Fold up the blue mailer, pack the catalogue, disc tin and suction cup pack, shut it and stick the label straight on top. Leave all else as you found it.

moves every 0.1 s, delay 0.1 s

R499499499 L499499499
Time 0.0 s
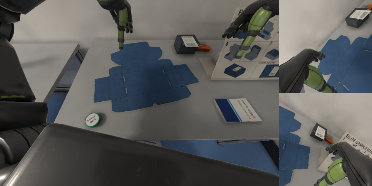C558 R573543325499600500520501598096t515488623i521606624m504606625r487607622l472604602e623527258 L485547341500600500480500402096t515512623i521394624m504394625r487393622l472396602e406522311 E512558

E496491
E486472
L500499499 E477454
E475451
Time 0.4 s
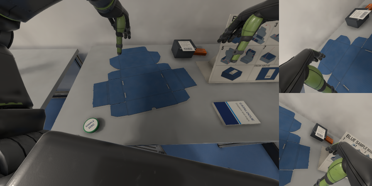C554 R570544326499600499517501599096t515488623i521606624m504606625r487607622l472604602e622529260 L482548340500600500483500401096t515512623i521394624m504394625r487393622l472396602e404523308 E510554

hold
hold
hold
hold
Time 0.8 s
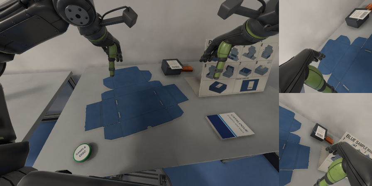C546 R563547329499600499510501600096t515488623i521606624m504606625r487607622l472604602e619531268 L474551337500600500490500400096t515512623i521394624m504394625r487393622l472396602e399526299 E506546

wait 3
R500498499 L499498499
R500494499e500495500 L499494499e500495500
R500487499e500489500 L500488499e500489500
R499481499e500483500 L500481499e500483500
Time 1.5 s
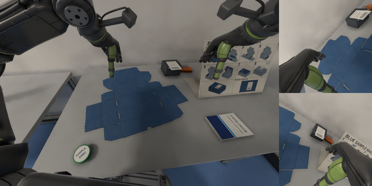C546 R563547329499600499510501600096t515488623i521606624m504606625r487607622l472604602e619532268 L474550337500600500490500400096t515512623i521394624m504394625r487393622l472396602e399526299 E506546

R499476499e499479501 L500476499e501479500
R500474499e499477501 L499474499e501477500
R500475499e500477500 L499475499e500477500
R499477499e500478500 L499476499e500478500
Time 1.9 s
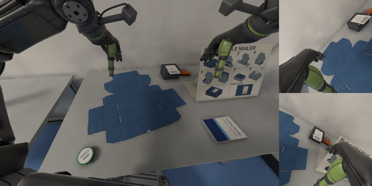C546 R563545329499600499510501600096t515488623i521606624m504606625r487607622l472604602e619531268 L474549337500600500490500400096t515512623i521394624m504394625r487393622l472396602e399525299 E506546

R499478498e500479500 L500478499e500479500
R499479498e500480500 L500479498e500479500
R500478499e500479500 L500478498e500479500
R500478499e500479500 L499478499e500479500
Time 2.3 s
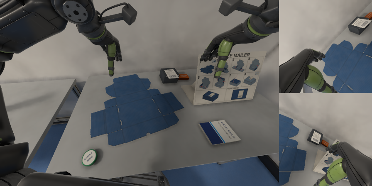C546 R562545329499600499510501600096t515488623i521606624m504606625r487607622l472604602e619532268 L474549336500600500490500400096t515512623i521394624m504394625r487393622l472396602e399526298 E506546

R500478499e500479500 L499479499e500479500
R499479499e500479500 L499479499e500479500
R499480499e500480500 L500480499e500480500
R499483499e501482499 L500483499e499482500
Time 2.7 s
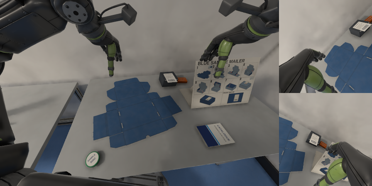C546 R563545329499600499510501600096t515488623i521606624m504606625r487607622l472604602e619532268 L474549336500600500490500400096t515512623i521394624m504394625r487393622l472396602e399526298 E506546

R500490499e502488499 L500490499e499488501
L499497499
hold
hold
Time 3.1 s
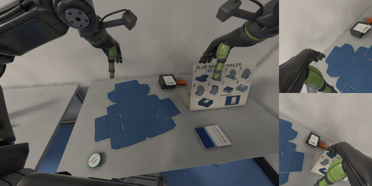C546 R563547329499600499510501600096t515488623i521606624m504606625r487607622l472604602e619532267 L474551336500600500490500400096t515512623i521394624m504394625r487393622l472396602e398526298 E506546

R499498498
hold
B497499501
B489495505
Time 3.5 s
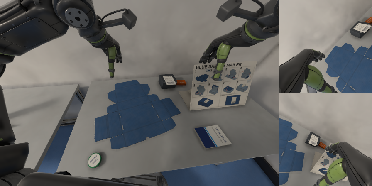C546 R563547329499600499510501600096t515488623i521606624m504606625r487607622l472604602e619532267 L474551336500600500490500400096t515512623i521394624m504394625r487393622l472396602e398526298 E506546

B477490511
B465486517
B455482521
B448478524
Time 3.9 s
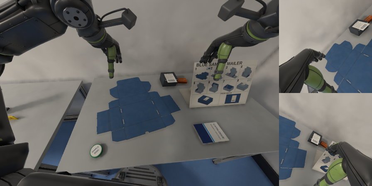C546 R563547328499600499510501600096t515488623i521606624m504606625r487607622l472604602e620531266 L474551335500600500490500400096t515512623i521394624m504394625r487393622l472396602e399526297 E506546

B443476527
B442475528
B443476527
B448478525
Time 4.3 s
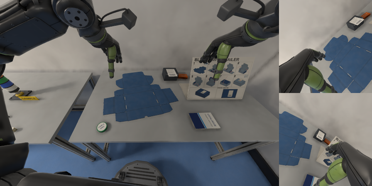C546 R563547329499600500510501600096t515488623i521606624m504606625r487607622l472604602e619532270 L474551336500600500490500400096t515512623i521394624m504394625r487393622l472396602e398526303 E506546

B454481522
B463485518
B474489512
B486494507
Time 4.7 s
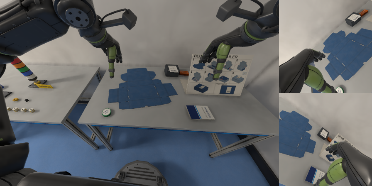C546 R562547329499600500510500600096t515488623i521606624m504606625r487607622l472604602e619532270 L474551337500600500490500400096t515512623i521394624m504394625r487393622l472396602e398526302 E506546

hold
hold
hold
hold
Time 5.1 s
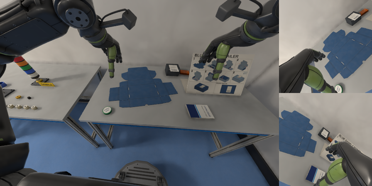C546 R562547329499600499510501600096t515488623i521606624m504606625r487607622l472604602e619532267 L474551337500600500490500400096t515512623i521394624m504394625r487393622l472396602e398526298 E506546

hold
hold
hold
hold
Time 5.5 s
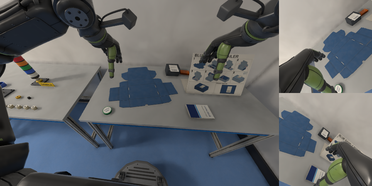C546 R563547329499600500510501600096t515488623i521606624m504606625r487607622l472604602e619532268 L474551336500600500490500400096t515512623i521394624m504394625r487393622l472396602e398526299 E506546

hold
hold
Lt500501500i500498500
Lt500507497i500492496m500495498r500498499
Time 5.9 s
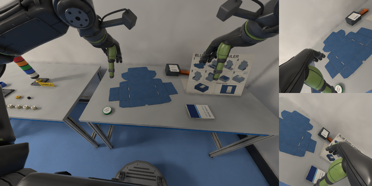C546 R563547329499600499510501600096t515488623i521606624m504606625r487607622l472604602e619532267 L474551336500600500490500400096t515512623i521394624m504394625r487393622l472396602e399526298 E506546

Lt498514492i500486492m500487492r500491495l500495497
Lt500519488i500481487m500484489r500488492l499491494
Lt500517488i500481486m500485489r500481486l498484486
Lt501511490i500489490l498484485
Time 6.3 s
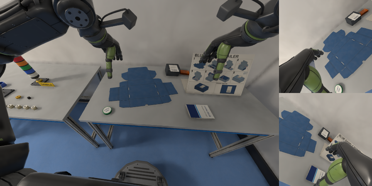C546 R563547329499600499510501600096t515488623i521606624m504606625r487607622l472604602e619532267 L474551336500600500490500400096t515529614i521379616m504380616r487383615l471390598e398526298 E506546

Li500494494m500492494r500490492
hold
Lm500497497r500498498l499497497
L497504499500502500500t500492507i500514510m500513510r500512510l502511511
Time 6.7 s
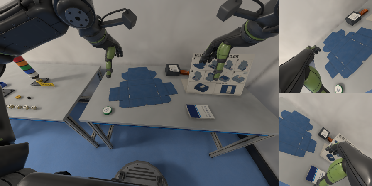C546 R563547329499600499510501600096t515488623i521606624m504606625r487607622l472604602e619532267 L474551336500600500490500400096t515536606i521370608m504370609r487370605l470376585e398526298 E506546

L492514498500506500500t500488510i500514511m500513510r500512510l502510511
L485526498501510500500t500489509i500513510m500513510r500512509l502509509
L480536498501514499500t500492506i500512508m500513508r500513508l501511509
L477541498500516499500t500495503i500513507m500513506r500512507l500511508
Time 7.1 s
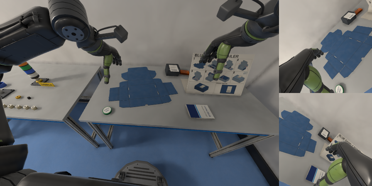C546 R563547329499600499510501600096t515488623i521606624m504606625r487607622l472604602e619532267 L470559336500600500479500402096t515525616i521385619m504384620r487383616l472387596e393531296 E506546

L477543498500517500500t500496502i500516505m500513504r500512505l500510506
L477544498501517500500t500496502i500514503m500512502r500512502l500510506
L477544498501517500500t500493504i500507501m500506501r500511500
L477544498501517500500t500491504i500503500m500505500r500504500l500503502e477520468
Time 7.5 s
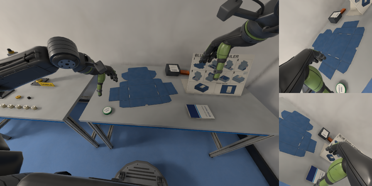C546 R563547329499600499510501600096t515488623i521606624m504606625r487607622l472604602e619532267 L460579336501600501455501411096t515519620i521403626m504401626r487400622l472401605e380545286 E506546

L477544498501517500500t500487504m500503500r500503500l501501501e481515469
L477544498501517499500t500487503
L478544498500516499500t500494502i500502500m500503500
L480544499500514500500t500486503i500508501m500505500
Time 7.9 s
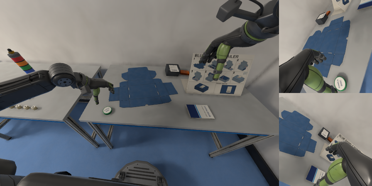C546 R563547329499600499510501600096t515488623i521606624m504606625r487607622l472604602e620532267 L450598335502600501434502425085t515505625i521405626m504404626r487404622l473403606e372553273 E506546

L483544499501510500500t500498500i500501500m500500499
L488540498501506500500t500488501i500504501m500501500
L493531498t501479499i500509500m500504500
L497520499t500505499i500497499m500499500
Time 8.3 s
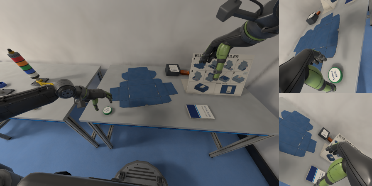C546 R563547329499600499510501600096t515488623i521606624m504606625r487607622l472604602e620532267 L444617335502600502425503434071t515494626i521410627m504407625r488404622l473403606e370557267 E506546

L499508499t500512498i500492499m500497500
hold
hold
hold
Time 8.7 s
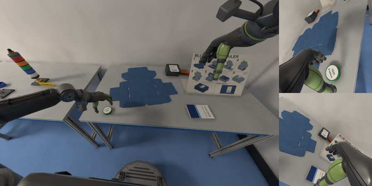C546 R563547329499600499510501600096t515488623i521606624m504606625r487607622l472604602e620532267 L443620335502600502425503434081t515501625i521405626m504405625r488404622l473403606e370558267 E506546

hold
hold
L501497499
hold
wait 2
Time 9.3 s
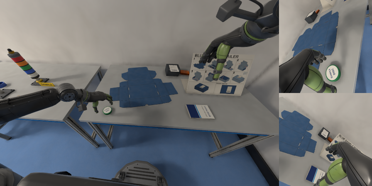C546 R563547329499600499510501600096t515488623i521606624m504606625r487607622l472604602e620532267 L443620335502600502425503434081t515502625i521405626m504405625r488404622l473403606e370558267 E506546

L503506503
L505514507
L505520506
L502522503
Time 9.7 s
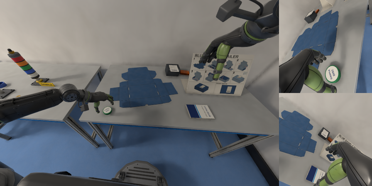C546 R563547329499600499510501600096t515488623i521606624m504606625r487607622l472604602e620532268 L445624337502600502425503434082t515502625i521405626m504405625r488404622l473403606e372560271 E506546

L501521501
L500517499
L500510499
hold
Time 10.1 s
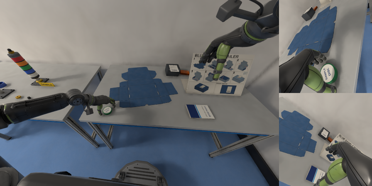C546 R563547329499600499510501600096t515488623i521606624m504606625r487607622l472604602e620532267 L445632338502600502425503434082t515502625i521405626m504405625r488404622l473403606e372562272 E506546

hold
Lt500494500i500505500m500506500r500506500l500502501
Lt500488500i500511500m500512500r500512500l500507503
L500499499500500500500t500488500i500510500m500512500r500512500l500508503
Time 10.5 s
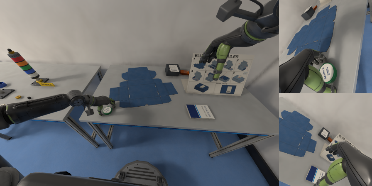C546 R563547329499600499510501600096t515488623i521606624m504606625r487607622l472604602e620532267 L445633338502600502425503434072t515498624i521411626m504411625r488411622l473406607e373563273 E506546

Lt500488500i500510500m500512500r500512500l500511502
Lt500489500i500509500m500505500r500505500l500511500
Lt500501500i500504500m500504500r500504500l500504500
Lt500496500r500504500l500506500
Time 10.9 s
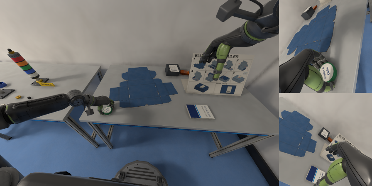C546 R563547329499600499510501600096t515488623i521606624m504606625r487607622l472604602e620532268 L445633338502600501425502434055t515491625i521420626m504420626r488421622l473419609e373563273 E506546

Lt501485499i500506499m500505499l500504500
Lt501474496i500511498m500506498r500503500
Lt501471495i500512498m500508498
Lt502471495i499515498m500511498r500503500l500503500
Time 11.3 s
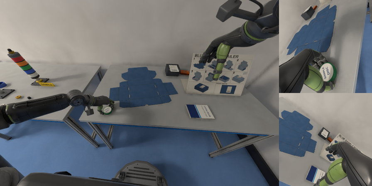C546 R563547329499600499510501600096t515488623i521606624m504606625r487607622l472604602e620532268 L445633338502600501425502434053t515488624i521421625m504421625r488425622l473423609e373563273 E506546

Li499516498m501512498r500503500
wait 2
L500491499t501473495
L499482499t501474496i499514498e498490498
L491474501t501475496m500511498e495488492
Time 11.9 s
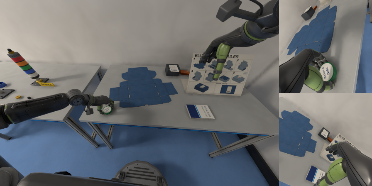C546 R563547329499600499510501600096t515488623i521606624m504606625r487607622l472604602e620532267 L445631338502600501425502434052t515488624i521421626m504421626r488428622l473426609e373562272 E506546

L481473502m500510498
L465482503t501476496i500513498
L453492505t501477497
L451499506
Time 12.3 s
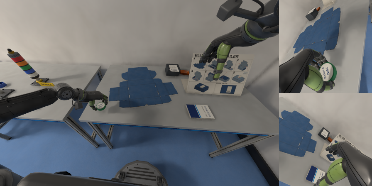C546 R563547329499600499510501600096t515488623i521606624m504606625r487607622l472604602e619532267 L434622339502600502425503434052t515488624i521421626m503421626r488428622l473426609e370558267 E506546

L458503505t501478497
L471511503i499512498
L484519501
L494521500
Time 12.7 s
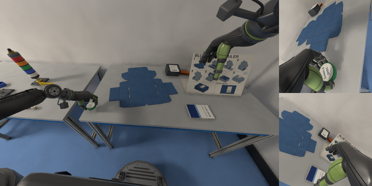C546 R563547329499600499510501600096t515488623i521606624m504606625r487607622l472604602e620532268 L418627342502600502425503434052t515488624i521421625m504421626r488428622l473426609e368558261 E506546

L499517500t501483498i500509499m501507498
L500509499t500494500i500503500m500502500
Lt500501500i500499500m500499500r500499500l500499500
Lt500503500i500497500m500497500r500496500l500496500
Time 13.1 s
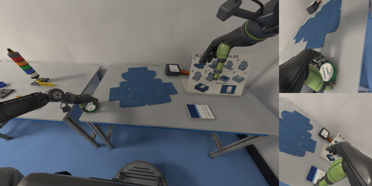C546 R563547329499600499510501600096t515488623i521606624m504606625r487607622l472604602e620532267 L417632342502600502425503434055t515490625i521420626m504420626r488428622l473426609e368559262 E506546

L501499499t500505500i500495500m500495500r500494500l500494500
L501499499t500511500i500488500m500488500r500481500l500483498
Lt500507500i500491500m500490500r500484500
Lm500494499
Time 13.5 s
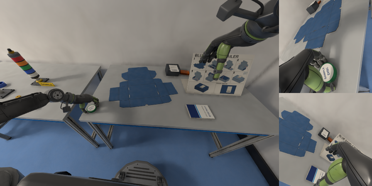C546 R563547329499600499510501600096t515488623i521606624m504606625r487607622l472604602e620532268 L417632342502600502425503434072t515498625i521411626m504411626r488414622l472413609e368559262 E506546

L500498499t500499499m500499499l500497500
L500492499t500499500
L501486499
L501480499
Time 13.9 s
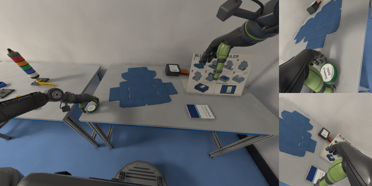C546 R563547329499600499510501600096t515488623i521606624m504606625r487607622l472604602e620532267 L417631342502600502425503434075t515498624i521409626m504408625r488408622l472407608e368558262 E506546

L501477499
L501480499
L500484499
L500491499
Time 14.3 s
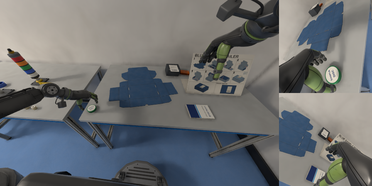C546 R563547329499600499510501600096t515488623i521606624m504606625r487607622l472604602e620532268 L417622342502600502425503434075t515498625i521409626m504408625r488408622l472407608e368557260 E506546

hold
L501499499
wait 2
R500499499500500501500
R496501499500500503500
R491503499499500507500
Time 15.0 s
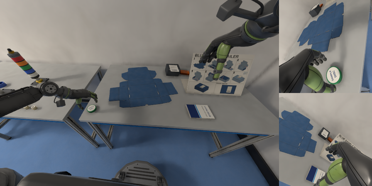C546 R562547329499600499510501600096t515488623i521606624m504606625r487607622l472604602e620532268 L417621342502600502425503434075t515498625i521409626m504408625r488408622l472407608e367557259 E506546

R486504498498500511500
R482504498497500515500e502504499
R477504497496500519500e502504498
R472504496495502522500e502506499
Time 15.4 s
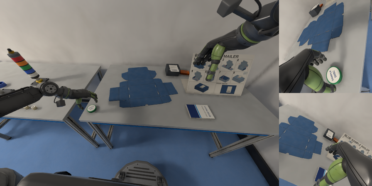C546 R556549329484599496509505599096t515488623i521606624m504606625r487607622l472604602e620533268 L417621342502600502425503434075t515498625i521409626m504408625r488408622l472407608e368557259 E506546

R468502495493503526500e502508500
R466497494490503530500e503509499
R465493493488505533500e503510499
R465488493485507537500e503510498
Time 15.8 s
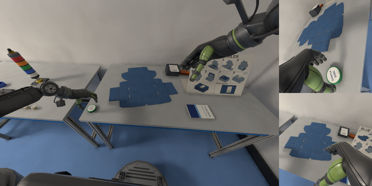C546 R541549327448585487508520598096t515488623i521606624m504606625r487607622l472604602e621536268 L417621342502600502425503434075t515498625i521409626m504408625r488408622l472407608e368556259 E506546

R467481494481509540500e504511497
R471474496477510542500e504514498
R477468500474511544500e503513498
R485464506470513546500e504513496
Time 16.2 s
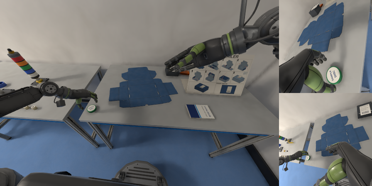C546 R524540324410537479500549587096t515488623i521606624m504606625r487607622l472604602e622541267 L417621342502600502425503434075t515498625i521409626m504408625r488408622l472407608e367557259 E506546

R495461513466514548500e504515496
R507462520463514549500e504514495
R519466529459515550500
R530474536457515551500
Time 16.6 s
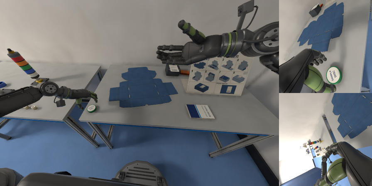C546 R522519333411455506464578552096t515488623i521606624m504606625r487607622l472604602e624548265 L417621342502600502425503434075t515498625i521409626m504408625r488408622l472407608e368556259 E506546

R539483539456514551500
R542490537457513551500
R540497532460511550500
R537508528462510547500
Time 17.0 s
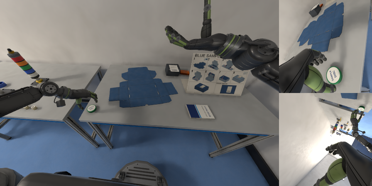C546 R538512350458427555422560520096t515488623i521606624m504606625r487607622l472604602e625552263 L417621342502600502425503434075t515498625i521409626m504408625r488408622l472407608e367556259 E506546

R534520525462509543500e501506498
R531532521461510541500e500508500
R528543516461511539500
R523551509461511536500
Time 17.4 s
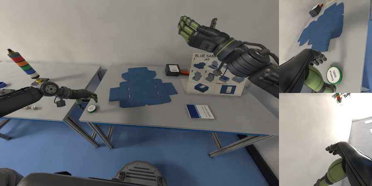C546 R555522363510462592401508514096t515488623i521606624m504606625r487607622l472604602e625555263 L417621342502600502425503434075t515498625i521409626m504408625r488408622l472407608e367557259 E506546

R518554501462511533500
R514560495461512531500e501506498
R512560491462513529500e499509501
R512561491463514529500e498510502
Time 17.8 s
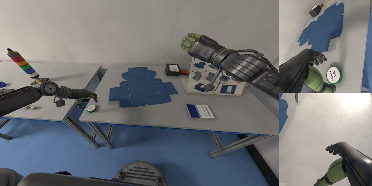C546 R564549365530529591411473538096t515488623i521606624m504606625r487607622l472604602e626558262 L417621342502600502425503434074t515498625i521409626m504408625r488408622l472407608e367556259 E506546

R512560491464515529500e497513504
R510555489466516528500e498513502
R507549487469516526500e497513503
R504541485472515523500e497512502
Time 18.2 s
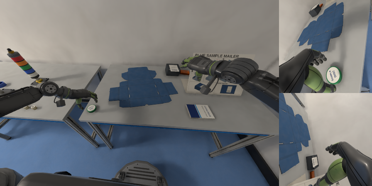C546 R568577359522582553437470572096t515488623i521606624m504606625r487607622l472604602e625563263 L417621342502600502425503434074t515498625i521409626m504408625r488408622l472407608e367556259 E506546

R501536483474513519500e497512502 L500499499
R500527484478511516500e498509501
R499522485482509513500e498508501
R499517487486507510500
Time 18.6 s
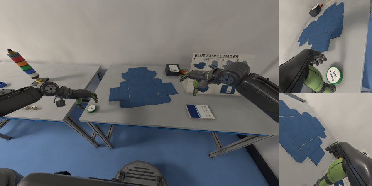C546 R568594351501599515461487591096t515488623i521606624m504606625r487607622l472604602e624568263 L417621342502600502425503434074t515498625i521409626m504408625r488408622l472407608e367556259 E506546

R498511490489506507500
R499507493492504504500
hold
R500500498499500501500
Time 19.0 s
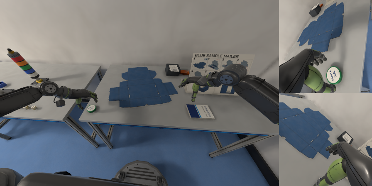C546 R567600346491600498470500595096t515488623i521606624m504606625r487607622l472604602e623569264 L417621342502600502425503434074t515498625i521409626m504408625r488408622l472407608e367556259 E506546

hold
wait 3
R501499499
R501498499
R501498498
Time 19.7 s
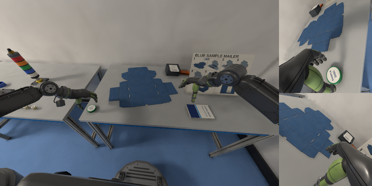C546 R567600345490599497470500595096t515488623i521606624m504606625r487607622l472604602e623569264 L417621342502600502425503434074t515498625i521409626m504408625r488408622l472407608e367556259 E506546

hold
hold
hold
Lt503498500i500498499
Lt529482500i500490498m500492501r500497500
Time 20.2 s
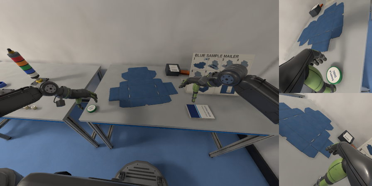C546 R567600345490599497470500595096t515488623i521606624m504606625r487607622l472604602e623569263 L417621342502600502425503434075t515498625i521409626m504408625r488408622l472407608e367556259 E506546

Lt552456488i503468488m500475499r499485498l498494498
Lt551433470i504457478m501451486r497464490l494485492
Lt520424455i504464477m501456483r496458482l490476483
Lt490440461m501472484r497471483l490477481
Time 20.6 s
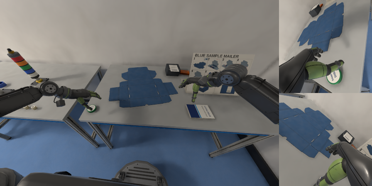C546 R567600345490599497470500595096t515488623i521606624m504606625r487607622l472604602e623569263 L417621342502600502425503434060t575444606i525370610m504369619r486381617l469398604e367556259 E506546

Lt482467478i502492492m500489491
Lt490488492i501496496m500492492r499491491l497494493
Lt493495498r499494495l499496496
Rt503502501i500502499 Lt495498500r499496496
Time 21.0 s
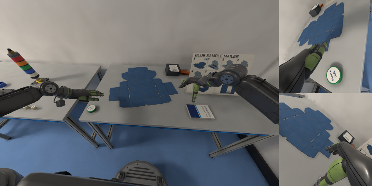C546 R567600345490599497470500595096t515488623i521606624m504606625r487607622l472604602e623569263 L417621342502600502425503434031t560398575i527357597m504348604r483357600l461381590e367556259 E506546

Rt530521502i501510496m500507499r500502499 Lt496498500
Rt555551491i503526485m500518496r499512496l498503498 Ll500500499
Rt554578471i505533477m500531489r497520491l494509493
Rt519587454i505527478m500536480r496532480l490517485
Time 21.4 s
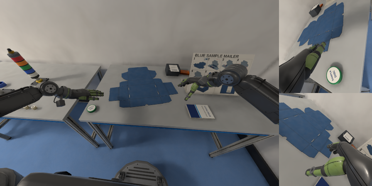C546 R567600345490599497470500595085t561521621i523623616m504620623r487615619l471605602e623569263 L417621342502600502425503434030t556396575i527356597m504347602r482355598l461380589e367556259 E506546

Rt488566461i503517483m500523485r496524483l491516485 Lt501500500l499496495
Rt480535479i501507492m501511491r498513488l494510489
Rt485513493i500503496m501505495r499504495 Lt499500500
Rt491505499i500500499m500504496r500503496l498503496 Lt497499500
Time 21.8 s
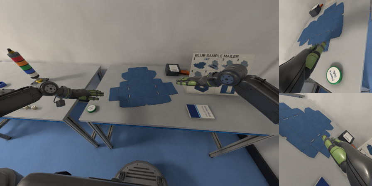C546 R567600345490599497470500595031t562600577i526641600m504650605r483642601l462620589e623569263 L417621342502600502425503434030t557397574i527356597m504347602r482355598l461380588e367556259 E506546

R500501504i500501499l499503497 L502499502499498500500
R499506513i500501499r500501499 L506499508498495500500t499499500
R498512525t499501499l499502497 L511499515497491500500t501500500
R497518535t500501498i500502497l499502497 L516498520496487500500e507501522
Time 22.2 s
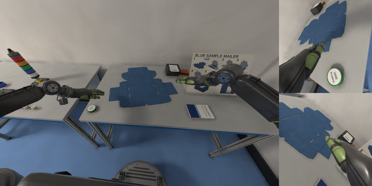C546 R567602349490599497470500595029t556603576i526641600m504653602r483645597l460622586e622570266 L419621344502600500428501430029t555396574i527356597m504347602r482355598l461379588e368557261 E506546

R496521540t501500498i500501498l500500499 L518498524496484500500t501500500e510500527
R496521543t500500499 L519498527496483500500t502501500
R496522543i500501499 L520498527496483500500t499500500
R496522543i500501499 L521498528496483500500
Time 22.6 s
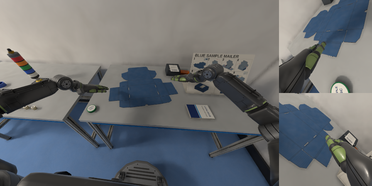C546 R564613369490599496470501595028t555604574i526640601m504653602r483645597l460622585e610576280 L427621356503600492449495414030t556396574i527356597m504347602r482355598l461379588e374558275 E506546

R496521543 L522498529495483500500t499500500
R496521543502501500500i500502498 L522498530495483500500
R497523539i501503496 L520501529496485500500
R498526529 L516509525497488500500
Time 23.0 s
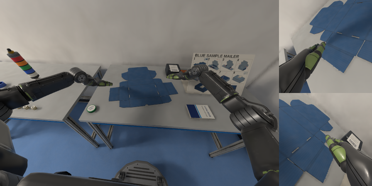C546 R563622385490599496470501595029t555604574i526642599m504653602r483645598l460622585e598577290 L435621367506599486469489406030t555396574i527356597m504347602r482355598l461379588e381559286 E506546

R499527518i500501499 L511517517498491500500e519505520
R500526508i500500499 L505522507e511507510
R500519501i500501499 L501518501e505506504
R500508499i500501498 L500509498l500501500
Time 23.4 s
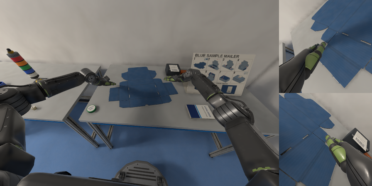C546 R562633392490599497470500595029t555604574i527642599m504653602r483645598l460622585e586579296 L439629374508598484479486403030t555396574i527356597m504347602r482355598l461379588e388561294 E506546

L500501499
Ri500502497 Ll499498497
Ri500503497 Ll499496495
R500503498500501500500 L501501500
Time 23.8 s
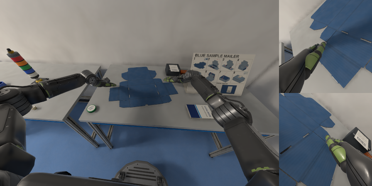C546 R562634392490599497470500596029t555604574i526642599m504653602r483645598l460622585e585580296 L439630374507598484479486403030t555396574i527356597m504347602r482355598l461381590e389562295 E506546

R500509498501502500500 L502505502
R500514499502503500500i500501498 L503508504
R501515499503504501500i500500499 L504510505
R500513499502503501500i500499500 L503509504
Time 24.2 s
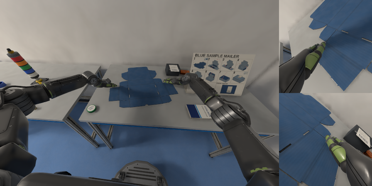C546 R562639392490599499474498596030t555604574i526644596m504653602r483645598l460622585e585582295 L440633375507598484479486403030t555396574i527356597m504347602r482355598l461380589e390563296 E506546

R501508499 L502505501
R500502499 L501502500
R500502498 L500501499
hold
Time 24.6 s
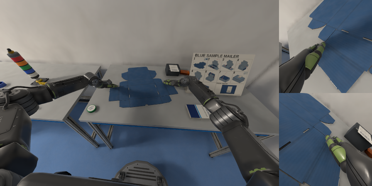C546 R562642393489599501476496597030t555604574i526643597m504654601r483645597l460622585e585584295 L440635377508599485479487403030t555396574i527356597m505346601r482355598l461380588e392565298 E506546

hold
hold
R501501496m500499502 L501500496m499502501
R502501489m500498502 L503501489
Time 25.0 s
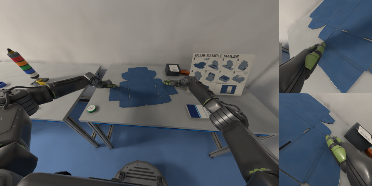C546 R562642392489599502476496597030t555604574i526643597m504655600r483645597l460622585e585585294 L440635376508599485479487403030t555396574i527356597m504346601r482355598l461379588e391565297 E506546

R503501481m500497503 L503501481499501500500m500502502
R503500474 L500500475499502500500
R502500468497500500500m501497504 L498500470499503500500m501505506
R501500463496500499500 L497501465499504500500m500503503
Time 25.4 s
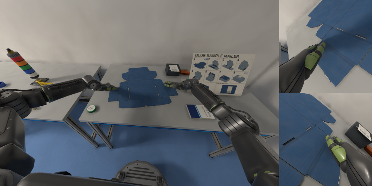C546 R562642385489599502476496597030t555604574i526643597m504655600r483646596l460622585e593587289 L441636368507599485477487403031t555396574i527356597m504345599r482355597l461379588e388564293 E506546

R501500461496499499500m500496505r499498502 L496501463499505500500m500503504
R501500460496499500500 L495501462498505501500
R501501460496499500500m500495506r500498502 L496501462498504501500
R502502460495499499500 L496501462498504500500m501505506
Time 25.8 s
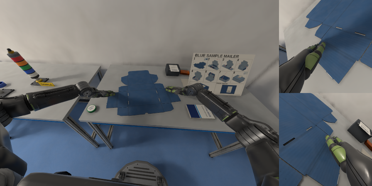C546 R563642369490599499475499597030t555604574i526643597m504655600r482645597l460622585e604589278 L439636353506599485471487405031t555396574i527356597m504344599r482355597l461379588e380563284 E506546

R502502459495499499500 L496502462498505500500m501506507
R501502459495499499500m500493507r501498503 L495502462498505500500
R501502459494499499500m500493508 L495502462498505500500m501507508
R501502459r501497503 L496502462498505501500
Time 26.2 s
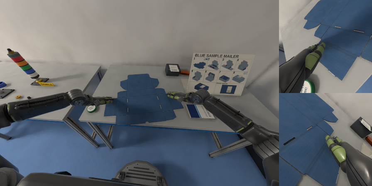C546 R563641353491600496474502596031t555604574i526643596m504656599r482646596l460622585e613589268 L437636338505599485465488407031t555396574i527356597m504344599r482355597l461379588e373562274 E506546

R501503459494499499500m500492509r500497503 L496502464498505501500m500507508
R501503459494499499500r500497503 L497502467497504501500m500508509
R501503458493499499500 L497502475497503501500
R501503458m500491510r500497504 L499503486
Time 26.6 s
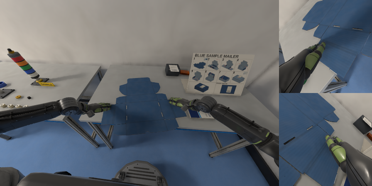C546 R564640337492599493473505596031t555604574i526643596m504656599r482645597l460622585e620586258 L435636324504599484459487410031t555396574i527356597m504345600r482355597l461379588e369560264 E506546

R501503458493499499500i500499501m500490511 L500503495m501509510
R501504458493499499500i500500501r501497504
R501504460493499499500m501489512 Ll500501500
R501504464493500499500r501497503 Lm502510510
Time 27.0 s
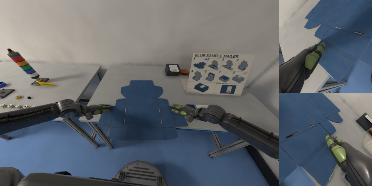C546 R564639321493599490472508596031t555604574i526643597m504656599r482646596l460622585e625581248 L435636323504599485459488410031t555396574i527356597m503345600r482355597l461379588e368559262 E506546

R501504472493500499500m501488513r501498503 Lm503510510l499498497
R501505483r501497503 Lm503511511l499496495
Lm502511511
Rm500486514r500498502 Lm502511512
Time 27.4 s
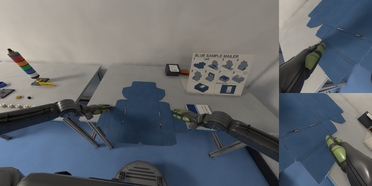C546 R564639313494599488472510595031t555604574i526643597m504656599r483646597l460622585e628577242 L435636323504599485459488410030t555396574i527356597m504346600r482355597l461380589e368559262 E506546

Rm500485515r500496504
R502501497i501500500m500486514 L500498499
R503492501m501485515 L500487502
R506484507496498499500m500485514r500497503 L501477502498502500500
R508482513500494500500m499489510r500501499 L504469497499504500500
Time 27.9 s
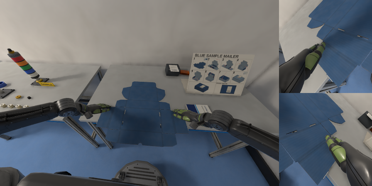C546 R565636314494599486471512595027t555604574i527643597m505648607r483642600l460622585e628576243 L435632323504599483458486410026t555396574i527356597m506354610r482355597l460380588e368558261 E506546

R510487517503491502500i499500500m499496503r500503497 L507473490501508500500m499496496
R512497521506488502500m500507494 L511488483502513499500m499494494
R514506524507486502500m500509492 L514502479503516498500m499493493
R514509525508485503500m500510491 L515507479503516498500m499494494
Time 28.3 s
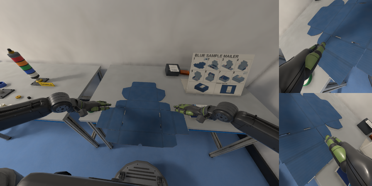C546 R569633321494599489459507591024t555604574i527643597m504642612r483644598l460622585e628575244 L438624319503599485448488415027t555396574i527356597m505352608r482355597l460380588e367556258 E506546

R513510526508485503500m500507493 L515507480503517498500
R513510527508485503500 L516506480503517498500
R513510528508485503500 L517507481503517498500m500498498
R513510529509485502500 L518507482504517498500
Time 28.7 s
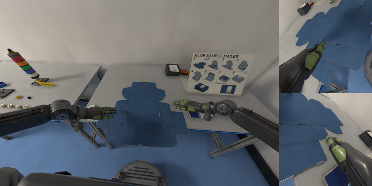C546 R574637332490599498440495580030t555604574i526643597m505653602r483645598l460622585e626579248 L444627311502599489428494431030t555396574i527356597m504346602r482355597l460379588e367557256 E506546

R511510529509486502500 L518507482504517498500
R510509529508486502500 L518506483503517498500
R509508526507487502500 L520506483503517497500
R507506521506490501500 L520506484503516497500
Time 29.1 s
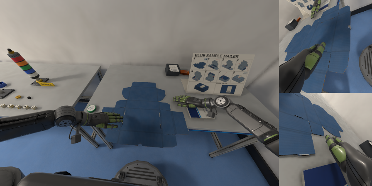C546 R579642347484598508423482561030t555604574i526643597m505654602r483645598l460622585e618588259 L453631302503600495411500454030t555396574i527356597m504346601r482355597l460379588e368559260 E506546

R505504513504493500500 L521506485503516498500
R502500506 L521505485504516498500
L520504487504515498500e507505518
L516504489502512499500
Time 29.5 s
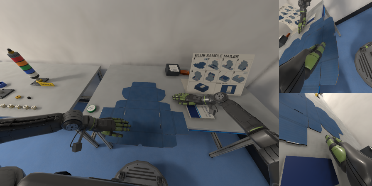C546 R580644352482598511418479553030t555604574i526643597m505654602r483645598l460622585e615590263 L461633297505600499403505474030t555396574i527356597m504346601r482355597l460379588e369562265 E506546

L511502493501508499500
R500500499
hold
hold
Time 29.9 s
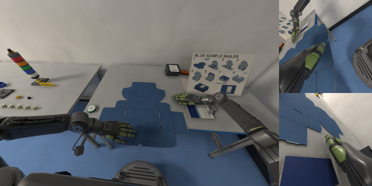C546 R580644352482598511418479554030t555604574i526643597m505654602r483645598l460622585e615590263 L466635294506600500401506487030t555396574i527356597m504346601r482355597l460379588e371564270 E506546

hold
hold
L500500500
hold
Ll500501500
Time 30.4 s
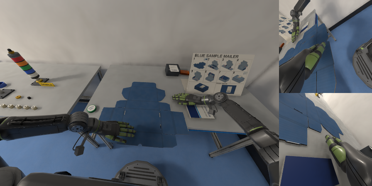C546 R580644352482598511418479554030t555604574i526643597m505654602r483645598l460622585e615590263 L466635294507600500401507487030t555396574i527356597m504346601r482355597l460379588e371564270 E506546

L499499499
Ll500498497
R499499499 L500500499
R494501498 L500506499l499496495
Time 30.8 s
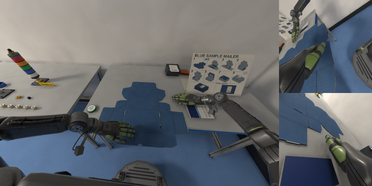C546 R580644352482598511418479554030t555604574i526643597m505654602r483645598l460622585e615590263 L466635294507600500401507487030t555396574i527356597m504346601r482355597l461380589e371564270 E506546

R488504497 L500514499
R490503498 L500520499
R496500499 L500522499
L499521499m500501501
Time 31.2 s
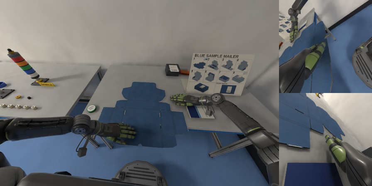C546 R577646351482598511418479554030t555604574i526643597m505654602r483645598l460622585e615591263 L467642294507600500401507487031t555396574i527356597m504345600r482355597l461380589e372566271 E506546

R499499499 L499518499m500501501
R491499502501499500500 L500511499m500498498
R481499504 L500504499500500501500m500498497l500498497
R470499507500498500500e492502512 Lm500498497
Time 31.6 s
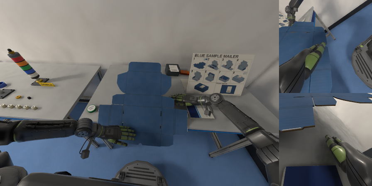C546 R574646352482598511418479553030t555604574i526643597m505654602r483645598l460622585e614591263 L466648294507600500401507487030t555396574i527356597m504346602r482355597l461379587e373569272 E506546

R462499509500497500500e489502516 Lm500501500l499498496
R459499509500497500500e486504518 L499500500m500501501
R460499509500497500500e485504517 L500500500l498498496
R467498508500497501500 L503495499499497499500l498499496
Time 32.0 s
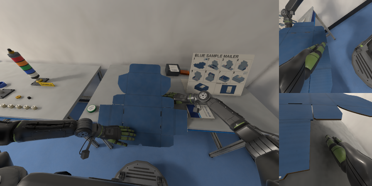C546 R558646356482598510416479550030t555604574i526643597m505654602r483645598l460622585e610593269 L466648294507600501401507487030t555396574i527356597m504346602r482355597l461378586e374569272 E506546

R475498506 L508489499498494496500
R486499502 L513483499498491494500
R495499500 L516480499497488492500l500500501
L519485507498487491500
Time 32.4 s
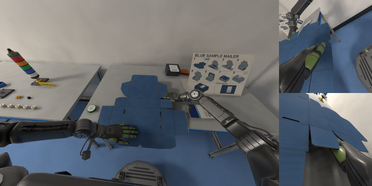C546 R549645358481598510415478548030t555604574i526643597m505654602r483645598l460622585e605594274 L472641294516599499405515474030t555396574i527356597m504347602r483355597l459377583e373570270 E506546

L521494517500487490500l501502503
L522502525501487490500l501500501
L520507529501488490500
L515514523501491493500
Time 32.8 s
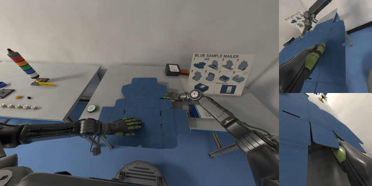C546 R549646358481598510415478548030t555604574i526643597m505654602r483645598l460622585e605594274 L480641302528596503413527459030t555396574i527356597m504347602r482355597l460377585e375576271 E506546

L508520513501495496500
L503522505
L500524501500499501500l499501501
Ri501501499 L499520499r497503504l498502502
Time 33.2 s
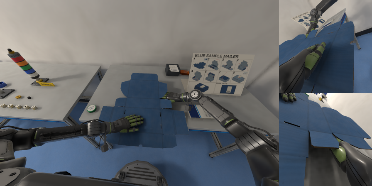C546 R549646358481598510415479548030t555604574i526643598m505654602r483645598l460622585e605594275 L484648308536593509418536455032t555396574i527356596m505343598r484351592l461374581e379586271 E506546

L498515499i500499499r497506507l498503503
Rt501500500i502501498 L498512499495499505500i500500499r497507509
Ri501500499 Lm499505506r497508510
Ri501501498 Li500502502m498506507r497509511l498507508
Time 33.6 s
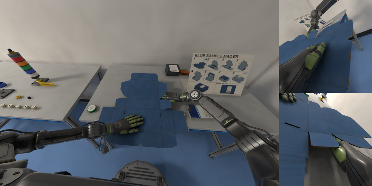C546 R549646358481598510415478548030t556604574i527643598m505654602r483645598l460622585e604594275 L484649308538592510419538456033t555396574i527355595m505342596r484350591l460373579e379588270 E506546

R497494502500497499500 Lm498506508r497508510l498508509
R492489504500493499500 L498512498r497509511l499508509
R486483505500489498500i501501499 Li500502501m499507508r497509510l499508509
R481477504499486497500 Li501501499m500509509r497509511l499508509
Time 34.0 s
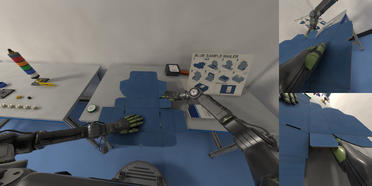C546 R548643359481598508412480543030t555604575i527643597m505654602r483645598l460622585e603593277 L484648309538592511419539456031t555396574i526356597m503343598r482351592l459374581e379588269 E506546

R481472496499485496500 Li501500499m501509509r498510511l500508509
R484470483499486496500 Li502500498m502508509r499512513l500509510
R488475472498488495500t503501497 Li502499497r499513513
R489484466499489495500i499500500 Li501498496m501508509r499512512
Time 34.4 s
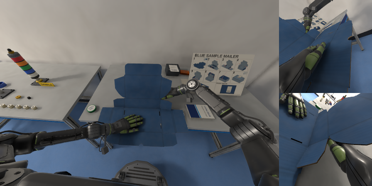C546 R541633355485599504404485524030t553604575i527644596m505654602r483645598l460622585e601589282 L485648308538592511419539456030t555396574i527357598m504346600r482354596l459377585e379588268 E506546

R489497467499491497500t504500498 Li500498495
R490507469498492498500e508501491 Li500497494m501508508l500506506
R491514474496494498500 Lm501508509r499511511
R493518480494497499500 Li499501501l501506506
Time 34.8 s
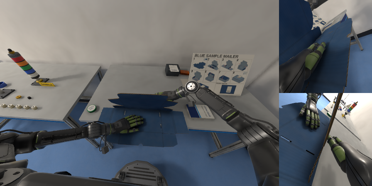C546 R537633341490599498401490512028t552606573i527644596m505654602r483645598l460622585e605588279 L485648309538592511419539456031t555396574i528354592m504346601r482355597l459378586e379588270 E506546

R497514491494499500500 Li499502504
R504504507495501501500t505497501
R509499522496502500500t504497502 Lr499511511l501505506
R512501533
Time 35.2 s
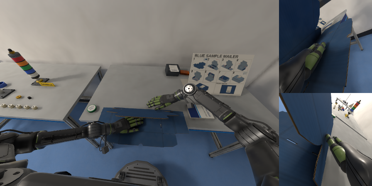C546 R537635342488599490401490513030t561604570i526644596m505654602r483645598l460622585e602589282 L485648309538592511419539456030t555396574i527356596m504346601r482355597l460378586e379588270 E506546

R515509536t500498503
R520519534501501499500t498497507 Lr499512512l501505505
R531522523503502498500t497496510
R539510509506504500500t496500504
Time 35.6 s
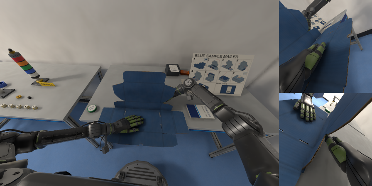C546 R543639354488599490402489514032t562602573i526644596m505654602r483645598l460622585e595588288 L485648309538592511419539456030t555396574i527356596m505346601r483354597l460377586e380588270 E506546

R548501498507506501500t492503501e528499477 Lm500509509
R550499493507507502500t497502500e531498474
R547497489506507502500t497502500 Lm499509509r498513512
R544497482504508502500
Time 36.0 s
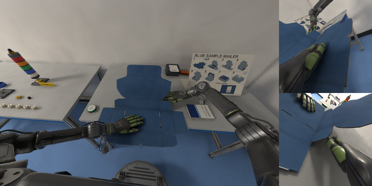C546 R563640354485599500404486522030t556603575i526644596m505654602r483645598l460622585e604588281 L484648309538592511419539456030t555396574i527356596m505346601r483355597l460378586e379588270 E506546

R541495476502508501500t500500499 L497508497l501504504
R537493471501508500500t499501499 L497497497
R531493471500507500500 L497488498
R523494476500506500500 L497482498l500501501
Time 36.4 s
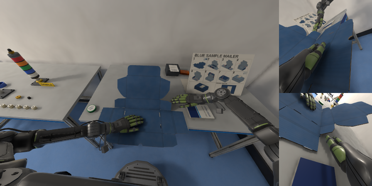C546 R580638343484599505407484533030t556604574i526644596m505654602r483645598l460622585e616586264 L484646308536593509419536454028t555396574i527356596m504350606r482359601l461381589e378586270 E506546

R514496485500504500500t500499500 L498484498m500505504r500508507l499497497
R505498493t501499500 L499491498m500495495r500499499l499496496
R501499498t501500500 Lm500492492r501492493
Lr501491492
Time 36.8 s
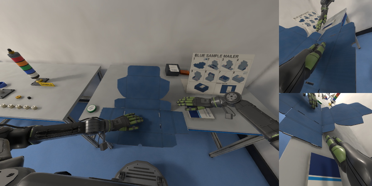C546 R585637337484599506409483537030t556604574i526644596m505654602r483645598l460622585e622583255 L483641308533594506418532453028t555396574i527356596m504350606r481364606l460378586e378582272 E506546

Lm500496496r501492492l500499499
L500499499 B496500500
Lr500497497 B484501502
R499498498 B468502503
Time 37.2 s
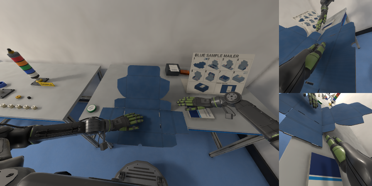C546 R585637336484599505409483537030t556604574i526644596m505654602r483645598l460622585e622583253 L483641307533594505418531453030t555396574i527356596m504346602r482356598l460377585e377582270 E506546

B455503504
B449504505
B451504505
B459503504
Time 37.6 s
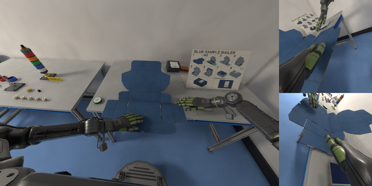C546 R585636337484599506409483537030t556604574i526644596m505654602r483645598l460622585e623583257 L483640307533594506418532453030t555396574i527356596m504346602r482355598l460377585e378582275 E506546

B473502503
B489501502
hold
hold
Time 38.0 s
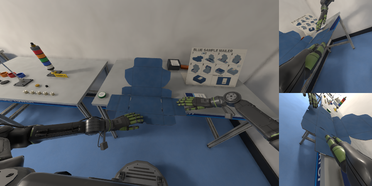C545 R585637338484599506409483537030t556604574i526644596m505654602r483645598l460622585e622584257 L484641309533594506418532453030t555396574i527356596m504346602r482355598l460377585e378582274 E506546

hold
L499498497
hold
hold
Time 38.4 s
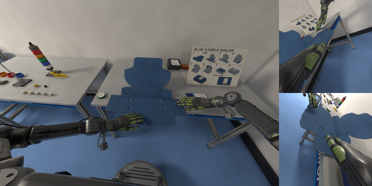C546 R585637337484599506409483537030t556604574i526644596m505654602r483645598l460622585e622583255 L484641308533594506418532453030t555396574i527356596m504346602r482355598l460377585e378582272 E506546

hold
hold
hold
R492498488500502499500 L498495506499503503500
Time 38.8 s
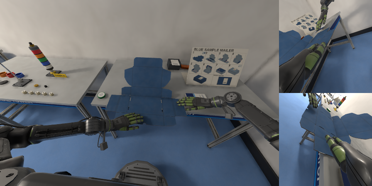C546 R585637337484599506409483537030t556604574i526644596m505654602r483645598l460622585e622583255 L484641308533594506418532453030t555396574i527356596m504346602r482355598l460377585e378582272 E506546

R484497476500504498500 L497491515497505506500
R478497466499505498500 L496487523495508509500
R473497461499505499500 L496485527494510512500
R469499458499503499500 L496483530494510513500
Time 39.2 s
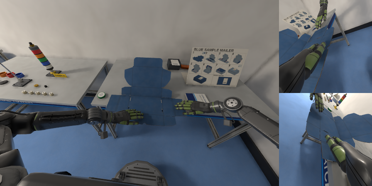C546 R578636327488599506411486543030t556604574i526644596m505654602r483645598l460622585e626580247 L482637315523597498411520460030t555396574i527356596m504346602r482355598l460377585e380575281 E506546

R466500457499501499500 L497482531493511513500
R465501457 L498482532493511513500
R465501457 L500481532493511513500
R466501458499500499500 L501482532493511513500
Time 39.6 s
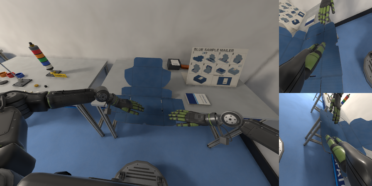C546 R564637308489599505411488545030t556604574i526644596m505654602r483645598l460622585e630573237 L480631329501599487403498474030t555396574i527356596m504346602r482355598l460377585e389565295 E506546

R466501458 L502482534494511513500
R465504459 L502483534494511513500
R465509461499499500500 L504484533494511513500e549487529
R468522475499498500500 L510491528493512513500
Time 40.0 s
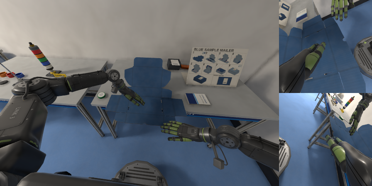C546 R549638290491599505411490545030t556604574i526644596m505654602r483645598l460622585e631570232 L480623343480596479403477492030t555396574i527356596m504346602r482355598l460377585e404561308 E506546

R473535492500498500500 L516499521493511513500
R473534510500498500500e482545518 L517507513495509511500
R469523521500498500500 L513512509497507508500
R472502521 L503517503498504505500
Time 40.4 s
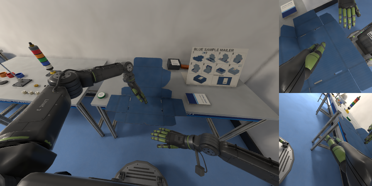C546 R537651289491600503410490542030t556604574i526644596m505654602r483645598l460622585e625585236 L485624351460588475408461510030t555396574i527356596m504346602r482355598l460377585e427559317 E506546

R478483515 L493518498
R487470512l500499501 L492512497
R494465514l498500500
R499466521
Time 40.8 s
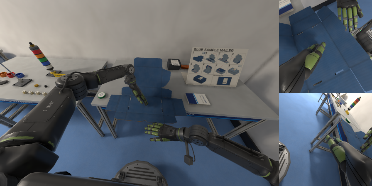C546 R529645296491600503410491542030t556604574i526644596m505654602r483645598l463620588e620594245 L485628353460588475408462511032t555396574i527356596m505343597r483353594l460377585e432562318 E506546

R502471528l497502498 Lm499504505r499503504
R502480532501500501500l496503496 Lm499505506r499504505
R502489533l496504496 Lm499506507
R502498531501500502500l496504495 Lm498507508r499503504
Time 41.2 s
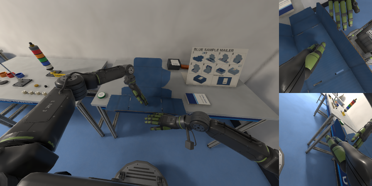C546 R529635307490599504410489541030t556604574i526644596m505654602r483645598l462621587e618592252 L485628353461589475408462511032t555396574i527356596m505343598r483353595l460377585e431563318 E506546

R501503527501501502500l495504495 Lm498508508r499504504
R500502509 Lm498508509r499503503
R500498488500503500500l495503496 Lm498507508r499503503
R504499472l495502497 Lr499505505
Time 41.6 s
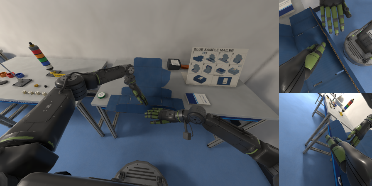C546 R529636313488599505410487542030t556604574i526644596m505654602r483645598l461625583e616593256 L485628352461589475408463511031t555396574i527356596m505344599r483354596l460377585e431563317 E506546

R510503466500503499500 Lm498508509
R518508469 Lr499506506
R524511476l499500500 Lm498509510
R525511482l501498503 Lm498509510r499506506
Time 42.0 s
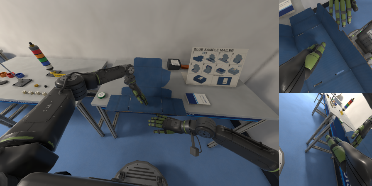C546 R535638301489599506411488544030t556604574i526644596m505654602r483645598l456626580e622589246 L486628353461589475408463511031t555396574i527356596m505345599r482355596l460377585e431563318 E506546

R522509487l503497504 Lm498509510r499505505
R513504493l503497504 Lm498510510r499504505
R504501498 Lm498510510
Lr499504505
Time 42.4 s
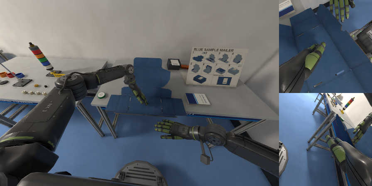C546 R543641296489599506411488545030t556604574i526644596m505654602r483645598l459623585e627581238 L486628353462589475408463511030t555396574i527356596m504346600r482356598l460377585e431563318 E506546

Lm498510511
hold
hold
R498499500
hold
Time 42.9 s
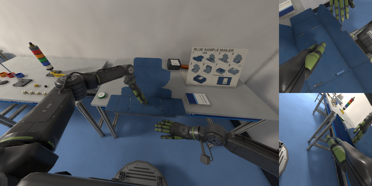C546 R543642296489599505411488545030t556604574i526644596m505654602r483645598l460623585e627581238 L486628353462589475408463511030t555396574i527356596m504346601r482356598l460377585e431563318 E506546

R498499499 Lr500504504
hold
hold
hold
R511500500500501499500
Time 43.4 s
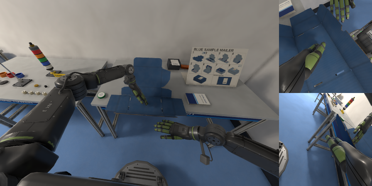C546 R543642296489599505411488545030t556604574i526644596m505654602r483645598l460623585e627581238 L486628353462589475408463511030t555396574i527356596m504346601r482356598l460377585e431563318 E506546

R523500500499502499500 Lr500503504
R535500500499503499500 Lm498510510
R542499501500504499500 Lr499503503
R541496508501503499500 Lr499504504
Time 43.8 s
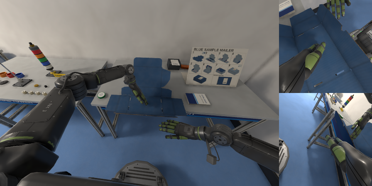C546 R552642296490599505412489547030t556604574i526644596m505654602r483645598l460623585e629574234 L486628353462589475408463511030t555396574i527356596m504346601r482355598l460377585e431563317 E506546

R534491517502500499500 Lm498511510
R525485530504496499500 Lr500503502
R516482540505492499500 Lm499512511
R508483545505489499500r499500500 Lr500502502
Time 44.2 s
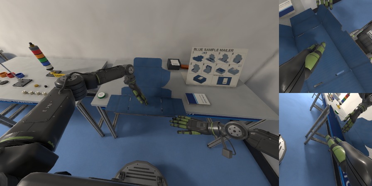C546 R567639304491599508412488547030t556604574i526644596m505654602r483645598l460623585e631567232 L486628353462589475408463511030t555396574i527356596m504346601r482356598l460377585e431563318 E506546

R503484547506488499500 Lr500504504
R492488547506489499500r498501499e486526539 Lm499513512
R481493545505490500500 Lr500503504
R471500538504490500500 Lm498512512r500504504
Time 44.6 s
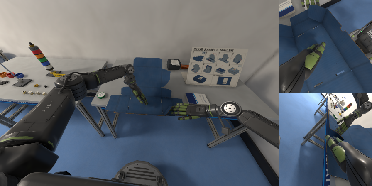C546 R568633324489598515406486530029t556604574i526644596m505653603r482645598l460623585e626578245 L486628353462589475408463511030t555396574i527356596m505347601r483357598l460377585e431563318 E506546

R464506531504490500500m499501499 Lr499503503
R460510525503491500500m499501499 Lr499501502
R460512519503493500500 Lm498513513r499501502
R462512509502494500500 Lm498513513
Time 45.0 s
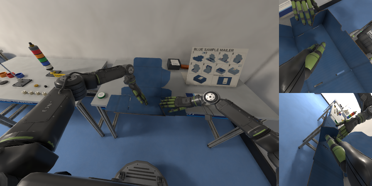C546 R554635338486597518402484514030t556604574i526644596m504654602r482645597l460623585e616588262 L486628352462589475408464511030t555396574i527356596m505346601r483356598l460377585e431563317 E506546

R466511499501495500500m500499500
R470509495501496500500i501500501
R476507494 Lr499501501
R496500499
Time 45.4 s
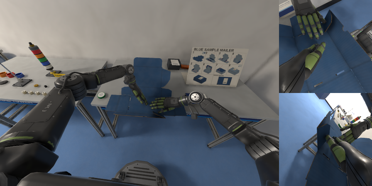C546 R539640340484597518402483506029t556604574i527644596m504653602r482645597l460623585e608594269 L486628352462589475408464511030t555396574i527356596m505346602r483356599l460377585e431563317 E506546

R516493503500502500500t500499501i500501499 Lr499501500
R533488503499504500500i500501498
R541486499497506500500e518484487 Lm497514513
R544487488494507500500t501500500i500499501e522482481 Lr499502502
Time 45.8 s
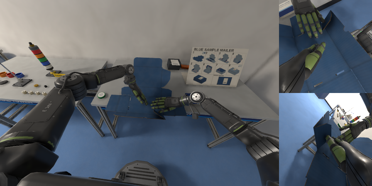C546 R544638340485597518402483508030t555604575i527644596m504653602r482645597l460623585e611593267 L486628352462589475408464511030t555396574i527356596m505346601r483356598l460377585e431563317 E506546

R542489477491507501500i501502498e523483475 Lr499501501
R541492477490508501500
R540494487491509501500 Lr499500501
R535500507494510500500t501500500i500502497
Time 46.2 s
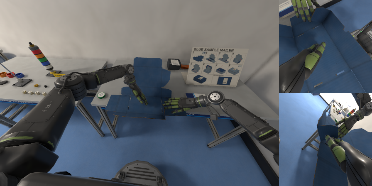C546 R566633333485599507404484523030t556604575i527644597m504653602r482645597l460623585e621584256 L486628352462589475408464511030t555396574i527356596m504347602r482356598l460377585e431563317 E506546

R529505526497510500500
R526507535499510500500t499500500
R525508535500510499500t497501500i500501498 Lm498514513r499500500
R523508536501510499500
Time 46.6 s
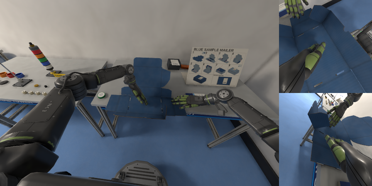C546 R577636341485599505408484537030t557603574i527643598m504653602r482645597l460623585e619585260 L486628352462589475408464512030t555396574i527356596m504346602r482356598l460377585e431563317 E506546

R519508538501510500500t499501500i500501498 Lr499500499
R510508541501508499500t501500500i500502497 Lr499499499
R498507542500507499500 Lr499500500
R478506529500507499500t499500500e481500523
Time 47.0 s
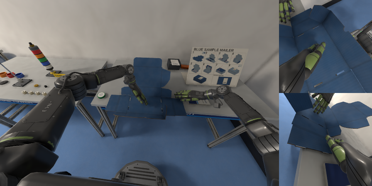C546 R585640358486599507414484549028t555604575i527641600m504653602r482645597l460623585e610587272 L486628352462589475408464511030t555396574i527356596m504346602r482355597l460377585e430563317 E506546

R464502511500508499500t500500499e497502501
R468489488499509498500t501500500 Lr499500500
R478476469498509498500t501500500 Lm497514514
R478474460496509499500i500502497
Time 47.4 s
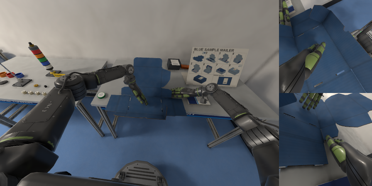C546 R574639361489599506422488561028t556604574i526641600m504653602r482645597l460623585e613586270 L486628352462589475408464512030t555396574i527356596m505346602r482355597l460377585e431563317 E506546

R472480459494509500500i501502496 Lr500500499
R466484461493509499500t501500500i502503496 Lm498513513
R462487465492510499500i502503495 Lm498513512r500501500
R456490475490511500500t499500500i502504494 Lm497512512r500501501
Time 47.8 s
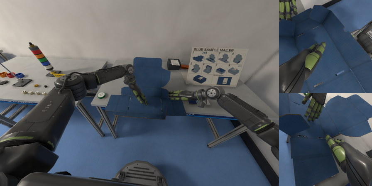C546 R564631347492600501430494571028t556604574i525641601m504653602r482645597l460623585e619582263 L485628352462589475408463511030t555396574i527356596m504346602r482355596l460377585e431563317 E506546

R452494486489512500500i502504494
R452500499490512500500i502503494 Lm497513512
R458507508491511501500i502503494 Lm497512512r500501502
R469511514493508501500i500502497m501501500 Lm497513512
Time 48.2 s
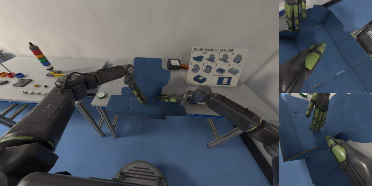C546 R543630340491599487445506584029t555604574i527642599m503653602r482645597l460623585e611585273 L486628352462589475408463511030t555396574i527356596m504346601r482355597l460377585e431563317 E506546

R482510514496505500500i499500499 Lm497514513
R498502505500501500500m501499501 L495507497500500506500
R513492494502497499500i500500499m501499501 Lm497515513
R526487488504493500500i500500499
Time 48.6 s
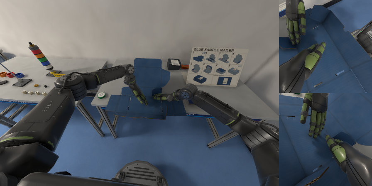C546 R539632343490598483450510586028t555604574i526640601m505653602r482645597l460623585e609586275 L486628352462589475407464511030t555396574i527356596m505346601r482355597l460377585e431563317 E506546

R534487488506490501500e526485475
R536494495507488502500i500504495 Lm497515514
R534500504508486503500m499500500
R532505509507485504500 Lr501500500
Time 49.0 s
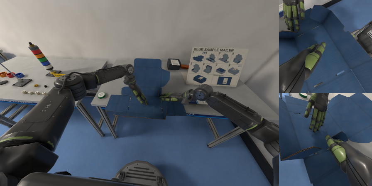C546 R551628340491599489439503579027t555604574i526638603m505653602r482645597l460623585e617582267 L486628352462589476407464511030t555396574i527356596m504347602r482355598l460377585e430563317 E506546

R530505510507485504500
R525504508506488503500
R518503506505491502500
R509501503503494501500
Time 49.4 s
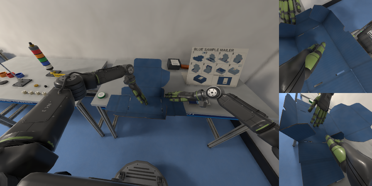C546 R564630344485599497424491564028t555604574i526640601m504653602r482645597l460623585e618582263 L486628352462589475407464511030t555396574i527356596m505347601r483355598l460377585e430563317 E506546

R502500501i501503496
R499499500500500500500 Lm497516515
hold
R499499498 Lm496515515
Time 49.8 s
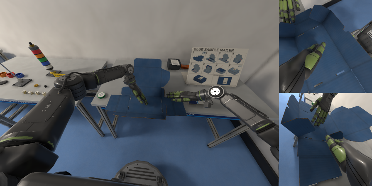C546 R566631345484599498421488560028t555604574i527640601m504653602r482645597l460623585e618583263 L486628352462589475407464511030t555396574i527356596m505347602r483355598l460377585e430563317 E506546

R501502489501501500500
R502505476502502500500 Lr499500500
R504508463503502499500i500503496 Lm496514513
R505511454504503499500
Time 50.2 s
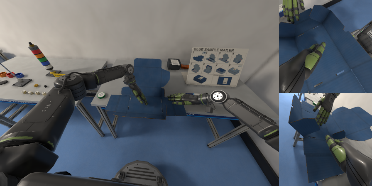C546 R567633336485599502422487561028t555604574i527640601m504653602r482645597l460623585e623581254 L486628352462589475407464511030t555396574i527356596m505347602r482355598l460377585e430563317 E506546

R505513449504503500500
R505513448504503501500
R505513449504503500500
R505514450504504500500 Lm497514512
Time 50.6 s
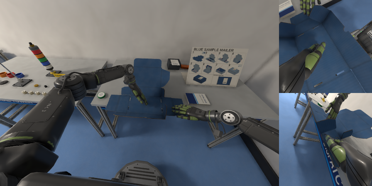C546 R570638317484598508425483564028t555604574i526640601m504653602r482645597l460623585e629574239 L486628352462589475407464511030t555396574i527356596m504347602r482355598l460377585e430563317 E506546

R505520456503504500500 Lr501500500
R504527466502504500500
R503527489501503500500
R502521511500502500500 Lm497515514
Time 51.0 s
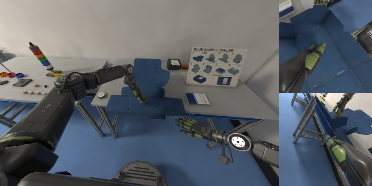C546 R573650301485598514430479568028t555604574i526640601m504653602r482645597l460623585e631564228 L486628353462589475408464511030t555396574i527356596m504346601r482355597l460377585e430563318 E506546

R502509525
R502496529e497514514
R500479524499497499500
R497466517499492498500
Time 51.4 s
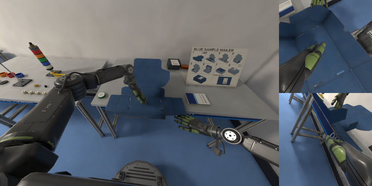C546 R573649312485598513429480567028t555604574i526640601m504653602r482645598l460623585e630571233 L485628353462589475407464511030t555396574i527356596m505347601r483355597l460377585e430563317 E506546

R494465515500487498500
R491471519500484499500
R488479523500483500500m500502497 Lr500501500
R487485525500482500500m500503497
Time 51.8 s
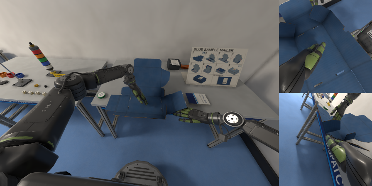C546 R571638319485598510417482553027t555604574i526640601m504651604r482645598l460623585e629572237 L485628353462589475408464511030t555396574i527356596m504347602r483355597l460377585e430563318 E506546

R490488529500482500500m500503496 Lm496515514r499500500
R494489533500482500500m500504496
R495482532500485500500m500504495
R496474529500488499500m500505494
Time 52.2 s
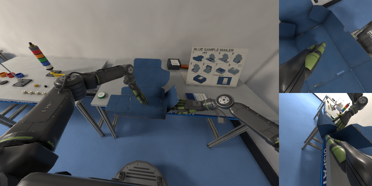C546 R568633331482598505406482529027t555604574i526640601m505651605r482645598l460623585e623582252 L485628352462589475407464511030t555396574i527356596m504347602r482355597l460377585e430563317 E506546

R496471525500491499500
R497472519500494499500m499505494
R506476507500499498500m499503496e500488509
R517479496500505498500e510485492
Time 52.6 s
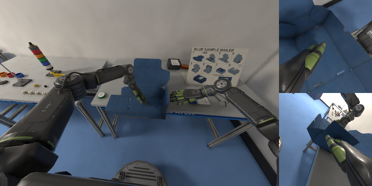C546 R567621340483599503403483517029t555604574i526641601m504655600r482645598l460623585e617582266 L486628352462589475407464511030t555396574i527356596m504347602r482355597l460377585e430563317 E506546

R524478489500509498500m500501499
R524476486499511497500m500501499 Lm496515514
R515475481498513496500 Lr500500501
R502475476498514496500m500500501 Lm497515514
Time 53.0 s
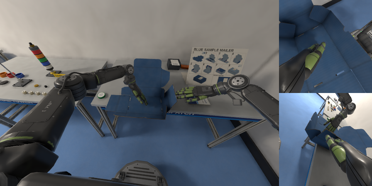C546 R577612336488599504406487531029t555604574i526641601m504655599r482645598l460623585e623575259 L486628352462589476407464511030t555396574i527356596m504347602r482355597l460377585e430563317 E506546

R495476474498515496500 Lr501500500
R493478475497515496500m501498502 Lr500499499
R493482480498513496500m501499501 Lr500500499
R494486485499509497500m500499501
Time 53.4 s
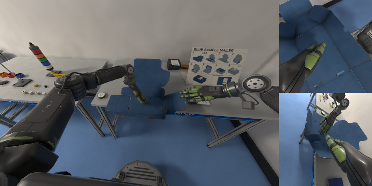C546 R576602325496600502415495553029t555604574i526641601m504654601r482645598l460623585e629565246 L486628353462589475407464511030t555396574i527356596m504347602r482355598l460377585e430563317 E506546

R497492492499505499500m500499501 Lr500500499
hold
Lr500500501
hold
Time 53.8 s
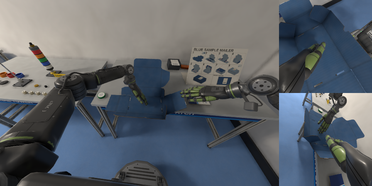C546 R576600323497600502418497557028t555604574i526641601m504653602r482645598l460623585e630564244 L486628353462589475407464511030t555396574i527356596m504347602r482355597l460377585e430563317 E506546

Lm497514514r500501501
R498499499t509494504i500499501m500498502 Lr500501500
Rt522470519i498488511m500489510r501495505l501499501 Lr500500499
Rt515441537i496480517m500477518r503487512l503496505 Lm497516514r500501500
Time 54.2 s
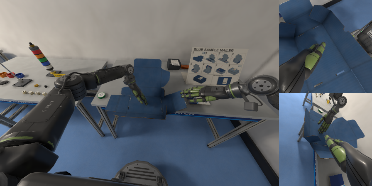C546 R576600323497600502418497557030t561600577i526639603m504652604r482645598l460623585e630564244 L486628353462589475407464511030t555396574i527356596m505347603r482355597l460377585e430563317 E506546

Rt483417544i496472518m500464519r504471520l507490511 Lm496517515r500500501
Rt446415531i497478512m500466513r504476515l509488512 Lm496516514
Rt449446514r502483509l508487511 Lm496513512
Rt469469499m500491501r501488505l505492506
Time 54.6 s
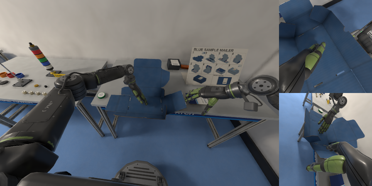C546 R576600323497600502418497557093t530500626i521607624m504609625r487615618l470609599e630564244 L486628353462589475407464511030t555396574i527356596m504347603r482355597l460377585e430563317 E506546

Rt488487497l502495504 Lr500500499
R498499500t492500499i500495501m500494499r501490502l501495503 Lr500501501
R491499500500504500500m500495500 Lm496513512r500501500
R481498501499509500500i500495501m499495500l501497502
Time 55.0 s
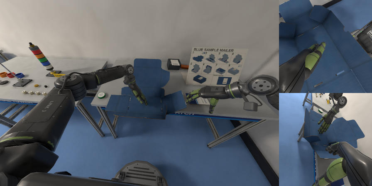C546 R575600323497600502418497558096t517490624i521603625m505604625r487604622l472601604e630564244 L486628353462589475407464511030t555396574i527356596m504347602r482355597l460377585e430563317 E506546

R471498501499513499500t499507502i500496501m500499500r500497500 Lm496513511
R464498501498516499500t500501500i500498500m500498500
R461498501498518499500t500506502i500496501m500498500
R461499500498519499500t500514502i500492501m500495500 Lm496514513r500501501
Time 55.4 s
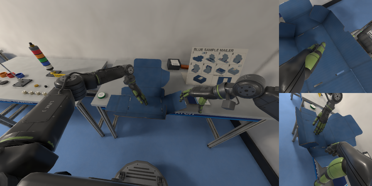C546 R563600323499600500432499573088t515496625i521598626m504600625r488600622l472600605e629566249 L486628352462589475407464511030t555396574i527356596m504347601r482355597l460377585e430563317 E506546

R461499500499519500500t500498500i500499500m500499500e487508532 Lm496515513
R462499500499519500500t500502500i500498500m500498500 Lm496515514r500501502
R462498500499519499500t500490497i500506499m500502500
R462498499499519500500t500494498 Lm496515514
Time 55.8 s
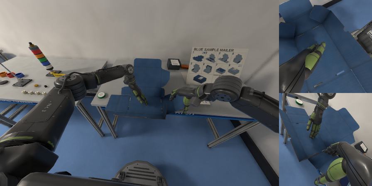C546 R547600324500600498455502590080t515501626i521594626m504598625r488600622l472600605e623570263 L486628352462589475407464511030t555396574i527356596m504347602r483356598l460377585e430563317 E506546

R462501498499519500500 Lr500499500
R464505498500519500500
R468516498503518500500 Lm496514513
R472526498506517500500 Lr499499499
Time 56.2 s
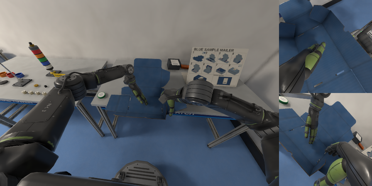C546 R531601323500600499482501598089t515495624i521599626m504599625r488600622l472600605e609575281 L486628352462589475407464511030t555396574i527356596m504347602r483355598l460377585e431563317 E506546

R475532497509516500500
R477535497510515500500 Lr499500500
R484538498508510501500e481525499 Lr499500500
R492539500506505500500e494520492 Lm497514514
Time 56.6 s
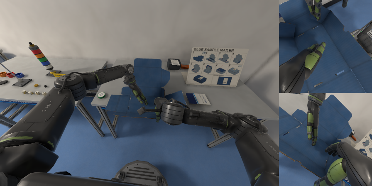C546 R521616322501599511505489599089t515495624i521599626m504599625r488600622l472600605e596586288 L486628352462589475407464511030t555396574i527356596m504346601r482354597l460377585e431563317 E506546

R498534505502502500500e500514491
R500525510498500500500e502508494 Lm497515514
R502511516493500501500e501497501 Lr500501500
R502500520488500501500
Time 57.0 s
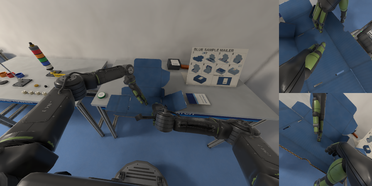C546 R520629327501600510508490599089t515495624i521599626m504599625r488600622l472600605e594592285 L486628352462589475407464511030t555396574i527356596m504347602r482354597l460377585e431563317 E506546

R502494521485500501500 Lr500500498
R501494520483500502500 Lr500501500
R501499517482500502500 Lr500500501
R501504514481500502500t501504501 Lr500501502
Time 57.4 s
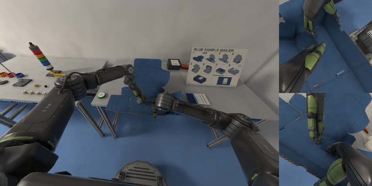C546 R521628333499599488508512599094t515491623i521599626m504599625r488600622l472600605e592588289 L486628352462589476407464511030t555396574i527356596m504347602r482355596l460377585e431563317 E506546

R501508511482500502500t501506502 Lr500500501
R500511507483500501500
R500510505485500501500t500507502
R501513501487500501500t501507502 L496506498
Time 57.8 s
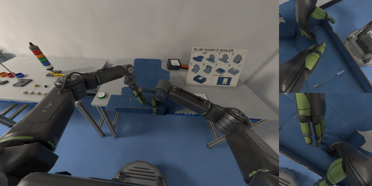C546 R521629337496593464508537593090t515492624i520597626m504597625r488600622l472600605e588586293 L486628353462589476407464511030t555396574i527356596m504347602r482355597l460377585e431563318 E506546

R501514498491500500500t501505501i501503499m500503500 L499499499
Ri501505499m500505500 L503491501m498514513
L503492501
R500515495494499499500i502507499m500507500 L501496501m499505504
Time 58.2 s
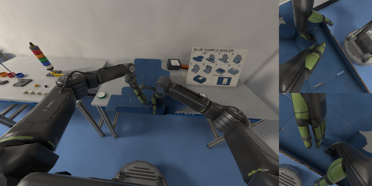C546 R521629338495591459507541591084t515496625i520595626m504596625r488600622l472600605e586585295 L487625353459588475409461512024t555396574i527356596m502358613r482355598l460377585e433562318 E506546

Ri502508499 Lm501502501
Rt500502500m500508500 Lm501497498
Rt500501500i502510498m500509500 Lm501495497
Lm501494495
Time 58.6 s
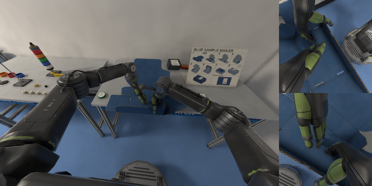C546 R521628339495591460507541591084t515497625i520595627m504596625r488600622l472600605e586585295 L487625353457587475410459511025t555396574i527356596m503357613r482355598l460377585e434561319 E506546

Ri503511497m501510500 L500501501m502495495
Rt500500501i503512497 L500501502m501496495
Ri503513496m501511500 Lm501494493
Rt500501500i504513496
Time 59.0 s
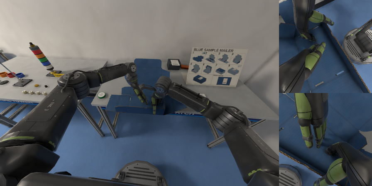C546 R521628339495591459507541591088t515493625i520596626m504597625r488600622l472600605e586585295 L487625353457587475410459512028t555396574i527356596m504351606r482355598l460377585e435561319 E506546

Ri504513496m501511500
Ri503513497m501512500
Rt500502500i503513497 L497497500500499499500
Ri503514497m500513500 L490488499502498496500
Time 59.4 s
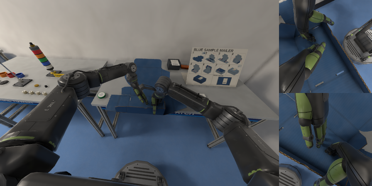C546 R521628338495591459508541591088t515494624i521597626m504597625r488600622l472600605e586585295 L487625353457587475410459511030t555396574i527356596m504347602r482355598l460377585e435561319 E506546

Ri503514496 L481484498504496493500e462489494
Rm500513500 L471493496506493490500e447494487
Ri503515495 L464504494507491487500e436503477
Ri502512495 L462510493507490485500e437510471
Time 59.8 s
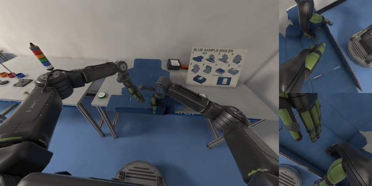C546 R521628338495591460507541591090t515494624i522600626m504598625r488600622l472600605e586585295 L476622351473594480404472499030t555396574i527356596m504347602r482355598l460377585e412559313 E506546

Rm501514500 L464510493507490486500e444511467
Ri502511495 L465511494507490486500e450509465
Ri501509495m502515499 L465511494508491486500e455510462
Rt500502501i501509495 L462511493508491487500e458509458
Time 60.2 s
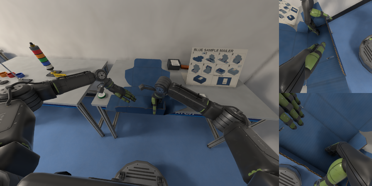C546 R521628338496591460507541591091t515494624i522602625m503598625r488600622l472600605e586585295 L462626348496599489402494483030t555396574i527356596m504347602r482355598l460377585e390563298 E506546

Ri500508494 L457510492507491489500
Rm502516499 L453509489506493493500
Ri500509494 L450508488505494496500
Ri500506497 L450507487504494498500
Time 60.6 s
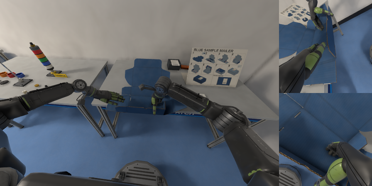C546 R521629339496591459508541591095t514493624i522607621m504598625r488600622l472600605e587585295 L445630344509600499404508473030t555396574i527356596m504347602r482355598l460377585e379565283 E506546

Rt501504501i499501500m502517499 L456506481503495498500
Ri499499501 L472505466502496499500
Rt502505501i499497502m503518499 L489505455501497500500
Ri499496503 L506504453500497500500
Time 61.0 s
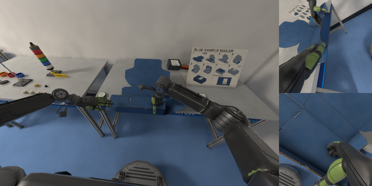C546 R521628339496591459508541591095t514493624i522609621m503598625r488600622l472600605e586585295 L429632332511599505407512466030t555396574i527356596m504347602r482355598l460377585e370561265 E506546

Ri499493504 L521504459499498500500
Ri498491504m503518499 L537505471
Ri498489504m503518498 L541506489500501500500
Ri498488504 L525504519503504500500
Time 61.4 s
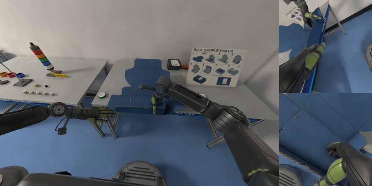C546 R521628339495591460508540591093t515495625i522608623m504598626r488600622l472600605e586585295 L441634316511599505407512465030t555396574i527356596m504347602r482355598l460377585e367559258 E506546

Ri498487504m503519498 L507503543505507500500e510513531
Ri498486503 L498501554505510499500e512513533
Rt502502500i498485503m503520497 L500499555505512499500e516515536
Ri498485502 L512501552505512499500e521518539
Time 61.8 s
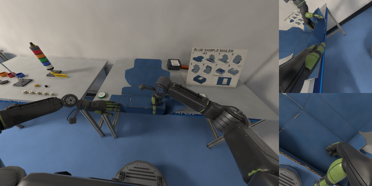C546 R521628339495592460508540591090t515495624i521603625m504598626r488600622l472600605e587585295 L443635334513599510404515477030t555396574i527356596m505347602r483355598l460377585e371563268 E506546

Rt501501501 L525503548505511499500e526516542
Ri501504500 L535505540505511500500m499500500
Ri501508499 L541507532505511500500
Ri501507499 L545508522503510499500m499500500
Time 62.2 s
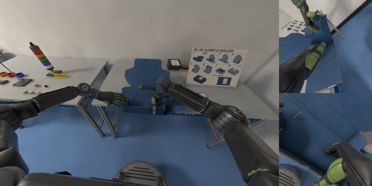C546 R521628339496591459508541591090t515492624i520594626m505599624r488600622l472600605e586585295 L454636352516598515402517496030t555396574i527356596m505347602r482355598l460377585e382571286 E506546

Rt501505501i501505499m502519499 L546508513502509499500m500499500
Ri501505499 L542506502502507500500
Rt501505501i501505499m501519499 L536505492501505500500e513503510
Rt501504500i501506499m501519499 L530503487501504500500i501500500m500499499e508500507
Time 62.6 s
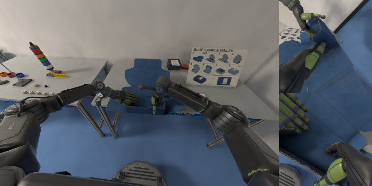C546 R521628338496591459508541591089t515494625i521596626m505599624r488600622l472600605e586585295 L472639356519597516402518508030t555396574i526357597m504346602r482355598l460377585e394577297 E506546

Rm501518499 L520501490t499499500m500499498e505500504
Ri501506498 L500499501500500500500e500500500
R502516496t500502500i501506498 L481499511499497500500t501500500e494497496
Ri501507498 L464498514498495500500m500499498
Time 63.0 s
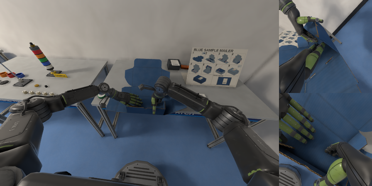C546 R521628339496591459507541591088t516496624i521598626m504599624r488600622l472600605e586585295 L476639354519597516402518510028t554395575i527357597m504348604r482355598l460377585e396577299 E506546

Rt499501501 L456495510496494500500t502501499m500498497
Rm501517500 L453494497492493500500t500500499
Rt499501501 L453493488490492501500m500497497
L454494492490490501500
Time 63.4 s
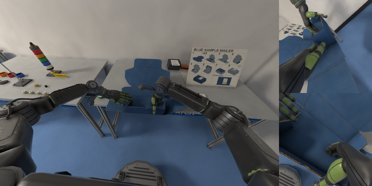C546 R521628339496591460508541591091t515494624i522600625m504599625r488600622l472600605e586585295 L455637354518598508402518497029t555396574i527357597m504348604r482355598l460377585e387574291 E506546

Ri500504499m500517499 L458496503492489501500t500500501m500497496e487491488
L465501519496488501500e497495499
Ri500502500 L472503532498487500500m500500499e506501508
Rt501503500i500501500 L477505537499488500500m500501501e512505513
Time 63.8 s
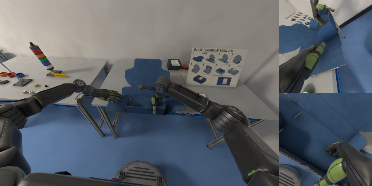C546 R521628339496591460507541591092t514493624i521602625m504599625r488600622l472600605e586585295 L439636360517599503404517478030t555396575i527357597m504346601r482355598l460377585e385572289 E506546

Rm501517499 L481506539500488501500t501500500e516506516
Rt501503500i500501500 L493507543501490501500e525508523
Ri499500500 L508508541500492500500t499500500e532508527
L526509529500493501500t497499500
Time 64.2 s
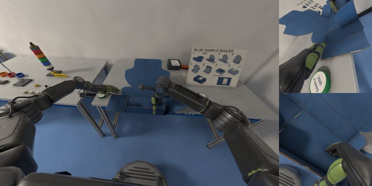C546 R521628339496591460507540591090t515495624i521601625m504599625r488600622l472600605e587585295 L434639375516598506408517465030t557397575i527357597m504347602r482355598l460377585e391574295 E506546

L534505512500492502500
Ri499500500 L527490490499491502500t499499500
Rt500501501 L517477473498491502500t501500500
L516474462497491502500
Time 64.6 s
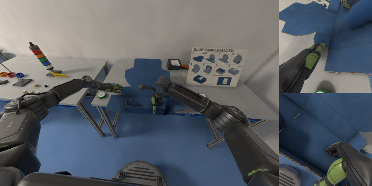C546 R521628339496591460507540591090t515495624i521600625m504598625r488600622l472600605e586585295 L445636374513599505413514452029t555396575i526357597m504347602r482355598l460377585e391571296 E506546

Ri500499500m502519498 L521478457495491502500t501500500e474471480
L526482457493490502500t502501500e483471487
Rm502519498 L531485460492490502500
Ri499498500 L539490468491489502500
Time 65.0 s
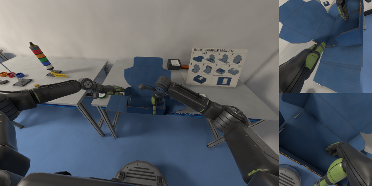C546 R521628339496591460507541591092t515493624i521601625m504599625r488600622l472600605e586585295 L455628356509600499421506439030t557397575i526357597m504347602r482355598l460377585e383559290 E506546

Rt501504501 L546495478489487502500t499499500
Ri499497500 L548501491489487502500
Ri500499500 L545508501490488502500i502499499
Rm501519498 L535513509493491501500t497499500i500499500
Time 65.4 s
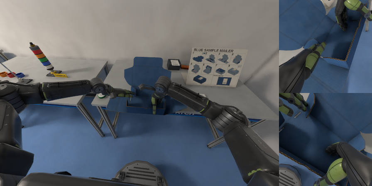C546 R521628339496591459507541591090t515494624i520598625m504599625r488600622l472600605e586585295 L472627349508599487432495426030t557396574i527357597m504347602r482355598l460377585e389557297 E506546

Ri501501500 L521513512496495500500
Rt500504500 L503504506499499500500t501500500i499501501m501500500
L487493498502503500500i500501500e489494492
L472487495504507500500t501500500e477491482
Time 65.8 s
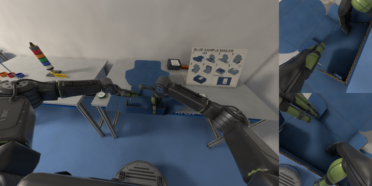C546 R521628339496591459507541591088t516495624i521598625m504599625r488600622l472600605e586585295 L476630351508598484436492424029t556396574i527357597m505346602r482355598l460377585e395558302 E506546

Ri500501500 L464487496505510498500e470494474
Rt499502501 L464494503506513496500t501500500e475501476
Ri500502500 L467502511506515495500t499500500
Rt499501501 L470506516506515495500
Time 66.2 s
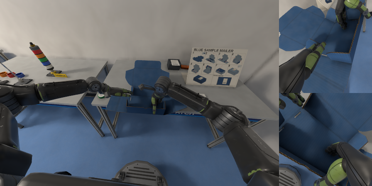C546 R521628339496591460508541591089t515495624i521599625m504600625r488600622l472600605e586585295 L463626352510599490425501434030t557396574i527357596m505347602r482355598l460377585e387557295 E506546

L472507516506515495500t497499500
Ri501501500m501518499 L477505514505513495500t501500500
L483504511504509496500t500499500
L492503507503505498500t502501500
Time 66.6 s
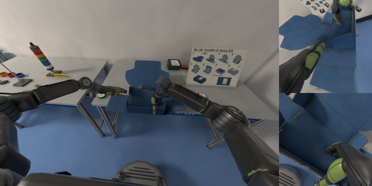C546 R521628339496591459508541591091t515493624i521599626m504600625r488600622l472600605e586585295 L452629358516599496414512451029t556396574i527357596m505347602r482355598l460377585e384564290 E506546

Rt500504501 L499501503501502500500
Ri501502500 L501500501t499500500
Rt500505501 Lt499500500
L501500501
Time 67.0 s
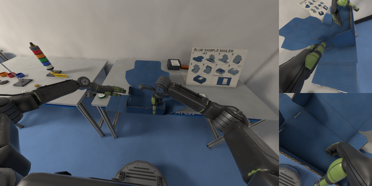C546 R521628339496591459508541591091t515493625i521599626m504600625r488600622l472600605e586585295 L451629359517598497413514453030t556396574i527357596m505347602r482355598l460377585e384565290 E506546

Rt500503500i501503499m500511500r500497500l500499501 L505497503497501498500
Rt500505501i501500500m500501501r500494500l500496502 L510494504494501494500
Rt500508502i500497501m500497501 L514491506490501491500
Rt500507502 L516488507488502489500
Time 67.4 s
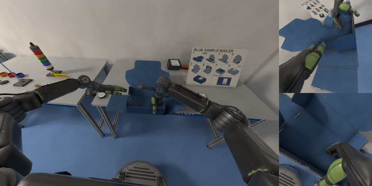C546 R521629339496591460508541591088t515495625i521597626m504598625r488596622l472597606e586585295 L453627359523597491413516453030t555396574i527357596m505347602r482355598l460377585e385566291 E506546

Rt500505501i500501500 L517485508487503488500
Rt500507501i501500499m500499500 L518484508487503488500
Rt500511502i501499500m500498500 L521486509487502487500
Rt500509501 L524490510487502487500
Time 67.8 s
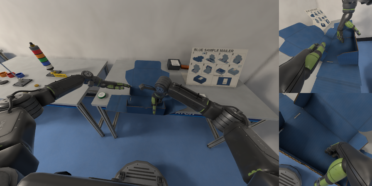C546 R521629339495591459507541591085t515496625i520596626m504597625r488594622l472596607e586585295 L461620362539588472415523453030t555396574i527357596m505347602r482355598l460377585e393570298 E506546

Rt500505501i501500500m501500500 L529496512487503487500
Rt500502501i501501500m500501500 L535502513488503488500e548524522
Rt500500501m500502500 L534507509490502490500e545524516
Rt500501500i501503499 L528509503492502492500e537519510
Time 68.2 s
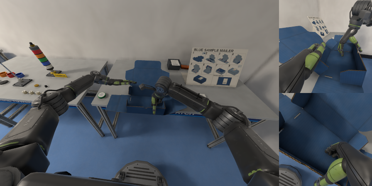C546 R521628339494591460507541591088t515494625i520596627m504596625r488594622l472596607e586585294 L475619366553572455418530452030t555396574i527357596m505347602r482355598l460377585e409577307 E506546

Rt500507501i501501499 L519510494496501496500e515517500
Rt500512502i501499500m500499500 L513512486500501499500e495516491
Rt500510502 L504510486506502501500e486510489
Rt500506501i501500500m500501500 L499508490511504502500
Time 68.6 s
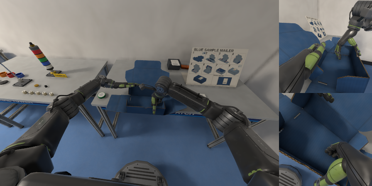C546 R521628339494591459507541591085t515496625i520596626m504596625r488594622l472596607e586585294 L482623362555567451418533453030t555396574i527357596m505347602r482355598l460377585e416585307 E506546

Rt500503501i501501500 L496507492515505503500
Rt500501500i501502500m500502500 L496508492516506503500
Rt500501500 L495509493516506503500
Rt500501500 L495510493517506503500
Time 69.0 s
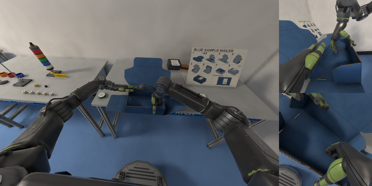C546 R521629339494591460507541591086t515495625i520597626m504596625r488594622l472596607e586586294 L480627359549579464414539468030t555396574i527357596m505347602r482355598l460376584e410586304 E506546

Ri501503499 L495510494517506502500l500501501
Rt499500500m500502500 L496511494516506501500
Ri501504499 L496511495515506501500l500501500
L496510495514506501500l500501501
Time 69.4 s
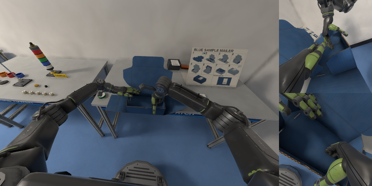C546 R521629339494591460507541591087t515494624i520596626m504596625r488594622l472596607e586586294 L478631357545588482411543486030t555396574i527357596m505347602r482355598l460377585e405588300 E506546

Rt500501500 L497510492509506500500
L499510489503506500500l500501502
L503511491501504501500l501501501e500502500
L507513495500502501500l500502502e503502501
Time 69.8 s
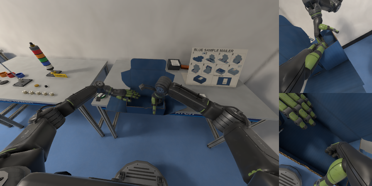C546 R521629339495591460507540591088t515493624i520597626m504597625r488594622l472596607e587586295 L477634354544589489410544499030t555396574i527357596m505347602r482355598l460376584e403590297 E506546

L506513498t502501501l500502502
Rt500502500i501501499m500499500r500498500l500498501
Rm500502500r500505500l500504498 L501511498499500502500t503502502
Rt500499500i500503499m500503500 Lt501502502
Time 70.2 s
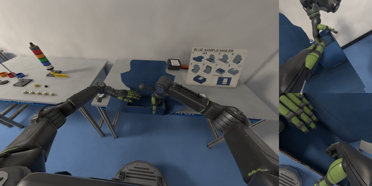C546 R521629339494591460507540591086t515495624i521597625m504596625r488594622l472595607e586586295 L479635354544589490410545500028t554395573i527357596m505347602r482355598l461376584e403590298 E506546

Rm500504501 Lt502502503l499503503
Ri501504500m500505501 Lt502502503
Rt500499500i501505500m500507501r500502500l500503499 Ll499503503
R502513494497500498500t500494499i501508499m499514500r500508500l499506497 Lt504503503l499503503
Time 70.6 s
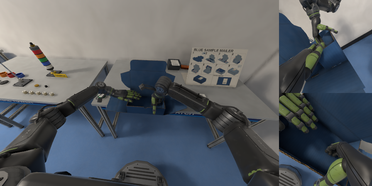C546 R521629339495591460507541591088t515494624i521597625m504597625r488599622l473598605e586586295 L479635354544589490410544500028t553394573i527357596m505347602r482355598l460378585e403590298 E506546

R502511494502500498500i501509498m499516500 Ll499502503
R502506496507500498500i501511497m499517500 Lt503504504
R502500498511500498500i501508497m499518499 Lt504504504
R502488499514500498500i500501500m499517498 Ll500502503
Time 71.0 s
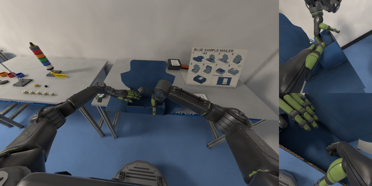C546 R521629338497595470508530595096t515488623i522607623m504606626r488607622l472604603e588586293 L479635354544589490411545500029t554395574i527357596m505347602r482355598l460377585e403590297 E506546

R501474498516500499500i499498501m500503499e510490499
R501459497516500499500m501493500
R501451495514499499500m501491501 Lt503503503l499503503
R511457494512494499500 Ll499502503
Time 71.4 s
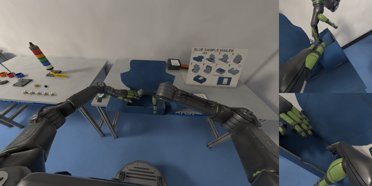C546 R522616338499600494508506599096t515488623i521606624m504611625r488607622l472604603e592583292 L479635354545589490411545500030t556396575i527357596m505347602r482355598l460376584e403590297 E506546

R523471493508488499500m500497500 Ll499503503
R532484493505483500500 L499512497
R535492493503481501500 Ll499503503
R536496494501481501500 Ll499502503
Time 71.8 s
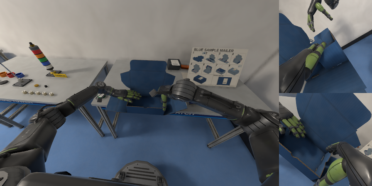C546 R532605336499600505488495599096t515488623i521606624m504606625r488607622l472604603e604577286 L479635354544589490411545500030t556396574i527357596m505347602r482355598l461377585e403590297 E506546

R535497495501481500500e536486460
R534496496501481500500e532484460 Ll499503504
R534496497502482500500 Lt502503502l499505505
R535496498502482501500 Ll499506506
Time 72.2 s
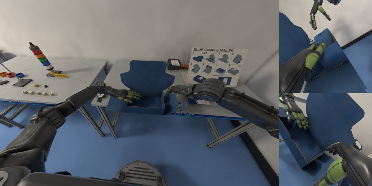C546 R547604334497600506461493592096t515488623i521606624m504606625r488607622l472604603e619572269 L479635354544589491411545501030t556397575i527357596m505347602r482355598l461376584e403590297 E506546

R534497498501481501500 Lt503503502l498504504
R534497500502481500500 Lt503503502l498502501
R533499502502481500500 Lt505503502l498501501
R533502504502481501500 Ll498501501
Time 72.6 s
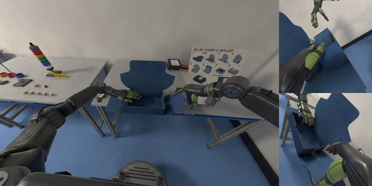C546 R562603333494600507437490577096t515488623i521606624m504606625r488607622l472604603e627567255 L479635354544589490410544500029t553396574i527357596m505347602r482355598l460379586e403590297 E506546

R533506506502481503500 Ll499502502
R532509509503482503500 Ll499502502
R531511510503482503500 Lt505503502
R530512510503481503500 Ll499502502
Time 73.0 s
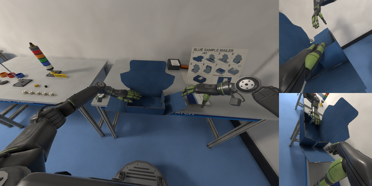C546 R576606336487599508419485557096t515488623i521606624m504606625r488607622l472604603e628567251 L479635354544589490410544500029t554396574i527357596m505347602r482355598l460378585e403590297 E506546

R529512511502481504500 Lt505503502
R525518512502482504500 L498511497
R520526512503483504500 Ll499502503
R509535511503485505500
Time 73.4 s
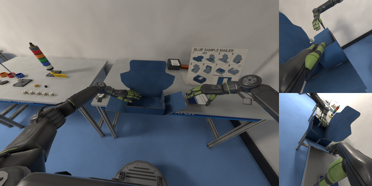C546 R587613341477597507408476532096t515488623i521606624m504606625r488607622l472604603e625572258 L479635354544589490410544500030t556396574i527357596m505347602r482355598l460378585e403590297 E506546

R498541510502488505500 Lt504503503l499502503
R495531506501493503500e486512518
R497512502 Ll499502502
Lt503503502l499502502
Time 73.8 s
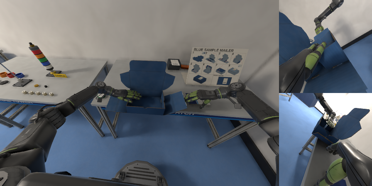C546 R588627344469595505407469517096t515488623i521606624m504606625r488607622l472604603e617580268 L479635354544589490410544501030t557397575i527357596m505347602r482355598l460376584e403590297 E506546

hold
R499499500 Ll499503503
Lt503503503
R499499501 Ll499503504
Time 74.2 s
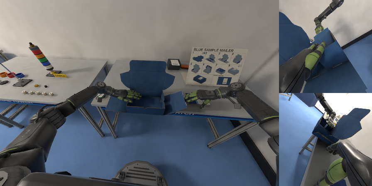C546 R587627344470595505406470518096t515488623i521606624m504606625r488607622l472604603e617580268 L479635354544589490410544500030t556396574i527357596m505347602r482355598l460377585e403590297 E506546

hold
hold
Ll500505505
Lt502502502l500506506
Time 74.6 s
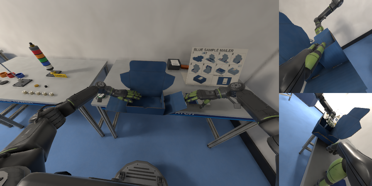C546 R588627345470595505406470518096t515488623i521606624m504606625r488607622l472604603e617580269 L479635354544589491410544501030t555397575i527357596m505347602r482355598l460376584e403590297 E506546

hold
Lt501502502l499502501
Ll499501501
Ll499500500
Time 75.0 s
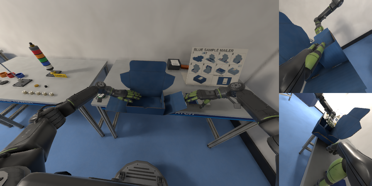C546 R587627345470595505406470518096t515488623i521606624m504606625r488607622l472604603e617580269 L479635354544589490410544500029t554396574i527357596m505347602r482355598l461379587e403590297 E506546

Lt503503503
Ll499501501
R498498500500499500500
R485491503500497500500 Lt502503503
R470483507500495500500 Lt501502503
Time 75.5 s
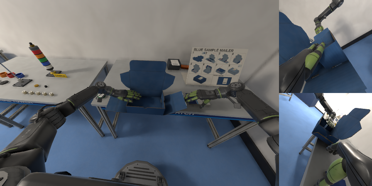C546 R587626345470595505406470517096t515488623i521606624m504606625r488607622l472604603e617580269 L479635354544589489410544500029t554396574i527357596m505347602r482355598l460378585e403590297 E506546

R462479508500495498500
R460479507499497496500 Lt501502503
R459480505499499494500 Lt499502503
R458483503499500492500m500500501e496491511 Lt498501503l499502503
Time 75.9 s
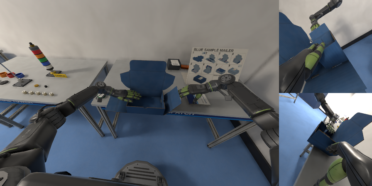C546 R571618348474596502404473512096t515488623i521606624m504606625r488607622l472604603e614578273 L479635354544589489410544500029t553396574i527357596m505347602r482355598l460378585e403590297 E506546

R459486504500500493500e494491513
R460489506500500495500e490494515
R461489506 Lt499502503
R463489506500500499500m499502499
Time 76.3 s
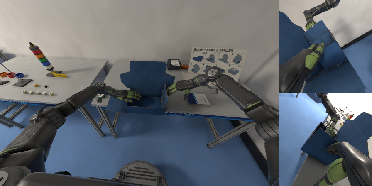C546 R552612350483599502402483511096t515488623i521603625m504605626r488607622l472604603e610575281 L479635354544589490410544501028t551395574i527357596m505347602r482355598l460377585e403590297 E506546

R465497506499500496500
R467509506499499493500
R475518505499500493500i501503499m500505499 Lt501502503l499502502
R485522503499500495500t500504501i500494501m500497499r500495500l501497502 Lt503502503
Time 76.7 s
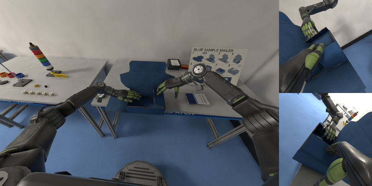C546 R541613352490599501401490511096t515488623i521606624m504604625r488607622l472604603e605574286 L479635354544589490410545501028t550395574i527357596m505347602r482355598l460377585e403590297 E506546

R494519504500500496500t500505501i500491501m500495500 Lt502502503
R499516505500500495500t500507501i500492501m500494500l500497502 Lt500501503
R500513504501500494500t500507501i500494501m500493501r500496500l500498501
R500512502503500494500t499506500i500493500l500497502
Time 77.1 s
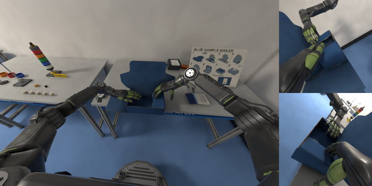C546 R538621354497600501401497511088t516496624i522597625m504599625r488601622l472600605e600577290 L479635354544589490410544500028t552395574i527357596m505347602r482355598l460378586e403590297 E506546

R500512500505501494500t499505500m500494500r500496500l500496502e504499497 Lt499502502
R501511499506501495500t500504500i499500500m499500500r500496500l500496502e506499496
R502510499508501496500t500505500m500501500r500496500
R501510499509500497500t500505500r500496500l500496502 Lt499501503l499501501
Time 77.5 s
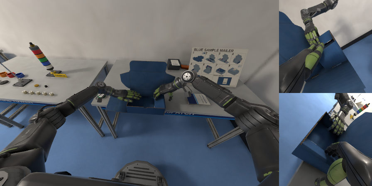C546 R538625354503600508401503512080t515501625i521595625m504596625r488597622l472595607e601576289 L479635354544589490410545500028t550395574i527357596m505347602r482355598l460378586e403590297 E506546

R501509498510500498500t500504500r500496500l500496502
R501508498511500499500t500504500r500496500l500496501
R501507498511500499500t500504500r500496500l500496501 Lt498501503
R501507499512500498500t500504500r500496500l500496500
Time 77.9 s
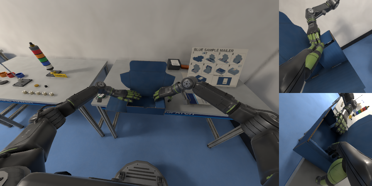C546 R538628354506597525401503512075t515507624i520597625m504596625r488591622l473587610e606579283 L479635354544589490410545501028t551394574i527357596m505347602r482355598l460377585e403590297 E506546

R501506499512500498500t500504500r500496500l500499499
R501505498511500499500t500504500r500496500
R501504498511500499500r500496500 Ll500502502
R501503499512500499500t500503500r500501500l499503498
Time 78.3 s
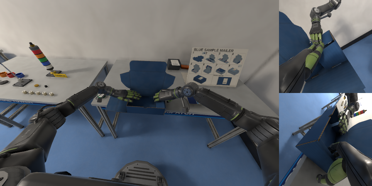C546 R539630354507591542401502512070t515511624i520597625m504596625r488587622l474583611e610581278 L479635354544589490410545500028t550394574i527357596m505347602r482355598l460377585e403590297 E506546

R500503499511501499500t500503500i501499500r500501500l499503498 Lt498502504l500501502
R500502499509501499500t500503500l499508498 Ll500501502
R500502499508500499500t500503500 Ll500502502
R500502499508499499500t500503500 Lt498501503l499502502
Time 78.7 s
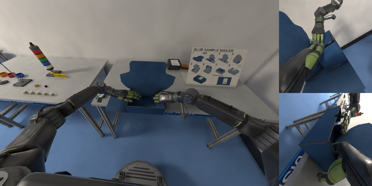C546 R539631354508584553401501513068t515514625i521598625m504596625r488588622l473586610e611583275 L479635354544589490411545501028t550395575i527357596m505347602r482355598l460376584e403590297 E506546

R500502499506500499500
R500500500505500500500t500502500 Ll499501501
R500499500503500500500t500502500 Lt498501503
Rt500502500 Lt499502503
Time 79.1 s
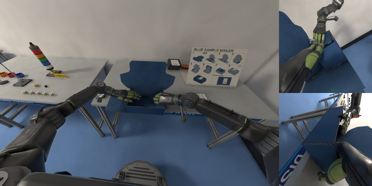C546 R539631354508579561401500513065t515517625i521598625m504596625r488588622l473591609e613585272 L479635354544589490410545500028t550394574i527357596m505347602r482355598l460377585e403590297 E506546

Rt500502500
Lt499502503
Lt499501503
Rt500501500 Lt498501503
Rt500499500i500495501m500499500r500502500l500501500
Rt501513497i499488502m500495500 Lt498502503
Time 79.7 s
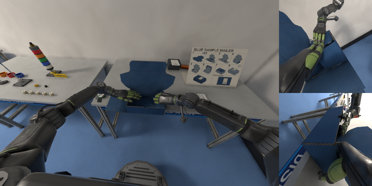C546 R539631354509579561401501513064t515519625i521598625m504596625r488588622l473591609e613585272 L479635354544589490410545500028t551394574i527357596m505347602r482355598l460377585e403590297 E506546

Rt502529491i499479501m500490500r500501500
Rt504540484i499472500m500487500r500495500 Lt498501504
Rt503528487i499477499
Rt503527487i500478496m500486498r500494500l500498501
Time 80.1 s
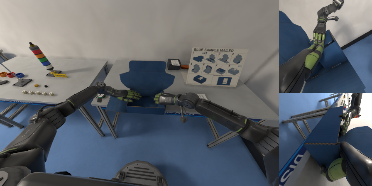C546 R539632354509579561401501513030t517540619i521582626m504587625r488588622l473590609e613585272 L479635354544589490410545500028t550395574i527357596m505347602r482355598l460377585e403590297 E506546

Rt503528485i500483495m500485497r500494499 Lt497502503
Rt503530484i500486495m500487497r500494499 Lt497502503
R493498499t503530482i500491497m500491498r500494499 Lt499502503
R492498499t503531482i500490497r500494500 Lt502503504
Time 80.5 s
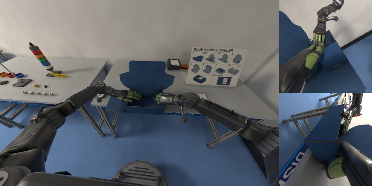C546 R540632354510579560401502515006t517546619i521565623m504569622r488580621l473588610e612585272 L479635354544589490410545500028t550394574i527357596m505347602r482355598l460377585e402590297 E506546

R492497499i499488497m500496500r500495500 Ll500502502
Rr500495500
Rt503530481i499485496m500493499r500495500 Lt499502504
Rt504531480r500495499 Lt498502504l500501502
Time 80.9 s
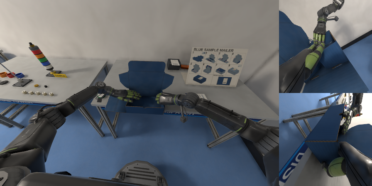C546 R539632354510579560401502515004t517549620i521567624m504569623r488573621l473588610e612585272 L478635354544589489410544500029t553395574i527357596m505347602r482355598l460378586e402590297 E506546

Rm500493498r500495499
Ll500501502
Rr500497500 Lt498501503l500501501
Ll500502502
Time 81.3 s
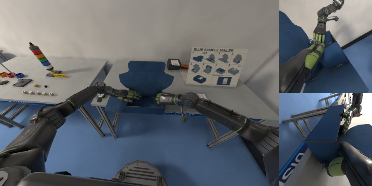C546 R539632354510579560401502514004t517548621i521567625m504568624r488569621l473588610e612585272 L479635354544589490410545500029t552396575i527357596m505347602r482355598l460376585e402590297 E506546

Rr500497500
Rr500496499 Lt499501502l499502502
R494499499t502526484i500489497m501494498 L498511498
R495503499t501522488i500492498m501496499r500497500 L498508498t499501501
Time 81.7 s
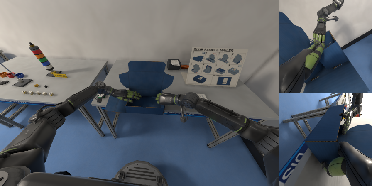C546 R539632354510579560401502514004t517548621i521567625m504568624r488569621l473588610e612585272 L479634354544589491411545501029t552396576i527357596m505347602r482355598l460377586e402590297 E506546

R496507499t500518490i500495498m500497499r500499500 L498505498t499500501
R497510499t500517492i500496499m500498499
R498512499t500515492i500497499r500498500l500501500
R498512499t502514493i500493498m500499500 L500506499t500500499l500500499
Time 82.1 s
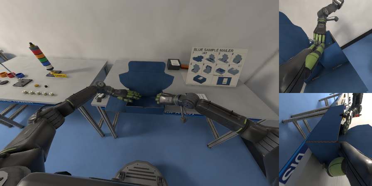C546 R539632354509579561401501514005t516547621i521567624m504568623r487569621l473588610e612585272 L478634354544589491410544501029t551396576i527357596m505347602r482355598l460378587e402590297 E506546

Rt502514494 Ll500500498
Rt502513494i500494498r500497499 Lt499500499l500500498
Ri500495499 Lt501500500l499499497
R498513500t502513494 L500505499t501500500l499498496
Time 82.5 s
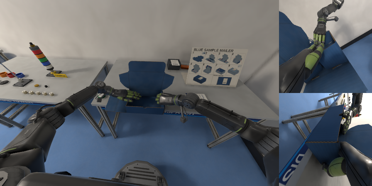C546 R539633354509580560401500514005t515546621i521566624m504568624r487568621l473588610e612585272 L478634354544590491410544501028t550395575i527357596m505347602r482355598l460378587e402590297 E506546

R499516500m500500501 L500503499l499497495
R499519499i500496499 L500501500l499497494
Ll499497494
Rm500500499 Ll500497493
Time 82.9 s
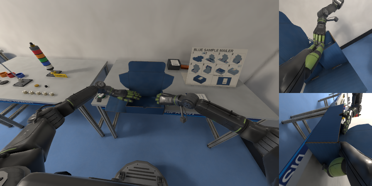C546 R539633355508580560401500514006t514545621i521565624m504568624r487567621l473588610e612585273 L478634353543590490410543500028t551395575i527357596m505347602r482355598l460376584e402590297 E506546

Ll500497494
Rt503513495 Ll500499497
R500517500t503512495i500497499r500499500 Ll500503504
R500513500t503509497i500499500m500501501l500501500e500502499 Ll501504507
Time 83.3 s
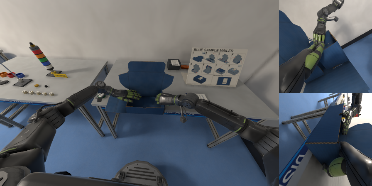C546 R539633354508580559401500514006t514545622i521565624m504568623r487568621l473588610e612585273 L478634353543590489410543500028t551395574i527357596m505347602r482355598l459374580e403589297 E506546

R500507499t503508497
R500502499t503507498i500499500m500502501l500501500
R500498500t502506498i500499500
R499498499m500500499
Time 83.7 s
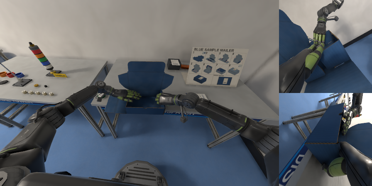C546 R539632353509580559401501513008t515545622i521566624m504570625r487568621l472589609e613583272 L478634353543590488410543500028t551395574i527357596m505347602r482355598l460377585e402589296 E506546

R499498499m500499500l500501500
L500499498l500500499
Rt501505498 Lt500500499
Ll499500499
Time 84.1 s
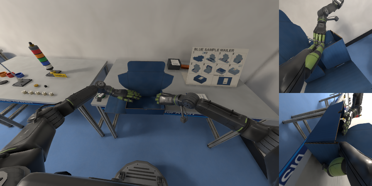C546 R539632353509579560401501513007t515545622i521566625m504569625r487569621l472590609e613584272 L478634353543590489410543500028t551395574i527357596m505347602r482355598l460377585e402589296 E506546

hold
Lt501500501
Lt502501501l500499499
Rt500505499 Lt500500501
hold
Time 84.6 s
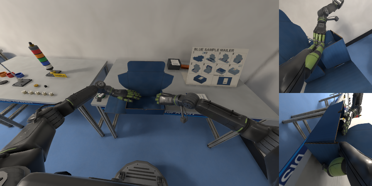C546 R539632353509579560401501513007t514545623i521566625m504569625r487569621l472590609e613584272 L478634353543590488410543499028t552395574i527357596m505347602r482355598l460377584e402589296 E506546

Rr501499500 Lt499500501
R500500498t500506498 Lt499501501l501501502
Rt500507498i500497500m500499500 Lt498500501
R500500499 Lt498500501l500501501
Ri500496499m500498500 Lt498499501
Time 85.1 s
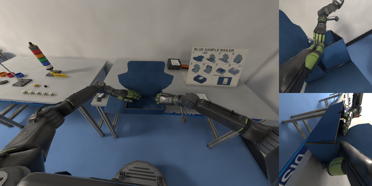C546 R539632353509579560401501513007t514546623i521566625m504569625r488569622l472590609e613584271 L478634353543590488410543499028t550395574i527357596m505347602r482355598l460377585e402589296 E506546

Rt501508497
Rt502518492i500490497m500495499r500496499l500499500 Lt500501501
Rt505531482i499483494m500491497r500495499l500498501 Lt499500500
Rt506538475i499479492m500489496r500493498l500498501 Lt500501500l500499500
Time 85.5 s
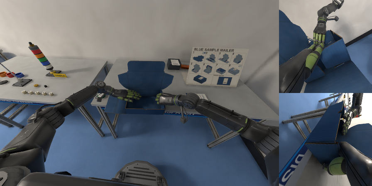C546 R539632353509579560401501513004t514547623i521565625m504567625r488568622l472589609e613584271 L478634353543590488410543499028t549394575i527357596m505347602r482355598l460378585e402589296 E506546

Ri499479492l500498501 Lt503501500l500501501
Rl500499500 Lt506502500l500500501
Rt507537475i500479492l500501500 Lt505502500
hold
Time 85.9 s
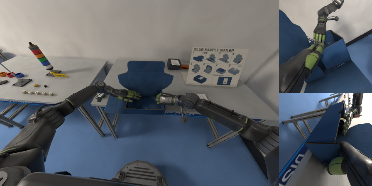C546 R539632353509579560401501513004t513547623i520565624m504567625r488568621l473586610e613584271 L478634353543590489410543500028t551395575i527357596m505347602r482355598l460377585e402589296 E506546

Ll501502502
Ll501503503
R500502499t506533479i499482493m501491497r500494499 Ll500500499
R500509499t505528484i499484495m501493498r500495499 Ll499497496
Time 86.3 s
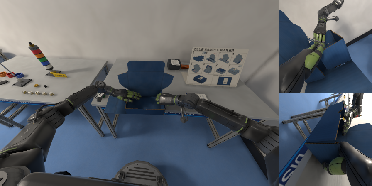C546 R539632353509579560401501513004t514547623i521565625m504567625r488568622l472587610e613584271 L478634353543590489410543500029t553396574i527357596m505347602r482355598l461381590e402589296 E506546

R501513499t504525487i499487496m500494498 Lt501500500l499496494
Rt504523488i499489496m500495498l500502499 Ll499497495
Rt505521490i499490497r500496499 Ll499498497
R502512499t505520490 Lt499500500
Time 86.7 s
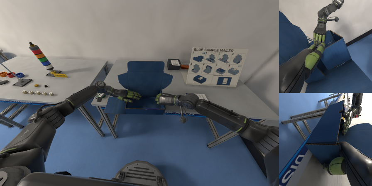C546 R539633354508579560401500513004t513547623i520565624m504567625r487568622l473587610e613584272 L479634353543590489410543500029t554396574i527357596m505347602r482355598l461379588e403589297 E506546

Rt505519491i500491498m500496499 Ll500498497
R502514499 Ll500497496
R502517499t505518492i500492498
R502519499r501497499 Lt501500501l499497495
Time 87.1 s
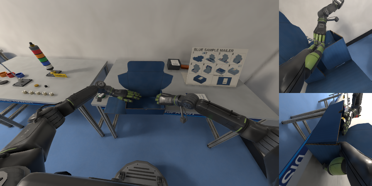C546 R539633354508579560401500513005t513546623i520564625m504567625r487568622l473586610e613584272 L478634353543590489410543500029t552396574i527357596m505347602r482355598l461379588e403589297 E506546

R502519499t505518492 Ll499498496
R503519499 Lt499500500
Lt499500500l500499498
Lt502500500l500498497
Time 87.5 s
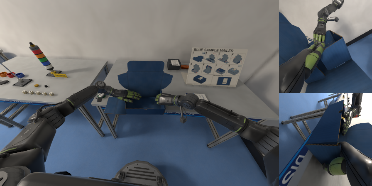C546 R539633354508580560401499513005t512546623i520564625m504567625r488568621l473586610e613584273 L479634353543590489410543500029t552395574i527357596m505347602r482355598l460379587e403589297 E506546

hold
Ll499497495
Lt501500500l499498495
R500500501500500500500
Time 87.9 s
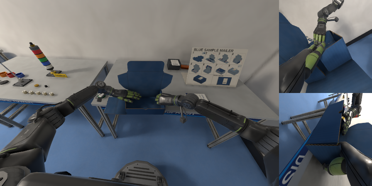C546 R539633354507580560401499513005t512546623i520564625m504567625r488568621l473586610e613584273 L479634353543590489410543500029t555396574i527357596m505347602r482355598l460378587e403589297 E506546

Ll500500499
Ll500500501
Lt501500500
hold
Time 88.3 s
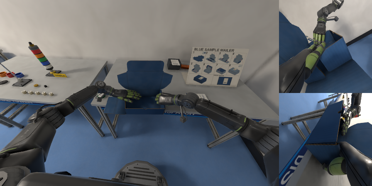C546 R538633354507580559401499513005t513546623i520565625m504567625r488569622l473586610e613584272 L478634353543590489410543500029t556396574i527357596m505347602r482355598l460377585e402589296 E506546

R500499499500500500500 Lt501500500
Lt499500500
R500499499
Rt504517492r500497499 Lt499500500
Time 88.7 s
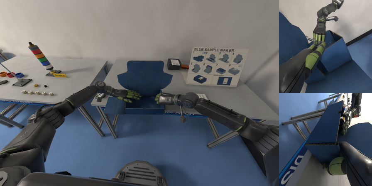C546 R538633353507581559401500513005t513546623i521565625m504567625r488569622l473586610e612584272 L478634353543590489410543500030t556396574i527357596m505347602r482355598l460377585e402589296 E506546

Rt502512495i500494498m500497499r500498500l500502499
Rt501504499i500498500m500499500r500499500l500501500
Rt500499500i500501500m500501500r500501500
Rt500497500i500503500m500503500r500503500l499504499
Rt500494500i500505500m500506500r500506500l500506498
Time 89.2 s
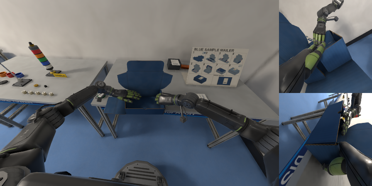C546 R538633353507580559401499513009t512544623i521567625m504569625r488570622l473587610e613584272 L478634353543590489410543500030t555396574i527357596m505347602r482355598l460377585e402589296 E506546

Rt501480500i500510500m500509500r500508500l500507498
Rt502482501i500507500m500505500r500503500l500504499
Ri500501500m500498500r500497500l500499500
R500499499t501488500i500503500m500503500r500502500l500503499
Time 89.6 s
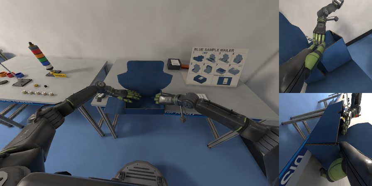C546 R538633353507580559401499513034t514527624i521575625m504576625r488576622l473593608e613584272 L478634353543590489410543500030t555396574i527357596m505347602r482355598l460377585e402589296 E506546

R498497499498497499500t501488500i500506500m500505500r500506500l499506498
R497493500494495500500l499505498
R497487500489497501500l500498501
R498485498486498501500l500494502
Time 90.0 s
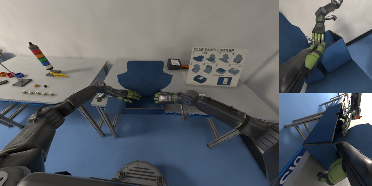C546 R537631353505584554400500509050t515515624i521580625m504580625r488580622l472596607e612582274 L478634353543590489410543500030t555396574i527357596m505347602r482355598l460377585e402589296 E506546

R498489498490499501500t500499500l500494502 Le504509498
Rl500492501 Le508516495
R500499498l500495500 Le510519494
Rl500497500 Le512518495
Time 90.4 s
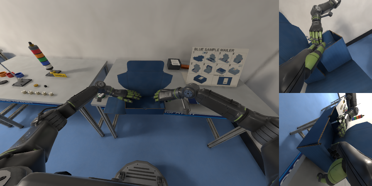C546 R537628353504590544400500508052t515514624i521580625m504580625r488581622l472586609e611579277 L478634353543590489410543500030t555396574i527357596m505347602r482355598l460377585e404593295 E506546

Rl500498500 Le513518495
Le514517495
Le516517495
Le517516496
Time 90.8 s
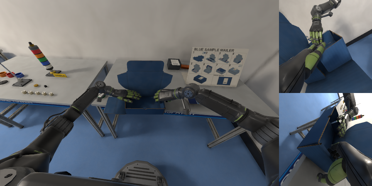C546 R537628352504590544400500508052t515514624i521580625m504580625r488581622l472583609e611579277 L478634353543590489410543500030t555396574i527357596m505347602r482355598l460377585e409600292 E506546

Le518515496
Le519514497
R500494499495500500500 L497491498
R499486498487501501500 L493481496500499501500e498501498
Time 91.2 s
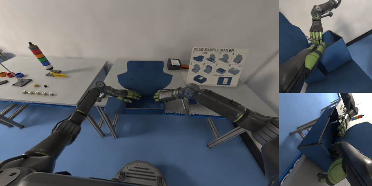C546 R537627352504591541400501508052t515514624i521580625m504580625r488581622l472583609e610578278 L478633353543590489410543499030t555396574i527357596m505347602r482355598l460377585e416608290 E506546

R498478497483501503500 L480479489501495503500
R498472496482502504500 L466487478501491505500
R494471495482503505500 L458492470501488506500
R489474495483504505500 L457494468502487507500
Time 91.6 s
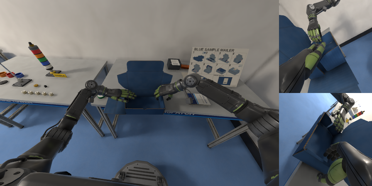C546 R536619350500598519401498511052t515513624i521580625m504580625r488581622l472583609e608575282 L467627346539592494408538491030t555396574i527357596m505347602r482355598l460377585e408609283 E506546

R475485495486504502500 L457496469502486507500
R459497495490504500500 L457497469501486507500
R459516496494504498500e476504517 L458497468501486507500
R473535498498504498500e483511509 L459497467501486507500
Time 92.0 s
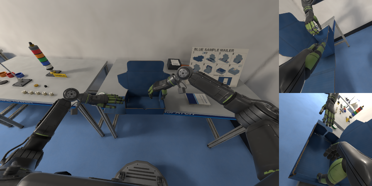C546 R523615348499600501402498517052t515513624i521580625m504580625r488581622l472583609e600572290 L448626333529596504409529472030t555396574i527357596m505347602r482355598l460377585e390607262 E506546

R486540499500503498500 L469505464501486506500
R495535499500502499500 L482516460501485505500
R499529499 L495526458500486504500
R501526499 L504533458499487502500e513505441
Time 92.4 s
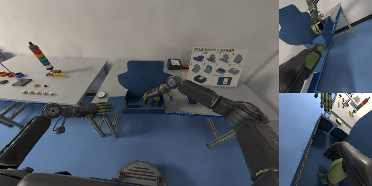C546 R518632348501600499402502521052t515513624i521580625m504580625r488581622l472583609e594579293 L436632316519597512416522450030t555396574i527357596m505347602r482355598l460377585e382602231 E506546

R500517499 L507539467500488500500e519508451
L505543479500491500500e521511464
R502513499 L502535499499494501500
Rt500502501i501501501m501501501 L501521519
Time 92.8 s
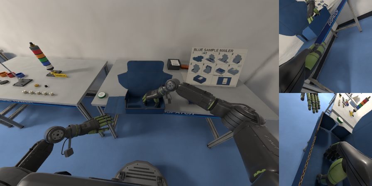C546 R517633349501600500402501522053t515512624i520579625m504579625r488581622l472583609e593580294 L438648307518597514424522439030t556396574i527357596m505347602r482355598l460377585e389605217 E506546

Rt500503501i501502501 L501506530
Rm500502501 L501495533
L502481526500503501500
Rt499504500 L503468516499508501500
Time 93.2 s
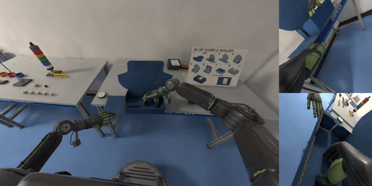C546 R517633349501600500402501522053t516511625i521579625m504579625r488581622l472583609e593580293 L438649319517598513424521438030t556396574i527357596m505347602r482355598l460377585e390609227 E506546

Rt499505500i500503501m500503500 L507465514499512501500
Ri500504501 L511470517500516500500m499499499
Rt498505500 L513479521500518499500m499498498
Rt498506500m499500500 L514486524500518499500
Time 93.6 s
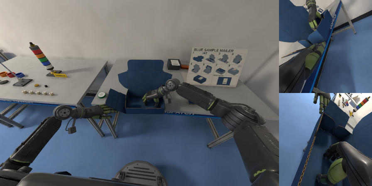C546 R517633349501600500402501522054t516511625i521579626m504582625r488581622l472583609e593580293 L442635326518598509411520458029t556396574i528358598m504347603r482355598l460377585e384605246 E506546

Ri501505500m500499500 L512490529499518500500i498498499m500498498
L509490535499518500500
Rt498506500 L507483535500515500500m500498497
R502513498t498507500i501505501m500499500 L507474531500511500500
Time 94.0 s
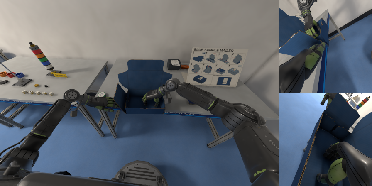C546 R517633349501600500402501522053t516512625i521579625m504581625r488581622l472583609e593580293 L445632337519598504404519480029t556396574i526356597m505349605r482355598l460377585e388604263 E506546

L506471524500508500500m499497496
Ri501506501 L505474519500506501500m499496494
L504483511500504501500m499496494
Rt497507499i500505500 L502493505
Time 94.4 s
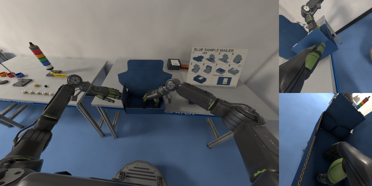C546 R517633349501600500402501522052t516513625i521580626m504580625r488581622l472583609e593580293 L447620347518598501402518492029t556396574i526356597m504348603r482355598l460377585e393600279 E506546

Ri500505500 Lm500498498
hold
Lm501502503
Lt506503502i500503503
Rt496507499 Lt521524515i498512512m500510510r501503503
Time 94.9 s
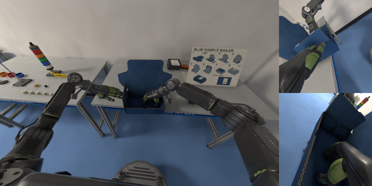C546 R517633349501600500402501522052t516513624i521580625m504580625r488581622l472583609e593580293 L447620347518598501402518492030t556396574i526356597m504347602r482355598l460377585e394599281 E506546

Lt519553533i497520518m500518514r502513512l502504505
Lt491579545i496527520m500531518r504524518l507510511
Rt496507500 Lt447589534i497526515m500534513r504526517l509513513
Rt497506500 Lt443565516i498518509m500521507r503520511l509513511
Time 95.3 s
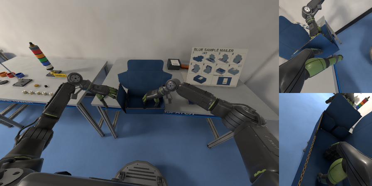C546 R517633349500600500402500522051t515514624i521580625m504580625r488581622l472583609e593580293 L447620347518598501402518492068t567461616i523382618m504375621r485374613l465384593e394599281 E506546

Lt465536500m500515502r501515506l505508506
Rt497505500 Lt489514497m500509501l503505503
Lt494505498m500507500
L503496503
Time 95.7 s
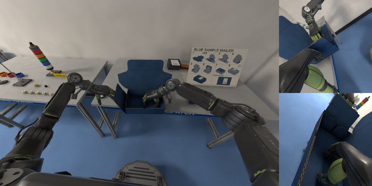C546 R517633349501600500402501522051t515514624i521580625m504580625r488581622l472583609e593580293 L447620347518598501402518492096t520512623i521394624m504396625r487393622l472397603e394599281 E506546

L508490510500502499500t496500500m499501500
L514484516500503499500m499499501
Rt498504500 L521481519500503499500m499498501l499497498
L526482517500503500500m500497500
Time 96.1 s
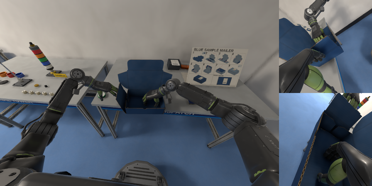C546 R517633349501600500402501522051t515514624i521580625m504580625r488581622l472583609e593580293 L453614353520598501402520496096t515513623i521394624m504398626r487393622l473399604e399597289 E506546

Rm500501501 L530486511500502501500m500497499
L532490506m500496499
Ri500506501 L533491503500500502500m500496499
L532496503500500504500i500497499
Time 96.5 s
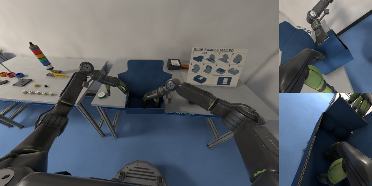C546 R517633349501600500402501522051t515514624i521580625m504580625r488581622l472583609e593580293 L464609356518598500402518497096t515512623i521398625m504396625r487393622l473399604e405596295 E506546

L529507502500500506500i500495499
L523517502500500506500m500495500
Ri500506500 L515521502500500505500i500499500m500494500
Rt498503501m500501500 L508520503500500504500t500495501i500505501m500504500r500505500l499505503
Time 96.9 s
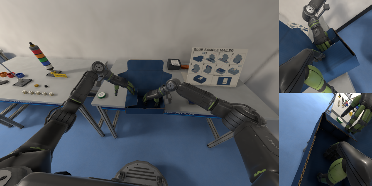C546 R517633349500600500402500522051t515514624i521580626m504580626r488581622l472583609e593580293 L475613357510599500401510498096t515512623i521394624m504394625r487393622l473399604e412595299 E506546

L503516505500500504500i500505501m500505500
L500513505501500505500t500493501i500508501m500505500r500504500l500505502
Rt498502500 L500511503503499505500t500493500i500506500m500506500r500504500l500505502
L500511501504499505500t500494500i499506500r500504500l500505502
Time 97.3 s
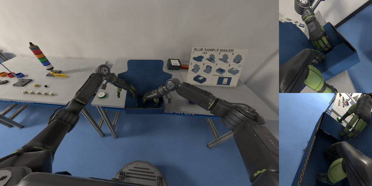C546 R517633349501600500402501522052t515514625i521583626m504580625r488581622l472583609e593580293 L476619358504600501400504498091t515505624i522400625m504398625r487399622l473407608e415596300 E506546

Ri500502500m500502500 L500512500506500505500t500495500i499506500m500506500r500504500l500506501
L499511500507500505500t500494500i499504500m500501500r500504500
Ri500501500 L499510499508499503500t500494500i500501500r500505500l500504500
Rm500501500 L499510499509499501500t500494500r500505500l500504500
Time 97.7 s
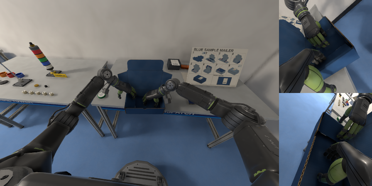C546 R517633349501600500402501522053t515514625i521583626m504581625r488581622l472583609e593580293 L476623358498599510400498497079t515498624i521405625m504403625r487404622l473414609e414598298 E506546

Rt499502500 L499509498511500500500t500494500r500505500l500504500
Rt499502499i501500500 L499508498512500501500t500495500i500501501r500505500l500504500
L499508499512500501500t500495500r500505500l500503500
Rm499500500 L499507499511500500500t500495500r500505500l500504500
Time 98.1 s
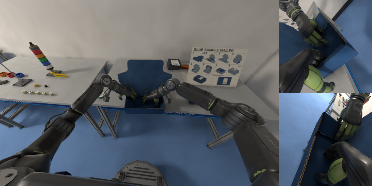C546 R517633349501600500402501522053t515513624i521582625m504581625r488581622l472583609e593580293 L476626358498596526400499496074t515491624i521403625m504402625r487411622l473420609e410602293 E506546

Ri500499500m499500500 L498506499511500500500t500496500r500499500
L499505498512500501500t500496500i500501500l500504500
L499505498512500501500t499497500l500504500
Ri500498500m501500500 L499504499511500500500t499497500l500504500
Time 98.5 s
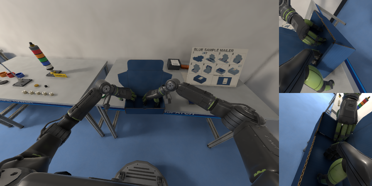C546 R517633349501600500402501522054t515513624i521582625m503581625r488581622l472583609e593580293 L476628358498590543400499496069t515486624i521403625m504402625r487411622l473424609e406605287 E506546

L499503500510500500500t500497500l500499500
Rt499503501m501500501 L499502499509500500500
L499502499508500500500t500498500
Ri500497501 L500502500507500501500t500503500
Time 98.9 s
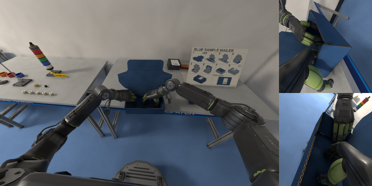C546 R517633349501600500402501522054t515512624i521582625m504580625r488581622l472583609e593580293 L476629358498583555400500496066t515483624i521402625m504402625r487410622l473424609e404608281 E506546

Rt500504501 L500501500506500501500t500495499i500507501m500503500r500499500l500484499
L500501500504500500500
hold
Rt500504500 Lt500497500i500506501m500502500r500501500l500499500
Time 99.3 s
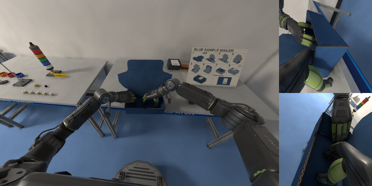C546 R517633349501600500402501522053t515513625i521581626m504580626r488581622l472583609e593580293 L476629358498579561400501496059t515479623i521405625m504404625r487410622l472409608e402609278 E506546

Ri500497500 Lt500498500m500502500
Lt500498500i500506500m500502500l500502501
Lm500502500l500501500
Rt500505499i500497499 Lt500498500i500505500r500501500
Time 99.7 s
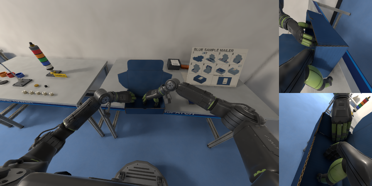C546 R517633349501600500402501522053t515513625i521581626m504580626r488581622l472583609e593580293 L476629358498579561400500496055t515476623i521407625m504407625r487411622l472410609e402609278 E506546

Lt500498500i500505500m500502500
Ri500496499m499501499 Lt500498500l500501500
Ri500497500m499501500 Lt500498500i500506501m500502501r500501500l500502501
Lt500498500
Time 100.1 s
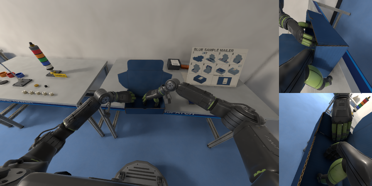C546 R517633349501600500402501521053t515513624i521580625m504581625r488581622l472583609e593580293 L476630358498579561400500496051t515474623i521409625m504409625r487411622l472411609e402609278 E506546

Lm500502500
Rt500506500 Lt500498500i499505500r500501500l500499500
Rm500500501 L501500500t500497500i499506500
L507500500t500496499i499507500m500502500r500501500
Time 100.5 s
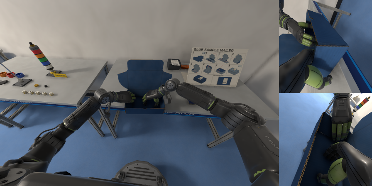C546 R517633349501600500402501521053t515513624i521580625m504581625r488581622l472583609e593580293 L476630358498579561400500496046t516472623i521411626m504411625r487412622l472411609e402609278 E506546

Ri500497501 L512500501t500495499i500508500m500503500r500502500
Rt500506501 L509500501t500494499i500507500m500503500
Lt500494499i500506500m500503500
Lt501491498m500503500r500502500
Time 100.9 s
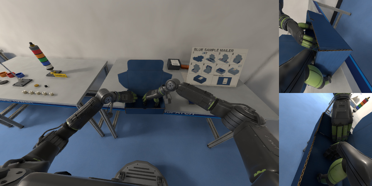C546 R517633349500600500402500521052t515513624i521580626m504580626r488581622l472583609e593580293 L479629358498579561400500496040t515470623i521417626m504414625r487414622l472411609e405610280 E506546

Rt500506500 Lt501489497i500505500m500504500
Rt500507500 Lt501488496i500506499r500502500
Ri500498500 Lt501487496i500507499m500503499r500502500
L501500500t501485496i500507499m500503499r500502500
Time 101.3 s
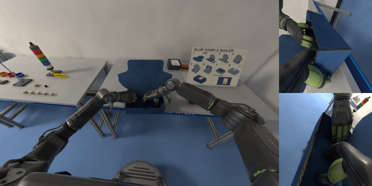C546 R517633349501600500402501522052t515513625i521580626m504580626r488581622l472583609e593580293 L479629358498579561400500496034t515468623i521420625m504418625r487416622l472411609e405610279 E506546

Rm501501500 L500500500t502484495i500507499r500503500
Rt500507499 L500500500t502484495i500507499m500503500r500503500
Ri500499499 L500500500t502484494i500508499m500503500r500503500
L500499500t502484494i500508499m500503500r500503500
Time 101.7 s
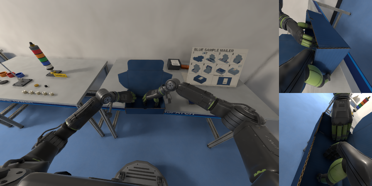C546 R517633349501600500402501522053t515512625i521580626m504580625r488581622l472583609e593580293 L478630358498579561400500496026t516464622i521423625m505421624r487419622l472411609e404610279 E506546

L500499499t502483494i500509499m500503500r500503500
Rt500508500 L500499499t502483494i500510499m500503500r500503499
Rm499500500 L500499500t502483493i500512498r500504499
Ri500499501 L499500500t502482492i500514497m500503499
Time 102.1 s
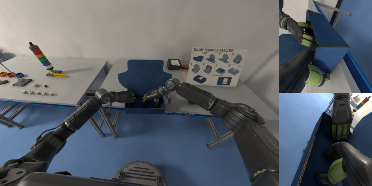C546 R517633349501600500402501522053t515513624i521580625m505581625r488581622l472583609e593580293 L477630358498579561400500496023t516461622i521422625m505424625r487423621l472411609e403609279 E506546

L498500500t503481492i499515498m500504499r500503500
Lt503480491i499516497r500503500
Rm500499500 Lt503480491i500517497m500505499
Ri500498500 Lt503479491i500518497r500503500
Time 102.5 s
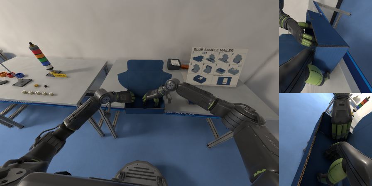C546 R517633349501600500402501521052t515514624i521581625m504581625r488581622l472583609e593580293 L476630358498579561400501496022t516460622i520422625m504424625r487427621l472411609e403609278 E506546

Lt503478490i500519497m500506499
Lt503477489i499520496m500507498r500503500
Lt503476488i499521496r500504500
Lt504475487m500507498l501500500
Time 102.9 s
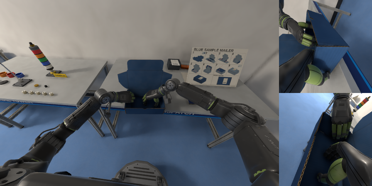C546 R517633349501600500402501522052t515514624i521581625m504580625r488581622l472583609e593580293 L476630358498579561400501496019t515459622i520424625m504425624r487428621l472411609e403609278 E506546

Lt504474486i500521495m500507498r501504499
hold
Lt504473486i500519495m500506499r500505499
Rt500507499 L502499499t504473485m500506499
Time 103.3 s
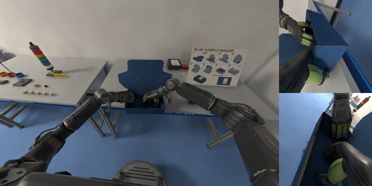C546 R517633349501600500402501522052t515513624i521580625m504580625r488581622l472583609e593580293 L476630358498579561400500496012t516456621i521429625m504429623r488430621l473411609e403609278 E506546

Lt504473485i499517495m500506499
Lt505472484i499516495m500506499r501505499
Lt505471483i500516495
Rt500508500 Lt505470482m500505499r500505499l500501500
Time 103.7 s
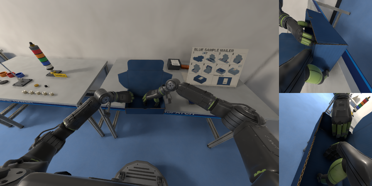C546 R517633349501600500402501521052t515513624i521580625m504580625r488581622l472583609e593580293 L476630358497579561400500496004t516453621i520435624m504433623r488433620l473411609e403609278 E506546

Lt505469481i500516495m500505498
Lr500505499
Ll500501500
Ri500499501 Lr501506499l500502500
hold
Lt506468480r500506498l500501500
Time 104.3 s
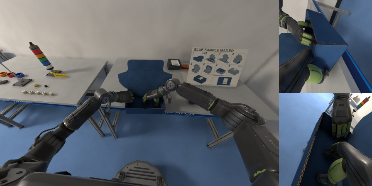C546 R517633349501600500402501521052t515513624i521580625m504580625r488581622l472583609e593580293 L476630358497579561400500496004t516453621i521435624m504433623r488434621l473414610e403609278 E506546

Ll500501500
Ri499500500 Lr500506498
Rt500509500 Lt505471482i499514495l500501500
L504503499t504476487i499511497m500503499r500505499
L503506499t503480490i499509498m500501500e503505496
Rt501508500 L502510499t503482491i500507498
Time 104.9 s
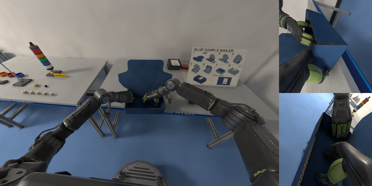C546 R517633349501600500402501521052t514513624i520580625m504580625r488581622l472583609e593580293 L476630358497579561400500496004t515453621i520435624m504433623r487434621l473416610e403609278 E506546

Ri501500500 L501513500t504484492i500506498m501500500
L501513500t504485494i500505499r501504499
Rt502507500 L501513500t503485493i500507498r501502500
Li500506498m499500500
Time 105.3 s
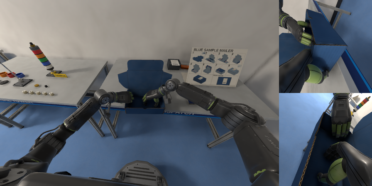C546 R517633349501600500402501522051t514514624i521581625m504580625r488581622l472583609e593580294 L475630359498579561400501495005t514454622i520435624m505433624r487434621l473416610e403610278 E506546

L501512500500501501500t503485493
Rt502506500i501498501 Lt504486494
Lt504483492i501507498m500501500
R499513500 L499509502t506471483i500514495m500505498r500503499l500501500
R497513502 L496505504t507467479i500517494m501506498r500504499
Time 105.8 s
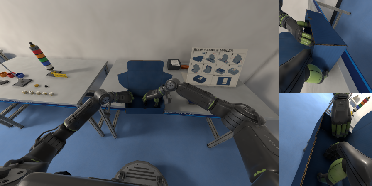C546 R517633349501600500402501522051t515514625i521580626m504580625r488581622l472583609e593580294 L475630358498579561400500495005t514454622i520435624m504433624r488433622l473416610e403610278 E506546

R493513505499500499500t501507500 L492502509501502500500t507467479i500518494m501506498r500506498
R488513509499501499500 L486498514501502500500l500501500
R482513514500502499500i499502500 L480498519501502500500i499519493m500507498
R480513516500502499500t499509499i499503500 L477498522501502499500l500501500
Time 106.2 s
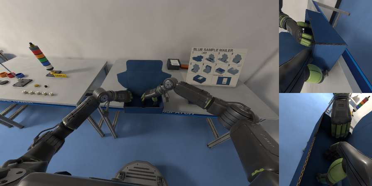C546 R513633351501600499402501522052t517512625i522577626m504580625r488581622l472583609e589580296 L472630361498579561400499497004t515452621i521434624m505433624r488433622l473417610e401608279 E506546

R478513518500502500500i498504500 L476498524501503499500l500501500
R476513519500502500500 L474498525501503499500
R475513520501502499500t499508499i498504500 L474498525501502499500
R476513520501503499500t499508499 L474498524501502499500
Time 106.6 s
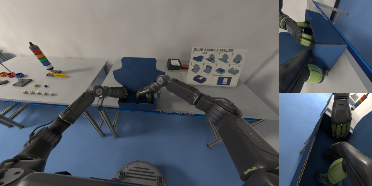C546 R504633359501600499403501525051t516513624i521578625m504580625r488581622l472583609e577580301 L463630370500580561400499501004t514452621i520434624m504433624r487433622l473419610e399604282 E506546

R477513519i499504500 L476498523501502499500
R479513517500502500500t499508499i499504500 L478498521501502499500
R482513514500502500500 L481498518501502499500
R486513511501502499500t498508500i499504501m501500501 L485498514
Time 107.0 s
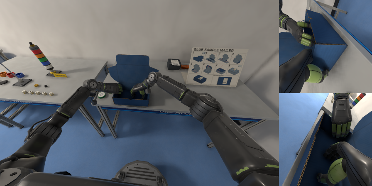C546 R493633367501600499404501527052t516513624i521579625m504581625r488581622l472583609e562579304 L453630379502579561400499504004t515452621i520434624m504433624r487433622l473419610e399600286 E506546

R491513508i499504501e481498501 L490498510501501499500
R495513505e487498501 L494498506t504474485i500516495m500506498r501505499l500501500
L497498503t501489495i500506498m500502499r500502500
R501513500500501499500 Lt500501500i500499500m500499500r500499500l500499500
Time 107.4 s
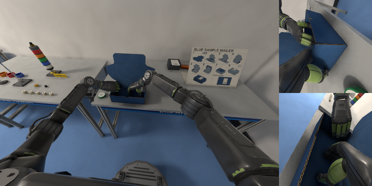C546 R488633371501600499404501529051t516513624i521579625m504580625r488581622l472583609e554576306 L448630384503579561400499505004t514452621i520434624m504433624r488433622l473419610e401599288 E506546

Rt498507500i499505501 Lt500503500i500497500m500497500r500497500l500497500
L500499500t500504500i500495500m500495500r500495500l500495500
Ri500506500 Lt500517501i500493500m500493500r500495500l500497500
Lt500518502i500494501m500496501r500499500l500500499
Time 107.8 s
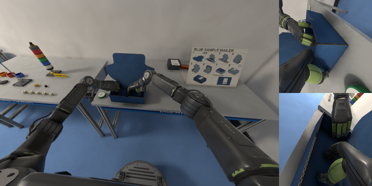C546 R488633371501600499405501530050t514515624i520579626m504580625r488581622l472583609e553576306 L447629384503579562400500505013t515457622i520430624m504428624r488428622l472415610e400599288 E506546

Rt499505500 Li500500501m500501501r500503500l500504500
R502512499t499501500i500509500m499504501r500504500l500503500 L501501501499500500500t500513501i501498501m500498501r500497500l500499500
R502504499t499497500i500513500m499507501r500506500l500505500 L502499501496499499500t500514501i501494500m500494500r500491500l500494500
R502493499t499496500i500514500m499508501 L502497501492497499500l500497500
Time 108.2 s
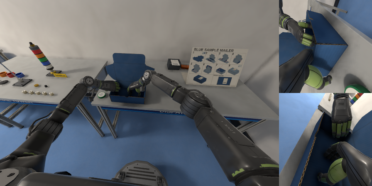C546 R488633371501600499405501530050t515515624i521580625m505581625r488582622l472584609e553575306 L447629384503579561400500505033t515475624i521426626m504426625r488428622l472417609e400599288 E506546

R503475500t499494500i500510499m499509500 L502491500488498500500t500507500l500502500
R504459500500502500500t501495500i500498500m500503500l500501500 L502485497484499501500l500503500
R508453498500504500500t501496500i500494500m500499499 L502481495482499501500l500502500
R511455496500506499500i500494501m500497500e518475503 L501480495482499500500l500502500
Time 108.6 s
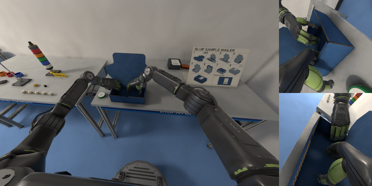C546 R489624370502600499405502531066t514510624i521593625m504589626r488587622l472589609e558571305 L448627383502588547400501502051t515486624i521420625m504420625r488420622l472415610e403594292 E506546

R515466493500510499500i500496500 L501476496482498499500
R518479490499513499500 L502472496482497497500
R517488489499512500500 L501471496483496497500
R513490491499509500500 L499473496484494498500
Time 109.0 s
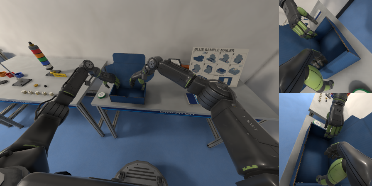C546 R495610368503600499410504544063t515508624i521586625m504586626r488587622l472589609e569563306 L448618381503598521400503499052t515487624i521420625m504420625r488420622l472417610e408585302 E506546

R507494495 L494478495488490501500
R502498497500501500500 L489483494492486504500
L487488495495487504500
L490490496496490503500
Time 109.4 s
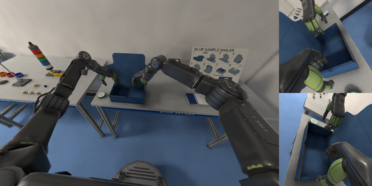C546 R498608366503600498414504552063t515508624i521586625m504586626r488587622l472589609e574562305 L445609378501600503401501484052t515487624i521420625m504420625r488420622l472417610e408579305 E506546

L496494498498494502500
hold
hold
R501499499
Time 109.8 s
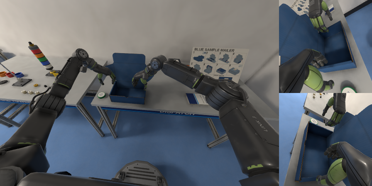C546 R498608366503600498414504551063t515508624i521586625m504586626r488587622l472589609e574562305 L442606377498600499403498474052t515487624i521420625m504420625r488420622l472417610e407578304 E506546

hold
hold
L501498498
R502498498 L501497497
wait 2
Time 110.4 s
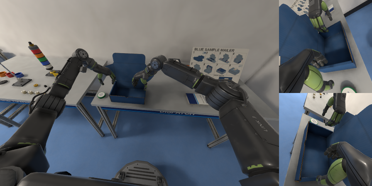C546 R498608366503600498414504551063t515508624i521586625m504586626r488587622l472589609e574562305 L442606377498600499403498474052t515487624i521420625m504420625r488420622l472417610e406578304 E506546

hold
Ri500501500
Rt500493500i501509499m500504499r500501500
Rt500478498i501524494m500517497r499510498l500504499
Rt500466490i500532488m500530491r500522495l500511495
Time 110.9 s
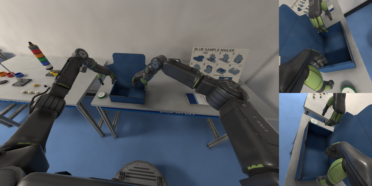C546 R499608366503600498414504551081t514499625i521597624m504592625r488590621l472590609e574562305 L442606377498600499403498474052t515487624i521420625m504420625r488420622l472417610e406578304 E506546

Rt500467484i500529486m500536485r500533489l498526485
Rt501478485i500521487m500524488r500531486l498526481
Rt500490490m500514491r500519490l498524480 L501499498
Rr500510493
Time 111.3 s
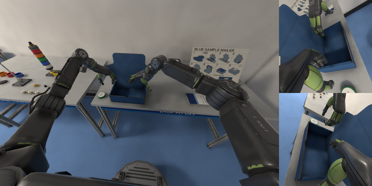C546 R499608366503600498414504551096t515466609i521627609m503626611r487624609l471615594e574562305 L443606377498600499403498474052t515487624i521420625m504420625r488420622l472417610e406578304 E506546

Rl499507492
R503499498500501500500t500504504i500493506m501493506r500493506l501495505 Lt500507500i500493500m500493500r500493500l500493500
R514500495500505500500t500511510i500488510m501488510r500489509l502495505 L498499498500496500500t500515500i500485500m500485500r500485500l500486497
R526500491500509501500i500489509r500492506l501495505 L495500497500491500500
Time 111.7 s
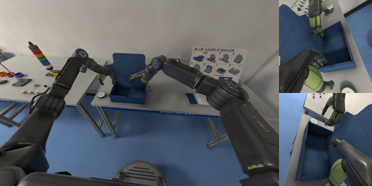C546 R499608366503600498415504553096t515467609i521626610m504626612r488626609l471620590e575562305 L443606377498600499404498474060t515490624i521415626m504416625r488415622l472412609e406578304 E506546

R538500486499512501500t500507505i500494504m500495504r500495503l500498502 L492501496500487500500
R546500484499515501500t500499499i500498501m500498501e543499480 L490501496501484500500
R549501483500516502500t500498498e545497476 L489501496501483500500
R549501483500517502500t500500499 L488502496500482500500
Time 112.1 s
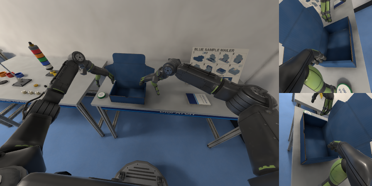C546 R519609360501600497429502571096t515474615i521618617m504618618r488618614l472615594e595562296 L438607376499600500413499452082t515502624i521405625m504405625r488405622l472404606e399582298 E506546

R550501483499517501500t500502501i500501500 L488502496500482500500
R551500485499516501500t500505503i500497502m500498501 L488501497501482499500
R551500488499516502500t500501501i500499500m499500500 L488502497501483499500
R551500492499515502500 L488504496500483500500
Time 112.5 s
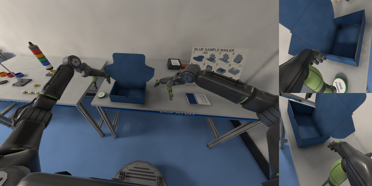C546 R538609354498600497447501585096t515477616i521617618m504617619r488618614l472615594e608561286 L433608375500600500426499432082t515502624i521405625m504405625r488405622l472404606e395584293 E506546

R552500496499515501500m500501500e522496474 L487512495500485500500
R552500500499514501500i500501500e519496475 L486521495501488500500
R552499504500513501500e516497477 L488524495
R553499506500513501500 L492522496500498500500
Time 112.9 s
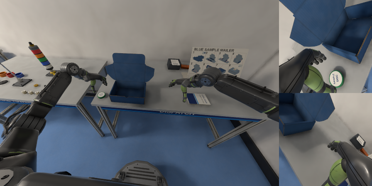C546 R563609354495600497469501595096t515476616i521618617m504618618r488618614l472615594e620561271 L427616373500600500442500419082t515502624i521405625m504405625r488405622l472404606e389588285 E506546

R553499507499513501500 L496513498
R552499507499513501500
R552499506500513500500 L500499499
R552499506500513500500
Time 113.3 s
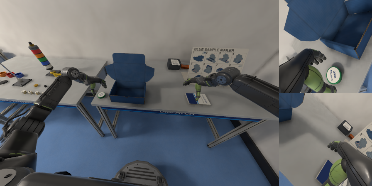C546 R583609357493600497486502599096t515476616i521617617m504618619r488618614l472615594e623560266 L425620373500600500442500418082t515502624i521405625m504405625r488405622l472404606e389589284 E506546

R551500506500512501500
R550504506500512501500e503497494
R544515505500510500500
R534525504500506500500
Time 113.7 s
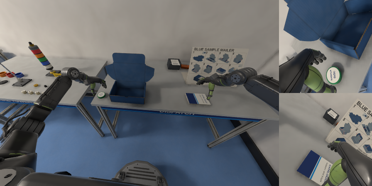C546 R607612361491600498506502600096t515476616i521617617m504618619r488618614l472615594e625560262 L425620373500600500442500418082t515502624i521405625m504405625r488405622l472404606e389589284 E506546

R522528503500503500500
R512523502
R504512500
hold
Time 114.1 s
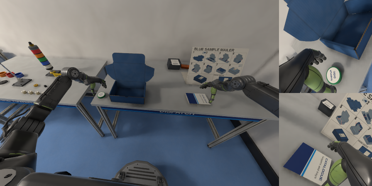C546 R613622362491600498508503600096t515476616i521617617m504618619r488618614l472615594e624563263 L425619373500600500442500418082t515502624i521405625m504405625r488405622l472404606e389589284 E506546

hold
hold
R500499499
R500499500
R499498500 L499500500
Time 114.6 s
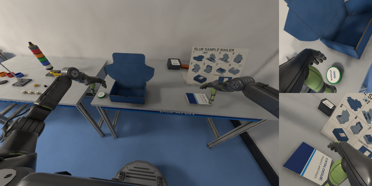C546 R613622362491600499508502600096t515476616i521617617m504618619r488618614l472615594e624563263 L425619373500600500442500418082t515502624i521405625m504405625r488405622l472404606e389589284 E506546

hold
hold
hold
R491505499
R483512500
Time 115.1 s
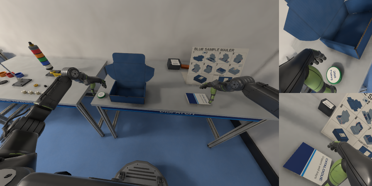C546 R613622362491600499508502600096t515476616i521617617m504618619r488618614l472615594e624563263 L425620373500600500442500418082t515502624i521405625m504405625r488405622l472404606e389589284 E506546

R480519500500499500500
R483521500
R490521499
R497519499
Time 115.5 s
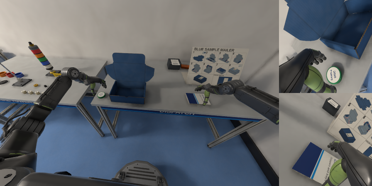C546 R606629362491600498507502600096t515476616i521617617m504618619r488618614l472615594e623566264 L425620373500600500442500418082t515502624i521405625m504405625r488405622l472404606e389589284 E506546

R500512499
hold
hold
Rt500503502i500494504m500494504r500495504l500494504
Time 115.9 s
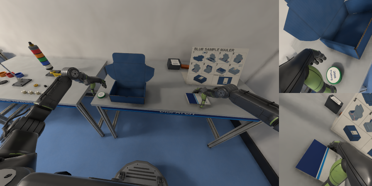C546 R605635362491600499507502600096t515476616i521617617m504618619r488618614l472615594e622568265 L425620373500600500442500418082t515502624i521405625m504405625r488405622l472404606e389589284 E506546

Rt500512507i500488507m500488507r500489507l500489508
Ri500488507m500487506r500489506l500489508
Ri500500499m500485503r500488504l500494504
Rt500507502m500487502r500494501l500496502
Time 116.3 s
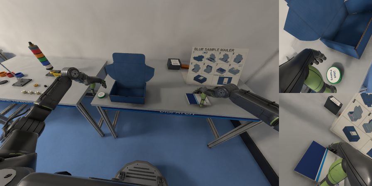C546 R605634362491600500507501600096t515486622i521607623m504611624r488608621l472602603e622568265 L425620373500600500442500418082t515502624i521405625m504405625r488405622l472404606e389589284 E506546

Rt500501501m500495502r500498501
Rt500505501i500498501m500503500l500502499
Rt500515504i499491504m500499500
Rt500526505i499486505m500496500r500496501
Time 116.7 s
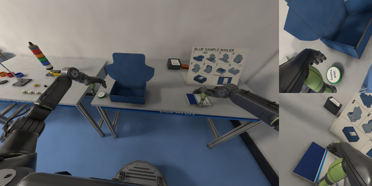C546 R605634363491600500507501600096t515487623i521612620m504606624r487606621l472600604e623568265 L425620373500600500442500418082t515502624i521405625m504405625r488405622l472404606e389589285 E506546

R500503498t500528505i499487504m500493501r500494501
Rt500528504i500486504m500490502r500493502l500499501
hold
Rm500490502r501492502
Rr501493502
hold
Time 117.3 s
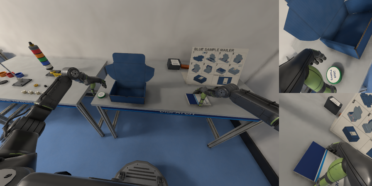C546 R605634362491600500507501600096t515491624i521606623m504607624r487606622l472602604e623568265 L425620373500600500442500418082t515502624i521405625m504405625r488405622l472404606e389589285 E506546

R500502498
R500497498
R499490498
R499479499
R499469499 L500498498
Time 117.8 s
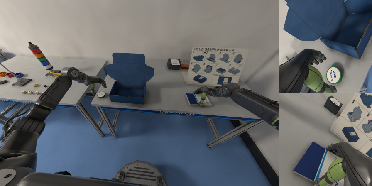C546 R605632362491600499507502600096t516491624i521606623m504607625r488606622l472602604e623567264 L425620373500600500442500418082t515502624i521405625m504405625r488405622l472404606e389589284 E506546

R497462499t498527503r500494501e503484498
R491459499
R480461501
R470468502
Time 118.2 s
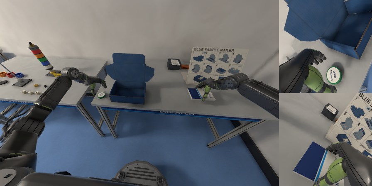C546 R601615362491600499508502600096t515491624i521606623m504606625r487606621l472602604e624561264 L425620373500600500442500418082t515502624i521405625m504405625r488405622l472404606e389589284 E506546

R460479503
R456490503i500488503r501493502
R454496503
R453497503
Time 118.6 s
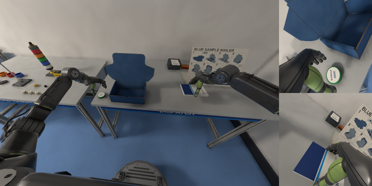C546 R583609364491600499508502600096t515491624i521606623m504607625r487606622l472602604e620560271 L425620373500600500442500418082t515502624i521405625m504405625r488405622l472404606e389589284 E506546

R453498503e485500522
R453499503500500501500e484499522
R454499503t497527503e481500524
R454499503e479503524
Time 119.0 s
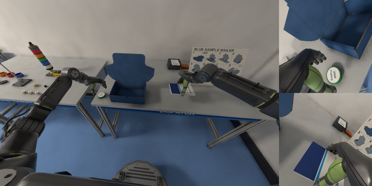C546 R565609365491600499508502600096t515491624i521606623m504607625r487606622l472602604e615560278 L425620373500600500442500418082t515502624i521405625m504405625r488405622l472404606e389589284 E506546

R454498503e476502525
R454498503e474501525
R454498503e473499524
R455499503500501500500
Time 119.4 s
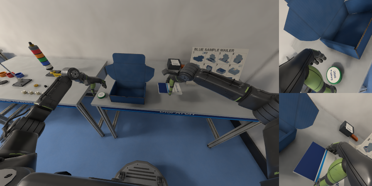C546 R545609367491600499508502600096t514491624i521606623m504607625r487607622l472602604e606561288 L425620373500600500442500418082t515502624i521405625m504405625r488405622l472404606e389589284 E506546

R454498503
R455499503
R455499503
R455499503
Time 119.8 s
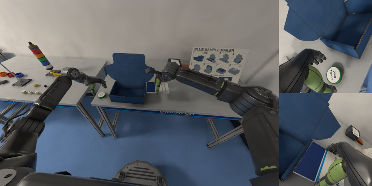C546 R523609369491600499509502600096t514491624i521606623m504607625r487607622l472602604e589562299 L425620373500600500442500418082t515502624i521405625m504405625r488405622l472404606e389589284 E506546

R454499503t499527503e462498516
R455498503e459498515
R455498503e459498512
R455499502e457499510
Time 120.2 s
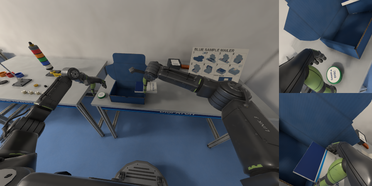C546 R505609370491600499509502600096t514491624i521606623m504607625r487607622l472602604e576562304 L426620373500600500442500418082t515502624i521405625m504405625r488405622l472404606e390589284 E506546

R457498503e458498507
R459498503
R465499502
R471500501
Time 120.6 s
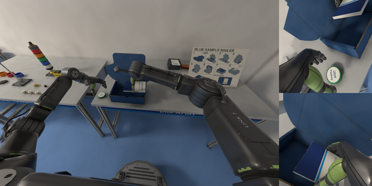C546 R485610372491600499509502600096t514491624i521606623m504607625r487607622l472602604e554561308 L426620373500600500442500418082t515502624i521405625m504405625r488405622l472404606e390589284 E506546

R480501500t500527504
R486501500
R494500500
R499499499
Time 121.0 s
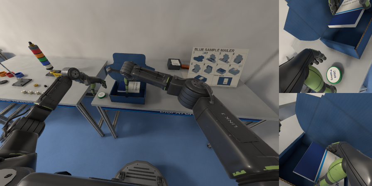C546 R478611373491600499509501600096t515491624i521606623m504606625r487606622l472602604e547562307 L426620373500600500442500418082t515502624i521405625m504405625r488405622l472404606e390589284 E506546

hold
hold
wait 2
R502499498
hold
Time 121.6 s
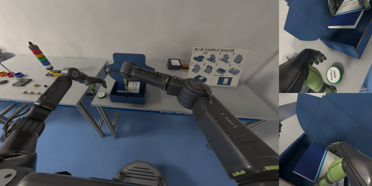C546 R478611372491600500509501600096t515491624i521606623m504606625r487606622l472602604e547562307 L426620373500600500442500418082t515502624i521405625m504405625r488405622l472404606e390589284 E506546

hold
hold
R501508499500501500500
R501519499
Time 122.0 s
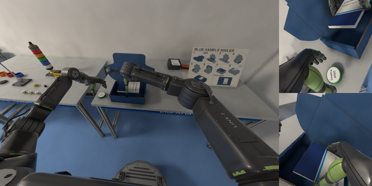C546 R478612373491600500510501600096t515491624i521606623m504606625r487606622l472602604e547563307 L426620373500600500442500418082t515502624i521405625m504405625r488405622l472404606e390589284 E506546

R500529498
R500534499e494516497
R501534499e493515497
R501528499
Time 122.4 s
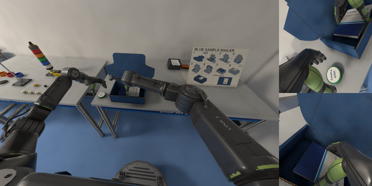C546 R478625372491600499510502600096t515491624i521606623m504606625r487606622l472602604e546568306 L426620373500600500442500418082t515502624i521405625m504405625r488405622l472404606e390589284 E506546

R501520499
R501516498t499520503i500492502m500493501r500494501
R501507499t499507502i500497501m500498501r500498501
R501504498t500499500i500501500m500501500r500501500l500501499
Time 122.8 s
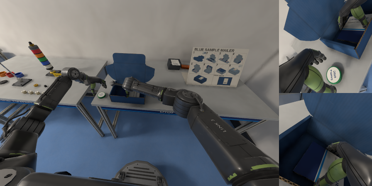C546 R478633373491600501510500600096t515490624i521606623m504606624r487606622l472602604e544573305 L426620373500600500442500418082t515502624i521405625m504405625r488405622l472404606e390589284 E506546

Rt500497499i500503498m500504498r500504498l500503498
Rt500497498i500504497m500505497r500505497l500504497
Rt500498499l500503498
Ri500501499m500504499r500502499
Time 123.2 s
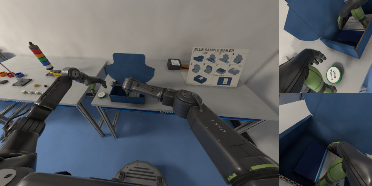C546 R478634373491600501510500600096t515486622i521610621m504609622r487611619l472605601e544573305 L426620373500600500442500418082t515502624i521405625m504405625r488405622l472404606e390589284 E506546

Rt500499500i500498502m500503500
Rt500499499m500503500
Rt500499499m501503500
Rm501503500
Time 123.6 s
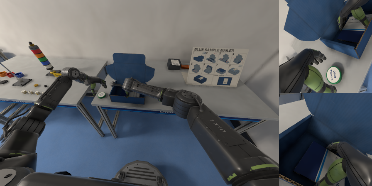C546 R478634373491600501510500600096t515486622i521609622m504611621r487612619l472606601e544573305 L426620373500600500442500418082t515502624i521405625m504405625r488405622l472404606e390589284 E506546

hold
hold
R502491499t500500501m500502500 L500507499
R502479499 L499516500
R501466499499500501500t500499499m500498501 L500520499
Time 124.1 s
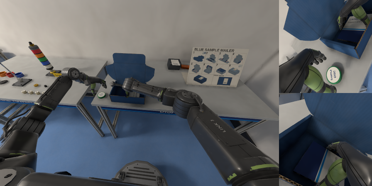C546 R478633373492600500510501600096t515485622i521609622m505613622r487612619l472606601e545573305 L426621373500600500442500418082t515502624i521405625m504405625r488405622l472404606e390589284 E506546

R501461498t500498498i500501499l500502499e503478505 L500520499
R501460498l500503498 L500520499
R503465497t500498499i500502499 L501516499t500494500i500506500m500506500r500505500l500505502
R512472490500496499500 L501509499t500487500i500512500m500512500r500511500l500511503
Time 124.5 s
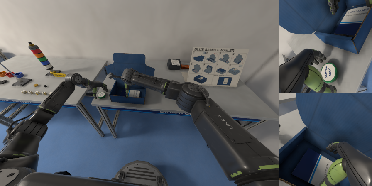C546 R478616372491600500510501600096t515483620i521609622m505611622r487612619l472608600e548563307 L425632373501600500442500418081t515501624i521405625m504405625r488405622l472404606e391593282 E506546

R524477481500492499500 Lt500488500i500512500m500513500r500511500
R535485474500489499500l500501500 Lt500488500i500512500m500512501r500511500l500507501
R540491470500486499500 Lt501495500i500503500m499500500r500505500l500504500
R542496468500485499500e557498489 Lt501484499i500508500m500502500r500504500l500504500
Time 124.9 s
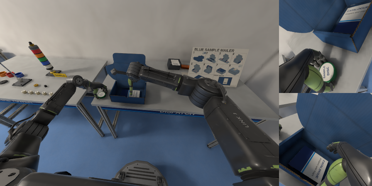C546 R489608364492600499497501600096t515483620i521611621m505611622r487612619l472609599e568561307 L425632374501600501442501418056t514489624i521418625m504418625r488419622l472416610e391593282 E506546

R542497468500485499500e557496484 Lt502475496i499512499m500505499
R542497468500485499500 Lt502474496i499514499m500507499
R542498467499485499500 Lt502474495i499518498m500511499r500503500l500503500
R543498467499485498500 Lr500504500l500504500
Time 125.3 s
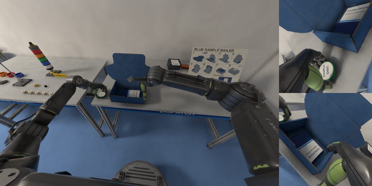C546 R505607353494600499478500598096t515483620i521611621m505611622r487612619l472609599e586560301 L425633374501600500442501418053t515485624i521417625m504417625r488421622l472419609e391593282 E506546

R543498467500485498500 Lm501511498
R543498467500485499500
R543498467500485499500
R542498468500485499500e539494457
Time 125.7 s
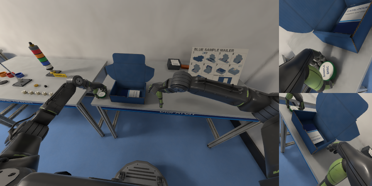C546 R523606339496600497457501590096t515483620i521611621m505611622r487612619l472609599e607560287 L425633374501600500442501418052t515485624i521418626m504418625r488425622l472423609e391593283 E506546

R542498468500485498500e536493454
R542498468500486498500e531493452
R543498467499486499500
R542498468499485499500m499500500
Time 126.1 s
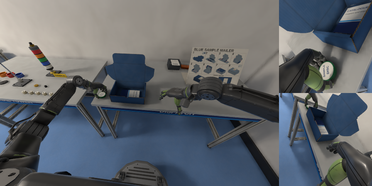C546 R541605325499600498438501579096t515483620i521611621m505611622r487612619l472609599e623558268 L425633374501600500442501418052t515485624i521418626m504418625r488425622l472423609e391593283 E506546

R542498468500485499500
R542498468500486498500
R542497468500486498500
R542497469500486498500
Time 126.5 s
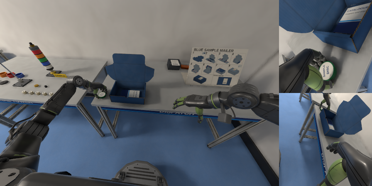C546 R560605312501600498423502563096t515483620i521611621m504611622r487612619l472609599e631556244 L425633374501600500442501418052t515485624i521418626m504418625r488425622l472423609e391593283 E506546

R540498471500486498500
R533498476499488499500
R524499482499491499500
R513500490 Lt501474494
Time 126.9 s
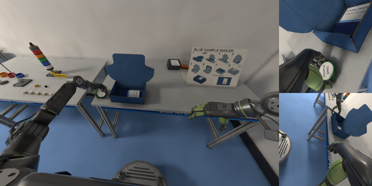C546 R577603299503600499411503545096t515483620i521611621m504611622r487612619l472609599e632553223 L425633374501600501442501418052t515485624i521418625m504418625r488425622l472423609e391593283 E506546

hold
hold
hold
hold
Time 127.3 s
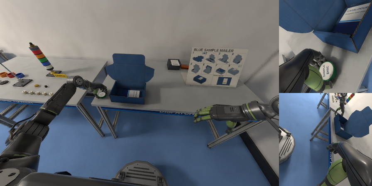C546 R580604297504600498410504543096t515483620i521611621m504611622r487612619l472609599e632552222 L425633374501600501442501418052t514485624i521418625m504418625r488425622l472423609e391593283 E506546

hold
R499500501
hold
hold
hold
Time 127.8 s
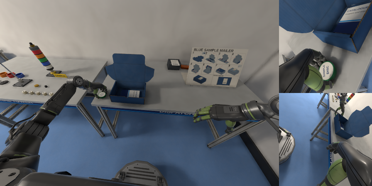C546 R579604297504600498410504543096t515483620i521611621m504611622r487612619l472609599e632552223 L425633374501600501442501418052t514485624i521418625m504418625r488425622l472423609e391593283 E506546

L500496498
L500489498
L499479500
L500471500
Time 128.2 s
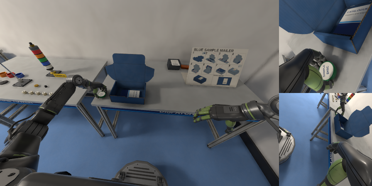C546 R579604297504600498410504543096t515483620i521611621m504611622r487612619l472609599e632552222 L425630373500600500442500418052t514485624i521418626m504418625r488425622l472423609e391593283 E506546

L503464499
L508460499
L518462499500499500500
L529468499500497500500
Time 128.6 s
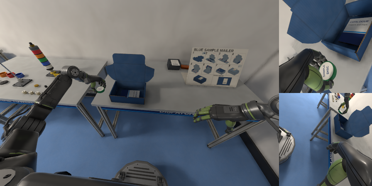C546 R580604297504600498410504543096t515483620i521611621m504611622r487612619l472609599e632552223 L427616374500600500442500418052t514485624i521418626m504418625r488425622l472423609e390588286 E506546

L538479499500497500500
L543489499500497500500
L545496499500497500500
L545498499500496500500
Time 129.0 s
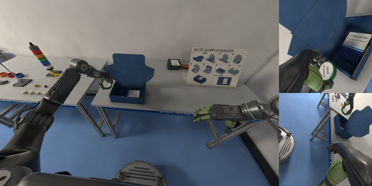C546 R579604297504600498410504543096t515483620i521611621m504611622r487612619l472609599e632552223 L444608373500600500446500416052t514485624i521418626m504418625r488425622l472423609e395587292 E506546

L545499499500496500500
L546498499501497500500
L545499498501497500500
L544499498500497500500e526502515
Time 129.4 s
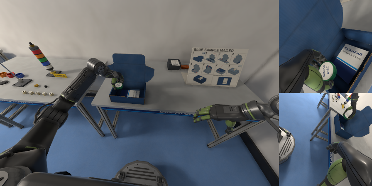C546 R579604297504600498410504543096t515483620i521611621m504611622r487612619l472609599e632552222 L464608373500600500451500413052t514485624i521418626m504418625r488425622l472423609e405590298 E506546

L542498499500497500500e526500515
L540499499500497500500e527500513
L535500499500497499500
L528501499
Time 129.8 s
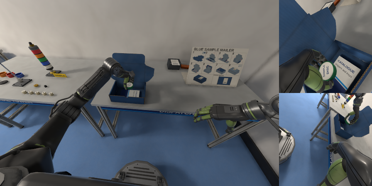C546 R579603297504600498410504543096t515483620i521611621m504611622r487612619l472609599e632552222 L482608373500600499455499411052t514485624i521418626m504418625r488425622l472423609e417590305 E506546

L519502499
L513502499501500500500
L506501499
hold
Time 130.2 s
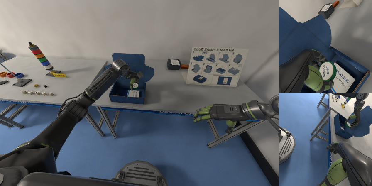C546 R579603297504600498410504543096t515483620i521611621m504611622r487612619l472609599e632552222 L490609373500600500456500410052t514485624i521418626m504418625r488425622l472423609e424590307 E506546

hold
hold
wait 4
L499512499500499500500
L499525500
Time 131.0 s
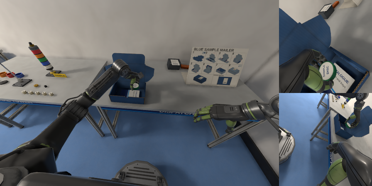C546 R579603297504600498410504543096t515483620i521611621m504611622r487612619l472609599e632552222 L490609373500600500456500410052t514485624i521418626m504418625r488425622l472423609e424590307 E506546

L499534500
L499536500
L499531499
L499522499t501480497i499513499m501508499
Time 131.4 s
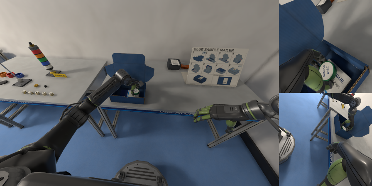C546 R579603297504600498410504543096t515483620i521611621m504611622r487612619l472609599e632552222 L490624373500600500457500410052t514485624i521418626m504418625r488425622l472423609e424596303 E506546

L499510499t500493500i500504500m500503500
Lt500501500i500499500m500499500r500499500l500499500
L499501499t500503500i500496500m500497500r500496500l500496500
Lt500504500i500494500m500495500r500494500l500495500
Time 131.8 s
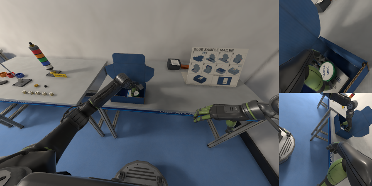C546 R579603297504600498410504543096t515483620i521611621m504611622r487612619l472609599e632552223 L491628373500600500457501410056t514488624i521417626m504418625r488424622l472422609e424599302 E506546

Lt501512500i500487500m500487500r500484500l500486498
Lt501510500i500486500m500487500
Lt501506500i500489499m500488500
Li500502500m500492500r500498499
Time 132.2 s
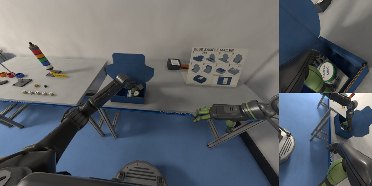C546 R579603297504600498410504543096t515483620i521611621m504611622r487612619l472609599e632552223 L491628374500600501457501410079t515498625i521403626m504407625r488409622l472408608e424599302 E506546

Lt500499500i500506500
Li500506500m500501500
Lm500504500
Lm500505500
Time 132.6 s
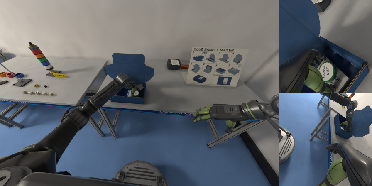C546 R579603297504600498410504543096t515483620i521611621m504611622r487612619l472609599e632552223 L491629373500600500457500410079t515499624i521406625m504402625r488408621l472407608e424599302 E506546

L498498499m500505500
L499489499t501492500i500506500m500502500r500503500l501502501
L499477499t501482500i499510501m500505500
L500464499t500501500i500499500r500499500l500499500
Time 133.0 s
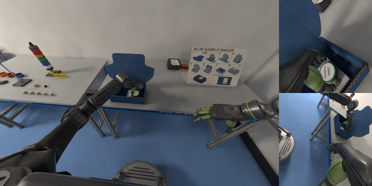C546 R579603297504600498410504543096t515483620i521611621m504611622r487612619l472609599e632552222 L490624373500600500457500410066t515490625i521413625m504407625r488410621l473409608e424597303 E506546

L498458497t500512500i500492500m500498500r500494500l500495498
L494460486t499519499i500486499m500491500r500490500l500491496
L489469474t500512499i500491500m500492500r500491500
L485478466r500495500e479497494
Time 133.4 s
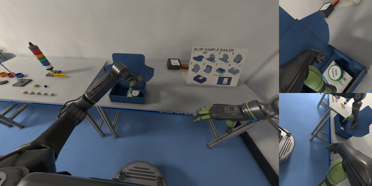C546 R579603297503600498410504543096t515483620i521611621m504611622r487612619l472609599e632552222 L488609367500600500457500410089t515505624i521401625m504401625r488401621l473401605e421592304 E506546

L483484463t500502500
L486489467
L490493475
L494496486
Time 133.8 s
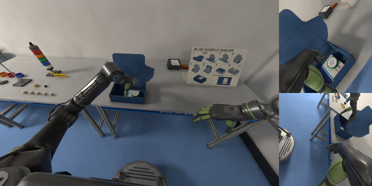C546 R579603297504600498410504543096t515483620i521611621m504611622r487612619l472609599e632552223 L483604355500600501457501410092t515507624i521400626m504400625r488399621l473400605e414593302 E506546

hold
hold
hold
hold
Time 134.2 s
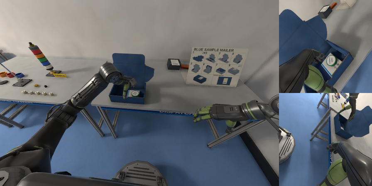C546 R579603297504600498410504543096t515483620i521611621m504611622r487612619l472609599e632552223 L482603353500600500457500410092t515507624i521400626m504400625r488399621l473400605e412593301 E506546

B502497495
B505492486
B508486475
B511479466
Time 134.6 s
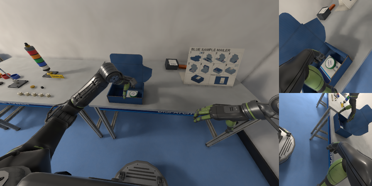C546 R580603297504600498410504543096t515483620i521611621m504611622r487612619l472609599e632552224 L483603353500600500457500410092t515507624i521400626m504400625r488399621l473400605e412593300 E506546

B514474457
B517469448
B519464440
B520460434
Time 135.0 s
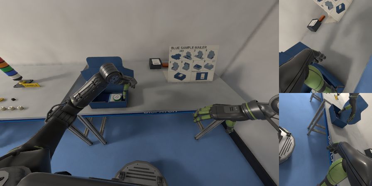C546 R580603297504600498410504543096t515483620i521611621m504611622r487612619l472609599e631552225 L483603353500600500457500410092t515507624i521400626m504400625r488399621l473400605e409593298 E506546

B521457429
B523455424
B524453421
B524452420
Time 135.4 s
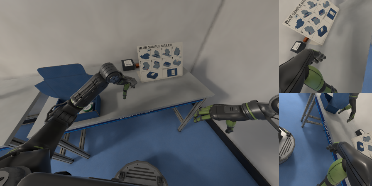C546 R580603297504600498410504543096t515483620i521611621m504611622r487612619l472609599e630552225 L482603353500600500457500410092t515507624i521400626m504400625r488399621l473400605e408593297 E506546

B524451420
B523452420
B523453422
B522456427
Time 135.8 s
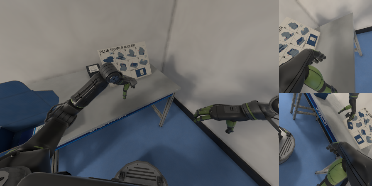C546 R579604297503600498410504543096t515483620i521611621m504611622r487612619l472609599e629552224 L482603353500600500457500410092t515507624i521400626m504400625r488399621l473400605e407593296 E506546

R498498499 B521459432
B519463438
B517468445
B515472453
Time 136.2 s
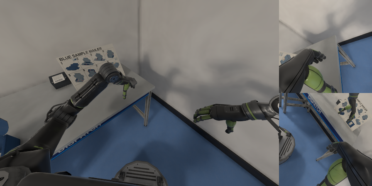C546 R579603297503600498410504543096t515483620i521611621m504611622r487612619l472609599e630552224 L482603353500600500457500410092t515507624i521400626m504400625r488399621l473400605e408593297 E506546

B512477462
B509483471
B506489481
B503495492
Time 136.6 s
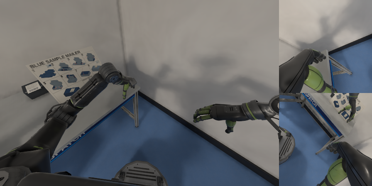C546 R579603297503600498410504543096t515483620i521611621m504611622r487612619l472609599e630552223 L482603353500600500457500410092t515507624i521400626m504400625r488399621l473400605e410593299 E506546

hold
hold
hold
hold
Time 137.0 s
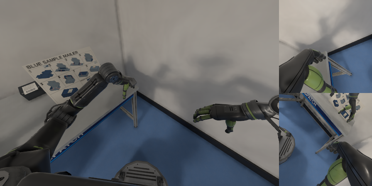C546 R579603297504600498410504543096t515483620i521611621m504611622r487612619l472609599e632552223 L482603353500600500457500410092t515507624i521400626m504400625r488399621l473400605e412593301 E506546

L487499497500499499500
L471498495500498498500
L456497493500496498500
L448497492499496498500
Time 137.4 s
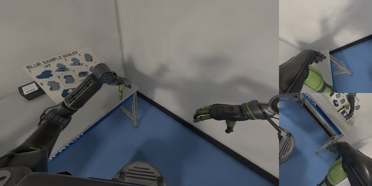C546 R579603297503600498410504543096t515483620i521611621m504611622r487612619l472609599e632552223 L474603352502600500459501409092t515507624i521400626m504400625r488399621l473400605e407593297 E506546

L445497491499496497500
L444497490499495497500
L444497490499495497500
L444497491499495497500
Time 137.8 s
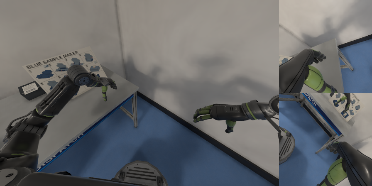C546 R579603297504600498410504543096t515483620i521611621m504611622r487612619l472609599e632552223 L451602348506600499465501406092t515507624i521400626m504400625r488399621l473400605e390591284 E506546

L445498491499495497500
L444498491499495497500
L444497492500496497500
L446497492500496497500e477469460
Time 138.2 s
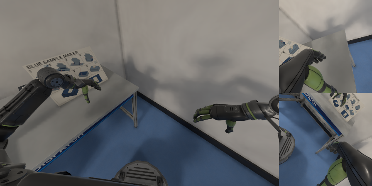C546 R580603297504600498410504543096t515483620i521611621m504611622r487612619l472609599e632552223 L424602344512599499473502404092t515507624i521400626m504400625r488399621l473400605e372578261 E506546

L448497492499496498500e488488468
L450497492499496498500e498508476
L449498492499495497500e502517480
L446499491499495497500
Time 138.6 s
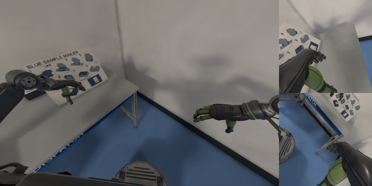C546 R580603297504600498410504543096t515483620i521611621m504611622r487612619l472609599e632552223 L402600341516599499480503402092t515507624i521400626m504400625r488399621l473400605e369578250 E506546

L445499491498495498500
L445499491498495498500
R500499500 L445499491498495497500
L445499491499496497500
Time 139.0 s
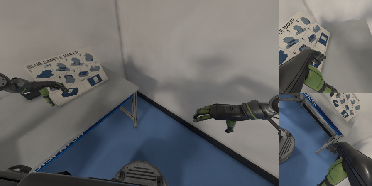C546 R580603297504600498410504543096t515483620i521611621m504611622r487612619l472609599e633552223 L381600338520598499486502401092t515507624i521400626m504400625r488399621l473400605e370582246 E506546

L445498491499496498500
L445498491499495498500
L446498492499495497500
L448498492499495498500
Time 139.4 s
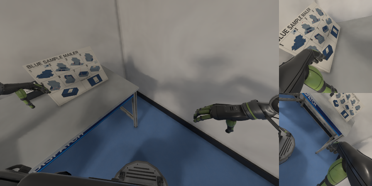C546 R580603297504600498410504543096t515483620i521611621m504611622r487612619l472609599e633552223 L357599334525597500493502400092t515507624i521400626m504400625r488399621l473400605e370580247 E506546

L456498493499496498500
L467498495499497499500
L480499497499498500500
hold
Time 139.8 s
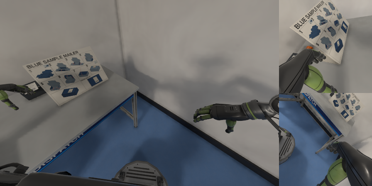C546 R580603297504600498410504543096t515483620i521611621m504611622r487612619l472609599e633552223 L339599331528596500498501400092t515507624i521400626m504400625r488399621l473400605e368571251 E506546

L500499500
hold
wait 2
L502499500
L503499501
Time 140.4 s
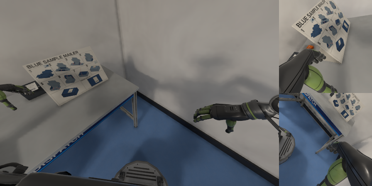C546 R580603297504600498410504543096t515483620i521611621m504611622r487612619l472609599e633552223 L339599331527596500499500400092t515507624i521400626m504400625r488399621l473400605e368571251 E506546

L503499501e499497498
hold
hold
hold
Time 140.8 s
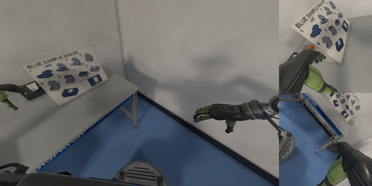C546 R580603297504600498410504543096t515483620i521611621m504611622r487612619l472609599e633552223 L339599331527596500498500400092t515507624i521400626m504400625r488399621l473400605e368570251 E506546

B502503500
B509509500
B518518500
B526527500
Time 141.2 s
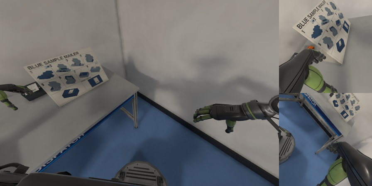C545 R579603298503600499410504543096t515483620i521611621m504611622r487612619l472609599e632553224 L339598332527596501499501400092t515507624i521400626m504400625r488399621l473400605e367571251 E506546

B532535500
B538541500
B542544500
B544546500
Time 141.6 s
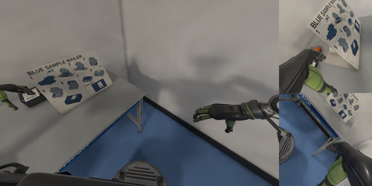C546 R579603298504600498410504543096t515483620i521611621m504611622r487612619l472609599e635553221 L339599332527596500499501400092t515507624i521400626m504400625r488399621l473400605e370570248 E506546

B544547500
B542545500
B539541500
B534535501
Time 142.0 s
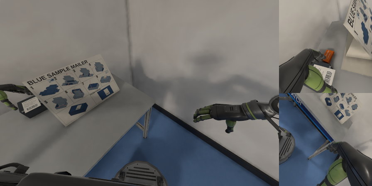C546 R580603297504600498410504543096t515483620i521611621m504611622r487612619l472609599e635552220 L340599331528596500499500400092t515507624i521400626m504400625r488399621l473400605e370570248 E506546

B527528501
B519520500
B511512499
hold
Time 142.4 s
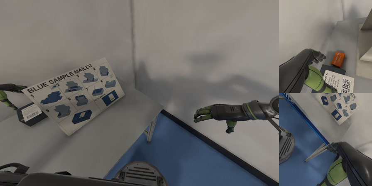C546 R580603297504600498410505543096t515483620i521611621m504611622r487612619l472609599e634552221 L340599331528596500499500400092t515507624i521400626m504400625r488399621l473400605e369570248 E506546

hold
hold
hold
hold
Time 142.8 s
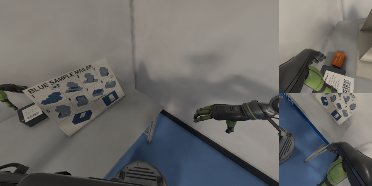C546 R580603298504600498410504543096t515483620i521611621m504611622r487612619l472609599e632552223 L339599332527596500498500400092t515507624i521400626m504400625r488399621l473400605e367571251 E506546

L505504510500499499500t500502500i500498500m500498500r500498500l499498499
R501500500 L512507520500497497500
L519509530500496496500
L522512536500495495500
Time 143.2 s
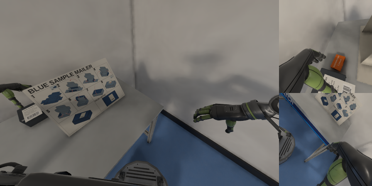C546 R580603297504600498410504543096t515483620i521611621m504611622r487612619l472609599e633552223 L343601337530595500501500400096t515509624i521398625m504398625r488398622l472399604e368570252 E506546

L523516538501494494500
L524520538501493495500
L521528530500490499500
L516535521500488501500
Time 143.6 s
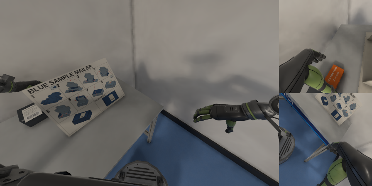C546 R580603297504600498410504543096t515483620i521611621m504611622r487612619l472609599e633552223 L353609353537593504510500401096t515509624i521398625m504398625r488397622l472399604e371573261 E506546

L511533510500490502500
L507526505501492503500
L503513502501495502500
L502504500
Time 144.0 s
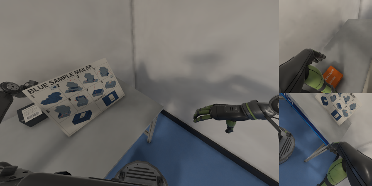C546 R580603297504600498410504543096t515483620i521611621m504611622r487612619l472609599e633552223 L357622358533594508524500403096t515509624i521398625m504398625r488397622l472399604e372580260 E506546

hold
hold
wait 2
L499499499
hold
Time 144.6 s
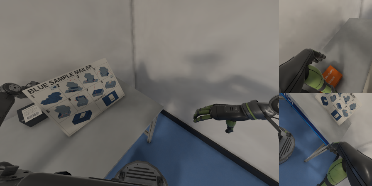C546 R580603297504600498410504543096t515483620i521611621m504611622r487612619l472609599e633552223 L357623358533594509525500403096t515509624i521398625m504398625r488397622l472399604e372581260 E506546

hold
hold
L501508499499499503500
L502517498498498506500
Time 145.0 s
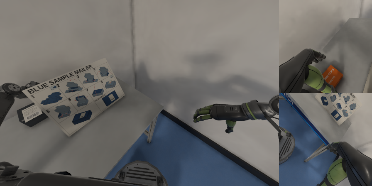C546 R580603297504600498410504543096t515483620i521611621m504611622r487612619l472609599e633552223 L357624358532594508525500403096t515509624i521398625m504398625r488397622l472399604e372581259 E506546

L502521498498497507500
L502519498498497506500
L502512499499498504500
hold
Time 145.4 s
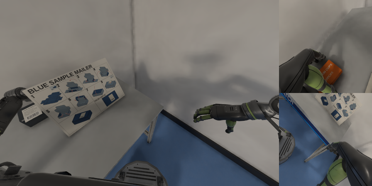C546 R580603297504600498410504543096t515483620i521611621m504611622r487612619l472609599e633552223 L357632357524597507529500404096t515509624i521398625m504398625r488397622l472399604e373582258 E506546

hold
Lt500494500i500503500m500506500r500506500l501505502
Lt500488500i500510500m500512500r500512500l501510504
Lt500488500i500511500m500513500r500512500l500511504
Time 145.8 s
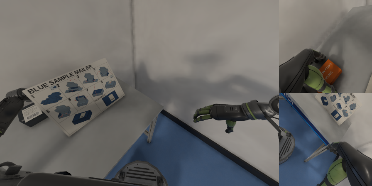C546 R580603297504600498410504543096t515483620i521611621m504611622r487612619l472609599e633552223 L357632357523597507529500404084t515502625i521403626m504404625r488404622l473406607e373582258 E506546

Lt500489499i500510499m500512500r500512500l499513502
Lt500488500i500510500m500512500r500512500l499510500
Lt500487500i500511500m500512500r500512500l500507499
Lt500489500i500512500m500506500r500506500l500501499
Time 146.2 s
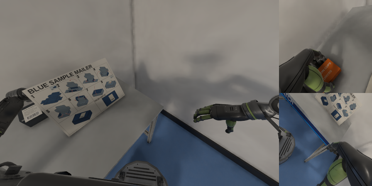C546 R580603297504600498410504543096t515483620i521611621m504611622r487612619l472609599e633552223 L357632357523597507529500404058t515490624i521415626m504418625r488417622l472421610e373582258 E506546

Lt500503500i500498500m500505500r500505500l500502500
Lt501492499i500503499m500502499r500501500l500501500
Lt502480497i500508499m500503499r500502500
Lt502471495i500514499m500505499l500499500
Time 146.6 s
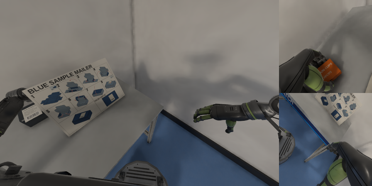C546 R580603297504600498410504543096t515483620i521611621m504611622r487612619l472609599e633552223 L357632357523597507529500404053t515488624i521417625m504421625r488423622l472422609e373582258 E506546

Lt502474495m500507499
Lt502474495i499518498m500511498r500504500l500502500
Lr500504499
Lr500504499
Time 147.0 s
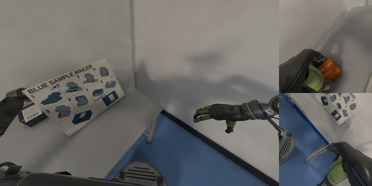C546 R580603297504600498410504543096t515483620i521611621m504611622r487612619l472609599e633552223 L357632357523597507529500404050t515485624i521418626m504421625r488425622l472423609e373582258 E506546

L500498499r500504499
L500492499500501498500
L500483500501502496500
L499472501502504495500
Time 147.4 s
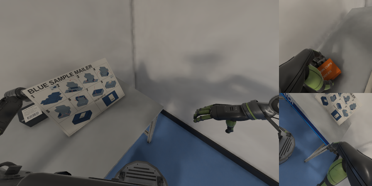C546 R580603297504600498410504543096t515483620i521611621m504611622r487612619l472609599e633552223 L357630357525597507528500404050t515485624i521418626m504422625r488425621l472424609e373582258 E506546

L499463500502506494500
L498456500501508495500t501473494
L496452497501509496500
L490456487500509499500
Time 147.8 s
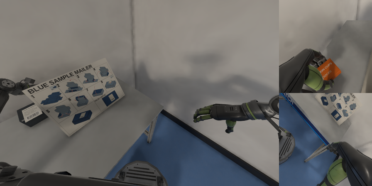C546 R580603297504600498410504543096t515483620i521611621m504611622r487612619l472609599e633552223 L356614357533594506519500402050t515485624i521418626m504422625r488425621l472424609e372578260 E506546

L483466474500508501500
L478477465500507503500e491485480
L477487461499506504500e494494478
L478492463499505504500e497501481
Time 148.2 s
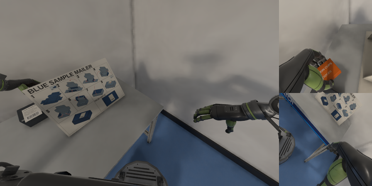C546 R580603297504600498410504543096t515483620i521611621m504611622r487612619l472609599e633552223 L347601343530595503507501400050t515485624i521418626m504422625r488425621l472424609e368570254 E506546

L481494468499504504500
L486496476499503503500
L491497483499502502500
L496498491
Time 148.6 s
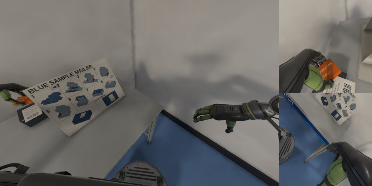C546 R580603297504600498410504543096t515483620i521611621m504611622r487612619l472609599e633552223 L340599333527596501502501400050t515485624i521418626m504422625r488425621l472424609e368572250 E506546

Lt500473494
hold
hold
hold
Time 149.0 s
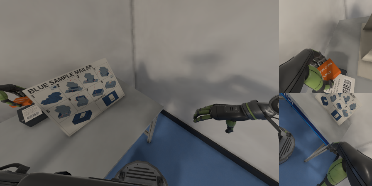C546 R580603297504600498410504543096t515483620i521611621m504611622r487612619l472609599e633552223 L339599331526597500502500400050t514485624i521418626m504422625r487425621l472424609e368572250 E506546

hold
hold
L501498501
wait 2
L501499500
hold
B498498500
B493491500
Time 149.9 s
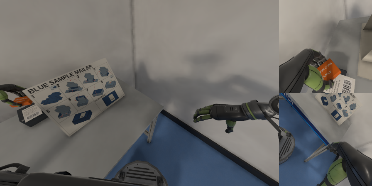C546 R580603297504600498410504543096t515483620i521611621m504611622r487612619l472609599e633552223 L340599332526597500502500400050t514485624i521418626m504422625r487425621l472424609e368572250 E506546

L502498499 B485482500
B477473500
B470465500
B464458501
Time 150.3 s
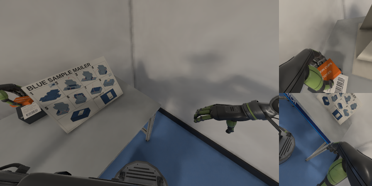C546 R581603297504600498410505543096t515483620i521611621m504611622r487612619l472609599e636552219 L340599331526597500502500400050t514485624i521418626m504422625r487425621l472424609e371572246 E506546

B461454501
B459452500
B458451500
B459452501
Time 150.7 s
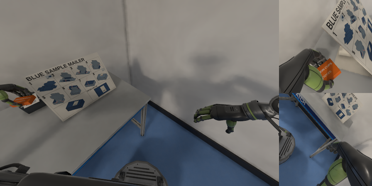C546 R580603297504600498410504543096t515483620i521611621m504611622r487612619l472609599e633552223 L340599332526597500502500400050t514485624i521418626m504422625r487425621l472424609e368572250 E506546

B462455501
B466460500
B471466500
B477474500
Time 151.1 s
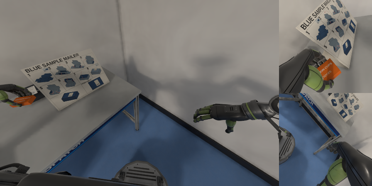C546 R579603298504600498410504543096t515483620i521611621m504611622r487612619l472609599e632553224 L339599332526597501502500400050t514485624i521418626m504422625r487425621l472424609e367572251 E506546

B485482500
B493492500
hold
Li500517498r500502500
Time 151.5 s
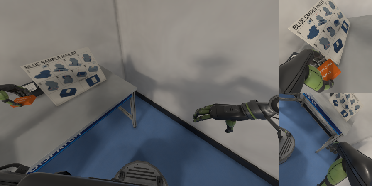C545 R579603298503600498410504543096t515483620i521611621m504611622r487612619l472609599e632553225 L339599332526597501502500400050t514485624i521418626m504422625r487425621l472424609e367572251 E506546

hold
hold
hold
hold
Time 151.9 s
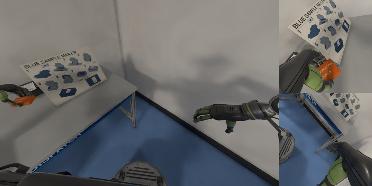C546 R580603297504600498410504543096t515483620i521611621m504611622r487612619l472609599e633552223 L340599331526597500502500400050t514485624i521418626m504422625r487425621l472424609e368572250 E506546

hold
hold
L510500501500501500500
L522499501500502500500
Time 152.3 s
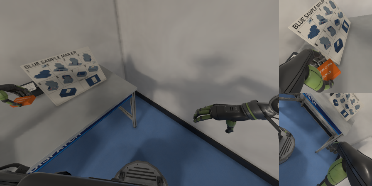C546 R580603297504600498410504543096t515483620i521611621m504611622r487612619l472609599e633552223 L340599332526597500502500400050t514485624i521418626m504422625r487425622l472424609e368572250 E506546

L534500500500503500500
L543500500500504500500
L550501500500504500500
L554500501500505500500
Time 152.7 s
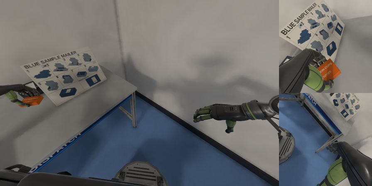C546 R580603297504600498410504543096t515483620i521611621m504611622r487612619l472609599e633552223 L353600332526597499497500400050t514485624i521418626m504422625r487425622l472424609e370580247 E506546

L556501501500505500500e504512492
L556501501500505500500
L556501501500505500500
L556501502500505499500
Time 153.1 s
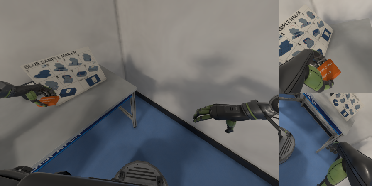C546 R580603297504600498410504543096t515483620i521611621m504611622r487612619l472609599e633552223 L376600332525597498491500400050t514485624i521418626m504422625r487425622l472424609e372586243 E506546

L555501502500505499500
L555501501500505500500
L555501501500505500500
L555501501500505499500
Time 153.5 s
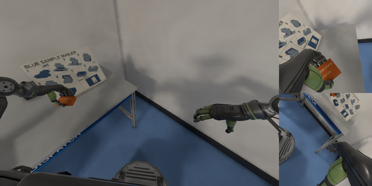C546 R580603297504600498410504543096t515483620i521611621m504611622r487612619l472609599e633552223 L404601333524597495482500402050t514485624i521418626m504422625r487425622l472424609e372586245 E506546

L555501502500505500500
L555501502500505500500
L555501502500505499500e500489526
L555501502501505499500e509505532
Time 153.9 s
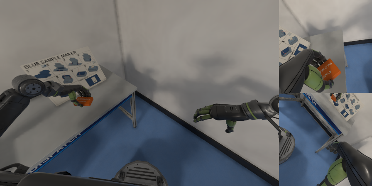C546 R580603297504600498410504543096t515483620i521611621m504611622r487612619l472609599e632552223 L424602333523597493475499403050t514485624i521418626m504422625r487425622l472424609e371581251 E506546

L554501502501505500500e519519538
L555501502500505500500
L555501502500505499500
L555501502500505499500t503473494
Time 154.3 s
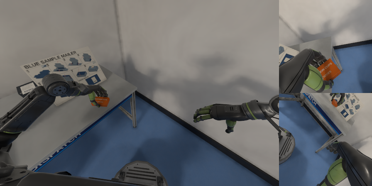C546 R580603297504600498410504543096t515483620i521611621m504611622r487612619l472609599e632552223 L448603333523597492468499405050t514485624i521418626m504422625r487425622l472424609e378587267 E506546

L555501501500505500500
L554501501501504500500
L550501501501504500500
L544500500500504500500
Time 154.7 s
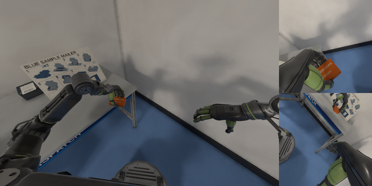C546 R579603297504600498410504543096t515483620i521611621m504611622r487612619l472609599e632552223 L472603334522597490461500408050t515485624i521418626m504422625r487425622l472424609e394596284 E506546

L534500500500503500500
L523500500500502500500
L511499499
hold
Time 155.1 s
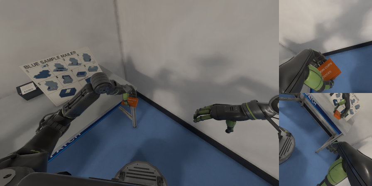C546 R579603297504600498410504543096t515483620i521611621m504611622r487612619l472609599e632552223 L488604334521597489456499410050t515485624i521418626m504422625r487425622l472424609e407598294 E506546

L499499499501500499500
hold
hold
hold
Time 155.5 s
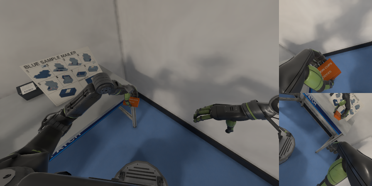C546 R579603297504600498410504543096t515483620i521611621m504611622r487612619l472609599e632552223 L489604334522597490456500410050t515485624i521418626m504422625r487425622l472424609e407598294 E506546

hold
L497499499
L496500499
hold
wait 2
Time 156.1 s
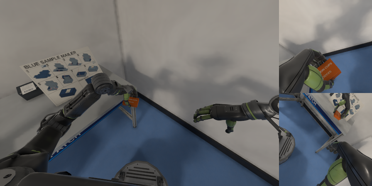C546 R579603297504600498410504543096t515483620i521611621m504611622r487612619l472609599e632552223 L488604334522597490456500410050t515485624i521418626m504422625r487425622l472424609e406599293 E506546

B499502503
B494508513
B486518527
B478528542
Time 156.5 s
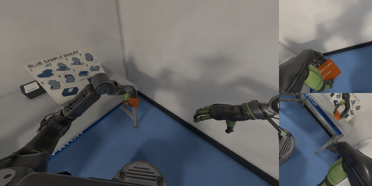C546 R579604297503600498410504543096t515483620i521611621m504611622r487612619l472609599e631552221 L487604334521597489456500410050t515485624i521418626m504422625r487425622l472424609e406598294 E506546

B472535555
B467541564
B464544569
B462545572
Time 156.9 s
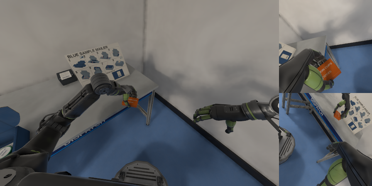C546 R579603297504600498410504543096t515483620i521611621m504611622r487612619l472609599e632552222 L488604334522597489456500410050t515485624i521418626m504422625r487425622l472424609e406598292 E506546

B463544571
B466542566
B470536557
B476529546
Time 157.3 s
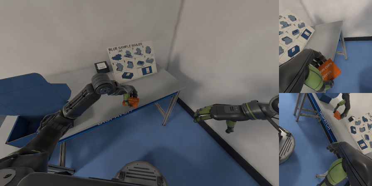C546 R580603297504600498410504543096t515483620i521611621m504611622r487612619l472609599e635552221 L488604334522597490456500410050t515485624i521418626m504422625r487425622l472424609e411599297 E506546

B484520532
B492511517
B498507509
B499513515
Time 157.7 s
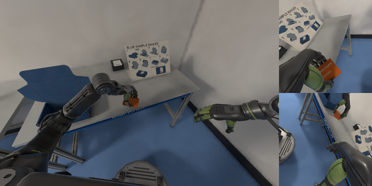C546 R580603298504600498410504543096t515483620i521611621m504611622r487612619l472609599e633553223 L489604334522597490456500410050t515485624i521418626m504422625r487425622l472424609e408599294 E506546

B496526530
B493539545
L491499498500500499500 B491549557
B489556566
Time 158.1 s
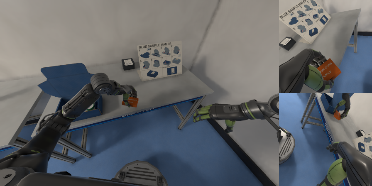C546 R578603297503600498410504543096t515483620i521611621m504611622r487612619l472609599e633552220 L487604334521597489456500410050t515485624i521418626m504422625r487425622l472424609e408598294 E506546

B488560571
Lt501473494r501503500 B488560571
B488557567
L501498499 B489551561
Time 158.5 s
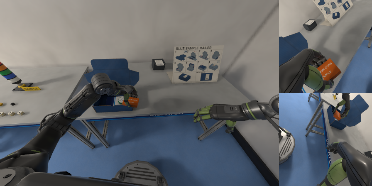C546 R580603297504600498410504543096t515483620i521611621m504611622r487612619l472609599e636552219 L488604334522597489456500410050t515485624i521418626m504422625r488425622l472424609e412598295 E506546

B492543551
B494533539
B497519523
hold
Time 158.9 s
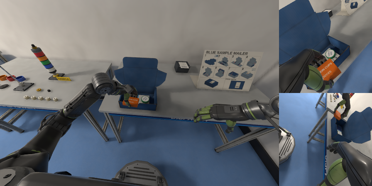C546 R580603297504600498410505543096t515483620i521611621m504611622r487612619l472609599e634552223 L489604334522597489456500410050t514485624i521418626m504422625r488425622l472424609e409599293 E506546

hold
hold
hold
hold
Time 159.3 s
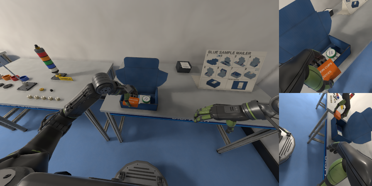C546 R579604297503600498410504543096t515483620i521611621m504611622r487612619l472609599e631552223 L488604334521597489456500410050t514485624i521418626m504422625r488425622l472424609e406598293 E506546

hold
hold
L500499499
hold
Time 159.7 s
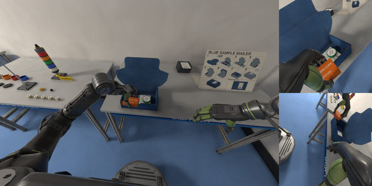C546 R579603297504600498410504543096t515483620i521611621m504611622r487612619l472609599e632552223 L488604334522597489456500410050t514485624i521418626m504422625r488425622l472424609e407598293 E506546

hold
L500500509
L502501521
L504502532
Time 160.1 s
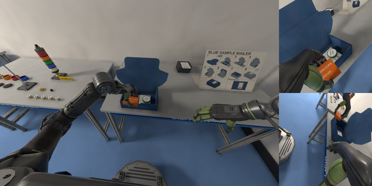C546 R579603297504600498410504543096t515483620i521611621m504611622r487612619l472609599e632552223 L489604339522597489456500410050t514485624i521418626m504422625r488425622l472424609e408598295 E506546

L505504541
L506507546
L506514544
L503527529
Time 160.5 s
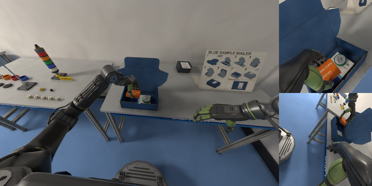C546 R579603297504600498410504543096t515483620i521611621m504611622r487612619l472609599e632552223 L491607355521597489456499410050t514485624i521418626m504422625r488425622l472424609e413596299 E506546

L500538512
L499538502
L499531500
L499524500
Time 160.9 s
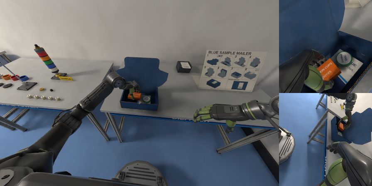C546 R579603297504600498410504543096t515483620i521611621m504611622r487612619l472609599e632552222 L492622361521597489456500410050t514485624i521418626m504422625r488425622l472424609e416600297 E506546

L499518499t501479496i500512498m500508498
L499509499t500493500i500504500m500503500r500501500
Lt500501500i500499500m500499500r500499500l500499500
Lt500502500i500496500m500496500r500496500l500496500
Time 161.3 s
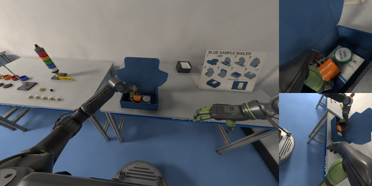C546 R579603297504600498410504543096t515483620i521611621m504611622r487612619l472609599e632552223 L492628361522597490456500410052t514487625i521418626m504422625r488425622l472424609e416603295 E506546

Lt500504500i500495500m500494500r500494500l500494500
Lt500512500i500488500m500487500r500487501l501487500
Lt500510500i500493500m500486500r500485500
Lt500505500i500499500m500488500r499483499
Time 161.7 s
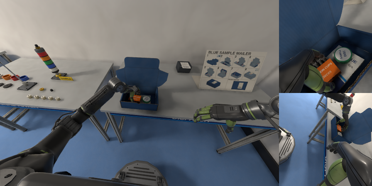C546 R579603297504600498410504543096t515483620i521611621m504611622r487612619l472609599e632552223 L492628361522597490456501410074t514497625i521407626m504409625r488415622l473411609e416603295 E506546

Lm500495500r499485498
Lm500499500r499491499l499498500
Lt501499500r500503501
Lr500507501
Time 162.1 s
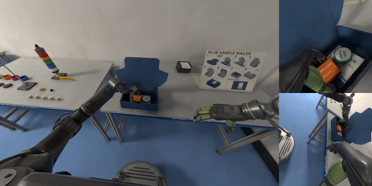C546 R579603297504600498410504543096t515483620i521611621m504611622r487612619l472609599e632552223 L492628361522597490456501410074t514497625i521410626m504407625r487401620l472408608e416603295 E506546

Lm500500501r500507501
R499499501t500504502i500495503m500494503r500494503l500492505 Lm500501501
R497499506498503503500t500511504i500489504m500488503r500488503l500487507 L499495499l500498499
R496499512497506506500t500511504i500487503m500488502r500488502 L499489499m499502501
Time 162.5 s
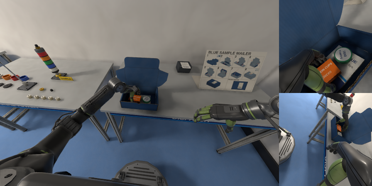C546 R579603298503600498410504544096t515485621i521608623m504608624r487609621l472605602e632552223 L492628361522597490456501410073t515497625i521410626m504407625r487409622l472409609e416603295 E506546

R495498518495510509500t500508502i500490501m500488500r500487500l500495502 L499484500m500502500
R495498520494511511500t500504501i500487500m500488500r500488500l501500500 L499482499
R496498513496507507500t500503500i500487500m500488500r500488500l501491503 L499488499
Rt500508500i500487500m500488500r500488500l501486504 L499495499
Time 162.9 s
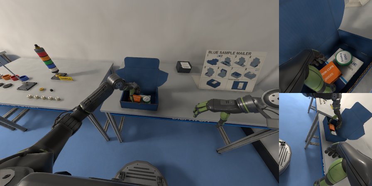C546 R577603305489599490417496556081t515495624i521591625m504591625r487591622l472597606e632554229 L492621361522597490456500410072t515497625i521410626m504409626r487409622l473411609e416601296 E506546

Rt500512500i500495500m500495500r500495500l500488503
R499499499t500511500i500496500m500495500r500495500
Rt500511500
Rt500504500i500495500m500497500e499502500
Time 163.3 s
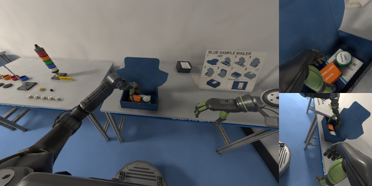C546 R577603306489599490417496556057t515509625i521581625m504581625r487581622l472583609e632554230 L492621361522597489456500410072t515497625i521410626m504409626r487409622l473411609e416601297 E506546

Rt500503500i500499500
Rt500506500i500497500m500498500e499501500
Rt501515498i500493499m500496499e499500500
Rt500501500i500502500m500501500e499500500
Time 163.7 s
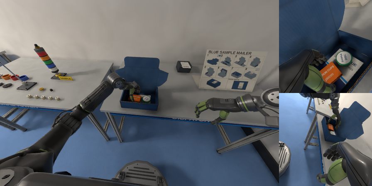C546 R577603305489599490417496556049t515515625i521578625m504579625r487581622l472583609e632554230 L492621361522597489456500410072t515497625i521410626m504409626r487409622l473411609e416601297 E506546

Rm500502500e499500500
R498498502500501501500e499501502 L499499499500501500500t500494500i500506500m500507500r500507500l499503500
R496498511497506506500e499522509 L498499498501505502500t500498500i500500499m500501500r500505500l499501500e500500500
R494498520494511511500 L497498496503509504500t500489500i500504500m500503500r500504500l499501500e496493502
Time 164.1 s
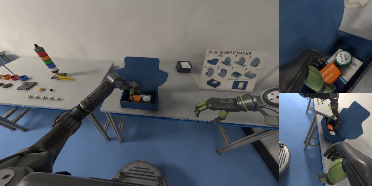C546 R576602306488599490418495557051t515514625i521580625m504580625r487581622l472583609e632554230 L492621360521597489455500411066t515494625i521413626m504413626r487413622l473414610e416601297 E506546

R493500528492515515500t500499500 L497497494504513506500t500497500i500504500m500505500r500505500l499499499
R493500533491519518500 L496497494505515507500t500497500m500505500l499498499
R493500532491518518500 L496498494505516507500t500498500i500505500m500505500l499497498
R493497527493514514500 L496497494505516506500t500494500i500503500m500501500l499500498
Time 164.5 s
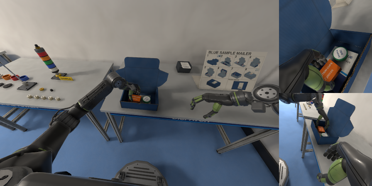C546 R573603317467593484432488573052t515514625i521580625m504581625r487581622l472583609e631564236 L491621358510599493438500421057t515489625i521417626m504417626r487418622l473418611e414598298 E506546

R492496524494513512500 L497497493504515506500t501483498i500508499m500504499
R492498524493513512500 L497499494504513506500t500496499i500504499l500500498
R492498524493513513500 L498506496503510504500t499505500i500499500m500501500
R493497524494513513500 L498515497501506502500
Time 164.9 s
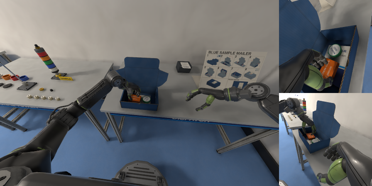C546 R569602328447583483450486586052t515513625i521580625m504581625r487581622l472583609e629572243 L489621357500600498423499436042t516479624i521423625m504421625r487419622l472417609e413596299 E506546

R492497525494513512500 L498520498500502501500
R492497525494513512500 L498521499500500501500t500502500
R492498526494513512500 L497521498
R493498527493513512500 Li500496501m499496501
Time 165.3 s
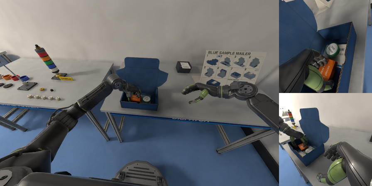C546 R565600341428568489473487596052t515513625i521580625m504581625r487581622l472583609e625579252 L490624358501600502421502439049t515487624i521423624m504423624r487419622l473417609e412598299 E506546

R492498528493513513500 L496520498i500495502
R492498528494513513500 Lm500495502
R492498528493513512500 Li500494502
R491498529493511512500 Li500493502m500494502
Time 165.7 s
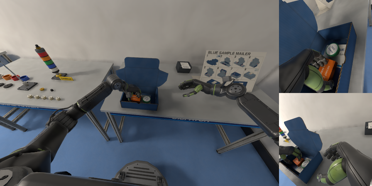C546 R562599351416554496492494599052t515513625i521581625m504581625r487581622l472583609e622582256 L490624358502600502421503439049t515487624i521423625m504422625r487419622l473417609e412598298 E506546

R488500536494507511500
R485502541495502508500 Li500492502
R485503539497496504500 Lm500494501
R485503530499493501500 Li501492501
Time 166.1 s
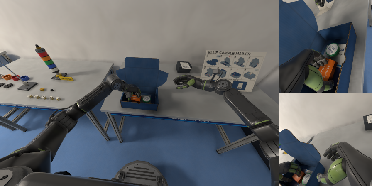C546 R556599367409542498499502600052t515513625i521581625m504581625r487581622l472583609e615587267 L490624358502600502421503439051t515487624i521422625m504420625r487419622l473417609e412598298 E506546

R480502516 Li501491501
R474502504 Li500490501
R472502492
R474502484500501500500e509501488 Li500489501m500498501
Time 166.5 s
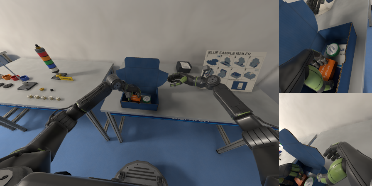C546 R545599370409542493493502600052t515513625i521581625m504581625r487581622l472583609e608589276 L490624358503600502421504439052t515487624i521422626m504417625r487419622l473417609e412598298 E506546

R479502478500505500500i500499500 Li500489500m500499501
R484501477500510500500 Li500488500
R485501480499512500500 Lm500500501
R483500485499512500500m501498500
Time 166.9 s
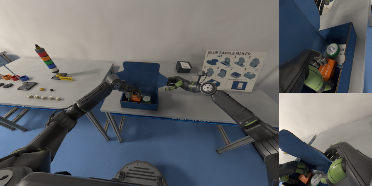C546 R538600361409542505507502600054t515513625i520583625m504582625r487581622l472583609e615586267 L490624358502600502421503439052t515487624i521422625m504417625r487419622l473417609e412598298 E506546

R482500489500511500500i501496500 Li500487500m500501501
R482499492500510501500m500498500e502499497
R481499494500510501500i501495500e495511499 Li500486501
R481500496500512500500e487525499 Lm500502502
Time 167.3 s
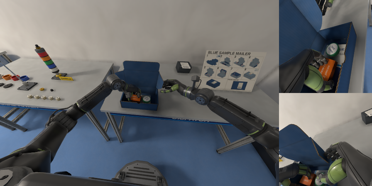C546 R533600358411542519522502598053t515513625i520583625m504580625r487581622l472583609e617584266 L490624358502600503421503439052t515487624i521422625m504417625r487419622l473417609e412598298 E506546

R478500499500515500500i501494500m500501500
R477500502500517500500i501493500 Li500485500m500503501
R476501505500518500500 Lm500504501
R477501508500519501500 Li500485500
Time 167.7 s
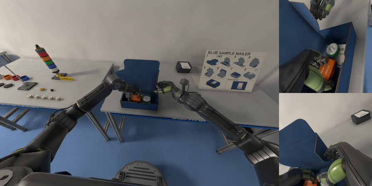C546 R523600358419542541546501589051t515513625i521578625m504581625r487581622l472583609e605602267 L490624358502600503421504439054t515487624i521419625m504417625r487419622l473417609e412598298 E506546

R478502512500519501500 Li500487500m500505501
R480502515499519500500i500499500e453522518
R481502519499519500500i500501500e452515520 Li500491500m500505501
R483502522499519500500e452511520 Li500492500
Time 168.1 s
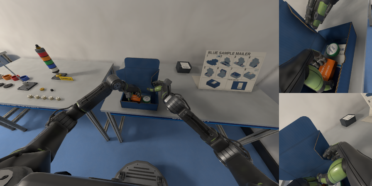C546 R516600362431541560566502575050t515513625i521577625m504581625r487581622l472583609e590611271 L490624358502600503421504439055t515487624i521415626m504418625r487419622l473417609e412598298 E506546

R487502526499517500500i500502500 Li500494500m500506501
R492502529499513500500i500502500 Li500495500
R499502530499507500500i500503500 Li500496500m500506501
R504501526i500504500 Li500498500m500507501
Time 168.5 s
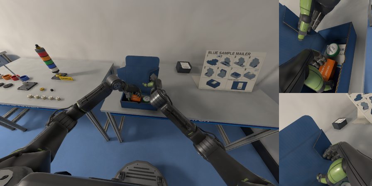C546 R511600373445541573580502560050t515513625i521577625m504581625r487581622l472583609e572613279 L490624358503600503421504439056t515487624i521414626m504418625r487419622l473417609e412598298 E506546

R504501516i500505500 Li500499500
Ri500506501 Li501500500
Ri500506501 Li500501500
Ri500506501 Li500501500
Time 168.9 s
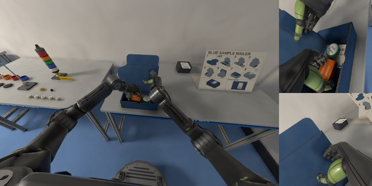C546 R512600378446541573581502559051t515513625i521578625m504581625r487581622l472583609e570611282 L490624358503600503421504439055t515487624i521415625m504419625r487419622l473417609e412598298 E506546

Ri500506500 Li500502500
R500501500i500506500 Li501503500
R495501494e500501499 Li501504501
R490501486i500505500e498503497 Li501504501
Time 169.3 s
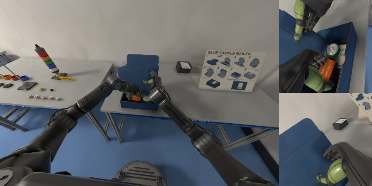C546 R512600377446541573581502559052t515513625i521580625m504581625r487581622l472583609e570612281 L490624358503600503421504439054t515487624i521416625m504420625r487419622l473417609e412598298 E506546

R491501478500499500500e501507492 Li500505501
R494501473500497500500e506508488 L495518496t500504500i500501501m499500502r500496500l500496500
R500500467499496500500i499500500e514509484 L496507496m499499501
R505499464499494499500i500499500e519507482 L494493496i501501500m499498501
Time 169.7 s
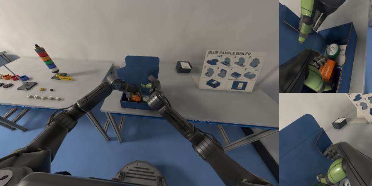C546 R509600367444541572579502561054t515513625i521584625m504581625r487581622l472583609e571614278 L490624358502600503421503439056t515489624i521415626m504420626r487417622l473414609e413598298 E506546

R506500465499491497500i500498500e525504482 L487475495m500499501
R505500468500489494500i500497500e528498485 L479460494498499501500i500500499m500498500
R504500475500487490500i500497500 L473463494497496496500m501498499
R503501484499486488500 L470475496495493491500
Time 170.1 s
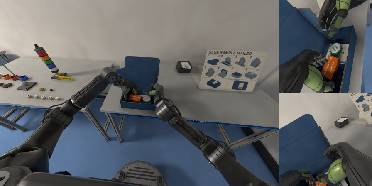C546 R511600352438546564571498571053t515513625i521582625m504581625r487581622l472583609e581615270 L483613355500600499422499438059t515491624i521417625m504417626r487415622l473413609e409593298 E506546

R503502490498486487500 L471485500493492488500i500499500
R503502491499486487500 L473491503492491487500m500499500
R504502491499486488500 L475493503491490486500
R504501491499485488500 L475493502492490486500
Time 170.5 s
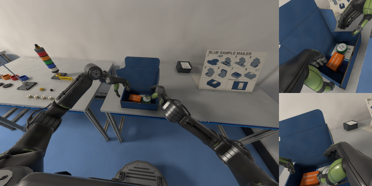C546 R513602346436560548550486585052t515513625i521581625m504581625r487581622l472583609e594608270 L470606355522597488432506427060t515491624i521416625m504416626r487415622l473413609e398592291 E506546

R503501490499485487500 L475493501492490486500
R503501491499486487500 L475493502492490486500
R502501493499486487500e517477507 L475493502492490486500
R501502496498486488500 L475493502492490486500t500496500i500504500m500504500r500504500l500504500
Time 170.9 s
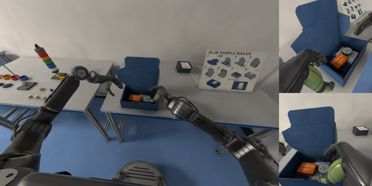C546 R514603343439572534530481593052t515513625i521581625m504581625r487581622l472583609e600602271 L462604356541589482444510418060t515491624i521416625m504416626r487415622l473413609e393593286 E506546

R498502500498486488500 L477493504493490486500t501493500m500502500
R495503503499486487500 L478494507493490487500t500497500m500503500
R493503504499486487500 L480495511492490486500t501491499i500505500m500503499
R493503504499486488500 L483495515492490486500t500501500i500501500m500502500
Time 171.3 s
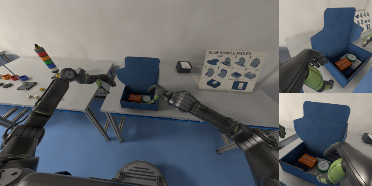C546 R513606343450584519503480598052t515513625i521581625m504581625r487581622l472583609e604591278 L451600359564574481461509408050t515485624i521421625m504419625r487419622l473417609e389594279 E506546

R493502505499486488500 L485495518492490486500i500499500
R493502505499486488500 L485495519492490486500
R493502505499486487500 L485495520493490487500
R493503505499486487500 L487496522493491487500
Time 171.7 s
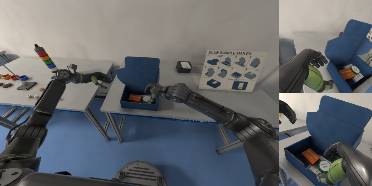C546 R510607345462592509481482597052t515513625i521581625m504581625r487581622l472583609e602586283 L445598367579559483475505403051t515486624i521420625m504420626r487419622l473417609e391595280 E506546

R493503505499486488500 L494497528493495488500
R493502505499486488500 L503499533494500490500
R493502506499486487500 L512500531496504494500
R492502506499486487500 L516501523499507498500
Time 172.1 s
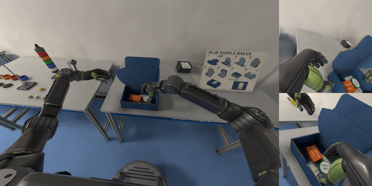C546 R507609347481598500455492589052t515513625i521581625m504581625r487581622l472583609e595578292 L445597381588542480479499402052t515486624i521420625m504420626r487419622l473417609e402592293 E506546

R491501505499486488500 L511500511
R491503505500487488500
R490516507500489490500
R490529508500493493500 L502499498
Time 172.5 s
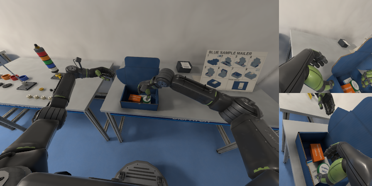C546 R504611350498600497440501580052t515513625i521581625m504581625r487581622l472583609e589574296 L448598384588542476474499403052t515486624i521420625m504420626r487419622l473417609e405590298 E506546

R493534507500496497500e487510503 L513500497
R497532504 L524500494
R500528501 L527500485
R501524499 L523500476
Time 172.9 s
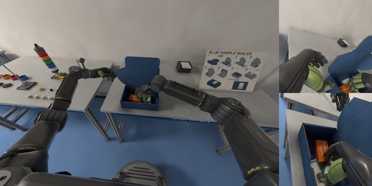C546 R501625353501600498435502576051t515513625i521579625m504580625r487581622l472583609e583579298 L455598381587543477475499403052t515486624i521420625m504420626r487419622l473417609e406594295 E506546

R502521497 L515500472500495500500
Rm500502501 L510501473500490500500e477516466
Ri501504502m500503502 L512502476499486500500e477512465
Ri501505502 L517501479499484500500
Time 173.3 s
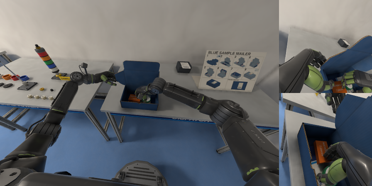C546 R500626355498600500435499576049t515513625i521576624m504577624r487581622l472583609e584580298 L461599371590543489488499401053t515486624i521418625m504418626r487419622l473417609e397601282 E506546

Ri501507502m500505502 L521500483500483500500i500502500
Rm500506502 L523500486500483500500i500503500m500502499
Ri501508502m500507502 L525500489500483500500
Ri501509501 L526501493500483500500i500504500
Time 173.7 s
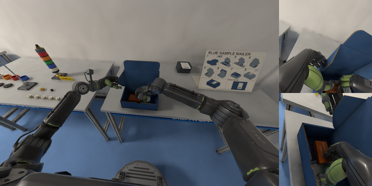C546 R501626355498600501435498576049t515513625i521577625m504578625r487581622l472583609e584580298 L468599366590543510512499401053t515487624i520417625m504420625r487419622l473417609e393604274 E506546

Ri501509501m500507502 L527501497500483500500m500499500
Ri501510501m500507502 L526501501500482500500i501506500
Ri501510501m500507502 L526501505500482500500
Ri501510501m500507502 L524501509500482500500i501504500
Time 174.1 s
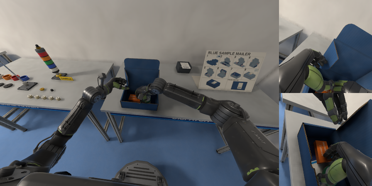C546 R500626355498600501435498576050t515513625i521578625m504579625r487581622l472583609e584580299 L478598366584542534537500407052t515487624i521420625m504420625r487419622l473417609e404614272 E506546

Ri501510501m500507502 L523502513499482500500
Ri501510501 L522502517499482500500
Ri501510501 L520502522499483500500i501500500e544505515
R502520498i501510501 L515501527499486500500i500499500e528495521
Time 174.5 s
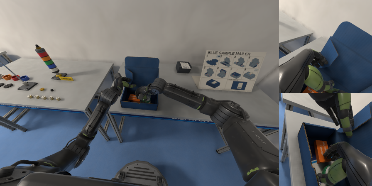C546 R500626355498600501435498576052t515513625i521580625m504581625r487581622l472583609e583580299 L487598373571542556563499422050t515487624i521423625m504420625r487419622l473417609e430623277 E506546

Rm500506502 L508501530500492501500i500498500e514490522
Ri501510501 L503501528500497501500i500497500e502488520
L499502518i500496501e498492513
Rm500504502 L498501508i500495501e498496505
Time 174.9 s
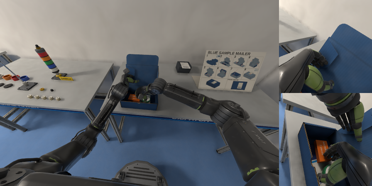C546 R500626355498600501435498576053t515513625i521581626m504582625r487581622l472583609e583580299 L489598382566542562568500427050t515487624i521424625m504420625r487419622l473417609e433619283 E506546

L499502504i500494501m500499501
Ri502509500 Li500493500
Rm499503502 Li500492500
hold
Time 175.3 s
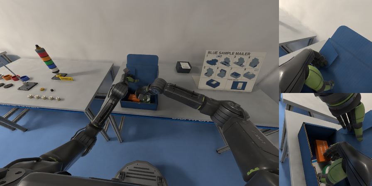C546 R500626355498600501435498576053t515513625i521581626m504582625r487581622l472583609e584581299 L489598382566542562568500427050t515487624i521423625m504420625r487419622l473417609e433619285 E506546

Rm499502502 L499502502i501493500
Ri501508500 L502502495i501493500
L504502486i501493500
Ri500507499 L503502479499501500500i500495500
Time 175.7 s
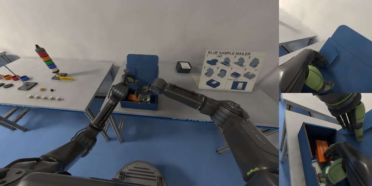C546 R500626355498600501435498576053t515513625i522582626m504581625r487581622l472583609e584581298 L490598379566542562568500427054t515487624i522416625m504420626r487419622l473417609e433620282 E506546

Ri500506499 L499502475499503500500
L492501471499504500500i499500501e481507483
R503518497t500496500i500508500m500507503r500504500l500504500 L487500468499505500500i500502501e474505481
R503509497m500509503 L486499469500508502500i500503500e469501482
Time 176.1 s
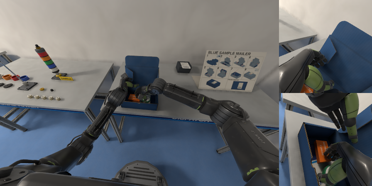C546 R500626355498600502435498576054t515513625i522584625m504580624r487581622l472583609e583580298 L488598368569542559565499424055t515487624i521414626m504420626r487419622l473417609e429622277 E506546

R503498497m500509503 L487499474500511505500i500504500e465496486
R507484494i500501500m500508503 L490500483501513508500i500503500e465489494
R513469489i499495501 L494499492501514511500i500502500e467484502
R519460484i499494500m500498499 L496498495502514512500e469480508
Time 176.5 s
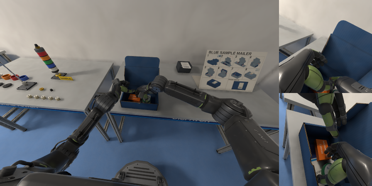C546 R503622352501600498435503576065t515510625i522590625m504589627r487584622l472587609e585578298 L484598357573548548552505415053t515487624i521419626m504420626r487419622l473417609e416621270 E506546

R523460481501500501500m500495498 L497498495502514512500
R524459483506499505500i500498500 L497499495502514512500
R523456488510499508500 L496499497502515512500
R521457491511499510500 L496499497502515512500
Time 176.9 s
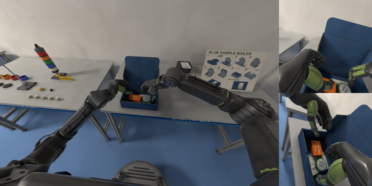C546 R512604346496600504435495576061t515509625i521585625m504585626r487584622l472587609e596571294 L483598355572561534531516406052t515487624i521419626m504420626r487419622l473417609e404612274 E506546

R519460492510498510500m500499500 L496499497501514512500
R517467493509498508500 L497499497501514512500
R513475494507499506500e517493485 L497499497502514512500
R507486496 L496499496502514512500
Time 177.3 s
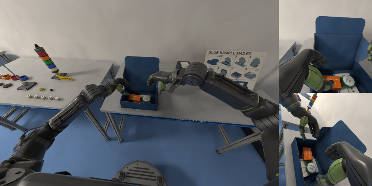C546 R519588344483597518435475572060t515509625i521585625m504584626r487584622l472587609e608569285 L481599354565573521507521403052t515487624i521419626m504420626r487419622l473417609e395602277 E506546

R502495498501500501500 L496499496502514511500
L496499497502514511500
L497499497501514512500
L498499496501514512500
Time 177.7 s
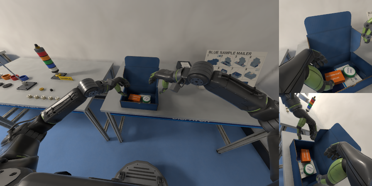C546 R520586343481596520436473572060t515509625i521585625m504584626r487584622l472587609e610567282 L479599352555583510483524404052t515487624i521419626m504420626r487419622l473417609e390594280 E506546

L498499496502514512500
R500499499 L498499495502514512500
L498499495502514512500
L498499496502514512500
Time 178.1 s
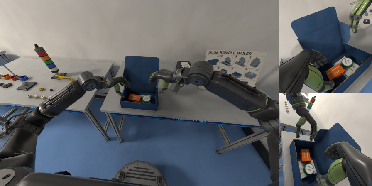C546 R520586343481596520436473572060t515509625i521585625m504584626r487584622l472587609e610567283 L477600350540591502459521411052t515487624i521419626m504420626r487419622l473417609e389587285 E506546

L498500496501514511500
L498499496502514511500
L498499495502514512500
L498499495502514512500
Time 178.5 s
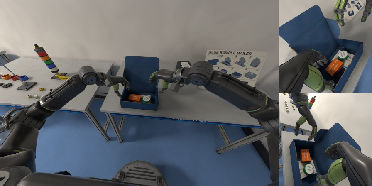C546 R520586343481596520436473572060t515509625i521585625m504584626r487584622l472587609e610567283 L475600349524597499438514423052t515487624i521419626m504420626r487419622l473417609e390583289 E506546

L498500495502513512500
L498500495502513512500
L495501496501514512500
L480501500500512510500
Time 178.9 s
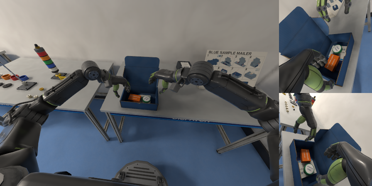C546 R520586343481596520436473572060t515509625i521585625m504584626r487584622l472587609e610567283 L474601347505600498422503437052t515487624i521419626m504420626r487419622l473417609e392580293 E506546

L463502504499509507500
L452502508499506505500
L449503511498504504500t500505500i500496500m500495500r500495500l500495500
L454502520499503504500t500517500i500484500m500483500r500484500l500489499
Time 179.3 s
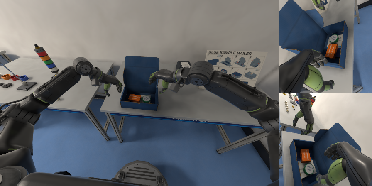C546 R520586343481596520436473572060t515509625i521585625m504584626r487584622l472587609e610567283 L454603351494600497415493448054t515488624i521418626m504418626r487418622l472415609e387576289 E506546

L460501529501502504500t500525499i500476499m500475500r500476500l500483495
L470500537502501505500e509492513
L479500542502500505500i500491498l500490495
L485499537503500505500r500497499
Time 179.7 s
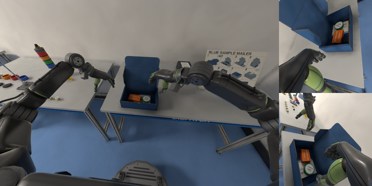C546 R520586343481596520436473572060t515509625i521585625m504584626r487584622l472587609e610567283 L441604364489599498414489450096t515511623i521396624m504395626r487395622l472399604e388574291 E506546

L490499527503500504500
L495498515
hold
hold
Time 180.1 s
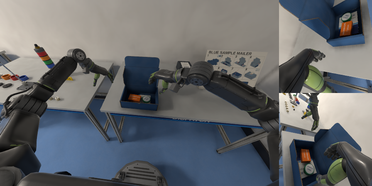C546 R520586343481596520436473572060t515509625i521585625m504584626r487584622l472587609e610567282 L436603374485599500415487449096t515512623i521394624m504394626r487393621l472395602e394572298 E506546

hold
L500499499
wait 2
R501499498
hold
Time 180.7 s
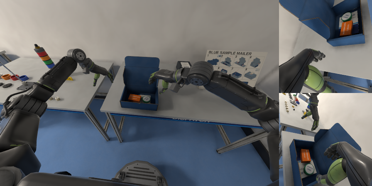C546 R520586343481596520436473572060t515509625i521585625m504584626r487584622l472587609e610567282 L436603374484599501415487449096t515512623i521394624m504394626r487393621l472395602e394572297 E506546

hold
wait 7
Rt516507501i501510499m500504500r500501500
Rt543530493i502528494m500516501r500511500l499503499
Rt553554477i504542485m500541497r498532496l496510496
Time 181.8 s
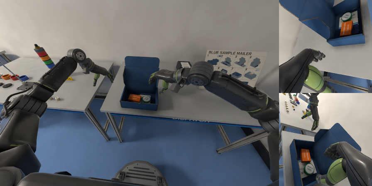C546 R520586343481596520436473572061t519511625i521587625m504585626r487585622l472587609e611567282 L436603374484599501415487449096t515512623i521394624m504394626r487393621l472395602e394572297 E506546

Rt535569460i504542477m500554484r496549484l491525487
Rt500567455i503525483m501543480r496541481l490530479
Rt483543470i502513489m501521486r498521487
Rt483520487i501508492m500510491r499510491
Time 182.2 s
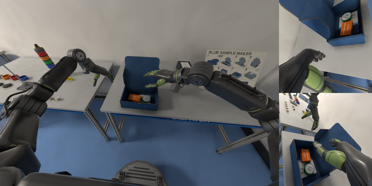C546 R520586343481596520436473572032t570593579i526637603m504644611r483637606l463616593e611567282 L436603374484599501415487449096t515512623i521394624m504394626r487393621l472395602e394572297 E506546

Rt492504500m500507493r499506493l498504495
Rt497501501
R501495501501500501500m500503497l499502498
R501487504503499502500r500501499
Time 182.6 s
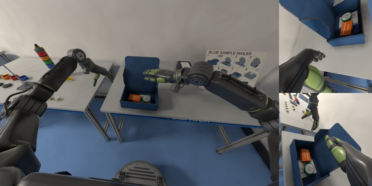C546 R520586343481596520436473572030t557603575i527643597m504652603r482644599l460622586e611567282 L436603374484599501415487449096t515512623i521394624m504394626r487393621l472395602e394572297 E506546

R500478510505499504500t500501499
R498473519506499506500
R493475529506498506500
R488482538506498505500t501500500
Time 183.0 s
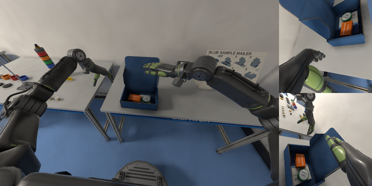C546 R519578348476594525437465569030t556604574i527644597m504654602r482645597l460623585e610566283 L436603374484599501415487449096t515512623i521394624m504394626r487393621l472395602e394572298 E506546

R486491541505499504500
R487498539t499500500
R491506530t497501500
R496514517t496501500
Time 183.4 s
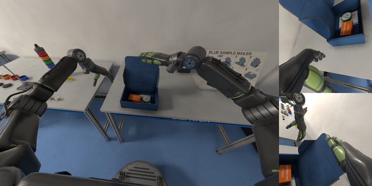C546 R514574365470591530437458565030t557603574i527644597m504654602r482645597l460623585e601566291 L436604374484599501415487449096t515512623i521394624m504394626r487393621l472395602e394572297 E506546

R499518503502500501500t499500500
R500517493505500500500
R500516487507501499500
R499517485507500499500e510511489
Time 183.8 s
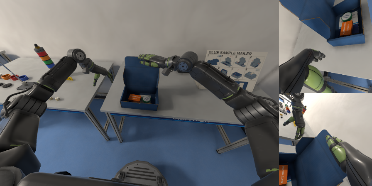C546 R512580369469589533437455564031t555604574i527644597m504656599r482645597l460623585e599570292 L436603374484599501415487449096t515512623i521394624m504394626r487393621l472395602e394572297 E506546

R500521486506500499500m500496505e508513489
R500525488505500498500
R500530490503501498500l501498502
R501534492500501497500l501497504
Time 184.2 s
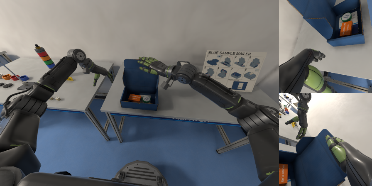C546 R511584365469583546437446556032t555604574i527644597m504658596r482648594l459625582e603576288 L436604375484599501415487449096t515512623i521394624m504394626r487393621l472395602e394572298 E506546

R502535492495501496500l501497504
R502531489486501494500m501492510r501496506l501494507
R500518486481502494500m500492510r501495506l501496505
R500504481481502494500m500491510r501495506
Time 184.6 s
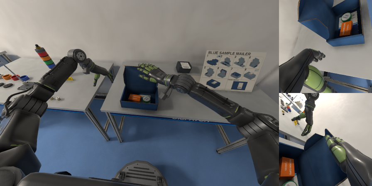C546 R511593360472584546436448556032t555604574i527644597m505657597r482647595l460623585e603581285 L436604375484599501415487449096t515512623i521394624m504394626r487393621l472395602e394572298 E506546

R500505480482501493500m500491510l500501499
R501511485486501492500m500491510
R502517493489501492500m499491510r500497503
R503519501490501492500
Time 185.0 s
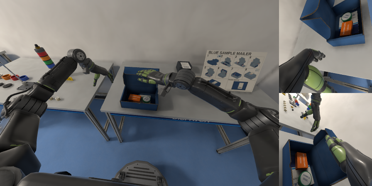C546 R511595352481594528433467567029t555604574i527644597m505652603r483644598l461622585e603576287 L436604374484599501415487449096t515512623i521394624m504394626r487393621l472395602e394572298 E506546

R503511503m499495505
R501497499498500499500m499498502
R501483502503500504500m499501499
R501476513506500508500
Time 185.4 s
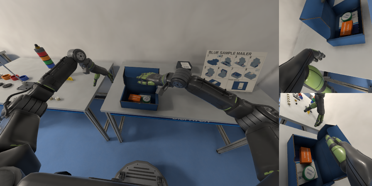C546 R512598352486597522432475569026t555604574i527644597m505647609r483644599l461623585e601575289 L437604374484599501415487449096t515512623i521394624m504394626r487393621l472395602e394572297 E506546

R502478526503500507500m499502498r499501499
R503485534496500501500m499502498r499503497
R503495527491500497500m499501500r500503497
R501507505491500495500m499501499
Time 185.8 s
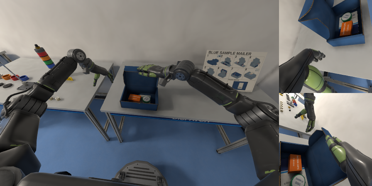C546 R512590362479595524434468568028t555604574i527644597m504650605r482643599l461623585e598572292 L436604374484599501415487449096t515512623i521394624m504394626r487393621l472395602e394572298 E506546

R500514481494501495500e501498500 L506497501500500502500
R498515464496500496500m501497503e510501493 L517493506499499505500
R497517457497500496500i501498503m502495506r500499500 L529490512497498507500
R497523457499500496500i501497503m502493508r500497503 L538487518496497510500
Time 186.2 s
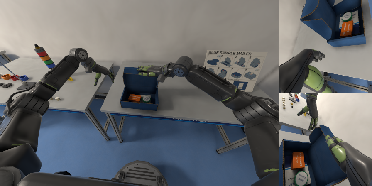C546 R512592358483597518433475570033t555604574i526645595m502658597r482647595l461623585e599570292 L439602376481598500416484449096t515512623i521394624m504394626r487393621l472395602e397571300 E506546

R497528459500500495500i501499501 L544486520496497512500
R497532460m502492509r501495506 L549487519496497513500
R497532464496500496500i500499500r501494507 L551491514495497512500
R497530471495500496500i499500500m500492510r501494508l499500501 L552496507496497511500
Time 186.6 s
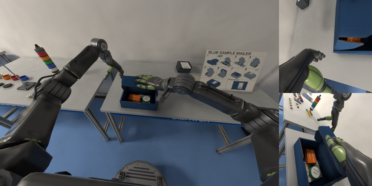C546 R510601339485596523433473569032t555604574i527644597m506657596r482647594l461623585e605578285 L459597385464593491423465447096t515512623i521394624m504394626r487393621l472395602e425561316 E506546

R498520479495500496500m498493509 L552501500497498510500
R499510488m497493508r501498503 L552504494497499509500
Rm497492508 L550506491497499508500
Rm496493507r500501499 L546509490497499507500
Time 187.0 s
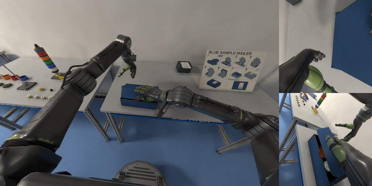C546 R510608332487597520431477569029t555604574i526644597m507653602r483643600l460623585e605580283 L479597384452587485430452447096t515512623i521394624m504394626r487393621l472395602e444557318 E506546

Rr499502497e499500501 L536513491498499505500e548490492
Rm495495506 L521520491500500502500e514500497
Rm495496504 L506524491e486511502
Rm496498502r500501499e500498501 L498527490501500498500e476517504
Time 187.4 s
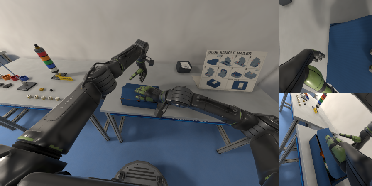C546 R509608332488597519431478569028t555604574i526644597m505650606r482644598l460623585e604580284 L494603381446582482435445448096t515512623i521394624m504394626r487393621l472395602e461554317 E506546

Rm496497503 L497521491501500498500
Rm497499501 L498515493i503502501
Rm497499501
L499502496499501500500i504506502
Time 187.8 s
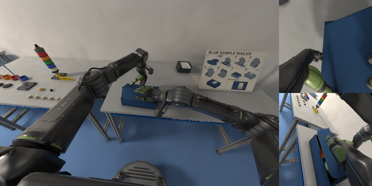C546 R510608332488597519431478569028t555604574i526644597m505650606r482645597l460623585e605579283 L494612378447583484434448446096t515513623i518390622m504394626r487393621l472395602e454559318 E506546

Rm497500500 Li504506502
Rm496500500 Li505506503
Rm496500500 Lt501498501i505507503
R500500497500501499500m496500499 L499501497
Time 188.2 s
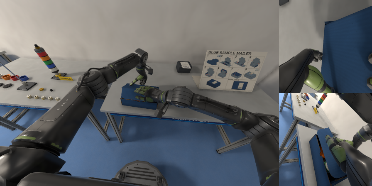C546 R510608332488597519431478569029t555604574i526644597m505652604r482645597l460623585e604579283 L494612378448584484434448446096t515513623i518391622m504394626r487393621l472395602e453559318 E506546

R499501489501502497500m496500500 L500502499498503500500i506508503
R499504481502501496500m496500500 L500501501499505500500i505508502
R499513477502499497500 L501500502499505500500
R499520480501498498500 L501498502500504500500t500501500
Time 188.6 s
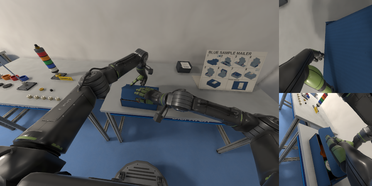C546 R510609328491597522431478569030t555604574i526644597m502654602r482646597l460623585e605580283 L495612379447584485432448449096t515511623i523398625m504394626r487393621l472395602e455559317 E506546

R499521492m502500500 L501498501i500504502
R499517505m503500500r500498502 L499499500500501500500i499503501
R500513513r500498503 Li498498500
R501509516r498497504 Li498498499
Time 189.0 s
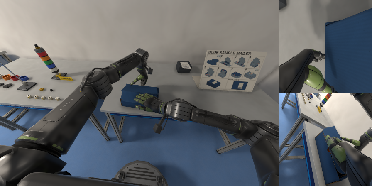C546 R510617324491597523429478567030t555604574i526644597m503653602r485647595l460623585e605585280 L495612380447584487430448451096t515512623i523399626m504394626r487393621l472395602e457559317 E506546

R502505512m501500500l499497503 Li500496499
Rr496498502 Li503498500
Rr495498502l497497502 Li504499500
Rr495498502l496499499
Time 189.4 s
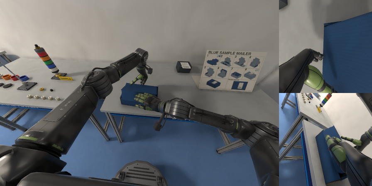C546 R510618328491596525428476566030t555604574i526644597m504653602r487646597l463623586e605586280 L495612381447584487431448450096t515512623i518394624m504393626r487393621l472395602e458559317 E506546

Rr494497503l495500499
R501501502r493497503 Li505502501
R499496497r493496504l495501499
R498491491r492495505l495499501e498494506 Li506502501
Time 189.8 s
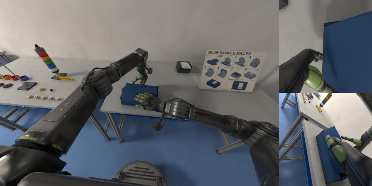C546 R510619328491596525428476565030t555604574i526644597m504653602r486646596l461623584e605586280 L495612381447584487431448450096t515512623i518393624m504393626r487393621l472395602e458559318 E506546

R497487486l497499501e499493506 Li506502501
R496485483l501499501e498494506 Li506502501
R495484482r498497503l503500500
R496485484r500499501
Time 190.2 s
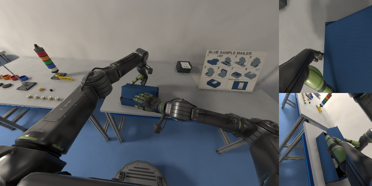C546 R509613321492597523429478567030t555604574i526644597m504653602r478642600l458622585e604583281 L495612380447584487430448451096t515513623i524395624m504393626r487393621l472395602e457559317 E506546

R498490491r504503498 Li500501500
Rr504504497
Rr503502498 Li499500500
Rr502501499 Li499500500
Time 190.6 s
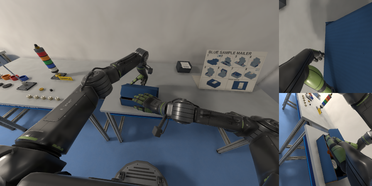C546 R508610318492597522429479568030t555604574i526644597m504653602r481645598l460623585e604582282 L495612380446583486430447451096t515513623i525395624m504393626r487393621l472395602e458559317 E506546

Rr501501499 Li498500500
Rr500500499 Li497499500
R498499499r500501499 Lt500499501
R497499499r500500499
Rr500499500
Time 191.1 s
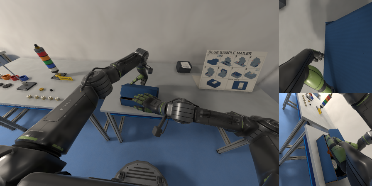C546 R508610318492597522429479567030t555604574i526644597m504653602r482646596l460623585e604582282 L495612380446583486430447451096t515513623i521395625m504393626r487393621l472395602e458559317 E506546

Rr500499501 Lt501499501
hold
hold
R499503501500501500500
R500511504
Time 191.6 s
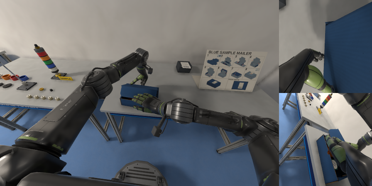C546 R508610318492597522429479568030t555604574i526644597m504653602r482645597l460623585e604582282 L495612380446583486430447451096t515512623i521396625m504393626r487393621l472395602e458559317 E506546

R500515508500501500500
R501515512 Lt502499500
R501512515
R502509517
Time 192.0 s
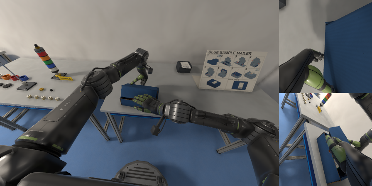C546 R508616323492597522430479568030t555604574i526644597m504653602r483645597l460623585e603586281 L495612380446583486430447451096t515512623i521396625m504393626r487393621l472395602e458559317 E506546

R502505513500501500500 L499499499
R501502506l500499501
R500500502r499500500
Lt502501499
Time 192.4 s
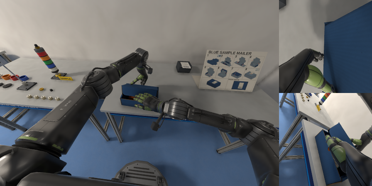C546 R509618327492597523430478568030t555604574i526644597m504653602r483645597l461623585e604586281 L495612380446583486430447451096t515512623i520395625m504393626r487393621l472395602e458559317 E506546

Rr498500500l498499502 Lt502503499
R500501500l498499501 Lt501505498i501498499
R500505500 L500501498501501498500
R500509500l497500500 L500502497502501497500t501502499i502497499
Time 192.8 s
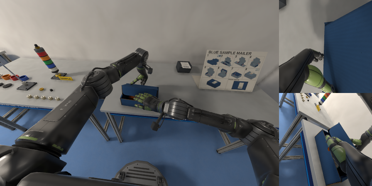C546 R509618327492597524430477568030t555604574i526644597m504653602r483645597l461623585e604586281 L495612380446583486430447451096t515514622i520395625m504393626r487393621l472395602e458559317 E506546

R500510500r499500500l497499501 L499502496502501496500
R499510500r500499500 L499503496502501496500
R499510499r501500500 L498504497502501495500
R499509497 L497504497503501494500
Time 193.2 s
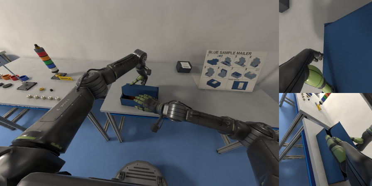C546 R509622327492597524430477568030t555604574i526644597m504653602r481645598l461623585e603588279 L495613380450586490427452450096t515516620i520393624m504393626r487393621l472395602e451561318 E506546

R500506497 L496504497503501495500i502499500
R500503497l496499501 L497504498502501496500
R500502497l496499500 L497504498501502496500t499498500
R500501497 L496505498502502496500i502501501
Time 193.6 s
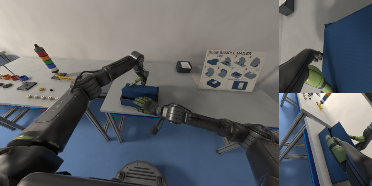C546 R508625326492597523430478568030t555604574i526644597m504653602r482645597l461622586e603590278 L495614380456590493424459449096t516518620i521392623m504393626r487393621l472395602e445563318 E506546

R499500496 L496507499503502494500t499498501
R499500495l496501498 L495508499503501493500i502503501
R498500495 L494509499504501493500
R499497493l497503497 L494510499503502494500
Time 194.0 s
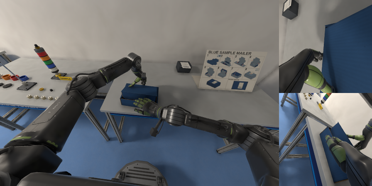C546 R508626324492597523430478568030t555604574i526644597m504653602r482645597l460620588e603591278 L495615380463593497420467449096t515521618i521393624m504393626r487393621l472395602e439566318 E506546

R502490488l497503497e505494499 Lt500494503
R506484489500498500500l498502497 L495508499501501498500i501501500
R512484502498493500500l500501498 L496508499502501496500t499494503
R517485517497487500500l502501499 L496508500503502495500e487505497
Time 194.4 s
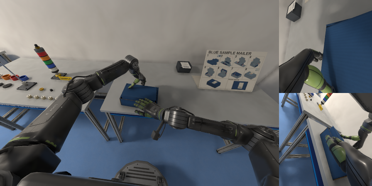C546 R510623320492597523430478568030t555604574i526644597m504653602r482645597l457623585e606588277 L494618380468595500418473449096t515521618i522396625m504393626r487393621l472395602e435568317 E506546

R519487530496484501500l502501499 Lt498495502i501498499e491504497
R515492534496485501500 Li501497499
R506501531494488502500l501501498
R497510522494491502500l500501499 Li501496498
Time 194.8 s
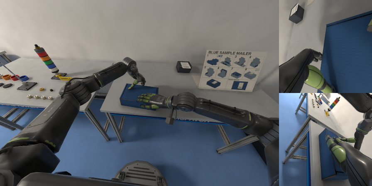C546 R517619332487598514416482551030t555604574i526644597m505653602r482645597l460622587e610574280 L494619381472596503417478449096t515520618i521396625m504393626r487393621l472395602e432570316 E506546

R495517512496495501500l500502498 Lt497495502
R498521503 L498499499500500501500
R499521499l500502498 L499492501498500504500
R500514499500500500500 L500481503497499506500
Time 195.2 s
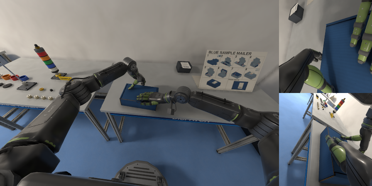C546 R516626337485599507413483546030t555604574i526644597m505653602r482645597l460623585e608576281 L494619380472596502417477449096t514519618i522395625m504393626r487393621l472395602e432569316 E506546

R500499498 L497470503497498505500t501497503i500496499
R500486498i501499501 L489466502498497501500t502497503i499497499
R501476497m500497504r500499501 L478468500501496493500
R506474494500501499500m500499501 L473473497503496487500i499501500
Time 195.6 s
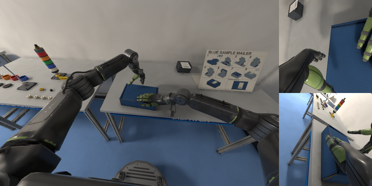C546 R516625336484598507413483546030t555604574i527643597m505654602r482645597l460624585e608576281 L491607382467594497420471447096t514513623i521393624m504393626r487393621l472395602e432562317 E506546

R517479487501503499500 L475480496504497487500e460500492
R528485481502505500500 L483486496503498491500e473500493
R536488477503506500500 L493492498
R538490476503507500500 L500497499500499499500
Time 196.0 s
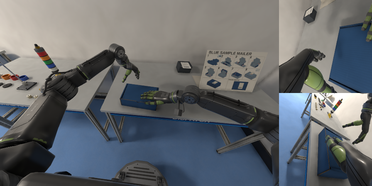C546 R524618332485598510415482550029t555604574i527643597m505653602r482645597l460624585e616572274 L483600381482598501419486443096t514513623i521395624m504393626r487393621l472395602e421563314 E506546

R536491477502507500500
R532491479502506499500 L499499499500500500500
R524492483501504499500
R516494488501503500500
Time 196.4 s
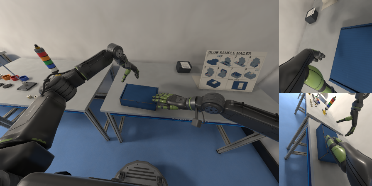C546 R540613322487598516421480558029t555604574i527643597m505653602r482645597l460624585e627566254 L482600381483599501419487443096t514513623i521394624m504393626r487393621l472395602e419563314 E506546

R508497494
hold
hold
hold
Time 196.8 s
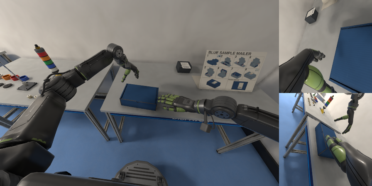C546 R544612320487598517422479559029t555604574i527643597m505653602r482645597l460624585e628565251 L483600381483599501419487443096t514513623i521394624m504393626r487393621l472395602e419563314 E506546

R508496494499498498500 L492498501503497499500t501492502i500512502m500508500r500509500l500506503
R519494487497497496500 L484497504506493497500t501488502i500517502m500512500r500513500l500509505
R528491481496495495500l499501499 L476496507508490496500t500485501i500514501m500511500r500513500
R534489477495494495500 L472496509510488495500t500489500i500510500m500511500r500513500l500506503
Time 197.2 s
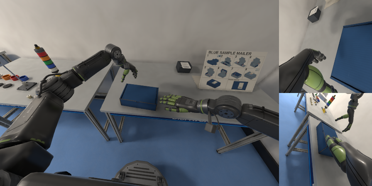C546 R548611317489598514420483558029t555604574i527643597m505653602r482645597l460624585e630563247 L479600382485599504422491438087t515506625i521406626m504401626r487401621l472401605e416564312 E506546

R538489476494494494500 L470497510512487495500t500490500i500509500m500511500r500513500l500509503
R540489475493493494500 L469498511512487495500t500489500i500510500m500512500r500513500l500511502
R539489476493493494500 L469499511511487495500t500489500i500511500m500512500r500512500l500512501
R537489477494494494500 L469500510512486495500t500491500i500511500m500512500r500511500l500512500
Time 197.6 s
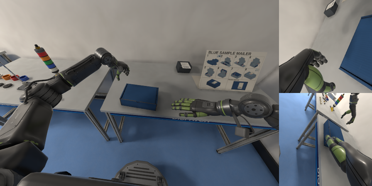C546 R564607307496600506414494551029t555604574i527643597m505653602r482645597l460624584e632556234 L467598387490598518435507425059t515491625i521419626m504415626r487418621l472413609e404567307 E506546

R530491481495495495500 L470499510512486495500t500491500i500506500m500508500r500505500l500511500
R522493486496496496500 L470499510512487495500t500492500i500504500m500506500r500504500l500505500
R512497492 L470499511511487495500t500497500m500504500l500503500
R504499497499499499500 L469500511511487495500t500499499i500502499m500502499
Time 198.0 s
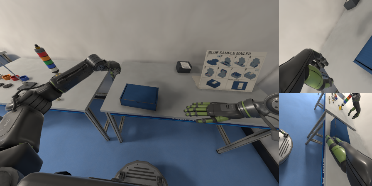C546 R578603299502600499410503544029t555604574i527643597m505653602r482645597l460624584e632552225 L455598393492594533453526416036t515479625i521429626m504427626r487428621l472426609e396571300 E506546

L469500510512487495500t500499500i500500499e488509487
L470500510512486495500e490509488
L471499510512486495500i500499500
L470499510512486495500t500499500
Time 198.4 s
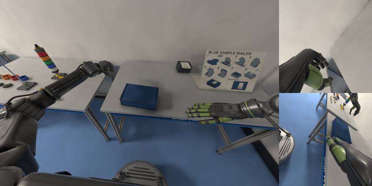C546 R579603299503600498410504543029t555604574i527643597m505653602r482645597l460624584e632552224 L442598398492588547473543414033t515478625i521430625m504429625r487429621l472427609e391574295 E506546

L470499510512487495500
L470499511512487496500
L471500511512486496500
L471500510512486495500
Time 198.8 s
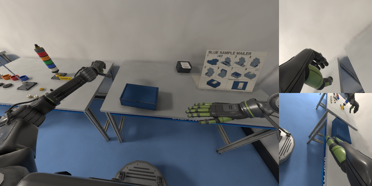C546 R579603299503600498410504543029t555604574i527643597m505653602r482645597l460624584e632552224 L429598404487579559493559420033t515477625i521429625m504429625r487429621l472427609e390581291 E506546

L471499510511487495500
L473499510511488496500
L478499508509489497500
L484499505507492497500
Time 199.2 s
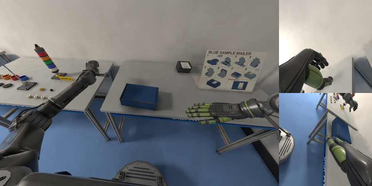C546 R579603299503600498410504543029t555604574i527643597m505653602r482645597l460624584e632552224 L416597409481570569513571431033t515477625i521429625m504429625r487429621l472427609e394588290 E506546

L491499503504495498500
L496499500
hold
hold
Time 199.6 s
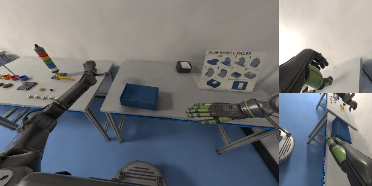C546 R579603299503600498410504543029t555604574i527643597m505653602r482645597l460624584e632552224 L412597411477566571521575437033t515477625i521429625m504429625r487429621l472427609e396590291 E506546

hold
hold
L501498499
R501499499
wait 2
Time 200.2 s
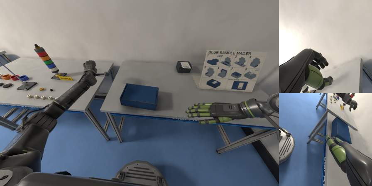C546 R579603299503600498410504543029t555604574i527643597m505653602r482645597l460624584e632552224 L412597411477566571521575437033t515477625i521429625m504429625r487429621l472427609e396590291 E506546

hold
B501498497
B505492488
L501499500 B510483475
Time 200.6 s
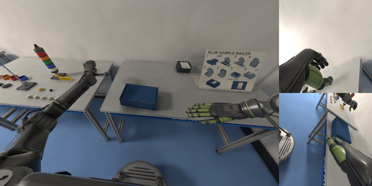C546 R580603299504600498410504543029t555604574i527643597m505653602r482645597l460624584e634552225 L412597411477566571521575437033t515477625i521429625m504429625r487429621l472427609e397590291 E506546

B514474462
B518465450
B522458440
B524453433
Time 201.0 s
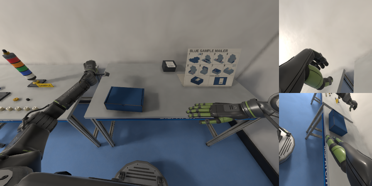C546 R580603299503600498410504543029t555604574i527643597m505653602r482645597l460624584e631552226 L413597411477566571521575437033t515477625i521429625m504429625r487429621l472427609e394590288 E506546

B526450428
B526448425
B526447424
B525449427
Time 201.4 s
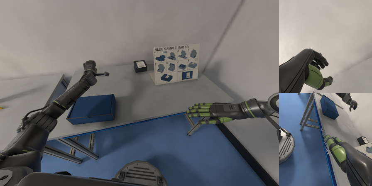C546 R580603298503600498410504543029t555604574i527643597m505653602r482645597l460624584e630552226 L412598411477566571521575437033t515477625i521429625m504429625r487429621l472427609e392590286 E506546

B524453432
B522458439
B519464448
B515472459
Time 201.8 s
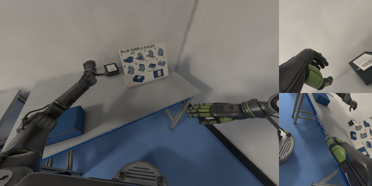C546 R579603298503600498410503543029t555604574i527643597m505653602r482645597l460624584e629552225 L412597411477566571520575437033t515477625i521429625m504429625r487429621l472427609e392590287 E506546

R497498499 B511481471
B506490485
hold
hold
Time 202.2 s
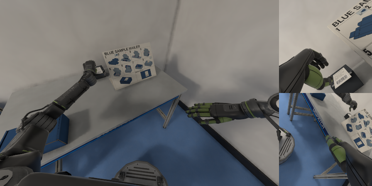C546 R579603298503600498410503543029t555604574i527643597m505653602r482645597l460624584e631552224 L411597411476566571520575437033t515477625i521429625m504429625r487429621l472427609e395590290 E506546

hold
hold
hold
hold
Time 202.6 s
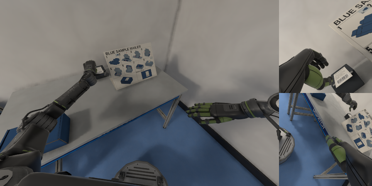C546 R580603299503600498410504543029t555604574i527643597m505653602r482645597l460624584e632552224 L412597411477566571521575437033t515477625i521429625m504429625r487429621l472427609e396590291 E506546

hold
hold
hold
hold
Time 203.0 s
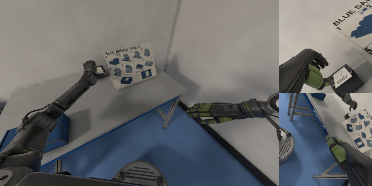C546 R579603299503600498410504543029t555604574i527643597m505653602r482645597l460624584e632552224 L412597411477566571521575437033t515477625i521429625m504429625r487429621l472427609e396590291 E506546

L498512501504500501500
L497526503509499503500
L495540506512499504500e519523498
L494544510514500504500e522515505
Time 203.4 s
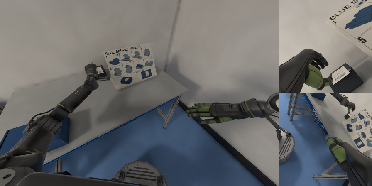C546 R579603299503600498410504543029t555604574i527643597m505653602r482645597l460624584e632552224 L411604413474559576519580444033t515477625i521429625m504429625r487429621l472427609e399595290 E506546

L494534516510501503500e524504515
L493516523
L491505524
L492502521
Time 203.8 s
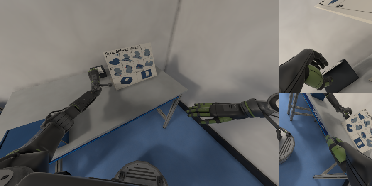C546 R579603299503600498410504543029t555604574i527643597m505653602r482645597l460624584e632552224 L408617421473550583516587453033t515477625i521429625m504429625r487429621l472427609e409597296 E506546

L495499512
hold
hold
Lt500494500i500504501m500504501r500504500l500505500
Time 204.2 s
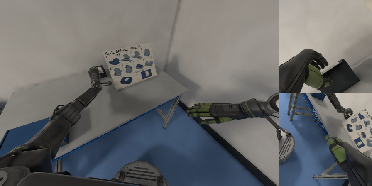C546 R579603299503600498410504543029t555604574i527643597m505653602r482645597l460624584e632552224 L406617426473550582516587453033t515477625i521429625m504429625r487429621l472427609e416593302 E506546

hold
Lt500494500i500505500m500505500r500505500l500505500
Lt500495500i500507500m500506500r500505500l500505500
Lt500495500i500507500m500506500r500505500l500505500
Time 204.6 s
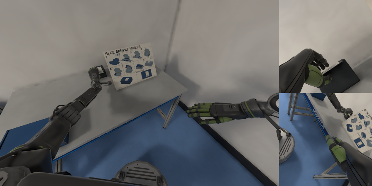C546 R579603299503600498410504543029t555604574i527643597m505653602r482645597l460624584e632552224 L406617426473550582516587453021t515470625i521434626m504434625r487434621l472433609e416593302 E506546

Lt500495500i500507500m500505500r500505500l501506500
Lt500495500i500507500m500506500r500505500l501506500
Lt500495500i500507500m500506500r500505500l500505500
Lt500495500i500502499m500506500r500505500l500505500
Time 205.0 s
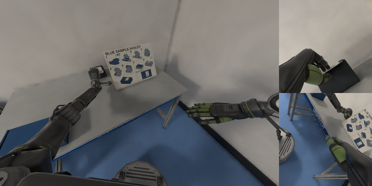C546 R579603299503600498410504543029t555604574i527643597m505653602r482645597l460624584e632552224 L406617426473550583516587453006t515464625i521443627m504442626r487442621l473441609e416593302 E506546

Lt500498499i500503498m500501499r500506500l500506500
Lt500496498i500506498m500501499r500508500l500507500
hold
Lt500497499m500502499r500501500
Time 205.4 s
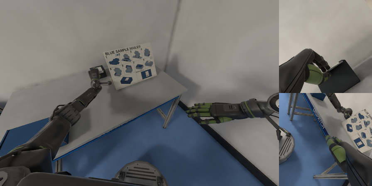C546 R579603299503600498410504543029t555604574i527643597m505653602r482645597l460624584e632552224 L406617426473549583516587453004t515463624i521444626m504443626r487447622l472448609e416593302 E506546

L499501499500500500500r501502499
hold
hold
L501492497
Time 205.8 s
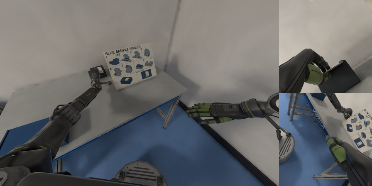C546 R579603299503600498410504543029t555604574i527643597m505653602r482645597l460624584e632552224 L406617426473549583516587454004t515463624i521445626m504444625r488447622l472449609e416593302 E506546

L502482495
L504473491
L504468487l500498500
L507466486l501500500
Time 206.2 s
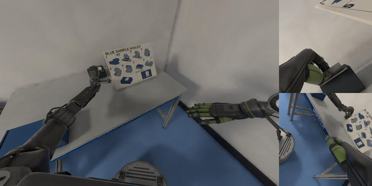C546 R579603298503600498410504543029t555604574i527643597m505653602r482645597l460624584e632552224 L407609423473549583516587453001t515462624i521448625m504445625r488449622l472449609e411594299 E506546

L508464486l500498500e481496491
L507469488l500499500e484493494
L505476491t500497501m500504501
L502486495
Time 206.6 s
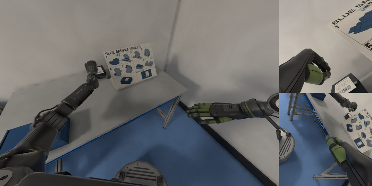C546 R579603299503600498410504543029t555604574i527643597m505653602r482645597l460624584e632552224 L411596418473549583516587453000t515461624i521448625m504445625r488449622l472447609e403593294 E506546

Lt500496500i500501500m500504500
Lt500496498i500503499m500501499
Lt500496498i500504499
L500505497t500499499i500501500m500497500r499497500l500497500
L500513495501500500500t500507501i500493501m500491501r499491500l500493500
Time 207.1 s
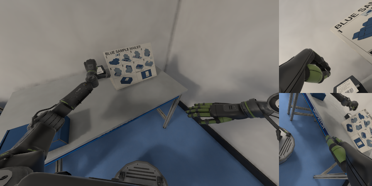C546 R579603299503600498410504543029t555604574i527643597m505653602r482645597l460624584e632552224 L411594418473549583516587453000t515458624i521448625m504448625r488449622l472447609e401593293 E506546

L499519494t500514500i501483501m500486500r500483501l500487500
L498521494501500501500t500515500i500485500m500486500r501487500l500488500
L499521495502500501500r501491500l500492500
L499522496l500494500
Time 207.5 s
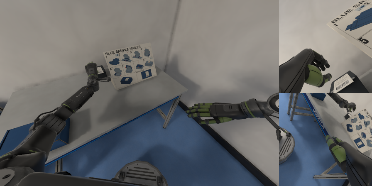C546 R579603299503600498410504543029t555604574i527643597m505653602r482645597l460624584e632552224 L410601416472548583515588454020t515470624i522434626m504435625r488435622l472435609e402596292 E506546

L498521500m500499500
L498521503
L498518506
L497516509
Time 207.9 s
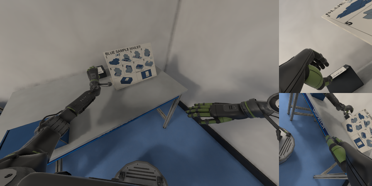C546 R579603299503600498410504543029t555604574i527643597m505653602r482645597l460624584e632552224 L410612416472547584515588455028t515475624i521432626m504431625r488431622l472429609e407599292 E506546

L495510511
L494505513
L495501514
L495500514
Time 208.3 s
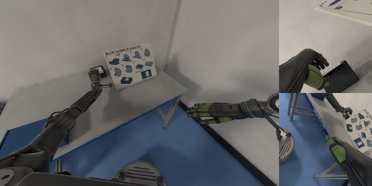C546 R579603299503600498410504543029t555604574i527643597m505653602r482645597l460624584e632552224 L408616421472547584515588455028t515475624i521432626m504431625r488431622l472429609e411598296 E506546

L496500509
L498499503
hold
Lt500498500i500504500m500502500r500503500l500503500
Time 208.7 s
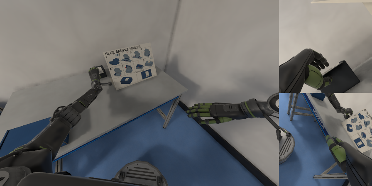C546 R579603299503600498410504543029t555604574i527643597m505653602r482645597l460624584e632552224 L407617425472547584515588455028t515475624i521432626m504431625r488431622l472429609e416595301 E506546

Lt500495500i500506500m500505500r500506500l500505500
Li500507499l500505500
Lt500496500i500507499m500505500r500506500l500506500
Lt500496500i500506500m500505500r500506500l500506500
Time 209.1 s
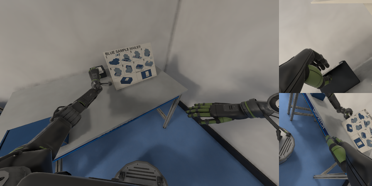C546 R579603299503600498410504543029t555604574i527643597m505653602r482645597l460624584e632552224 L407617425472547584515588455018t515470624i521438625m504436625r488437622l472434609e416595301 E506546

Lm500505500r500506500l500506500
Lt500496500i500505500m500505500r500506500l500506500
Lt500496500i500506500m500505500r500506500l501506500
Lt500496500i500506500m500505500r500506500l501506500
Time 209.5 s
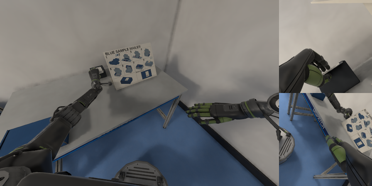C546 R579603299503600498410504543029t555604574i527643597m505653602r482645597l460624584e632552224 L407617425472547584515588455009t515467624i521444626m504441625r488443622l472441609e416595301 E506546

Lt500496500i500501500m500505500
Lm500505500
L499500499500501500500t500496499i499505498m500500499r500504499l500504500
Li499507498r500502499
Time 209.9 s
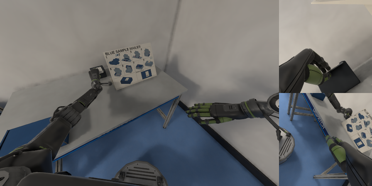C546 R579603299503600498410504543029t555604574i527643597m505653602r482645597l460624584e632552224 L407616425472547584515588455002t515463625i521446626m504447626r488449622l473447610e416595301 E506546

L499500500500500500500
Li500505499r500502499
Lr500501499
hold
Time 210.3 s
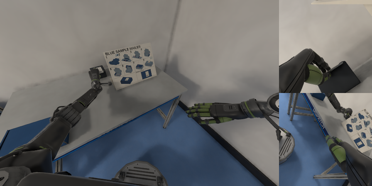C546 R579603299503600498410504543029t555604574i527643597m505653602r482645597l460624584e632552224 L407616425472547584514588456001t515463624i521447626m504446625r488450622l473450610e416594302 E506546

hold
L499498500t500497499i499504498
L498496501
L498494502
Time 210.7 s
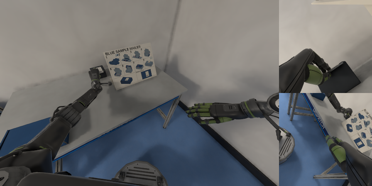C546 R579603299503600498410504543029t555604574i527643597m505653602r482645597l460624584e632552224 L407616426473547584514588456001t515463624i521448626m504446625r487450621l473451610e416594301 E506546

L497492502
L497491502t501496499m500501500
L497491502i500501500
L498492501i500502499
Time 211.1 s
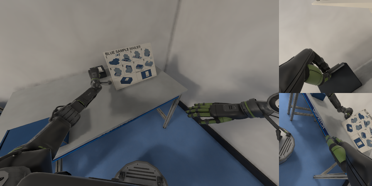C546 R579603299503600498410504543029t555604574i527643597m505653602r482645597l460624584e632552224 L407614426473547584514588455002t515465625i521450625m504446625r488450621l473451610e415594302 E506546

Lt500493498i500502500
hold
hold
Lt500491498i500502499
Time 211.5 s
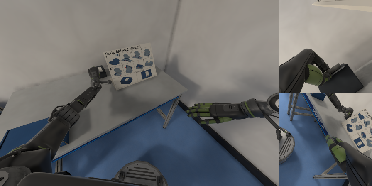C546 R579603299503600498410504543029t555604574i527643597m505653602r482645597l460624584e632552224 L407613426473548584515588455002t515466625i521452625m504447625r488450621l473451610e415594301 E506546

Lt501487496i500504498m500502499
L498493500t501485495i500504498
L499491499
L499487498
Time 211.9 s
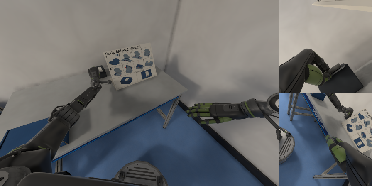C546 R579603299503600498410504543029t555604574i527643597m505653602r482645597l460624584e632552224 L407613426473548583515588454000t516466625i521453624m504449624r488450621l473451610e414594301 E506546

L500484498t501484495
L500482498
L501482497
hold
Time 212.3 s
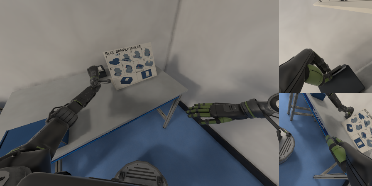C546 R580603298503600498410504543029t555604574i527643597m505653602r482645597l460624584e633552223 L407611425473548583515588454002t516469626i521455623m504449624r488450621l473451610e413594299 E506546

L502489497t500481494i499502499m500501500
Lt501491497i499508497
Lt501495498i499507497m500500501
hold
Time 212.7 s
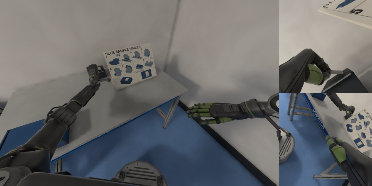C546 R579603299503600498410504543029t555604574i527643597m505653602r482645597l460624584e632552224 L407607426473547584514588456000t515461624i521452625m504449624r488450621l473451610e412594300 E506546

Lt502494499
L500492497t502495499i500503499
L501482494t502496499i500502499
L504474490t502497499i500502499
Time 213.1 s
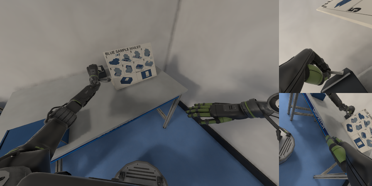C546 R579603299503600498410504543029t555604574i527643597m505653602r482645597l460624584e632552224 L407606425473547584514588455000t515462624i521452624m504448625r488450621l473451610e412594299 E506546

L507472486m500499499e482499490
L509471484t502498500e481497490
L509474483r500499500
L507481487
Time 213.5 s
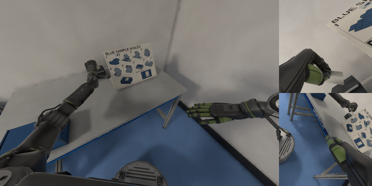C546 R579603299503600498410504543029t555604574i527643597m505653602r482645597l460624584e632552224 L410595420472547584514588455000t515462624i521452625m504447624r488450621l473451610e404594295 E506546

L503490494
hold
Lt501498499m500501501
hold
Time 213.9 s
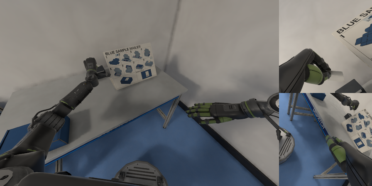C546 R579603299503600498410504543029t555604574i527643597m505653602r482645597l460624584e632552224 L412590417473547584514588455000t515462625i521452625m504447624r488449621l473451610e402593293 E506546

B499502502
B495509509
B490519520
B484529530
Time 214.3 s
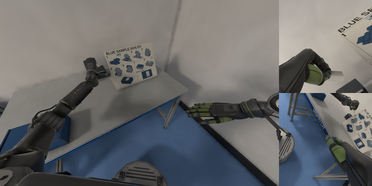C546 R579604298503600498410503543029t555604574i527643597m505653602r482645597l460624584e629552224 L411590417472547584514588455000t515463624i521452624m504448625r488449621l473451610e398593291 E506546

L494500497 B478537539
B474544547
B470550554
B468554558
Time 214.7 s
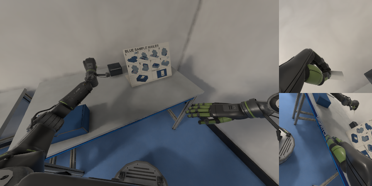C546 R579603298503600498410504543029t555604574i527643597m505653602r482645597l460624584e632552223 L411590417472547584515588455000t515463624i521452624m504448625r488449621l473451610e400593292 E506546

B466556561
B466557562
B466556560
B468553557
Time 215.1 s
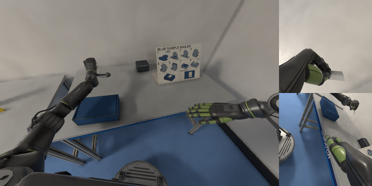C546 R579603298503600498410504543029t555604574i527643597m505653602r482645597l460624584e632552223 L412590417473547584514588455000t515463624i521452624m504448625r488449621l473451610e401593293 E506546

B470549553
B475543546
B479536538
B484527529
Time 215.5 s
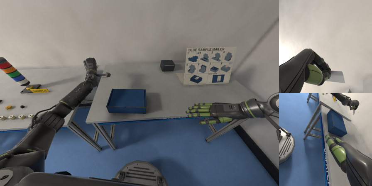C546 R580603299504600498410504543029t555604574i527643597m505653602r482645597l460624584e632552225 L412590417473547584515588456000t515463624i521452624m504448625r488449621l473451610e400593292 E506546

B490518520
B496509509
hold
hold
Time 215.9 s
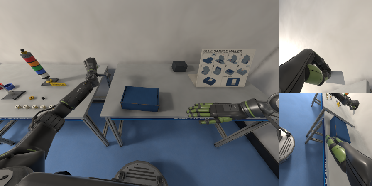C546 R580603299504600498410504543029t555604574i527643597m505653602r482645597l460624584e634552225 L413590417473547584515588456000t515463624i521452624m504448625r488449621l473451610e403593294 E506546

L500499500
hold
hold
hold
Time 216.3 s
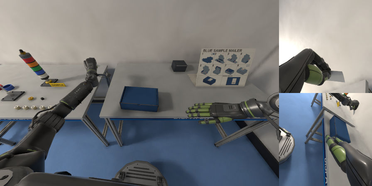C546 R579603299503600498410504543029t555604574i527643597m505653602r482645597l460624584e632552224 L412590417473547584514588455000t515463624i521452624m504448625r488449621l473451610e401593293 E506546

hold
hold
L505499495500501499500
L511499490501502498500
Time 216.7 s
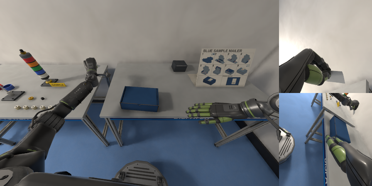C546 R579603299503600498410504543029t555604574i527643597m505653602r482645597l460624584e632552224 L412590417473547584514588455000t515463624i521452624m504448625r488449621l473451610e402593293 E506546

L517499485501502497500
L522499482501503496500
L528500478502505495500
L533500474502505494500
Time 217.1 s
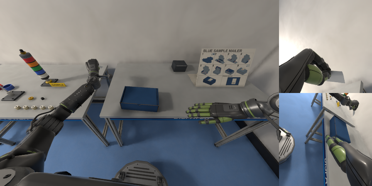C546 R579603299503600498410504543029t555604574i527643597m505653602r482645597l460624584e632552224 L419590412478547585517588456000t515463624i521452624m504448625r488449621l473451610e400596290 E506546

L536500472502505493500e498510489
L537500471502506493500e499509490
L537501471502506493500e501511490
L537501471502506493500e504512490
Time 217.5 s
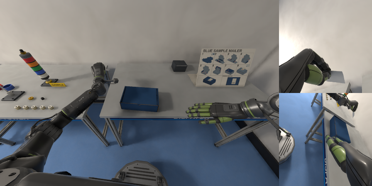C546 R579603299503600498410504543029t555604574i527643597m505653602r482645597l460624584e632552224 L437591398491546588522587457000t515463624i521452624m504448625r488449621l473451610e400602284 E506546

L537501471502506493500e506513491
L537500471502506493500
L537501471502506494500
L537501471502506494500
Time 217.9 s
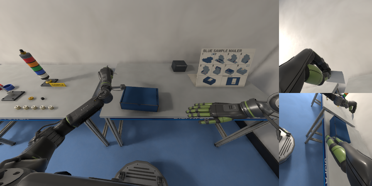C546 R579603299503600498410504543029t555604574i527643597m505653602r482645597l460624584e632552224 L453591386503544590528586457000t515463624i521452624m504448625r488449621l473451610e403608280 E506546

L536502471502506493500e513514493
L536501472502506493500e513513494
L537501471502506493500e516514493
L537501471502506493500e518514492
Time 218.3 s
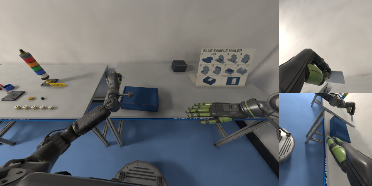C546 R579603299503600498410504543029t555604574i527643597m505653602r482645597l460624584e632552224 L468592375514541590532585457000t515463624i521452624m504448625r488449621l473451610e407612278 E506546

L537502471502506493500e519514492
L536501472502506493500e520514492
L535501473502506493500e521513492
L533501474502505494500e520512492
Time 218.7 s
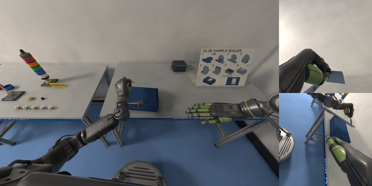C546 R579603299503600498410504543029t555604574i527643597m505653602r482645597l460624584e632552224 L485592363526536590537582457000t515463624i521452624m504448625r488449621l473451610e416619275 E506546

L529501477502505495500e518510493
L524501481501504495500e515508494
L517501486501503496500
L512500490501502498500
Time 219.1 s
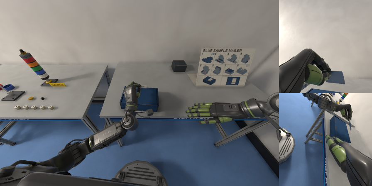C546 R579603299503600498410504543029t555604574i527643597m505653602r482645597l460624584e632552225 L499593352535531588541580456000t515463624i521452624m504448625r488449621l473451610e425624271 E506546

L506500495
L501500498500501499500
hold
hold
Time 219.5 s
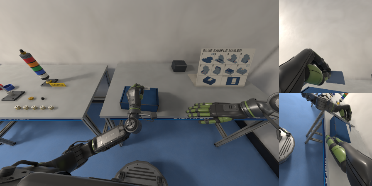C546 R579603299503600498410504543029t555604574i527643597m505653602r482645597l460624584e632552225 L502593350537530588541580456000t515463624i521452624m504448625r488449621l473451610e426624271 E506546

L499499500
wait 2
L498499501
hold
L499500500
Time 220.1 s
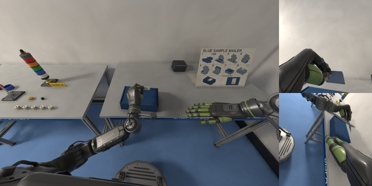C546 R579603299503600498410504543029t555604574i527643597m505653602r482645597l460624584e632552225 L502593350538529588541579456000t515463624i521452624m504448625r488449621l473451610e426624271 E506546

hold
hold
R495501511500499500500 L499509500
R490503523501498501500 L498518500
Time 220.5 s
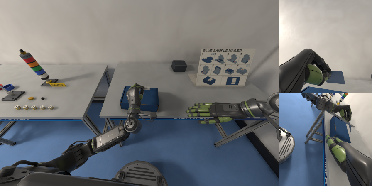C546 R579603299503600498410504543029t555604574i527643597m505653602r482645597l460624584e632552225 L502593351538529588541579456000t515463624i521452624m504448625r488449621l473451610e426624271 E506546

R486505535501497501500 L498523500
R484506543501497502500 L499522500
R482506547501497502500 L499520498
R482507547501496502500 L498517496e496500496
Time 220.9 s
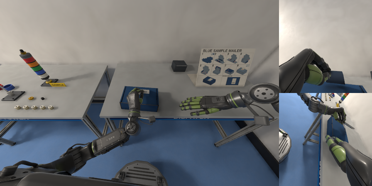C546 R574605313501600499408501539029t555604574i527643597m505653602r482645597l460624584e631558241 L502602350538529588542579456000t515463624i521452624m504448625r488449621l473451610e425625267 E506546

R481506546502496502500 L498514494
R481506546502496501500 L499512494
R479506546502496501500e478509545 L499507496
R476506544501497501500e475506544 L499501498
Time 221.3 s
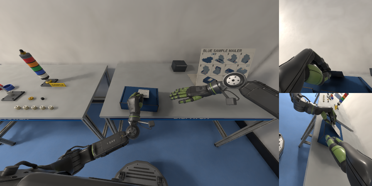C546 R566609333498600500406498534029t555604574i527643597m505653602r482645597l460624584e624565262 L501609348538530588541579456000t515463624i521452624m504448625r488449621l473451610e423626265 E506546

R471504539501497500500
R466502532501497498500
R469500524501497498500
R475500516500498498500
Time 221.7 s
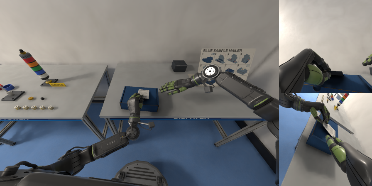C546 R554612350498600500404498529029t555604574i527643597m505653602r482645597l460624584e612567280 L501610348538530588542579456000t515463624i521452624m504448625r488449621l473451610e423626264 E506546

R486499507
hold
hold
R500499499
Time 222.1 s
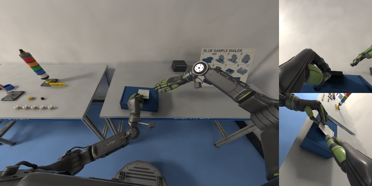C546 R548612355500600500404500527029t555604574i527643597m505653602r482645597l460624584e607568286 L502609348538530588542579455000t515463624i521452624m504448625r488449621l473451610e424626264 E506546

R498499500
R487500502
R476501503
R467503504500500499500e483499515
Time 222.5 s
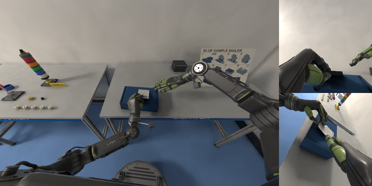C546 R544612356500600500404500527029t555604574i527643597m505653602r482645597l460624584e604568288 L501609348538530588542579455000t515463624i521452624m504448625r488449621l473451610e423626264 E506546

R463506504500500498500e479498518
R471511503500500498500
R483515501500500498500
R494517500
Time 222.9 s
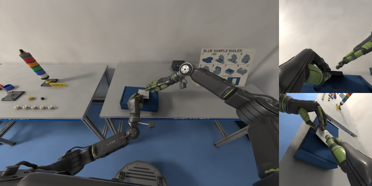C546 R532615357502600499404502527029t555604574i527643597m505653602r482645597l460624584e598568293 L502610348538530588542579456000t515463624i521452624m504448625r488449621l473451610e424626264 E506546

R498519499
R500520499
R500518499
R501515499m499497503
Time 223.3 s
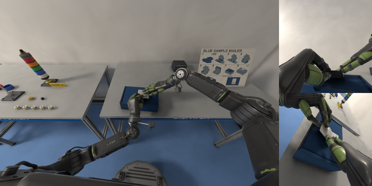C546 R530623358502600500404502527031t555604574i527643597m505656598r482645597l460624584e596572293 L501610348538530588542579455000t515463624i521452624m504448625r488449621l473451610e424626264 E506546

Ri499499501m498497504
Rr500498503
Ri499497503m497495507r500497504
Ri499497503m497494508r500497504 Lt501498500i500502500
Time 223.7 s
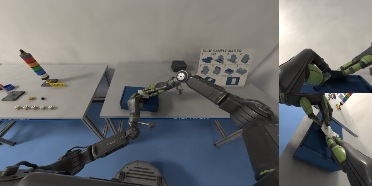C546 R530625358499600502404498527034t555604574i527646594m506659594r483647594l460624584e597574292 L501610348538530588541579456000t515463624i521452624m504448625r488449621l473451610e424626265 E506546

Ri499498503m497493509r500496505 L499497500t500499500i500501500
Ri499496505m497492510 L499496500t500501500i500499500m500499500r500499500l500499500
Ri499497504m497491511r500496504 Lt500503500i500496500m500496500r500496500l500496500
Ri499496505m496490511 L499498499t501504500i500495500m500494500r500494500l500495500
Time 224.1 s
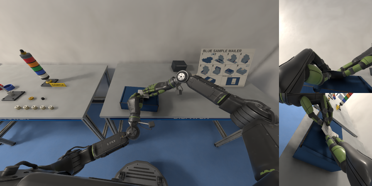C546 R530625358498600502404498527033t555604574i527645595m505658596r482646596l460624584e597574292 L501609349538530588542579456000t514465625i521453624m504447625r488449621l473450609e424626265 E506546

Rm496490512r500496503 L498498493t501506499i501484501m500492500r500490500l500488500
Rm496489512 L498498486t502506499i500485501m500494500l500491500
Ri499497504m496489512r500496504 L498496480t503502499i500491500
Rm496487514r499498502 L497496479t504500499r500498501l500496500
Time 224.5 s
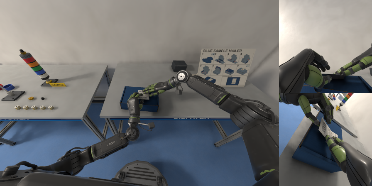C546 R530624358498600502404497526032t555604574i527644596m505657597r482645597l460624584e597574292 L501609346537530588542579456018t513473625i521441625m504440625r488440621l473440609e423626263 E506546

Ri498497504 L496496481500501502500t504498499
R502509498i498495505m497487514r500499502 L494497485500502505500t502498499
Ri498494506m498486515 L491496491500504508500
Rm498485516r501498503 L489496495501506512500t501497500e471488504
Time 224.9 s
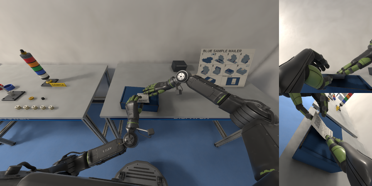C546 R530624358498600502404497526031t555604574i526643597m503656598r481645597l460624584e597574292 L499607338538531587537581455019t516473624i521439625m504438625r488437622l473436610e417626260 E506546

Ri500497503r501497503 L486496497501507515500e466483507
Rm498486515 L485495497501508516500t500498500
Ri500498502m498486514r502498502 L485495497501508516500t499499500
Ri500498502r502499502 L485495497501508516500t499499501
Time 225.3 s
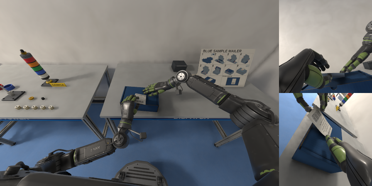C546 R530624358498600503404497526030t555604574i526642598m504656600r482644598l460624584e597574292 L494606337539537584516587454017t517470624i521439625m504438625r488437622l473436610e407620262 E506546

Rm499486514 L485495497501508516500t499500501
Ri500499502 L484494497501508516500t499509501i500491500m500492500r500492500l500492500
Rm499485515 L480494500499509515500t499521500i500482500m500484500r500483500l499484500
Ri500498501m498484515 L475492503497511513500t499523499m500484500l500485500
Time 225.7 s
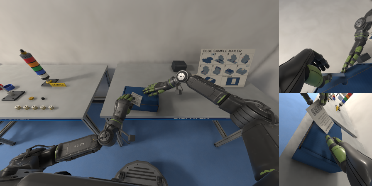C546 R530624358498600503404497527030t555604574i526643598m504656600r482644598l460624584e597574292 L488604335539546580489589455020t516472625i521437625m504437625r488436622l473434610e392609263 E506546

Ri500496504 L470491507495513510500t499518498i500491500l500490499
Ri500497502m498483516r501499501 L466490510493514507500t499511498
Ri500499500m498482516 L464488511491514506500l500499500
Rm498482516 L464488510491514506500t500501500
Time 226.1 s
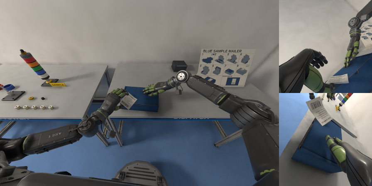C546 R530624358498600503404497527030t555604574i527642598m504655600r483644599l460624584e598574292 L474601337546559567464581453061t514497623i521421625m504421625r488421622l472418609e372579261 E506546

Ri501500500m498481517 L472491508493511505500t500498501
Ri500501500r501500500 L480494506495508504500t501496501
L485495505496507504500t501495501
Ri500500501 L485495505495507504500t501494501
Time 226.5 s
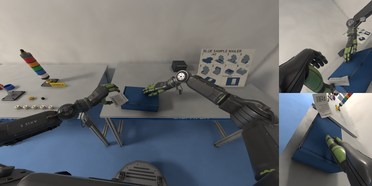C546 R530624358498600503404497527030t555604574i527643597m504655600r483644598l460624584e598574292 L462598339550568553451573452059t515495624i521421625m504421625r487421622l472418609e368567256 E506546

Ri500500501 L484495506495507503500t500495500
L483496506496507503500t500495500e501514491
Ri500498501m499480518r499500500 L488497504497504502500e501510494
Ri500497503 L496497502499502501500
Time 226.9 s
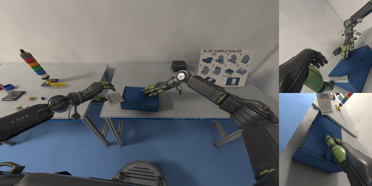C546 R530624358498600503404497527030t555604574i527644597m504655600r483644598l460624584e598574292 L455596341552573544444568453053t515489624i521421625m504421625r487421622l472418609e368570253 E506546

Ri499496503m499480518
Ri500501497m499479519
Ri500502496
Ri500502496m499480518
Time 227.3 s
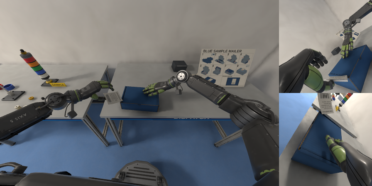C546 R530624358497600503404497527029t555604574i526641600m504654601r482645598l460624584e598574292 L454596341552574542442567453052t515487624i521421625m504421625r487421622l472418609e368571253 E506546

Ri500502496 L503500501
Ri500502496 L504500501
Ri500501495m499479519
Ri500502495
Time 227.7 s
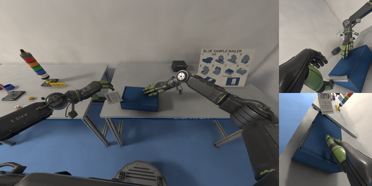C546 R530624358497600503404497527030t555604574i527642598m504654601r482645598l460624584e598574292 L455596341552574542442567453052t515487624i521421625m504421625r487421622l472418609e368571253 E506546

Ri500501497m499478519
Ri500499502 Lt499500500
hold
Ri500499503m499478519 Lt500501500e498491502
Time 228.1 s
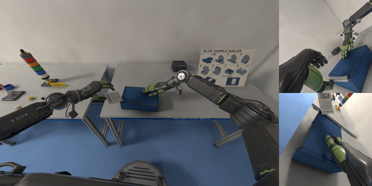C546 R530624358497600503404497527030t555604574i527644595m504654601r482645598l460624584e598574292 L455596341552574542442567453052t515487624i521421625m504421625r487421622l472418609e368571253 E506546

Ri500501500m499478519 Lt500501501
Le498487503
Rm499477519
L500499501e498490501
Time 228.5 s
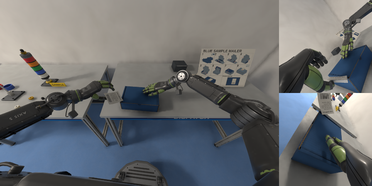C546 R530624358497600503404497527030t555604574i527644597m504654601r482645598l460624584e598574292 L455596341552574542442567453053t515489625i521421625m504421625r487421622l472418609e368566254 E506546

Le499492502
Rm500477519
Lt501500499e499492502
Rm500477519
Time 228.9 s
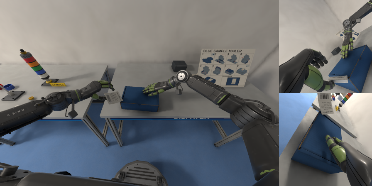C546 R530624358497600503404497527030t555604574i527644597m504654601r482645598l460624584e598574292 L455596341552574542442567453053t515489625i521421625m504421625r487421622l472418609e367564255 E506546

hold
Rm499477520 Le500494503
hold
L500499501500499500500
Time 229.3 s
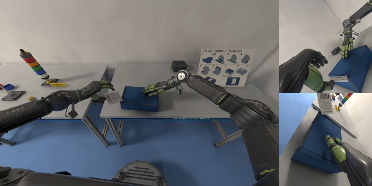C546 R530623359497600503404497527030t555604574i527644597m504654601r482645598l460624584e598574292 L455596341552574542442567453053t515488624i521421625m504421625r487421622l472418609e367561256 E506546

Le499494502
R505505498 L502494500t500499500i500510500m500510500r500505500l500510500
R506493498 L503483502t500489499i500505500m500502500l500506500
R509479498 L508481502500497498500t501473496i499510499m500504499
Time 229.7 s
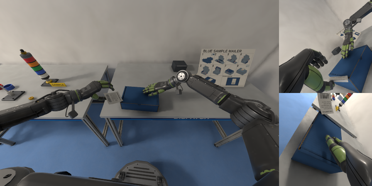C546 R530623358498600502404497527030t555604574i527644597m504653602r482645598l460624584e598574292 L455595341552574543443567453050t515488624i521423625m504423625r488422622l472421610e367559256 E506546

R514467498497501496500 L515483504500493495500t503460488i499515496m500505497
R515459499499500499500m500490506e507476501 L520490504500490494500t504464486i499517495m501509497
R514462499500500500500m500512490e507478500 L522494506500487492500i500514496m501509498r500502500l500501500
R512471499500500500500m501520483e505487499 L523495507500486490500t497528510i501490504m500500503r500505500l500504500e510536515
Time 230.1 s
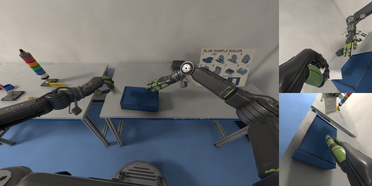C546 R534611358500600500404500527019t555604574i527644597m504631621r482645598l460624584e600567292 L460589343552571547451570448000t518451615i520440622m504431623r488425622l472425609e367560258 E506546

R507483500m501516486 L523494507501485490500t496536512i501488504e514542517
Rm500509492 L523496507501485491500t496538509i501488503
R501499499m500504496 L525497507500485490500t498524502i500497500
L527499506500486490500i500501500
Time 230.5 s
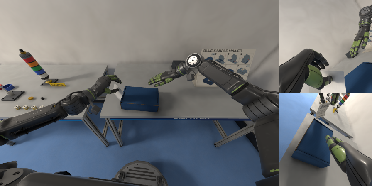C546 R537603358500600500404500527029t555604574i527644597m504651604r482645598l460624584e601563292 L470586347550564558474576440035t514480625i521429626m504431625r488430622l472428609e373577265 E506546

Rm500501499 L530503503500486491500t500504500i500502500
L532507502500485491500t501498500e548552520
L534509501500485490500t501494500e555552516
L535511500500485490500t501491500e561549510
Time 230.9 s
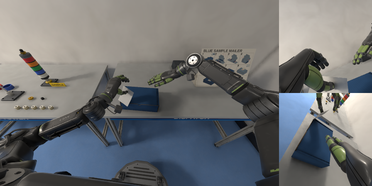C546 R537603358500600500404500527030t555604574i527644597m504653602r482645598l460624584e601563291 L482588350546557568499577436045t514491625i521430626m504431626r488430622l472428609e389598275 E506546

L536512499500486491500t501490500e563543505
L534511499501487492500t501491500e561534500
L528509498500489493500t501492499e550524498
L520506498500492495500t500494499e536514498
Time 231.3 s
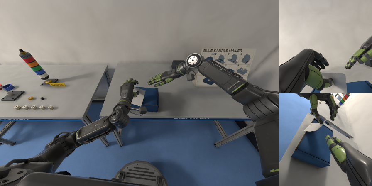C546 R537603358500600500404500527030t555604574i527644597m504653602r482645598l460624584e601563291 L496592350538551577523576439034t515480625i521431626m504431626r488430622l472428609e415617277 E506546

L509503499500496497500t500496499
Lt500498499
hold
hold
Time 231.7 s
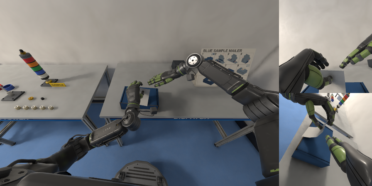C546 R537603358500600500404500527030t555604574i527644597m504653602r482645598l460624584e601563291 L501594350535549580532574441028t516474624i521431626m504431626r488430622l472428609e425621276 E506546

Lt499500500
Lt499501500
L499498498
L498498498
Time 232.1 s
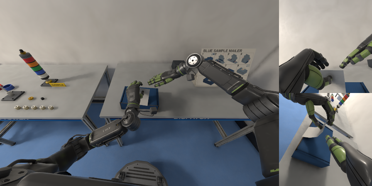C546 R537603358500600500404500527030t555604574i527644597m504653602r482645598l460624584e601563291 L501594350535549580531574440028t515474624i521431626m504431626r488430622l472428609e424621276 E506546

Lt500501501
hold
hold
Lt500501500
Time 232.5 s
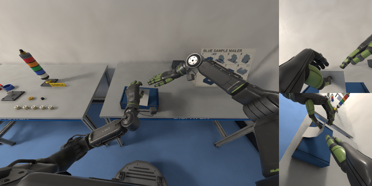C546 R537603358500600500404500527030t555604574i527644597m504653602r482645598l460624584e601563291 L501594350535549580531574440030t515476625i521431626m504431626r488430622l472428609e424621276 E506546

Rt501500501i500499501
Rt515488507i499493507m500496503
Rt523462524i497486514m500484513r502493507l502497503
Rt508432540i495471522m500468519r503483514l505493508
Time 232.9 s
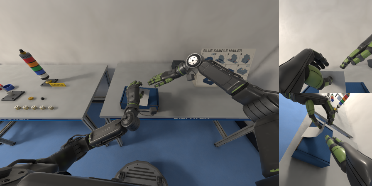C546 R537603358500600500404500527031t559601576i526641599m504652603r482645598l460624584e601563291 L501594350535549580531574440031t515476625i521431626m504431626r488430622l472428609e424621276 E506546

Rt470413543i496471519m500467517r504475517l508487513
Rt441421525m500471509r503479513l509485513
Ri499490505m500484504r502483508l506491508 Lt501499500
Rt473476497r501487506l503496503 Lt501499499
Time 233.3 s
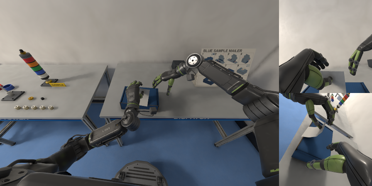C546 R537603358500600500404500527093t533502626i521609623m504611624r487618617l469609599e601563291 L501594350535549580531574440031t515476625i521431626m504431626r488430622l472428609e424621276 E506546

Rt491492498l502497502
Rt496497499l502497502
Rl502497502
hold
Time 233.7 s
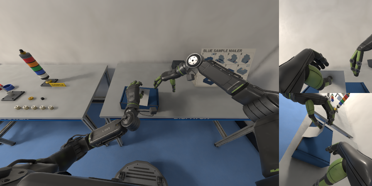C546 R537603358500600500404500527096t516488623i521604625m504607625r487607622l471606601e601563291 L501594350535549580531574440030t515475624i521431626m504431626r488430622l472428609e424621276 E506546

Rt499508502i500496501m500495500r500495500l500496502 L499498499
R496499500t500512502i500488501m500488500r500488500l500492505 L500493503
R493499501t500515501i500490500m500489500 L500488508t500500501
R491499501t500511500i500493499m500489500r500489500 L501483515
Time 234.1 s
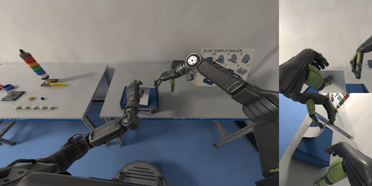C546 R536603358500600500404500527084t515497625i521594627m504598626r487598622l472599605e601563292 L501592351535549580531574441030t515475624i521431626m504431626r488430622l472428609e425620277 E506546

R491499501t500509499i500492499m500488500r500489500l500488503 L501480521t499500501
R491499501t500510500i500489500m500488500r500489500l500480503 L502485527e507488520
R492499500t500512500i500489500m500488500r500489500l500483502 L502492531e506488519
R494498500t500511500i500488500m500488500r500488500l500487500 L502496532e506489516
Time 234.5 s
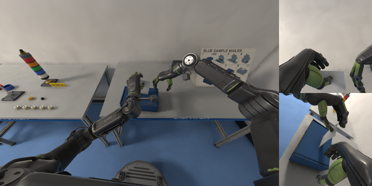C546 R533603359500600500404500527058t515511625i521583626m504584626r487585622l472581609e598563293 L502586362535549580531574440030t515476625i521431626m504431626r488430622l472428609e428617284 E506546

Rt500509500i500488500m500488500r500488500l500496500 L502498530e507491514
Rt500509500i500489500m500489500r500489500l500495500 L502498525e506492511
Rt500504500i500494500m500494500r500494500 L501498517e505494508
Rt500504500r500496500 L500498509t500500499e503496505
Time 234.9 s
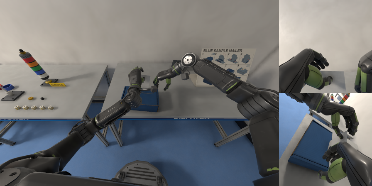C546 R532603359500600500404500527030t515523625i521568626m505568626r487569622l472571609e598563294 L503585375535549580531574440030t515476625i521431626m504431626r488430622l472428609e430612291 E506546

Rt500502499i500498499m500499499
Rt500508498i500495499m500497499
Rt500502500i501500500m499500500 Lt501501500
hold
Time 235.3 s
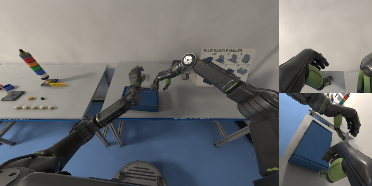C546 R532603359500600500404500527022t515528623i521565625m504566625r487568622l472570609e598563294 L503585375535549580531574440030t515476624i521431626m504431626r488430622l472428609e431612291 E506546

hold
Rt500499500i500501500 L499505498
L499511496
L498512489
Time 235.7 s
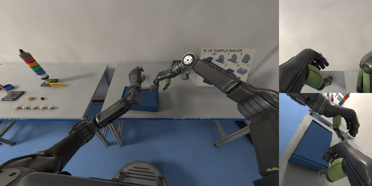C546 R532603359500600500404500527026t515527624i521567625m504568625r487568622l472570609e598563294 L503587375535550580531574440030t516476624i521431626m504431626r488430622l472428609e430612291 E506546

L497508481499500500500
L497506476497499500500e494506490
L497507475496500501500t499500501
L497510475496500501500
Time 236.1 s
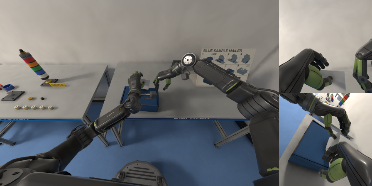C546 R532603359500600500404500527026t515526624i521567625m504568625r487568622l472570609e598563294 L503592367534552578531572439030t516476624i521431626m504431626r488430622l472428609e429615286 E506546

L497514476496500500500
L498516479495500500500
L498518482495500501500
L499519484495500501500t500500499e495505491
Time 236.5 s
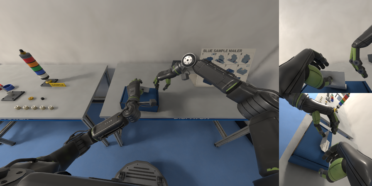C546 R532603359500600500404500527026t515526624i521567625m504568625r487568622l472570609e598563294 L501598358534557575531568434030t515476625i521431626m504431626r488430622l472428609e426619280 E506546

L498519487495500501500
L498517491496500500500t500500499
L499515492497500500500
L500509495
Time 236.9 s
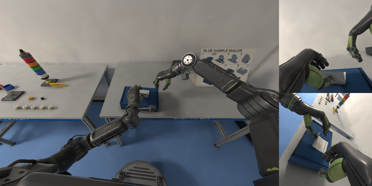C546 R532603359500600500404500527026t515526624i521567625m504568625r487568622l472570609e598563294 L501607352534562571530564429030t514475624i521431626m504431626r488430622l472428609e425621275 E506546

L500503498
hold
hold
R488501500500502501500 L500500499501498500500t501502501
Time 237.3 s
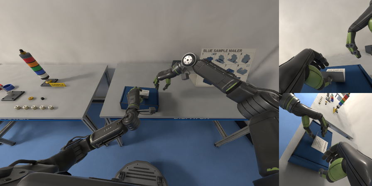C546 R532603359500600500404500527026t515526624i521567625m504568625r487568622l472570609e598563294 L501608352534563570530564429028t515474624i521431626m504431626r488430622l472428609e424622274 E506546

R475504501500505501500 L501500498503497500500
R462506502500507500500 L502500497504496500500
R455507503500509500500 L502500497503496499500t501503501
R456512502500508500500e476501513 L502500498502498499500t501504501
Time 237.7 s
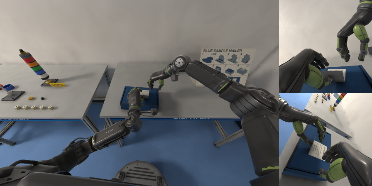C546 R520605360500600500406500535026t515526624i521567625m504568625r487567622l472570609e593564297 L501608352530560574534566433028t515474624i521431626m504431626r488430622l472428609e426623273 E506546

R465516501500507500500e480501510
R478516501501505500500 Lt500504501
R489515500
R496514499
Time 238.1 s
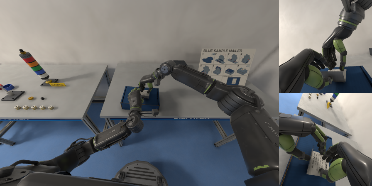C546 R507612361500600500410500543026t515526624i521567625m504568625r487567622l472570609e585565301 L502609351530559575535567434030t515476625i521431626m504431626r488430622l472428609e428623273 E506546

R499514499 Lt500500499
R500514499 Lt500498500
R500516498 Lt500498500
R501517499 Lt500499500
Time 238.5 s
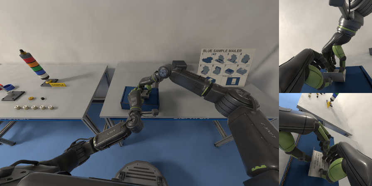C546 R506616362500600501410499543027t515526624i521567625m504567625r487567622l472570609e584568302 L502609352530559575535567434031t515477625i521431626m504431626r488430622l472428609e428624273 E506546

R501517499499500500500t500503500i500499500m501499500
Rt501509498i499496499m501498499
Rt502515497i499493498m500496499
Rt502517496i499492498
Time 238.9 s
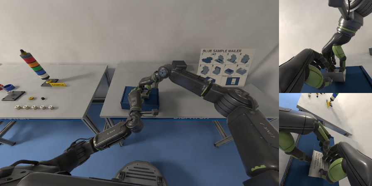C546 R506616362500600501410500544023t515526623i521564624m504565624r487567622l472570609e583568302 L502609352530559575535567434030t515476625i521431626m504431626r488430622l472428609e428624274 E506546

Rt502517496m500497499
Rt502514497m500499500 L498501503
Rt501508499i500501501 L498502504
Rt500498502i501505502m500503502 L498501503
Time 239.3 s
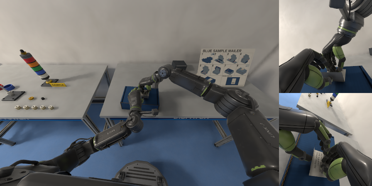C546 R506616362500600501410499544004t516540620i520556622m504560622r487567622l472570609e583568302 L502609352530559575535567434030t515476625i521431626m504431626r488430622l472428609e428623274 E506546

R501514498t499494503i501508503m500506503
Rt499492503
Rt499490503i500509503
Rt499489504 L499500500
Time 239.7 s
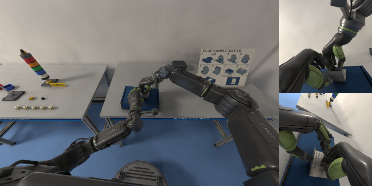C546 R506616362499600501410498544003t516540620i521556622m504560623r487567622l472570609e583568302 L501609353530559575535567434030t515476625i521431626m504431626r488430622l472428609e427623274 E506546

Ri500510503m500506503 L499501495
Rt499489504 L498502489
Rt499489503m500506502 L498502486
Rt499488503 L498501487e496501495
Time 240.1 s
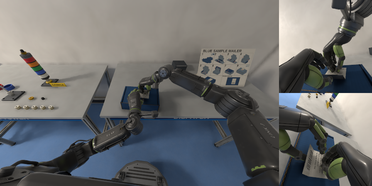C546 R506616362499600501410498544006t516540621i521559623m504561623r487567622l472570609e584568302 L501609349530559575535567434030t515476625i521431626m504431626r488430622l472428609e427624272 E506546

L499501492
hold
hold
hold
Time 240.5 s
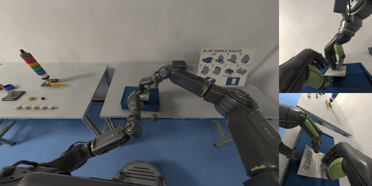C546 R506616362498600502410498544007t516539621i520558623m504563623r487567622l472570609e584569302 L501610346530559575535567434030t515476625i521431626m504431626r488430622l472428609e426624270 E506546

hold
hold
L501499500
hold
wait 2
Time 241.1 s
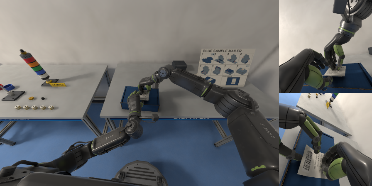C546 R506616362498600502410498544007t516539621i520558623m504563623r487567622l472570609e584569302 L501610346530559575535567434030t515476625i521431626m504431626r488430622l472428609e426625270 E506546

L497498490500501501500
L495496481501502501500
L492494484503505504500
R502513498 L489494492504509507500
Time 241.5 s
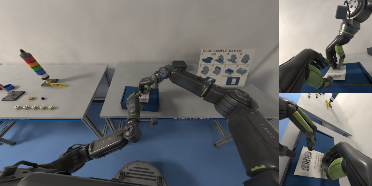C546 R506616362498600502410498544007t516539621i520558623m504563623r487567622l472570609e584569302 L500608341531558575532568434030t515476625i521431626m504431626r488430622l472428609e424625268 E506546

R502504498 L488493497506512508500
R502494497 L487493498507514509500
R500485493 L487492497507514510500e456474505
R499478487 L487491495507514510500e458471504
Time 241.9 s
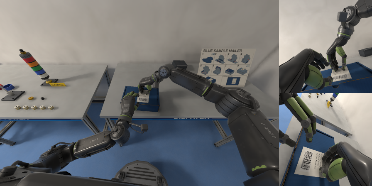C546 R506614360500600500410500544023t515529624i521566625m504567625r487567622l472570609e585567300 L494605338537556574507578438030t515476625i521431626m504431626r488430622l472428609e405616268 E506546

R498484476t500498500i500501500 L487491494507514509500e460470501
R498495469 L487492494507514509500
R499501479 L493495497505509506500
R500501493 L498497499
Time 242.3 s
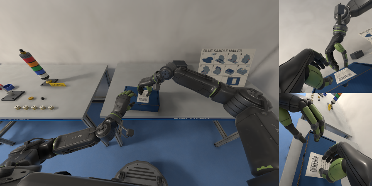C546 R505610351500600501410500544025t515527624i521567625m504567625r487567622l472570609e589565299 L490602337543554572488583446030t515476625i521431626m504431626r488430622l472428609e393606268 E506546

hold
hold
hold
R500503494 L495496496503506504500
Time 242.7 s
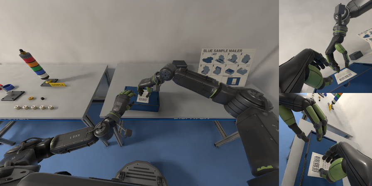C546 R505610351500600500410500544025t515527624i521567625m504567625r487567622l472570609e590565298 L490602336544554572487583446030t515476625i521431626m504431626r488430622l472428609e391605268 E506546

R500508490 L491493494505510507500
R500506492 L493494495504508505500e486488491
R500502496 L498498497502503502500e500508486
Le507517483
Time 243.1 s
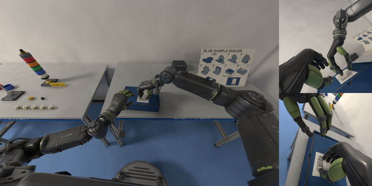C546 R505613348500600500410500544025t515527624i521567625m504567625r487567622l472570609e591567298 L487601335548553570476585453030t515476625i521431626m504431626r488430622l472428609e386601264 E506546

R501499499 Le509518483
Le510518483
R501501499 L496498499500502501500t500507500i500493500m500492500r500492500l500492500e503508486
R500507499 L482494499500507505500t500519500i500481500m500482500r500486500l500481499e479479492
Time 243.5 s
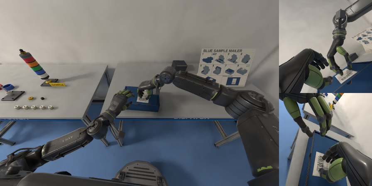C546 R505613348500600500410500544025t515527624i521567625m504567625r487567622l472570609e591567298 L487601335548553570475585453031t515476625i521430626m504431626r488430622l472428609e388606259 E506546

R500513499 L467490500499512508500t500529500i500471500m500476501r500477501l499476496e460450494
R500515499 L456489502497513507500t500529498i500475499m500471499r500475500l501480494e456435490
R500514499 L452489503494512506500m500480499r500481499l501488495e464435485
R501514499t500501501 L455490504493510506500i500493498r500488499l501494497
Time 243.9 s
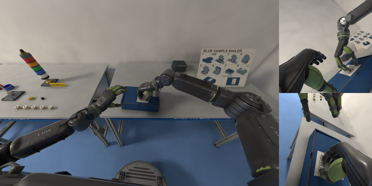C546 R505616349500600501410499544026t515526624i521567625m504567625r487567622l472570609e591568298 L472597335553560560460580456094t515508624i521399626m504400626r487402623l472401605e375589255 E506546

L460491505494509506500r500494499l499496498
L466493505495508505500
L472493504496507504500
R502515499 L483495503497504503500
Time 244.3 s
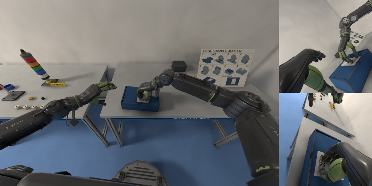C546 R505616349500600501410500543026t515525624i521567625m504567625r487567622l472570609e590568299 L453594336555569547447572455096t515512623i521395624m504394625r487394622l471396602e367571247 E506546

L494498502
Rt501502501
L501499502500500500500
hold
R502514499
R502507499
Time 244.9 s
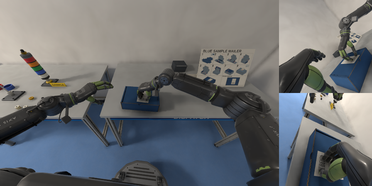C546 R505616349501600501410500544026t515526625i521567625m504567625r487567622l472570609e590568299 L452594337555571545445571455096t515512623i521395624m504394625r487394621l471396602e367569247 E506546

R502496500t501502500
R502489509498500501500
R502485519496500500500t500500499
R502491521495500499500
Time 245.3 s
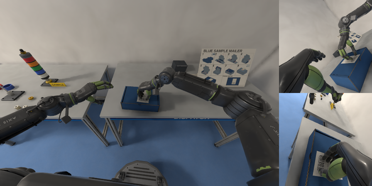C546 R505614350501600499410501543024t515528625i521567625m504567625r487567622l472570609e590567298 L452594336555571545445571455096t515512623i521395624m504394625r487394621l471396602e367569246 E506546

R501500519495500499500t500499500 L501499498
R501509513t500499500
R501514505499500500500
R501515500
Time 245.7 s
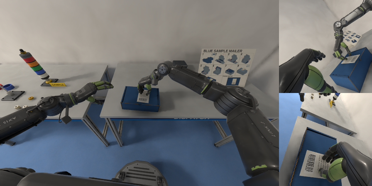C546 R506614358502600492410506543025t515527624i521567625m504567625r487567622l472570609e583567302 L452594336555571545445571455096t515512623i521395624m504394625r487394621l471396602e367569246 E506546

R502516499
R503517498m500503502r500501500
Ri501503501r500502500
Rm499505503r500502500
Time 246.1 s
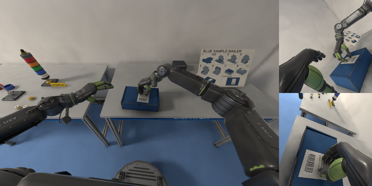C546 R505616359501600493410503543023t515526624i521565624m504564623r487566622l472570609e582569303 L452594336555571545445571455096t515512623i521395624m504394625r487394621l471396602e367569247 E506546

Ri501504502m499506504r500502500
R504516498m499507504
R504506498i501505502
R505494498t500496501i501510502m499512504r500503500l500503500e502490501
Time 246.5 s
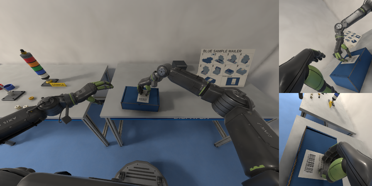C546 R505616359501600494410503543023t515526624i521565625m504564624r487569622l472570609e582569303 L452594336555571545445571455096t515512623i521395624m504394625r487394621l471396602e367569247 E506546

R508482496499500499500t500484500i501523500m499524502r500513500l500515500
R513471493501501501500t500473500i500528499m500539498r500523500l500521499
R527473485504503504500t500468498i499530497m501527499r500528502l500524495
R541481478506504507500t500476498i499518498m501517498r500525500l501515495
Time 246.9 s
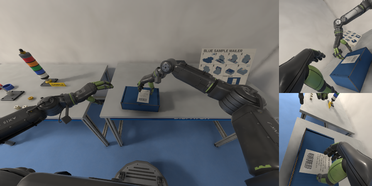C546 R509607356500600494410503544074t515506625i522593626m503597626r487587622l472589609e586564300 L452594336555571545445571455096t515512623i521395624m504394625r487394621l471396602e367569245 E506546

R550487474506505508500l501510495
R550488475506505508500m500502499l500507496
R549489475506505508500e547501452
R549489475507505508500e543498448
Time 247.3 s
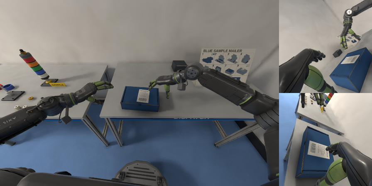C546 R532602346487599505415486551096t515487623i521606624m504607625r487607622l473602603e613566280 L452594336555571545445571455096t515512623i521395624m504394625r487394621l471396602e367569246 E506546

R549489475507505507500e537497446
R547490476506504507500e531496445
R540491480505504507500
R531493484503503505500
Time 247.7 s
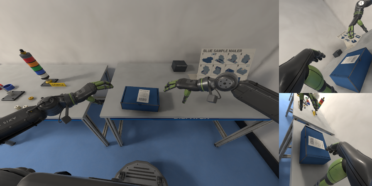C546 R551597337477596517421472555096t515487623i521606624m504606625r487607622l472603603e627564257 L452594336555571545445571455096t515512623i521395624m504394625r487394621l471396602e366569246 E506546

R517496491502501502500
R506498497
hold
hold
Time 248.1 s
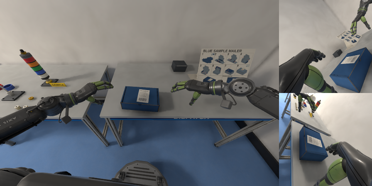C546 R555596334475595519422469555096t515487623i521606624m504606625r487607622l472603603e629563252 L452594336555571545445571455096t515512623i521395624m504394625r487394621l471396602e367569246 E506546

hold
hold
hold
hold
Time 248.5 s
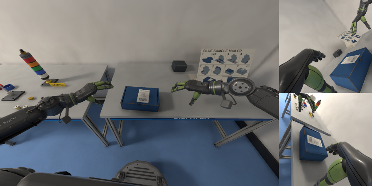C546 R555596334475595518422469555096t515487623i521606624m504606625r487607622l472603603e629563252 L452594336555571545445571455096t515512623i521395624m504394625r487394621l471396602e367569246 E506546

hold
hold
hold
hold
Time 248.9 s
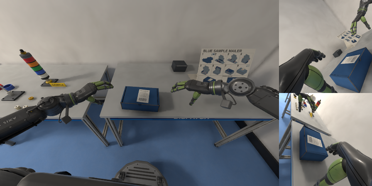C546 R555596334475595518422469555096t515487623i521606624m504606625r487607622l472603603e629563252 L452594336555571545445571455096t515512623i521395624m504394625r487394621l471396602e367569246 E506546

done
